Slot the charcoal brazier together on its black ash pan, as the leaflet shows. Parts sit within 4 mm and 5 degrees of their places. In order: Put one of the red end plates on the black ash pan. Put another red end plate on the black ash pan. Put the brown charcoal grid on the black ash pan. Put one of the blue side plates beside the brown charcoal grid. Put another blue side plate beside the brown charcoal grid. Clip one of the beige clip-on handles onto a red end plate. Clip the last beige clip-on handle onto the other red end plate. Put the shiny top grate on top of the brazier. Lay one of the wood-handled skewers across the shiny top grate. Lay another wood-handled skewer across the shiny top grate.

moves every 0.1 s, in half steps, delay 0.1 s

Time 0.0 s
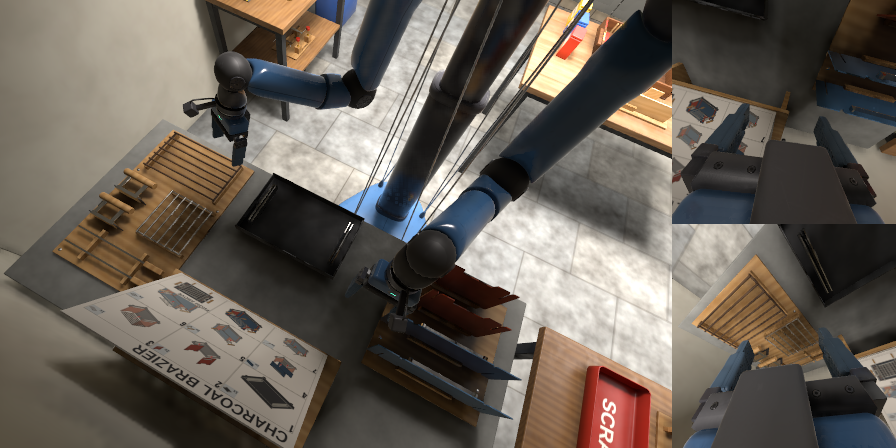C565 R446678382476596487557503418094e531649414 L535670280476595482588514454094e606637341

hold
B499498500
B496492499
B492485498
B487478497
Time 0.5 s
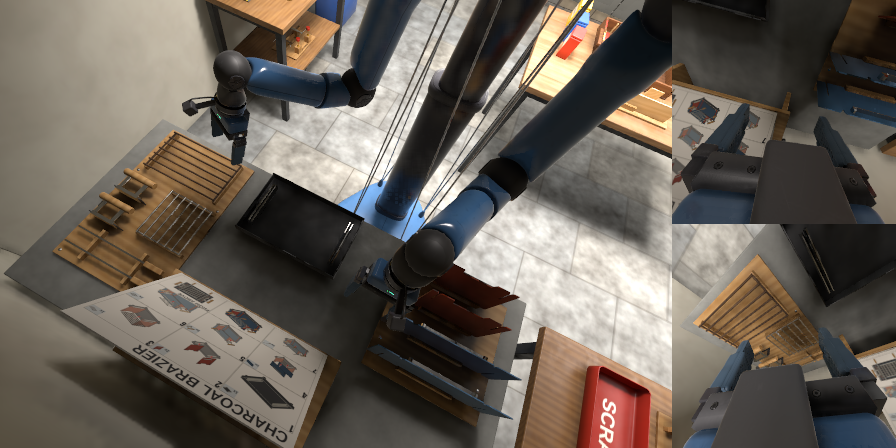C565 R444678384476596488557504418094e529649417 L534670282476595483588514454094e604637344

B484472496
B482467495
B480463495
B479462494
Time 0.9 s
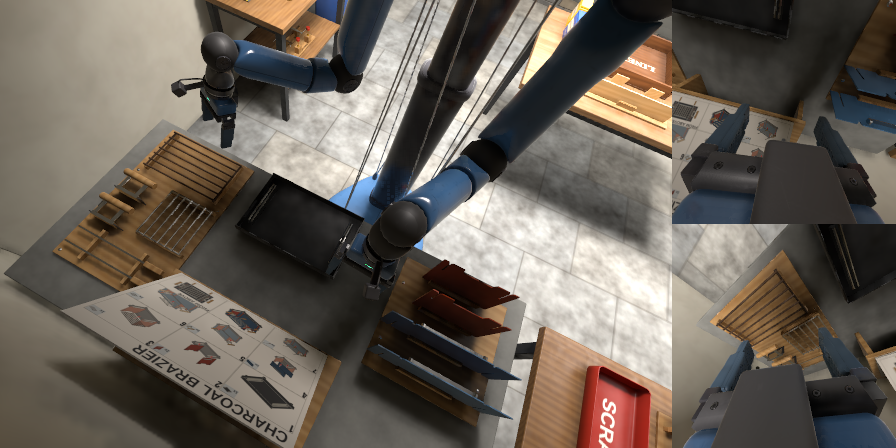C565 R434678401476596487556503417094e520649432 L522670297476595483587514453094e594637357

B479462494
B480464495
B481466496
B483470496
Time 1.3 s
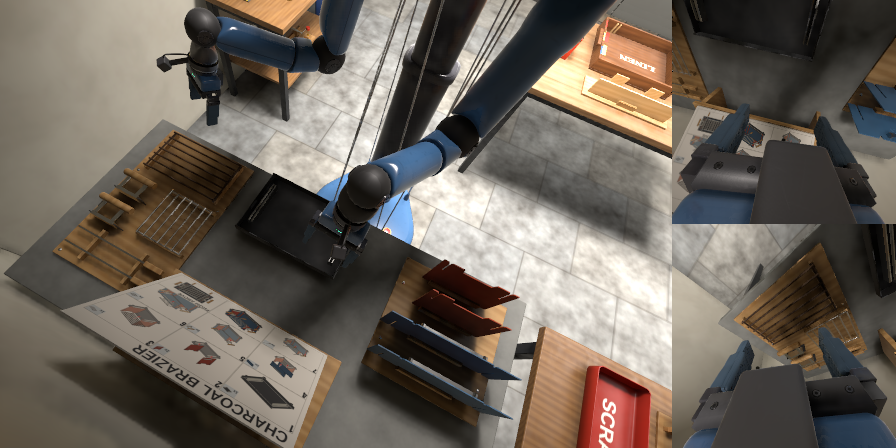C565 R424678417476596488555503416094e511649444 L510670312476596483586513451094e585637369

B486475496
B490482497
B494489498
hold
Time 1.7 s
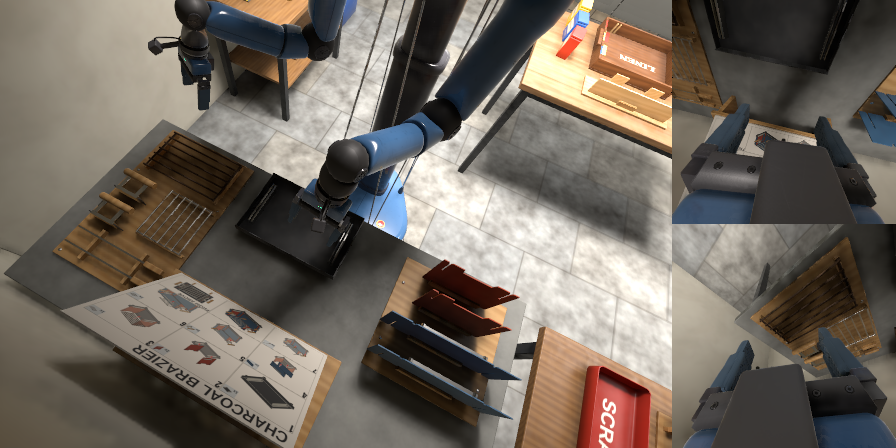C565 R417678429476596488554503416094e504649457 L502670323476595483586513450094e576637381

L505502493
hold
hold
hold
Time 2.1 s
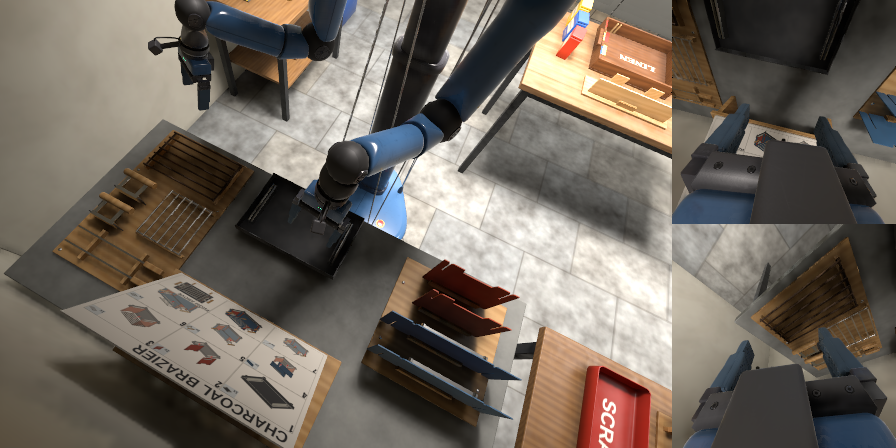C565 R418678427476596488554503416094e504649457 L503670321475596484586514450094e576637380

hold
L522502499501492498460 B500500500
L548506491504480495460
L572510482506472494460
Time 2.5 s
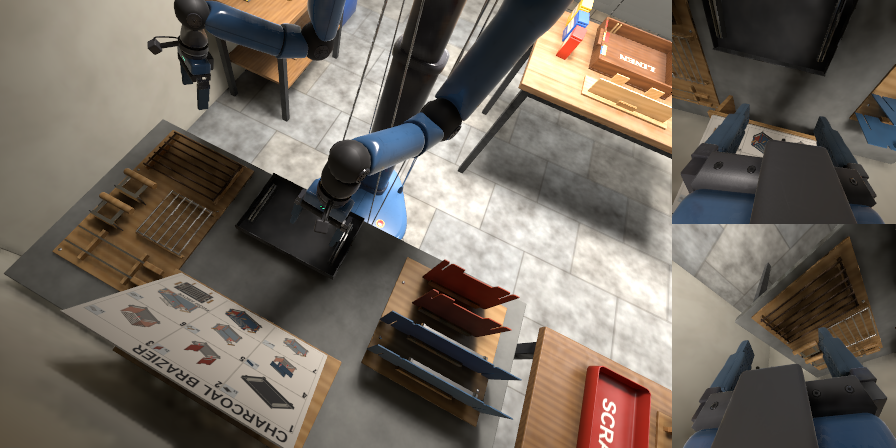C565 R417678428476596488554503416094e504649457 L507671321478596483589513457094e578638381

L588512480506468494500
L591512481505464493500
L590512485503464492460
L588512484503464492468
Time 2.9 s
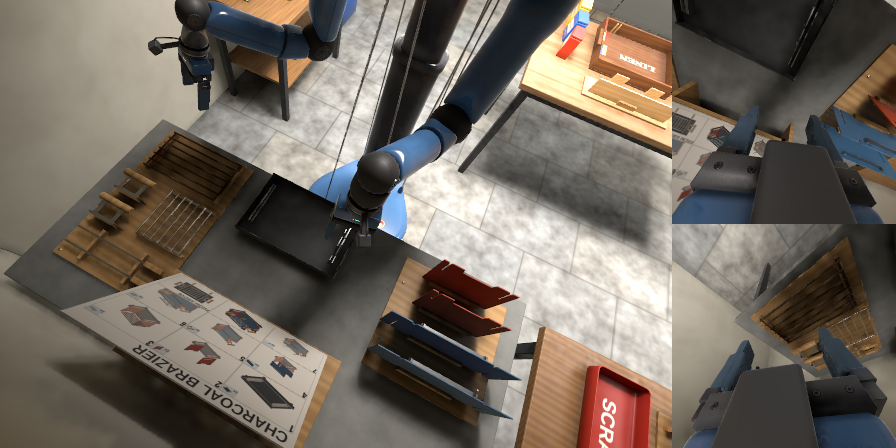C565 R418678428476596488554503416094e504649457 L527673317487598482598510482054e586642383

L589510482503464492500
L591510483501464492500
L591512481501464492500
L591512481501464492500
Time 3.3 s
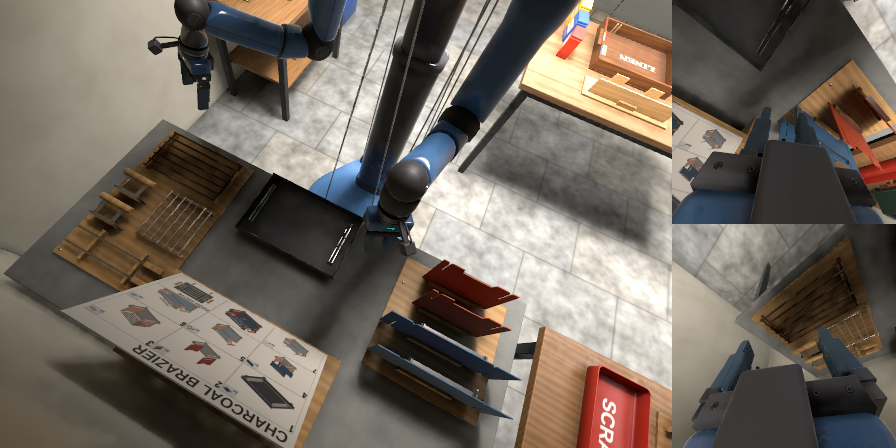C565 R418678428476596488554503416094e504649457 L547676313497598481599504509036e593644385

L591512483499464491500
L589512482496464492500
L589510482496464492500
L589510482496464492500
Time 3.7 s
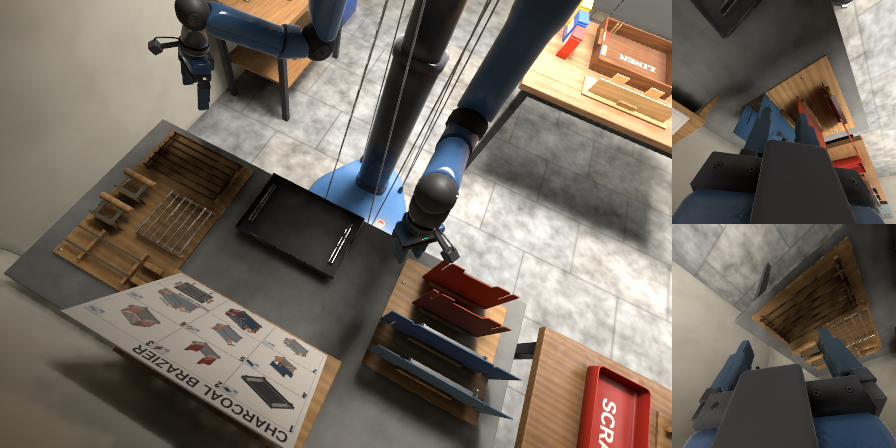C565 R418678428476596488554503416094e504649457 L567679309508598481593500536036e599646387

L591510483494464492500
L591510483494464494500
L589508482492464493500
L589508482492464493500
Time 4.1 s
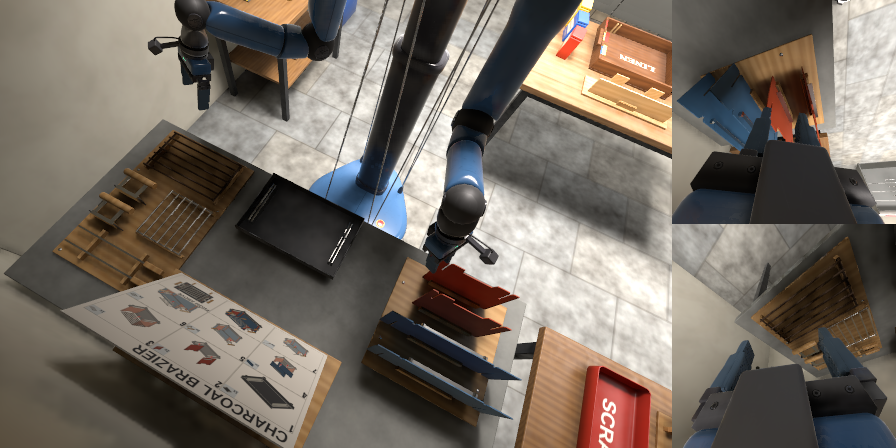C565 R418678428476596488554503416094e504649457 L586681305518596480580498561036e604647388

L589506482492464493500
L591504483490466492500
L589504482488466492500
L584506485489468494500
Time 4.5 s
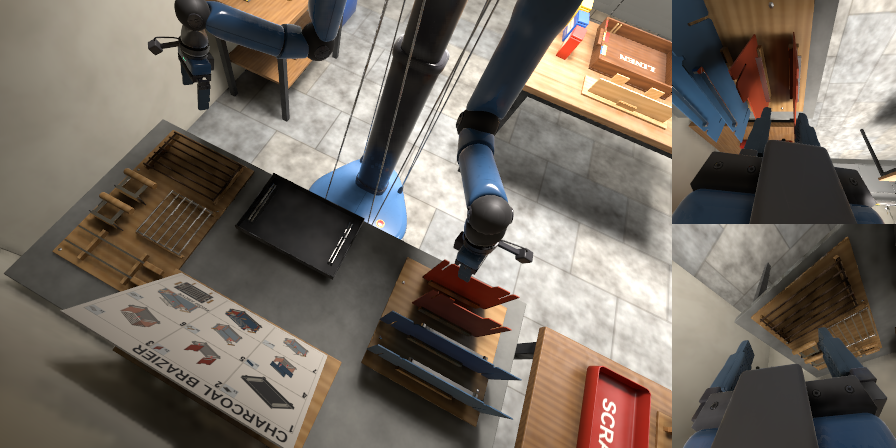C565 R418678428476596488554503416094e504649457 L604682302527594479563499577036e606647389

L573506485489472494500
L552508490493480495500
L529510495494488498500
L511508498
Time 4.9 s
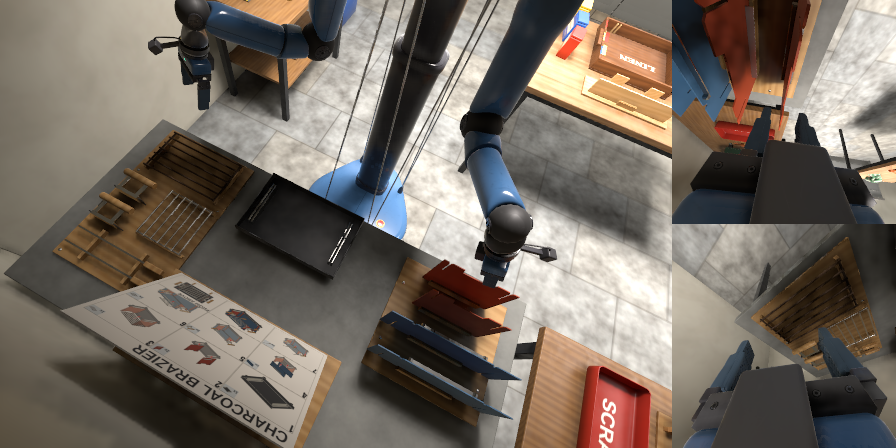C565 R418678428476596488554503416094e504649457 L618684299534592479548502588036e609647388

L503504499
L500502500
hold
hold
hold
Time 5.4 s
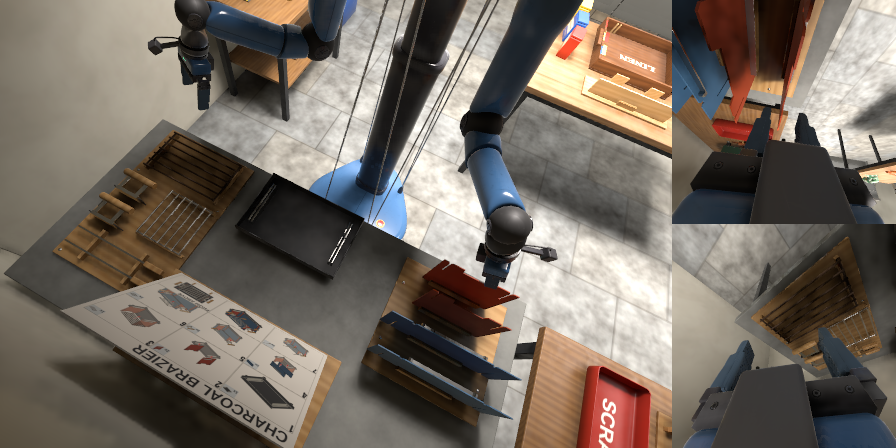C565 R418678428476596488554503416094e504649457 L619685299534591479547503588036e609647389

L498522499501500498500
L496544499
L496550499
L498548499
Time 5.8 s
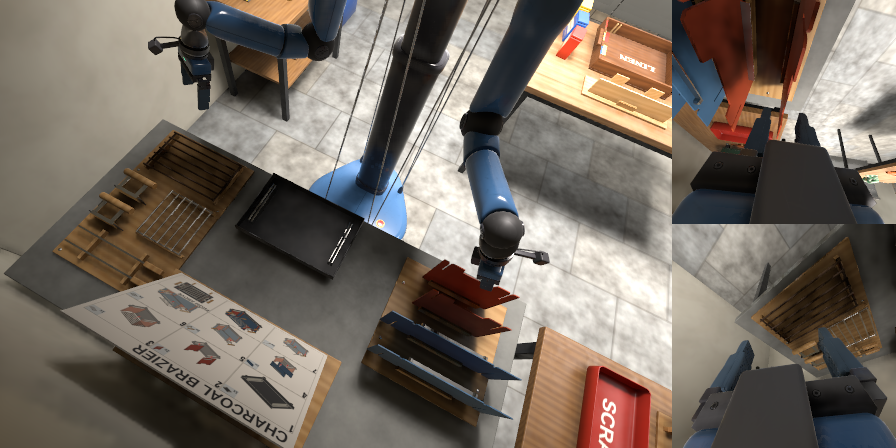C565 R418678428476596488554503416094e504649457 L618692299535591479547502588036e609648389

L500548500
L502546501
L502542501
L500536500
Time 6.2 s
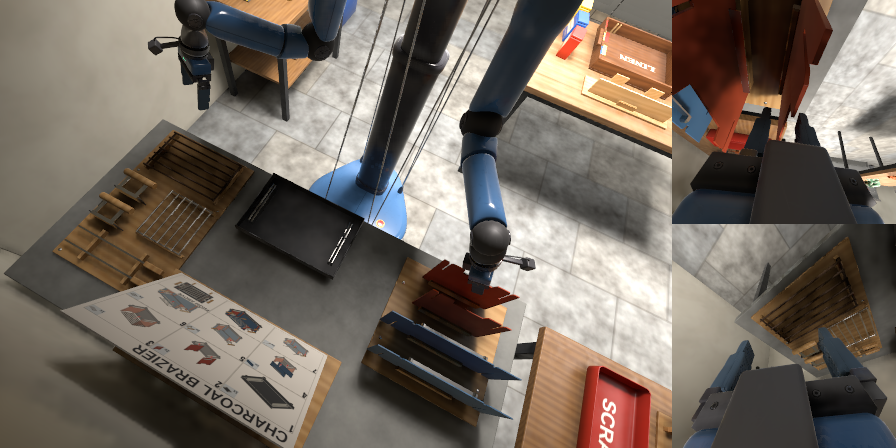C565 R418678428476596488554503416094e504649457 L618703299535591479547502588036e609648390

L500520500
hold
hold
L500500500500500500464
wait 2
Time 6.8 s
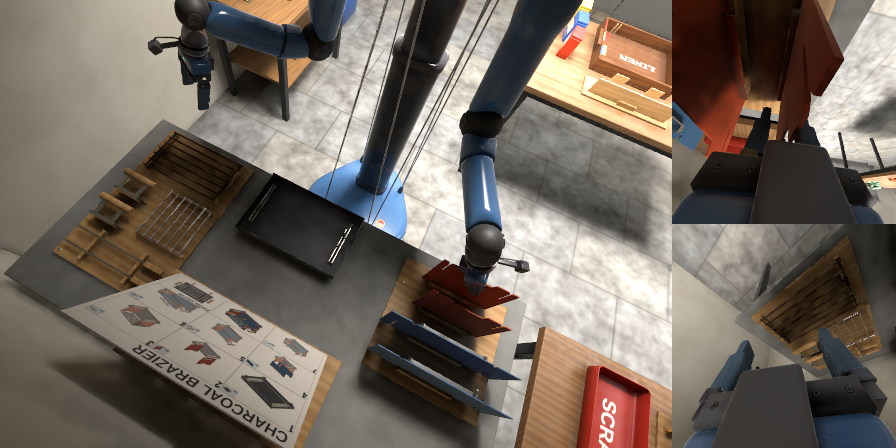C565 R418678428476596488554503416094e504649457 L618706299535591479547502588036e609648390

hold
hold
hold
L499498502
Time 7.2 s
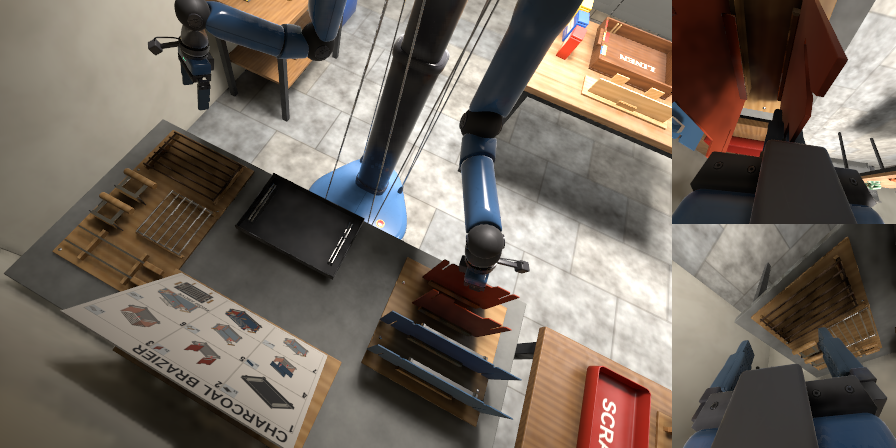C565 R418678428476596488554503416094e504649457 L618706298535591479547503588007e609648390

hold
L499494502
L499474502
L499448502
L492426504502502501500
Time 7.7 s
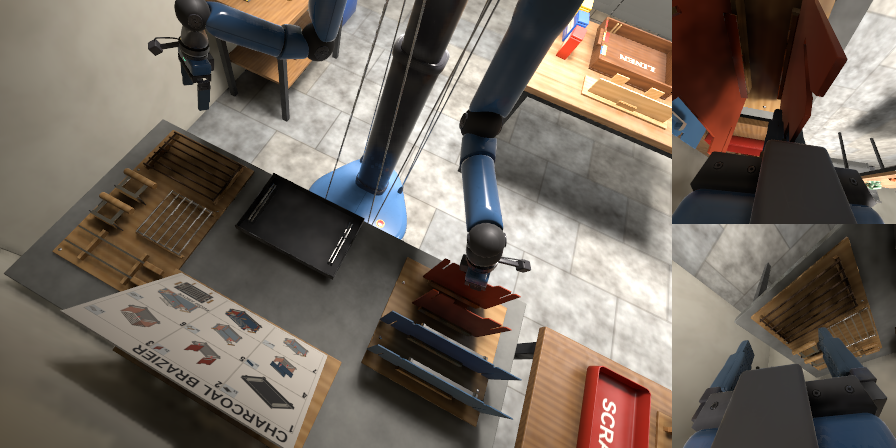C565 R418678427476596488554503416094e504649457 L618701299535591479547502588007e609648390

L479418512502506501500
L448434527500516500500
L423456539502522501500
L426476538502522501500
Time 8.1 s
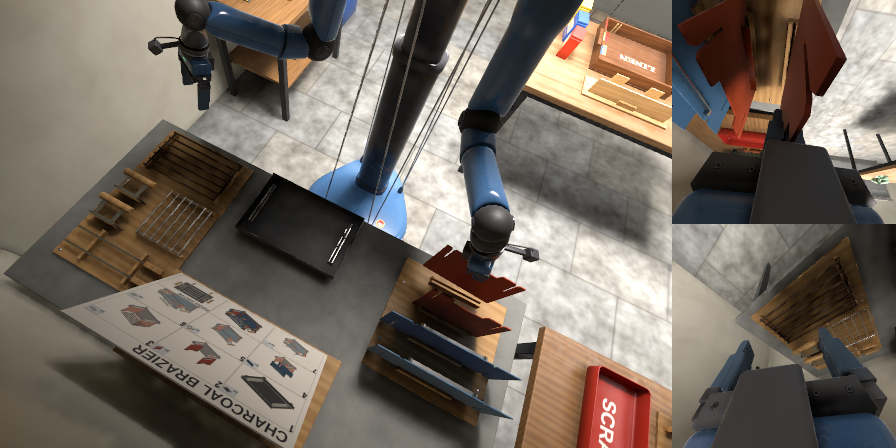C565 R418678428475596488554503416094e504649457 L608688304532592477556501583007e608648393

L444486527501516503500
L469494515501508503500
hold
hold
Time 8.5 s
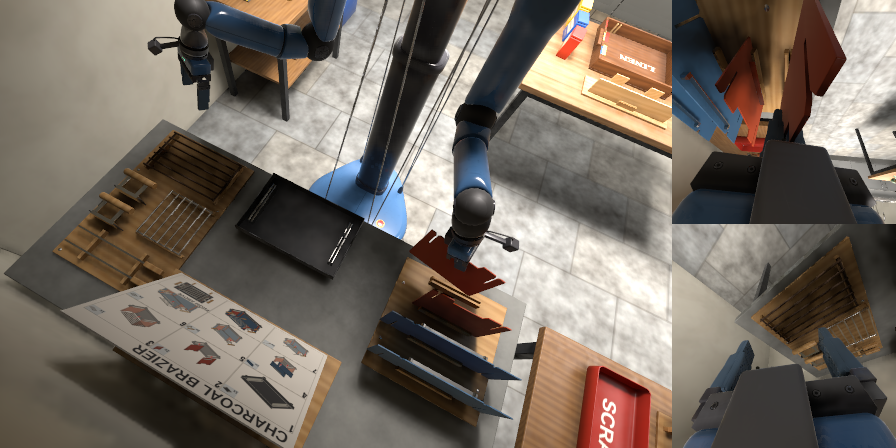C565 R418678428476596488554503416094e504649457 L600687307529592476562501579007e608649396

hold
L475494512500508500500
L445494525502516501500
L422496536504522501500
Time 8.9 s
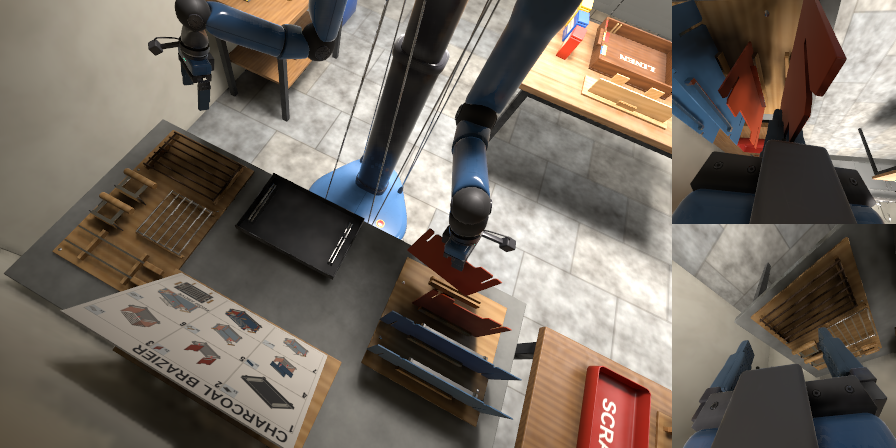C565 R418678428475596488554503416094e504649457 L595687309528593475566500575007e607649397

L408496544503526503500
L403496547501530503500
L403496547501530503500
L401496546502530501500
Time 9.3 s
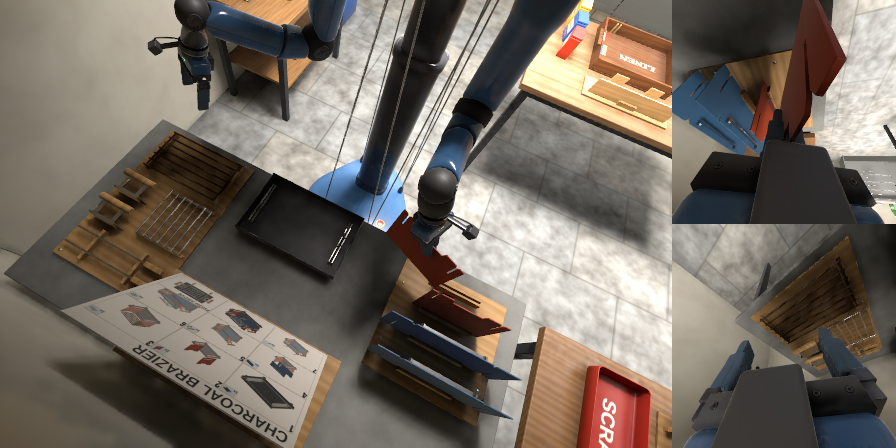C565 R418678428476596488554503416094e504649457 L574688319521593471581500559007e606649401

L402496544500530500500
L400494544499530502500
L398494543501530503500
L398494543499530502500
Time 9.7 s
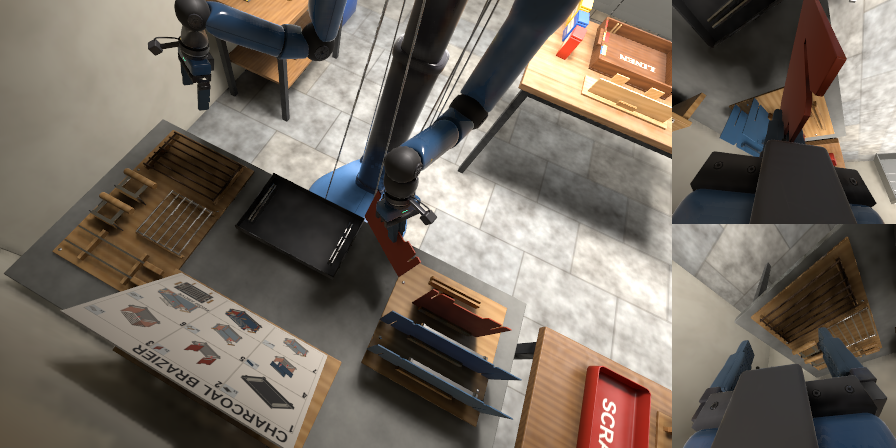C565 R418678428476596488554503416094e504649457 L553688328513593467592501539007e602649401

L399494541500530500500
L399494541500528500500
L399494541499528502500
L400494544499530502500
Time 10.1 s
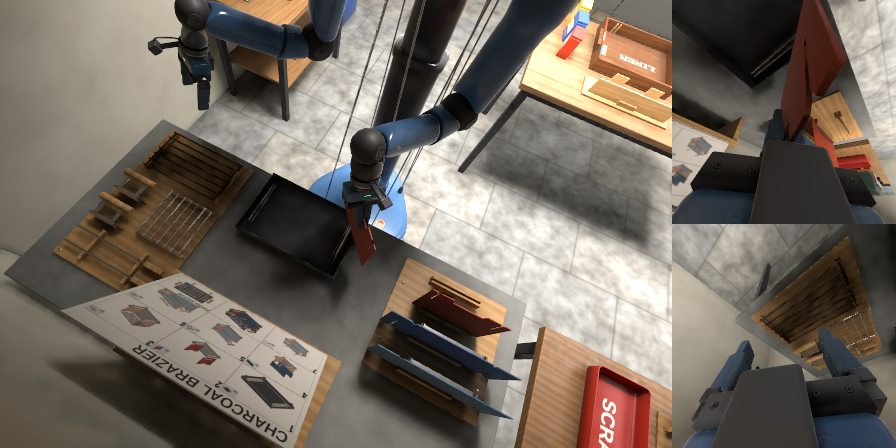C565 R418678428476596488554503416094e504649457 L531688337506593464598501518007e594648399

L400494544500530500500
L398494543500528500500
L399494541498528499500
L401494542498530499500
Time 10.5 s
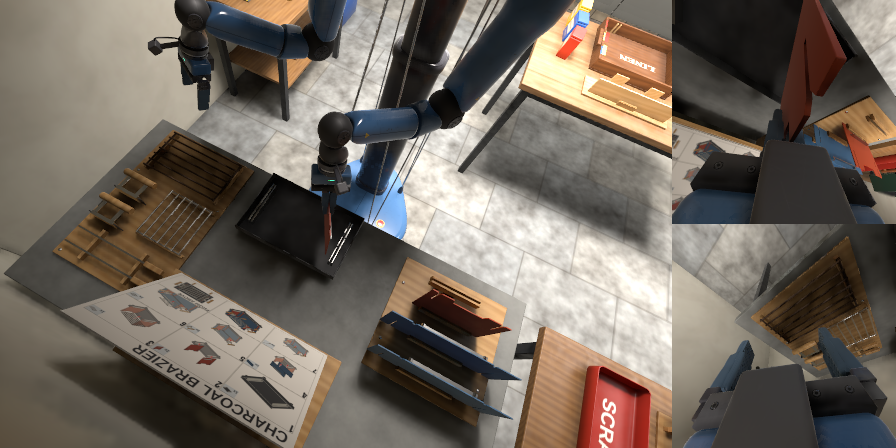C565 R418678428476596488554503416094e504649457 L508688346499593462600500496007e583644398

L400494544500528500500
L400494544498528499500
L400494544498528499500
L403496543498528499500
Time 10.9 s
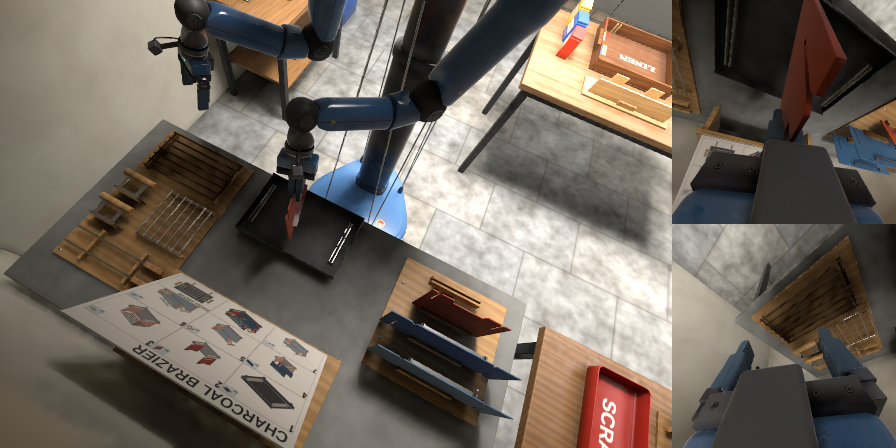C565 R418678428476596488554503416094e504649457 L489688354492592462597499477007e572640398

L403496543498528499500
L410498541496526499500
L421500534496522499500
L447504524498516499500
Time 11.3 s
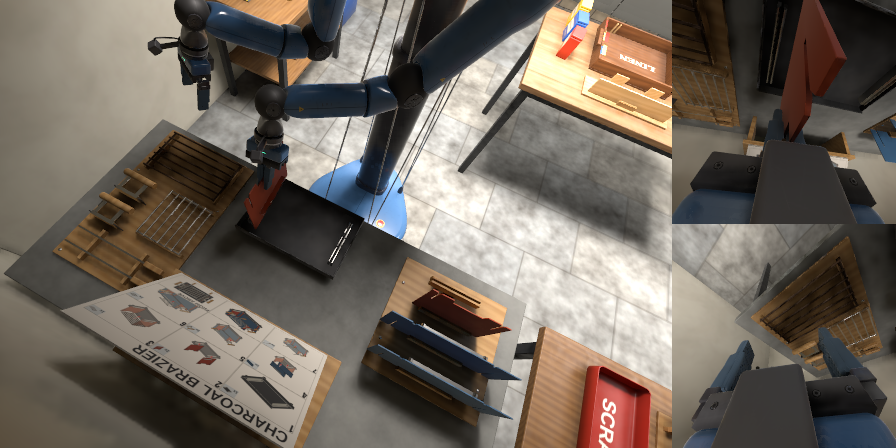C565 R417678428476596488554503416094e504649457 L467690364485591462590497457007e554628400

L472504514500508500500
L490502505
L498498499
hold
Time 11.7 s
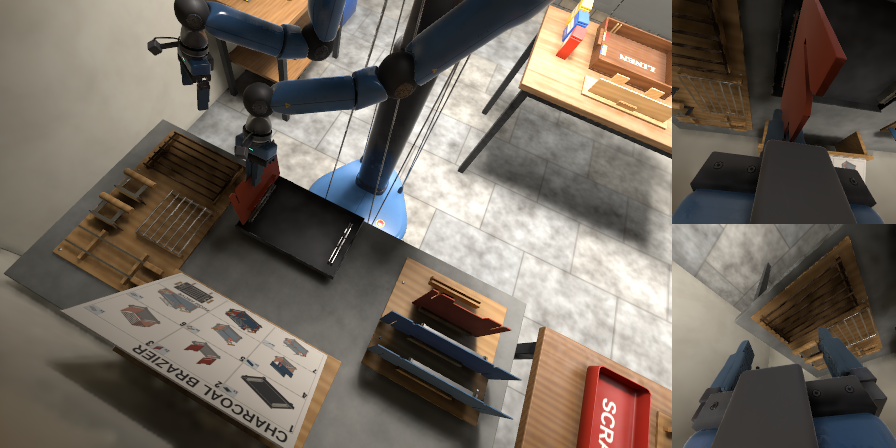C565 R417678428476596488554503416094e504649457 L462692365484591463589497454007e550625400

hold
hold
L501494503
hold
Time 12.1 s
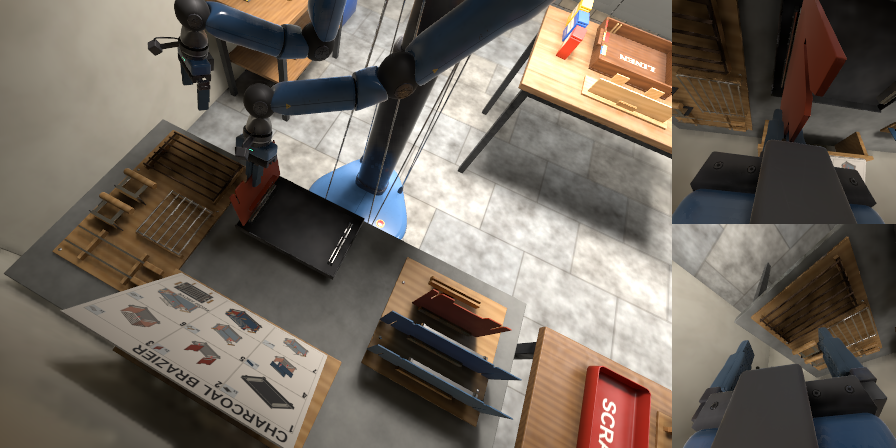C565 R417678428476596488554503416094e504649457 L463692365484591463589497454007e550625400

hold
L503492503
hold
hold
hold
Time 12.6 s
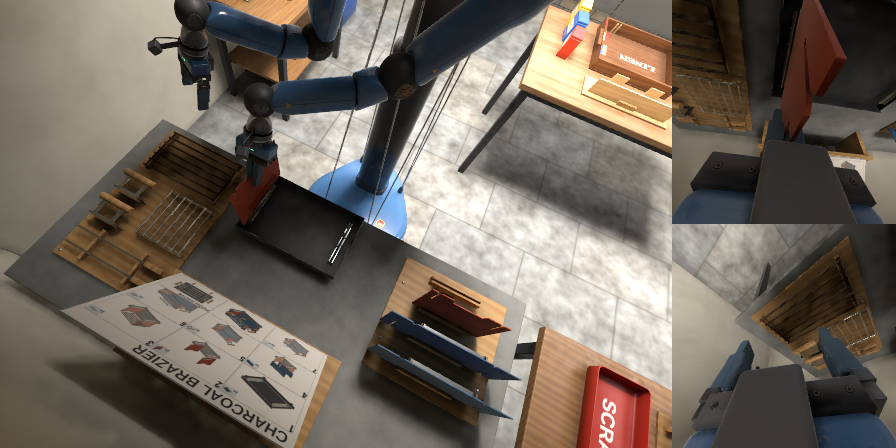C565 R418678428476596488554503416094e504649457 L463691366484591463589497454007e550625400

L499504502500502500500
L500514500
L502516501
L502514501
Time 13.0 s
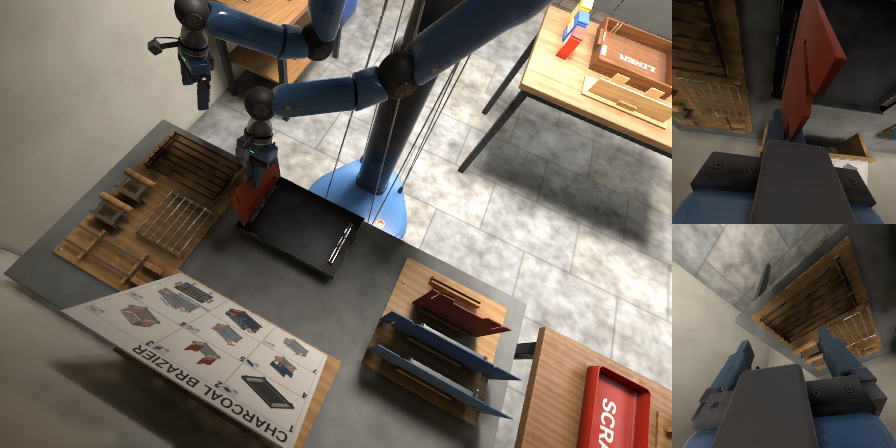C565 R417678428476596488554503416094e504649457 L463695365484591463588496453007e550624400

L501516503
L501518503
L502520501
L502518501
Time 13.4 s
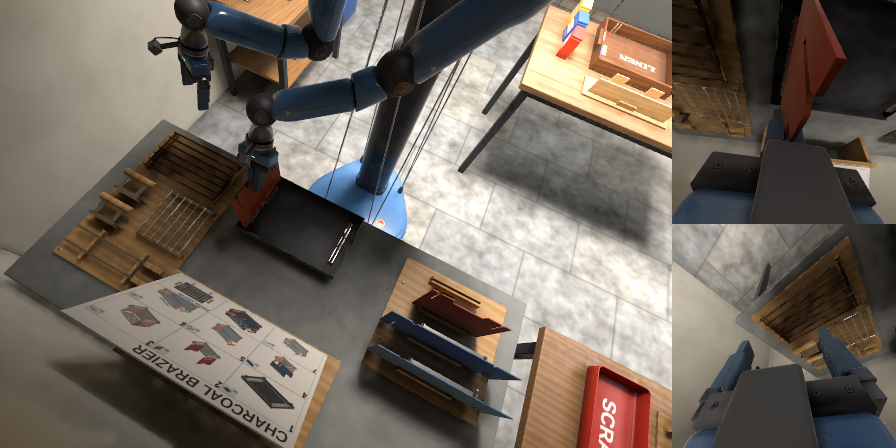C565 R417678428476596488554503416094e504649457 L463700365484591463588497453007e548622400

L504510501
hold
hold
R504504499503490499471 L500498500498500499513
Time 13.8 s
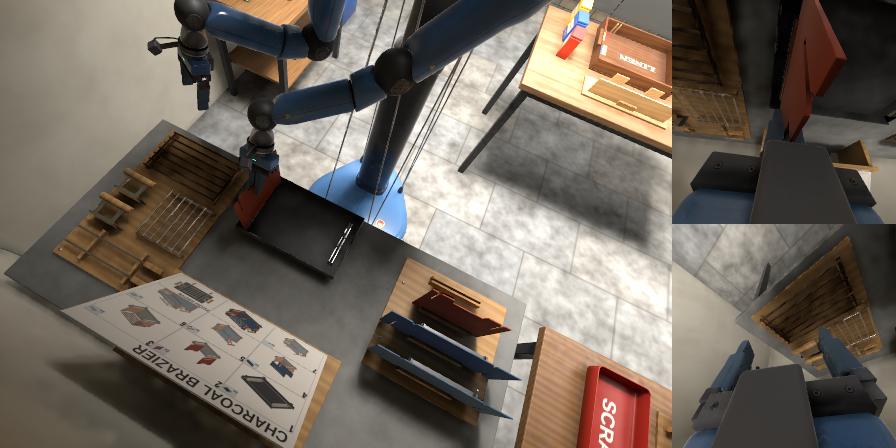C565 R417678428476596488554503416094e504649457 L463702365483591463588497453007e547622399

R506510500505480498500
R509514499505472498500
R509518499506466496500
R511520499506462496500
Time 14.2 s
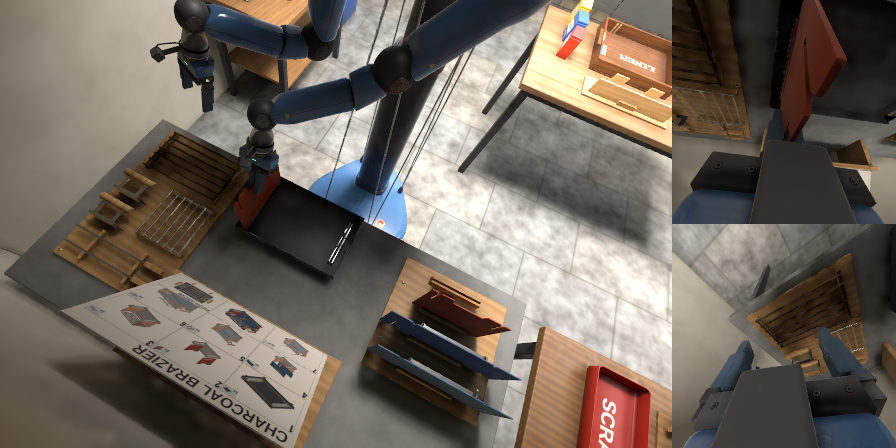C565 R419682427480597488570505429084e503649457 L463702365484591462588497453008e547621399

R511518498505462498500
R511520498503462497500
R511520498504462495500 L504496501
R509520499504462495500 L502474501
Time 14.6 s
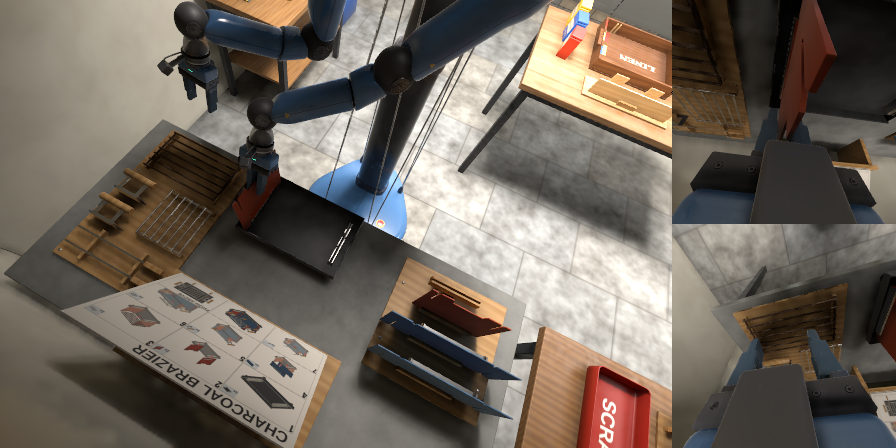C565 R421686427487598486588505452065e503649457 L463701365484591462588496453020e547622400

R509520499503462497500 L500448500
R511520499503462497500 L503428499
R511518498501464496500 L510420495502498501500
R511518498501464498500 L537430479506490506500
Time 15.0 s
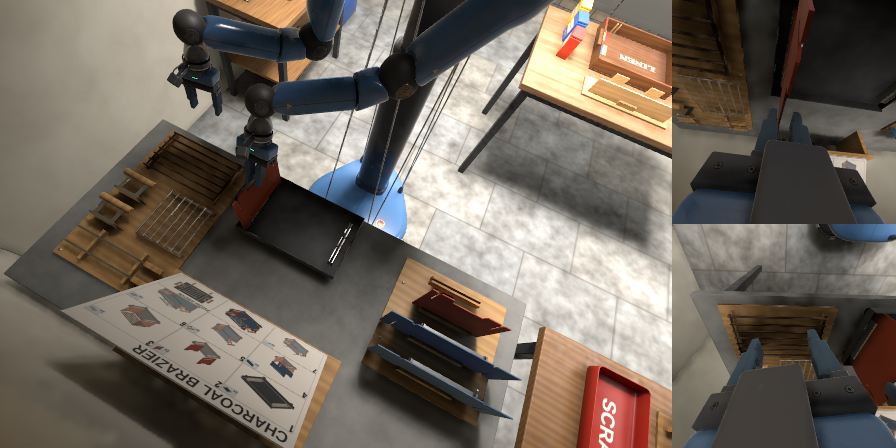C565 R423691427494599485598503479065e502649456 L464687365483591463589497454020e552626400

R510518497501462498500 L565450459511482512500
R511518498499462496500 L584472447514478515500
R510518497499462497500 L590486442514474515500
R510520497499462497500 L590496442514474513500
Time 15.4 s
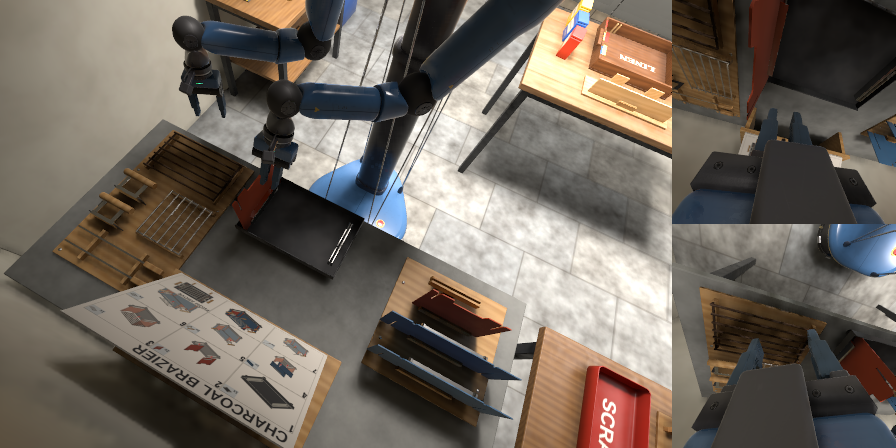C565 R425695426501599484600501508065e501649456 L480679355479592468594511468020e568637397

R509518499499462497500 L589498444512474513516
R509518499497462497500 L589498444513472511500
R509520499496462499500 L589500444513472511500
R509518499496464499500 L589500444513474511500
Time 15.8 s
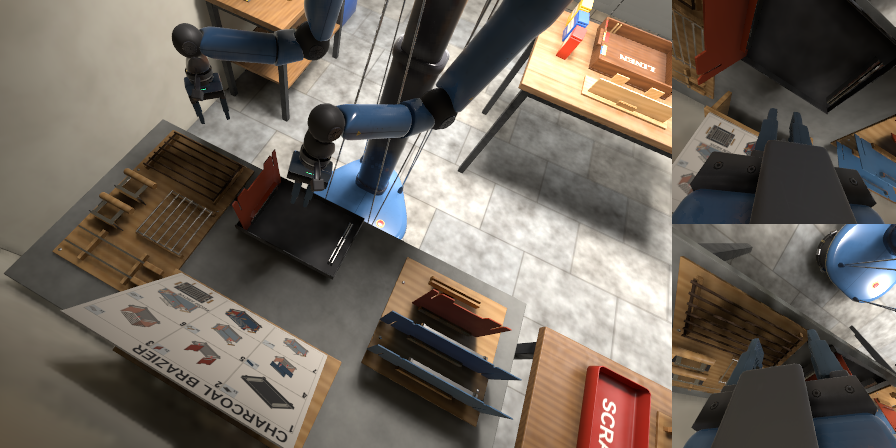C565 R427700426507598483593500537065e500648456 L500679342476593473597522490023e583644394

R511518498495464496500 L591500445514474509500
R510516497494462498500 L591500445514472509500
R509516499494462498500 L589500444514472509500
R509516499494462498500 L589500444514474507500
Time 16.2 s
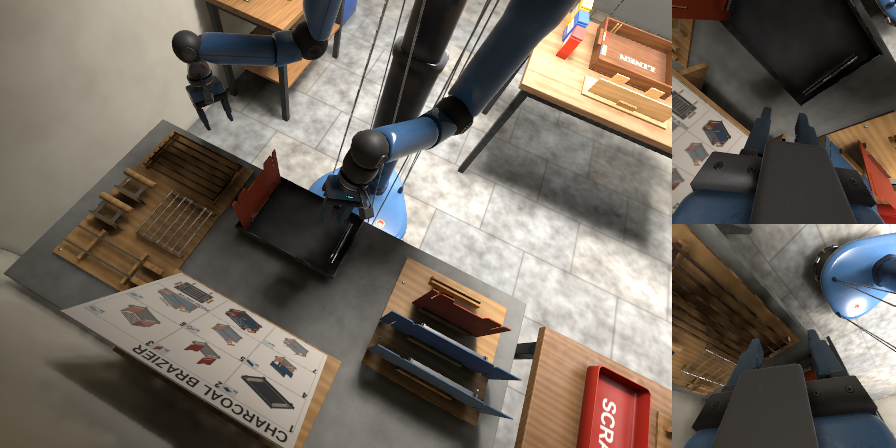C565 R430704425514597483579500562065e499648456 L520679330473594478595530512036e593646393

R509514499492464497500 L590502447514474507500
R510514497492464497500 L589502446514472507500
R510514497492464499500 L590504447517472506500
R509514499490464499500 L591502445517474506500
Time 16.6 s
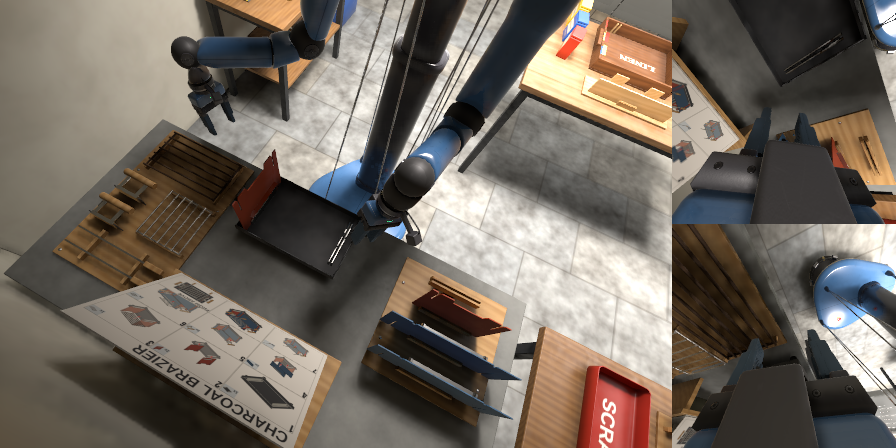C565 R432707425520596482558503581065e497648455 L540679318472595484588532535036e599647391

R509516499492468497500 L590502447517474506500
R507516498494478498500 L589504446518474504500
R503514499496488501500 L589504446520474505500
R500510500497494501500 L589502446520474505500
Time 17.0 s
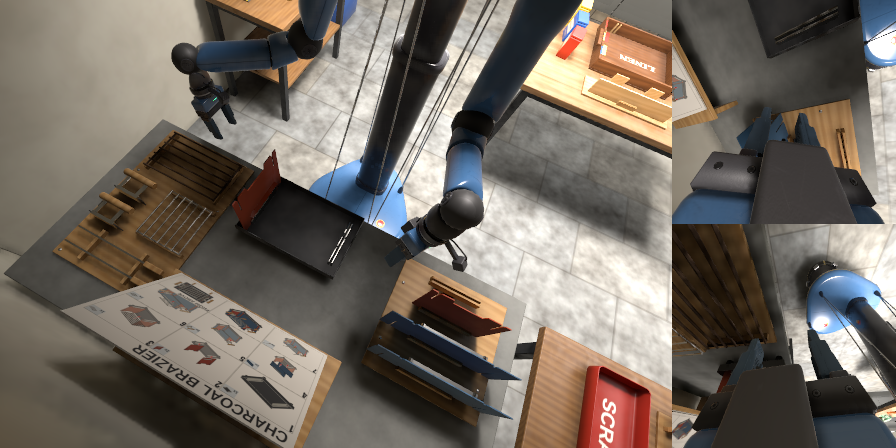C565 R433710424525595481544506590065e496647455 L557680308470595491579530553036e602646386

R502506501 L590502447520474503500
L590504447522474503500
L590504447524476504500
L590504449525476502500
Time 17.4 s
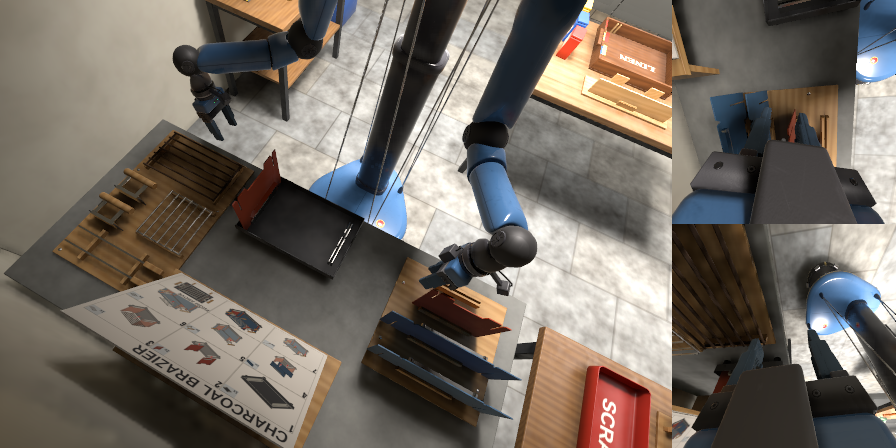C565 R433711424525595481542507590065e496647455 L579681295467594502564521574036e608641371

L589504450527476503500
L583506455525478502500
L573508460523482502500
L550512471516488501500
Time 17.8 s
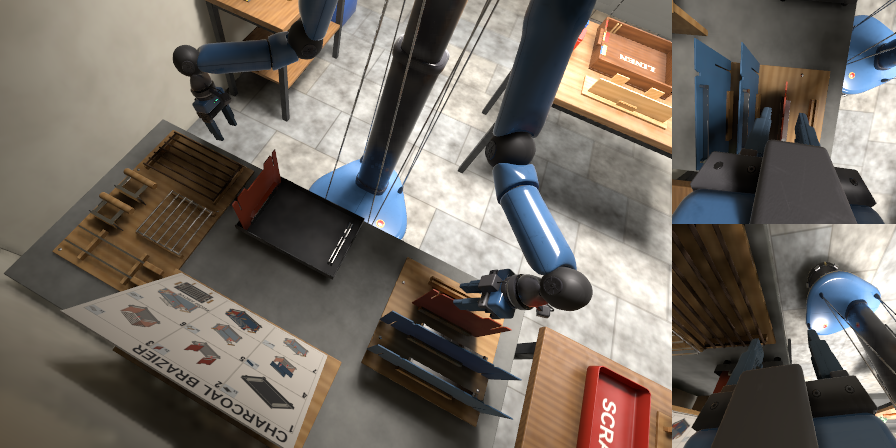C565 R433711424525595481542507590065e496647455 L597683285463592515551506586036e615632356

L527512484508492501500
L510508495503496499500
L504504499
hold
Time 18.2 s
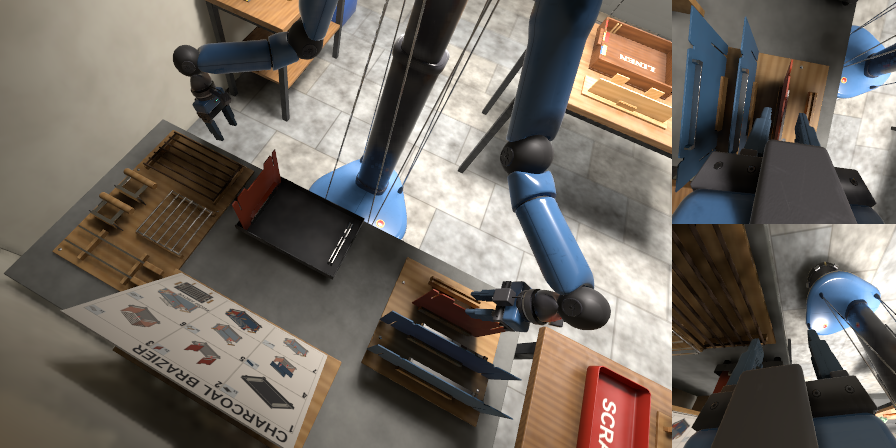C565 R433711424525595481542507590065e496647455 L601685282463591517547503588036e617629352

hold
hold
hold
hold
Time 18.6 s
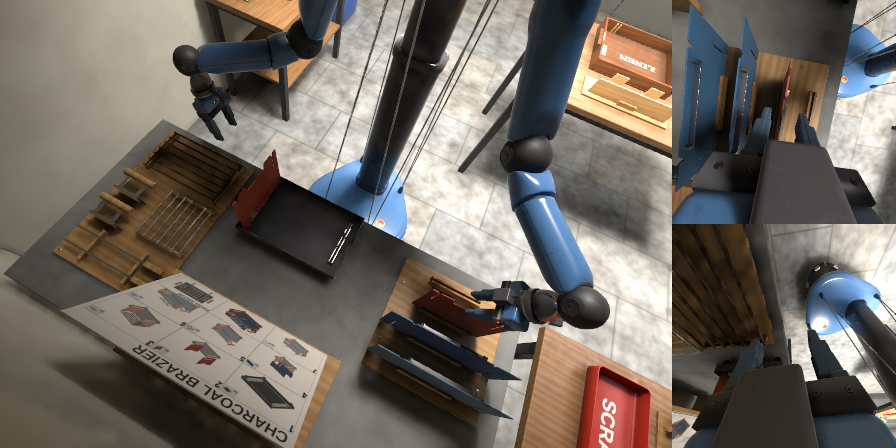C565 R433711424525595481542507590065e496647455 L601685282463591517547503588036e617629352

L498500499
L499500497
hold
hold
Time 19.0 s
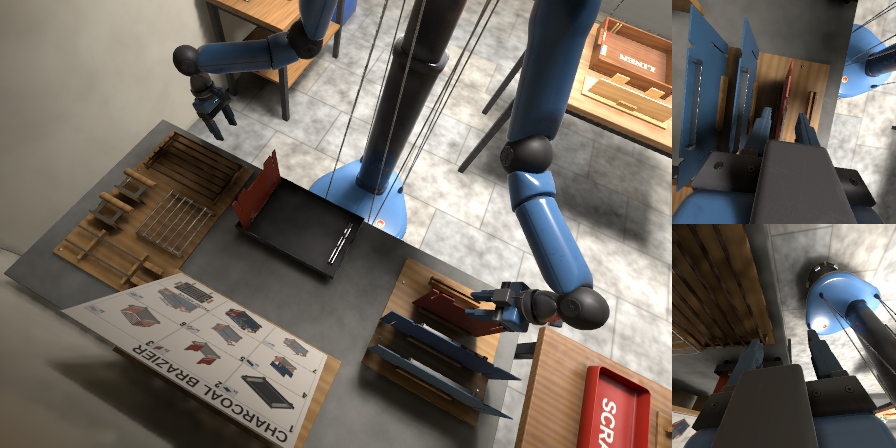C565 R433711424525595481542507590065e496647455 L601685282463591517547503588036e617629352

hold
L500522500
L498542499502500501500
L498548499
L501546498
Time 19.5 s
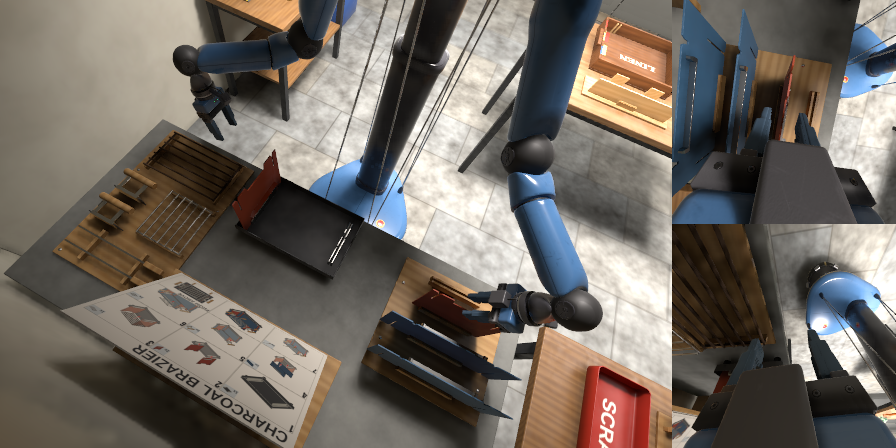C565 R433711424525595481542507590065e496647455 L601691282463591518548502588036e617627350

L503546499
L502546501
L499542502
L500534500
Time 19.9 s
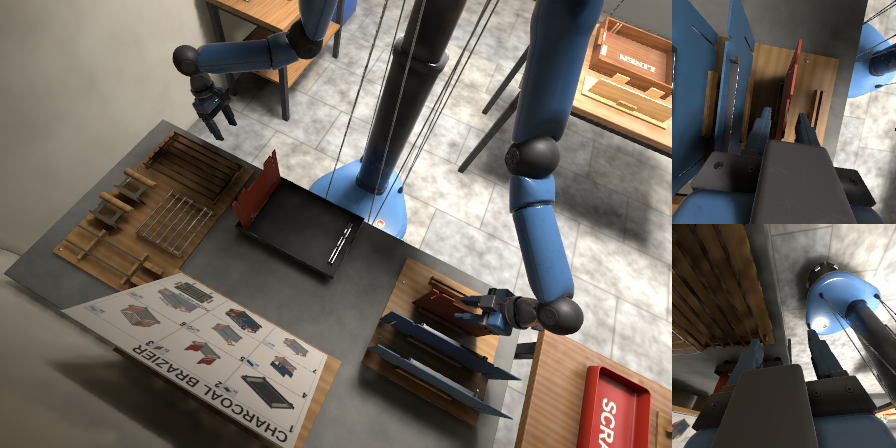C565 R433711424525595481542507590065e496647455 L601702282462591518548502588036e617625347

L500520500
hold
hold
L500498500500498500464
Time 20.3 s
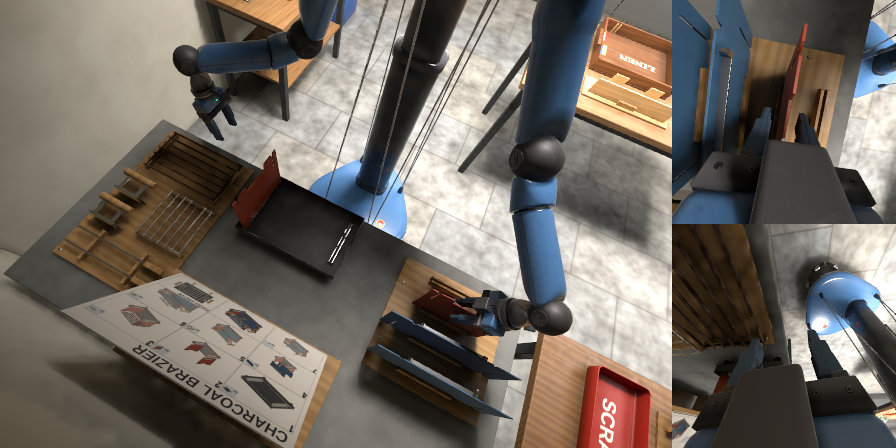C565 R433711424525595481542507590065e496647455 L601705282463591518547502588036e617624346

hold
hold
hold
hold
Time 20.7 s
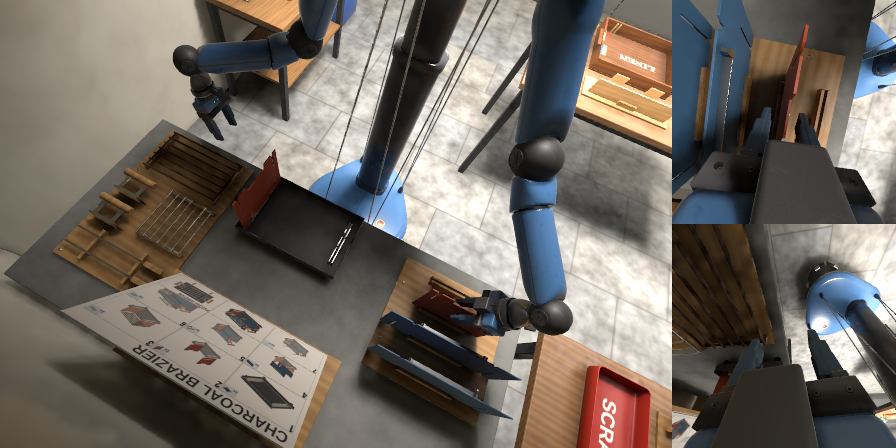C565 R433711424525595481542507590065e496647455 L601705282462591517547502588028e617624346

hold
hold
hold
L502496501
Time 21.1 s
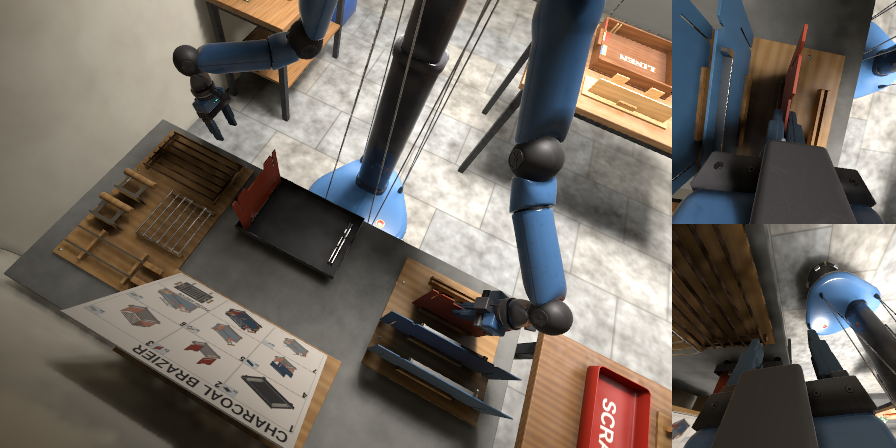C565 R433711424525595481542507590065e496647455 L601705282462591517547502588007e617624346

L500474500
L500448500
L495424502499496497500
L483418511499492497500
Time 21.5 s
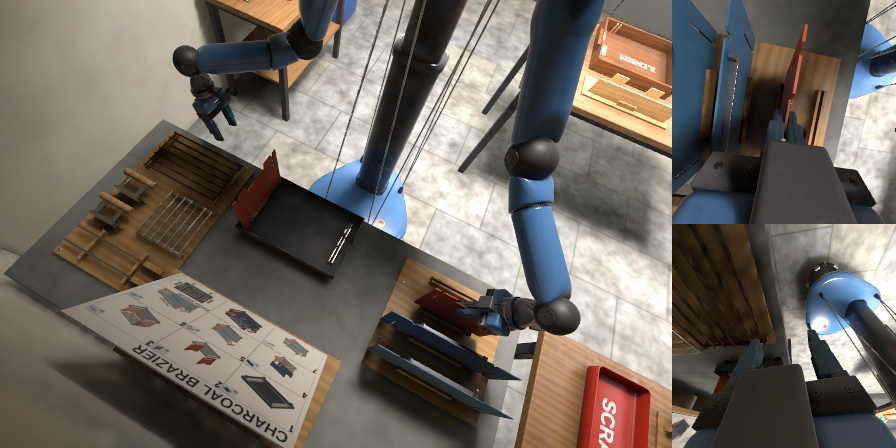C565 R433711424525595481542507590065e496647455 L601696282463591517546502589007e617628351

R499500504 L464432526499480497500
L448454535499470497500
L450476535501472498500
L464486524501478498500
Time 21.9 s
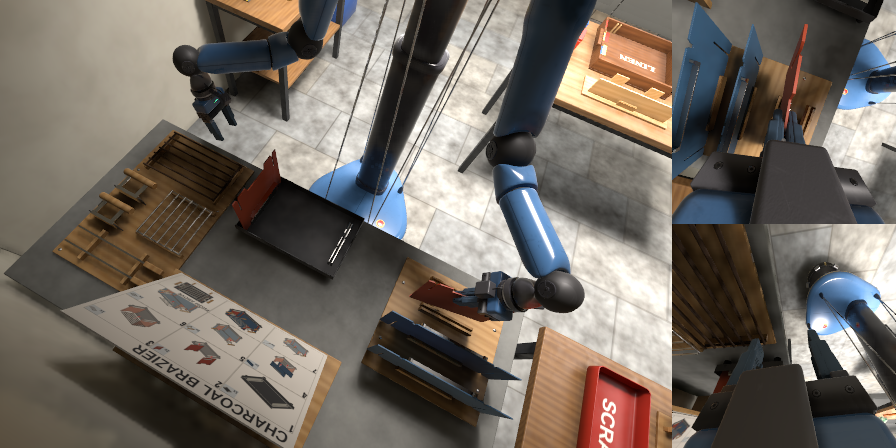C565 R433711424525595481542507590065e496647455 L591687288463592510528501596007e613637362

L482492511
hold
hold
hold
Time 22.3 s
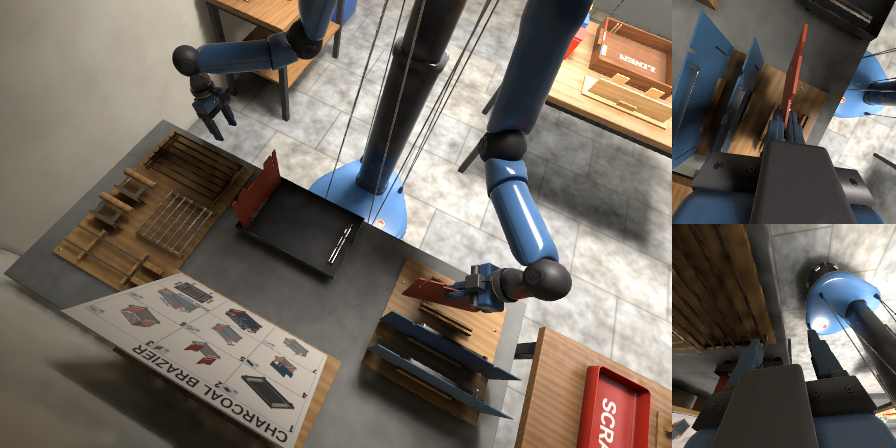C565 R433711424525595481542507590065e496647455 L589687289463592508524501597007e612638365

hold
hold
hold
L501492504
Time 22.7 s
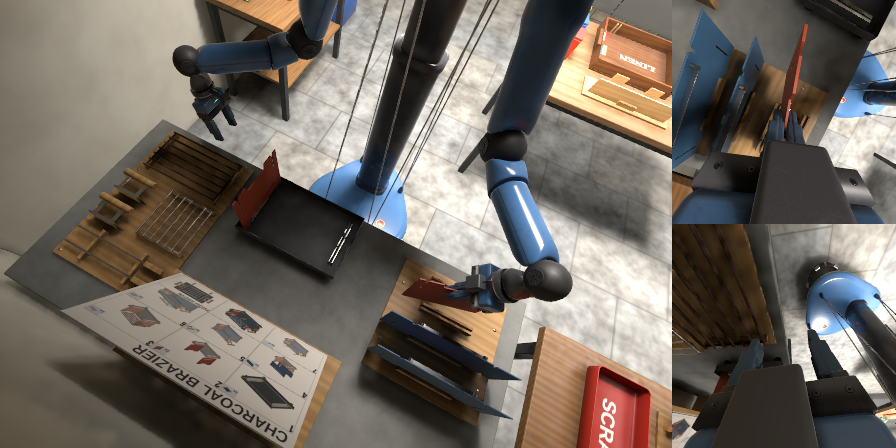C565 R433711424525595481542507590065e496647455 L589686289463592508524501597007e612638365

hold
hold
hold
L485496512499490497500
L469496523499480497500
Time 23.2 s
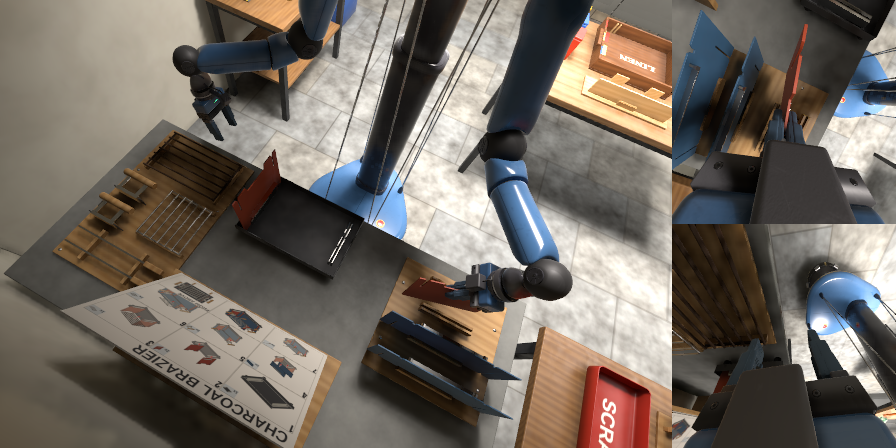C565 R433711424525595481542507590065e496647455 L589686290463593508523501597007e611639366

L452496534501472498500
L444494540501468498500
L441494541500466500500
L441494541500464500500
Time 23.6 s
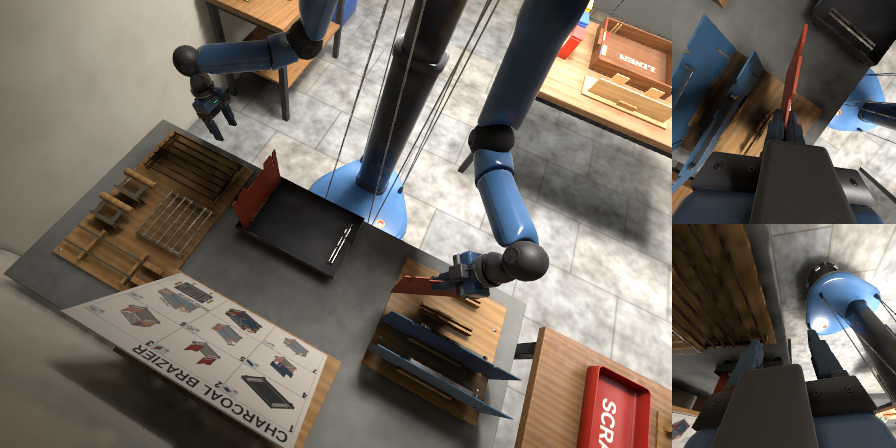C565 R433711424525595481542507590065e496647455 L578687297464593499501501600007e608644378

L441496541500464500500
L441496541499466502500
L443494542499466502500
L443494542499464502500
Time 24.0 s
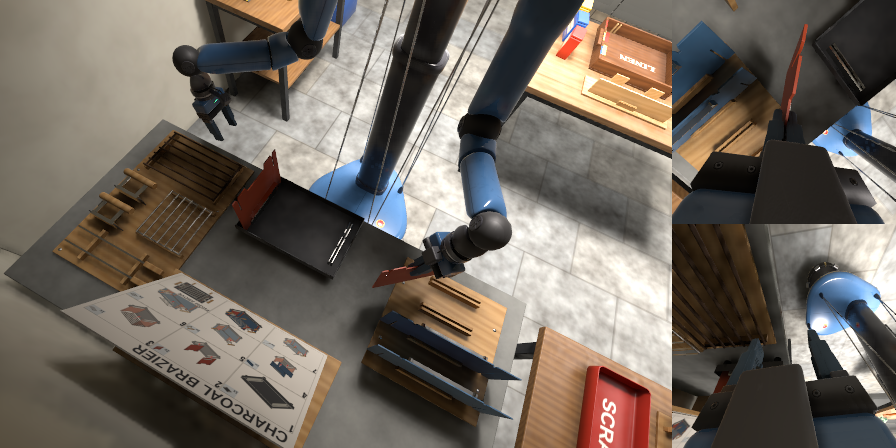C565 R433711424525595481542507590065e496647455 L565687306465593489473501596007e606647389

L443494542501464503500
L443494542501464503500
L441494541499464502500
L441494543501466503500
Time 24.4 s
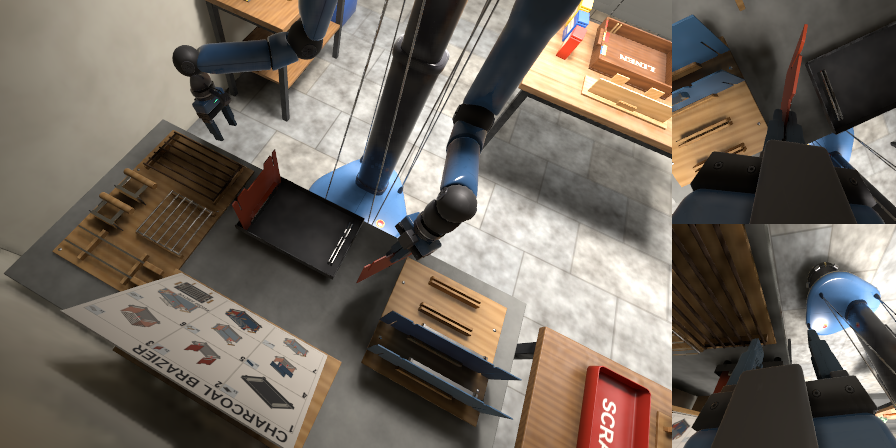C565 R433711424525595481542507590065e496647455 L552687314468593479447501585007e605649397

L443496544501466504500
L443496542501464504500
L445496542501464504500
L445498542501466504500
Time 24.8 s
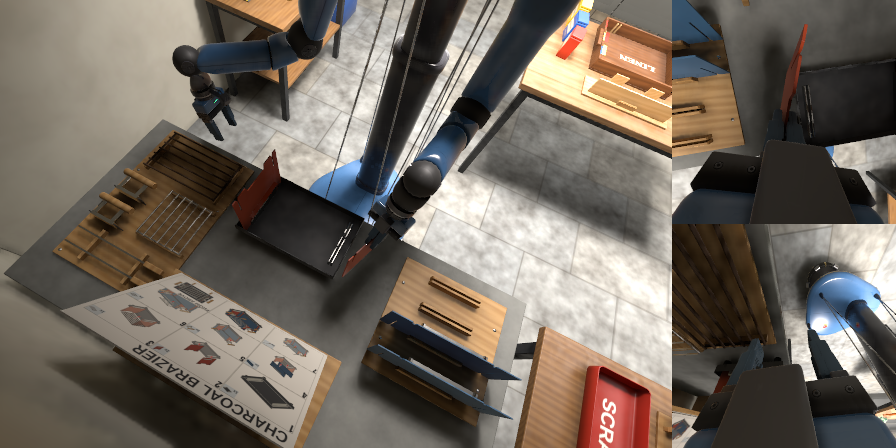C565 R433711424525595481542507590065e496647455 L539687323473592471426499568007e604649401

L448502541501468504500
L454504535501472504500
L471506524501482503500
L485508514501490503500
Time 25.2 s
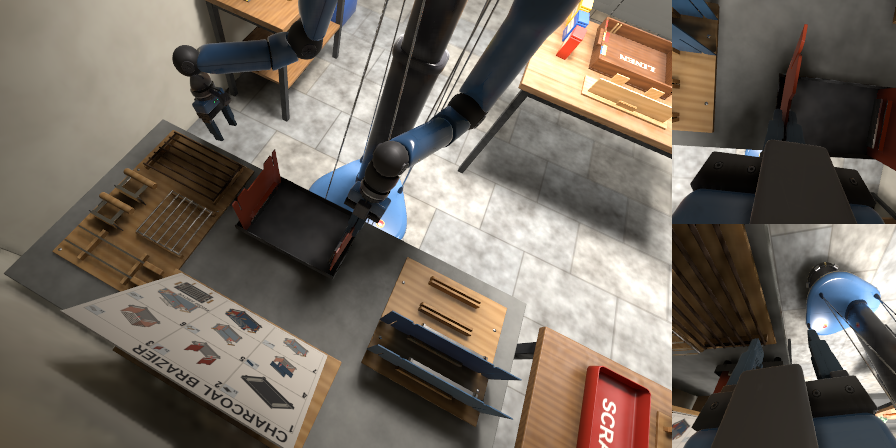C565 R433711424525595481542507590065e496647455 L528689331478591465413497549007e602649401

L494506506
hold
L502496501
hold
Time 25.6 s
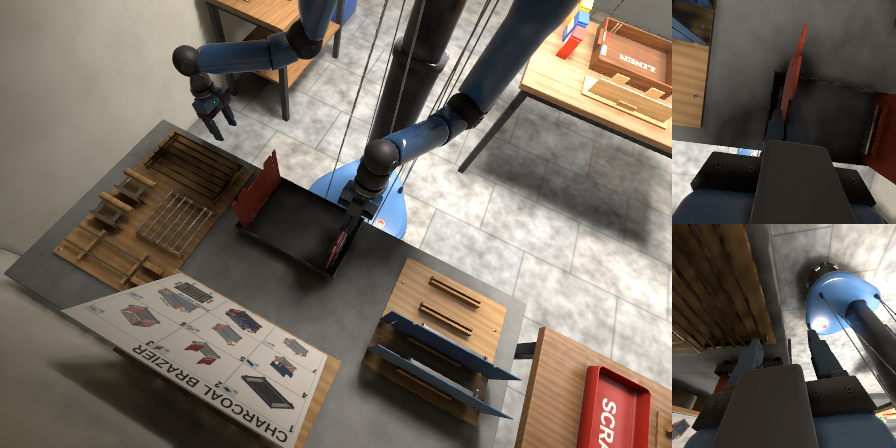C565 R433711424525595481542507590065e496647455 L526691332478591465412496547007e602649402

hold
L501494503
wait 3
L504494501
hold
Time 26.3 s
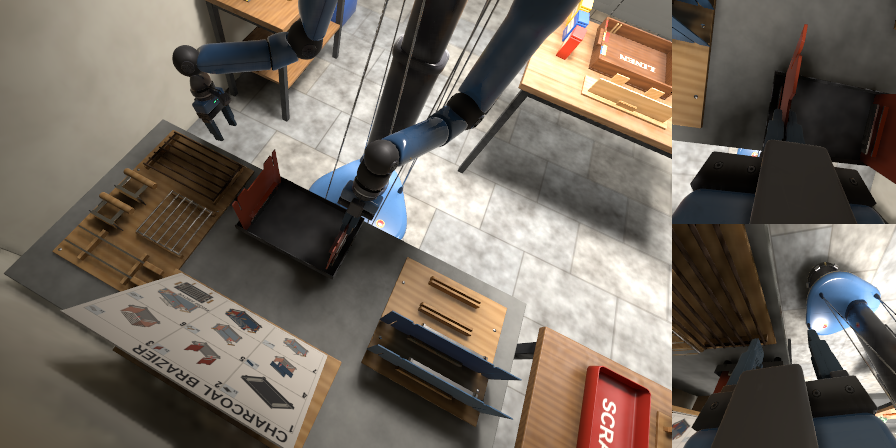C565 R433711424525595481542507590065e496647455 L526691332478591465412496547007e602649402

hold
hold
L499506502
L499516502498498499500
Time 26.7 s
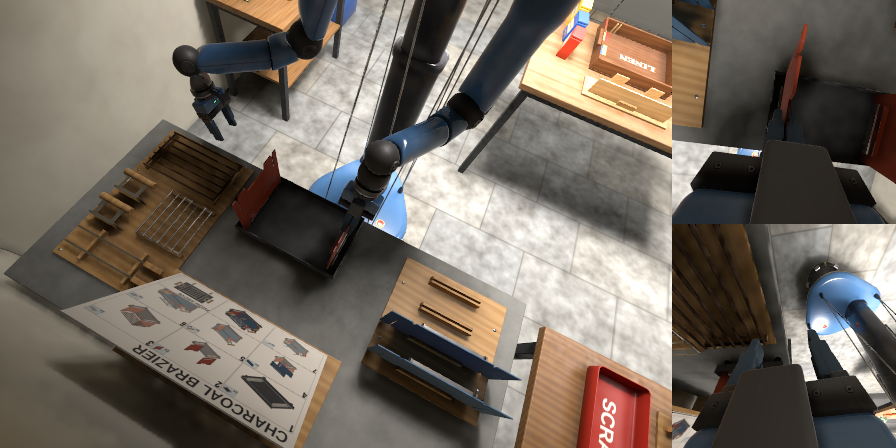C565 R433711424525595481542507590065e496647455 L527692332478591465412496547007e602649402

L499518502
L499514502500500500500
L501516504
L501518503
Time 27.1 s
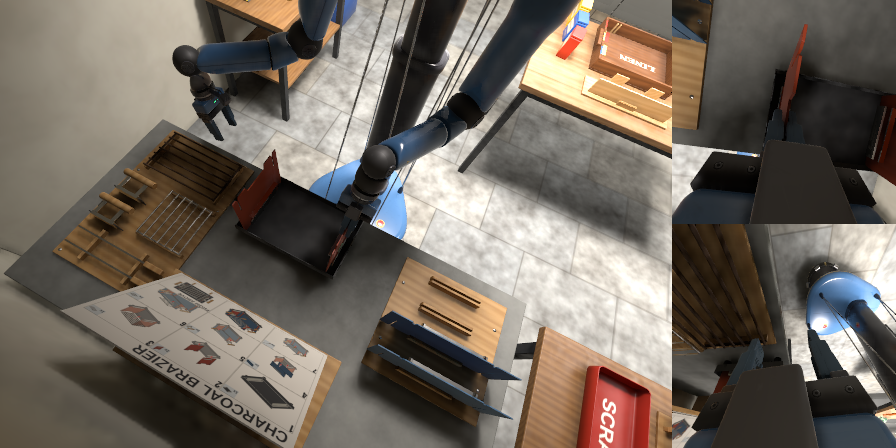C565 R433711424525595481542507590065e496647455 L526697332478591464411497546007e602649402

L501522503
L501520503
L501510503
L501500503
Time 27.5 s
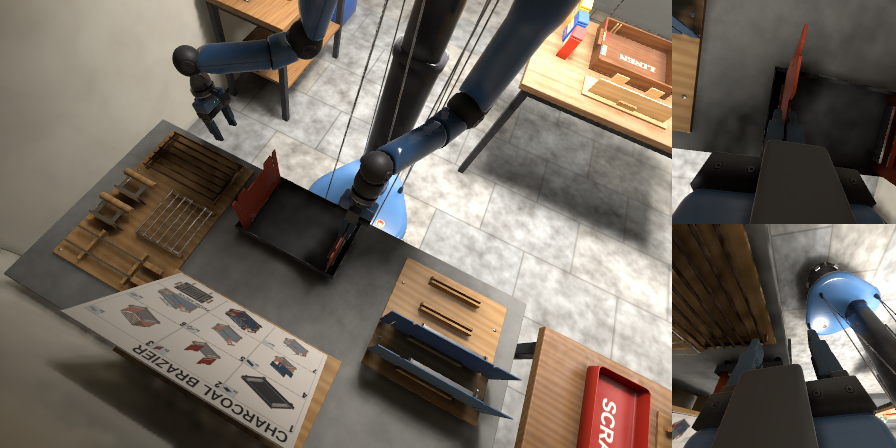C565 R433711424525595481542507590065e496647455 L526702332478591465411497546007e602649402

hold
hold
R500500500502502507500 L502500501500500500513
R498504499503502516500
R497506497502504526500
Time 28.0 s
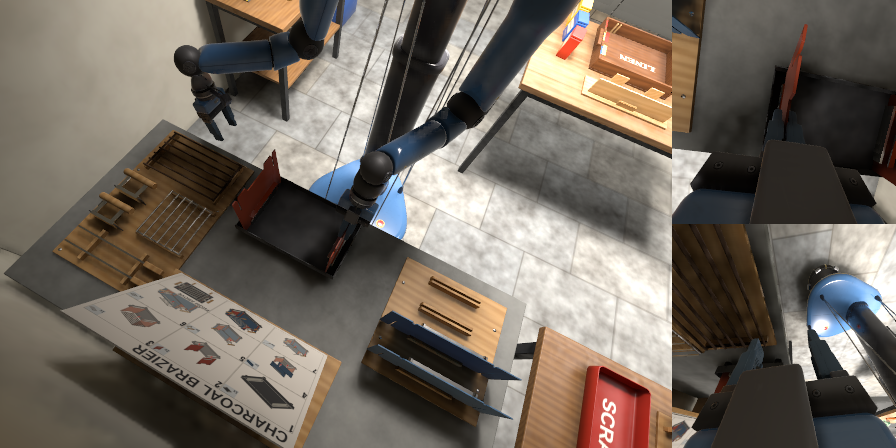C565 R433712424521596481543508590065e497647455 L526702332478591465411497546007e602649402

R495506496503506528500
R497506503502506518500
R495508513502504501500
R497508516500502483500
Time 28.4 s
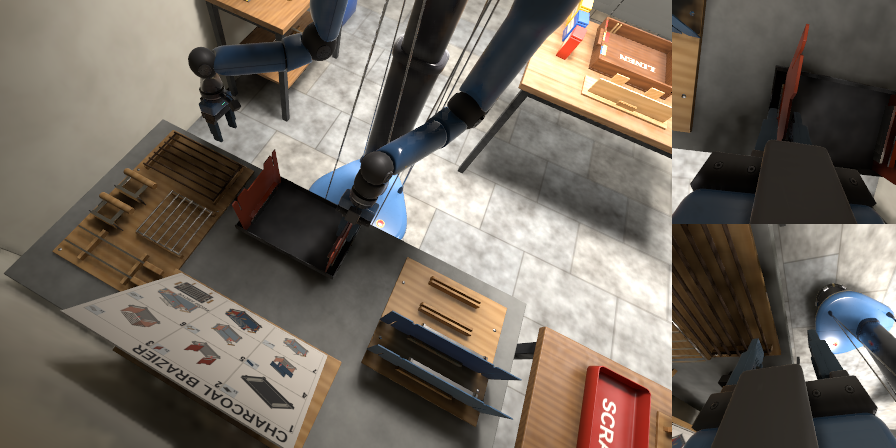C565 R432713425507598483545512589065e504649457 L527702332478591465411497546020e602649402

R499506516500500470500 L497496501
R501504515500500470500 L497474501
R502502511498498474500 L500446500
R504502508500498483500 L502424501
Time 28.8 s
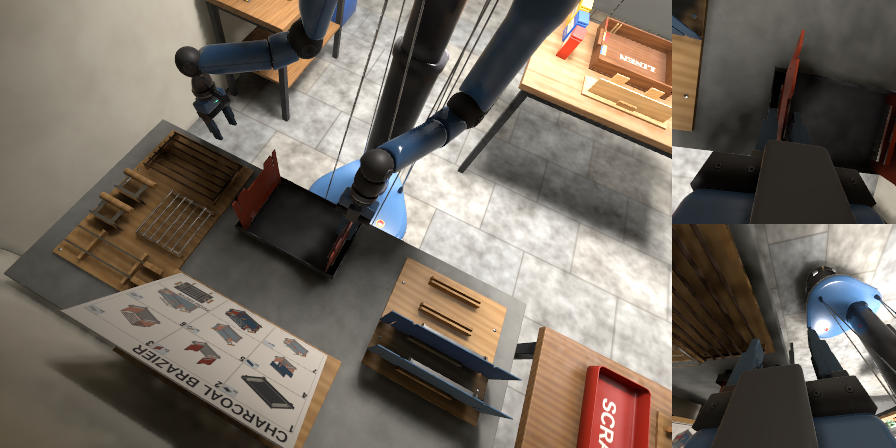C565 R432715428527595482546504589065e493647455 L526696332478591465411497546020e602649402

R502500505501500490500 L507418498502498501500
R503502503 L525428490506488506500
L544448477511480512526
R500502500 L559476472514474513500
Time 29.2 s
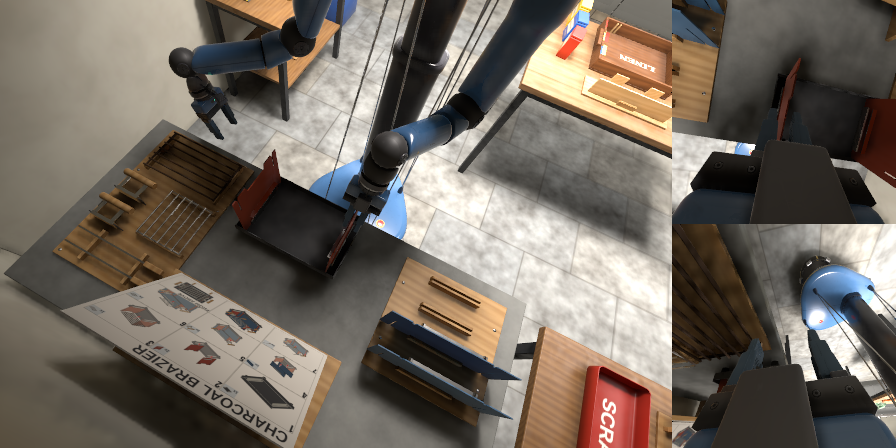C565 R432715429531593483546501589065e491646455 L530682331477591466409492541020e601649401

L566498468516470514500
L568510469517468512500
R500498500 L568514469518468510500
L567516470519470511500
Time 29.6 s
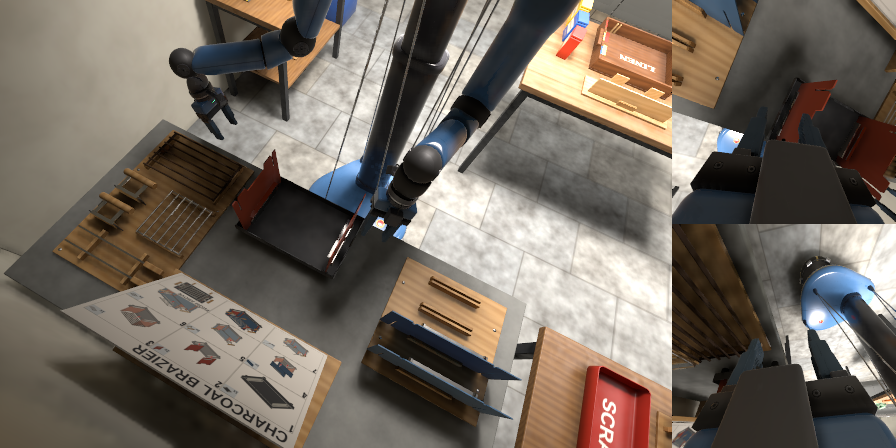C565 R432715429531593483546501589065e491646455 L546682323474593473404478515046e606649401

L565518472520472509500
L560520472521474507500
L553522476519478507500
L537522485513486505500
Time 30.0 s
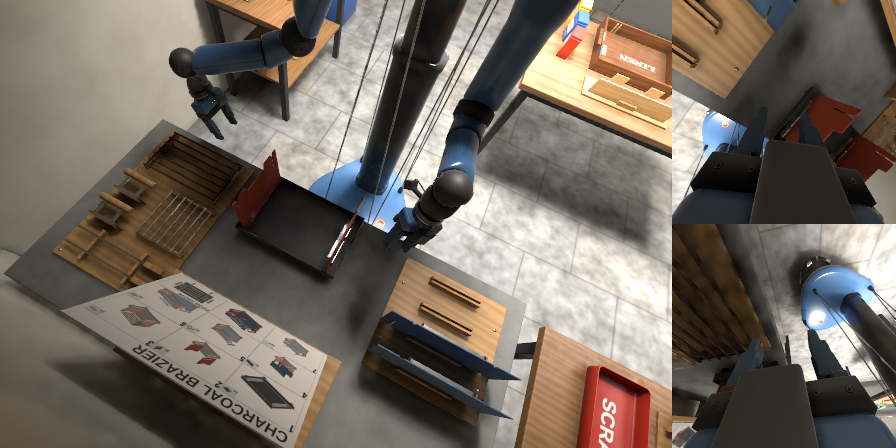C565 R432715429531593483546501589065e491646455 L559686317472594483405471492046e607649398

L520520492508492503500
L508514496
hold
L499502502
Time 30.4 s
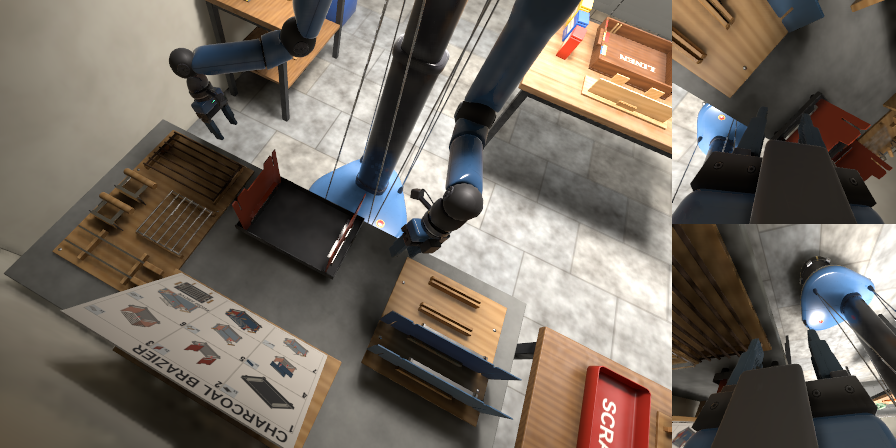C565 R432715429531593483546501589065e491646455 L562690316472595485406470487046e607649398

hold
L500500500
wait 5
L501500498
hold
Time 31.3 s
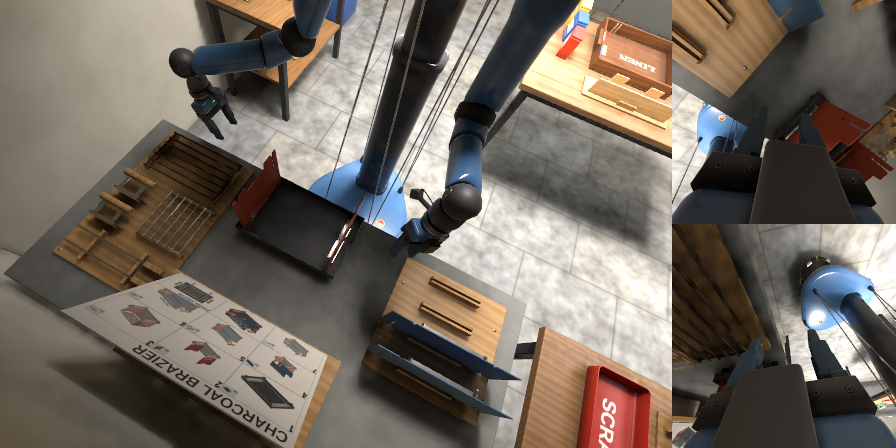C565 R432715429531593483546501589065e491646455 L562690316472595485405470488046e607649398

hold
hold
B502500500
B506499500
B513497500
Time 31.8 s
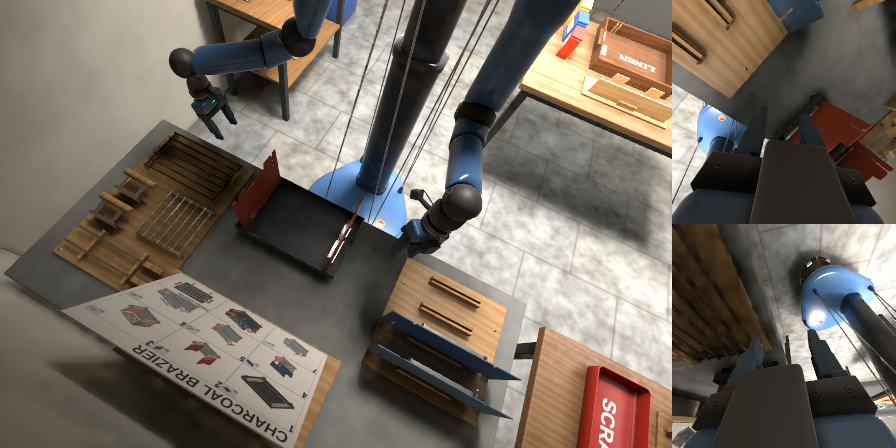C565 R432715428531593483546501589065e490646454 L562690316472595485406470488046e607649397

B520496500
R497502497501500498500 L495502496 B525495501
B529494501
R497502497 B533493500
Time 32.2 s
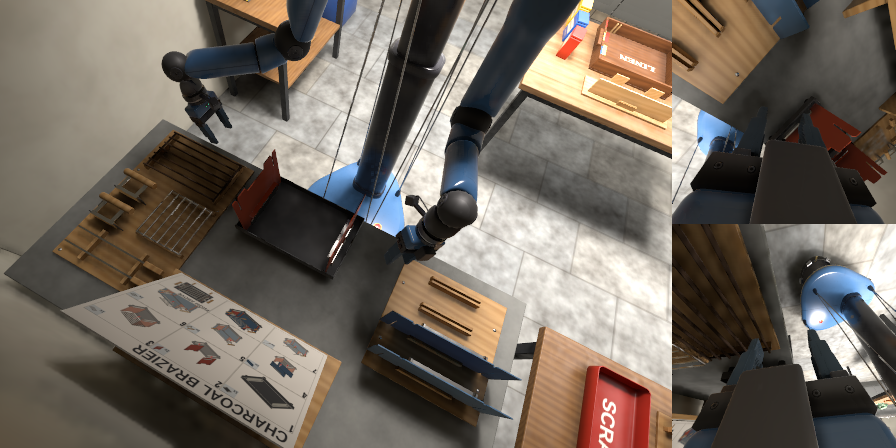C565 R427715423531593482546501589065e486646449 L557689310472595484406470487046e602649392

B535493500
B535493501
B533493501
B531494500
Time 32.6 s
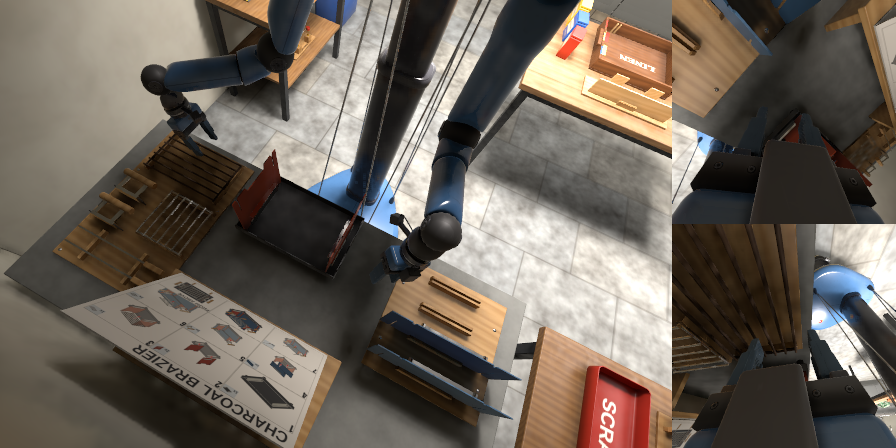C565 R416715409532593483546501589065e473646434 L546690296472595485406470487046e590649377

B527495500
B523495500
B517496500
L503498503500500500500 B511498500
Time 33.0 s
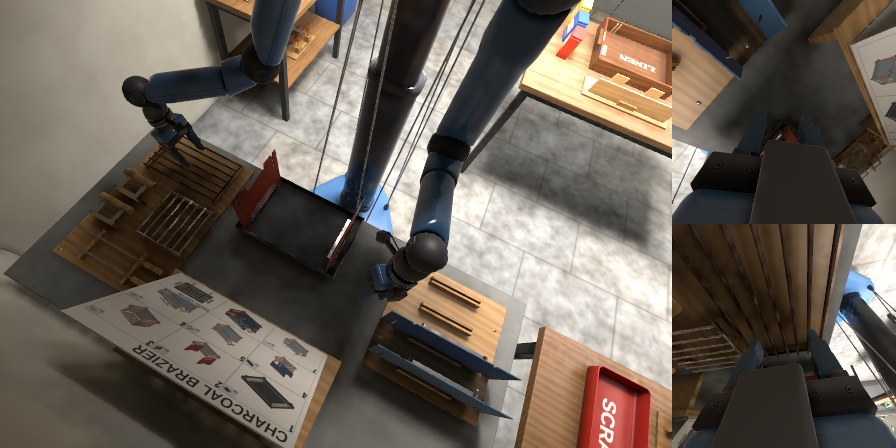C565 R408716399532593483546501589065e466646426 L538690287472595485405470487046e583649369

hold
L503496503
hold
hold
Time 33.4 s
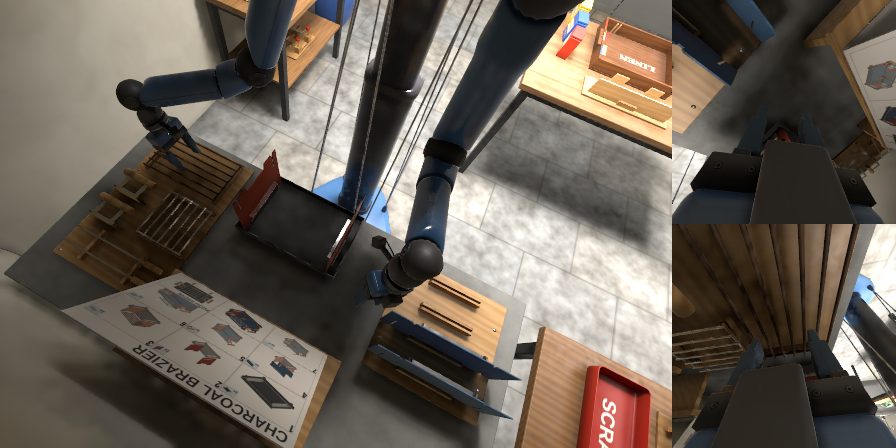C565 R407715398532593483546501589065e466646425 L537690286472595485405470487046e583649368

hold
hold
R497502497501500509500 L516502491504492501500
R498502495502502520500 L538500481506482502500
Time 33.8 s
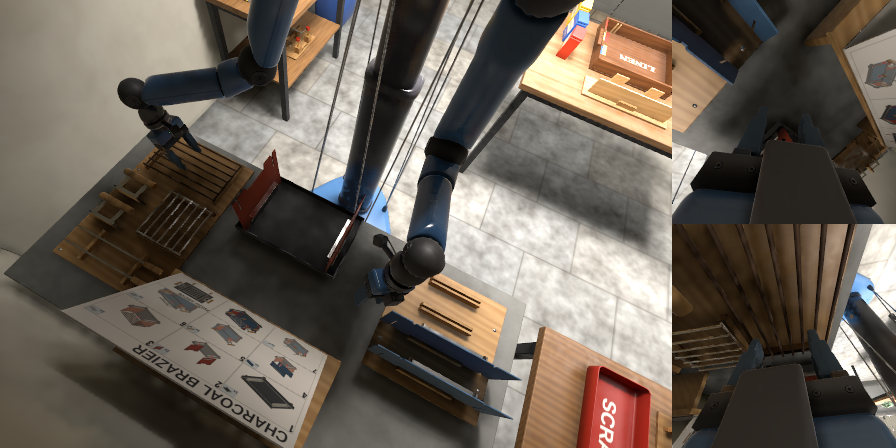C565 R407715398531594483546501589065e467646425 L538690286472595485406470486046e583649367

R500502494502504526500 L556498473506472500500
R498500493500504530500 L564498467504466499500
R497502497502502526500 L569498467504462499500
R497504501501502515500 L569498465506462500500
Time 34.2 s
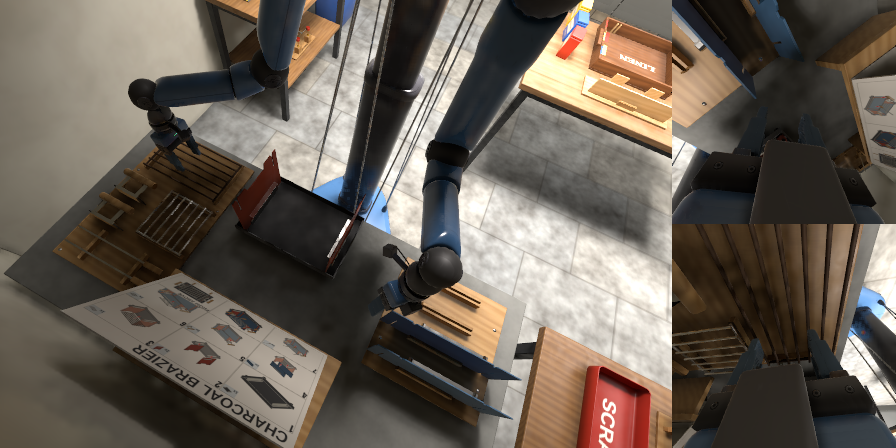C565 R407716397514598483547508588065e475648426 L548690280474595484410470468046e584649365

R497504508498500493500 L569498465510464501500
R500502513498498474500 L567498466513466505500
R501500511498498468500 L566498468517468506500
R503500510500498470500 L566498470519470507500
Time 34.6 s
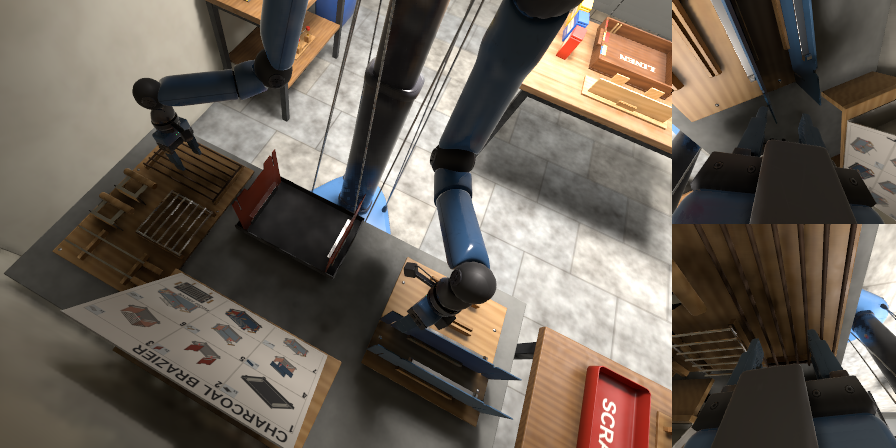C565 R407717399520597483547506588065e470647426 L565689272477596485425472440046e586647357

R504498508500498481500 L564500474523472508500
R504498506499500489500 L561500477525476509500
R503500503500500494500 L548500483521482507500
L533500490515488505500
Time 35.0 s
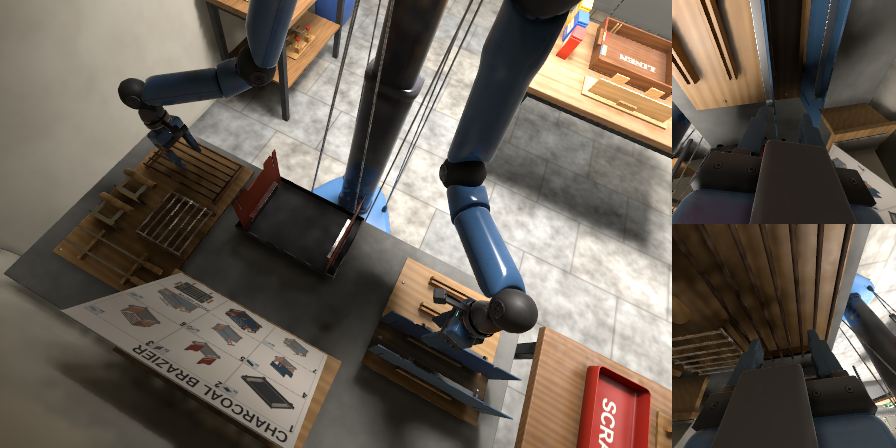C565 R407717400533593483547500588065e465645425 L579689266473596497440480422046e590643346

L515498494508494503500
L503498499
hold
hold
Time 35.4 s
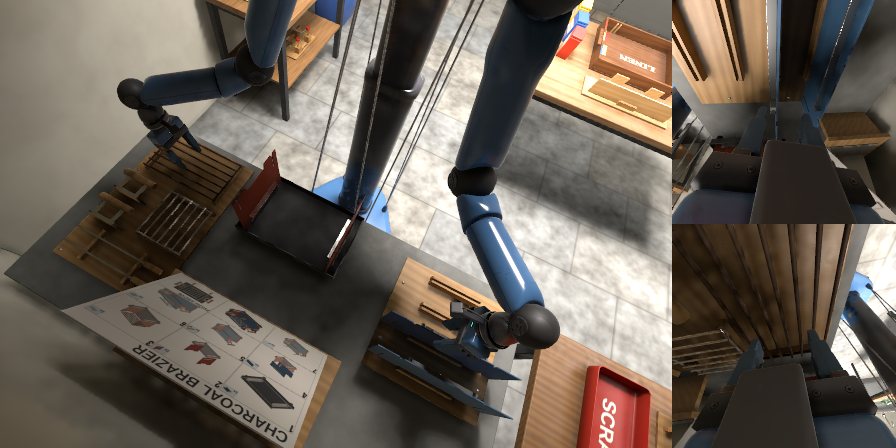C565 R407717400533593483547499588065e464645425 L582689265471596501444483419046e591642344

hold
hold
L503500499
R502500501
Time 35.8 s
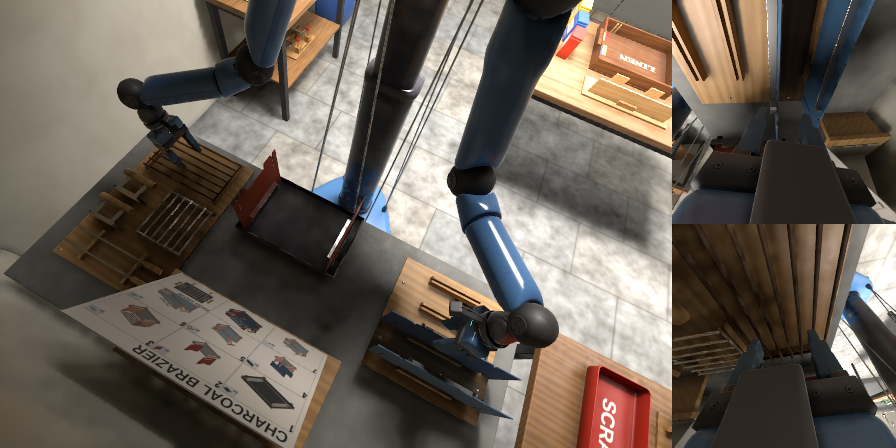C565 R407717400533593483547499588065e464645425 L582689265471596500444483419046e591642344

L502500501
hold
hold
L500500500
R499508502
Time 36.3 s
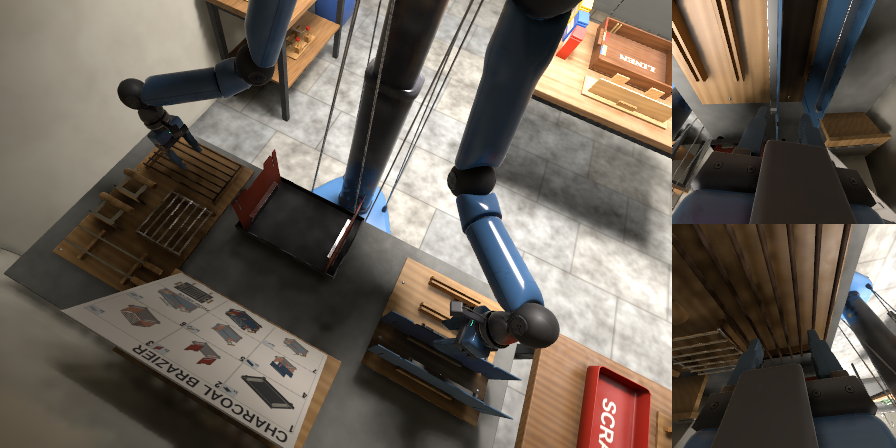C565 R407717400533593483547499588065e465645425 L582689265471596500444483419046e591642344

R496526505
R496538505498502499500
R499542504
R499540502
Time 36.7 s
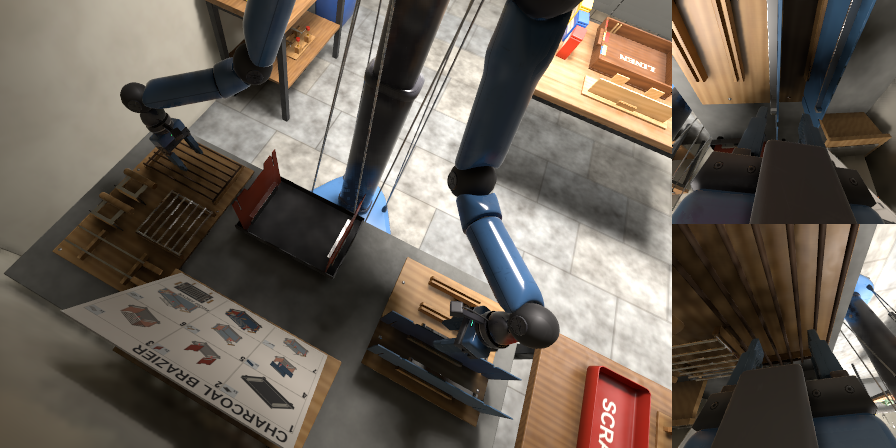C565 R407723401534592482547500588065e462645425 L582690265471596500444483419046e591642344

R500536500
R500526500
hold
hold
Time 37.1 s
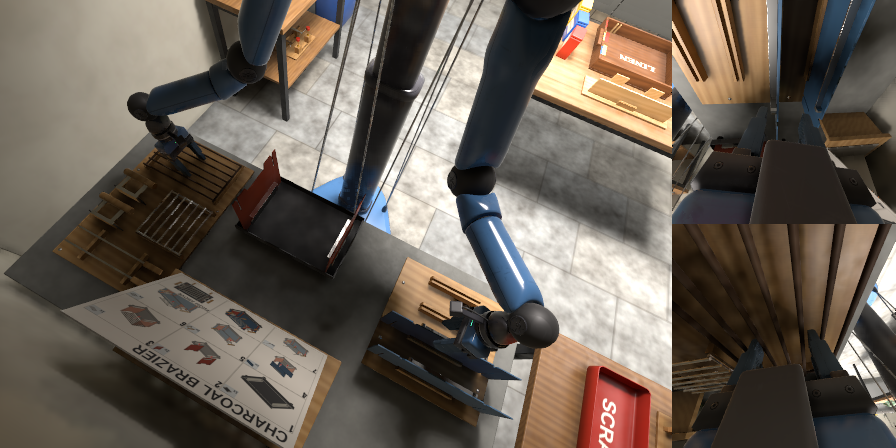C565 R407730401533592482547500588065e459644424 L582690265471596500444483419046e591642344

R500498500500500500460
R500500500500500500460
R500500500500500500460
hold
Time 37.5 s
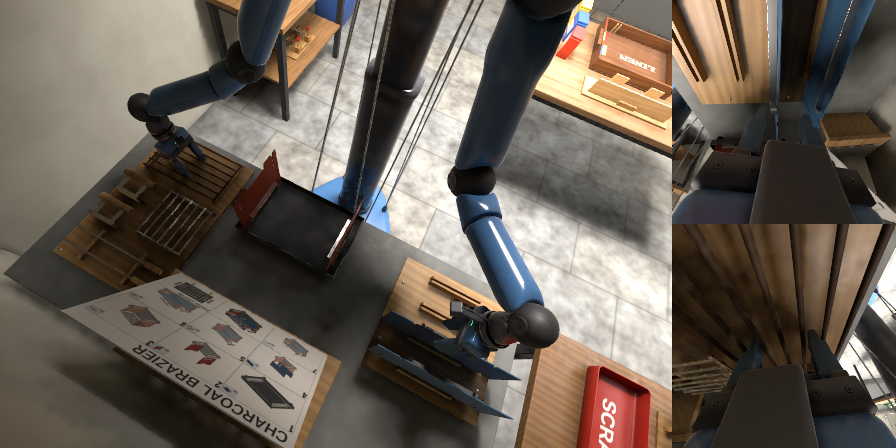C565 R407730401533593482547500588056e459644424 L582690265471596500444483419046e591642344

R502500501500500500460
R502500501500500500490
R502496501500500500490
R500474500500500500490
R499446497
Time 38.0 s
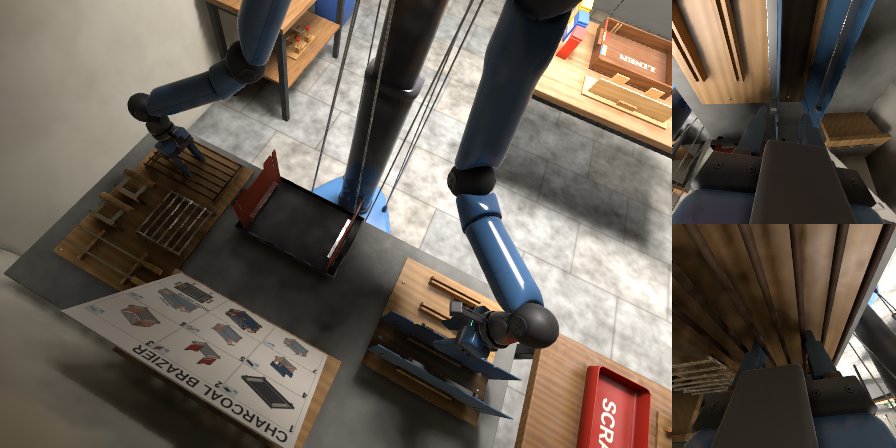C565 R407729401534592482547500588056e461644425 L582690265471596500444483419046e591642344

R503422486497502501500
R510410476496504501500
R510420472496506501500
R510444472496506501500
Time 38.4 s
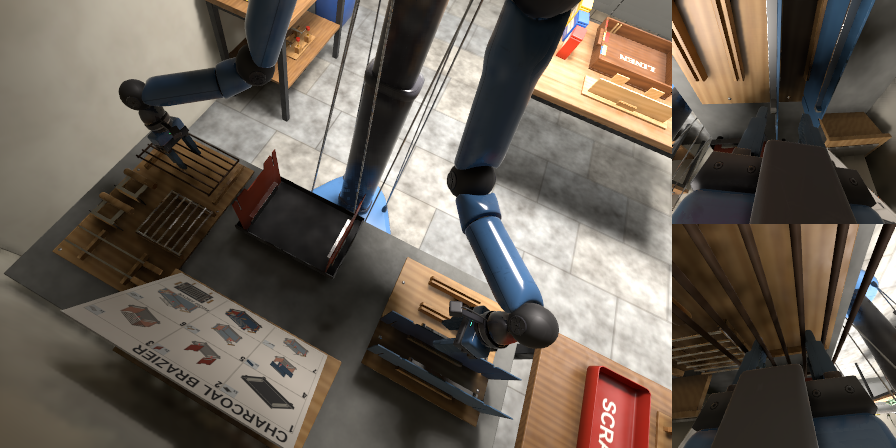C565 R408713397532593480549502587056e467646425 L582689265471596500444483419046e591642344

R507472481496502501500
R502490494
hold
hold
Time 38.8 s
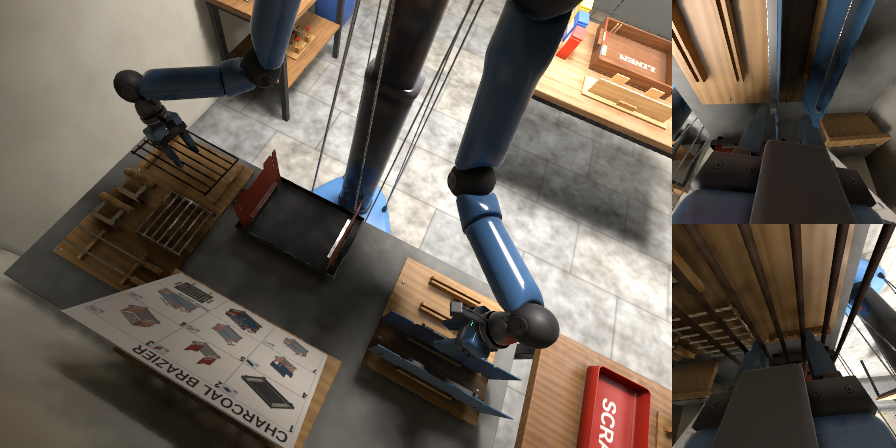C565 R409708394531592477551504586056e469647425 L582690265471596500444483419046e591642344

hold
hold
R516482484498502499500 L505502498495496496500
R533464467496504501500 L509502493490494492500
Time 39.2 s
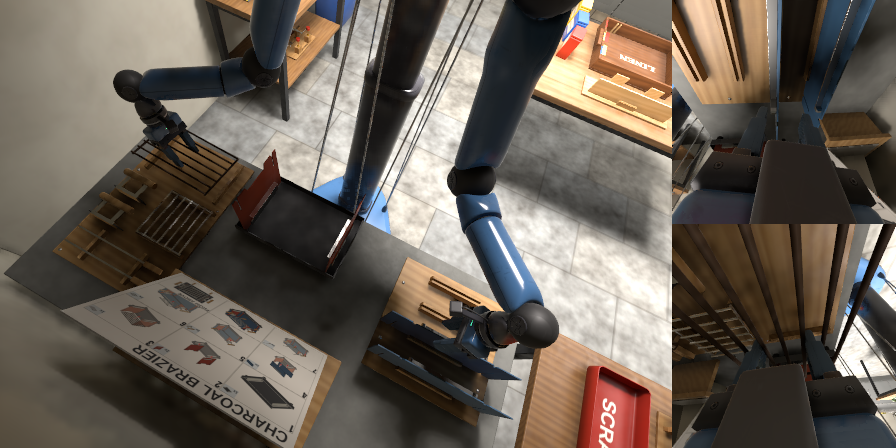C565 R410706393531592477551504586056e470647425 L582690265472596499444483419046e591643345

R534442450491508501500 L515500488487490489500
R530424438487510500500 L522500484487486489500
R530416432487512500500 L525502490503488499500
R537420430487512500500 L527502497520492509500
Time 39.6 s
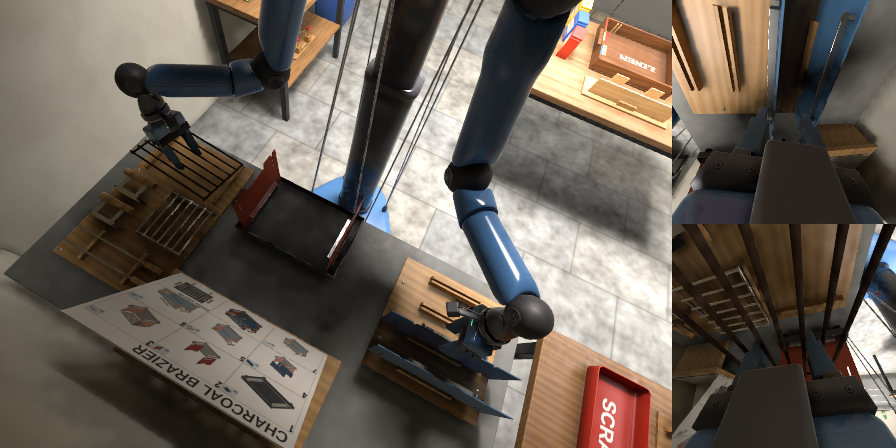C565 R417692380528590468558511581056e476648425 L586690262478597492450481415046e591643346

R553434432489508501500 L523502500526496515500
R568448437494506500500 L521502501528500516500
R586464447500502500500 L518500504524500515500
R595476457504498499500 L513502505519500513500
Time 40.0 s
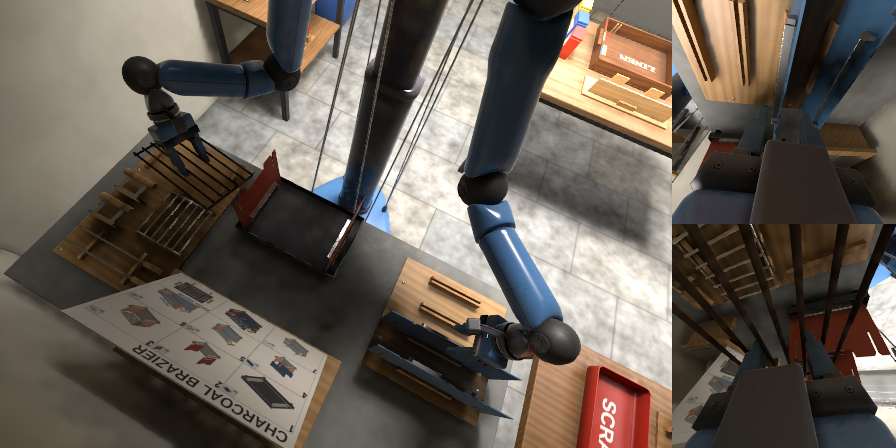C565 R431681367526589463562514577056e484649426 L591691262467594510453493412046e596638335

R600488467506496500500 L507504505514500509500
R602494474509494499500 L503504503509500505500
R605498477509492499500 L501504503
R605500477507490498500 L502504501
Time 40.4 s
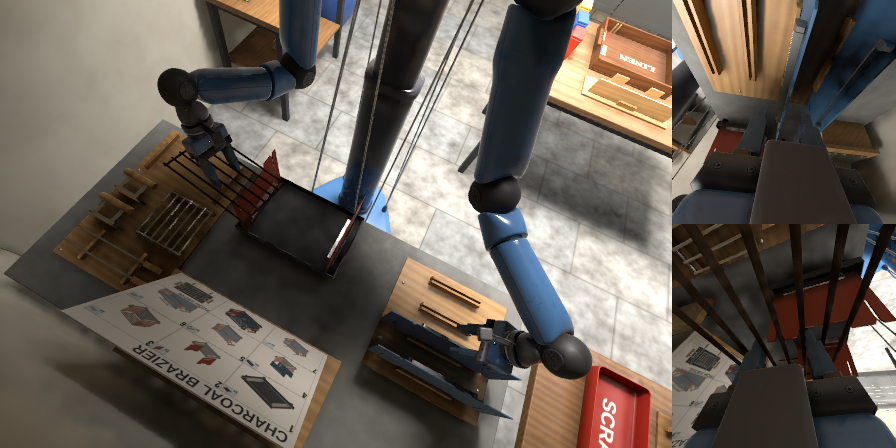C565 R454679360527592470559509581056e493650431 L592692263462591517453497412046e598635331

R606500480508490496500
R606500480508490496500
R607500478505490498500
R606504480505490498500
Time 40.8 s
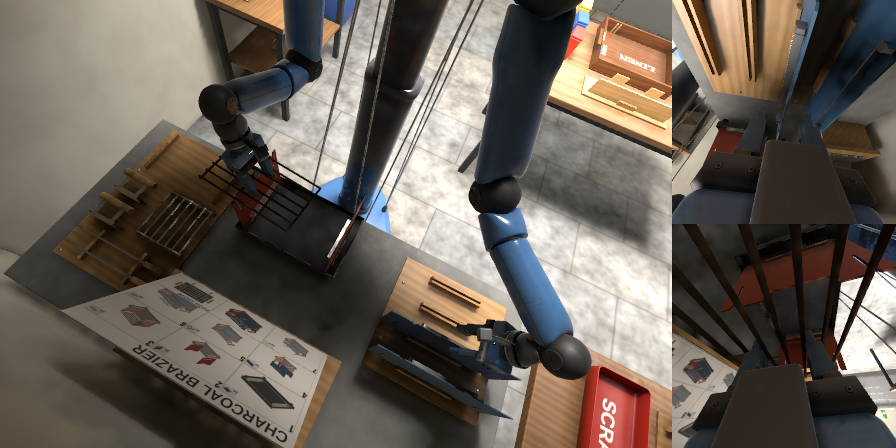C565 R474680356529593477553504584056e495650435 L592692263463591517453497412046e598635331

R598508481504490495500
R586512483504490495500
R558514491
R530514493501496498500
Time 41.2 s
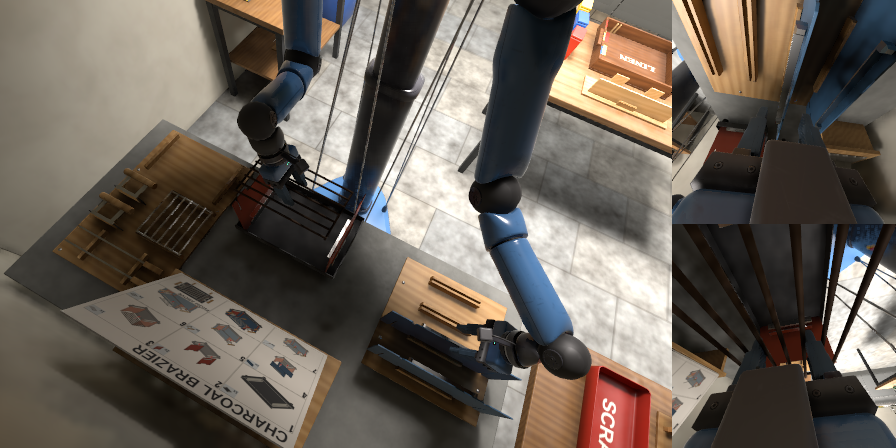C565 R495683352533593482548500588056e494650438 L592692263463591517453497412046e598635331

R511510498
R504504499 L499500502
hold
hold
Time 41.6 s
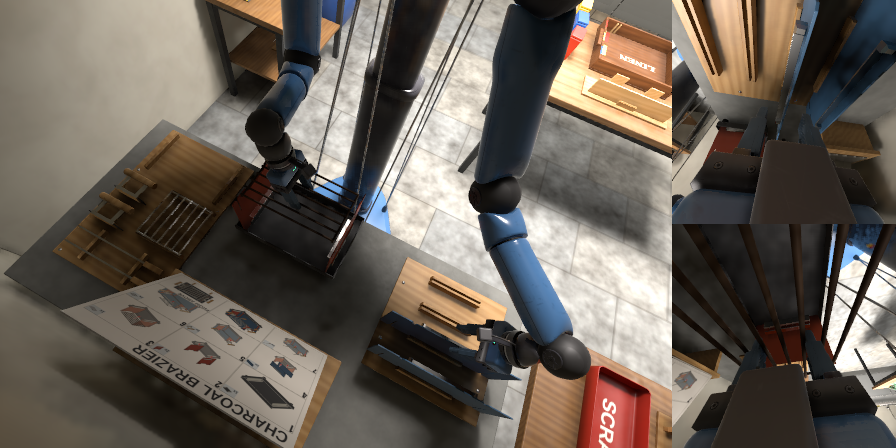C565 R497685352534593483547500588056e494650438 L592692263463591517453497412046e598635331

hold
hold
hold
L499498502
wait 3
R500508500
R499518497
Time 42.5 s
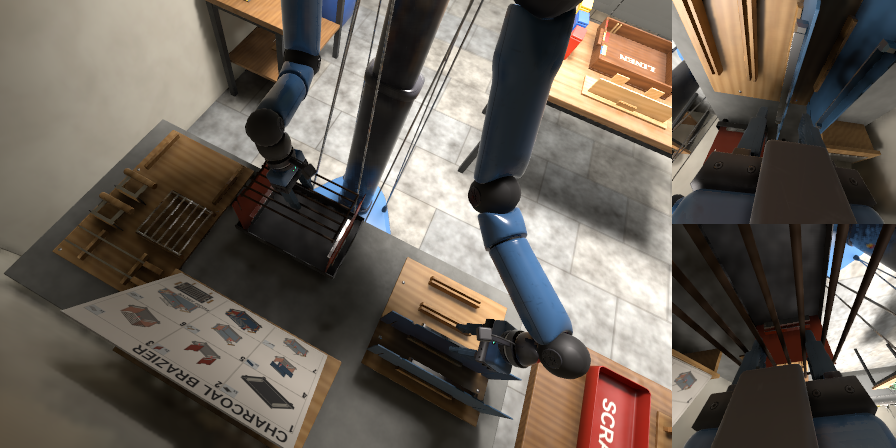C565 R497685352534593482547500588056e494650438 L592692263463591517453497412046e598635331

R500522500
R500524500
R500532500
R499540502
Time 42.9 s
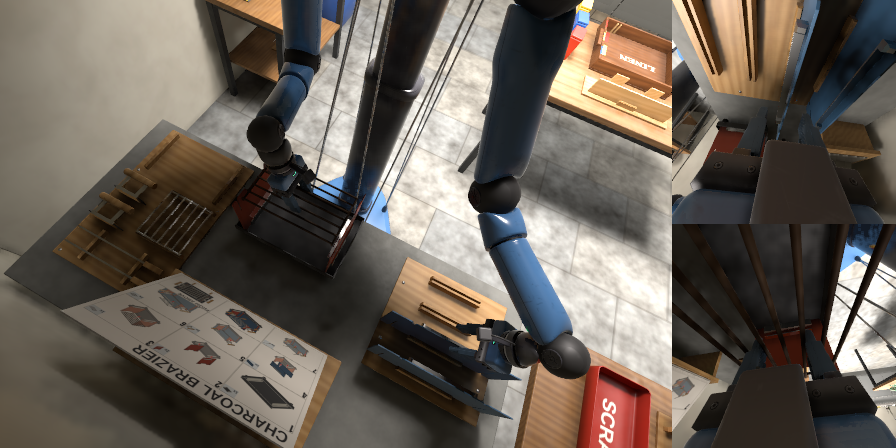C565 R497691351534593483547500588056e494650439 L592692263463591517453497412046e598635331

R499548502
R500552500
R500554500
R500554500499502502500
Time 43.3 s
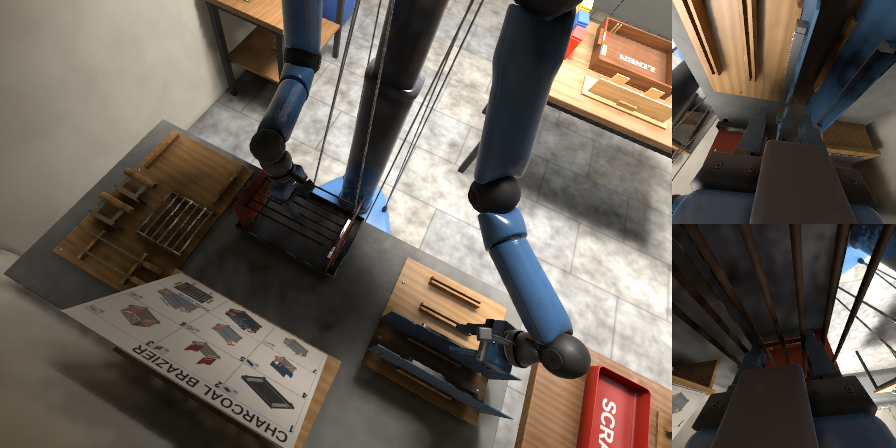C565 R497703351534593483546500589056e494649440 L592692263463591517453497412046e598635331

R500554500
R501552503
R501546503
R500538500
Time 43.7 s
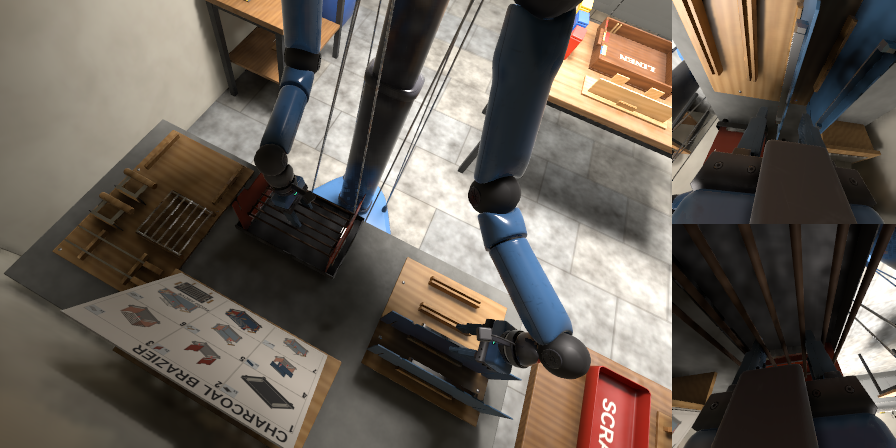C565 R497715351533593482547500588056e494650439 L592692263463591517453497412046e598635331

R500520500
hold
hold
hold
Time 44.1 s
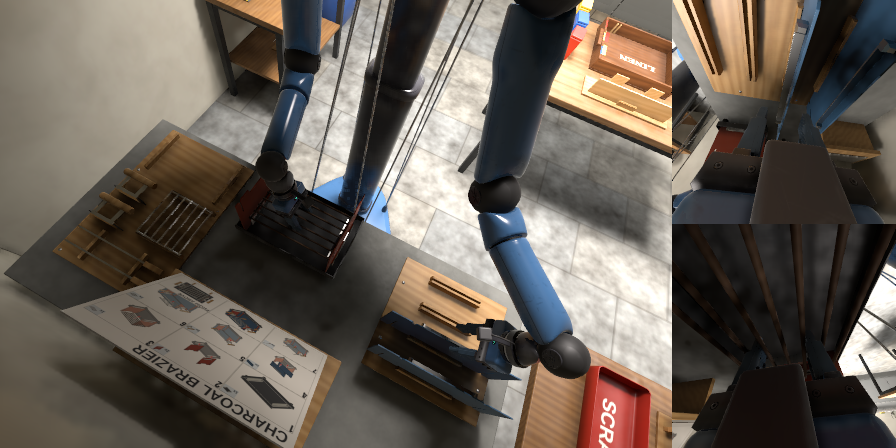C565 R497719351533593482547500588056e494650438 L592692263463591517453497412046e598635331

hold
R499500502500500500500
R500502500500500500510
L498516499
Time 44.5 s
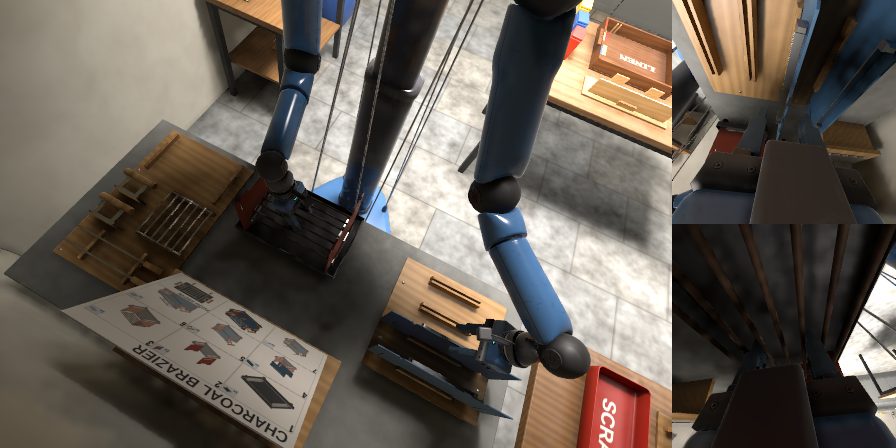C565 R497719351533593482547500588056e494650439 L592692263463591517453497412046e598635331

L496536499
L496546499
R500500500 L498546499
L500544500
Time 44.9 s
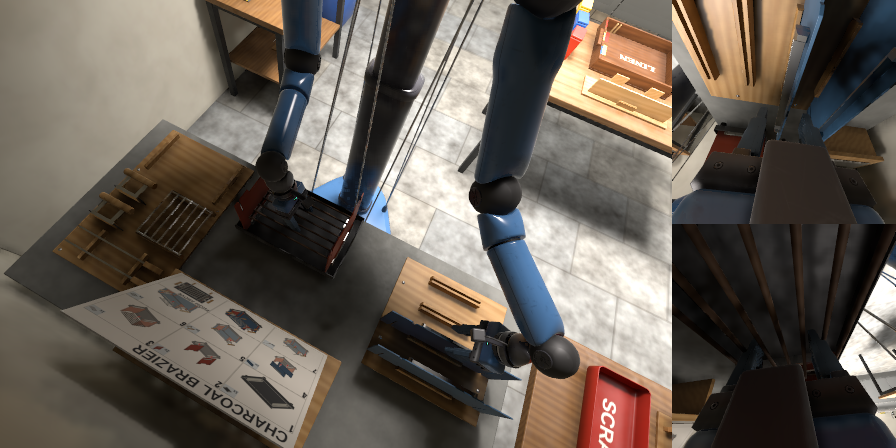C565 R497719351533593482547500588066e494650438 L591700263462591517453498412046e598634330

L502544501
L502542501498500499500
R500498500 L500536500498500499460
R500478500 L500522500500500500460
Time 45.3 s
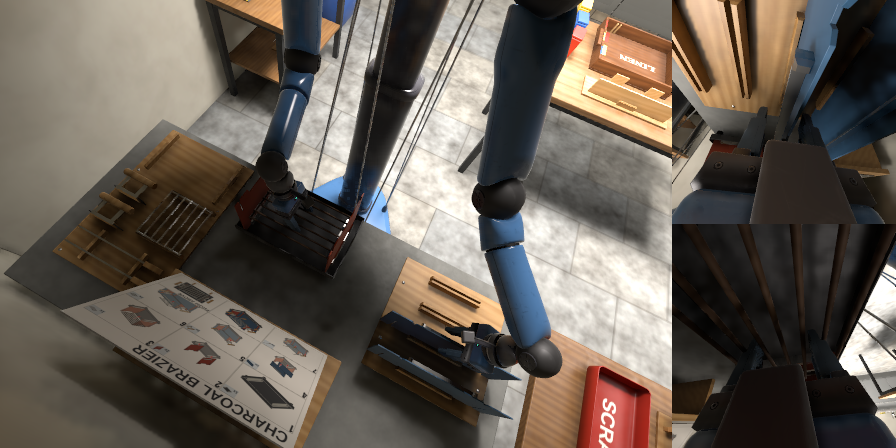C565 R497719351533593482547500588066e494650438 L591710263463591517453497412046e598633328

R500452500 L500508500500500500460
R492426504501502503500
R482410511500502506500
R464410519502506511500 L499498502500500500465
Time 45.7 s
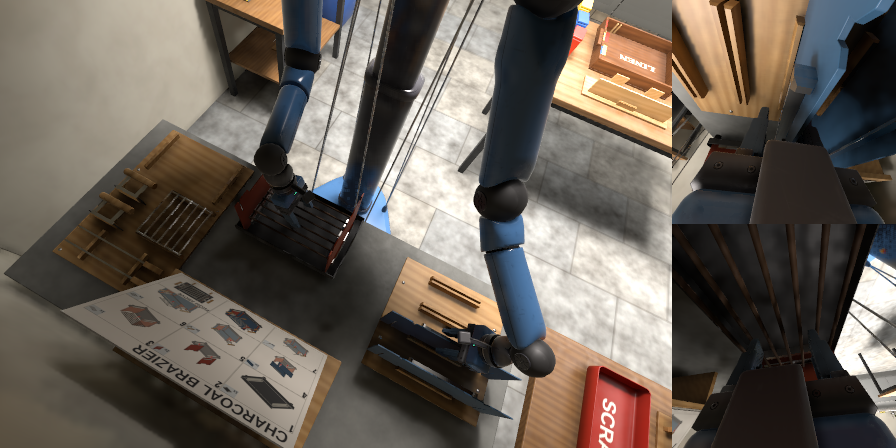C565 R496707352532593482548501588066e495649441 L591712263463591517453497412028e598632327

R446416528503510516500
R431422535504512518500
R420430540506514519500
R413444544508516520500
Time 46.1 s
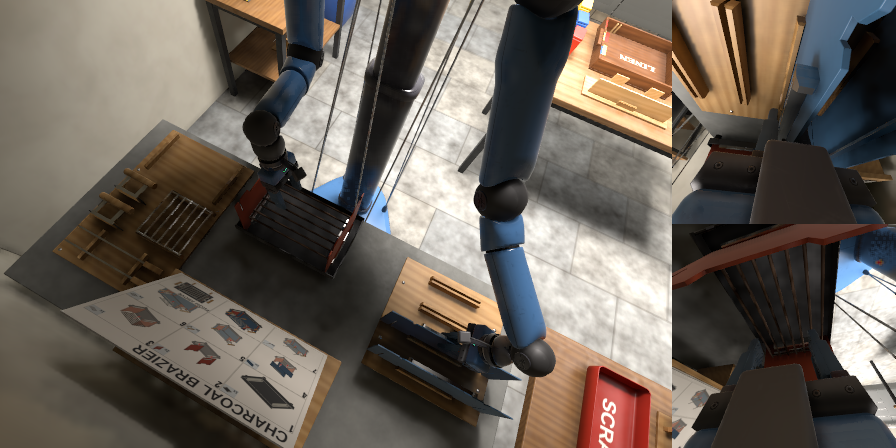C565 R484689358519596482554505584066e497649443 L591712263463591517453497412019e598632327

R406456546511516518500 L500498500
R402470551511516518500 L500480500
R399486552511516518500 L498456499
R398502556513514517500 L496430499
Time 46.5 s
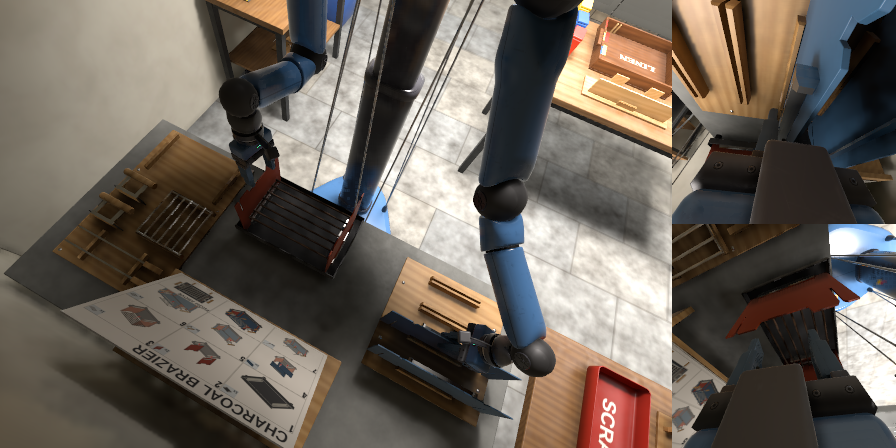C565 R464681368504599487563508577066e499649441 L591710263462591517453498412019e598634329

R399514560514514515500 L490410503498500499500
R401526561512514515500 L466412518
R405534560510514514500 L440428532496498501500
R423532552509512511500 L435452535
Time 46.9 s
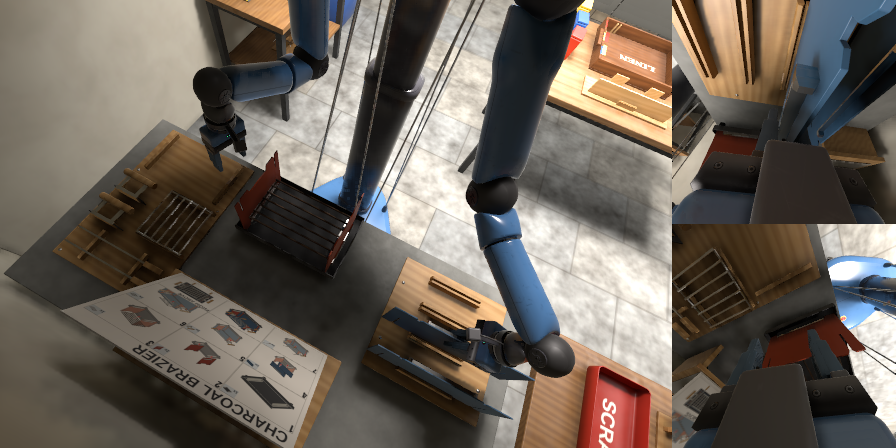C565 R443684380493600496570508571066e500649437 L586694265463592516454497411019e594639337

R442524539507510509500 L447466526
R467514522506506506500 L469480515
R489504509
L502494501
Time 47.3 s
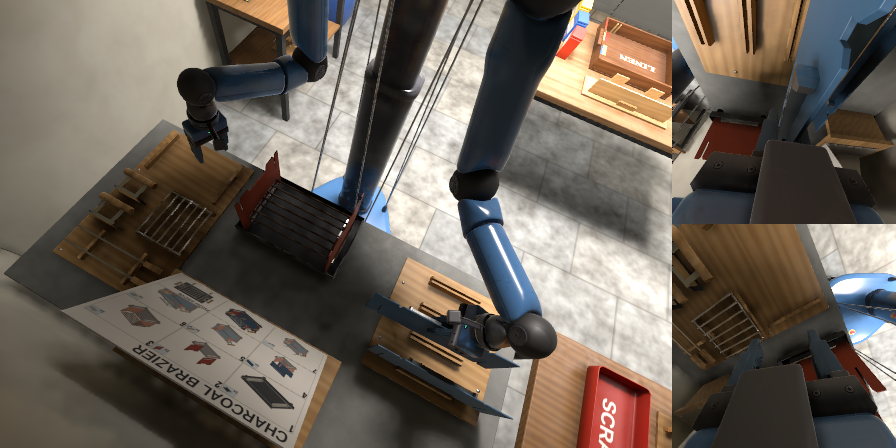C565 R432689386488599501574509567066e499650436 L576689270463592515454497411019e591641341

R501500503
hold
hold
L499490504
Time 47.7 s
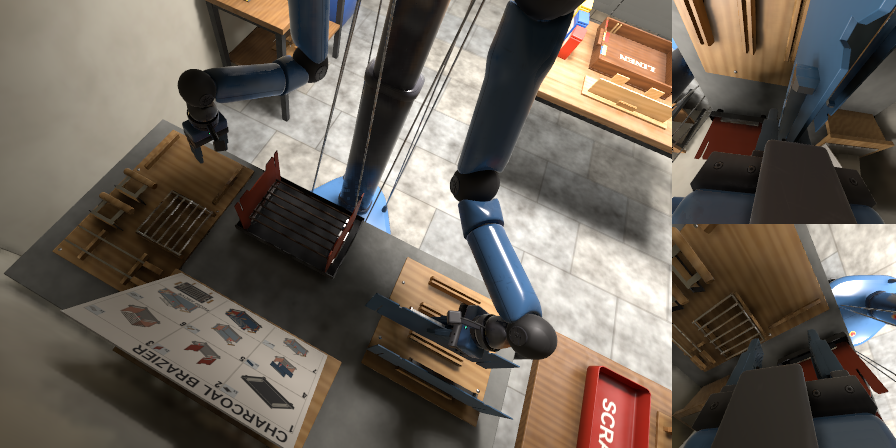C565 R432689386487599501574509567066e499650436 L577689270463591516454496411019e591641341

R496502505 L497490503
hold
hold
hold
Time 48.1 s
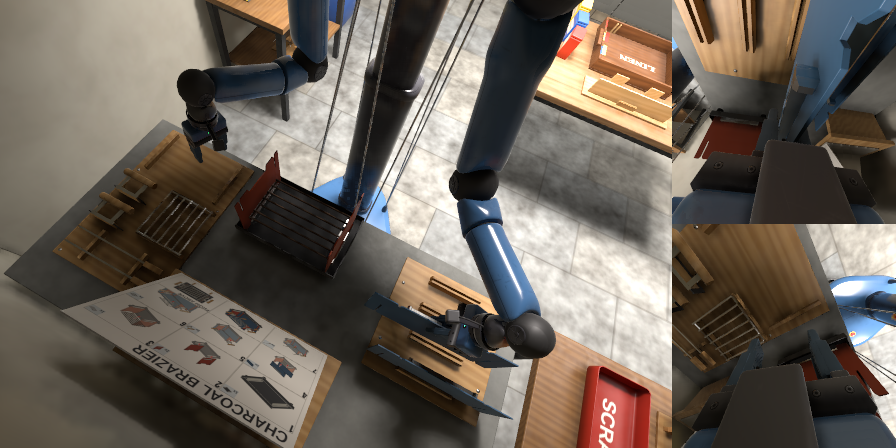C565 R432689387487599501574509567066e499650436 L576689270463591516454497411019e591641341

R480506514499502504478 L477484517
R457514525499504508500 L450476534
R436522537498506512500 L425472546498498499500
R423526545497508514500 L410468551
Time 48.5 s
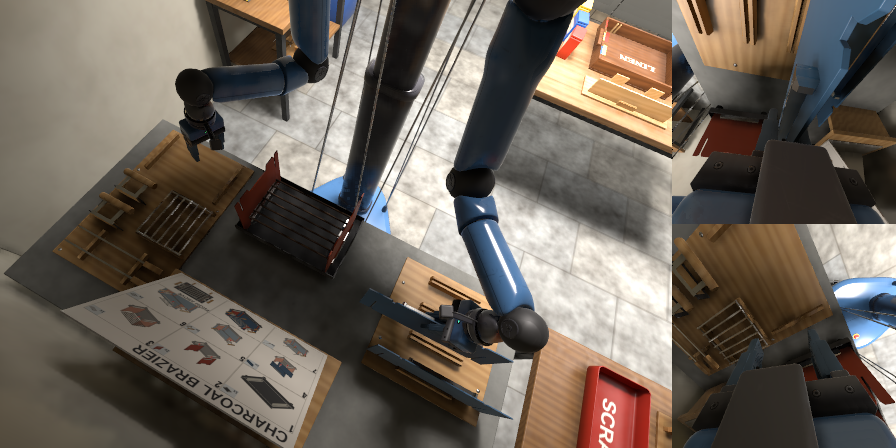C565 R426691390483599501575512566057e499650435 L569687274463592515455496411019e588644347

R423530556499510515500 L403464555497500501500
R431532565504512514500 L403464553497500503500
R442536569513514511500 L406462552
R454540567521514505500 L408460551499498502500
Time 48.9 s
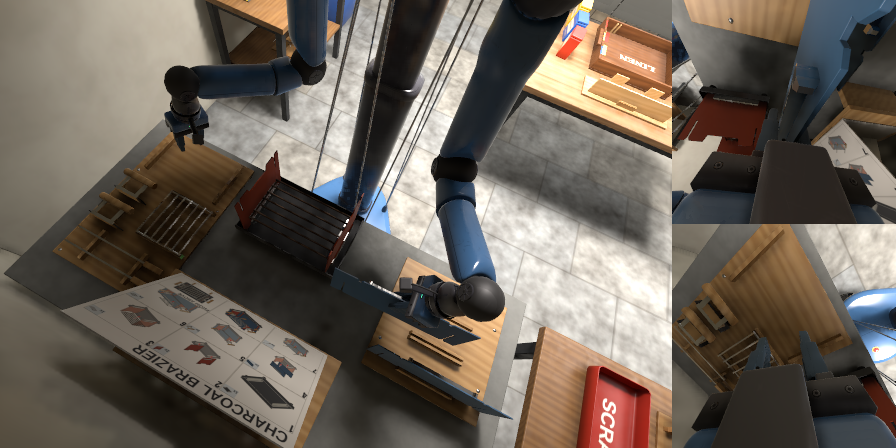C565 R410698402474597504578518560044e497650432 L548681286463592513456495410019e583647356

R467536552523512500500 L408458551
R477530536522510499500 L408456553499500504500
R488526521515506499500 L408452553
R495518509 L410450551499502504500
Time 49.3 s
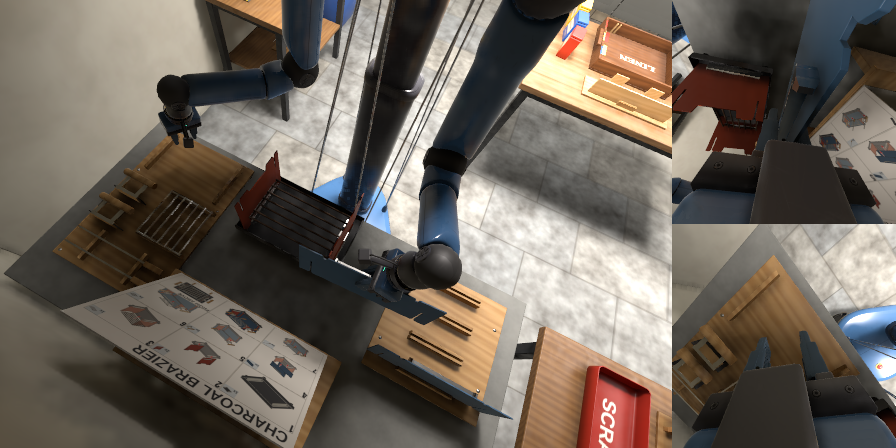C565 R403706412475594522583509555044e492650430 L528674297462592512458494410019e579647360

R501510504503500499500 L412450552
R501504503 L413452557497502503500
L413456561499504504500
L414460565
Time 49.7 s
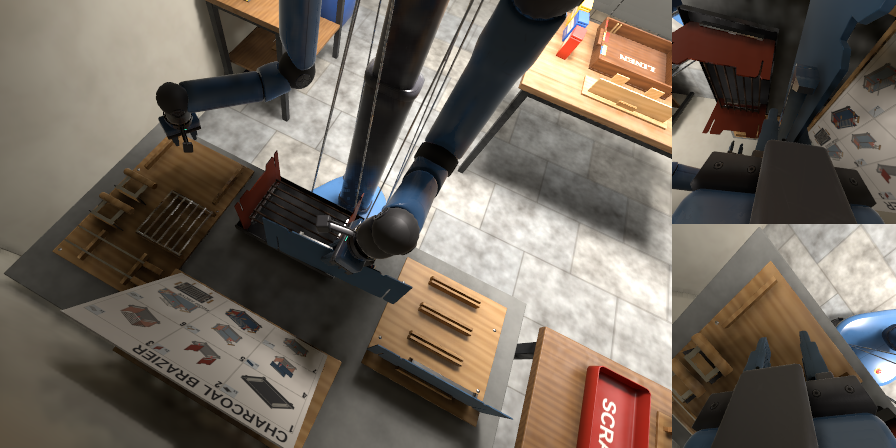C565 R403708412476594524583507555044e491650430 L508665309461591511457493410019e573646360

L418464571502504501500
L424470578504504499500
L436482581507504498500
L447490579508504496500
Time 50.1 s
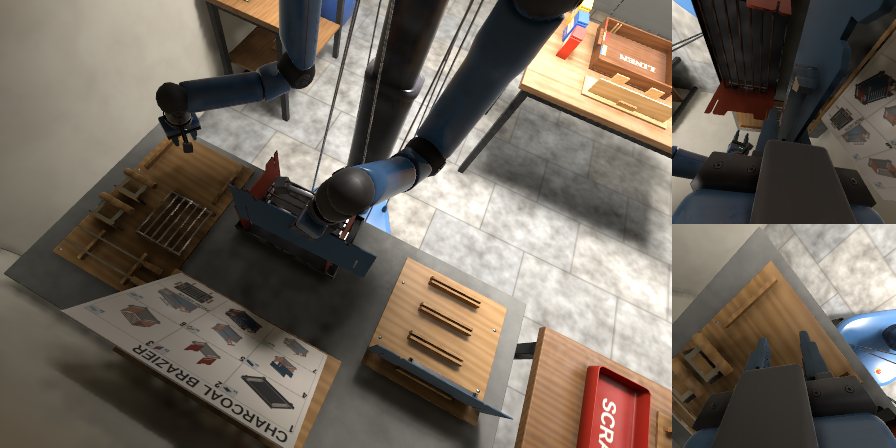C565 R403708412476594524583507555044e491650430 L493660323462591514455495411019e567646361

L467498558505504498500
L483504532503502499500
L496506511
L499500502
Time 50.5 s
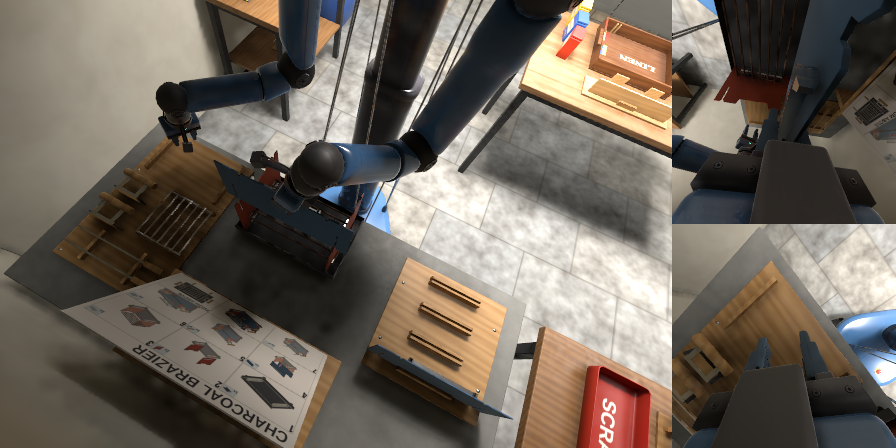C565 R403708413476594524583507555044e491650430 L484661336464591519453500412019e564645364

hold
R502500501 L502492501
hold
hold
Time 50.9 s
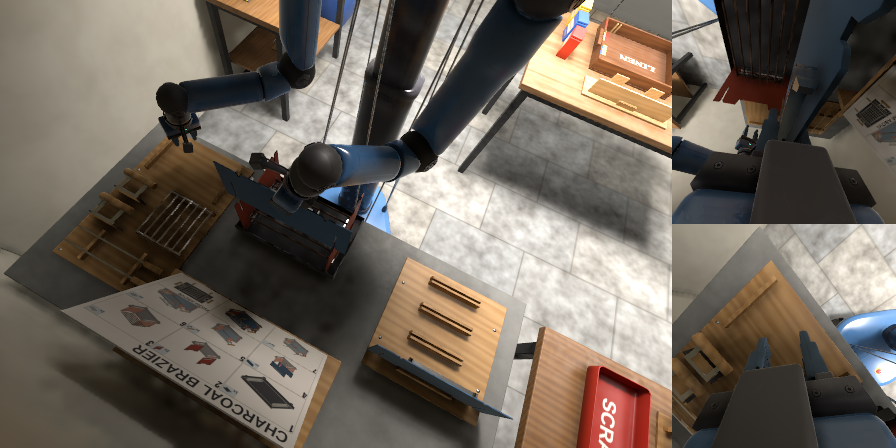C565 R403708412476594524583507555044e491650430 L484662336464591519453500412019e564645364

hold
L502492501500500500500
R502496501
R504496499
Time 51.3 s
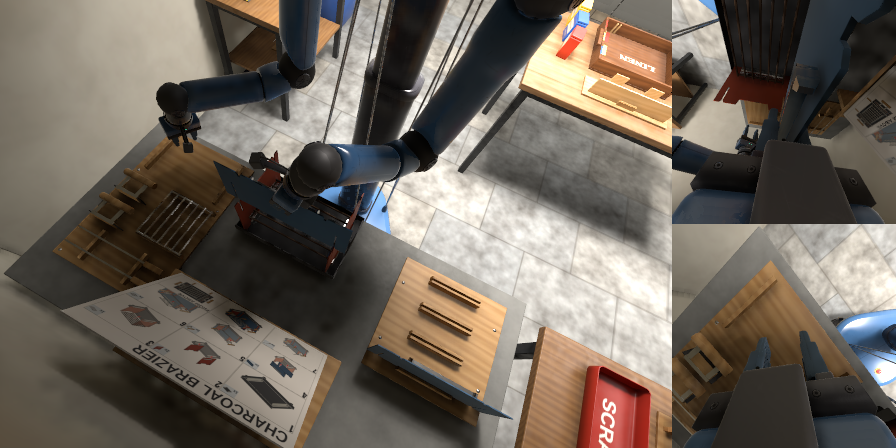C565 R403708412476594524583507555044e491650430 L484662336464591519453500412019e564645364

hold
hold
hold
L503504499
L503516497
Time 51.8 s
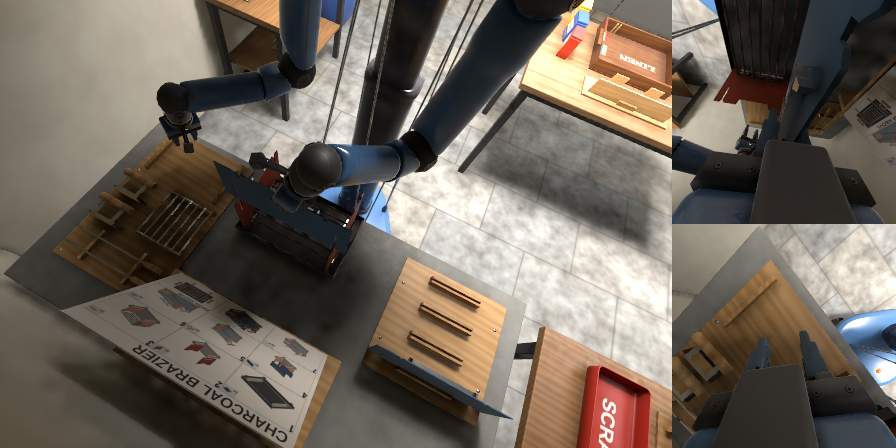C565 R404708412476594524583507555044e491650430 L484662336464591519453500412019e564645364

L504524499
L502526501
L502536501
L504546501
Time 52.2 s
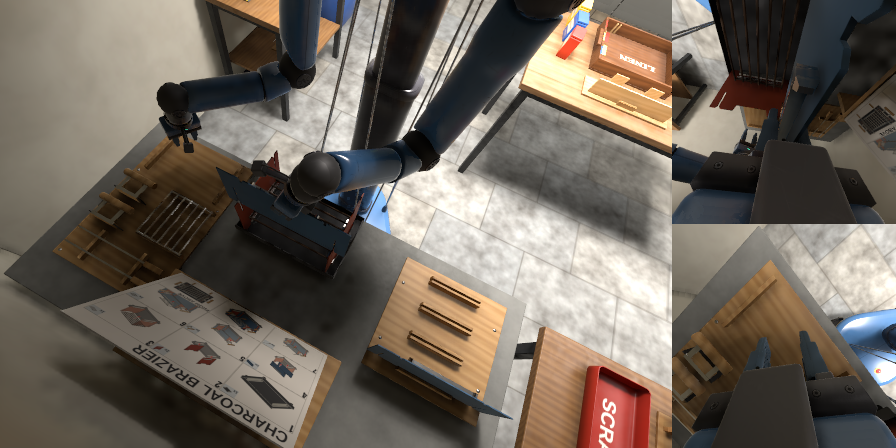C565 R404708412476594524583507555044e491650430 L484669336464591519453500412019e567646366

L504546501500500500500
L504542501
L502534501
L502528501
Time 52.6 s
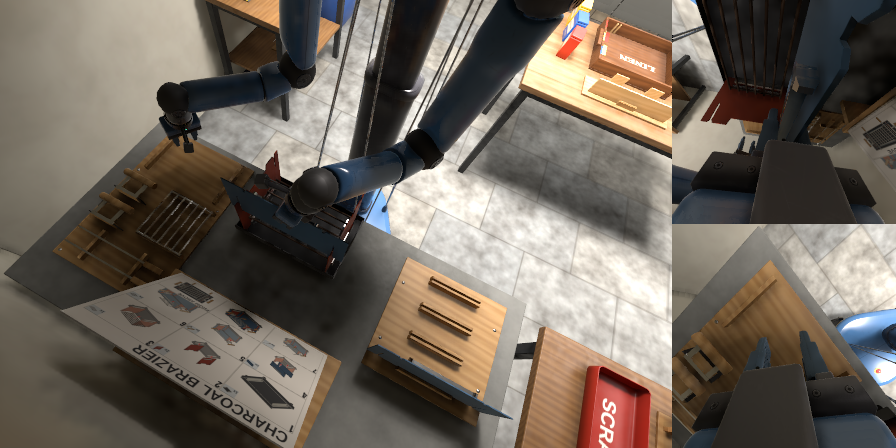C565 R404708412476594524583507555044e491650430 L484681336464591520453501412019e570647368

L502528501
L504534501
L504542501
L503550499
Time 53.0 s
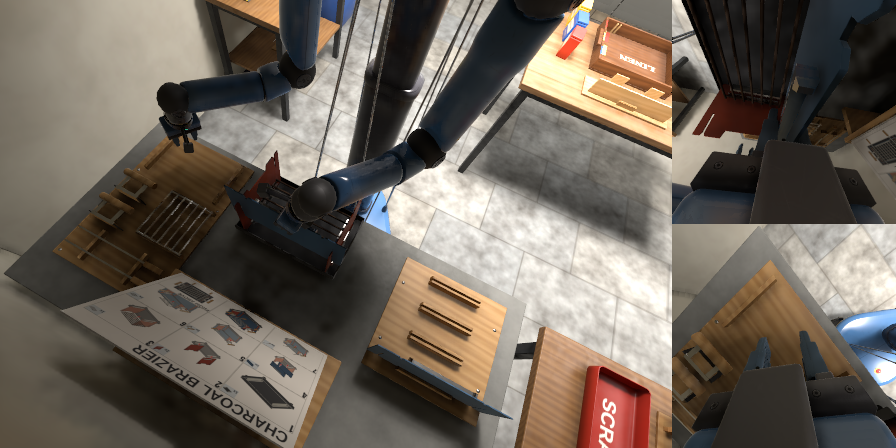C565 R404708412476594524583507555044e491650430 L484690336464591519453501412019e571648369

L503548499
L504540499
L504520499
hold
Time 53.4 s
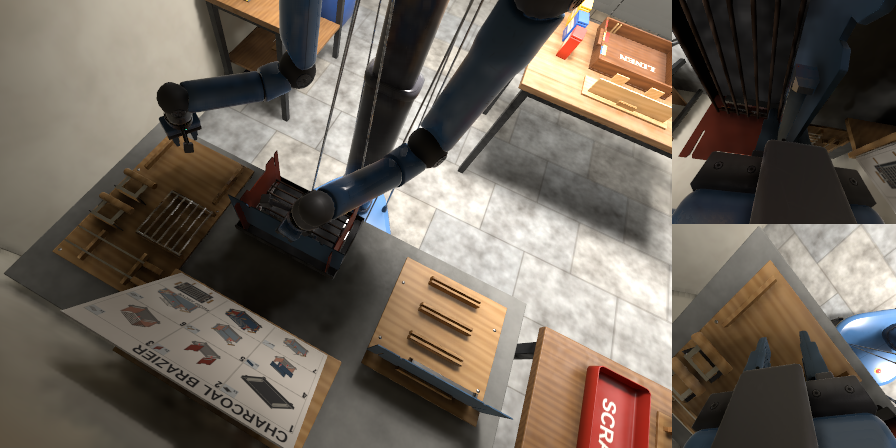C565 R404708412476594524583507555044e491650430 L484701336464591520453501412019e572648369

hold
hold
L502502501500500500511
hold
hold
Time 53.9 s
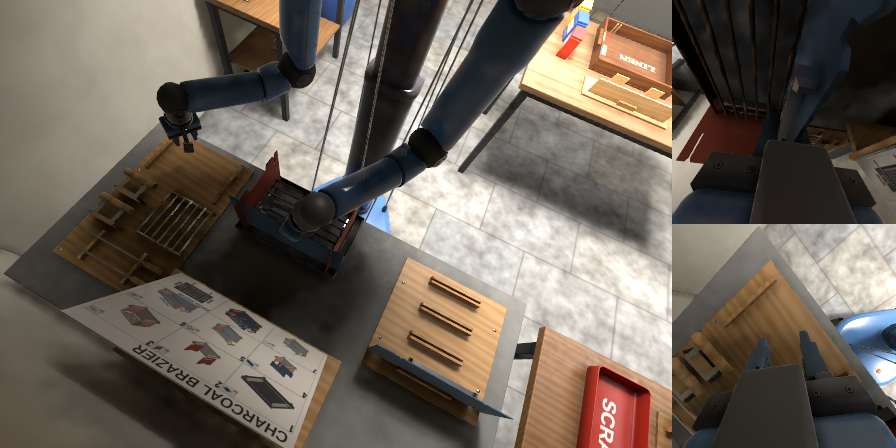C565 R404708412476594524583508555044e491650430 L484701336463591519453500412019e572648369

hold
hold
hold
L500496500
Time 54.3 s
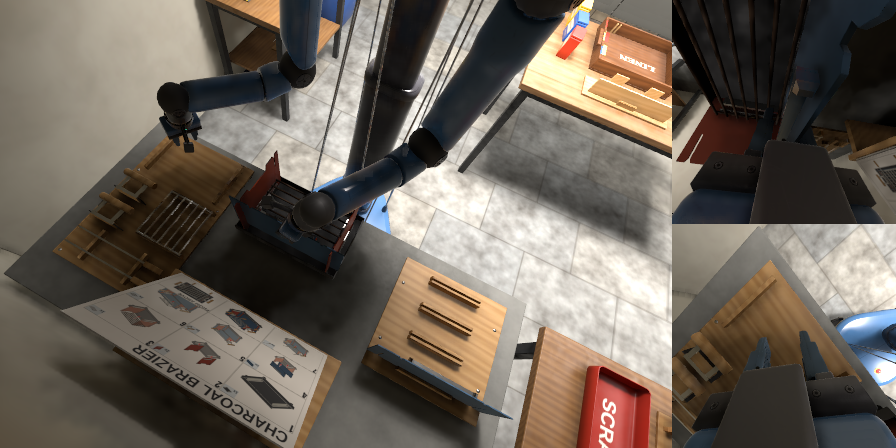C565 R404708412476594524583508555044e491650430 L484701336464591519453500412030e572648369

L500472500
L500444500
L503422499
L508416494499500497500
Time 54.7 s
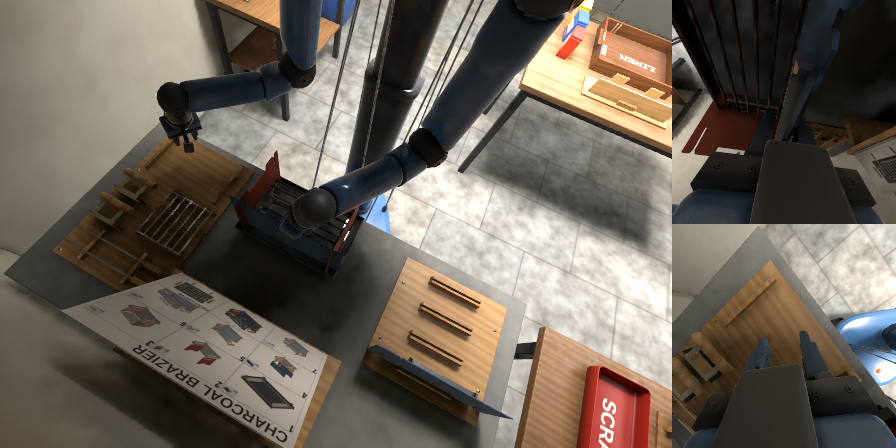C565 R404708412476594524583508555044e491650430 L484695336463591519453500412030e572648369

L532432469491498495500
L561456441482498490500
L579480426479498488500
L585496419479496486516
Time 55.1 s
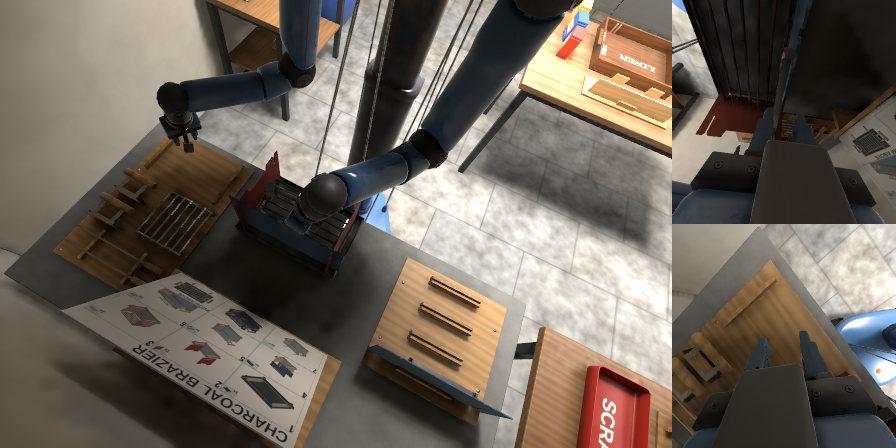C565 R404708412476594523583507555044e491650430 L493680327468594510454494411030e573648368

L588504418479496486500
L586506418482498485500
L585506419484498486500
L586506418484498486500
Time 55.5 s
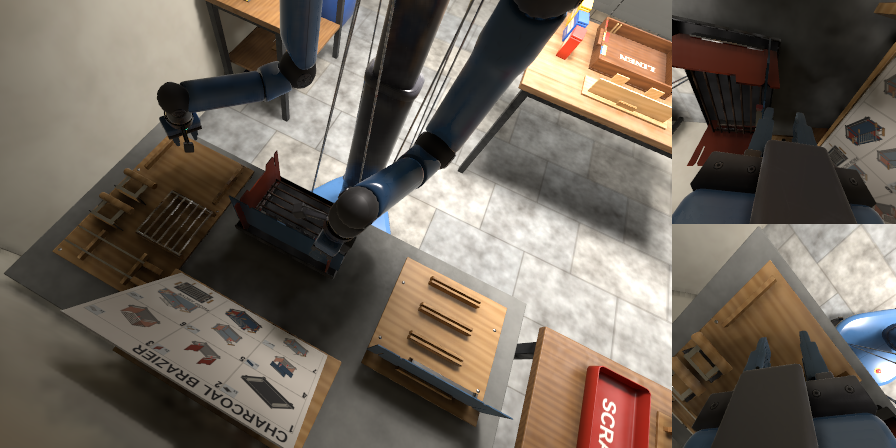C565 R404708412476594523583508555044e491650430 L512680309477597496455486412041e577648367

L586508418484498484500
L586508418487498483500
L587510420487498483500
L587512420489498482500
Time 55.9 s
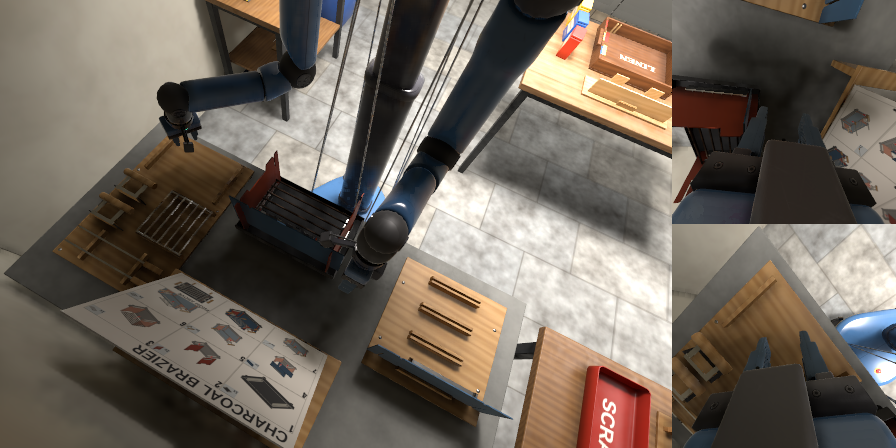C565 R404708412476594523583508555044e491650430 L531682291488598486455482412046e578648364

L585512419489500482500
L586510418489500482500
L587512420492498480500
L587512420495498479500
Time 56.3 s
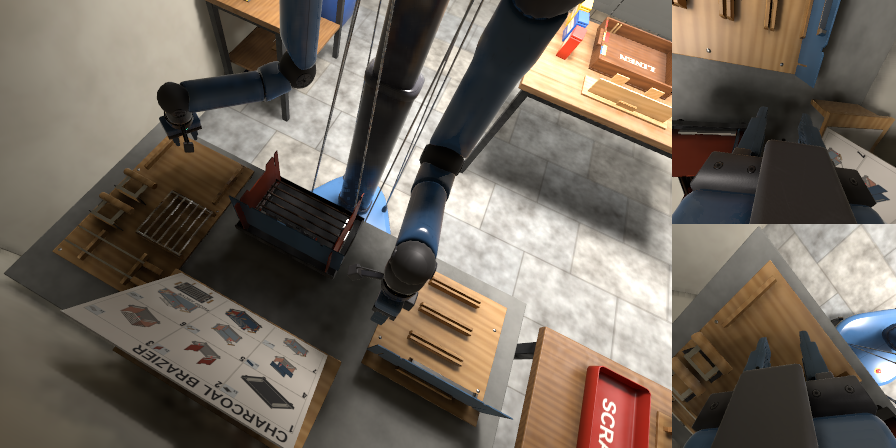C565 R404708412476594523583508555044e491650430 L549684274501598479453482413046e578646357

L587512420495498477500
L587512420495498477500
L587512420496498475500
L586512422498498474500
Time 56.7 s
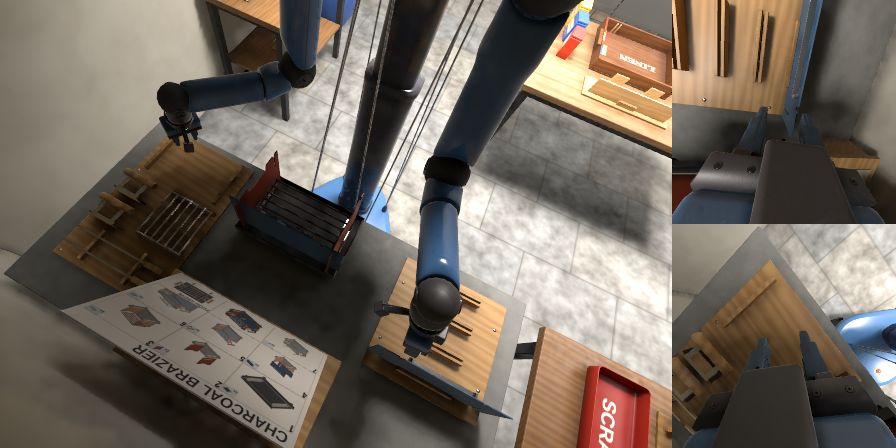C565 R404708412476594523583508555044e491650430 L568686257517596477453487413046e579643345

L581514426498498474500
L572516434498498476500
L552518453500498483500
L528518474499498489500
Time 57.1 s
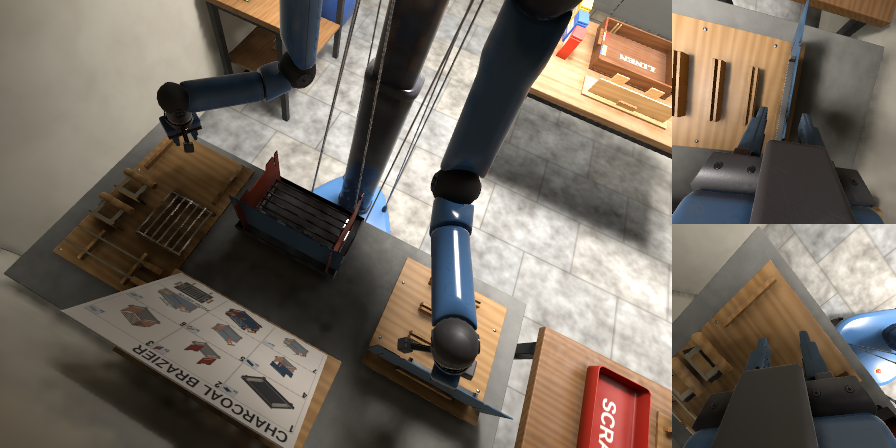C565 R404708412476594524583508555044e491650430 L585690242534591477453495412046e579637333

L512512489
L503506497
hold
hold
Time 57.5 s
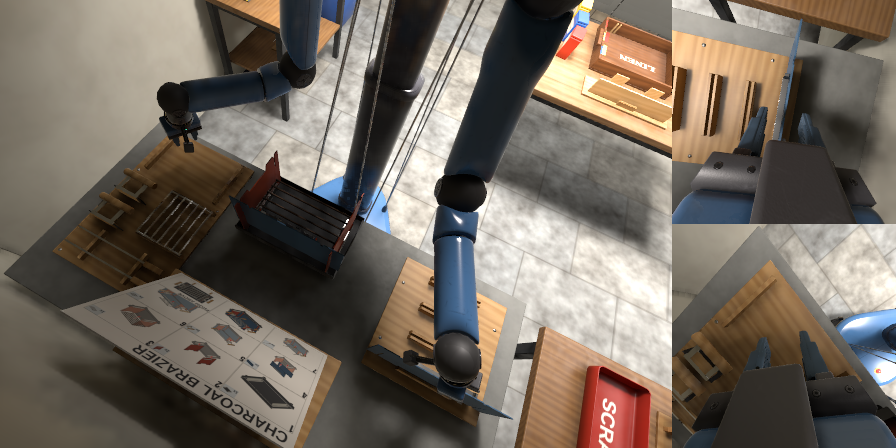C565 R404708412476594524583508555044e491650430 L587692240537590477454497412046e579636332

hold
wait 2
L503502497
hold
hold
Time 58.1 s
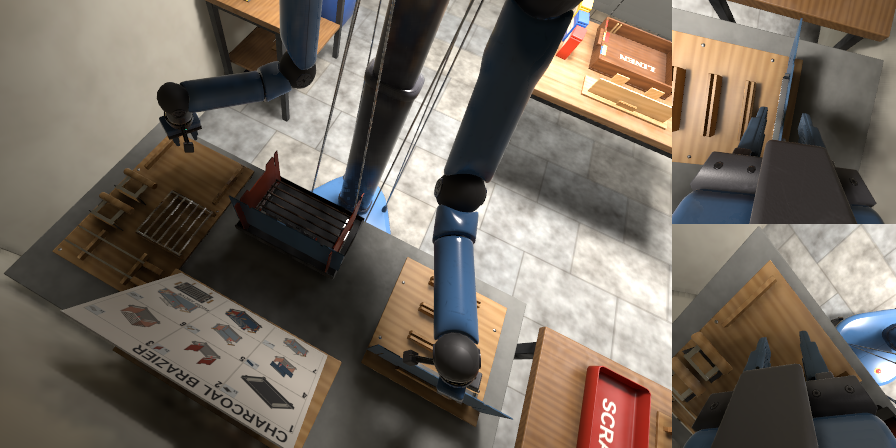C565 R404708412476594524583508555044e491650430 L587692239537590477453496412046e579635331

hold
L499520502501502498500
L497540501
L498548499
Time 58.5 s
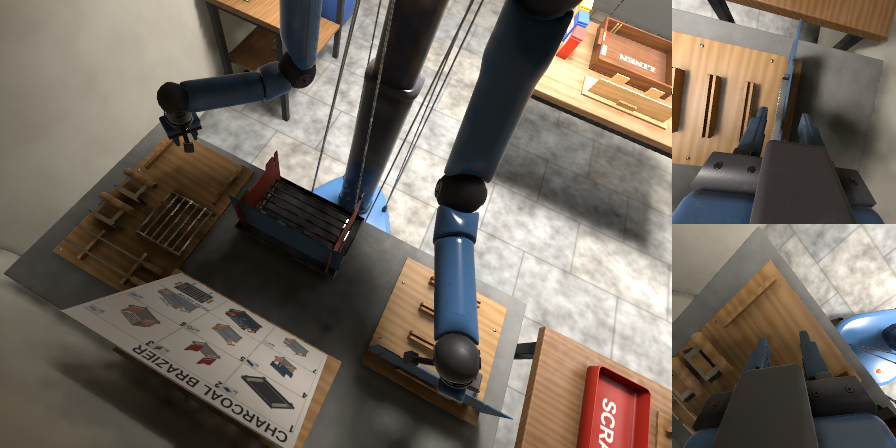C565 R404708412476594524583508555044e491650430 L587695239538590477453497412046e579635331

L500546500
L500546500
L500544500
L500540500
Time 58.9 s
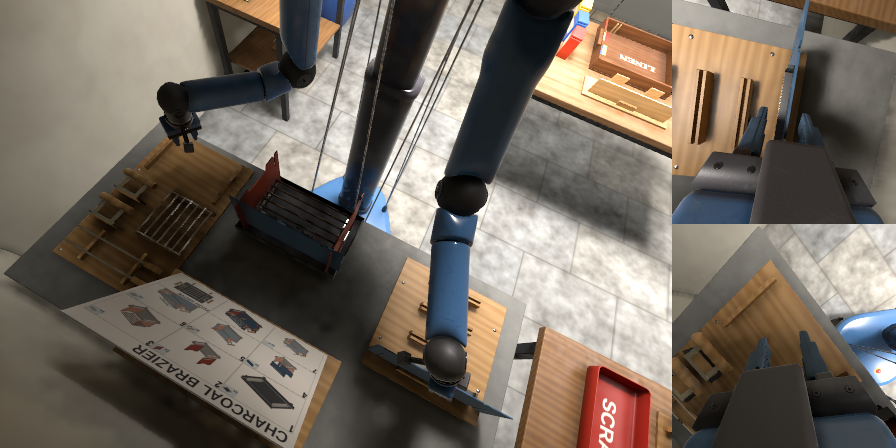C565 R404708412476594524583508555044e491650430 L587706239538590477453497412046e579634329

L500534500
L500518500
hold
hold
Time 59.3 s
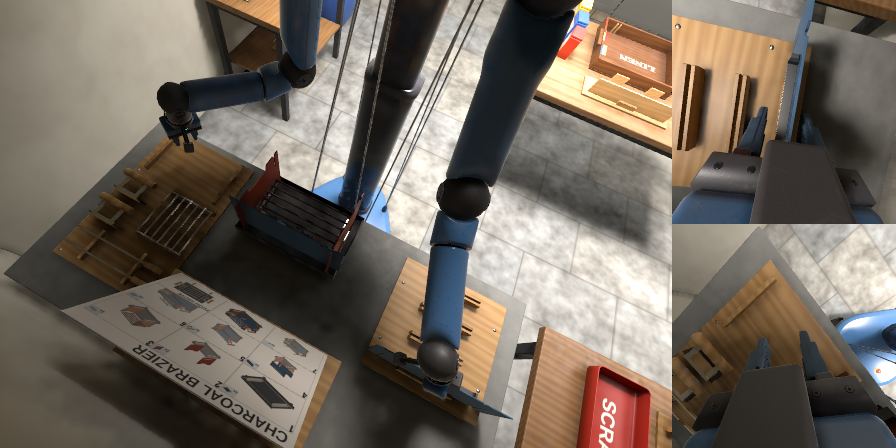C565 R404708412476594524583508555044e491650430 L587712239538590477453497412046e578632327

L499500502500500500460
L500500500500500500460
L500500500500500500460
L500500500500500500462
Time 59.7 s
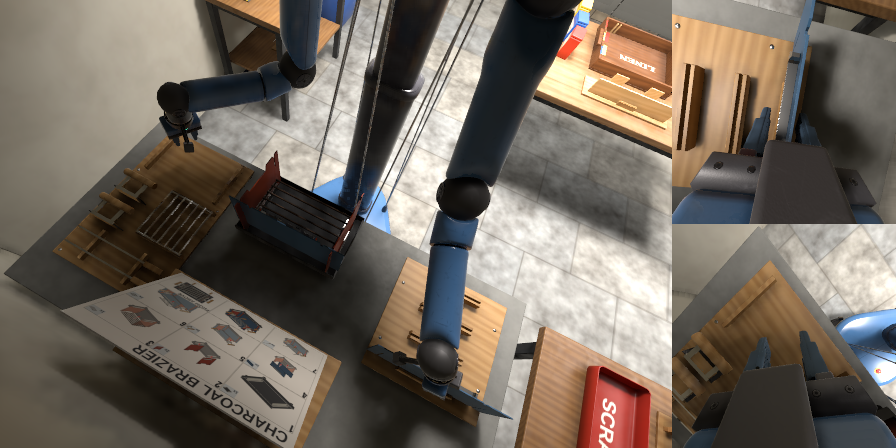C565 R404708412476594524583508555044e491650430 L587712239538590477453497412023e578632327

hold
L500500500
L500496500
L501474498
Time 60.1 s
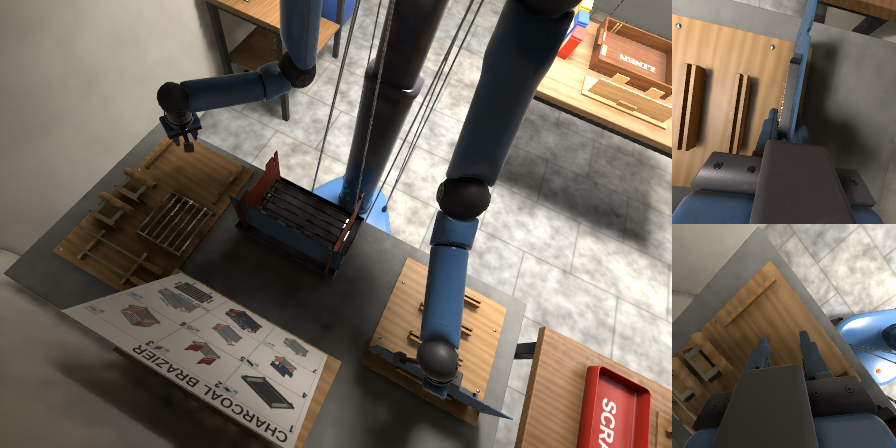C565 R404708412476594524583508555044e491650430 L587712240538590477453497412019e578632327

L498448499
L495420502500504500500
L487404514499510502500
L476410532503522503500
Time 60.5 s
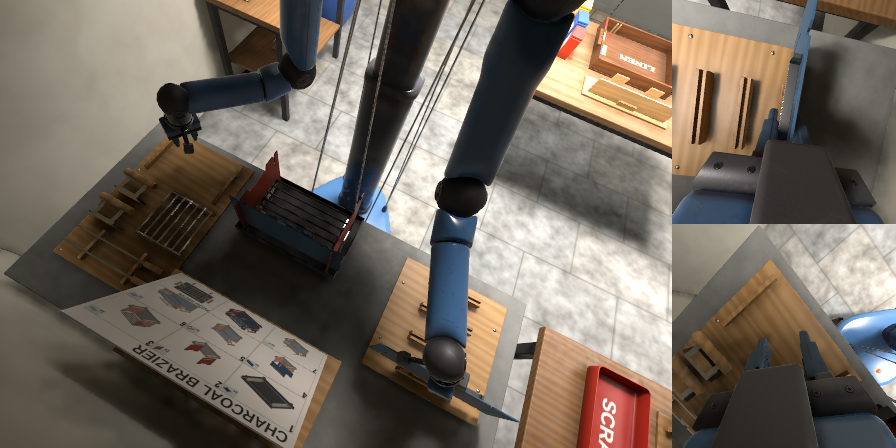C565 R404708412476594524583507555044e491650430 L586699240536590477450498414019e579636333

L470430545506530502500
L471454541504528501500
L476468528502520501500
L487480514502510501500
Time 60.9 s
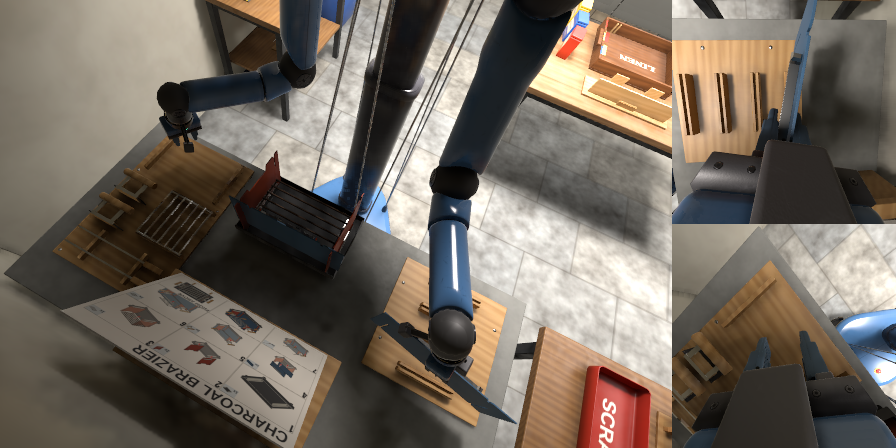C565 R404708412476594524583508555044e491650430 L580690249530592474433501425019e580641342

hold
hold
hold
hold
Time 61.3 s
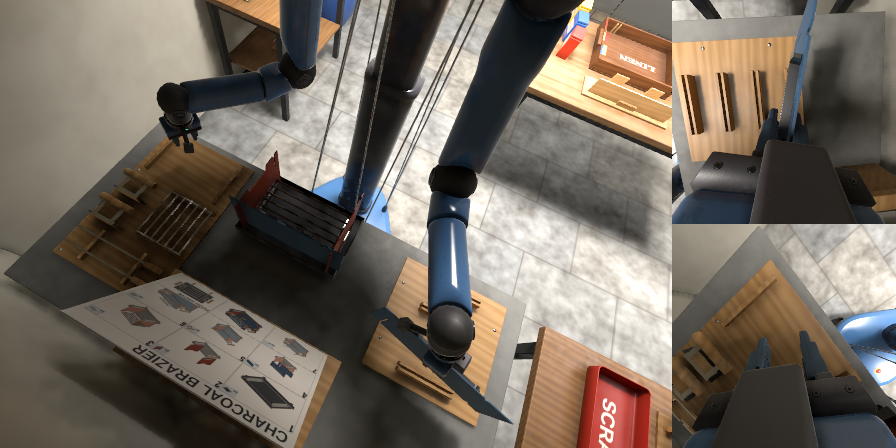C565 R404708412476594524583507555044e491650430 L580689249530592474433501426019e580641343

hold
hold
R499500502 L497488503
hold
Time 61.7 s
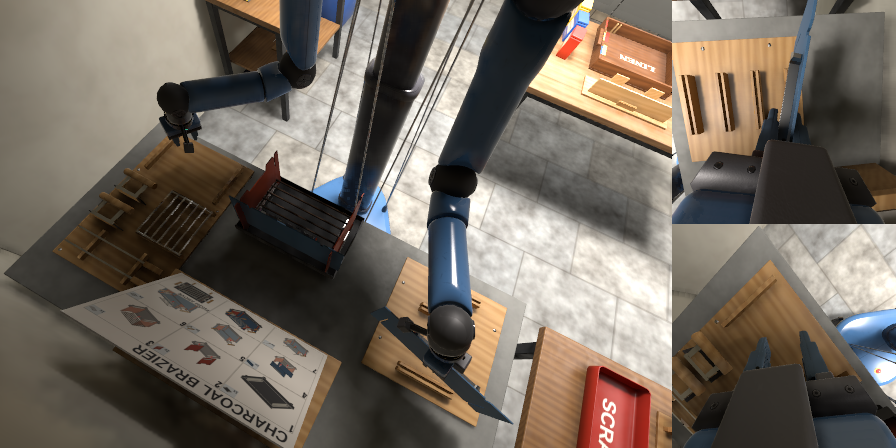C565 R404708412476594524583507555044e491650430 L580689249530592474433501426019e580641343

L499490504
hold
hold
L490488518504510501500
L480484533506520500500
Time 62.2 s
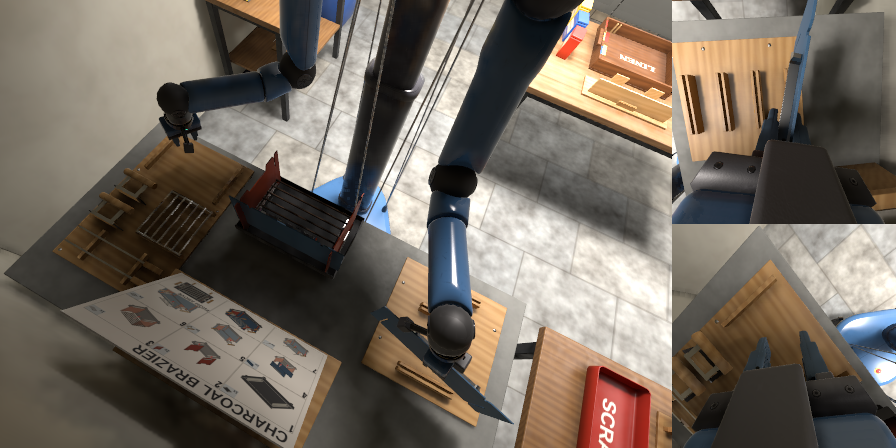C565 R404708412476594524583507555044e491650430 L579688250529592474430502428019e580642343

L471478547508528501500
L465474553510532501500
L462472555509536503500
L462472555505536504500
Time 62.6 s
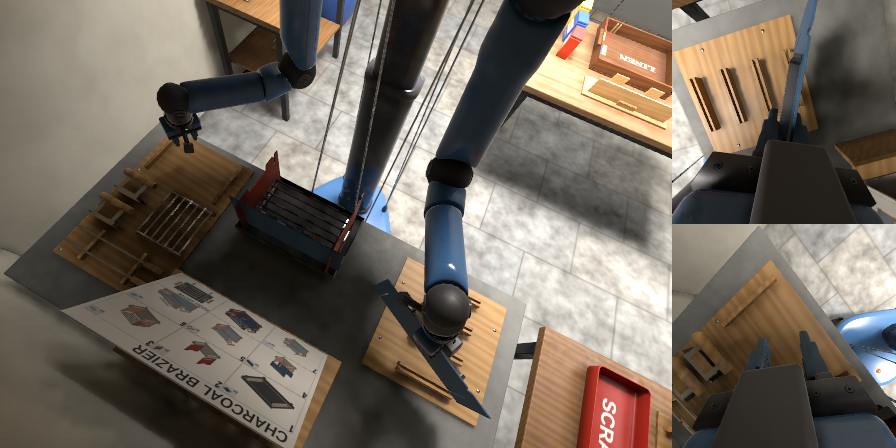C565 R404708412476594524583507555044e491650430 L572685260521594474415505448019e580645351

L464470555503536503500
L465470553503536503500
L463468553503538503500
L463468553503538503500
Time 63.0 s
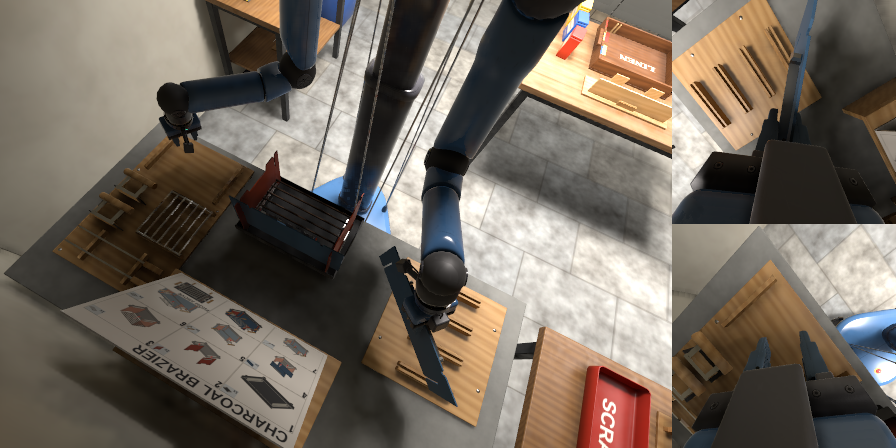C565 R404708412476594524583507555044e491650430 L564680272511595472403504475019e581648361

L463466553501536504500
L463466553501536504500
L464468555501538503500
L464468555501538503500
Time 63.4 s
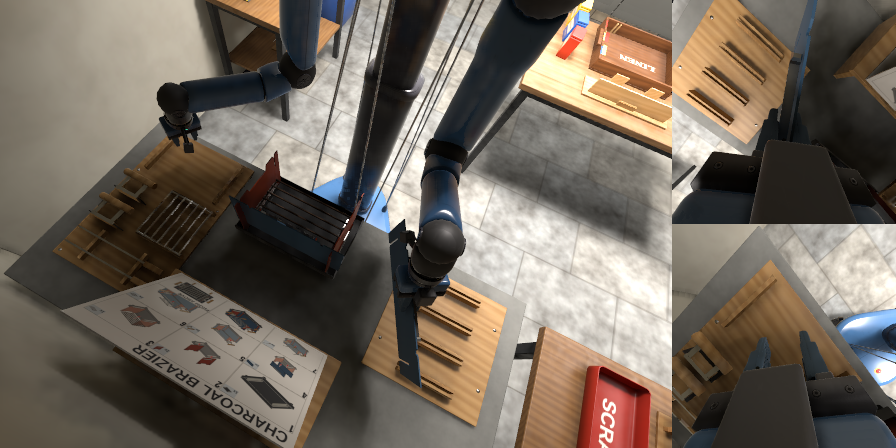C565 R404708412476594524583507555044e491650430 L556674283500596470400501504019e583649368

L462468555501536504500
L463468553499536504500
L464468555499538502500
L462468555499538502500
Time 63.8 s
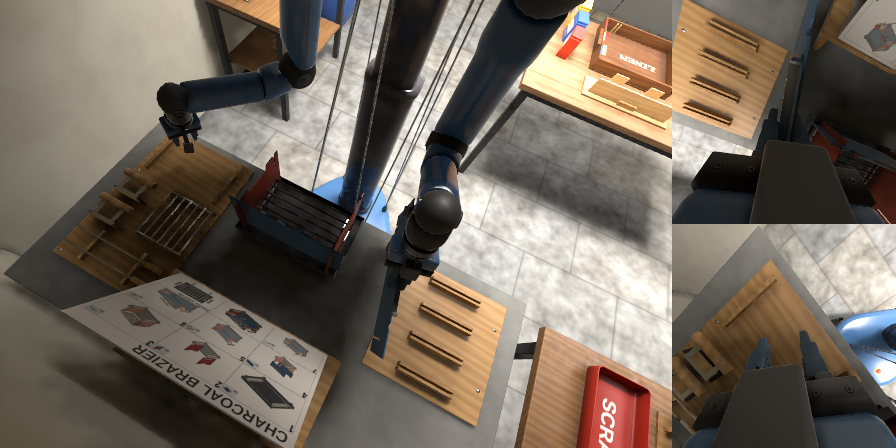C565 R404708412476594524583507555044e491650430 L548668294490595471405500532019e585650374

L461470556499538504500
L461472556499538504500
L463472557499538502500
L463474557499536502500
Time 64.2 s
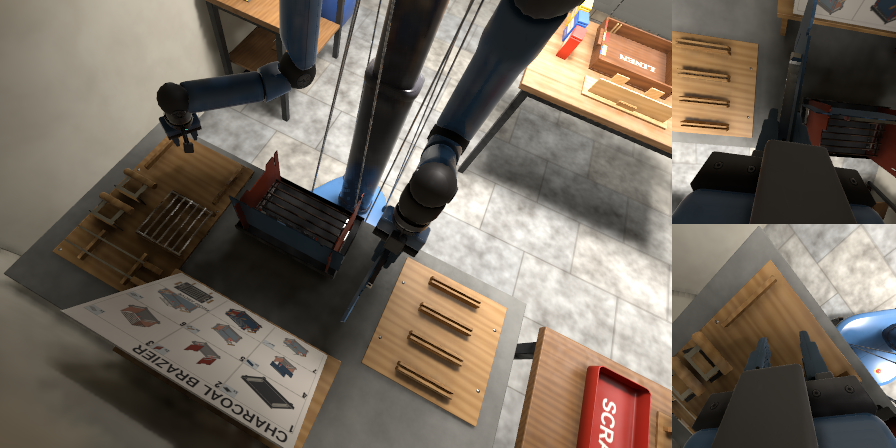C565 R404708412476594524583507555044e491650430 L540663306480595474419499558019e587650379

L463474557497536503500
L465476558497538503500
L465478560499538502500
L465480560499538502500
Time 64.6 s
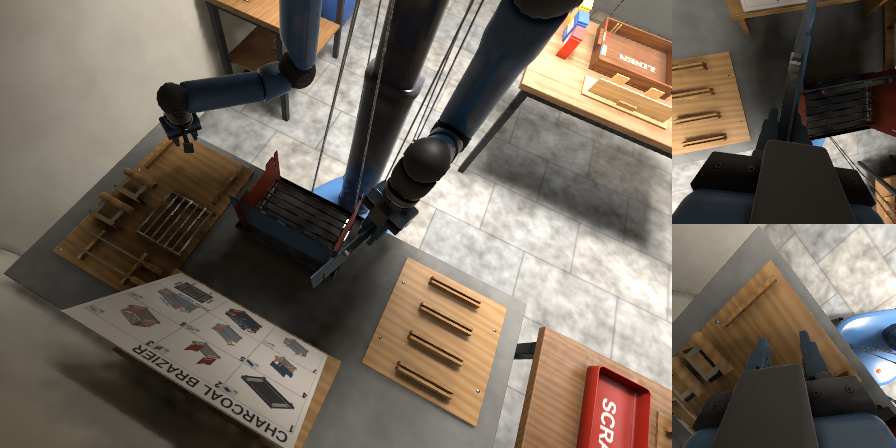C565 R404708412476594524583507555044e491650430 L533660316472594478436499577019e589650381

L465482560497538503500
L465486560497538501500
L466488562499538502500
L466490562499538502500
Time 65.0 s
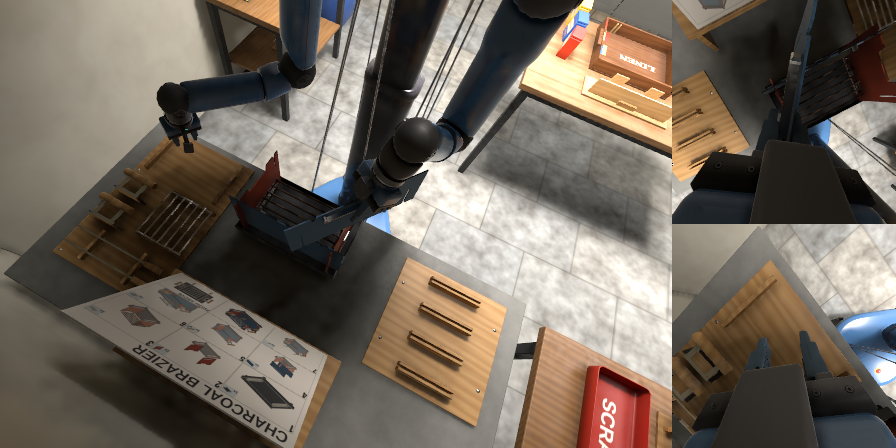C565 R404708412476594524583507555044e491650430 L524657331465593487465500594019e591650383

L465492564499536502500
L467494565499536502500
L468494563499538502500
L468496563502538501500
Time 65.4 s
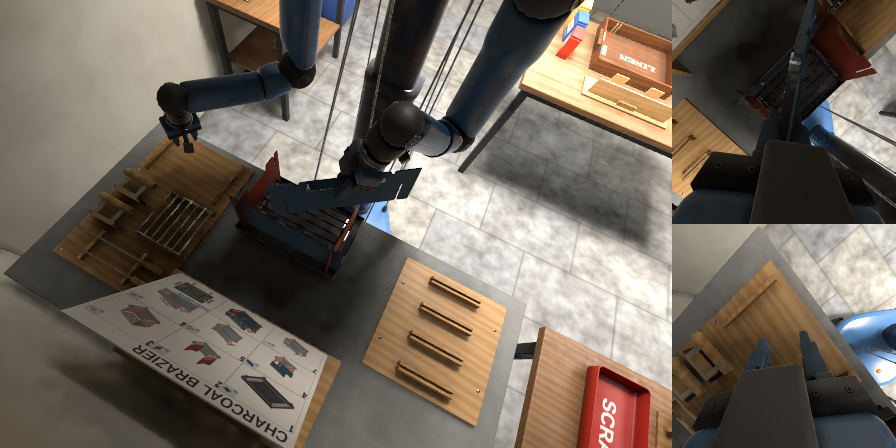C565 R404708412476594524583507555044e491650430 L516657345461592497493501600019e592650383

L468496563501538503500
L467498565501538503500
L467498565501538503500
L468498563501536504500
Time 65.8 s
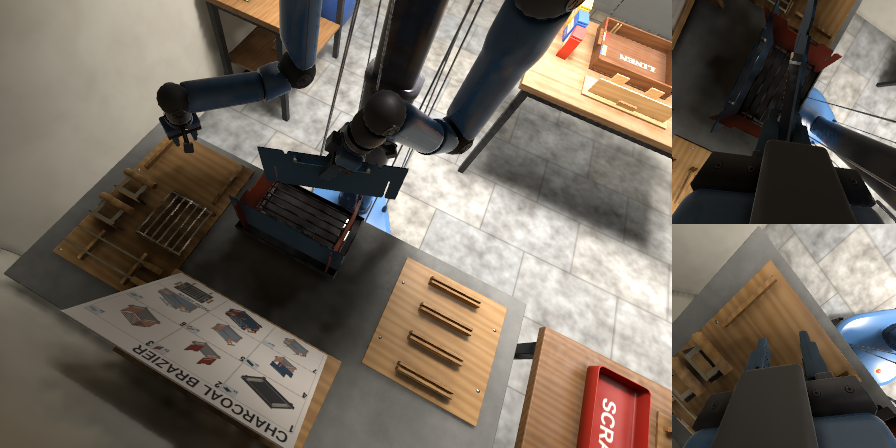C565 R404708412476594524583507555044e491650430 L508659359461592509523500597019e591650381

L471500560502534505500
L475504553502532505500
L481504538501522504500
L490504522501512503500
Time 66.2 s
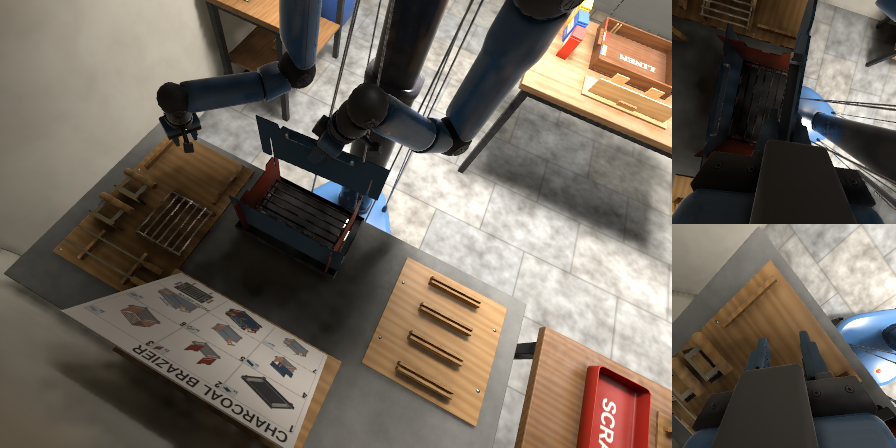C565 R404708412476594524583507555044e491650430 L502661370460590519544501590019e590650381

L497502509500506500500
L499500502
hold
hold
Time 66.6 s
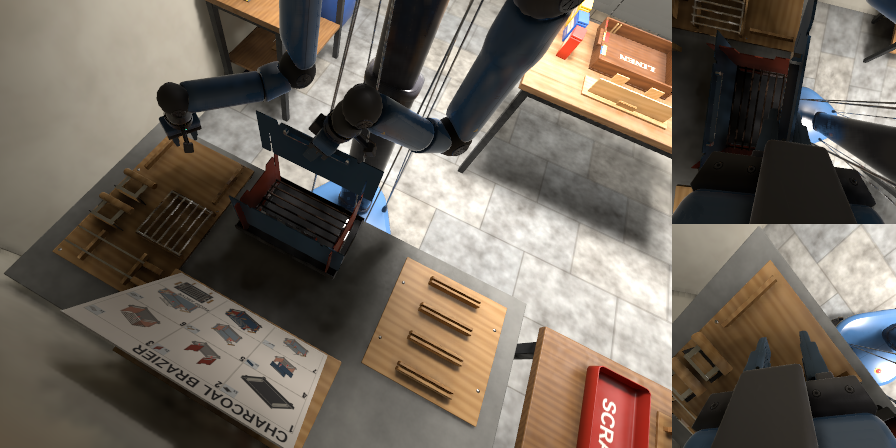C565 R404708412476594524583507555044e491650430 L501662371461590520547501588019e590650381

hold
hold
hold
L504496499
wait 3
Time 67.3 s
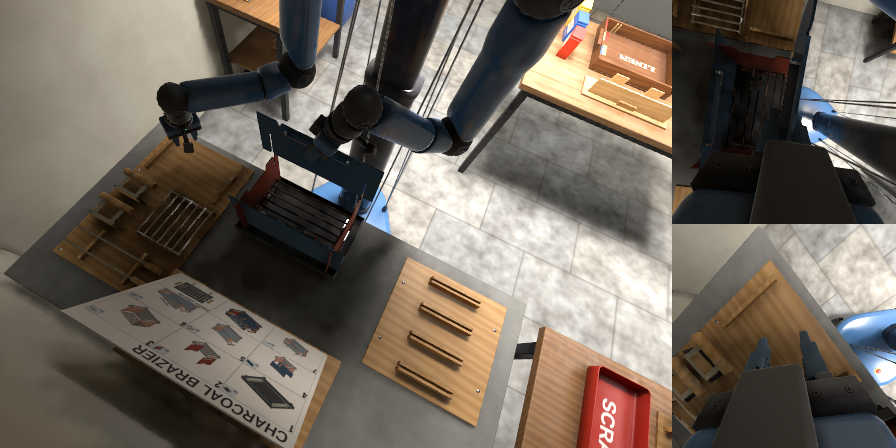C565 R404708412476594524583507555044e491650430 L502662371461590520547501588019e590650381

L503504503
L503516503502500501500
L503522503
L502526501
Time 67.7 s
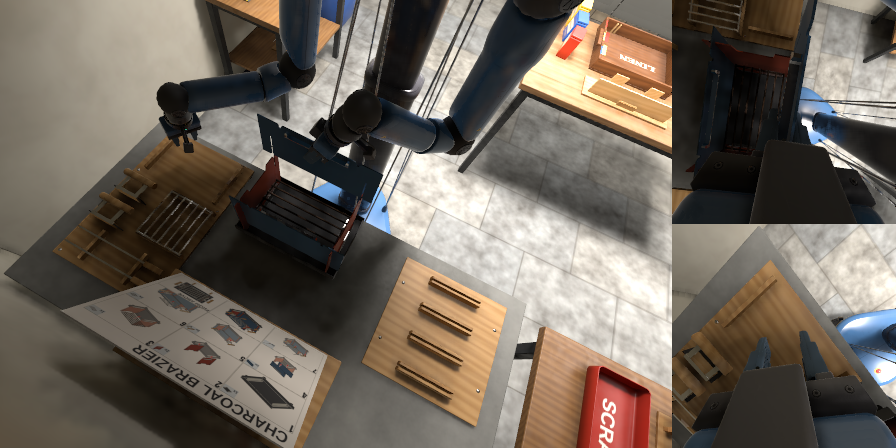C565 R404708412476594524583507555044e491650430 L502666371460589521547501588019e593650382

L502538501
L502546501
L504548499
L504542499
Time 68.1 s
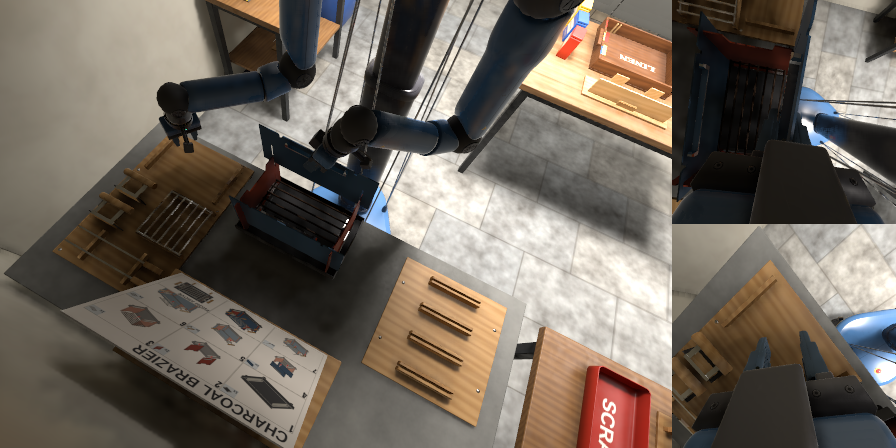C565 R404708412476594524583507555044e491650430 L501678371460589521547501588019e597649383

L504534501
L502528501
L502530501501500498500
L502534501
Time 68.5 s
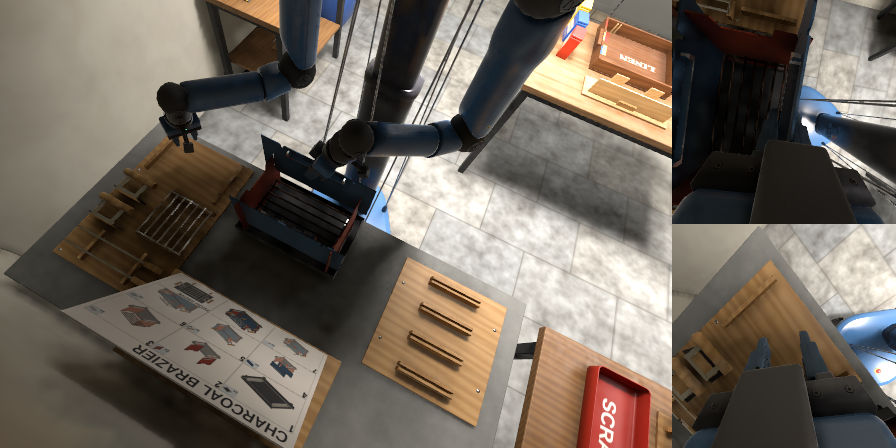C565 R404708412476594524583508555044e491650430 L502686371460589521547500588019e599649384

L502542501
L504550501
L504548501
L504540501
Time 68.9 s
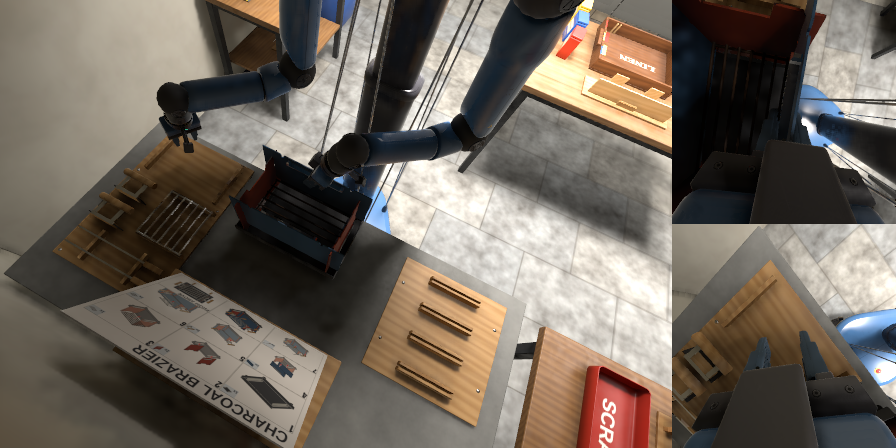C565 R404708412476594524583507555044e491650430 L501698371460589521547500588019e601649384

L504520499
hold
hold
L502498501
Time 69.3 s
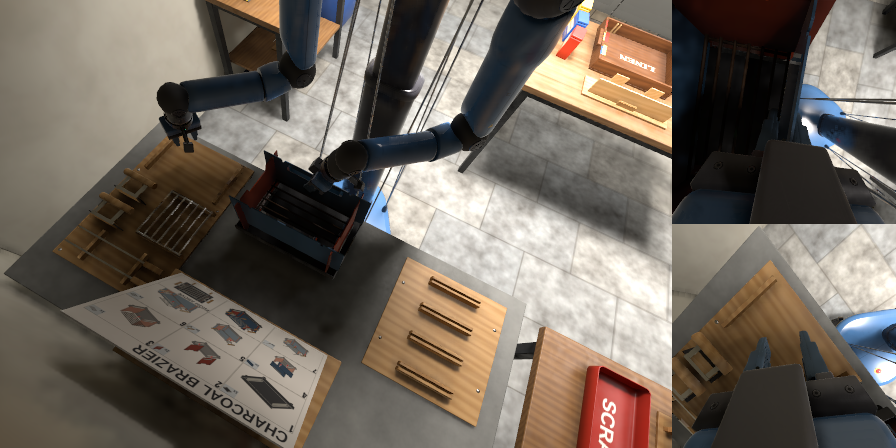C565 R404708412476594524583508555044e491650430 L502701371460589521547500588019e601649384

R499498502497500501500 L502504501500500500511
R497500509492500504500
R496506518489500509500
R495510526491500507500
R495510528499504504500
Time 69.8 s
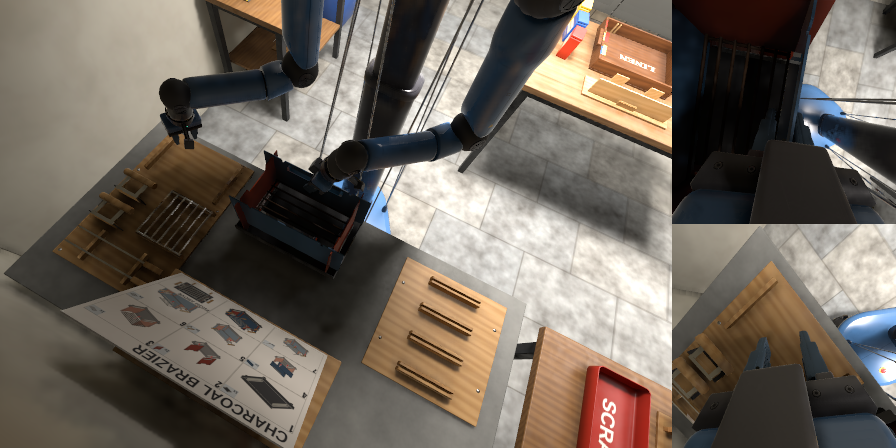C565 R403709415472594518583514554044e495650431 L502701371460589521547500588030e601649384

R499508516510506497500
R501506503517504493500
R503506497515504493500
R501506496510502495500 L500494500
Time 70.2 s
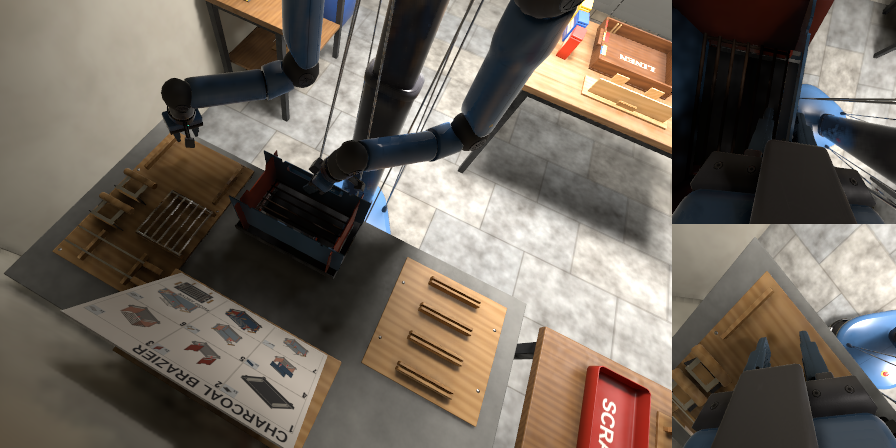C565 R403711418475593526585508552044e491650430 L502702372460589521547500588030e601649384

L500474500
R500502500 L500450500
L500430500
L503420497498498499500
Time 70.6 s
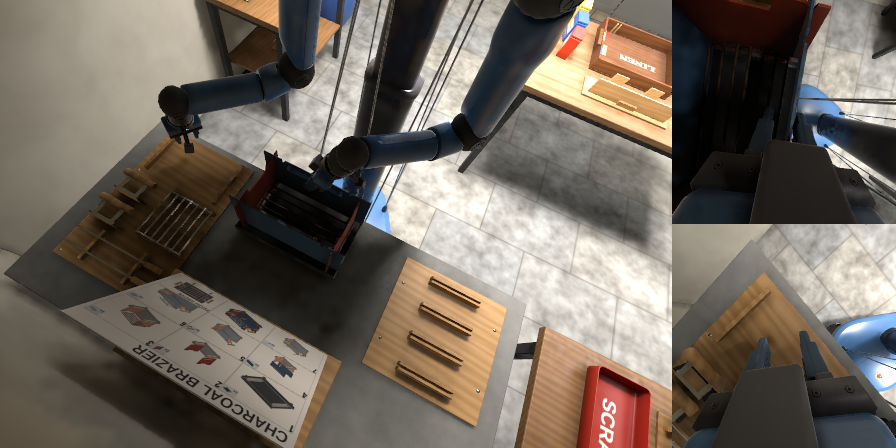C565 R403712417477593529585505552044e490650430 L502696371460589521547500588030e601649384

L516422478495492496500
L530434457492482493520
L543458437488474492500
L555478422486470491500
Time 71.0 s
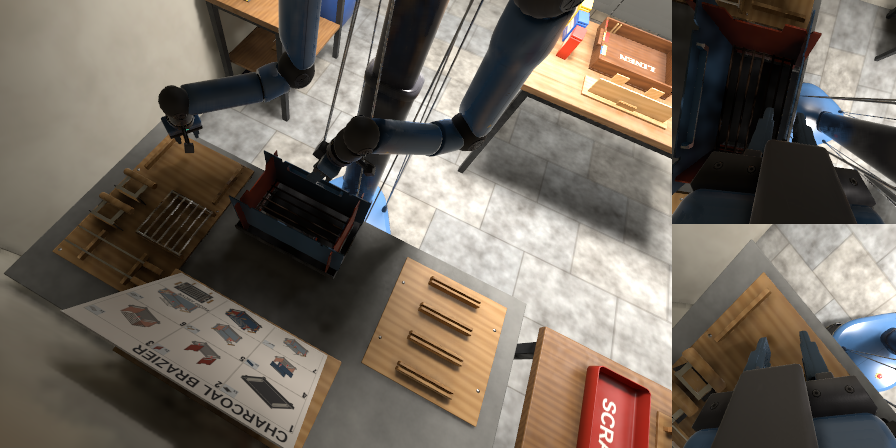C565 R403712417477593529585505552044e490650430 L505680367461591515540503591030e600649385

L562490413486468491500
L563494410488468492500
L563496410490470492500
R500500500 L563500410492470493500
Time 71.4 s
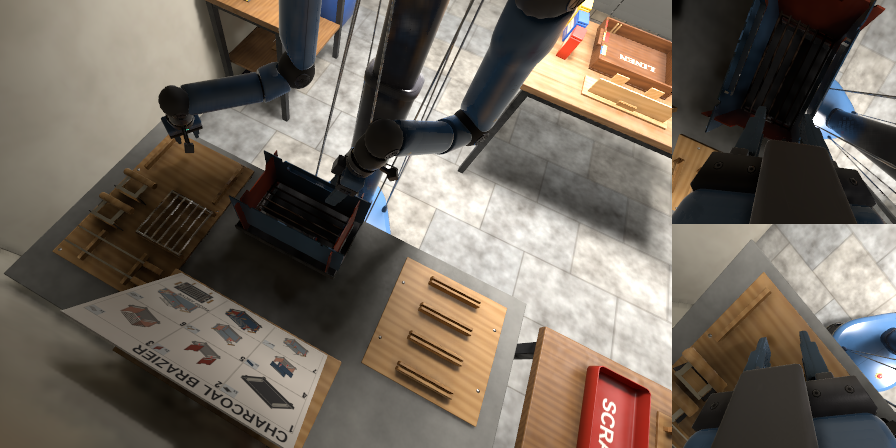C565 R403712417477593529585505552044e490650430 L520676346466594496516510598050e602648390

L561502409494470494500
L562502412496470492500
L562504412498470493500
L562506413498472493500
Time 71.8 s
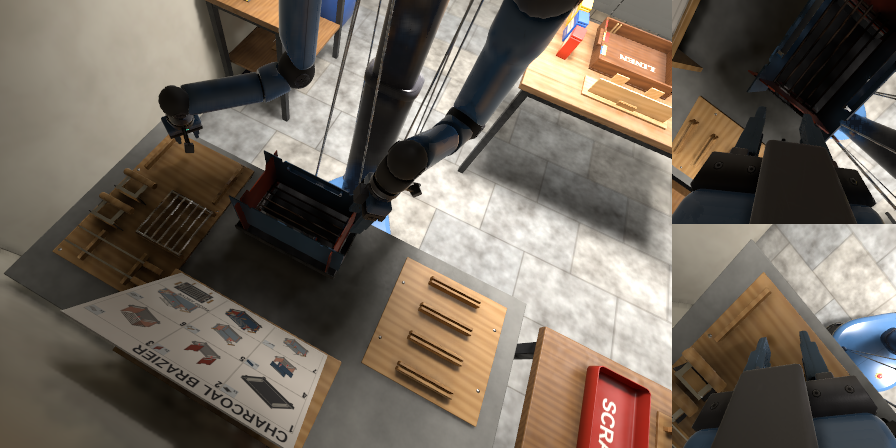C565 R403712417477593529585505552044e491650430 L533676327473595486495513599050e597649392

L557508420501476492500
L551510431503478492500
L535514453501484496500
L517516476501492498500
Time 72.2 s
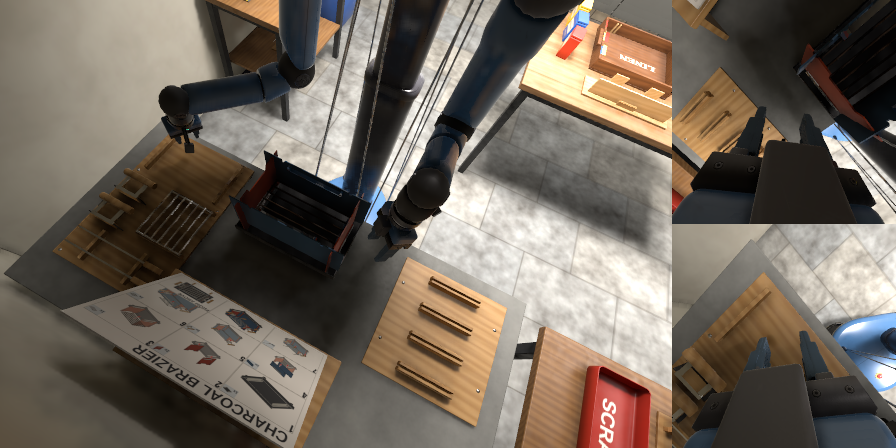C565 R403712417477593529585505552044e491650430 L545678311480596483478512597050e591650387

L507512492
L503506497
hold
hold
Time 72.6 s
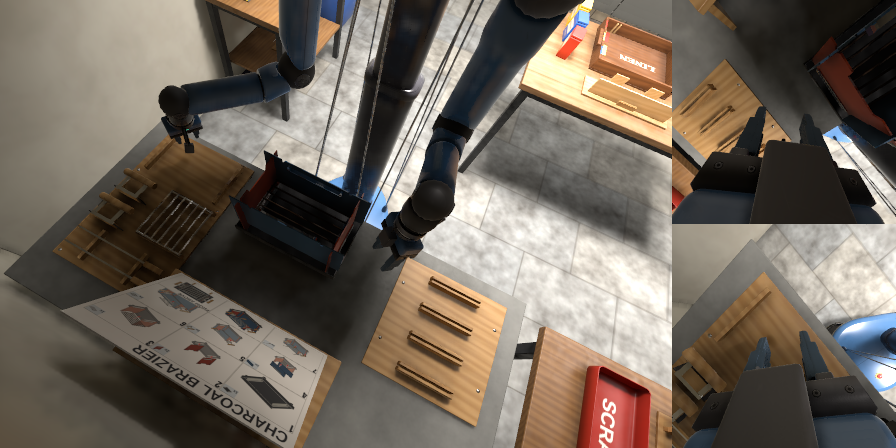C565 R403712417477593529585505552044e491650430 L546680309481597483476512596050e591650387

hold
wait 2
R501500498
hold
R498500499
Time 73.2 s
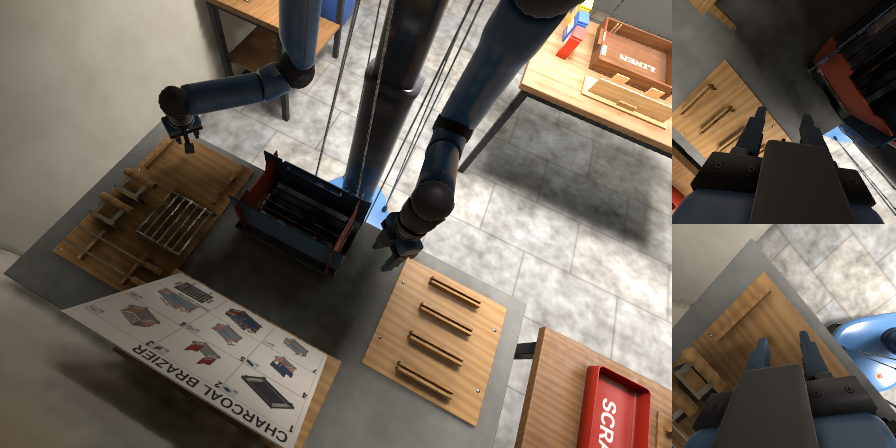C565 R403712417477593529585505552044e490650430 L546680309481597483476512596050e591650387

hold
hold
B499500500
B498497504
B496491511
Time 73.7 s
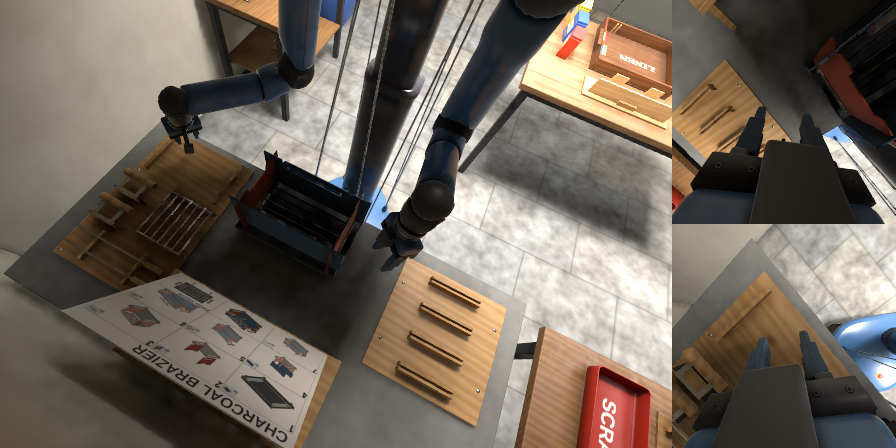C565 R403712417477593529585505552044e490650430 L546680309481597483476512596050e591650387

B494484519
B492477526
B490471532
L494498504 B488466538
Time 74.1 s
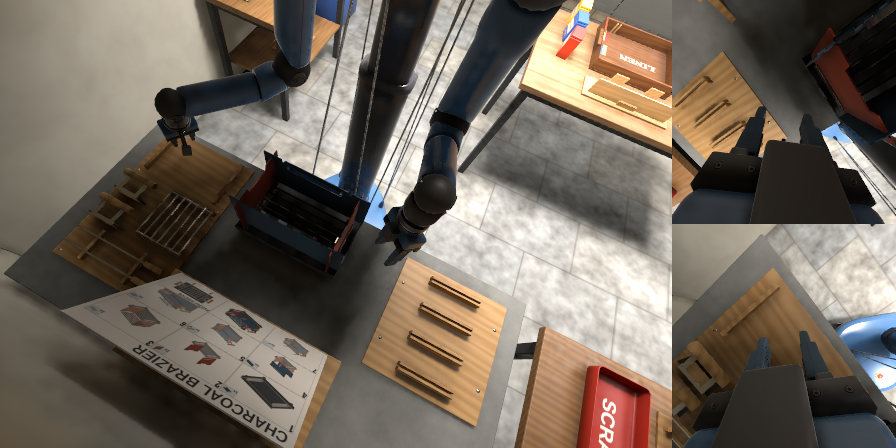C565 R398712414475593527582505558044e483650432 L549680315481597482470512595050e587650398

B486462543
B486459547
B485457550
R500500500 L500500500 B485456551
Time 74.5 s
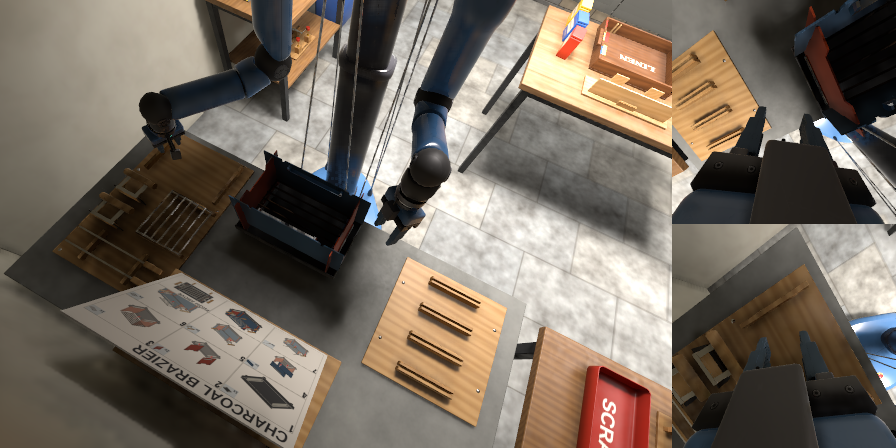C565 R388712407472593523573505568044e469650436 L550680329484597479457512590050e577650417

B485455552
B485456551
B486458549
B486461545
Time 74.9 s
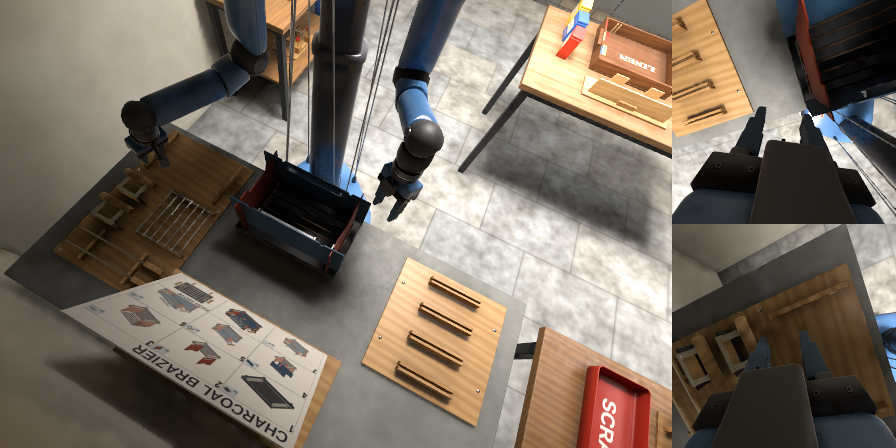C565 R378712396468593519561505579044e454650438 L550680345488597477444512582050e563650436

B488464541
B489469536
B491474530
B492480524
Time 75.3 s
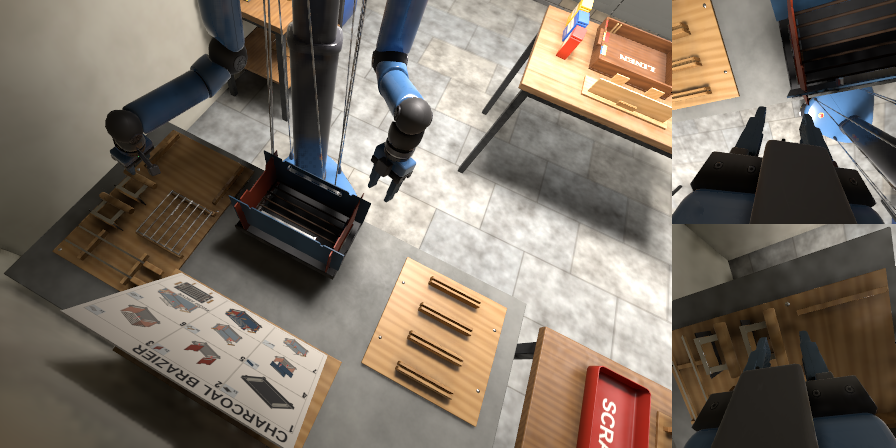C565 R371712387466593515552505586044e442650438 L548680357491597476434512574050e551650448

B494486517
B497493509
hold
hold
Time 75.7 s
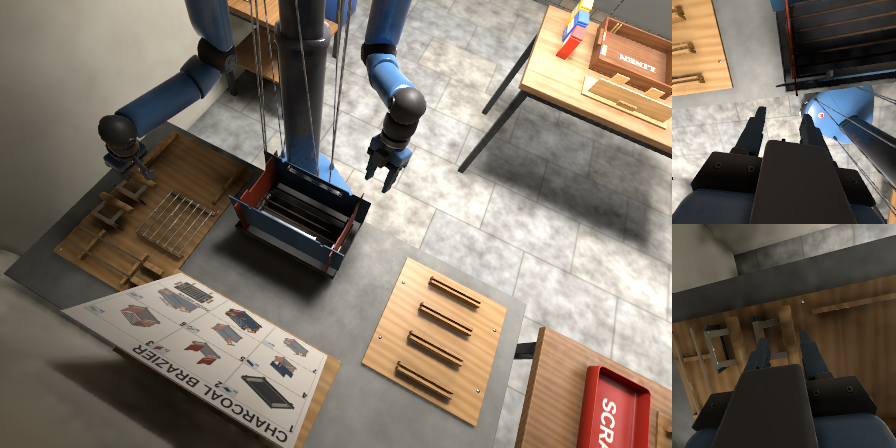C565 R369712384466593513548505588044e439650438 L547680362492597475431512571050e548650451

hold
hold
hold
hold
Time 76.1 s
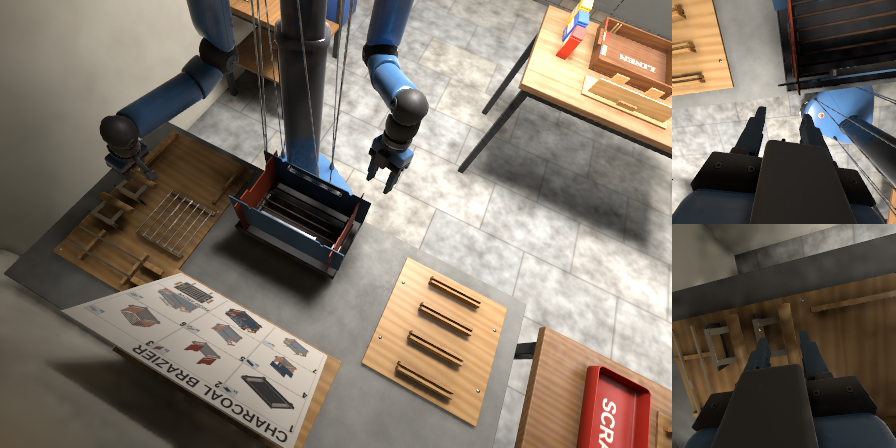C565 R370712383465593513548505588044e439650438 L548680361491597476431512571050e548650451

R494500506492498499500 L522496491497492497500
R490500509483498500500 L550492477494484494500
R491502514483500500500 L571488465490478492500
R491502514 L586484460486474491500
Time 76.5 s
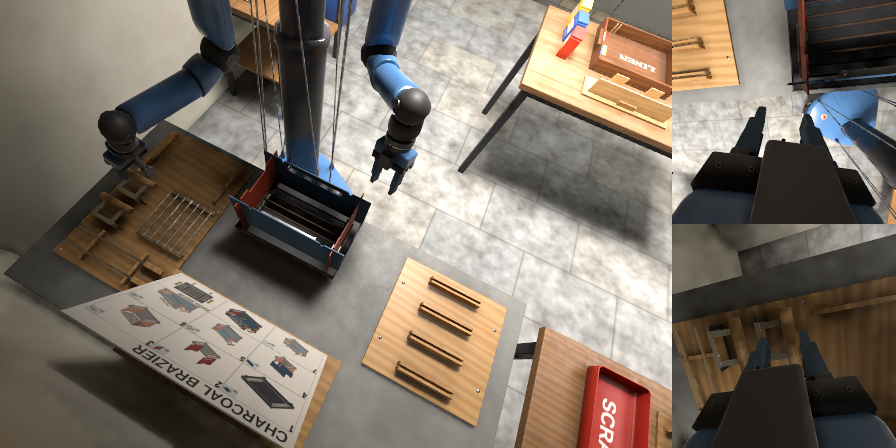C565 R368712385466594506547512587044e442650441 L554679358497596472426516565050e547650448

R497502508506502500500 L593480458488472492500
R504504499517502500500 L593480456490470492500
R506502496517502500500 L593482456489470494500
R504500495510502501500 L593484458491472497500
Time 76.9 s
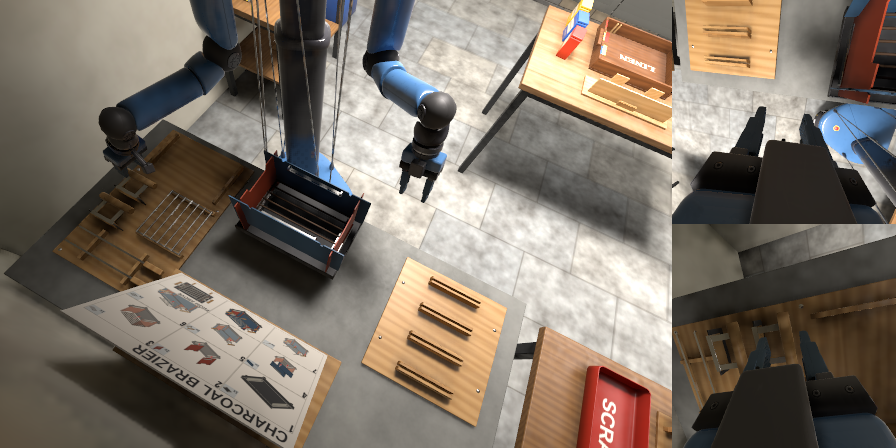C565 R367713386466593511548507587044e440650439 L575675349508593464415525546050e549650440

R503502499506502500500 L586488464492476497500
L574494471494478498500
L546504482496486499500
R500500500 L522510493499494497500
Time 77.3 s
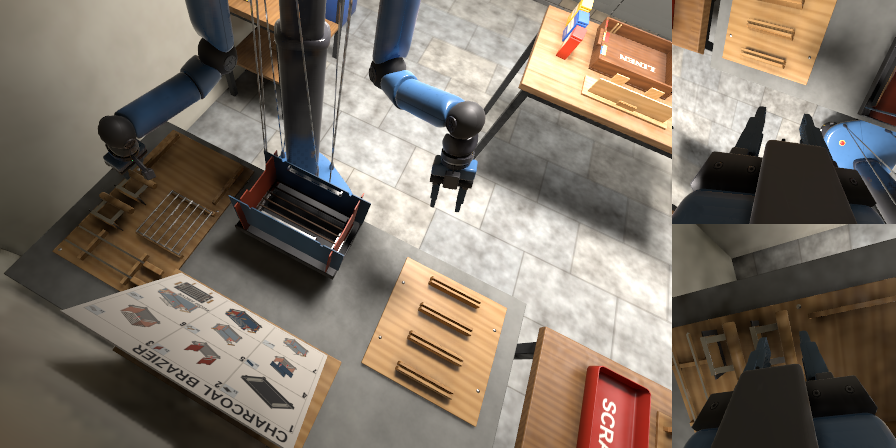C565 R368713386466593516549504587044e439650438 L592673341516591462409528529050e553649432

L507510498499498497500
L500506500
R500500500
hold
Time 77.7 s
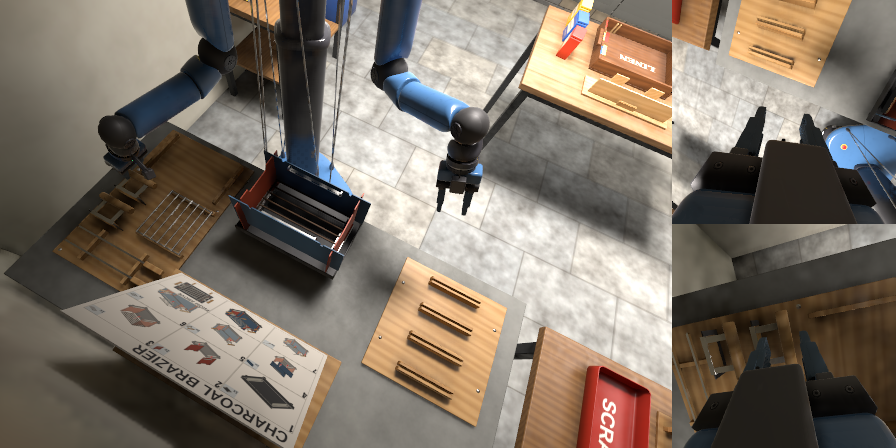C565 R368713386466593515549504587044e439650438 L594675341517591462409529528050e553649432

hold
hold
hold
R500500500 L499500497
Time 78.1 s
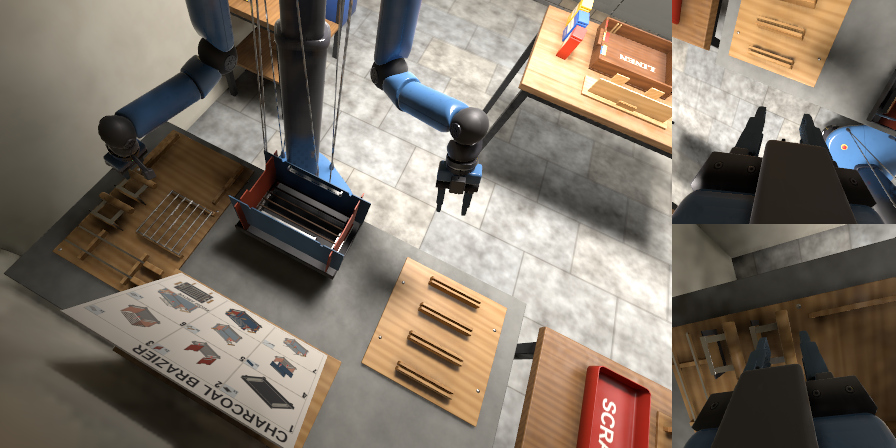C565 R368713385466593515549504587044e439650438 L594675341517591462409529528050e553649432

hold
hold
hold
R501520498499498502500
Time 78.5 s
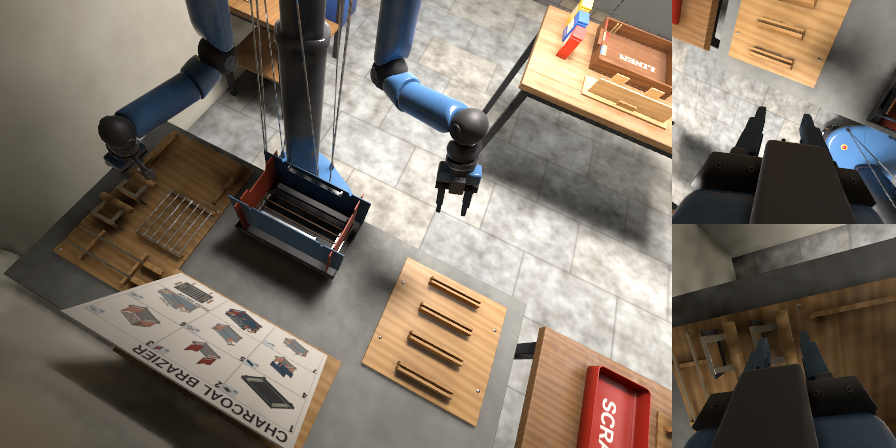C565 R368713385466593515549504587044e439650438 L593675341517591462409530528050e553649432

R501542498499496502500
R501548498500496500500
R501546498
R500542500
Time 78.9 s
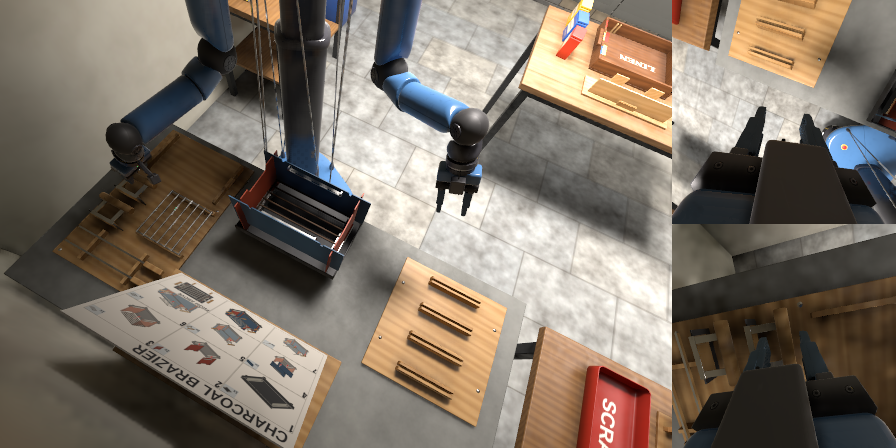C565 R368720385465593515547504588044e438650437 L594675341517591462409529528050e553649432

R500536500
R500520500
hold
hold
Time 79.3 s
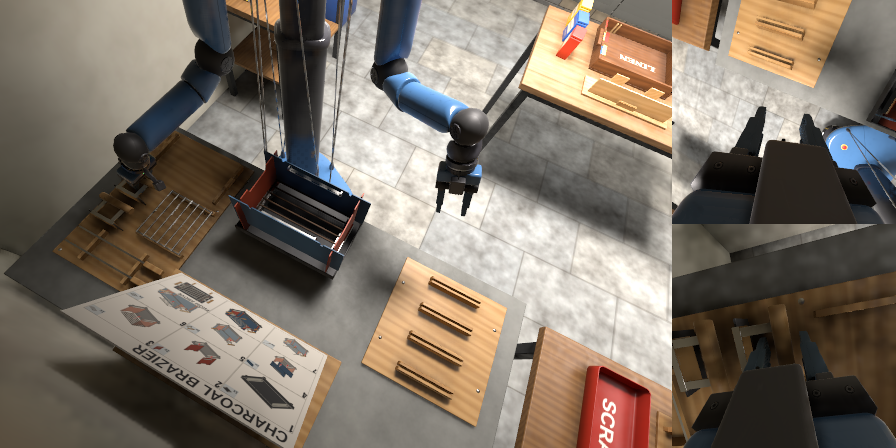C565 R368728385465593514547504588044e437650436 L594675341517591462409530528050e553649432

R500500500500500500460
R500500500500500500460
R500500500500500500460
hold
R499500502500500500462
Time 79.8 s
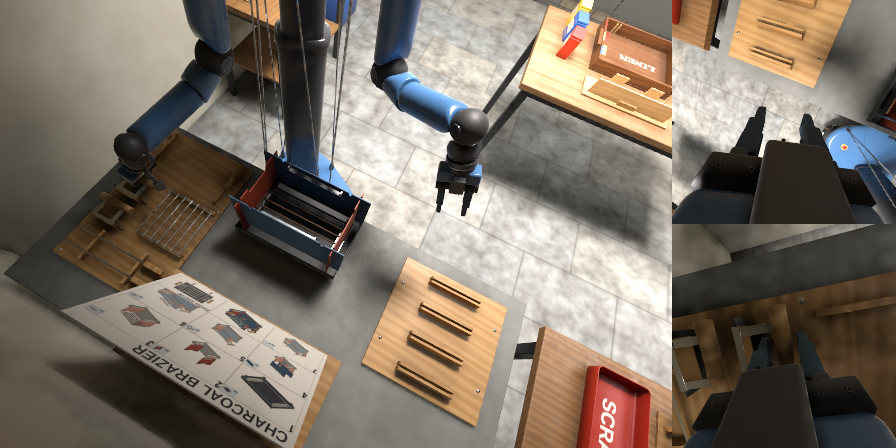C565 R368728385465593515547504588024e437650436 L593675341517591462409530528050e553649432

hold
R500496500
R500476500
R500454500
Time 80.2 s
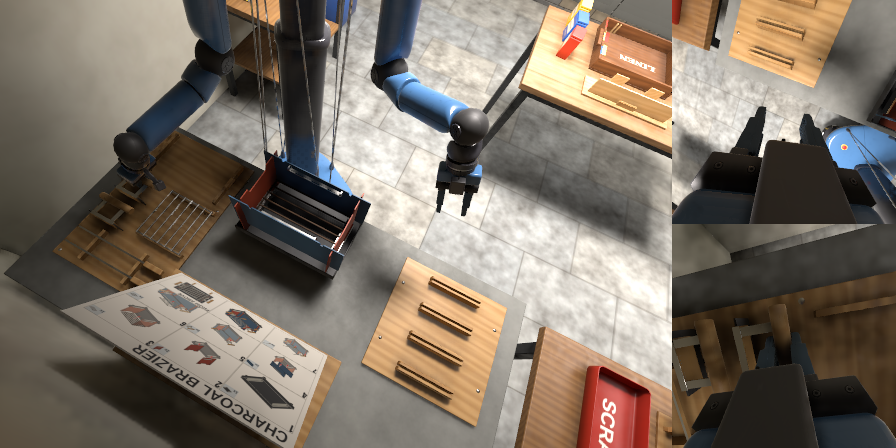C565 R368727385465593515547504588022e437650436 L594675341517591462409529528050e553649432

R502436501
R507428498500496500500
R527426490501486498500
R544430483504478495500
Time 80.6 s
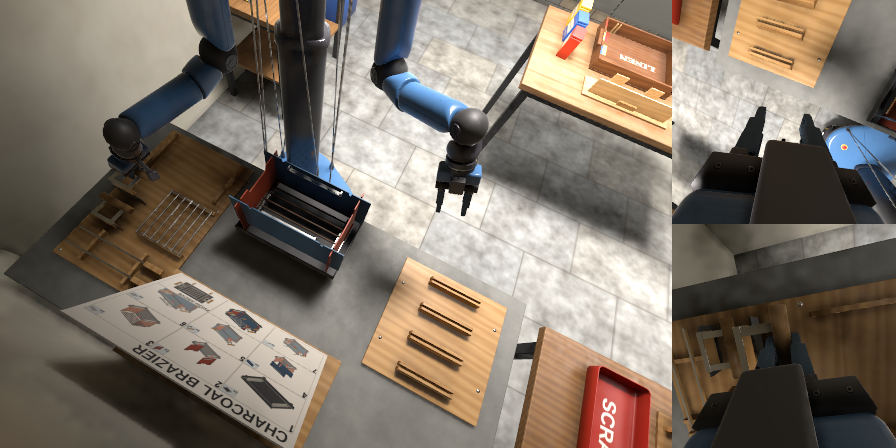C565 R371711384465593513543504590022e440650439 L593675341518591462409530528050e553649432

R544450483504478495500
R534470486501482496500
R520488492501490498500
hold
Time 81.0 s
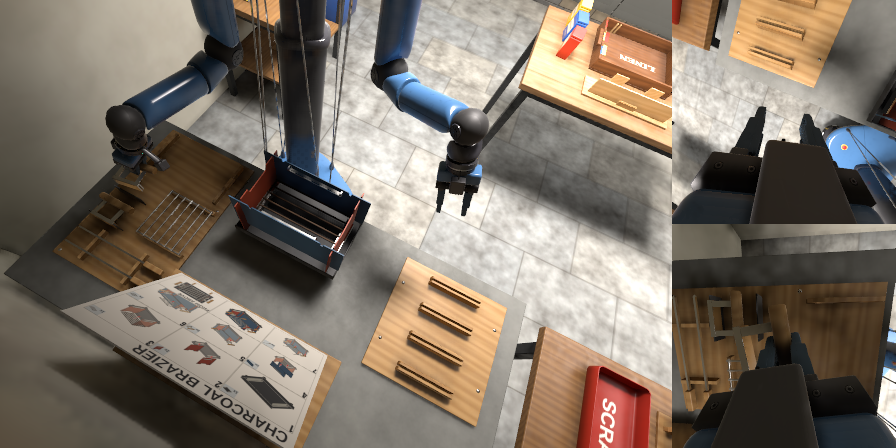C565 R378703381466593510531501595022e442650442 L594675341517591462409529528050e553649432

hold
hold
hold
hold
R518492496501490498500
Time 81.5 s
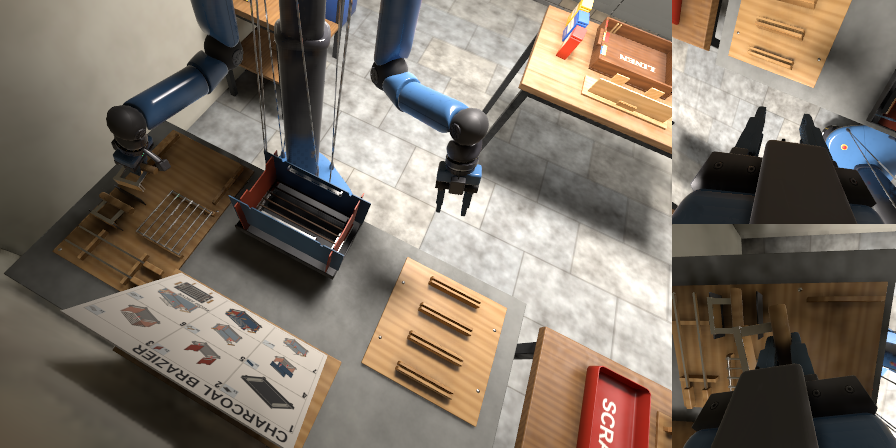C565 R378704381466594510531501595022e442650442 L593675341517591462409530528050e553649432

R537484490501480496500
R555476483502470494500
R564470475502466494500
R569468473502464494500
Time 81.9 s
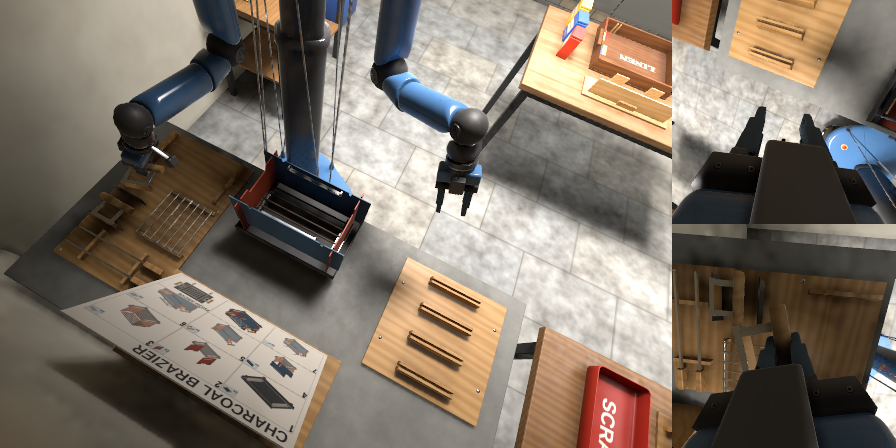C565 R387700378468594506514499599022e444650446 L593675341518591462409530528050e553649432

R569468471502462494500
R571468474502462494500
R571468478501462496500
R570470482501462498500
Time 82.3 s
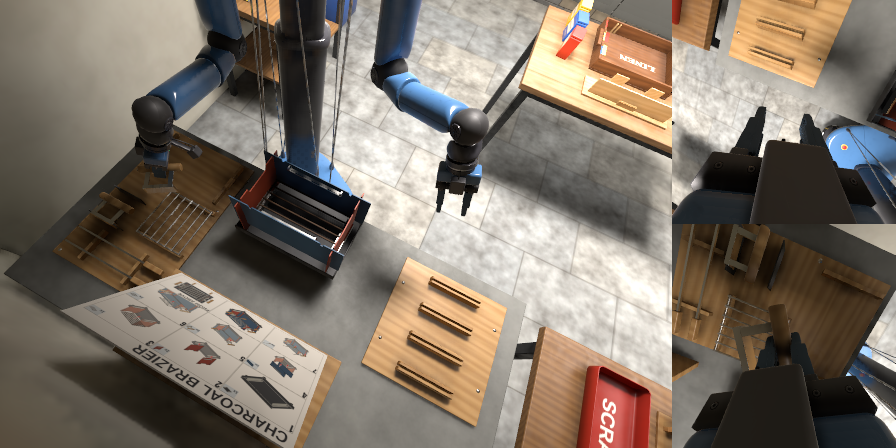C565 R402693372470595498486497599022e443649449 L594675341518591462409530528050e553649432

R570470488499462497500
R570472494497462497500
R570472499496462499500
R569474503496462501500
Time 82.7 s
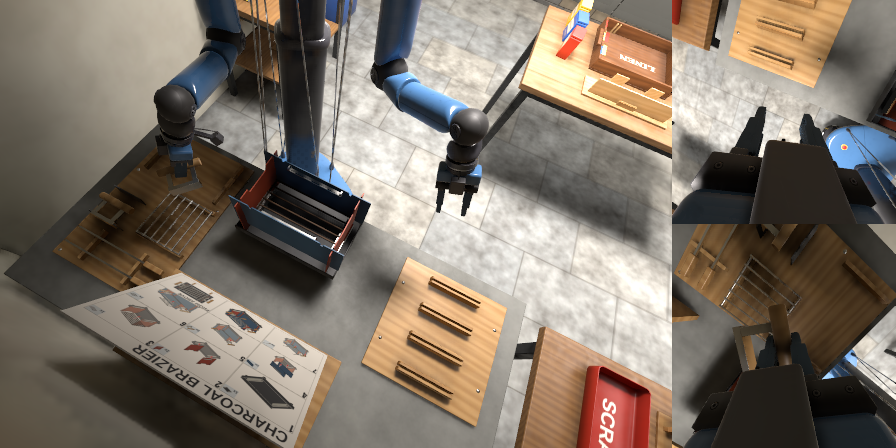C565 R418687370473596489458499591022e442649455 L594675341518591462409530528050e553649432

R569474503496462501500
R568474505496462501500
R568476505495462502500
R569476507495462502500
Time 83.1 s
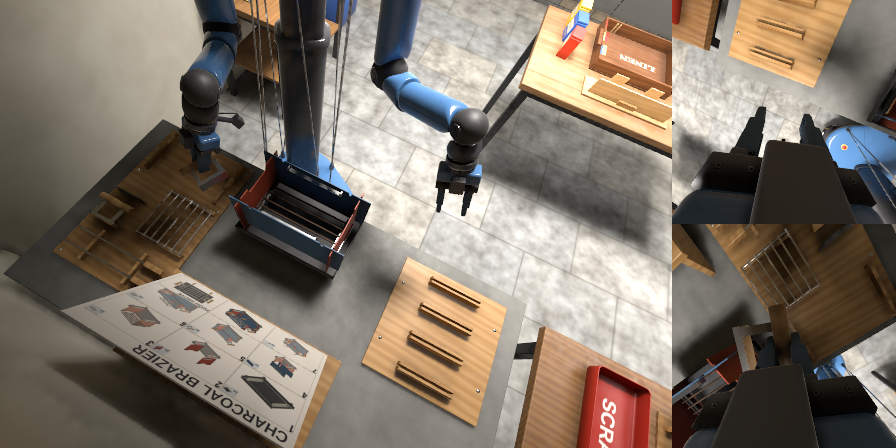C565 R433681371477595478434501575022e437647461 L594675341518591462409530528050e553649432

R569476507497462503500
R568482506496464505500
R563490507496466505500
R543506504497478503500
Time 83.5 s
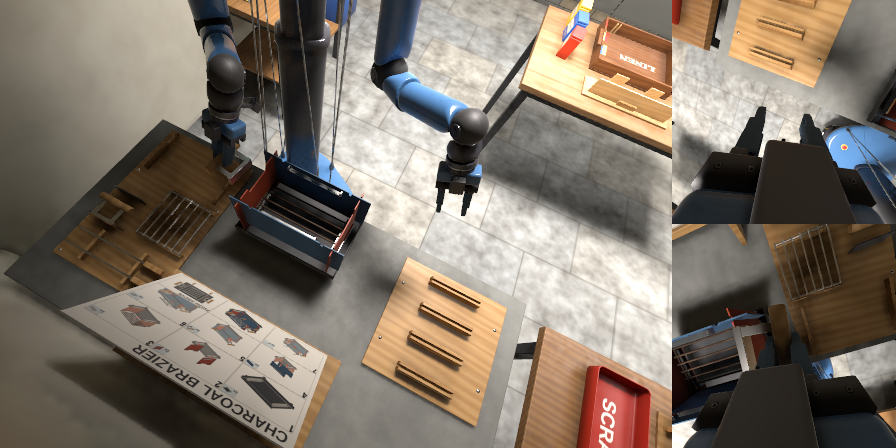C565 R448677373480593469416500553022e431647461 L594675341517591462409530528050e553649432

R521522501497490501500
R508526501
R502524501500498500500
R500514500
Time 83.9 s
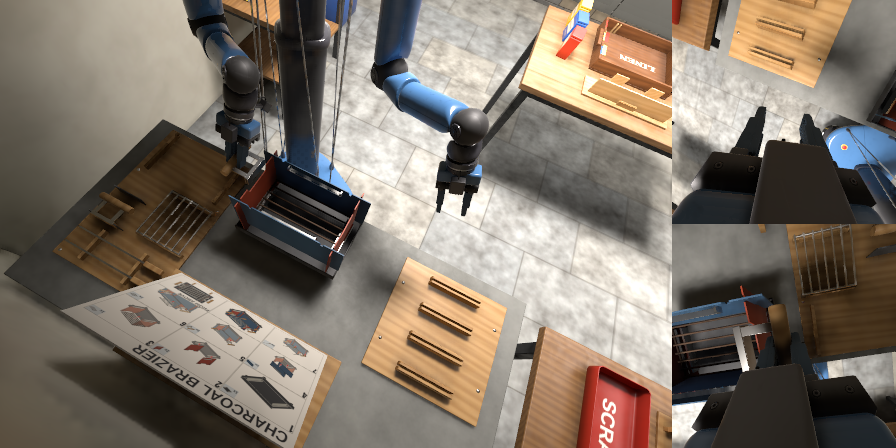C565 R452681373481592467412499547022e429646462 L594675341517591462409530528050e553649432

R499508502
hold
hold
hold
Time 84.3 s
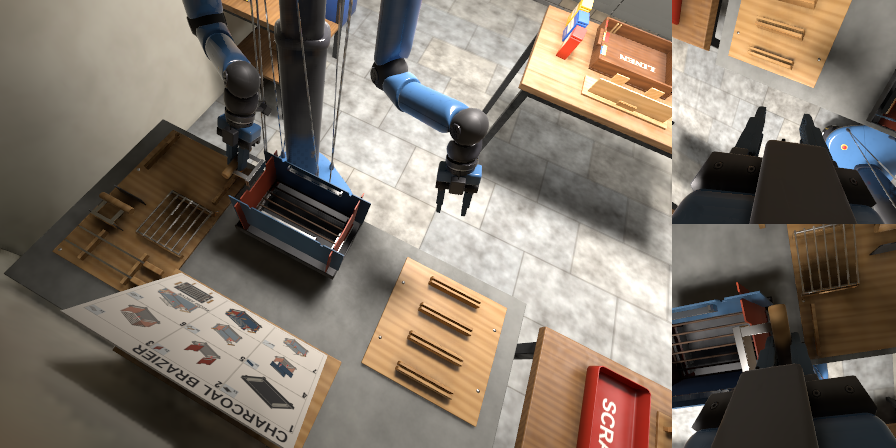C565 R452683373482593467411499546022e429646463 L594675341517591462409530528050e553649432

R500512500499500497500
R500526500
R499532502
R499528502
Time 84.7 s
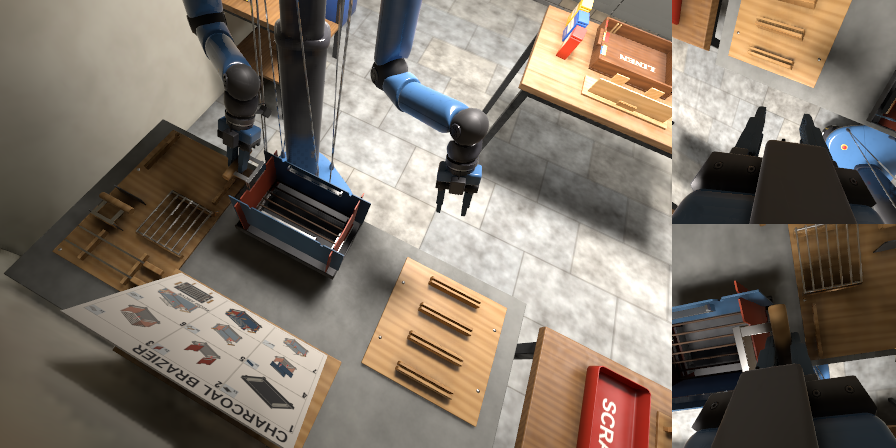C565 R452687373482593466411500546022e429646464 L594675341517591462409529528050e553649432

R499526502
R500528500
R500532500
R500530500
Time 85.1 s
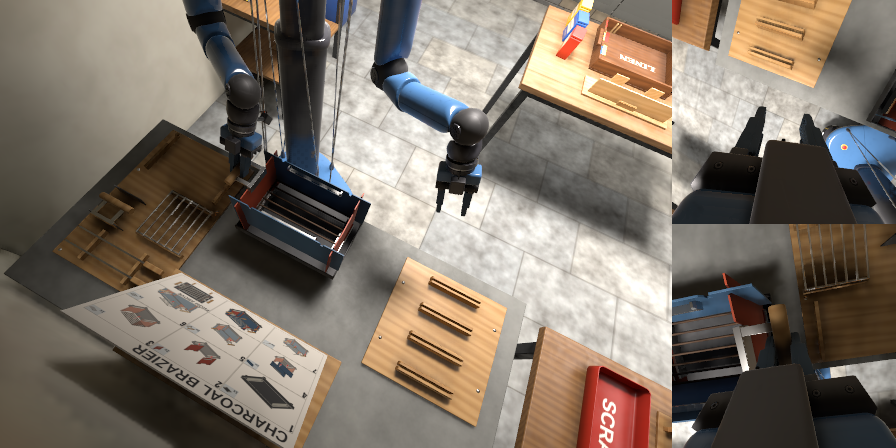C565 R452693373482593467411500546022e428646465 L594675341517591462409530528050e553649432

R501518503
hold
R500502500
hold
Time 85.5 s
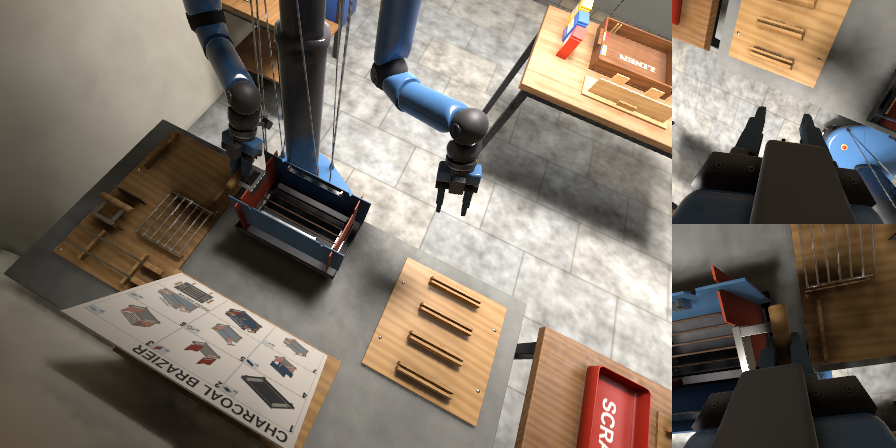C565 R452697373483593466411501546021e428645465 L593675341518591461409530528050e553649432

R500502500502500501515
hold
hold
hold
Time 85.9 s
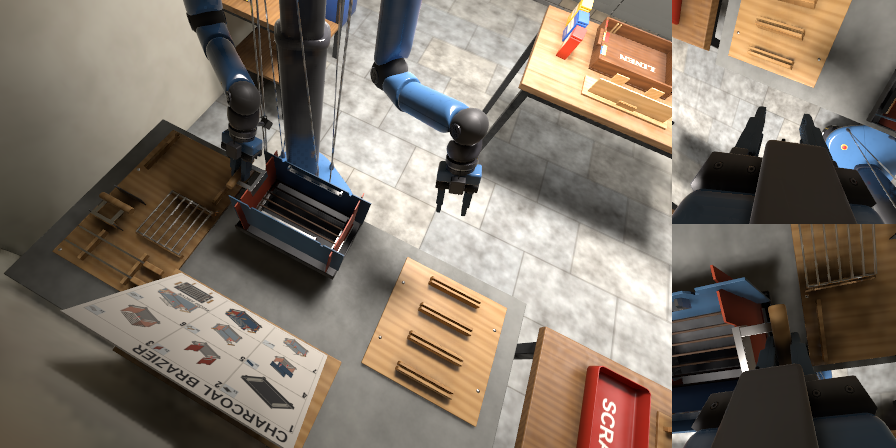C565 R452697373484593467411501546021e429645465 L594675341517591462409530528050e553649432

hold
hold
R500494500
R500472500
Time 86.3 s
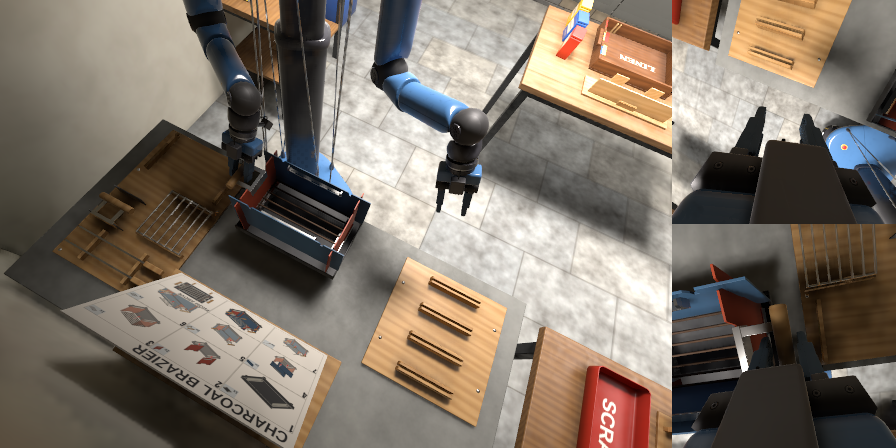C565 R452697373483593467411500546036e429646465 L594675341517591462409529528050e553649432

R498448499
R487432494501494503500
R473430486503486503500
R453454475506478502500
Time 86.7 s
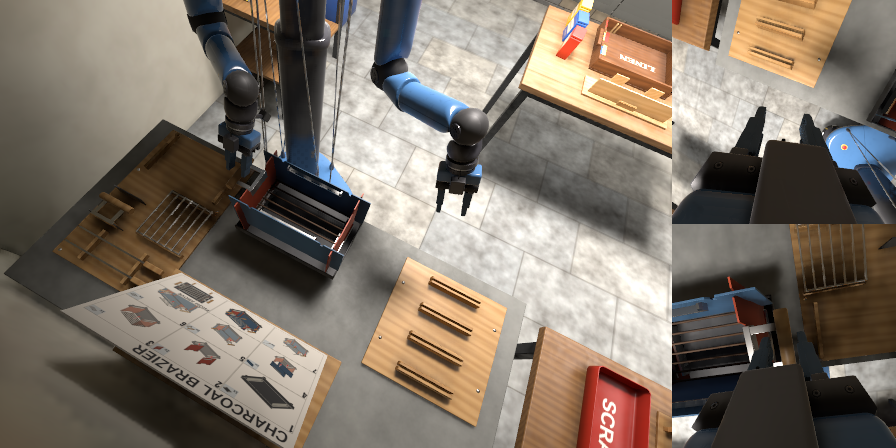C565 R450685372483593467410499543036e431646464 L594675341517591461409530528050e553649432

R436484465509470503500
R428504462509466505500
R428512462509464505507
R427516466508464507500
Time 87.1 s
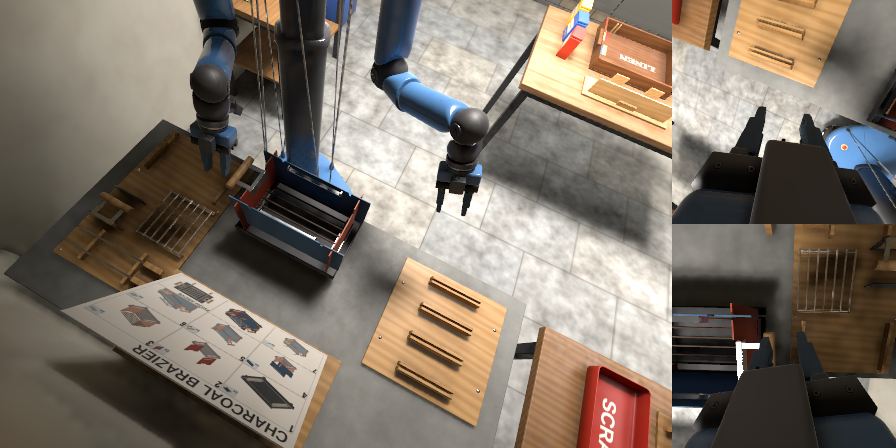C565 R437682365489595470402495522036e440648459 L594675341517591461409529528050e553649432

R427518473508464507500
R428518477506464506500
R426520481505462504500
R426524487503462503500
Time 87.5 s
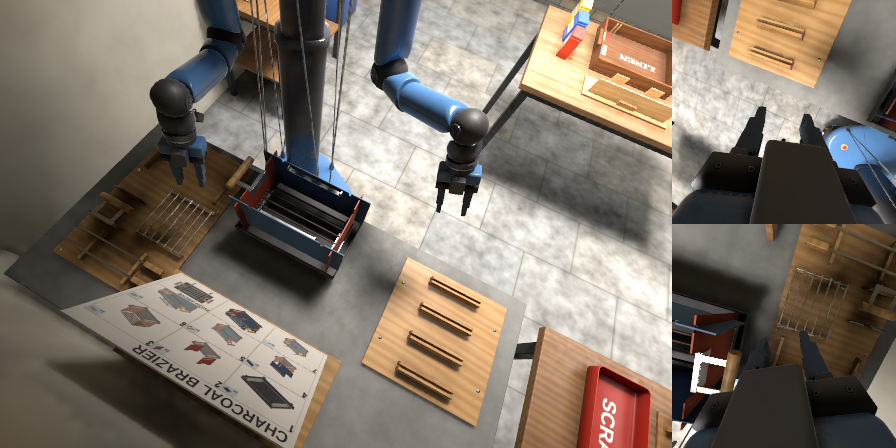C565 R420686359493596472401491494043e443649449 L594675341517591462409529528050e553649432

R424526493503464503500
R423526497501464503500
R424528499501462503500
R425530504499462502500
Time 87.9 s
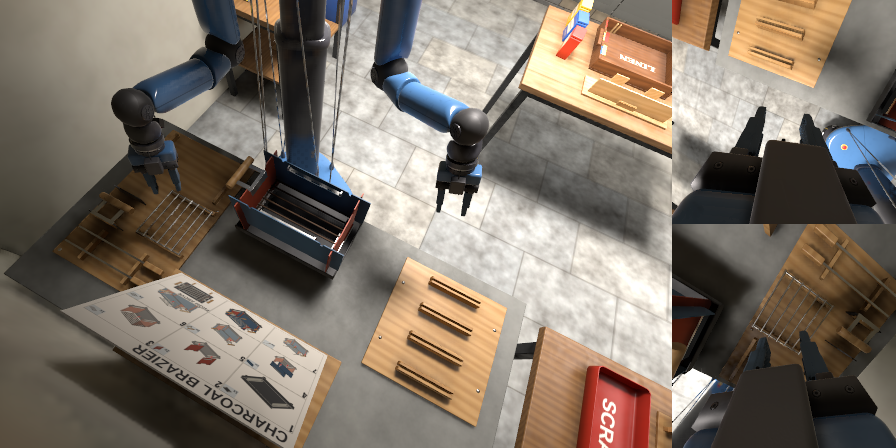C565 R404692357500596473406491466043e441650441 L594675341517591462409529528050e553649432

R425528504500464500500
R422528505499464497500
R424530505499464497500
R426530506498464495500
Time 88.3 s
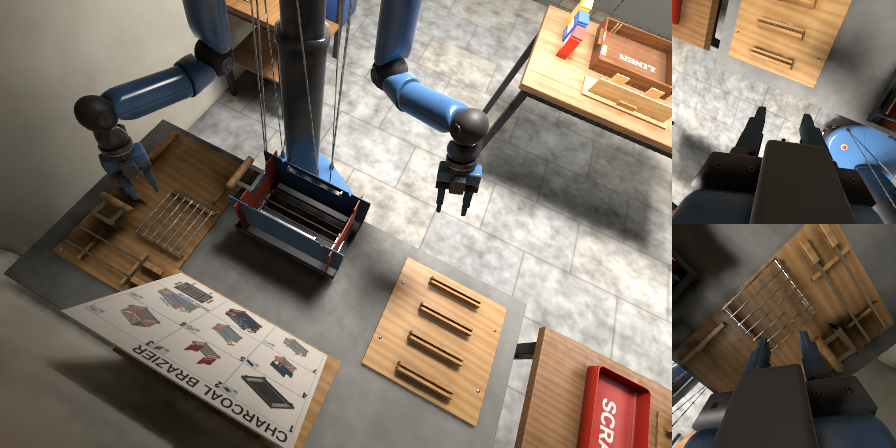C565 R387699358509596473419492442043e433649432 L594675341517591461409529528050e553649432

R426528506498464493500
R425528508496464492500
R429528509495466490500
R435530509496468488500
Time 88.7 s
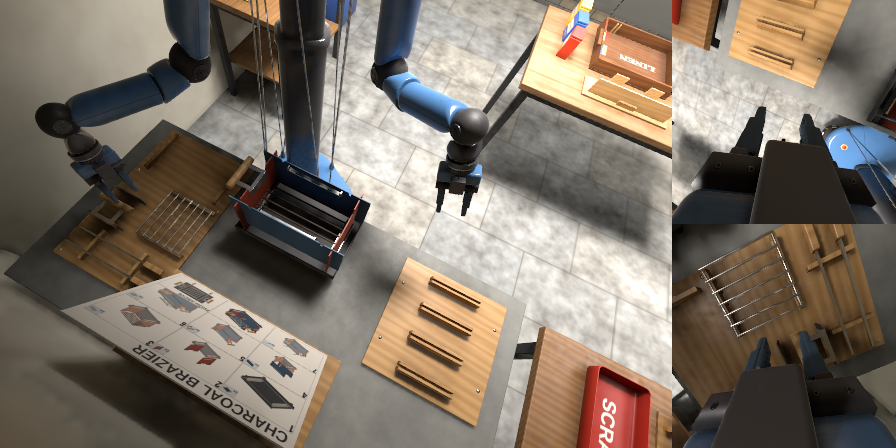C565 R371706359522594475438494422043e418645422 L594675341517591461409529528050e553649432

R442530508495472490500
R459524507496482492500
R479518505499490496500
R493512502
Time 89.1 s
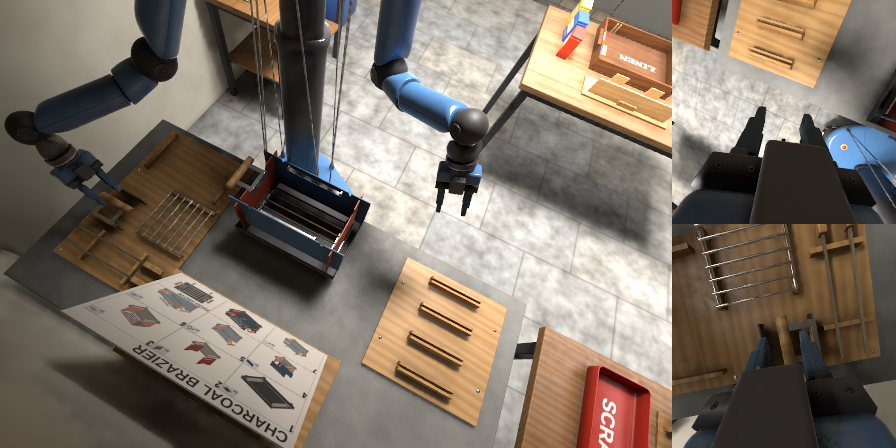C565 R360711361534591477452496412043e405639416 L593675341517591462409530528050e553649432

R500506500
hold
hold
hold
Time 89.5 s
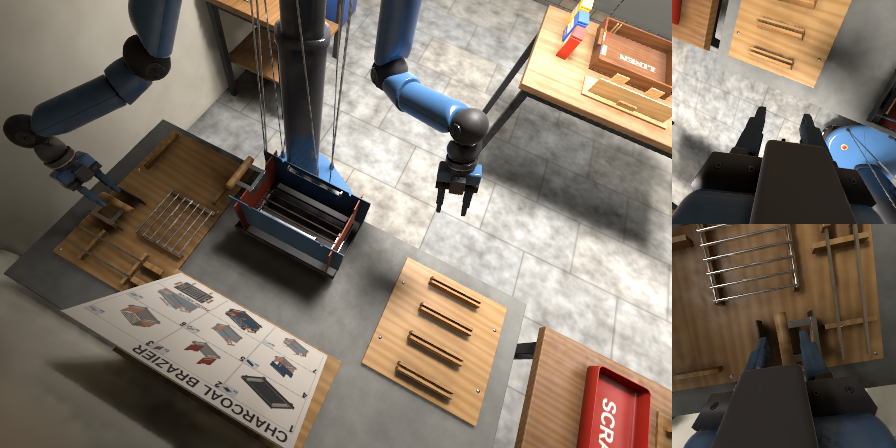C565 R359713361534591478453497412043e404639416 L594675341517591462409529528050e553649432

R499522502498498499500
R499544504
R501550503
R500548500
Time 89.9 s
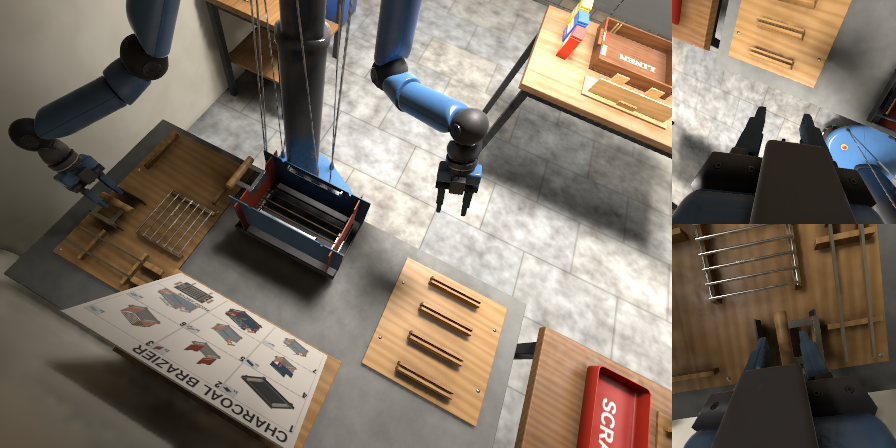C565 R359719361535591478454496411043e401637415 L593675341517591462409530528050e553649432

R500542500
R501536503
R499522502
hold
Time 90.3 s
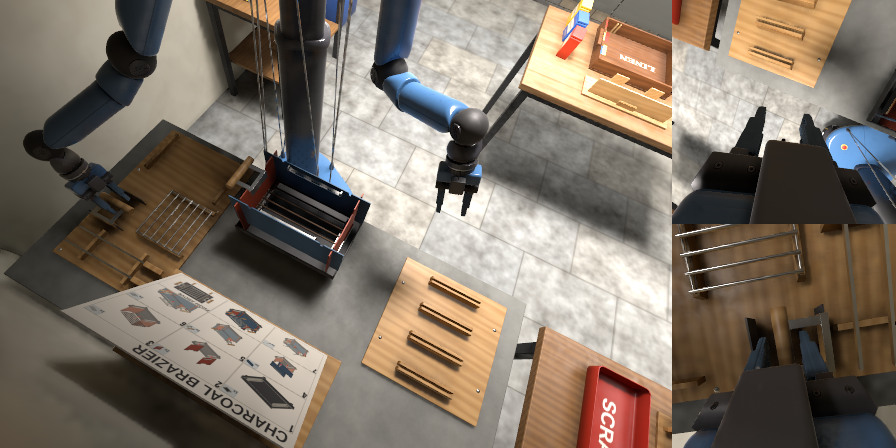C565 R360728361535591478454496411043e397634412 L593675341517591462409529528050e553649432

hold
R502498501500500500460
R502498501500500500460
R500500500500500500460
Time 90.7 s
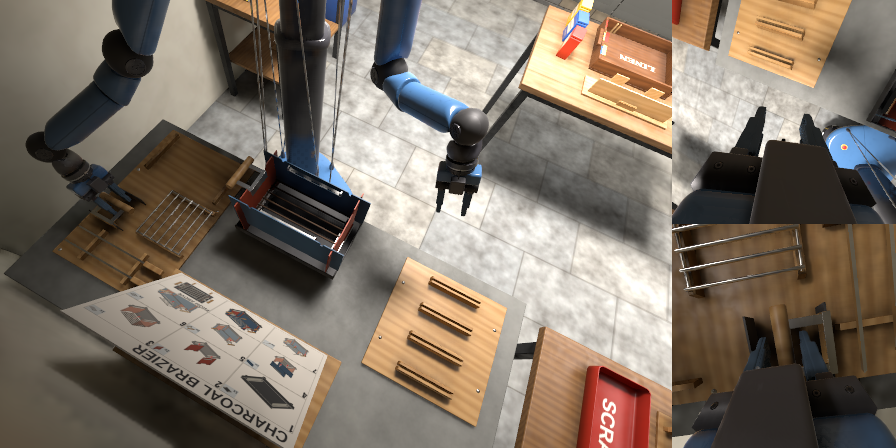C565 R359728361535591478454496412043e397634412 L593675341517591462409530528050e553649432

hold
R500500500500500500466
hold
R502496501
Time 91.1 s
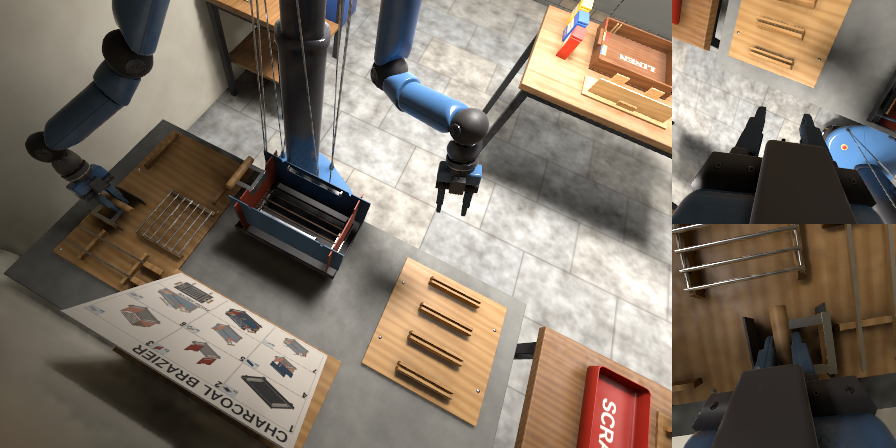C565 R359728361535591478454496412023e397634412 L594675341517591462409530528050e553649432

R500476500
R500454500
R504436499
R511426498499502502500
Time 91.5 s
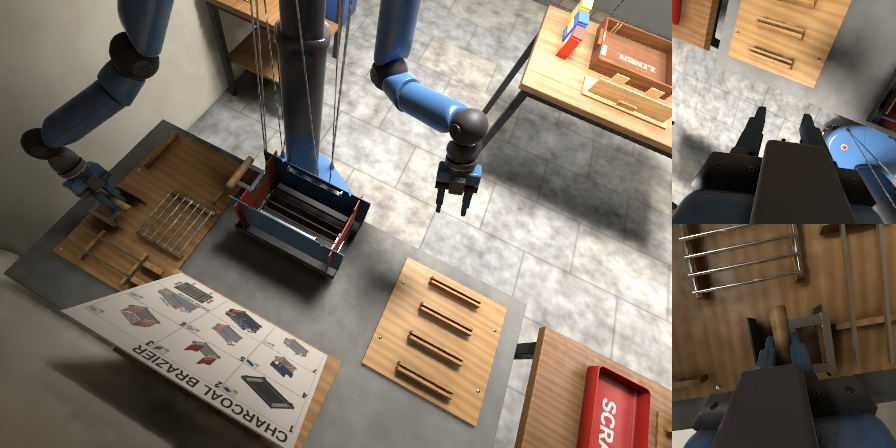C565 R359721361535591478453496412021e402638415 L593675340518591462409530528050e553649432

R538428494502510501500
R563434488504516501500
R566452487502516501500
R550470490500512500500
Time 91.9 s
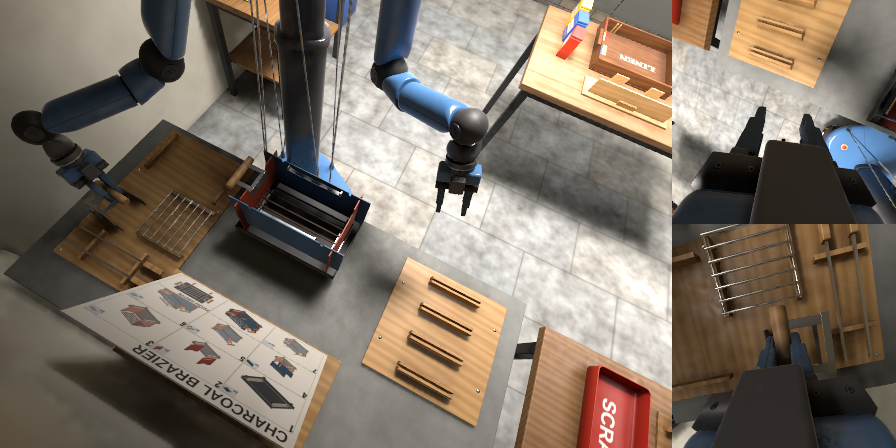C565 R367708360532592477448497415021e413643420 L593675341518591462409530528050e553649432

R527486495
R509496499501502498500
hold
R498500499
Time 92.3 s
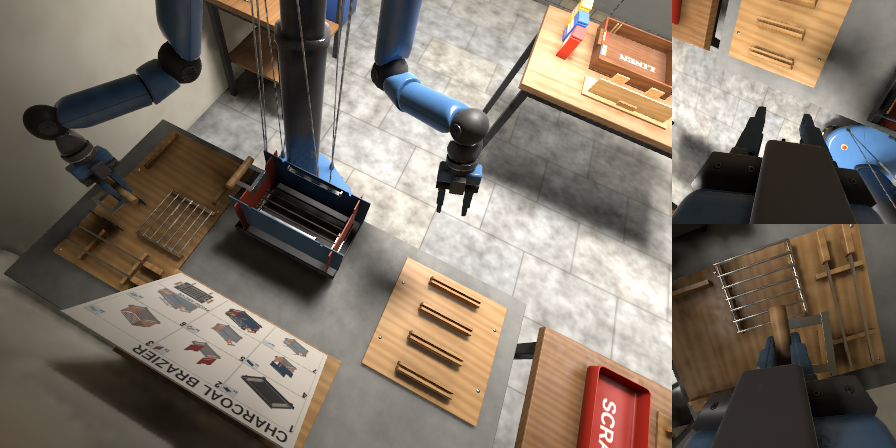C565 R374704359530592476443497418021e419646422 L594675341517591462409529528050e553649432

hold
hold
R527492495501506503500
R555486489503514503500
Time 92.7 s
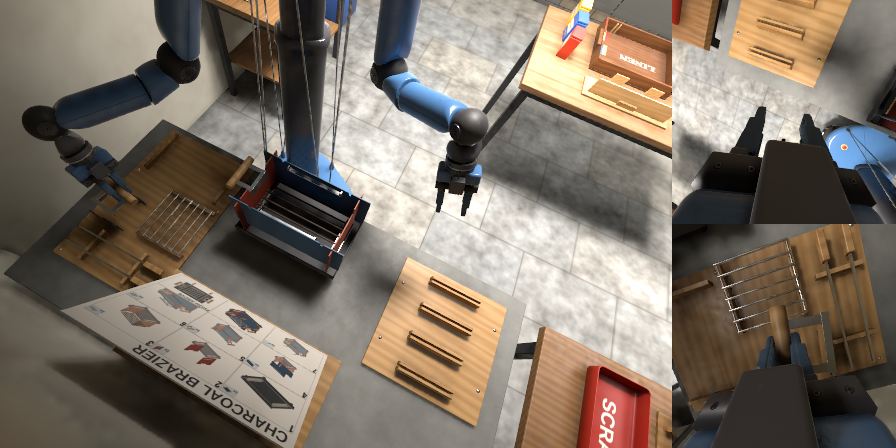C565 R374704358530592476442497418021e420646423 L593675341518591462409530528050e553649432

R581480486504520501500
R594472484502524501500
R601468482502526501500
R601464482502526501500
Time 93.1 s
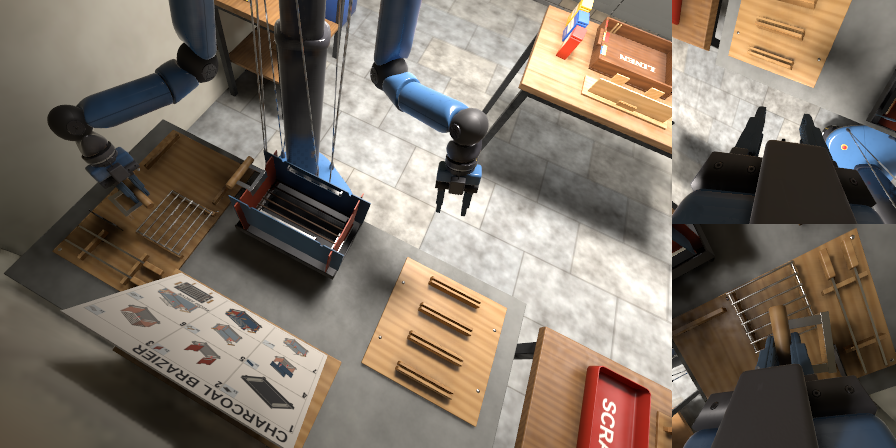C565 R393699355524593474430498429021e433649431 L593675341518591462409530528050e553649432

R599464483502524501500
R597462483502524501500
R598462481502526501500
R600462482502526501500
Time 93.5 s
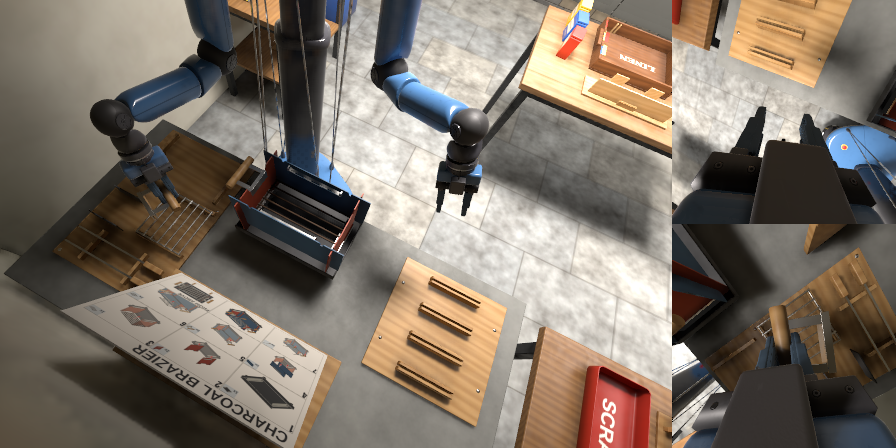C565 R414691351517594472418498443021e440650439 L594675341518591462409530528050e553649432

R600464482501526498500
R600466482501526498500
R600468482500526500500
R602472480500526500500
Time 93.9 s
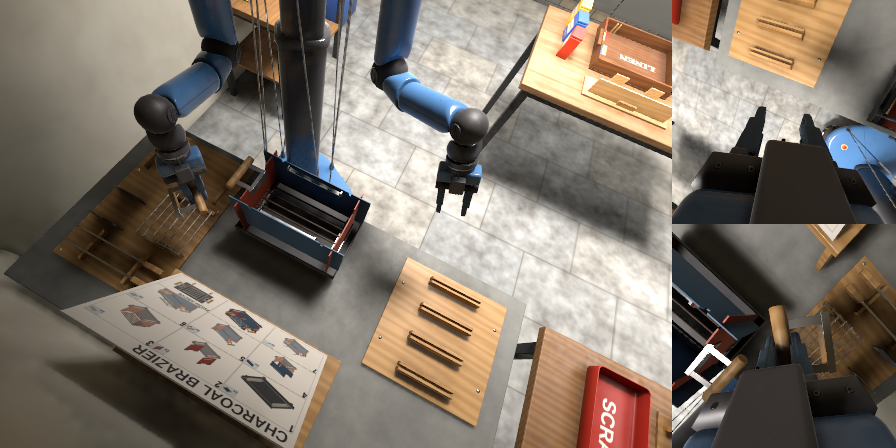C565 R436684347511595470408498461021e440650441 L594675341518591462409530528050e553649432

R602476480499526497500
R603480478499526497500
R605484479500526500500
R605486479498526499500
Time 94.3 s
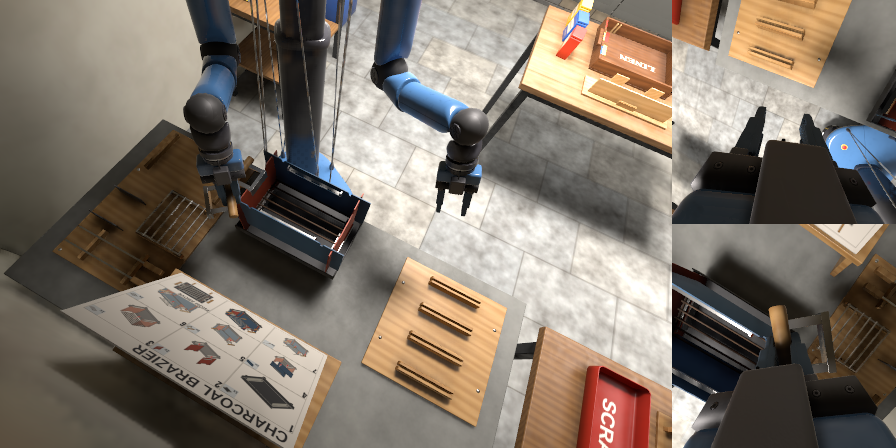C565 R456679344505595468403498478021e441650437 L593675341518591462409530528050e553649432

R605488479498526499500
R605490479499526497500
R605492479499526497500
R603492478496524499500
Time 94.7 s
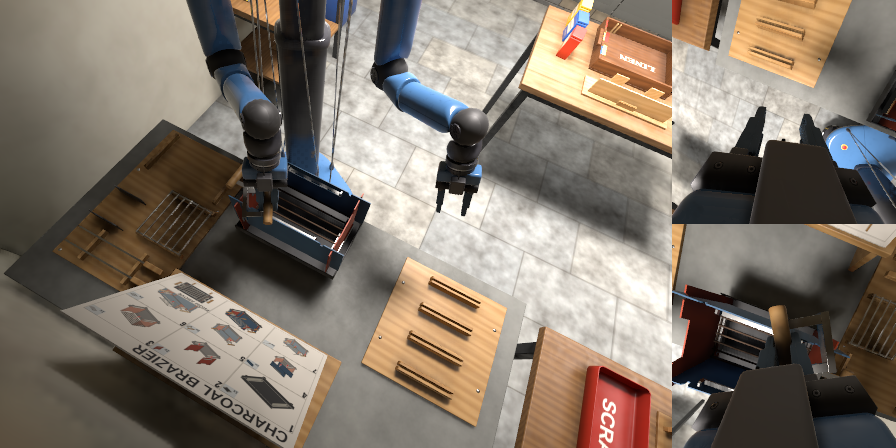C565 R482677339498594466400498500021e450648423 L594675341518591462409530528050e553649432

R604494481496524499500
R604494481496526499500
R605494479496526499500
R605496479496524499500
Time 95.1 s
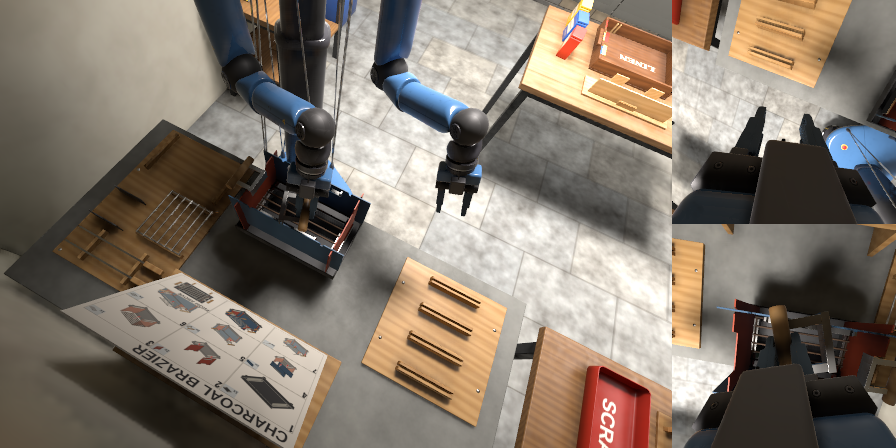C565 R505676334491593465402498520021e464643413 L593675341518591462409530528050e553649432

R604496481496524501500
R602496480496524501500
R598502481494524498500
R588508484494522498500
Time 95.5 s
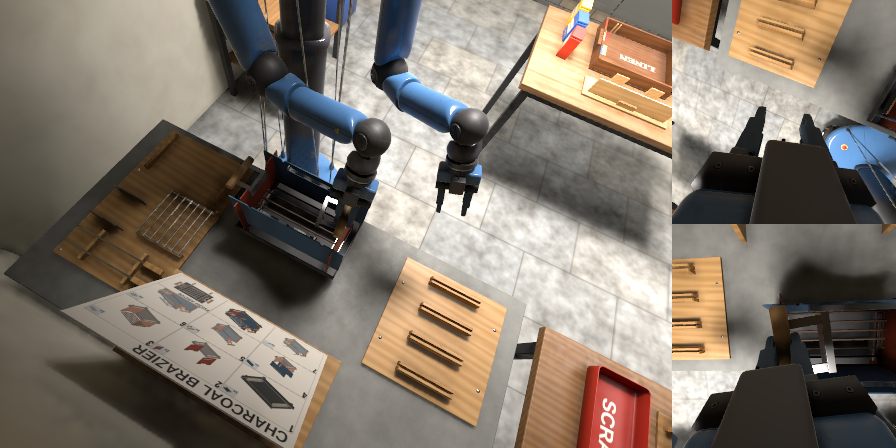C565 R528676329484592464407499538021e481632403 L594675341518591462409530528050e553649432

R558516491496514499500
R527524495498506499500
R504528499
R498522499
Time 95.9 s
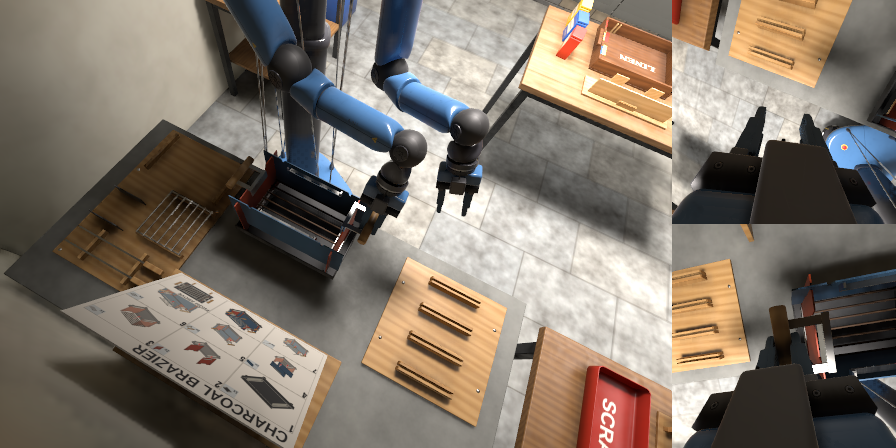C565 R539680327481591463411500546021e489625400 L594676341517591462409529528050e553649432

R497514501
R499506502
hold
R500500500
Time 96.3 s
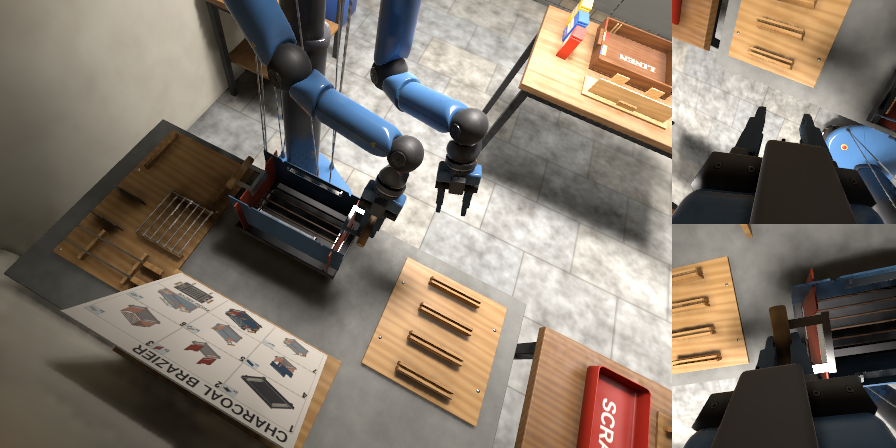C565 R539683328481591463411500546021e488625400 L593675341518591462409530528050e553649432

hold
hold
hold
hold
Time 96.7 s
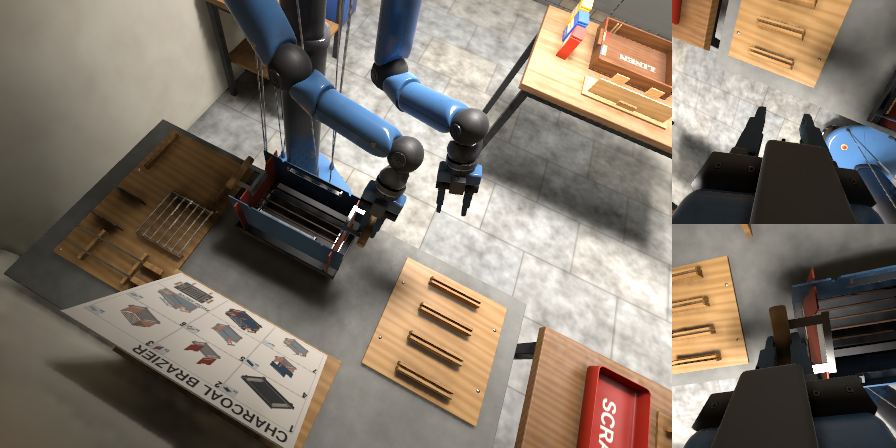C565 R539683327481591463411500546021e488625400 L594675341517591462409529528050e553649432

hold
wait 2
R497512501502500501500
R495526502
R497528501
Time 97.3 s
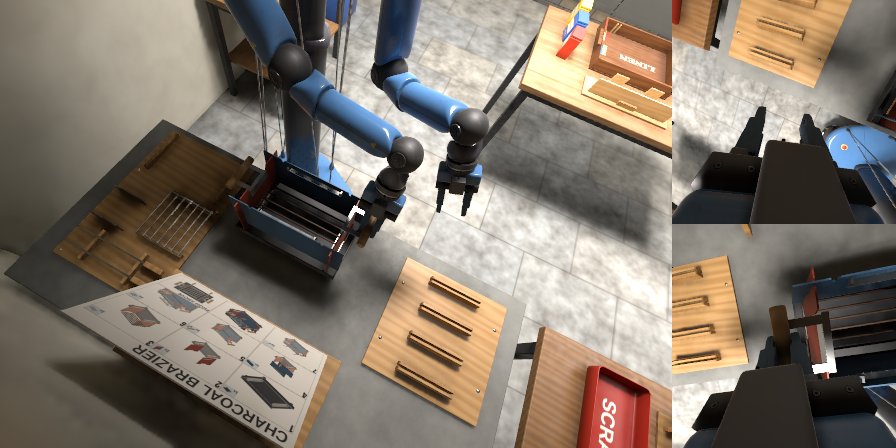C565 R538685327481591464411500546021e488625400 L594675341517591462409529528050e553649432

R499526502
R499524502
R499526502
R500530500
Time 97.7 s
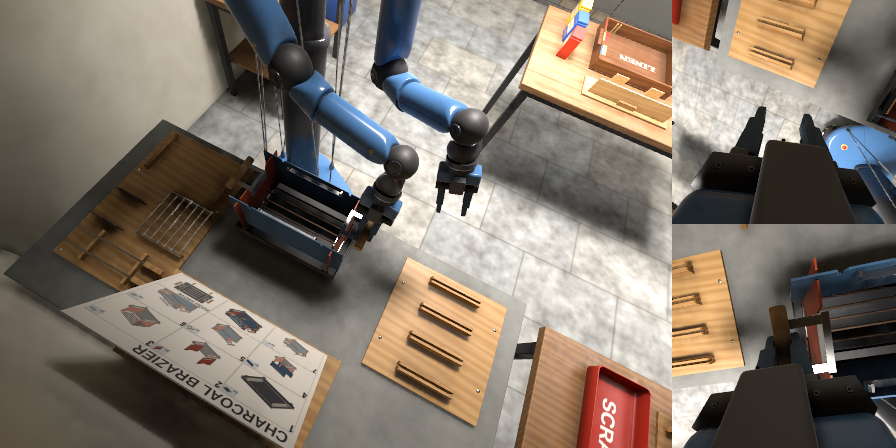C565 R538691328481591464411500546021e489624399 L594675341517591462409529528050e553649432

R500530500
R500516500
hold
hold
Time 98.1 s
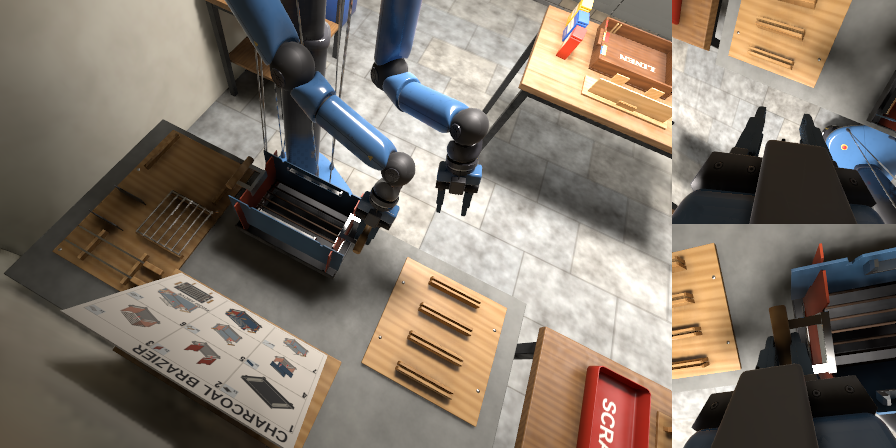C565 R538696328481591464411499546021e490623398 L594675341517591462409530528050e553649432

R499502502500500500515
hold
hold
hold
hold
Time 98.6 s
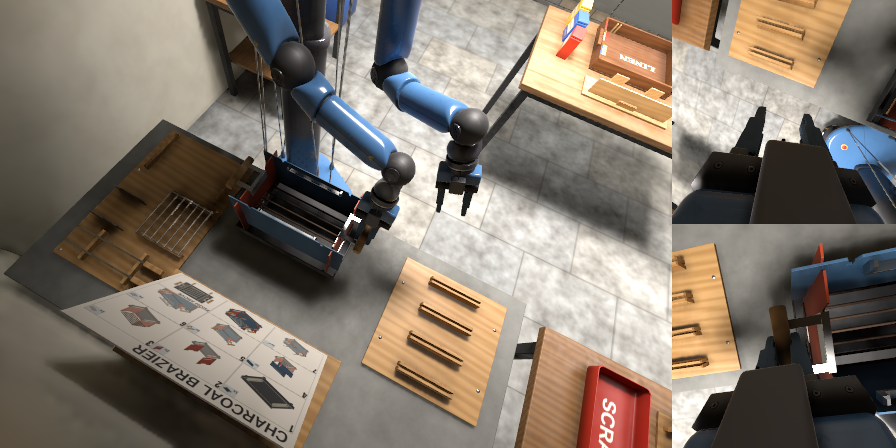C565 R538696328480591464411499546032e490623398 L594675341517591462409529528050e553649432

hold
R500484500
R500458500
R490436499
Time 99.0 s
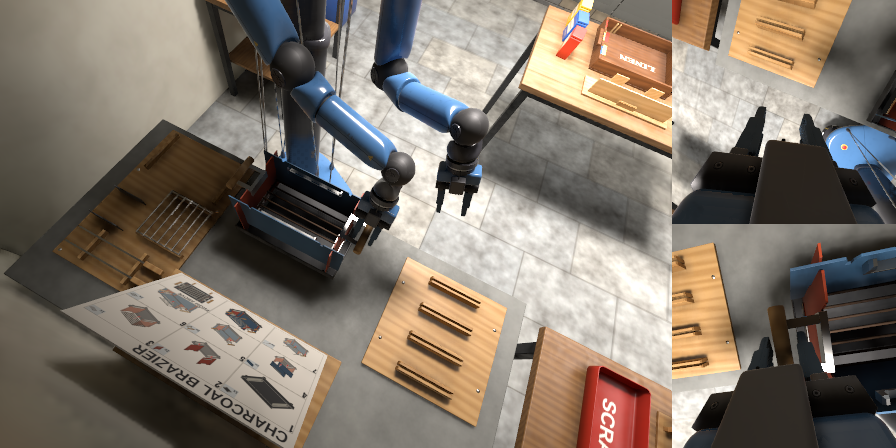C565 R538694328481591464411499546036e489624399 L594675341517591462409529528050e553649432

R473426497501498498500
R446438498500498494500
R417462496501498492500
R398484496501498492500
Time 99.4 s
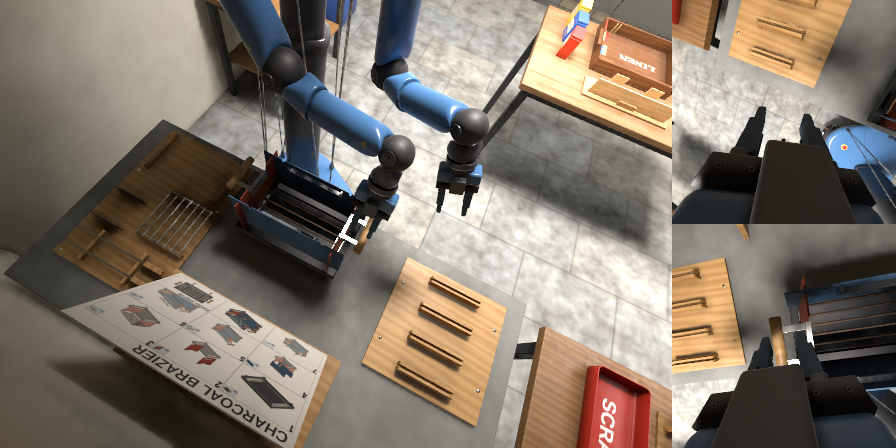C565 R530680327484592464411502545036e479633403 L594675341517591462409529528050e553649432

R391496496501498492500
R389500497500498494529
R390502500499498496500
R393506503499500496500
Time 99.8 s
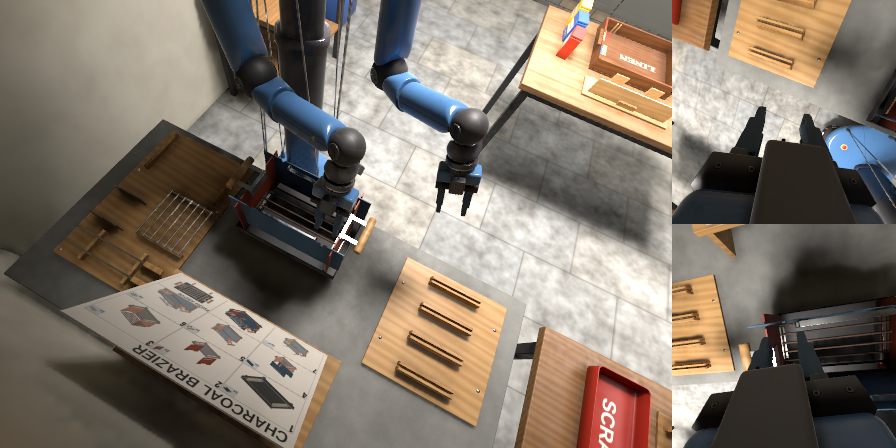C565 R507679327491593464410508543036e462642410 L593675341517591462409529528050e553649432

R392510505499500497500
R394514508
R394518508
R395522510
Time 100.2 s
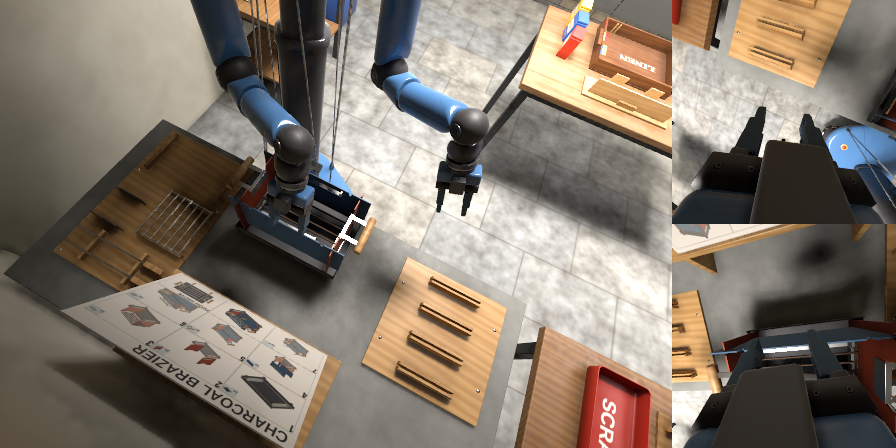C565 R483681328493593464410510543065e450647419 L594675341517591461409529528050e553649432

R395526515
R397530517
R400534518
R402536521499502502500
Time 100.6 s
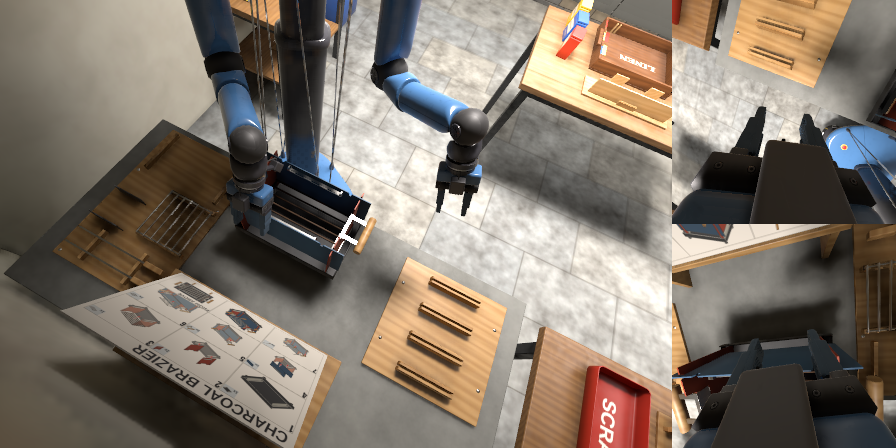C565 R463687330493593464410510543065e444649426 L593675341517591462409529528050e553649432

R400536525499502504500
R400538527501502504500
R402540527502502505500
R403542530502502505500
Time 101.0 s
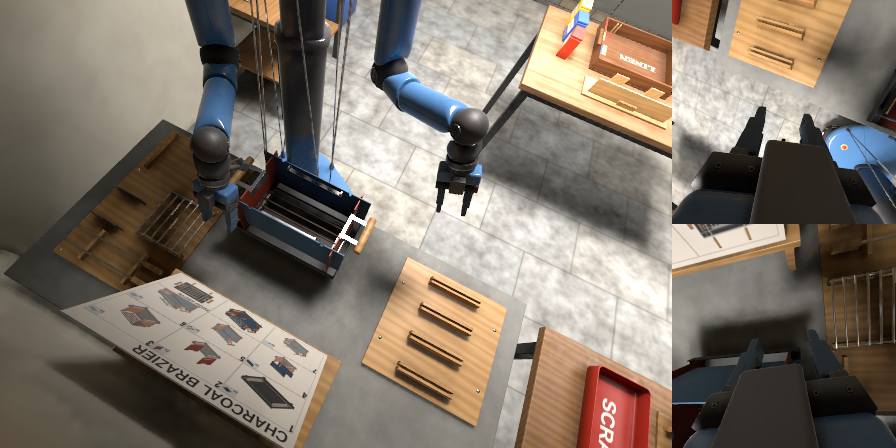C565 R438696336491593464410508544065e440650437 L594675341517591461409529528050e553649432

R405542531500502506500
R406542533500502506500
R404544532502502507500
R409544532504502508500
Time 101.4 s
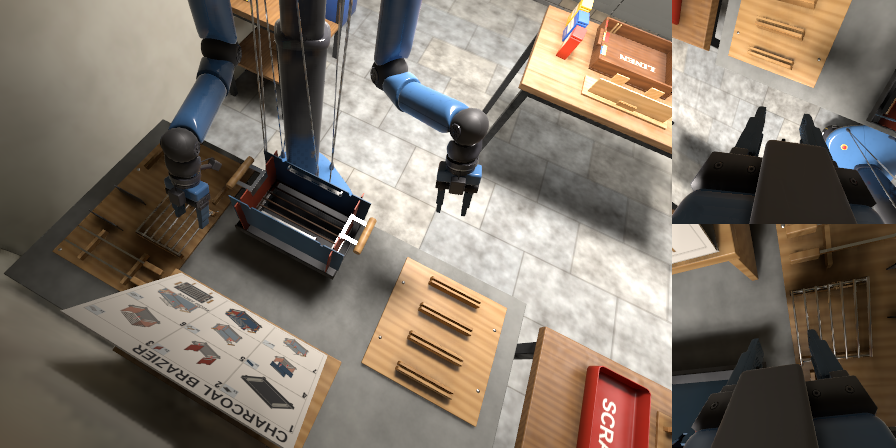C565 R417705343487593465411504545065e441650442 L594675341517591461409529528050e553649432

R416544528
R435540522502502505500
R462530512
R483518505
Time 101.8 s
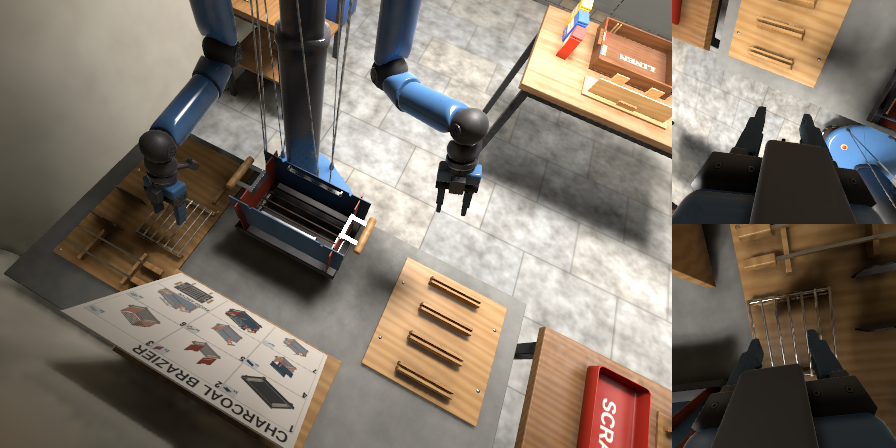C565 R401715349483593467411500546065e441650441 L593675341517591462409530528050e553649432

R493508502
R498502499
hold
hold
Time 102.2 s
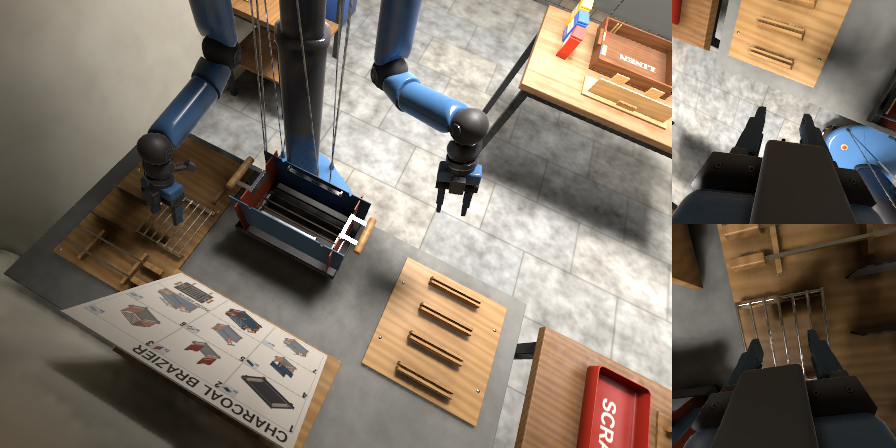C565 R400717349483593467411500546065e441650441 L594675341517591462409530528050e553649432

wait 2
R503520503500502500500
R507538505500504500500
R506544502
R502544501
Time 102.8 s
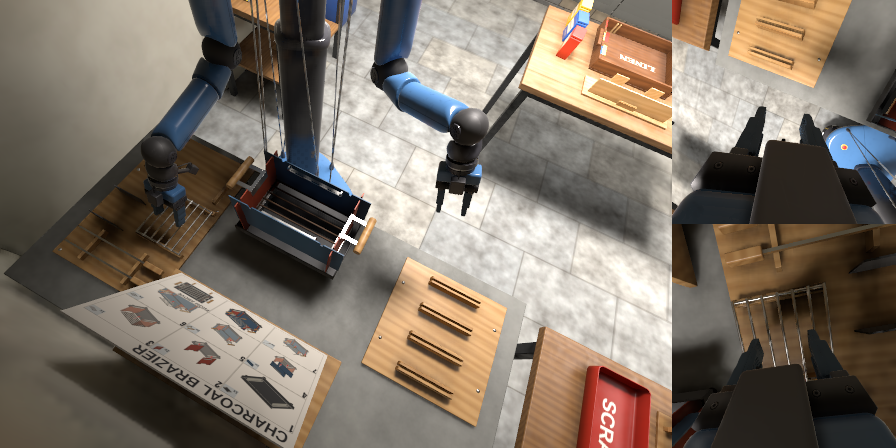C565 R400721349482593467412500547065e441650441 L594675341517591462409530528050e553649432

R500540500
R500534500
R499520502
hold
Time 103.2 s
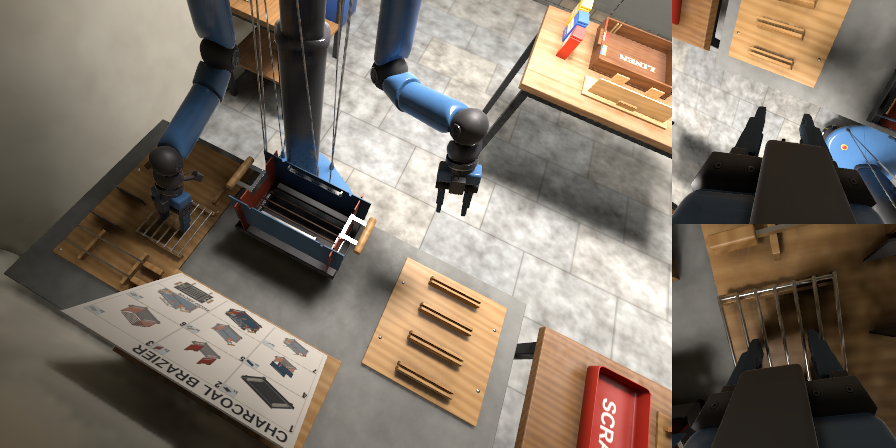C565 R401730349482593468412500548065e440650438 L593675341517591462409530528050e553649432

hold
R500498500500500500460
R500500500500500500460
R500500500499500502460
hold
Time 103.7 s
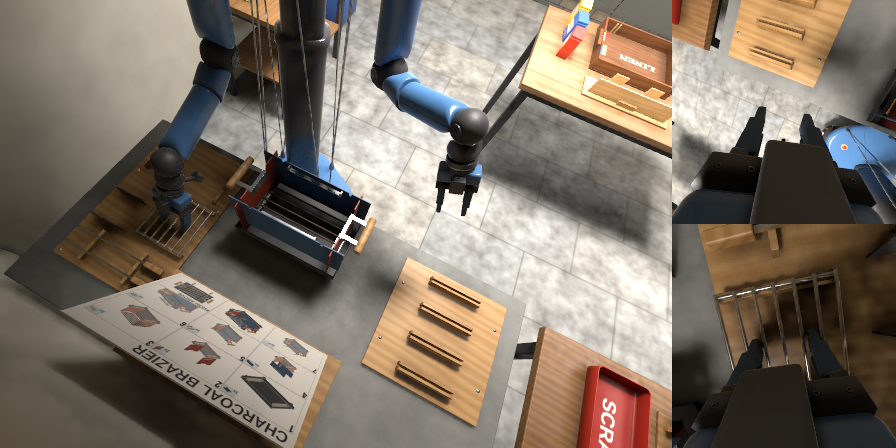C565 R401731349482593467412500548058e440650438 L594675341517591462409529528050e553649432

R500498500500500500460
R500498500500500500490
R500494500500500500490
R500474500500500500490
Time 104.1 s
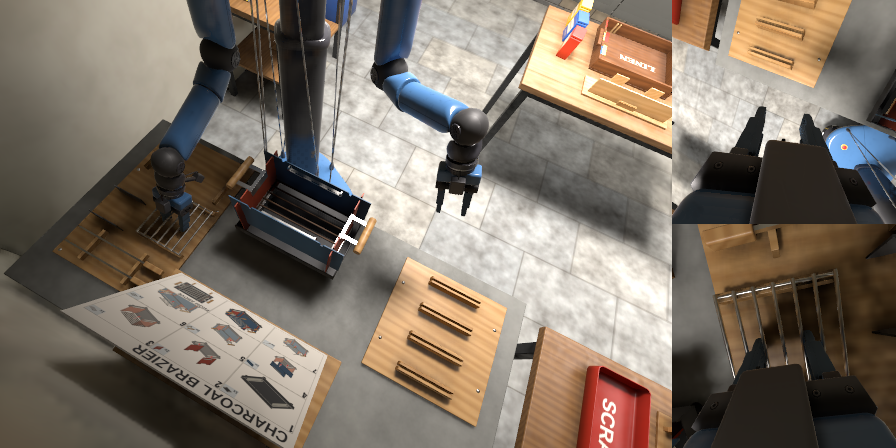C565 R401731349482593467412499547054e440650439 L594675341517591462409530528050e553649432

R502448501
R508422501
R515408499499500497500
R520418498
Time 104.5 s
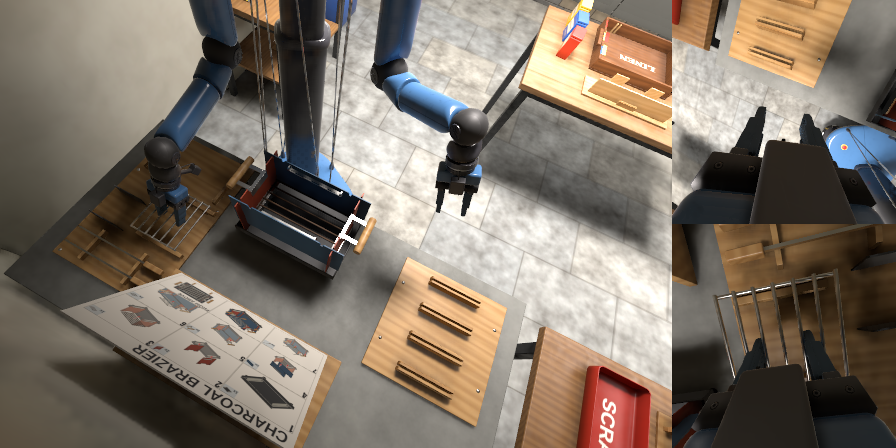C565 R402718349482593467412500548054e441650441 L593675341518591462409530528050e553649432

R522440499501500498500
R513468498
hold
hold
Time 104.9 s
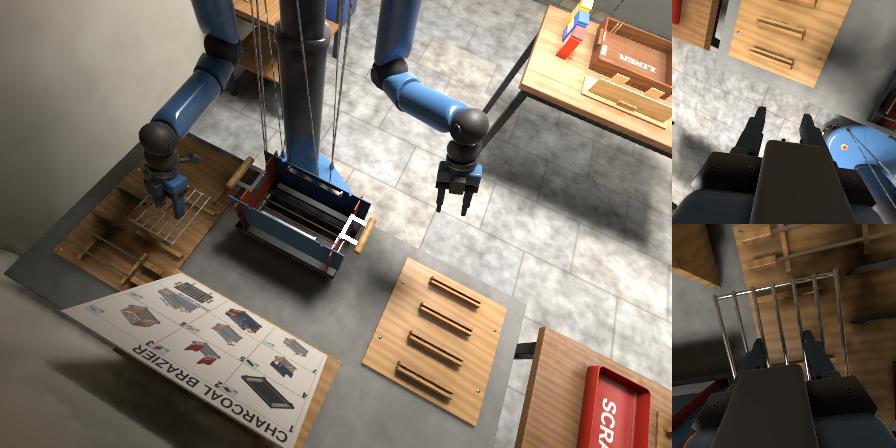C565 R405707349483593467412501548054e442650444 L594675341517591462409529528050e553649432

hold
R519482500
R540462501
R549436500501500498500
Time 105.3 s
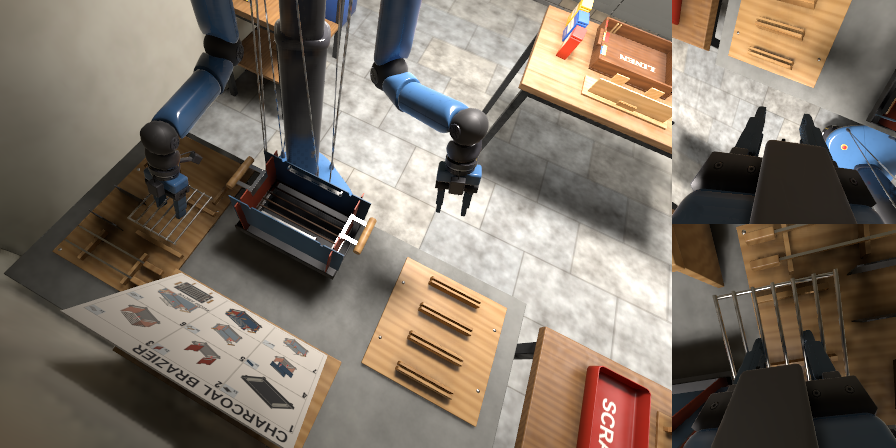C565 R409703349483593467412501548054e442650445 L593675341518591462409530528050e553649432

R549418498499500496500
R556416498499498496500
R568426500
R582442503
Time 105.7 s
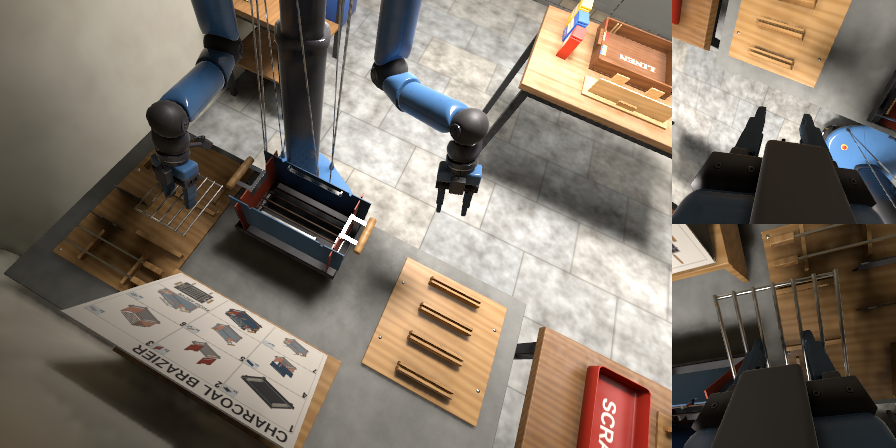C565 R422686349485593467412503547054e441650445 L594675341518591462409530528050e553649432

R594460505
R600474505500498500500
R603482502
R606490501500500500500
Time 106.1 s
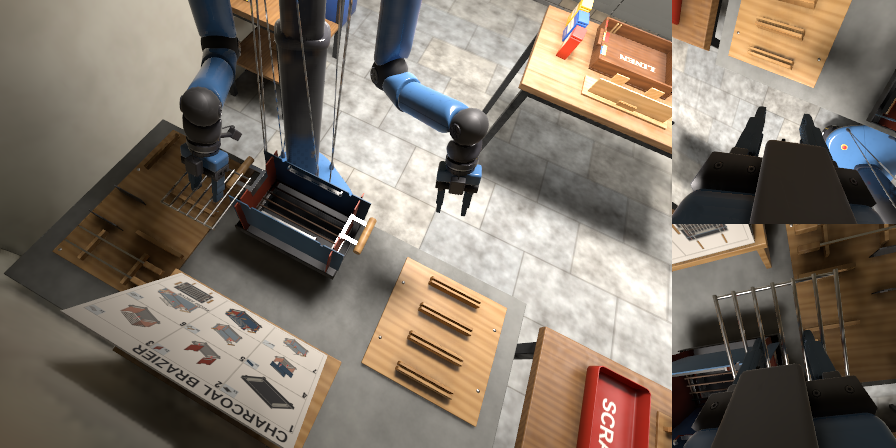C565 R443680350485593467412502547054e440650444 L594675341518591462409530528050e553649432

R605494502500500500500
R605496502
R605498502500500500500
R606500501499500502500
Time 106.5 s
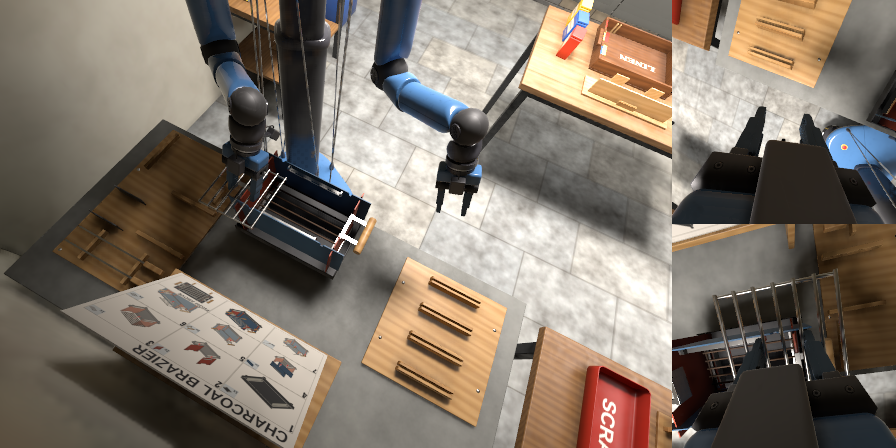C565 R465679350484593467412501547054e441650438 L593675341518591462409530528050e553649432

R606500501
R605500502502500501500
R601504503
R580514502500500500500
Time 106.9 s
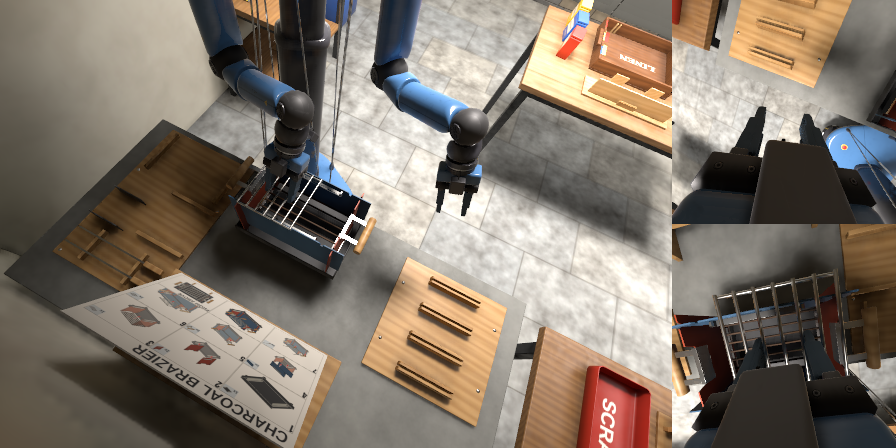C565 R485680351482593467412500547054e447649431 L594675341518591462409530528050e553649432

R554522502
R529522502500500500500
R508518501
R499512502
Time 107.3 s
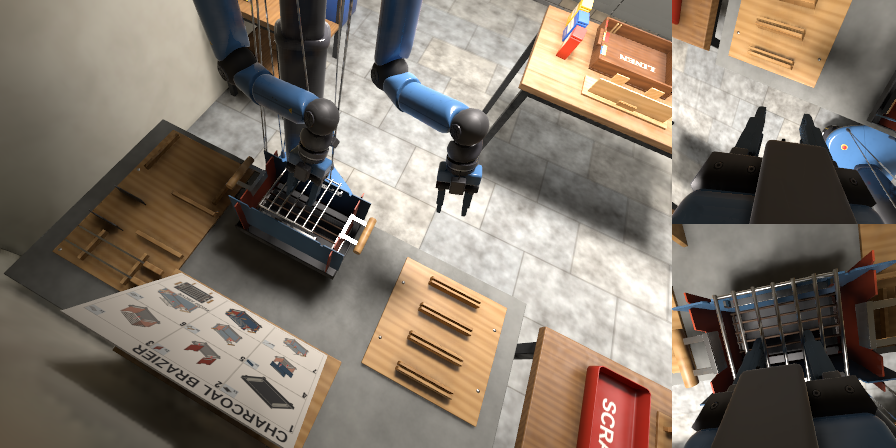C565 R496684351482593467412499547054e453648427 L594675341517591462409529528050e553649432

R497506501
hold
R500500500
hold
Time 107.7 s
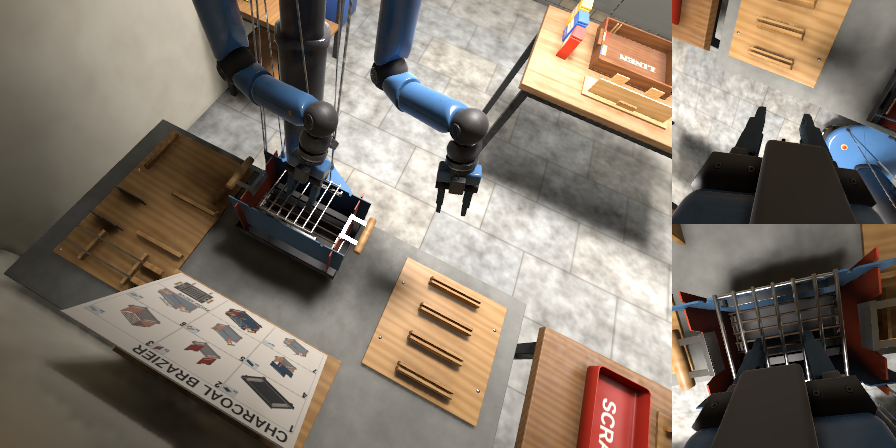C565 R496686351482593467412500547054e452648427 L594675341517591462409529528050e553649432

hold
R499510502
R499522502
R500524500
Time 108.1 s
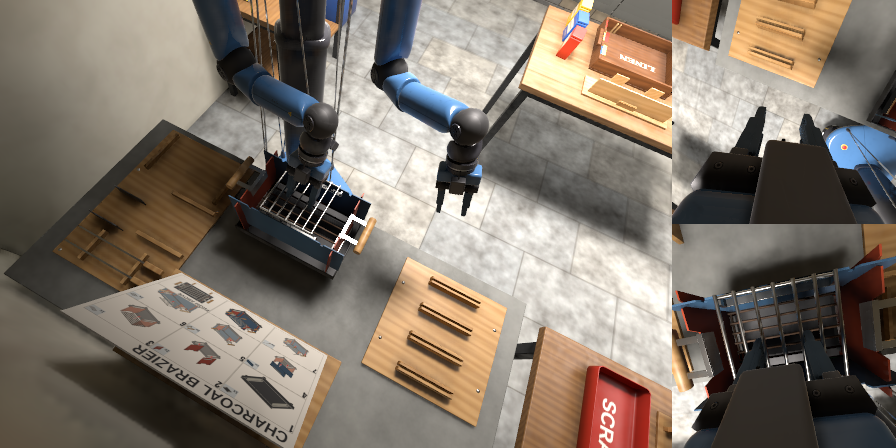C565 R496688351482593467412500547054e452648427 L594675341517591462409529528050e553649432

R502520501500498500500
R502522501
R500524500
R500514500
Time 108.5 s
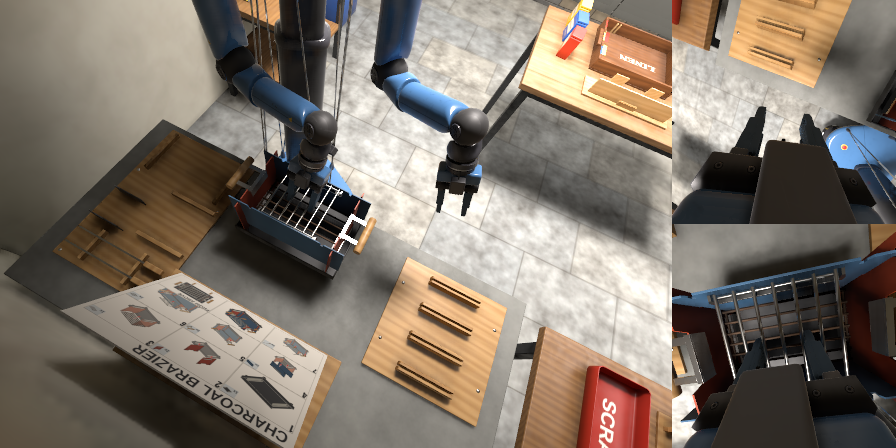C565 R496694351482593467412499547054e452648428 L594675341517591462409529528050e553649432

hold
R499502502
hold
R500502500500500500511
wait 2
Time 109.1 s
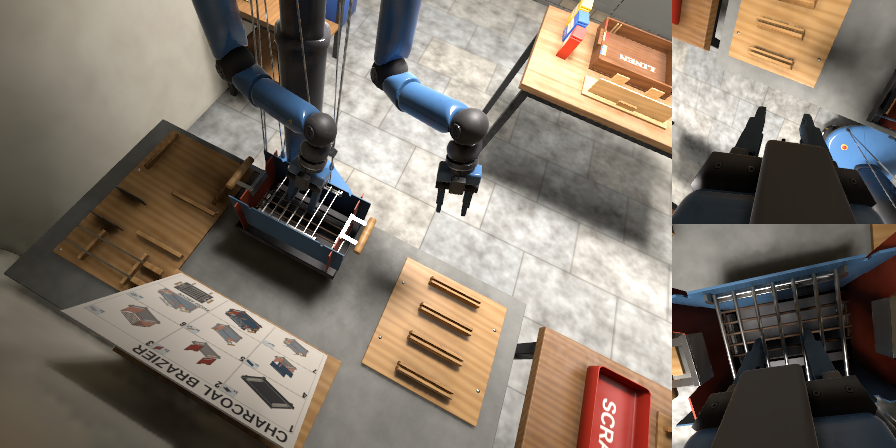C565 R496694351482593467412499547054e452648428 L594675341517591462409530528050e553649432

hold
hold
hold
R500496500
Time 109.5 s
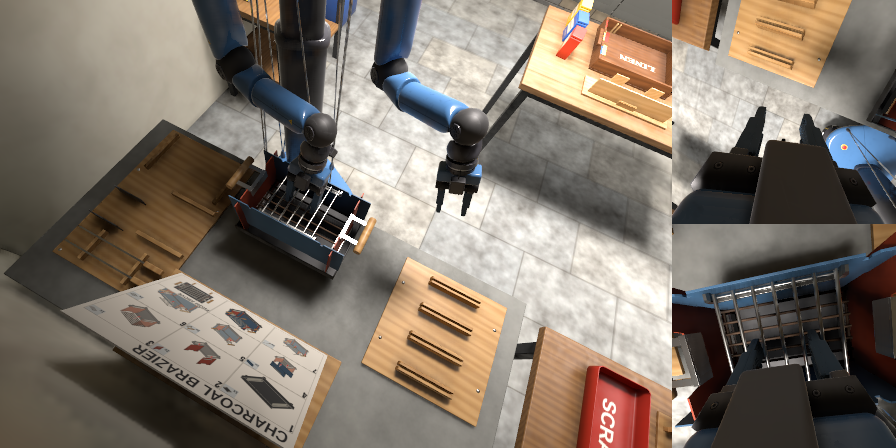C565 R496694351482593467412499547065e452649428 L594675341517591462409529528050e553649432

R500472500
R496446501500502500500
R477434505499508496500
R453434507499514491500
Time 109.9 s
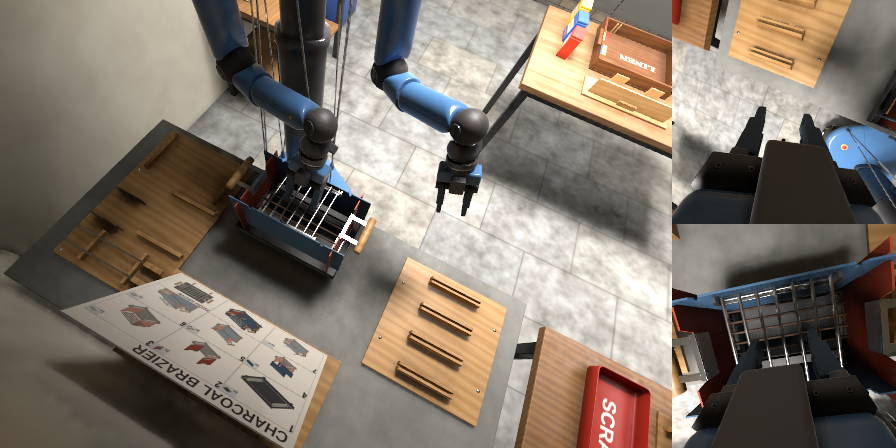C565 R495686351482593467412500548065e451649428 L594675341517591462409529528050e553649432

R425458510498522489500
R404484515499528485500
R395500516499530485500
R392506518498532487461
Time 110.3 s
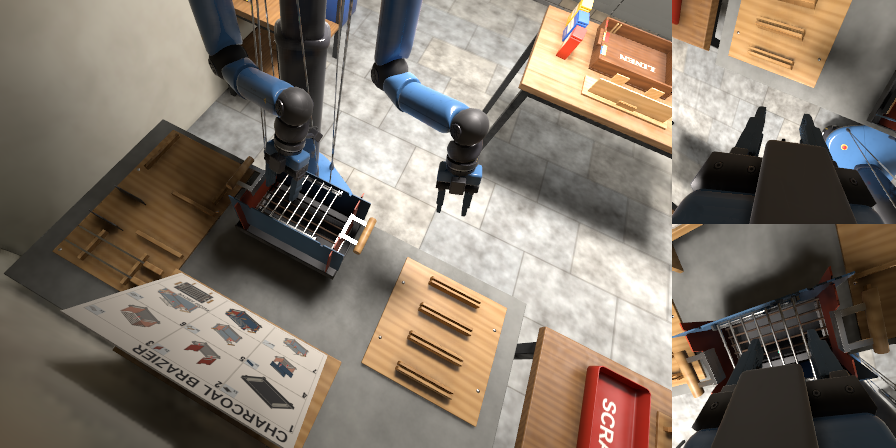C565 R481679353486594469420508560065e445650433 L594675341517591462409529528050e553649432

R394510518498534487500
R395510516499534489500
R394514518501534492500
R396518519503536492500
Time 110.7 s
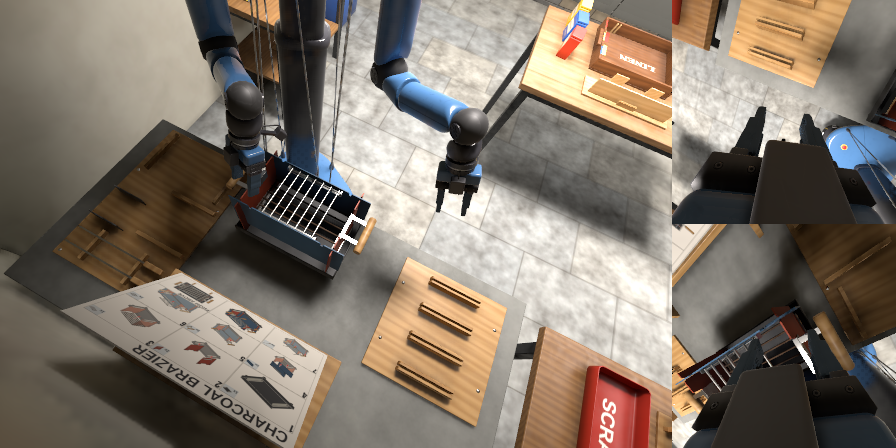C565 R454681357488595472442516580058e438650448 L593675341517591461409529528050e553649432

R396522519504536495500
R394524518504536495500
R394528520506536496500
R395532521507536498500
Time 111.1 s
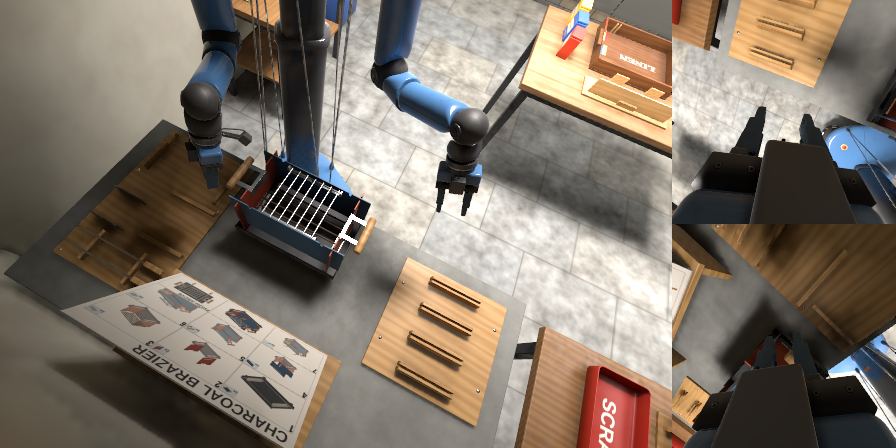C565 R431686362487597478466517593026e441649452 L594675341517591461409529528050e553649432

R398532520506536500500
R399534518508538503500
R400534518509538503500
R402534521509536503500
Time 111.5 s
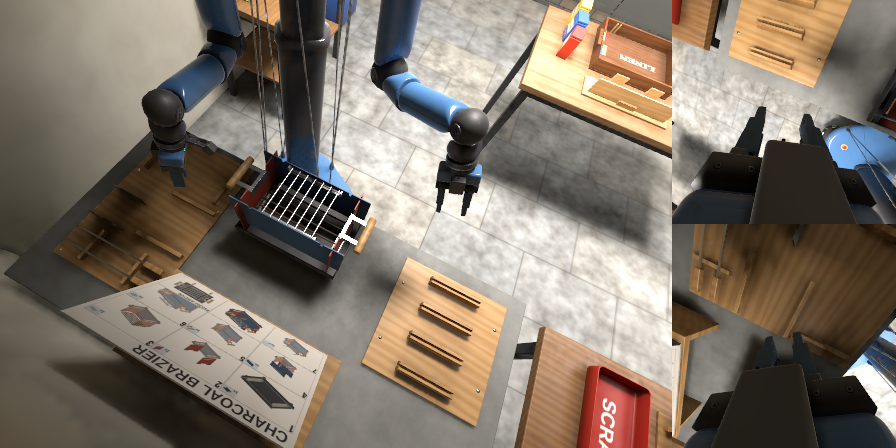C565 R409693366483598487494512599026e443650447 L594675341517591461409529528050e553649432

R402534519511534504500
R404534520513534506500
R409534519514536507500
R413534519514534509500
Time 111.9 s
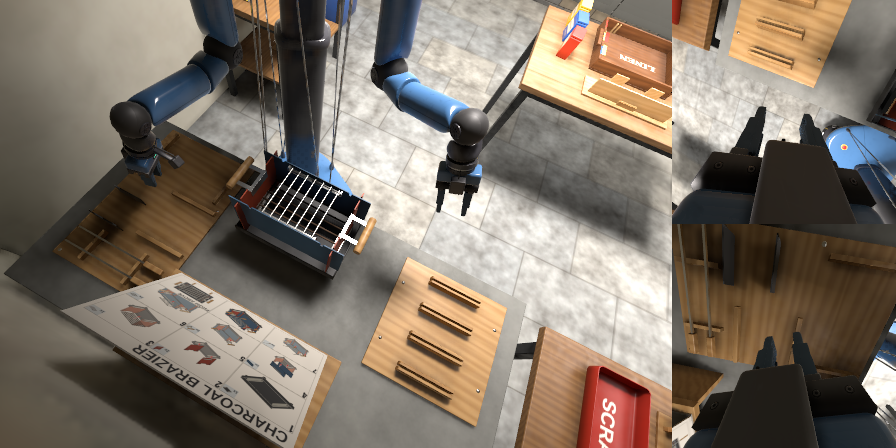C565 R388701371479598501520504598026e439650438 L594675341517591461409529528050e553649432

R418534516514530509500
R430534514514528509500
R452528509510520508500
R473520503505510504500
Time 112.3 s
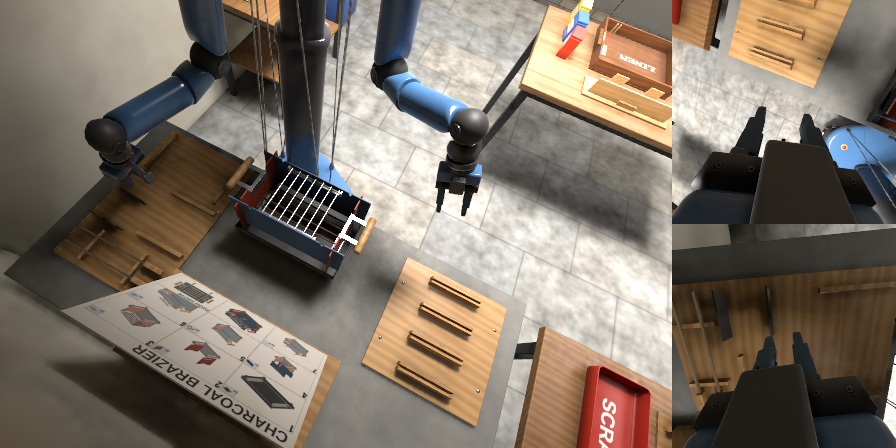C565 R372708374475596516542496591026e433649429 L593675341517591462409529528050e553649432

R489512502
R496506501
hold
hold
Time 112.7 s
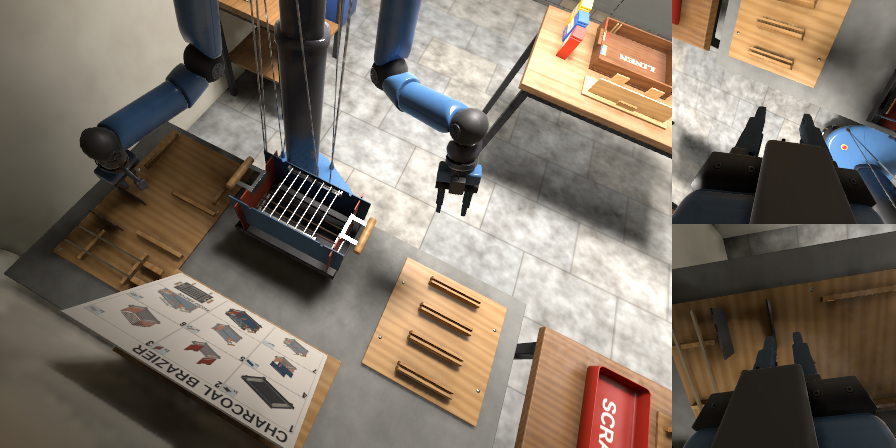C565 R369711375475595517544495590026e432649428 L594675341517591462409529528050e553649432

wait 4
R502500501
hold
hold
hold
B500500504
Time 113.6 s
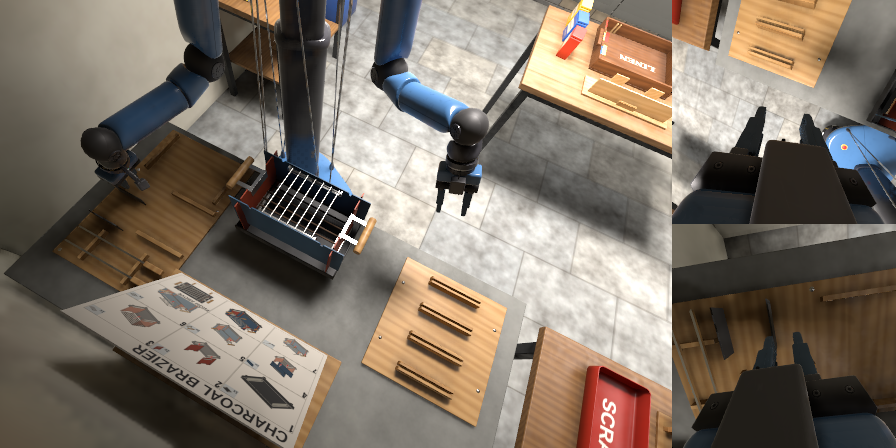C565 R370711375475595517544495590026e432649428 L594675341517591462409530528050e553649432

R500500500 B500497516
B501493533
B501489549
B501487559
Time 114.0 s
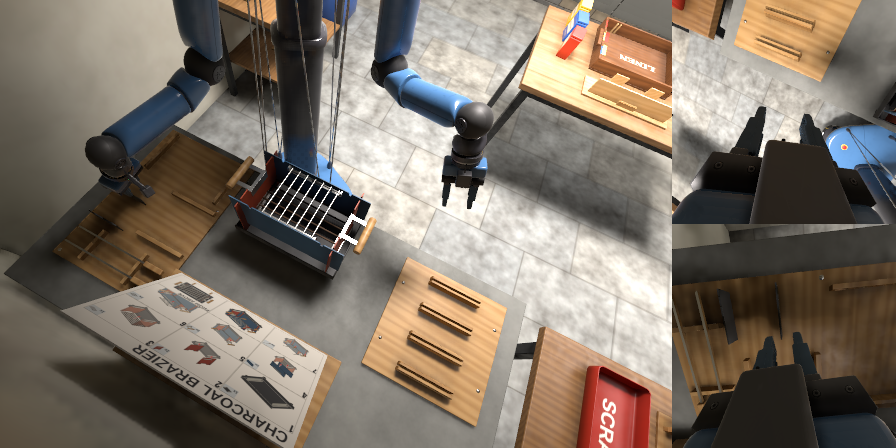C565 R376711363473595515536495593026e433649422 L602675350521591463406529520050e553649437

B501486564
B502486565
B502487560
B501490549
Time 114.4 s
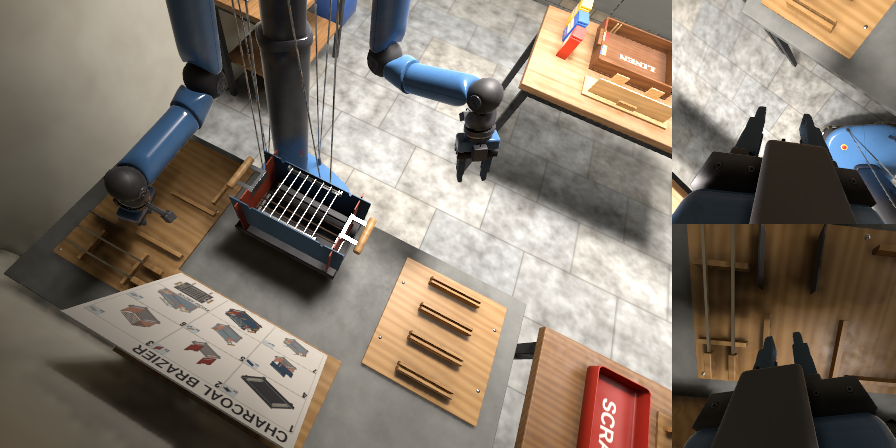C565 R390711341471595510517495598026e435649410 L615675372528591468404530501050e550649448

B501493535
B500496519
hold
hold
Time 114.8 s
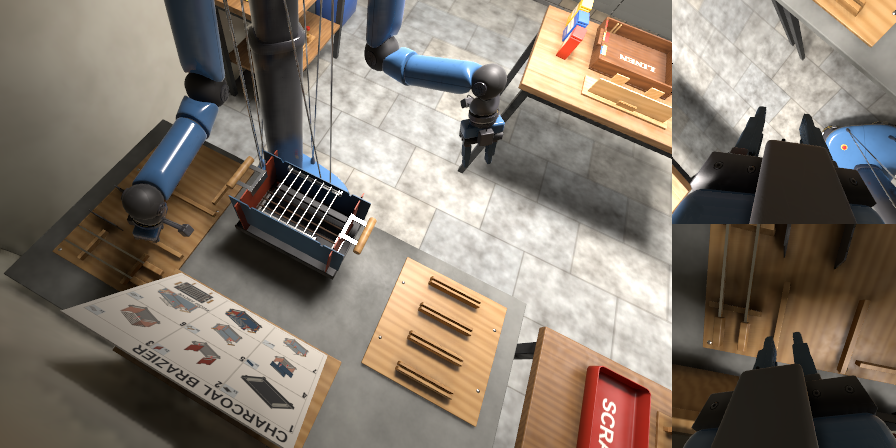C565 R397711334470595508510495599026e437649406 L619675380530591470405529495050e549649452

hold
hold
hold
R480502497494506500500
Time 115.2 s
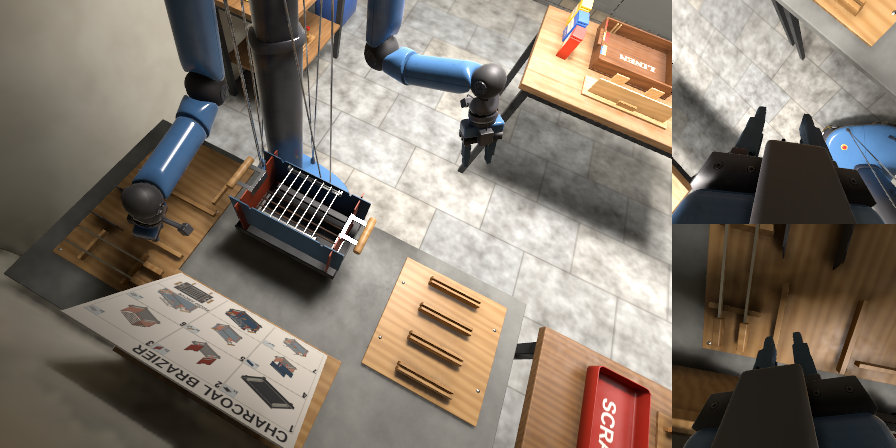C565 R397711334470595508510495599026e437649406 L619675380530591470405529495050e549649452

R457504496487510500500
R439504494479514499500
R426504493473518499500
R417504490478524501500
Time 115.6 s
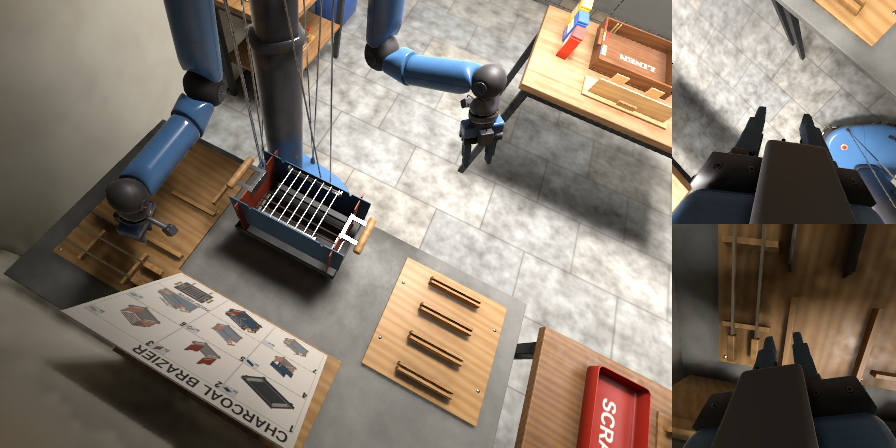C565 R387712333471596499519507598026e436649407 L619675380530591470405529495050e549649452

R413504489492528504500
R426506487506528506500
R445508487518524508500
R463508489522520510500
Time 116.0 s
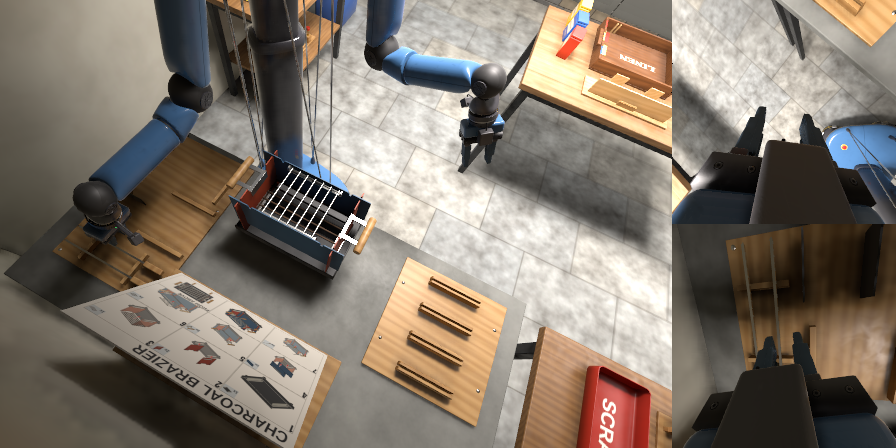C565 R368714330467594505540508591026e427646396 L619675380530591470405529495050e549649452

R477508492521516507500
R488510498515508505500
R494512500508504503500
R497510501504502501500
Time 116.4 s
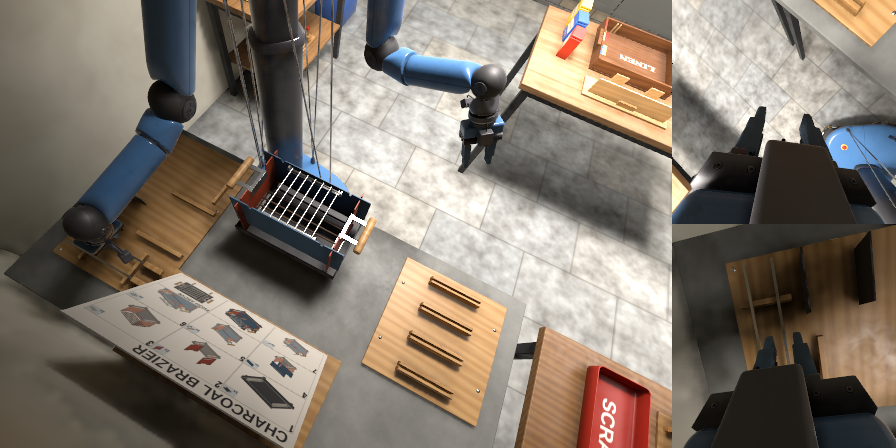C565 R365716329464592519547500588026e422642386 L619675380530591470405530495050e549649452

R500504500
hold
hold
hold
R496520499
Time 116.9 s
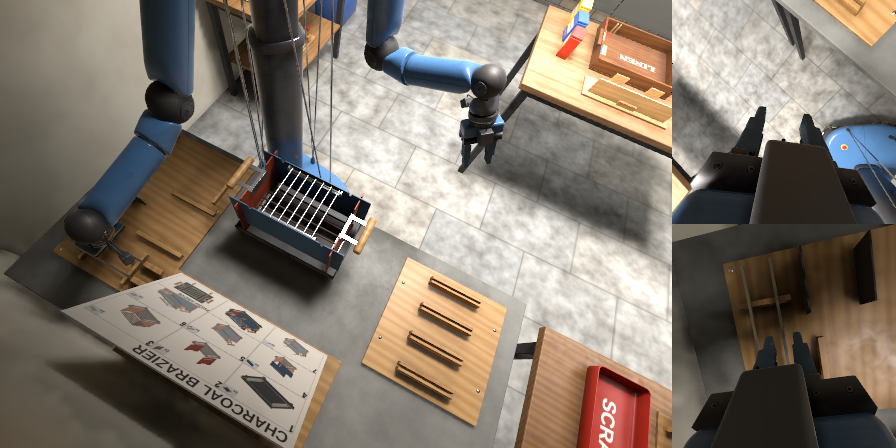C565 R365717329464591520547499588026e422641385 L619675380530591470405530495050e549649452

R492538497
R494544498
R496544499497500501500
R498540499
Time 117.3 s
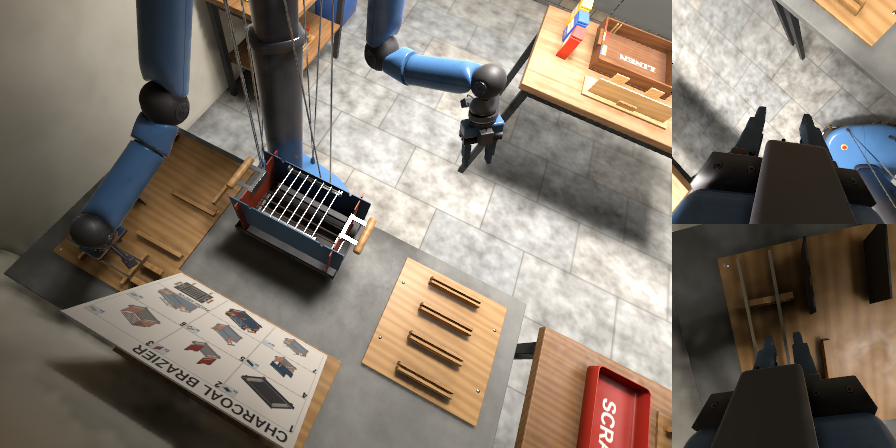C565 R364725329464591520547499588026e420639381 L619675380530591470405529495050e549649452

R500532500
R502518501
hold
hold
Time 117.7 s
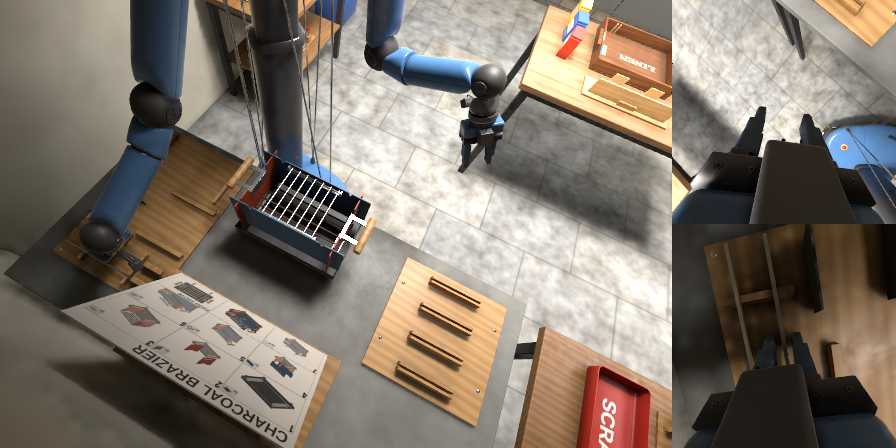C565 R364731329464591519547500588026e418637378 L619675380530591470405530495050e549649452

R499500502501500498474
hold
R500500500500500500500
hold
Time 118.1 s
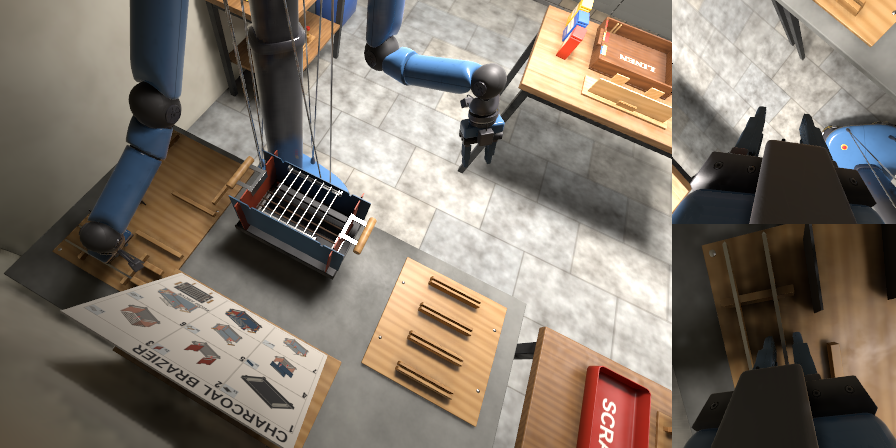C565 R364731329464591519547500588026e418637378 L619675380530591470405530495050e549649452

hold
hold
hold
hold
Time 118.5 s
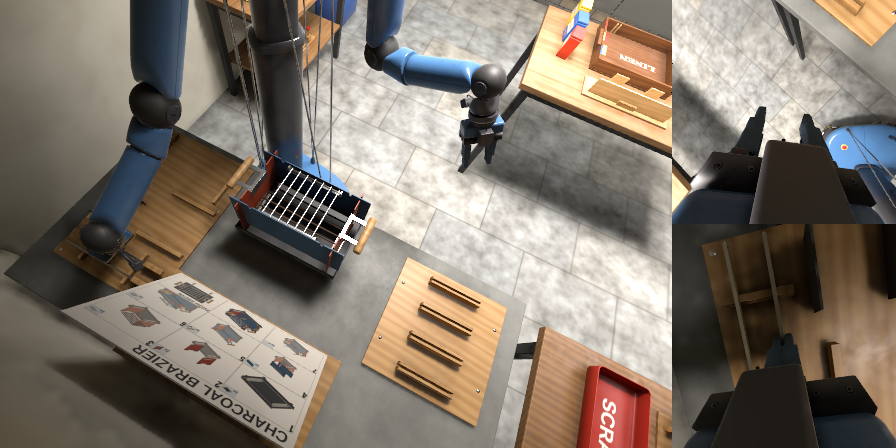C565 R364731329464591519547500588004e418637378 L619675380530591470405530495050e549649452

R500494500
R500474500
R502452501
R516430503500494500500
R533420509501486498500
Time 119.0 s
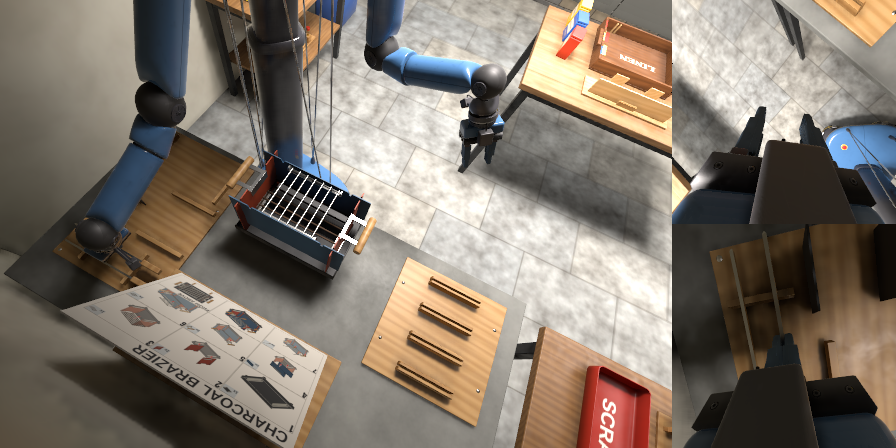C565 R364724329464591519546500589004e422641385 L619675380530591470405530495050e549649452

R540434512499484496500
R537456511499486496500
R521478505501490498500
hold
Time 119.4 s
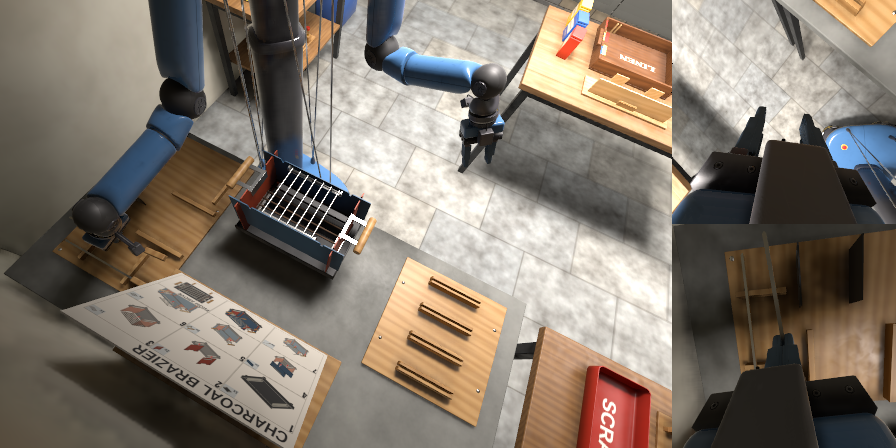C565 R372711331464592514536500593004e428645394 L619675380530591470405529495050e549649452

hold
hold
hold
R501498503
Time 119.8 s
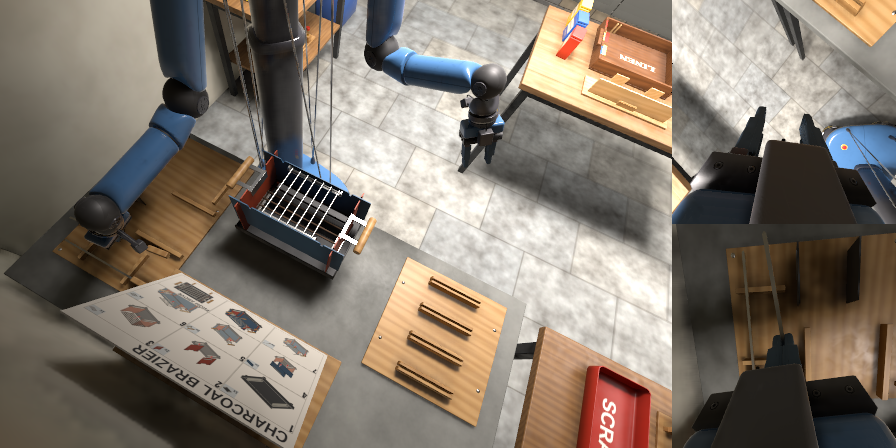C565 R372711331464592514535499594004e428645394 L619675380530591470405530495050e549649452

R513494506500496500500
R532488511501488498500
R554474516499478496500
R572456519500470494500
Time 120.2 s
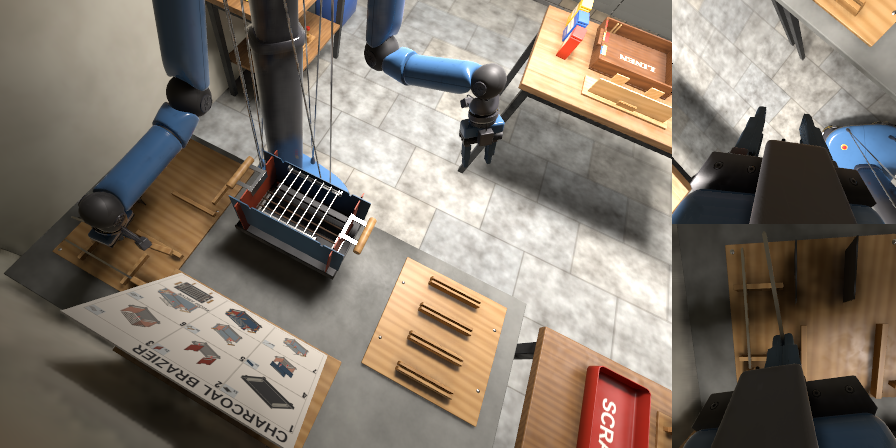C565 R377709333464593512529499596004e432647400 L619675380530591470405530495050e549649452

R582446520500466494500
R584440521499464496500
R585440519499464496500
R587442517499466496500
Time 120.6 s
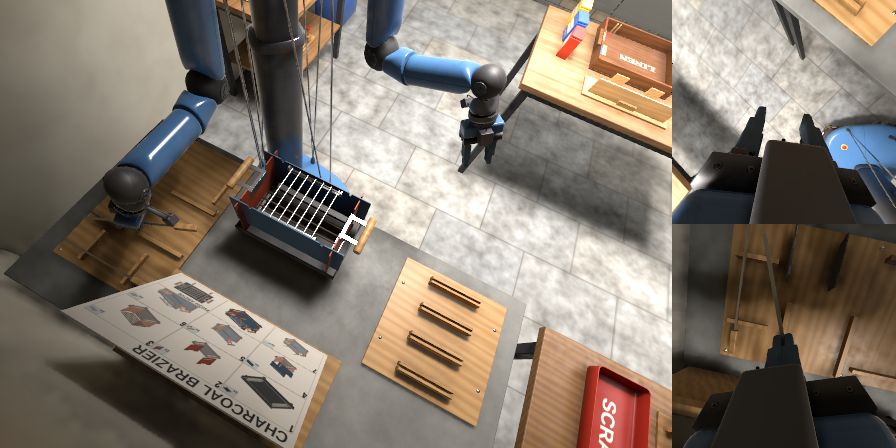C565 R394697337466594502503500600004e439650413 L619675380530591470405530495050e549649452

R587448517501464498500
R588454520501464498500
R592460521501464498500
R593468524500464500500
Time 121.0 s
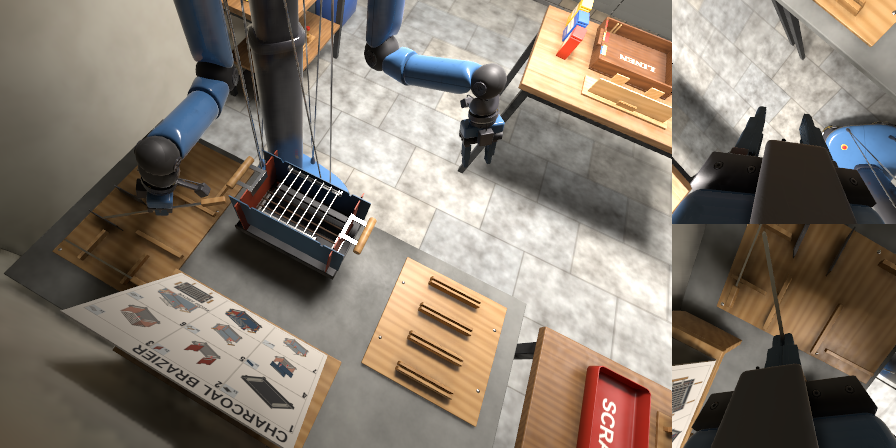C565 R414686341468594493477500597004e441650424 L619675380530591470405530495050e549649452

R594478528499464502500
R593486530497464501500
R592490534498464499500
R591494536500464500500
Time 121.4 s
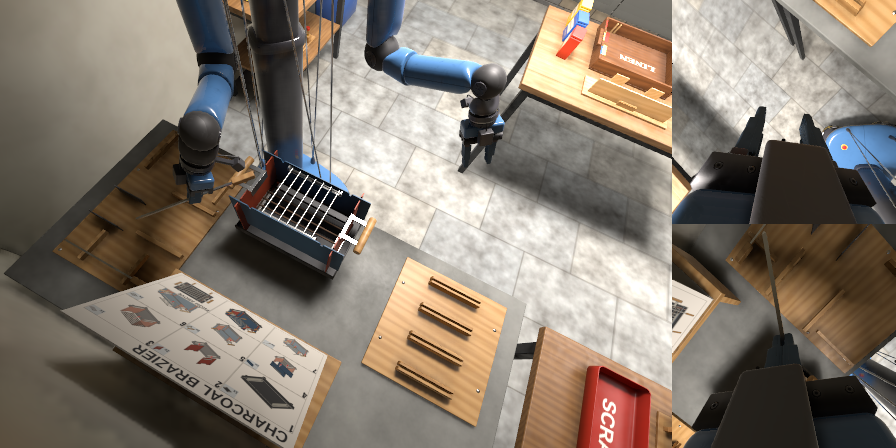C565 R432682347469594484454500589004e439649432 L619675380530591470405530495050e549649452

R590496540497464501500
R589498543497462501500
R588502545497462501500
R587506547497464501500
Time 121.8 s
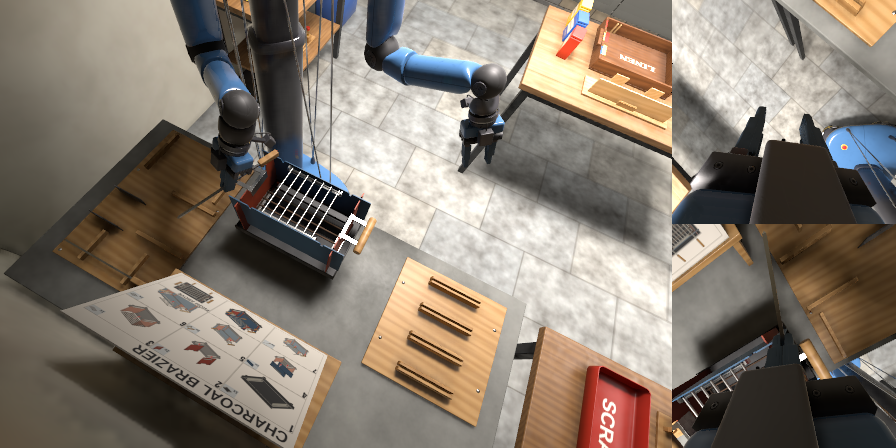C565 R454680357474593473429501570004e428647439 L619675380530591470405530495050e549649452

R584510546497466501500
R579516542497468503500
R560520534497476501500
R537520521500486500500
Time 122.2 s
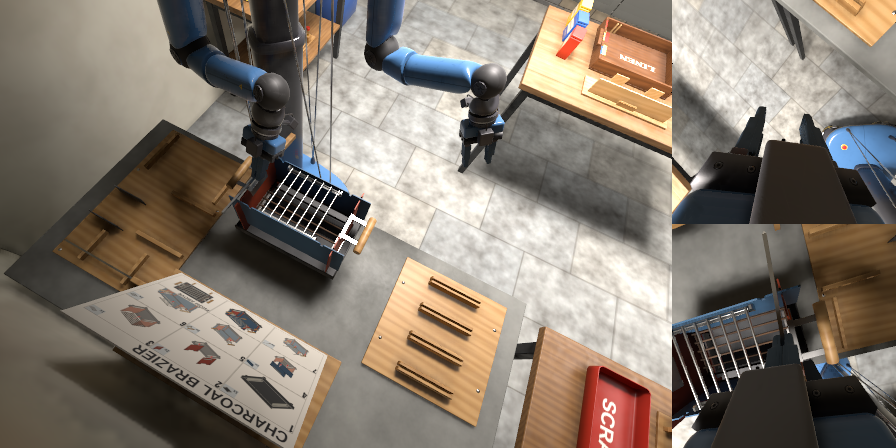C565 R469682365479592466415500553004e422647436 L619675380530591470405530495050e549649452

R518516510500492500500
R508508503
R502504501
hold
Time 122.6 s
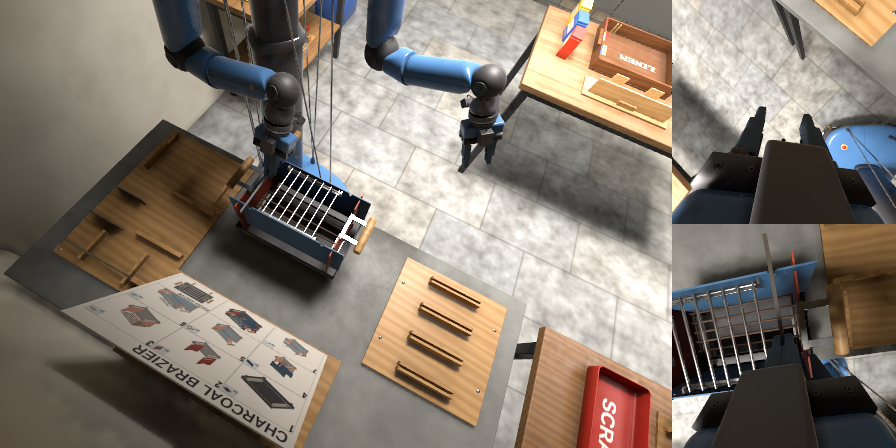C565 R474685368482591464411500546004e420646434 L619675380530591470405530495050e549649452

hold
hold
R500512500
R500522500502500501500
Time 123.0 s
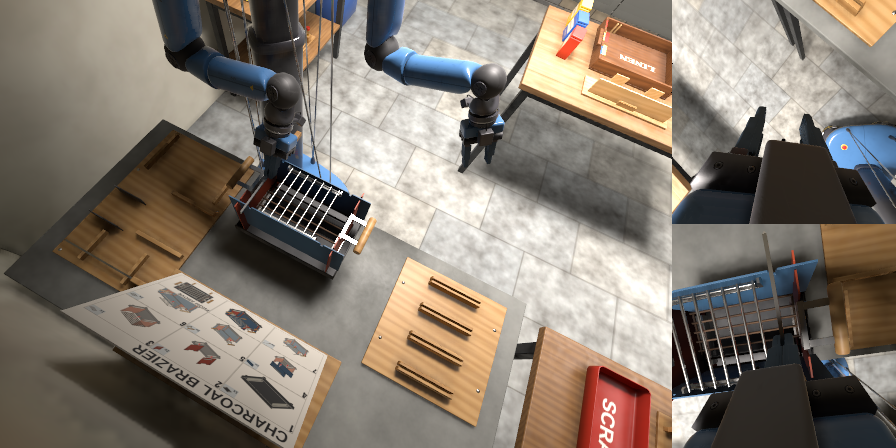C565 R474687368482591464411500546004e420646434 L619675380530591470405529495050e549649452

R500524500
R502520501
R500520500
R500520500
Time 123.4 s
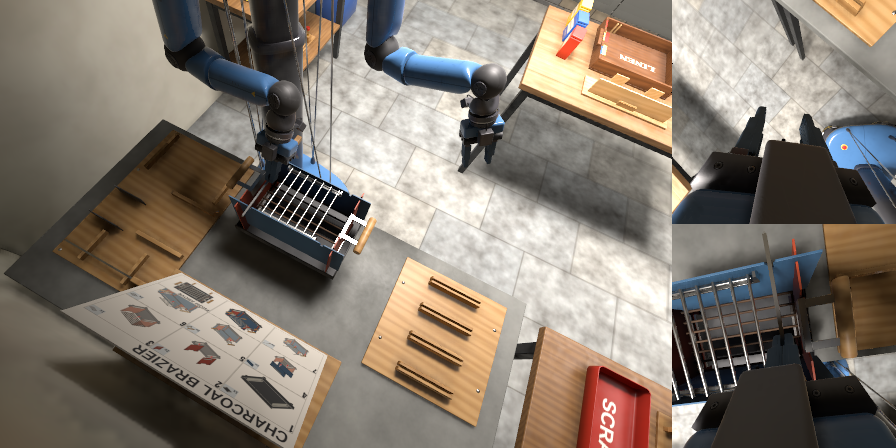C565 R474692368481592464411500546004e420646434 L619675380530591470405530495050e549649452

R500512500
hold
hold
R499504502500500500512
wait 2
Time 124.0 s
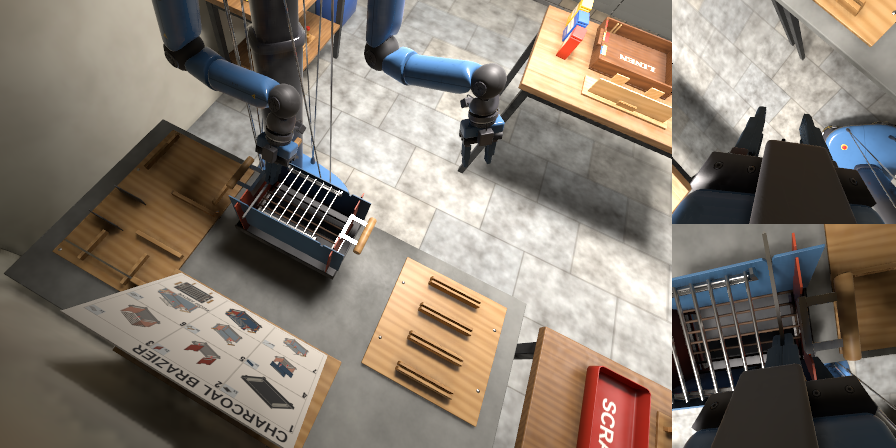C565 R474693368481591464411500546004e420646434 L619675380530591470405530495050e549649452

hold
R500502500
hold
R500484500
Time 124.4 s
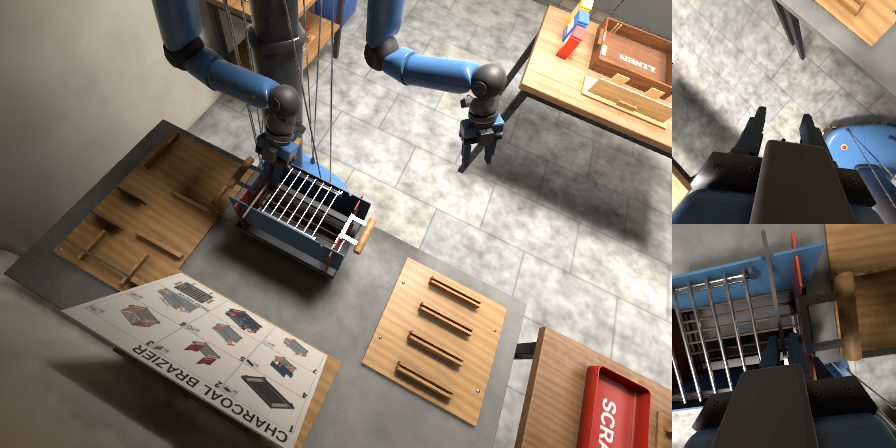C565 R474693368481591464411500546016e420646434 L619675380530591470405529495050e549649452

R500460500
R492438493501504498500
R477428481501510496500
R455442465501516492500
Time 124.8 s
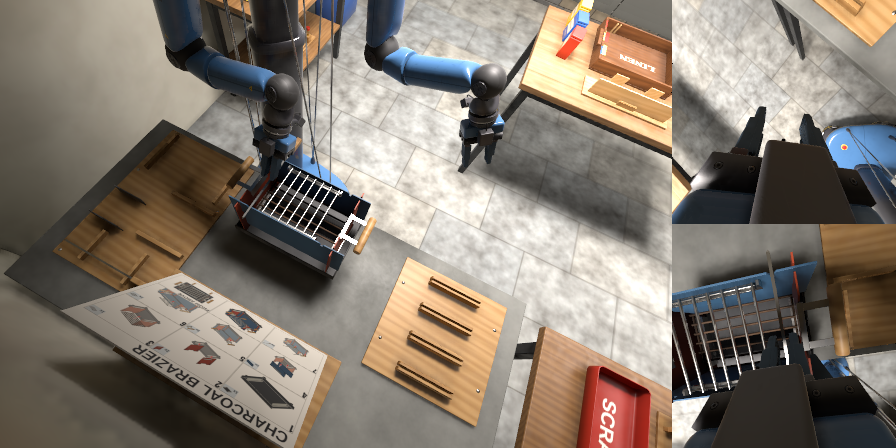C565 R472681366482592465413501549016e422647435 L619675380530591470405530495050e549649452

R435470450502524488500
R420492438502532488510
R417504435501534490500
R416508437503534491500
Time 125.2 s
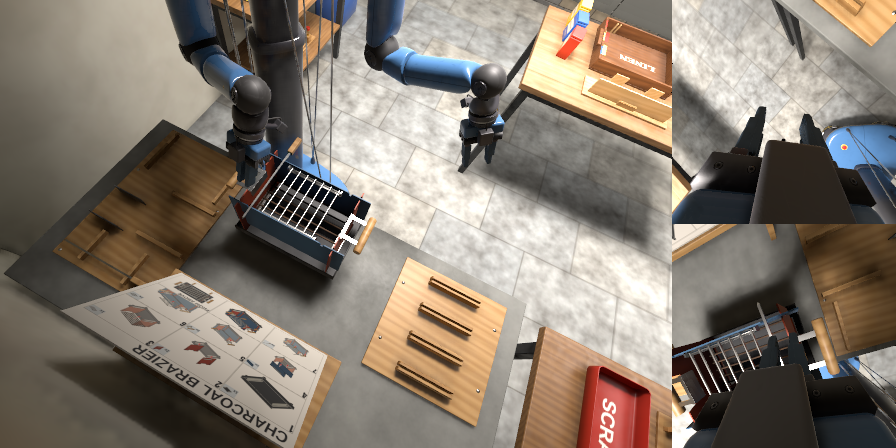C565 R456678354483594471426508567020e431647439 L619675380530591470405530495050e549649452

R413512440503536492500
R411514446501536496500
R406518453503536497500
R404522460503538497500
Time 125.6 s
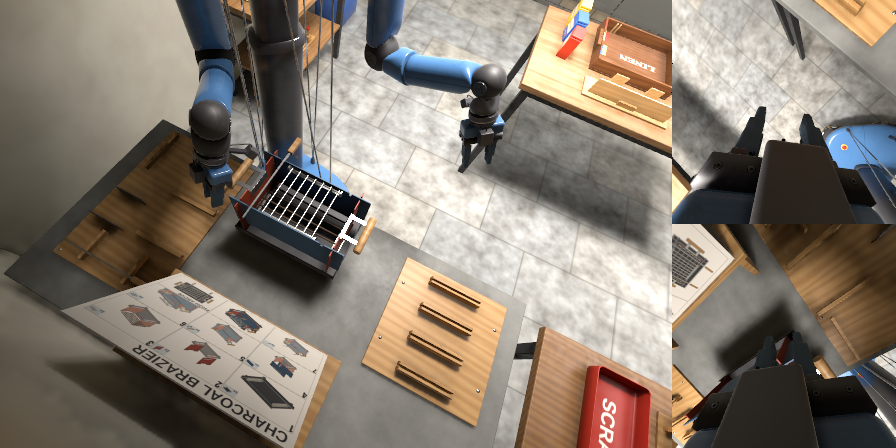C565 R437681342481596478447509584026e440649431 L619675380530591470405529495050e549649452

R402526464503538499500
R401528468502538501500
R400528472501538503500
R401528474502536505500
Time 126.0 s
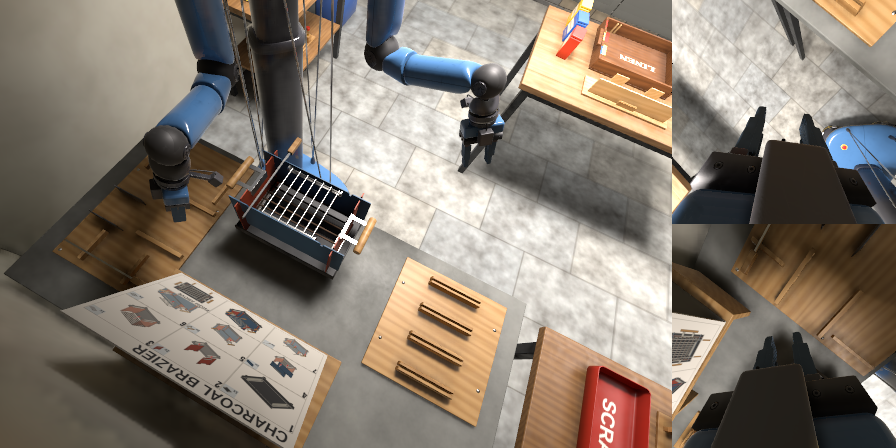C565 R415687335477596486473508596026e441650420 L619675380530591470405529495050e549649452

R404530477506536506500
R406530478508536507500
R410530477507536509500
R418532480509534510500
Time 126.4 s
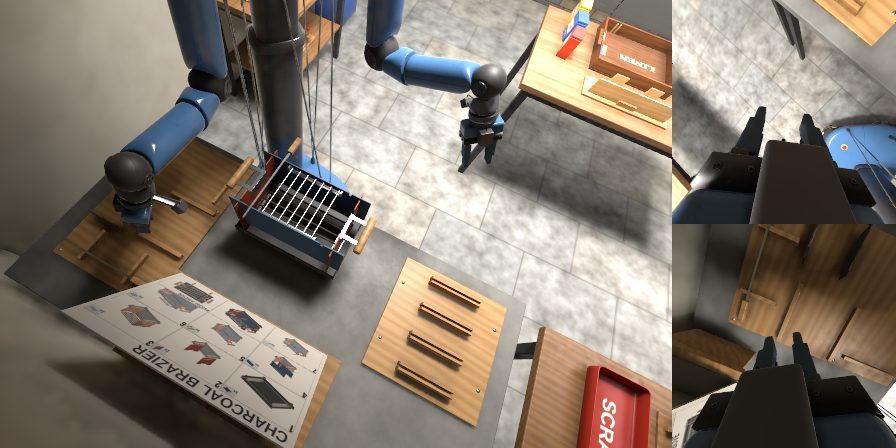C565 R394693330471596498499502600026e437649407 L619675380530591470405529495050e549649452

R426532483509530510500
R443528487507522509500
R467522493504514508500
R487516495
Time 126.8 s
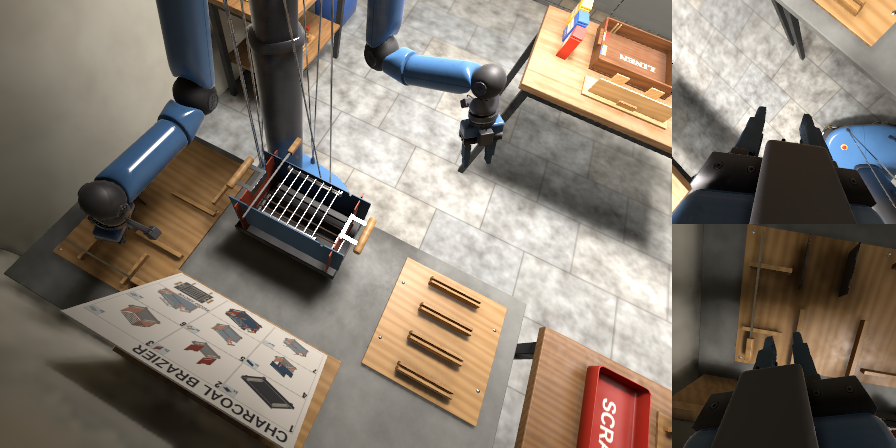C565 R382700328466593509516497599026e432647397 L619675380530591470405530495050e549649452

R496508499501502503500
R500504500
hold
hold
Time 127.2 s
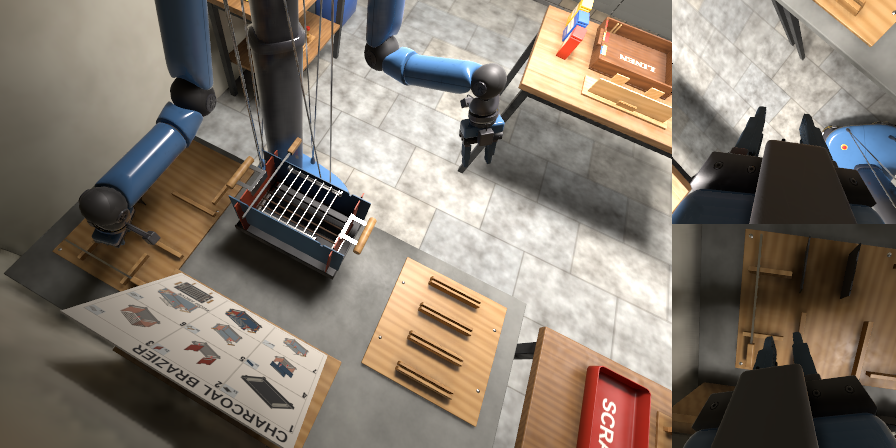C565 R381701327465593510517496598026e431646396 L619675380530591470405529495050e549649452

R500500500
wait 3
R499498502
hold
hold
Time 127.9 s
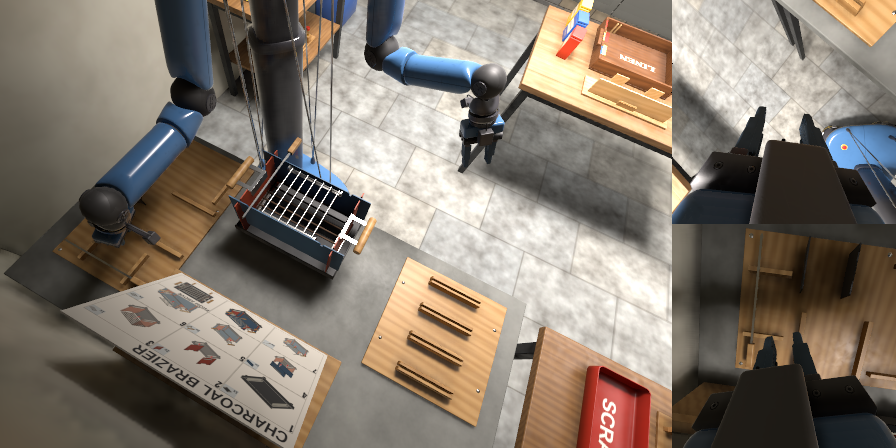C565 R381701328465593510517496598026e431646396 L619675380530591470405530495050e549649452

hold
R500504500 L500504500
R500518500e500518500 L500518500e500518500
R500534500e500536500 L500534500e500536500
R500544500e500544500 L500544500e500544500
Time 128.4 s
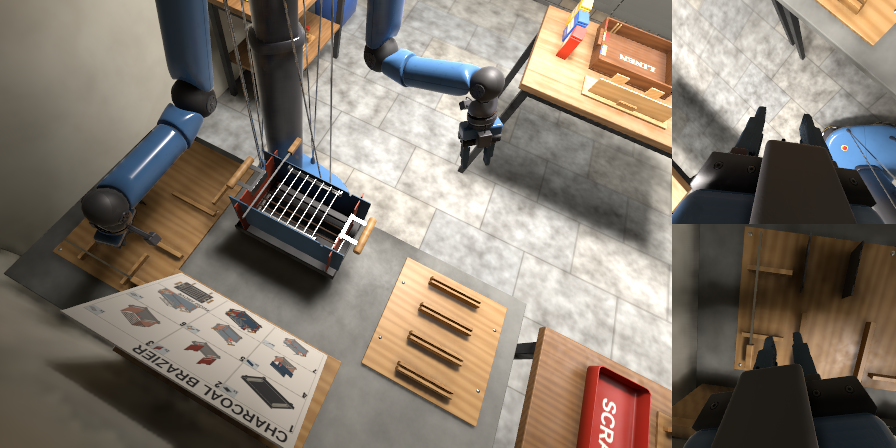C565 R381705328465593510517496598026e431650396 L619680380530591470405529495050e549653452

R498544499e500542500 L500544500e499542502
R500538500e500542500 L500538500e500542500
R500524500e500532500 L499524502e501532498
hold
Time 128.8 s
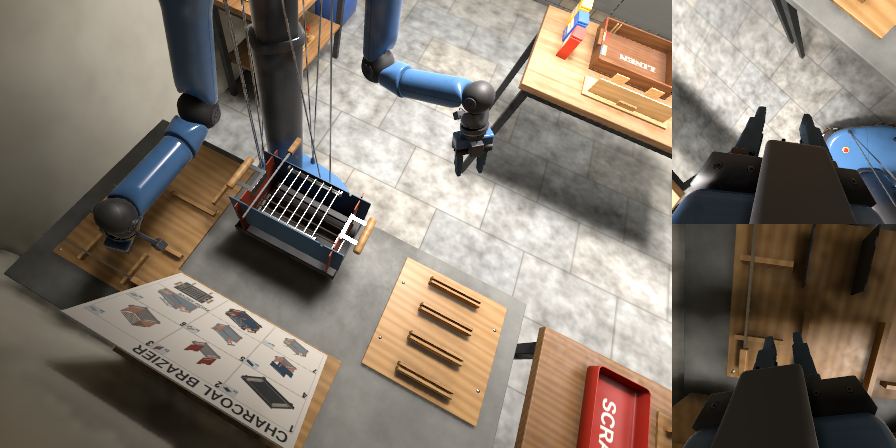C565 R381713328465593510517496598026e431659396 L619688380530591470405529495050e549662452

hold
hold
hold
hold
R484502497492504499500
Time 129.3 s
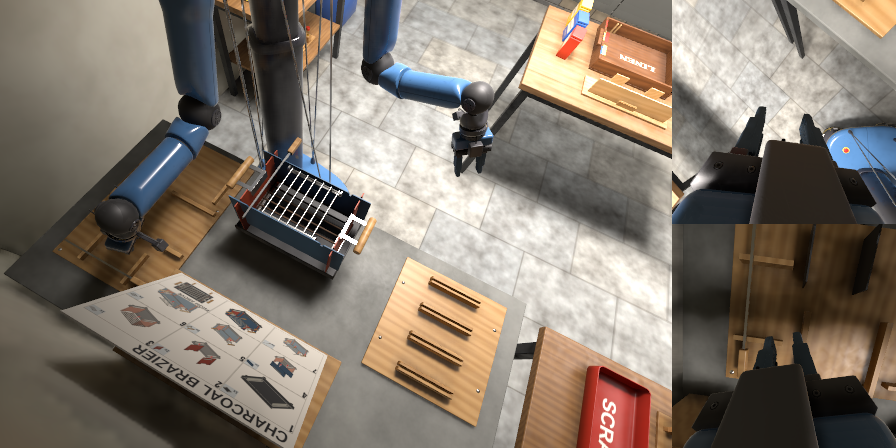C565 R381713328465593510517496598026e431659396 L619688380530591470405530495050e549662452

R467504491486508497500
R453502488478512497500
R445500483474514495500
R435500480482520498500
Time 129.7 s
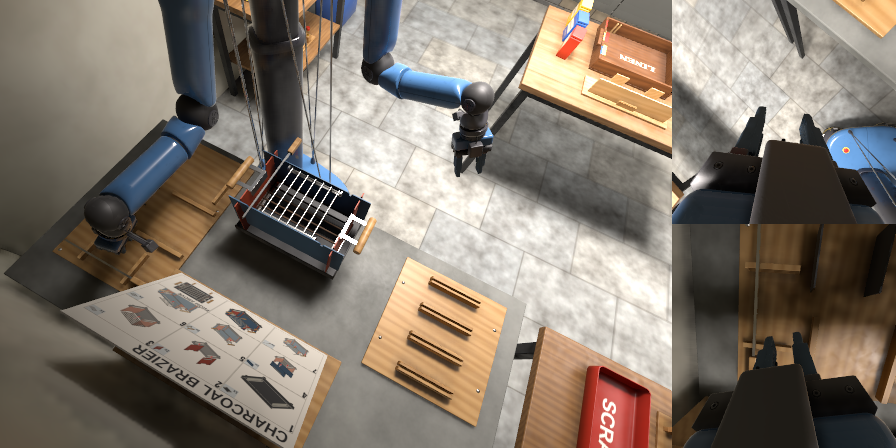C565 R374714325467594500524508597026e428658396 L619688380530591470405529495050e549662452

R431500474493524502500
R443500474508524507500 L501500498
R463502479520522509500
R480506485522516510500
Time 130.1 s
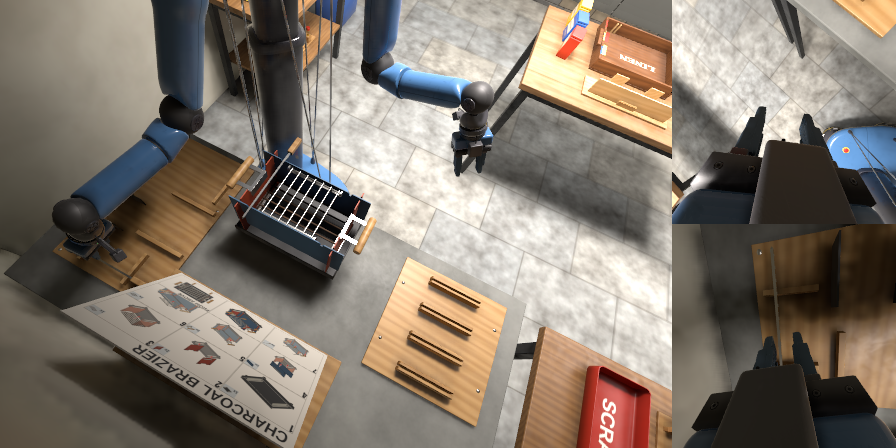C565 R361714321466594503538511592026e422654388 L619688380530591470405529495050e549662452

R489508490519512507500
R493510495513506505500
R496510499508502503500
R500508500
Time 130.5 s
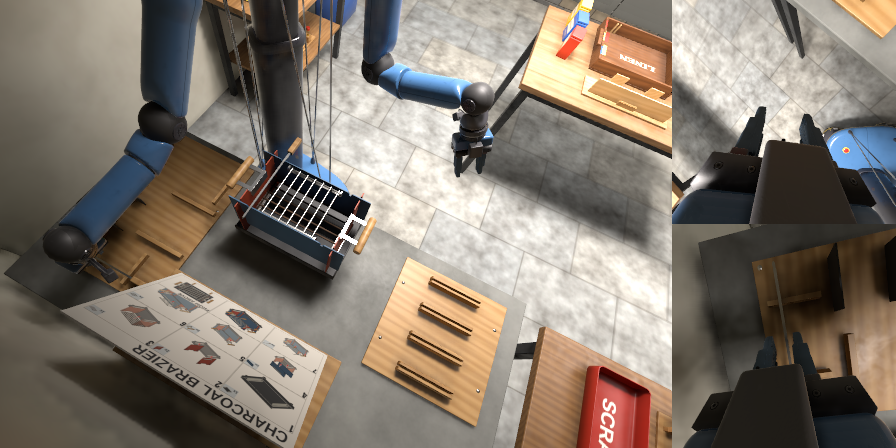C565 R358716318462590520547500588026e417647375 L619688380530591470405529495050e549662452

R500504500
hold
hold
hold
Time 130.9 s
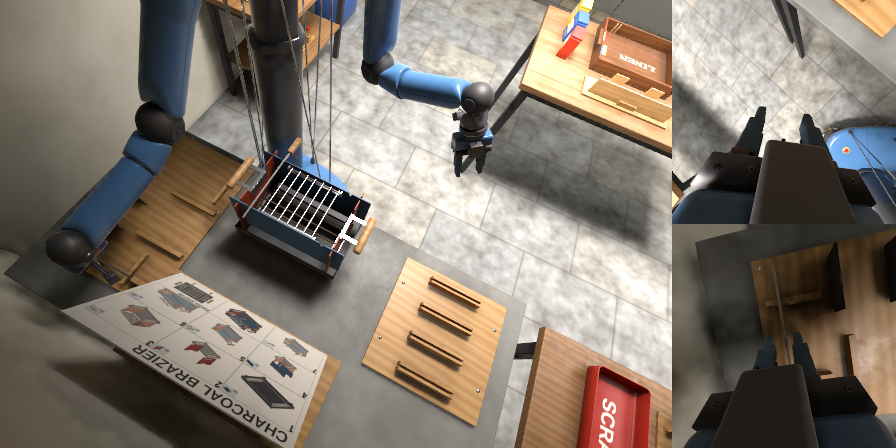C565 R358717318462590520547500588026e417647375 L619688380530591470405530495050e549662452

R500518500499502502500
R498538499
R497546501
R499544502
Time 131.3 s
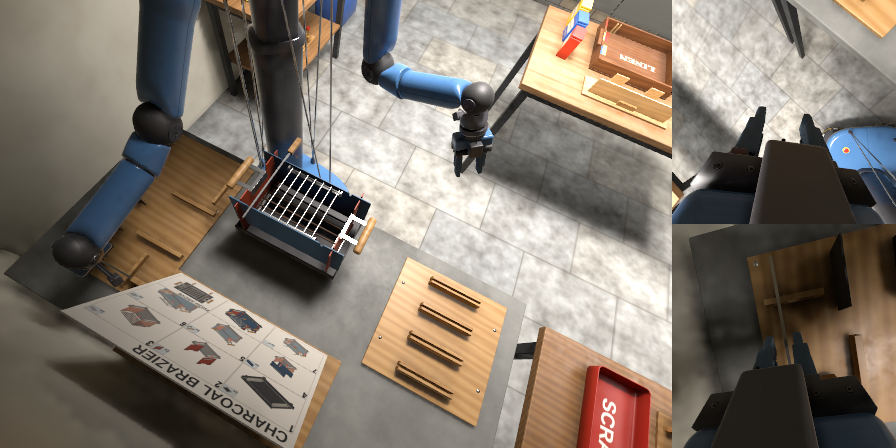C565 R358724318461590521548500588026e416645373 L619688380530591470405529495050e549662452

R500538500
R500532500
R500518500
R502506501
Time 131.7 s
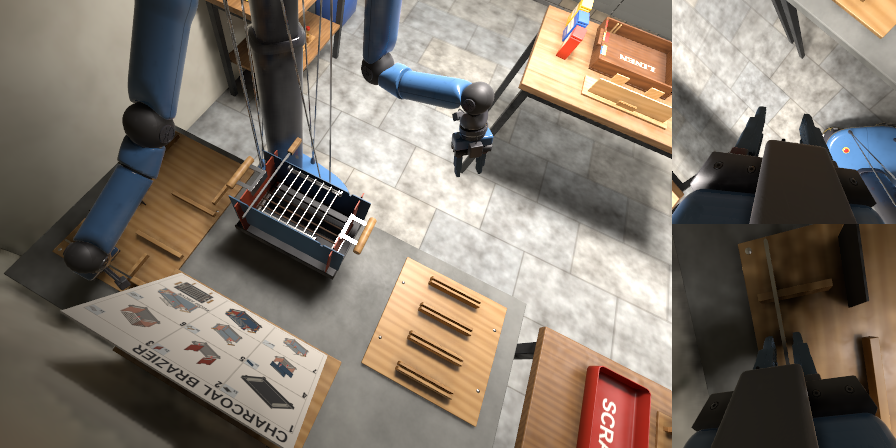C565 R358731318461590521548500588026e414642369 L619688380530591470405530495050e549662452

hold
R500498500500500500474
hold
hold
hold
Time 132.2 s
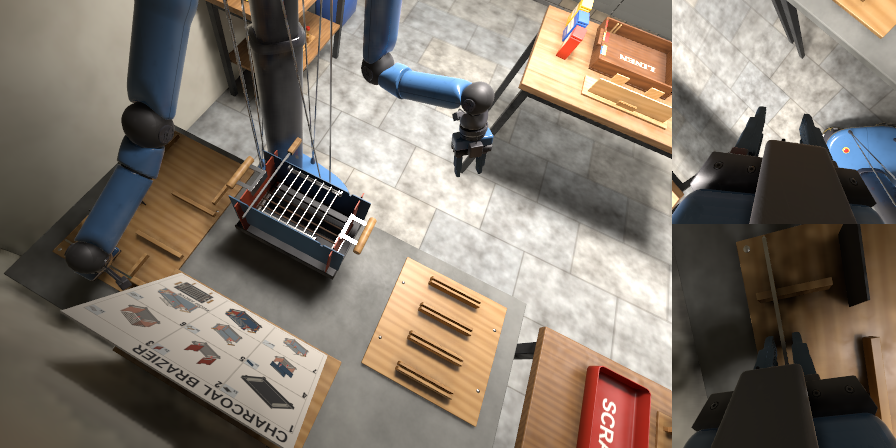C565 R358731318461590521548500588010e414642369 L619688380530591470405530495050e549662452

hold
hold
R500496500
R500476500
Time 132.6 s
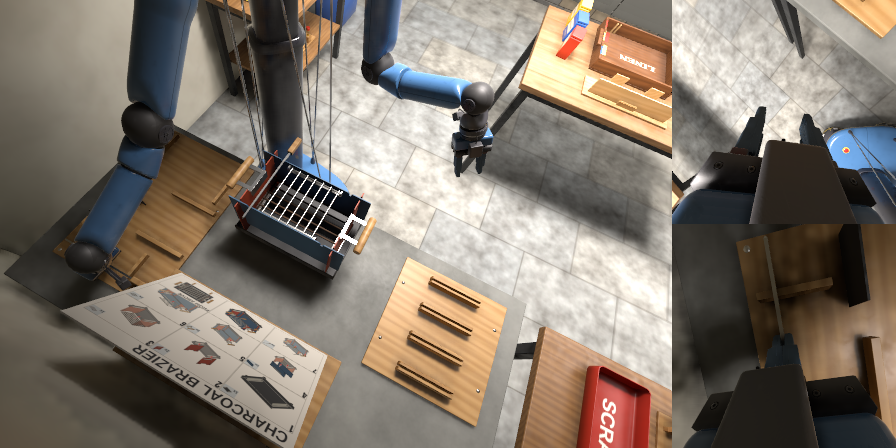C565 R358731318461590521548500588004e414642369 L619688380530591470405530495050e549662452

R502454501500498500500
R511434504501496498500
R518424508499492496500
R523434512499490496500
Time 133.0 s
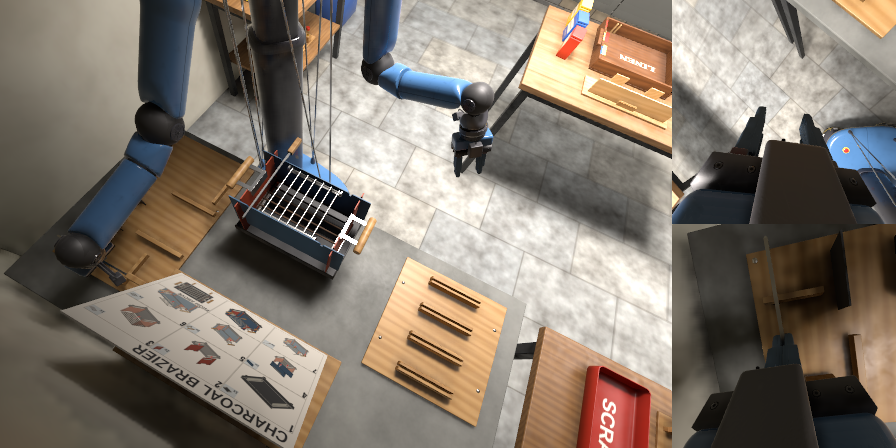C565 R360717319462591519544500590004e418649377 L619688380530591470405530495050e549662452

R523454512499490496500
R513476506
R504494501
hold
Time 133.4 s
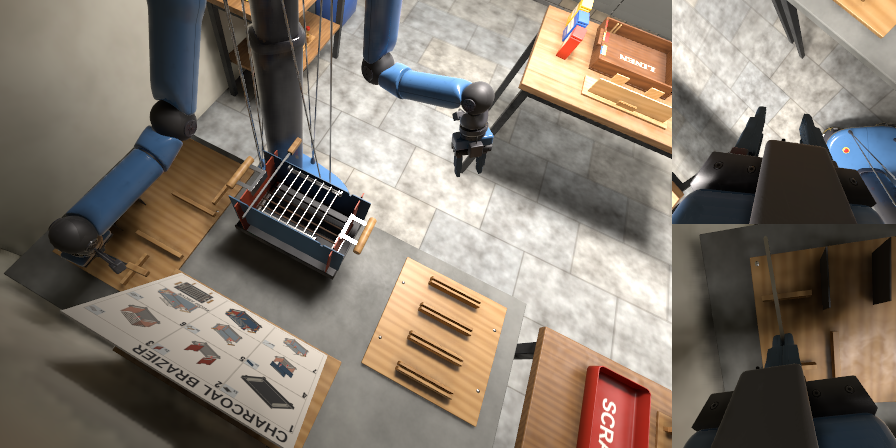C565 R363711320463591517540500592004e421651381 L619688380530591470405529495050e549662452

hold
hold
hold
R525492509499490497500
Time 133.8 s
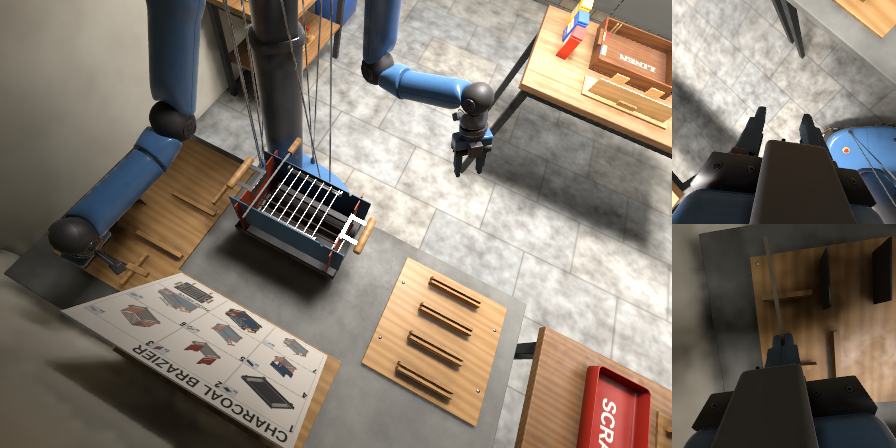C565 R363711320463591517540500592004e421651381 L619688380530591470405530495050e549662452

R547484518499480496500
R554472534499472496500
R553460544499468496500
R553454550499464497500
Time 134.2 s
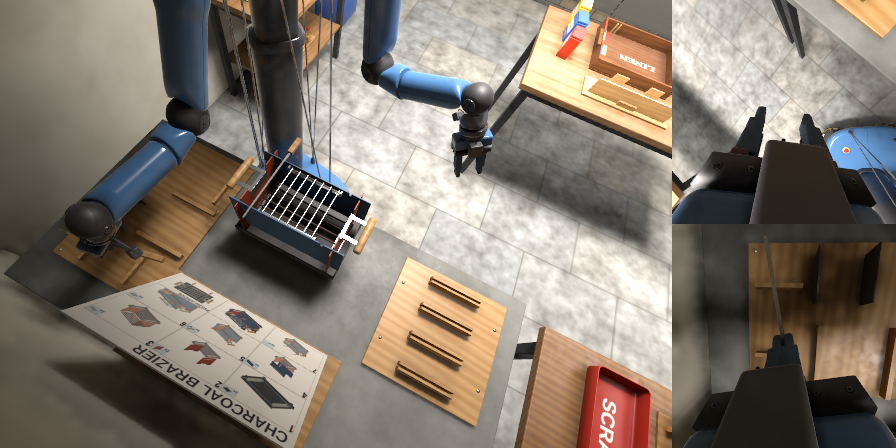C565 R374706326463593509522500598004e429658394 L619688380530591470405530495050e549662452

R556452547499462497500
R570452535499464497500
R587454524499468497500
R598460511499470497500
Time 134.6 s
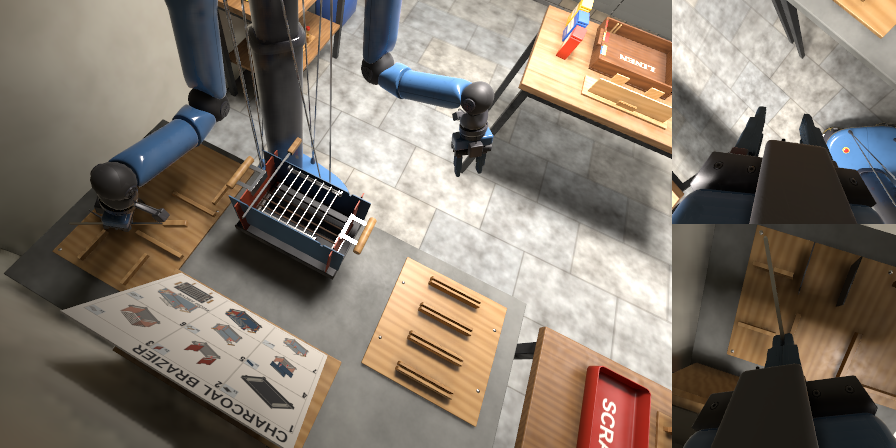C565 R389695335464593497495501600004e437662409 L619688380530591470405530495050e549662452

R602464504499472496500
R606468501499472497500
R606472499499474497500
R608476499497474497500
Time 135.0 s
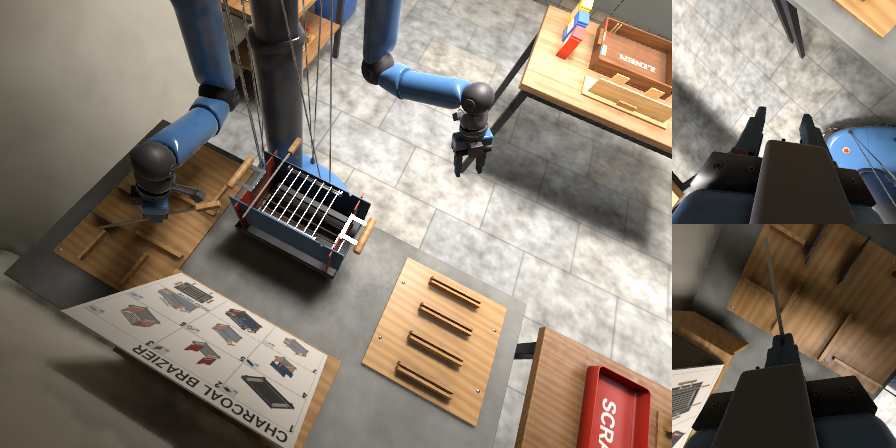C565 R412688335466594489474502596004e440662416 L619688380530591470405530495050e549662452

R609478497496474499500
R608482499496474499500
R610484500496474499500
R610486500496474501500
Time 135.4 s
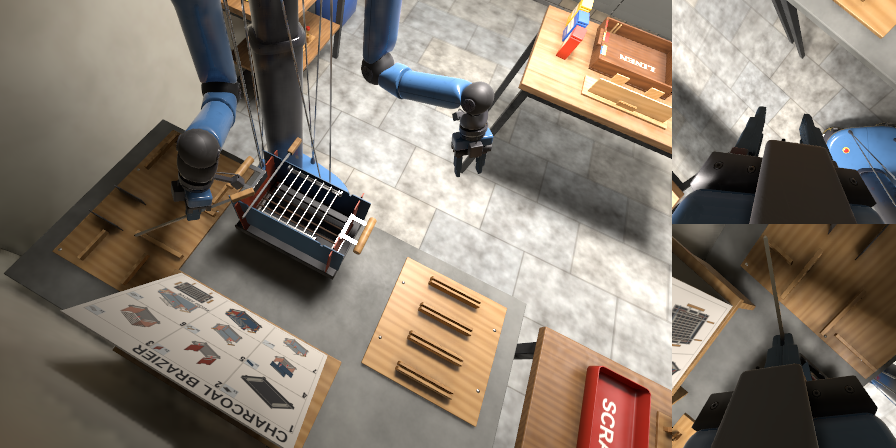C565 R435683335470593479455505589004e441662419 L619688380530591470405530495050e549662452

R611488503496474501500
R611492503496474501500
R612494501494474500500
R612494501494474500500
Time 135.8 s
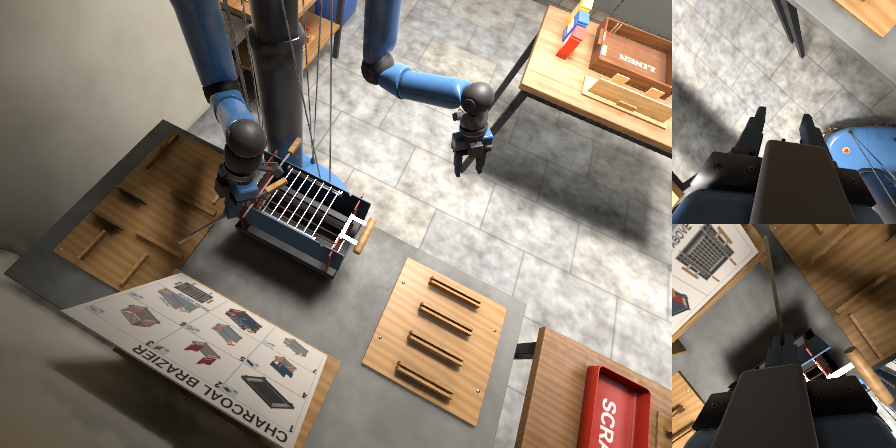C565 R456681336473592471441507580004e442662418 L619688380530591470405530495050e549662452

R612494501496476501500
R614496501497478501500
R615498504497478503500
R612500507497478503500
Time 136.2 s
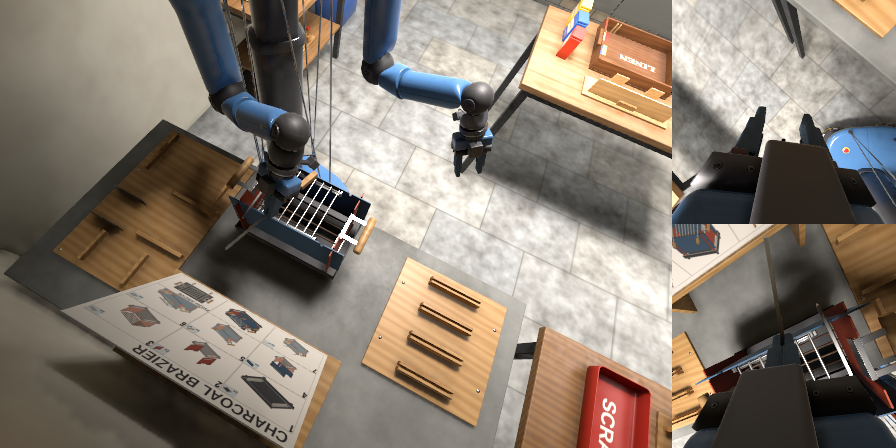C565 R480680337477590464427509568004e446662413 L619688380530591470405530495050e549662452

R611502509499478504500
R612504513502480505500
R609506516504480506500
R602510518504482506500
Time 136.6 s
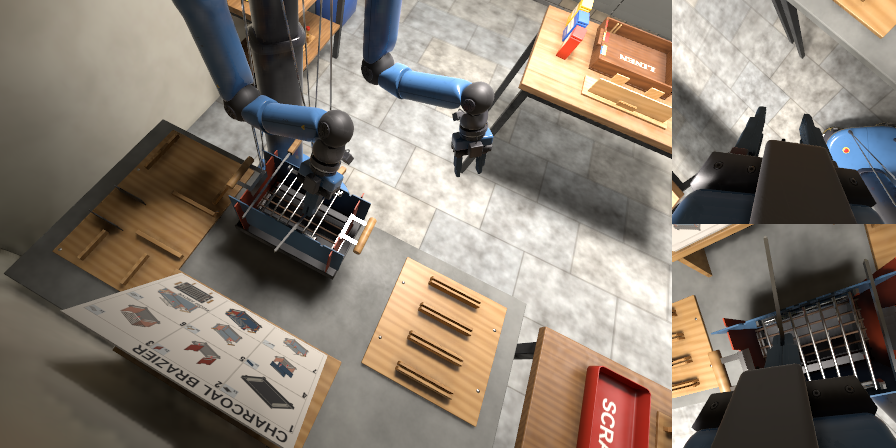C565 R507681340479589460416504554004e460659406 L619688380530591470405530495050e549662452

R590514516504486506500
R561516513503490503500
R533514507502494501500
R514510503
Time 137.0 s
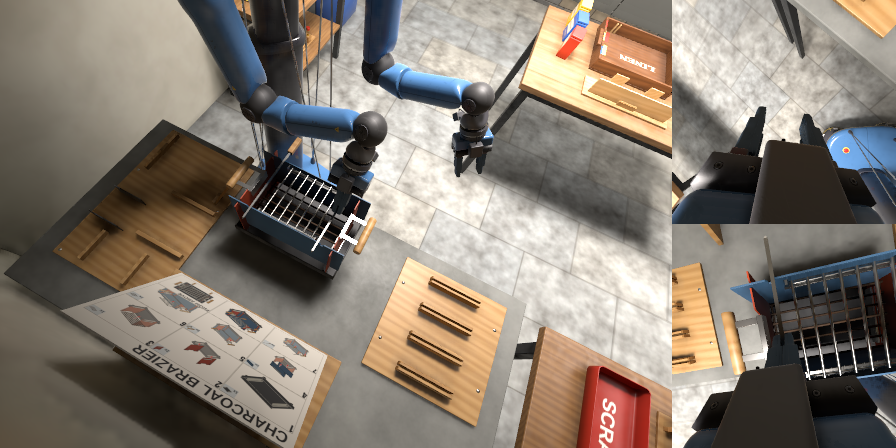C565 R521685343479590461412500547004e468657404 L619688380530591470405529495050e549662452

R504504501500498500500
hold
hold
R500500500
hold
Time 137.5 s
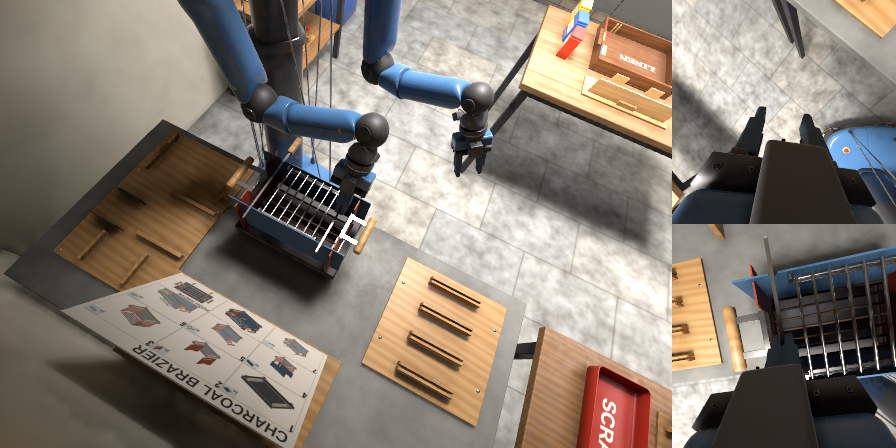C565 R522685343480590461411500546004e468657404 L619688380530591470405530495050e549662452

R499502502
R499510502
R499520502502500501500
R499524502
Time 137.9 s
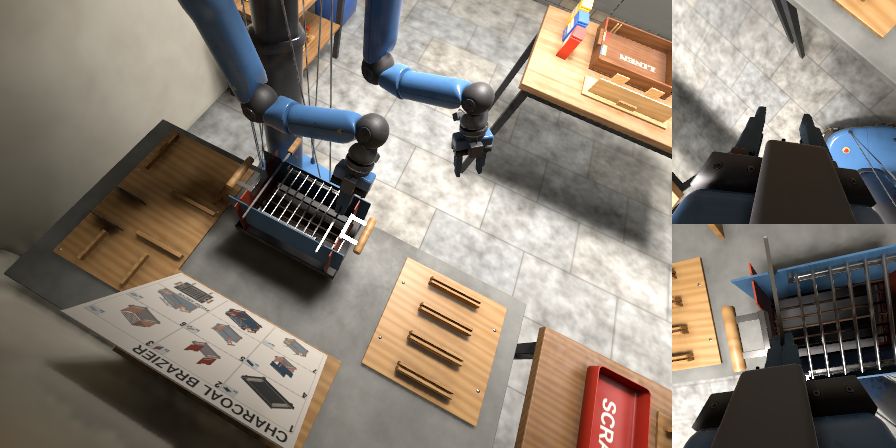C565 R522687343479590461412500547004e468657404 L619688380530591470405529495050e549662452

R500522500
R500520500
R500518500
R499512502
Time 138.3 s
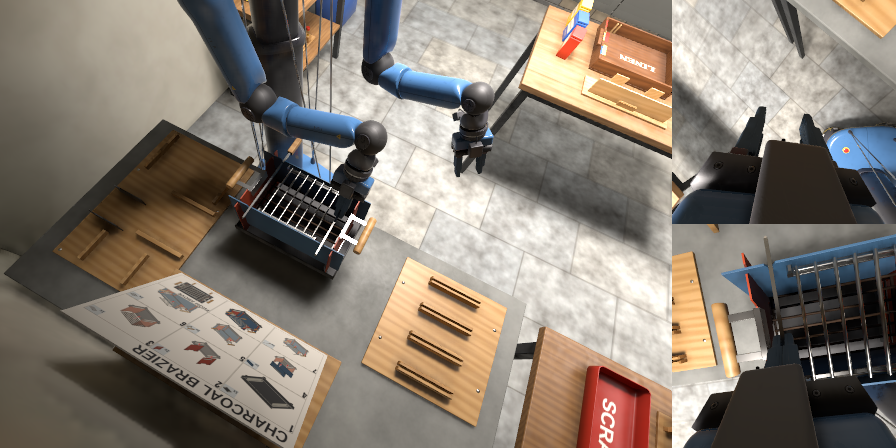C565 R522692343479590461412500547004e467657405 L619688380530591470405529495050e549662452

hold
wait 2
R500504500500500500512
hold
hold
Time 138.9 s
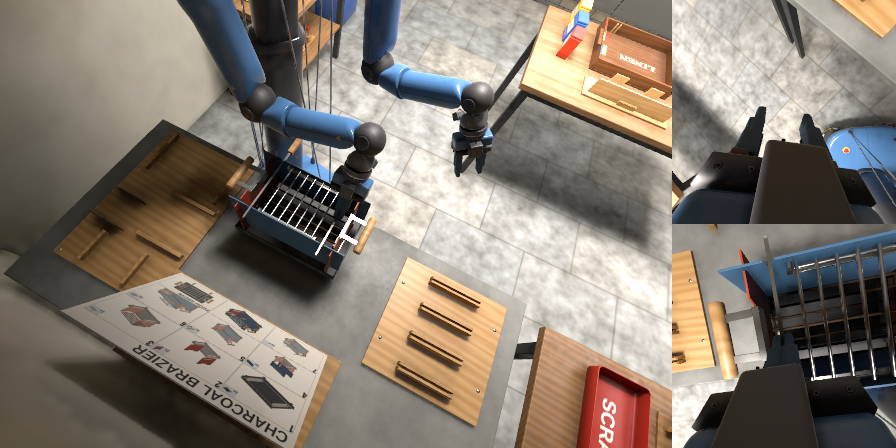C565 R522693343479590461412500547004e467657405 L619688380530591470405530495050e549662452

hold
hold
R500498500
R500494500
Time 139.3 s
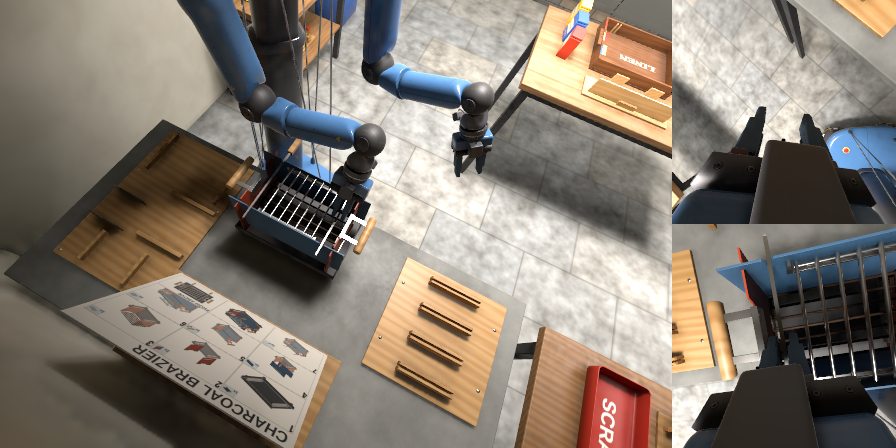C565 R522693343479590461412500547016e466657405 L619688380530591470405529495050e549662452

R500472500
R500450500501500498500
R497440497501498492500
R494440494500496483534
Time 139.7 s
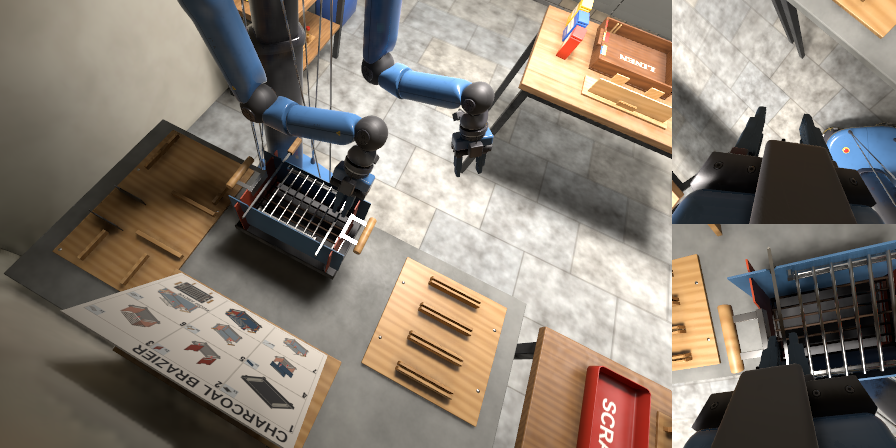C565 R522684343482590461411502546016e467657404 L619688380530591470405529495050e549662452

R488458492500496475500
R483472494498498470500
R478466509492500474500
R474454525485504482500
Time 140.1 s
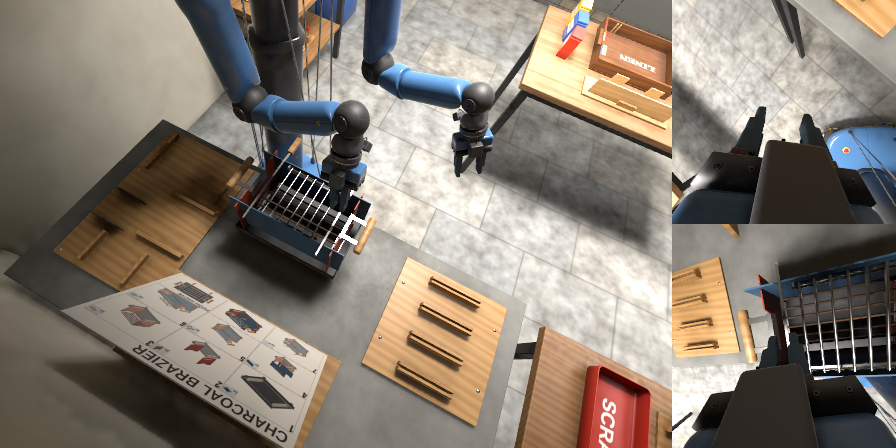C565 R518676342501591459413521544027e460660407 L619688380530591470405529495050e549662452

R484458528480506495500
R495470528480506508500
R500480519486506510500
R499488510492504506500
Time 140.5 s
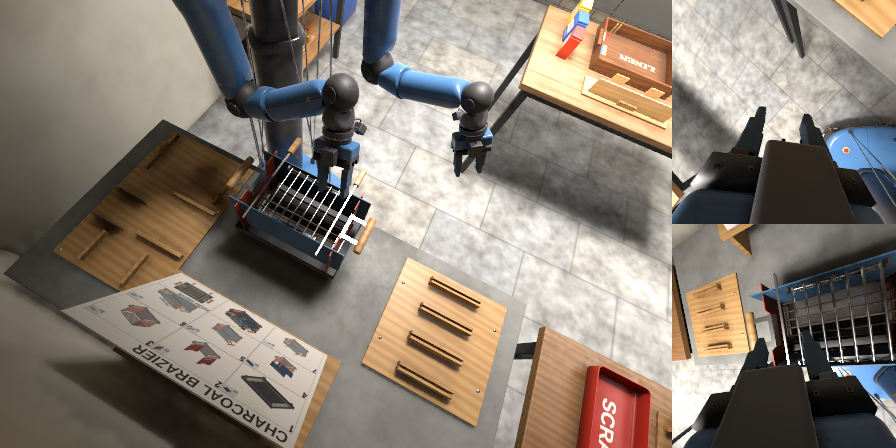C565 R516668348499585447414526544050e457661411 L619688380530591470405530495050e549662452

R497492503495502502500
hold
hold
hold
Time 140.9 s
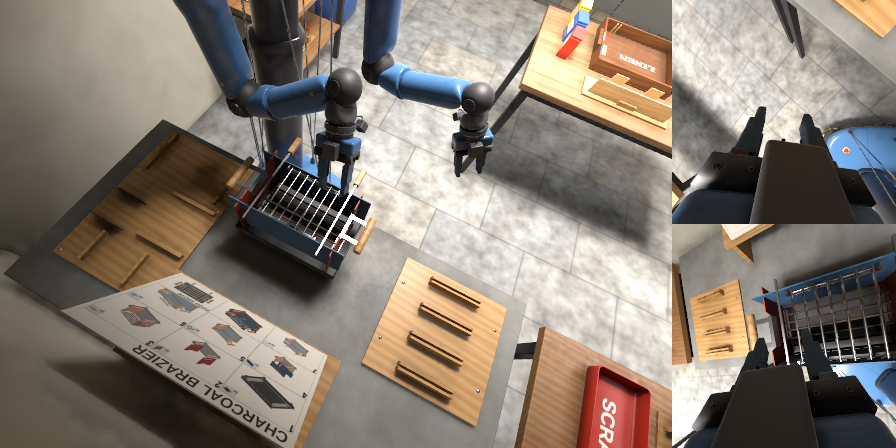C565 R516667348497584445414526545050e457661412 L619688380530591470405530495050e549662452

hold
R502498501
hold
hold
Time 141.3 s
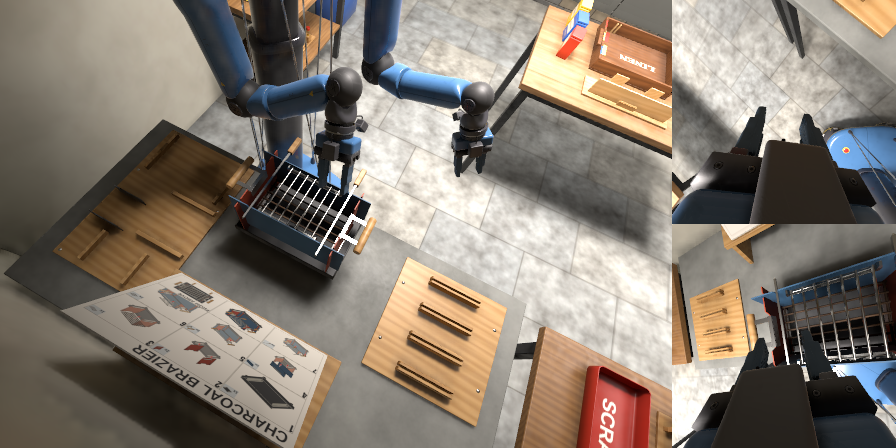C565 R516667349497584445414526545050e457661411 L619688380530591470405529495050e549662452

hold
hold
hold
hold
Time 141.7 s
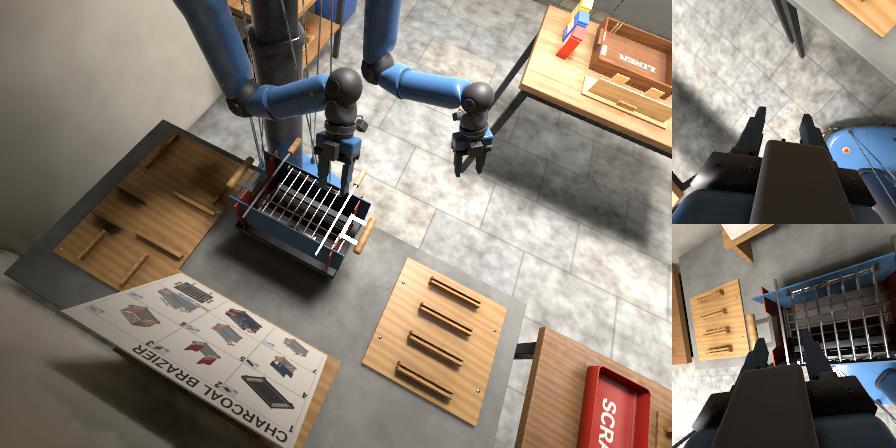C565 R516667349497584445414526545050e457661411 L619688380530591470405530495050e549662452

hold
hold
hold
hold
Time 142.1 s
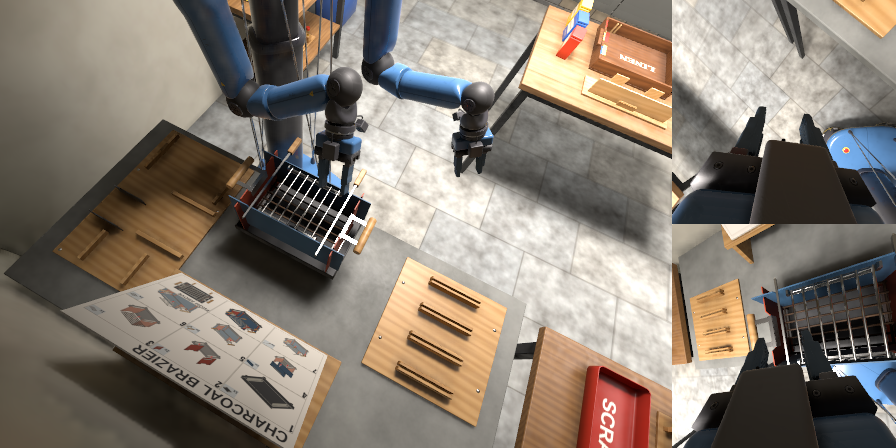C565 R516667349497584445414526545050e457661411 L619688380530591470405529495050e549662452

done
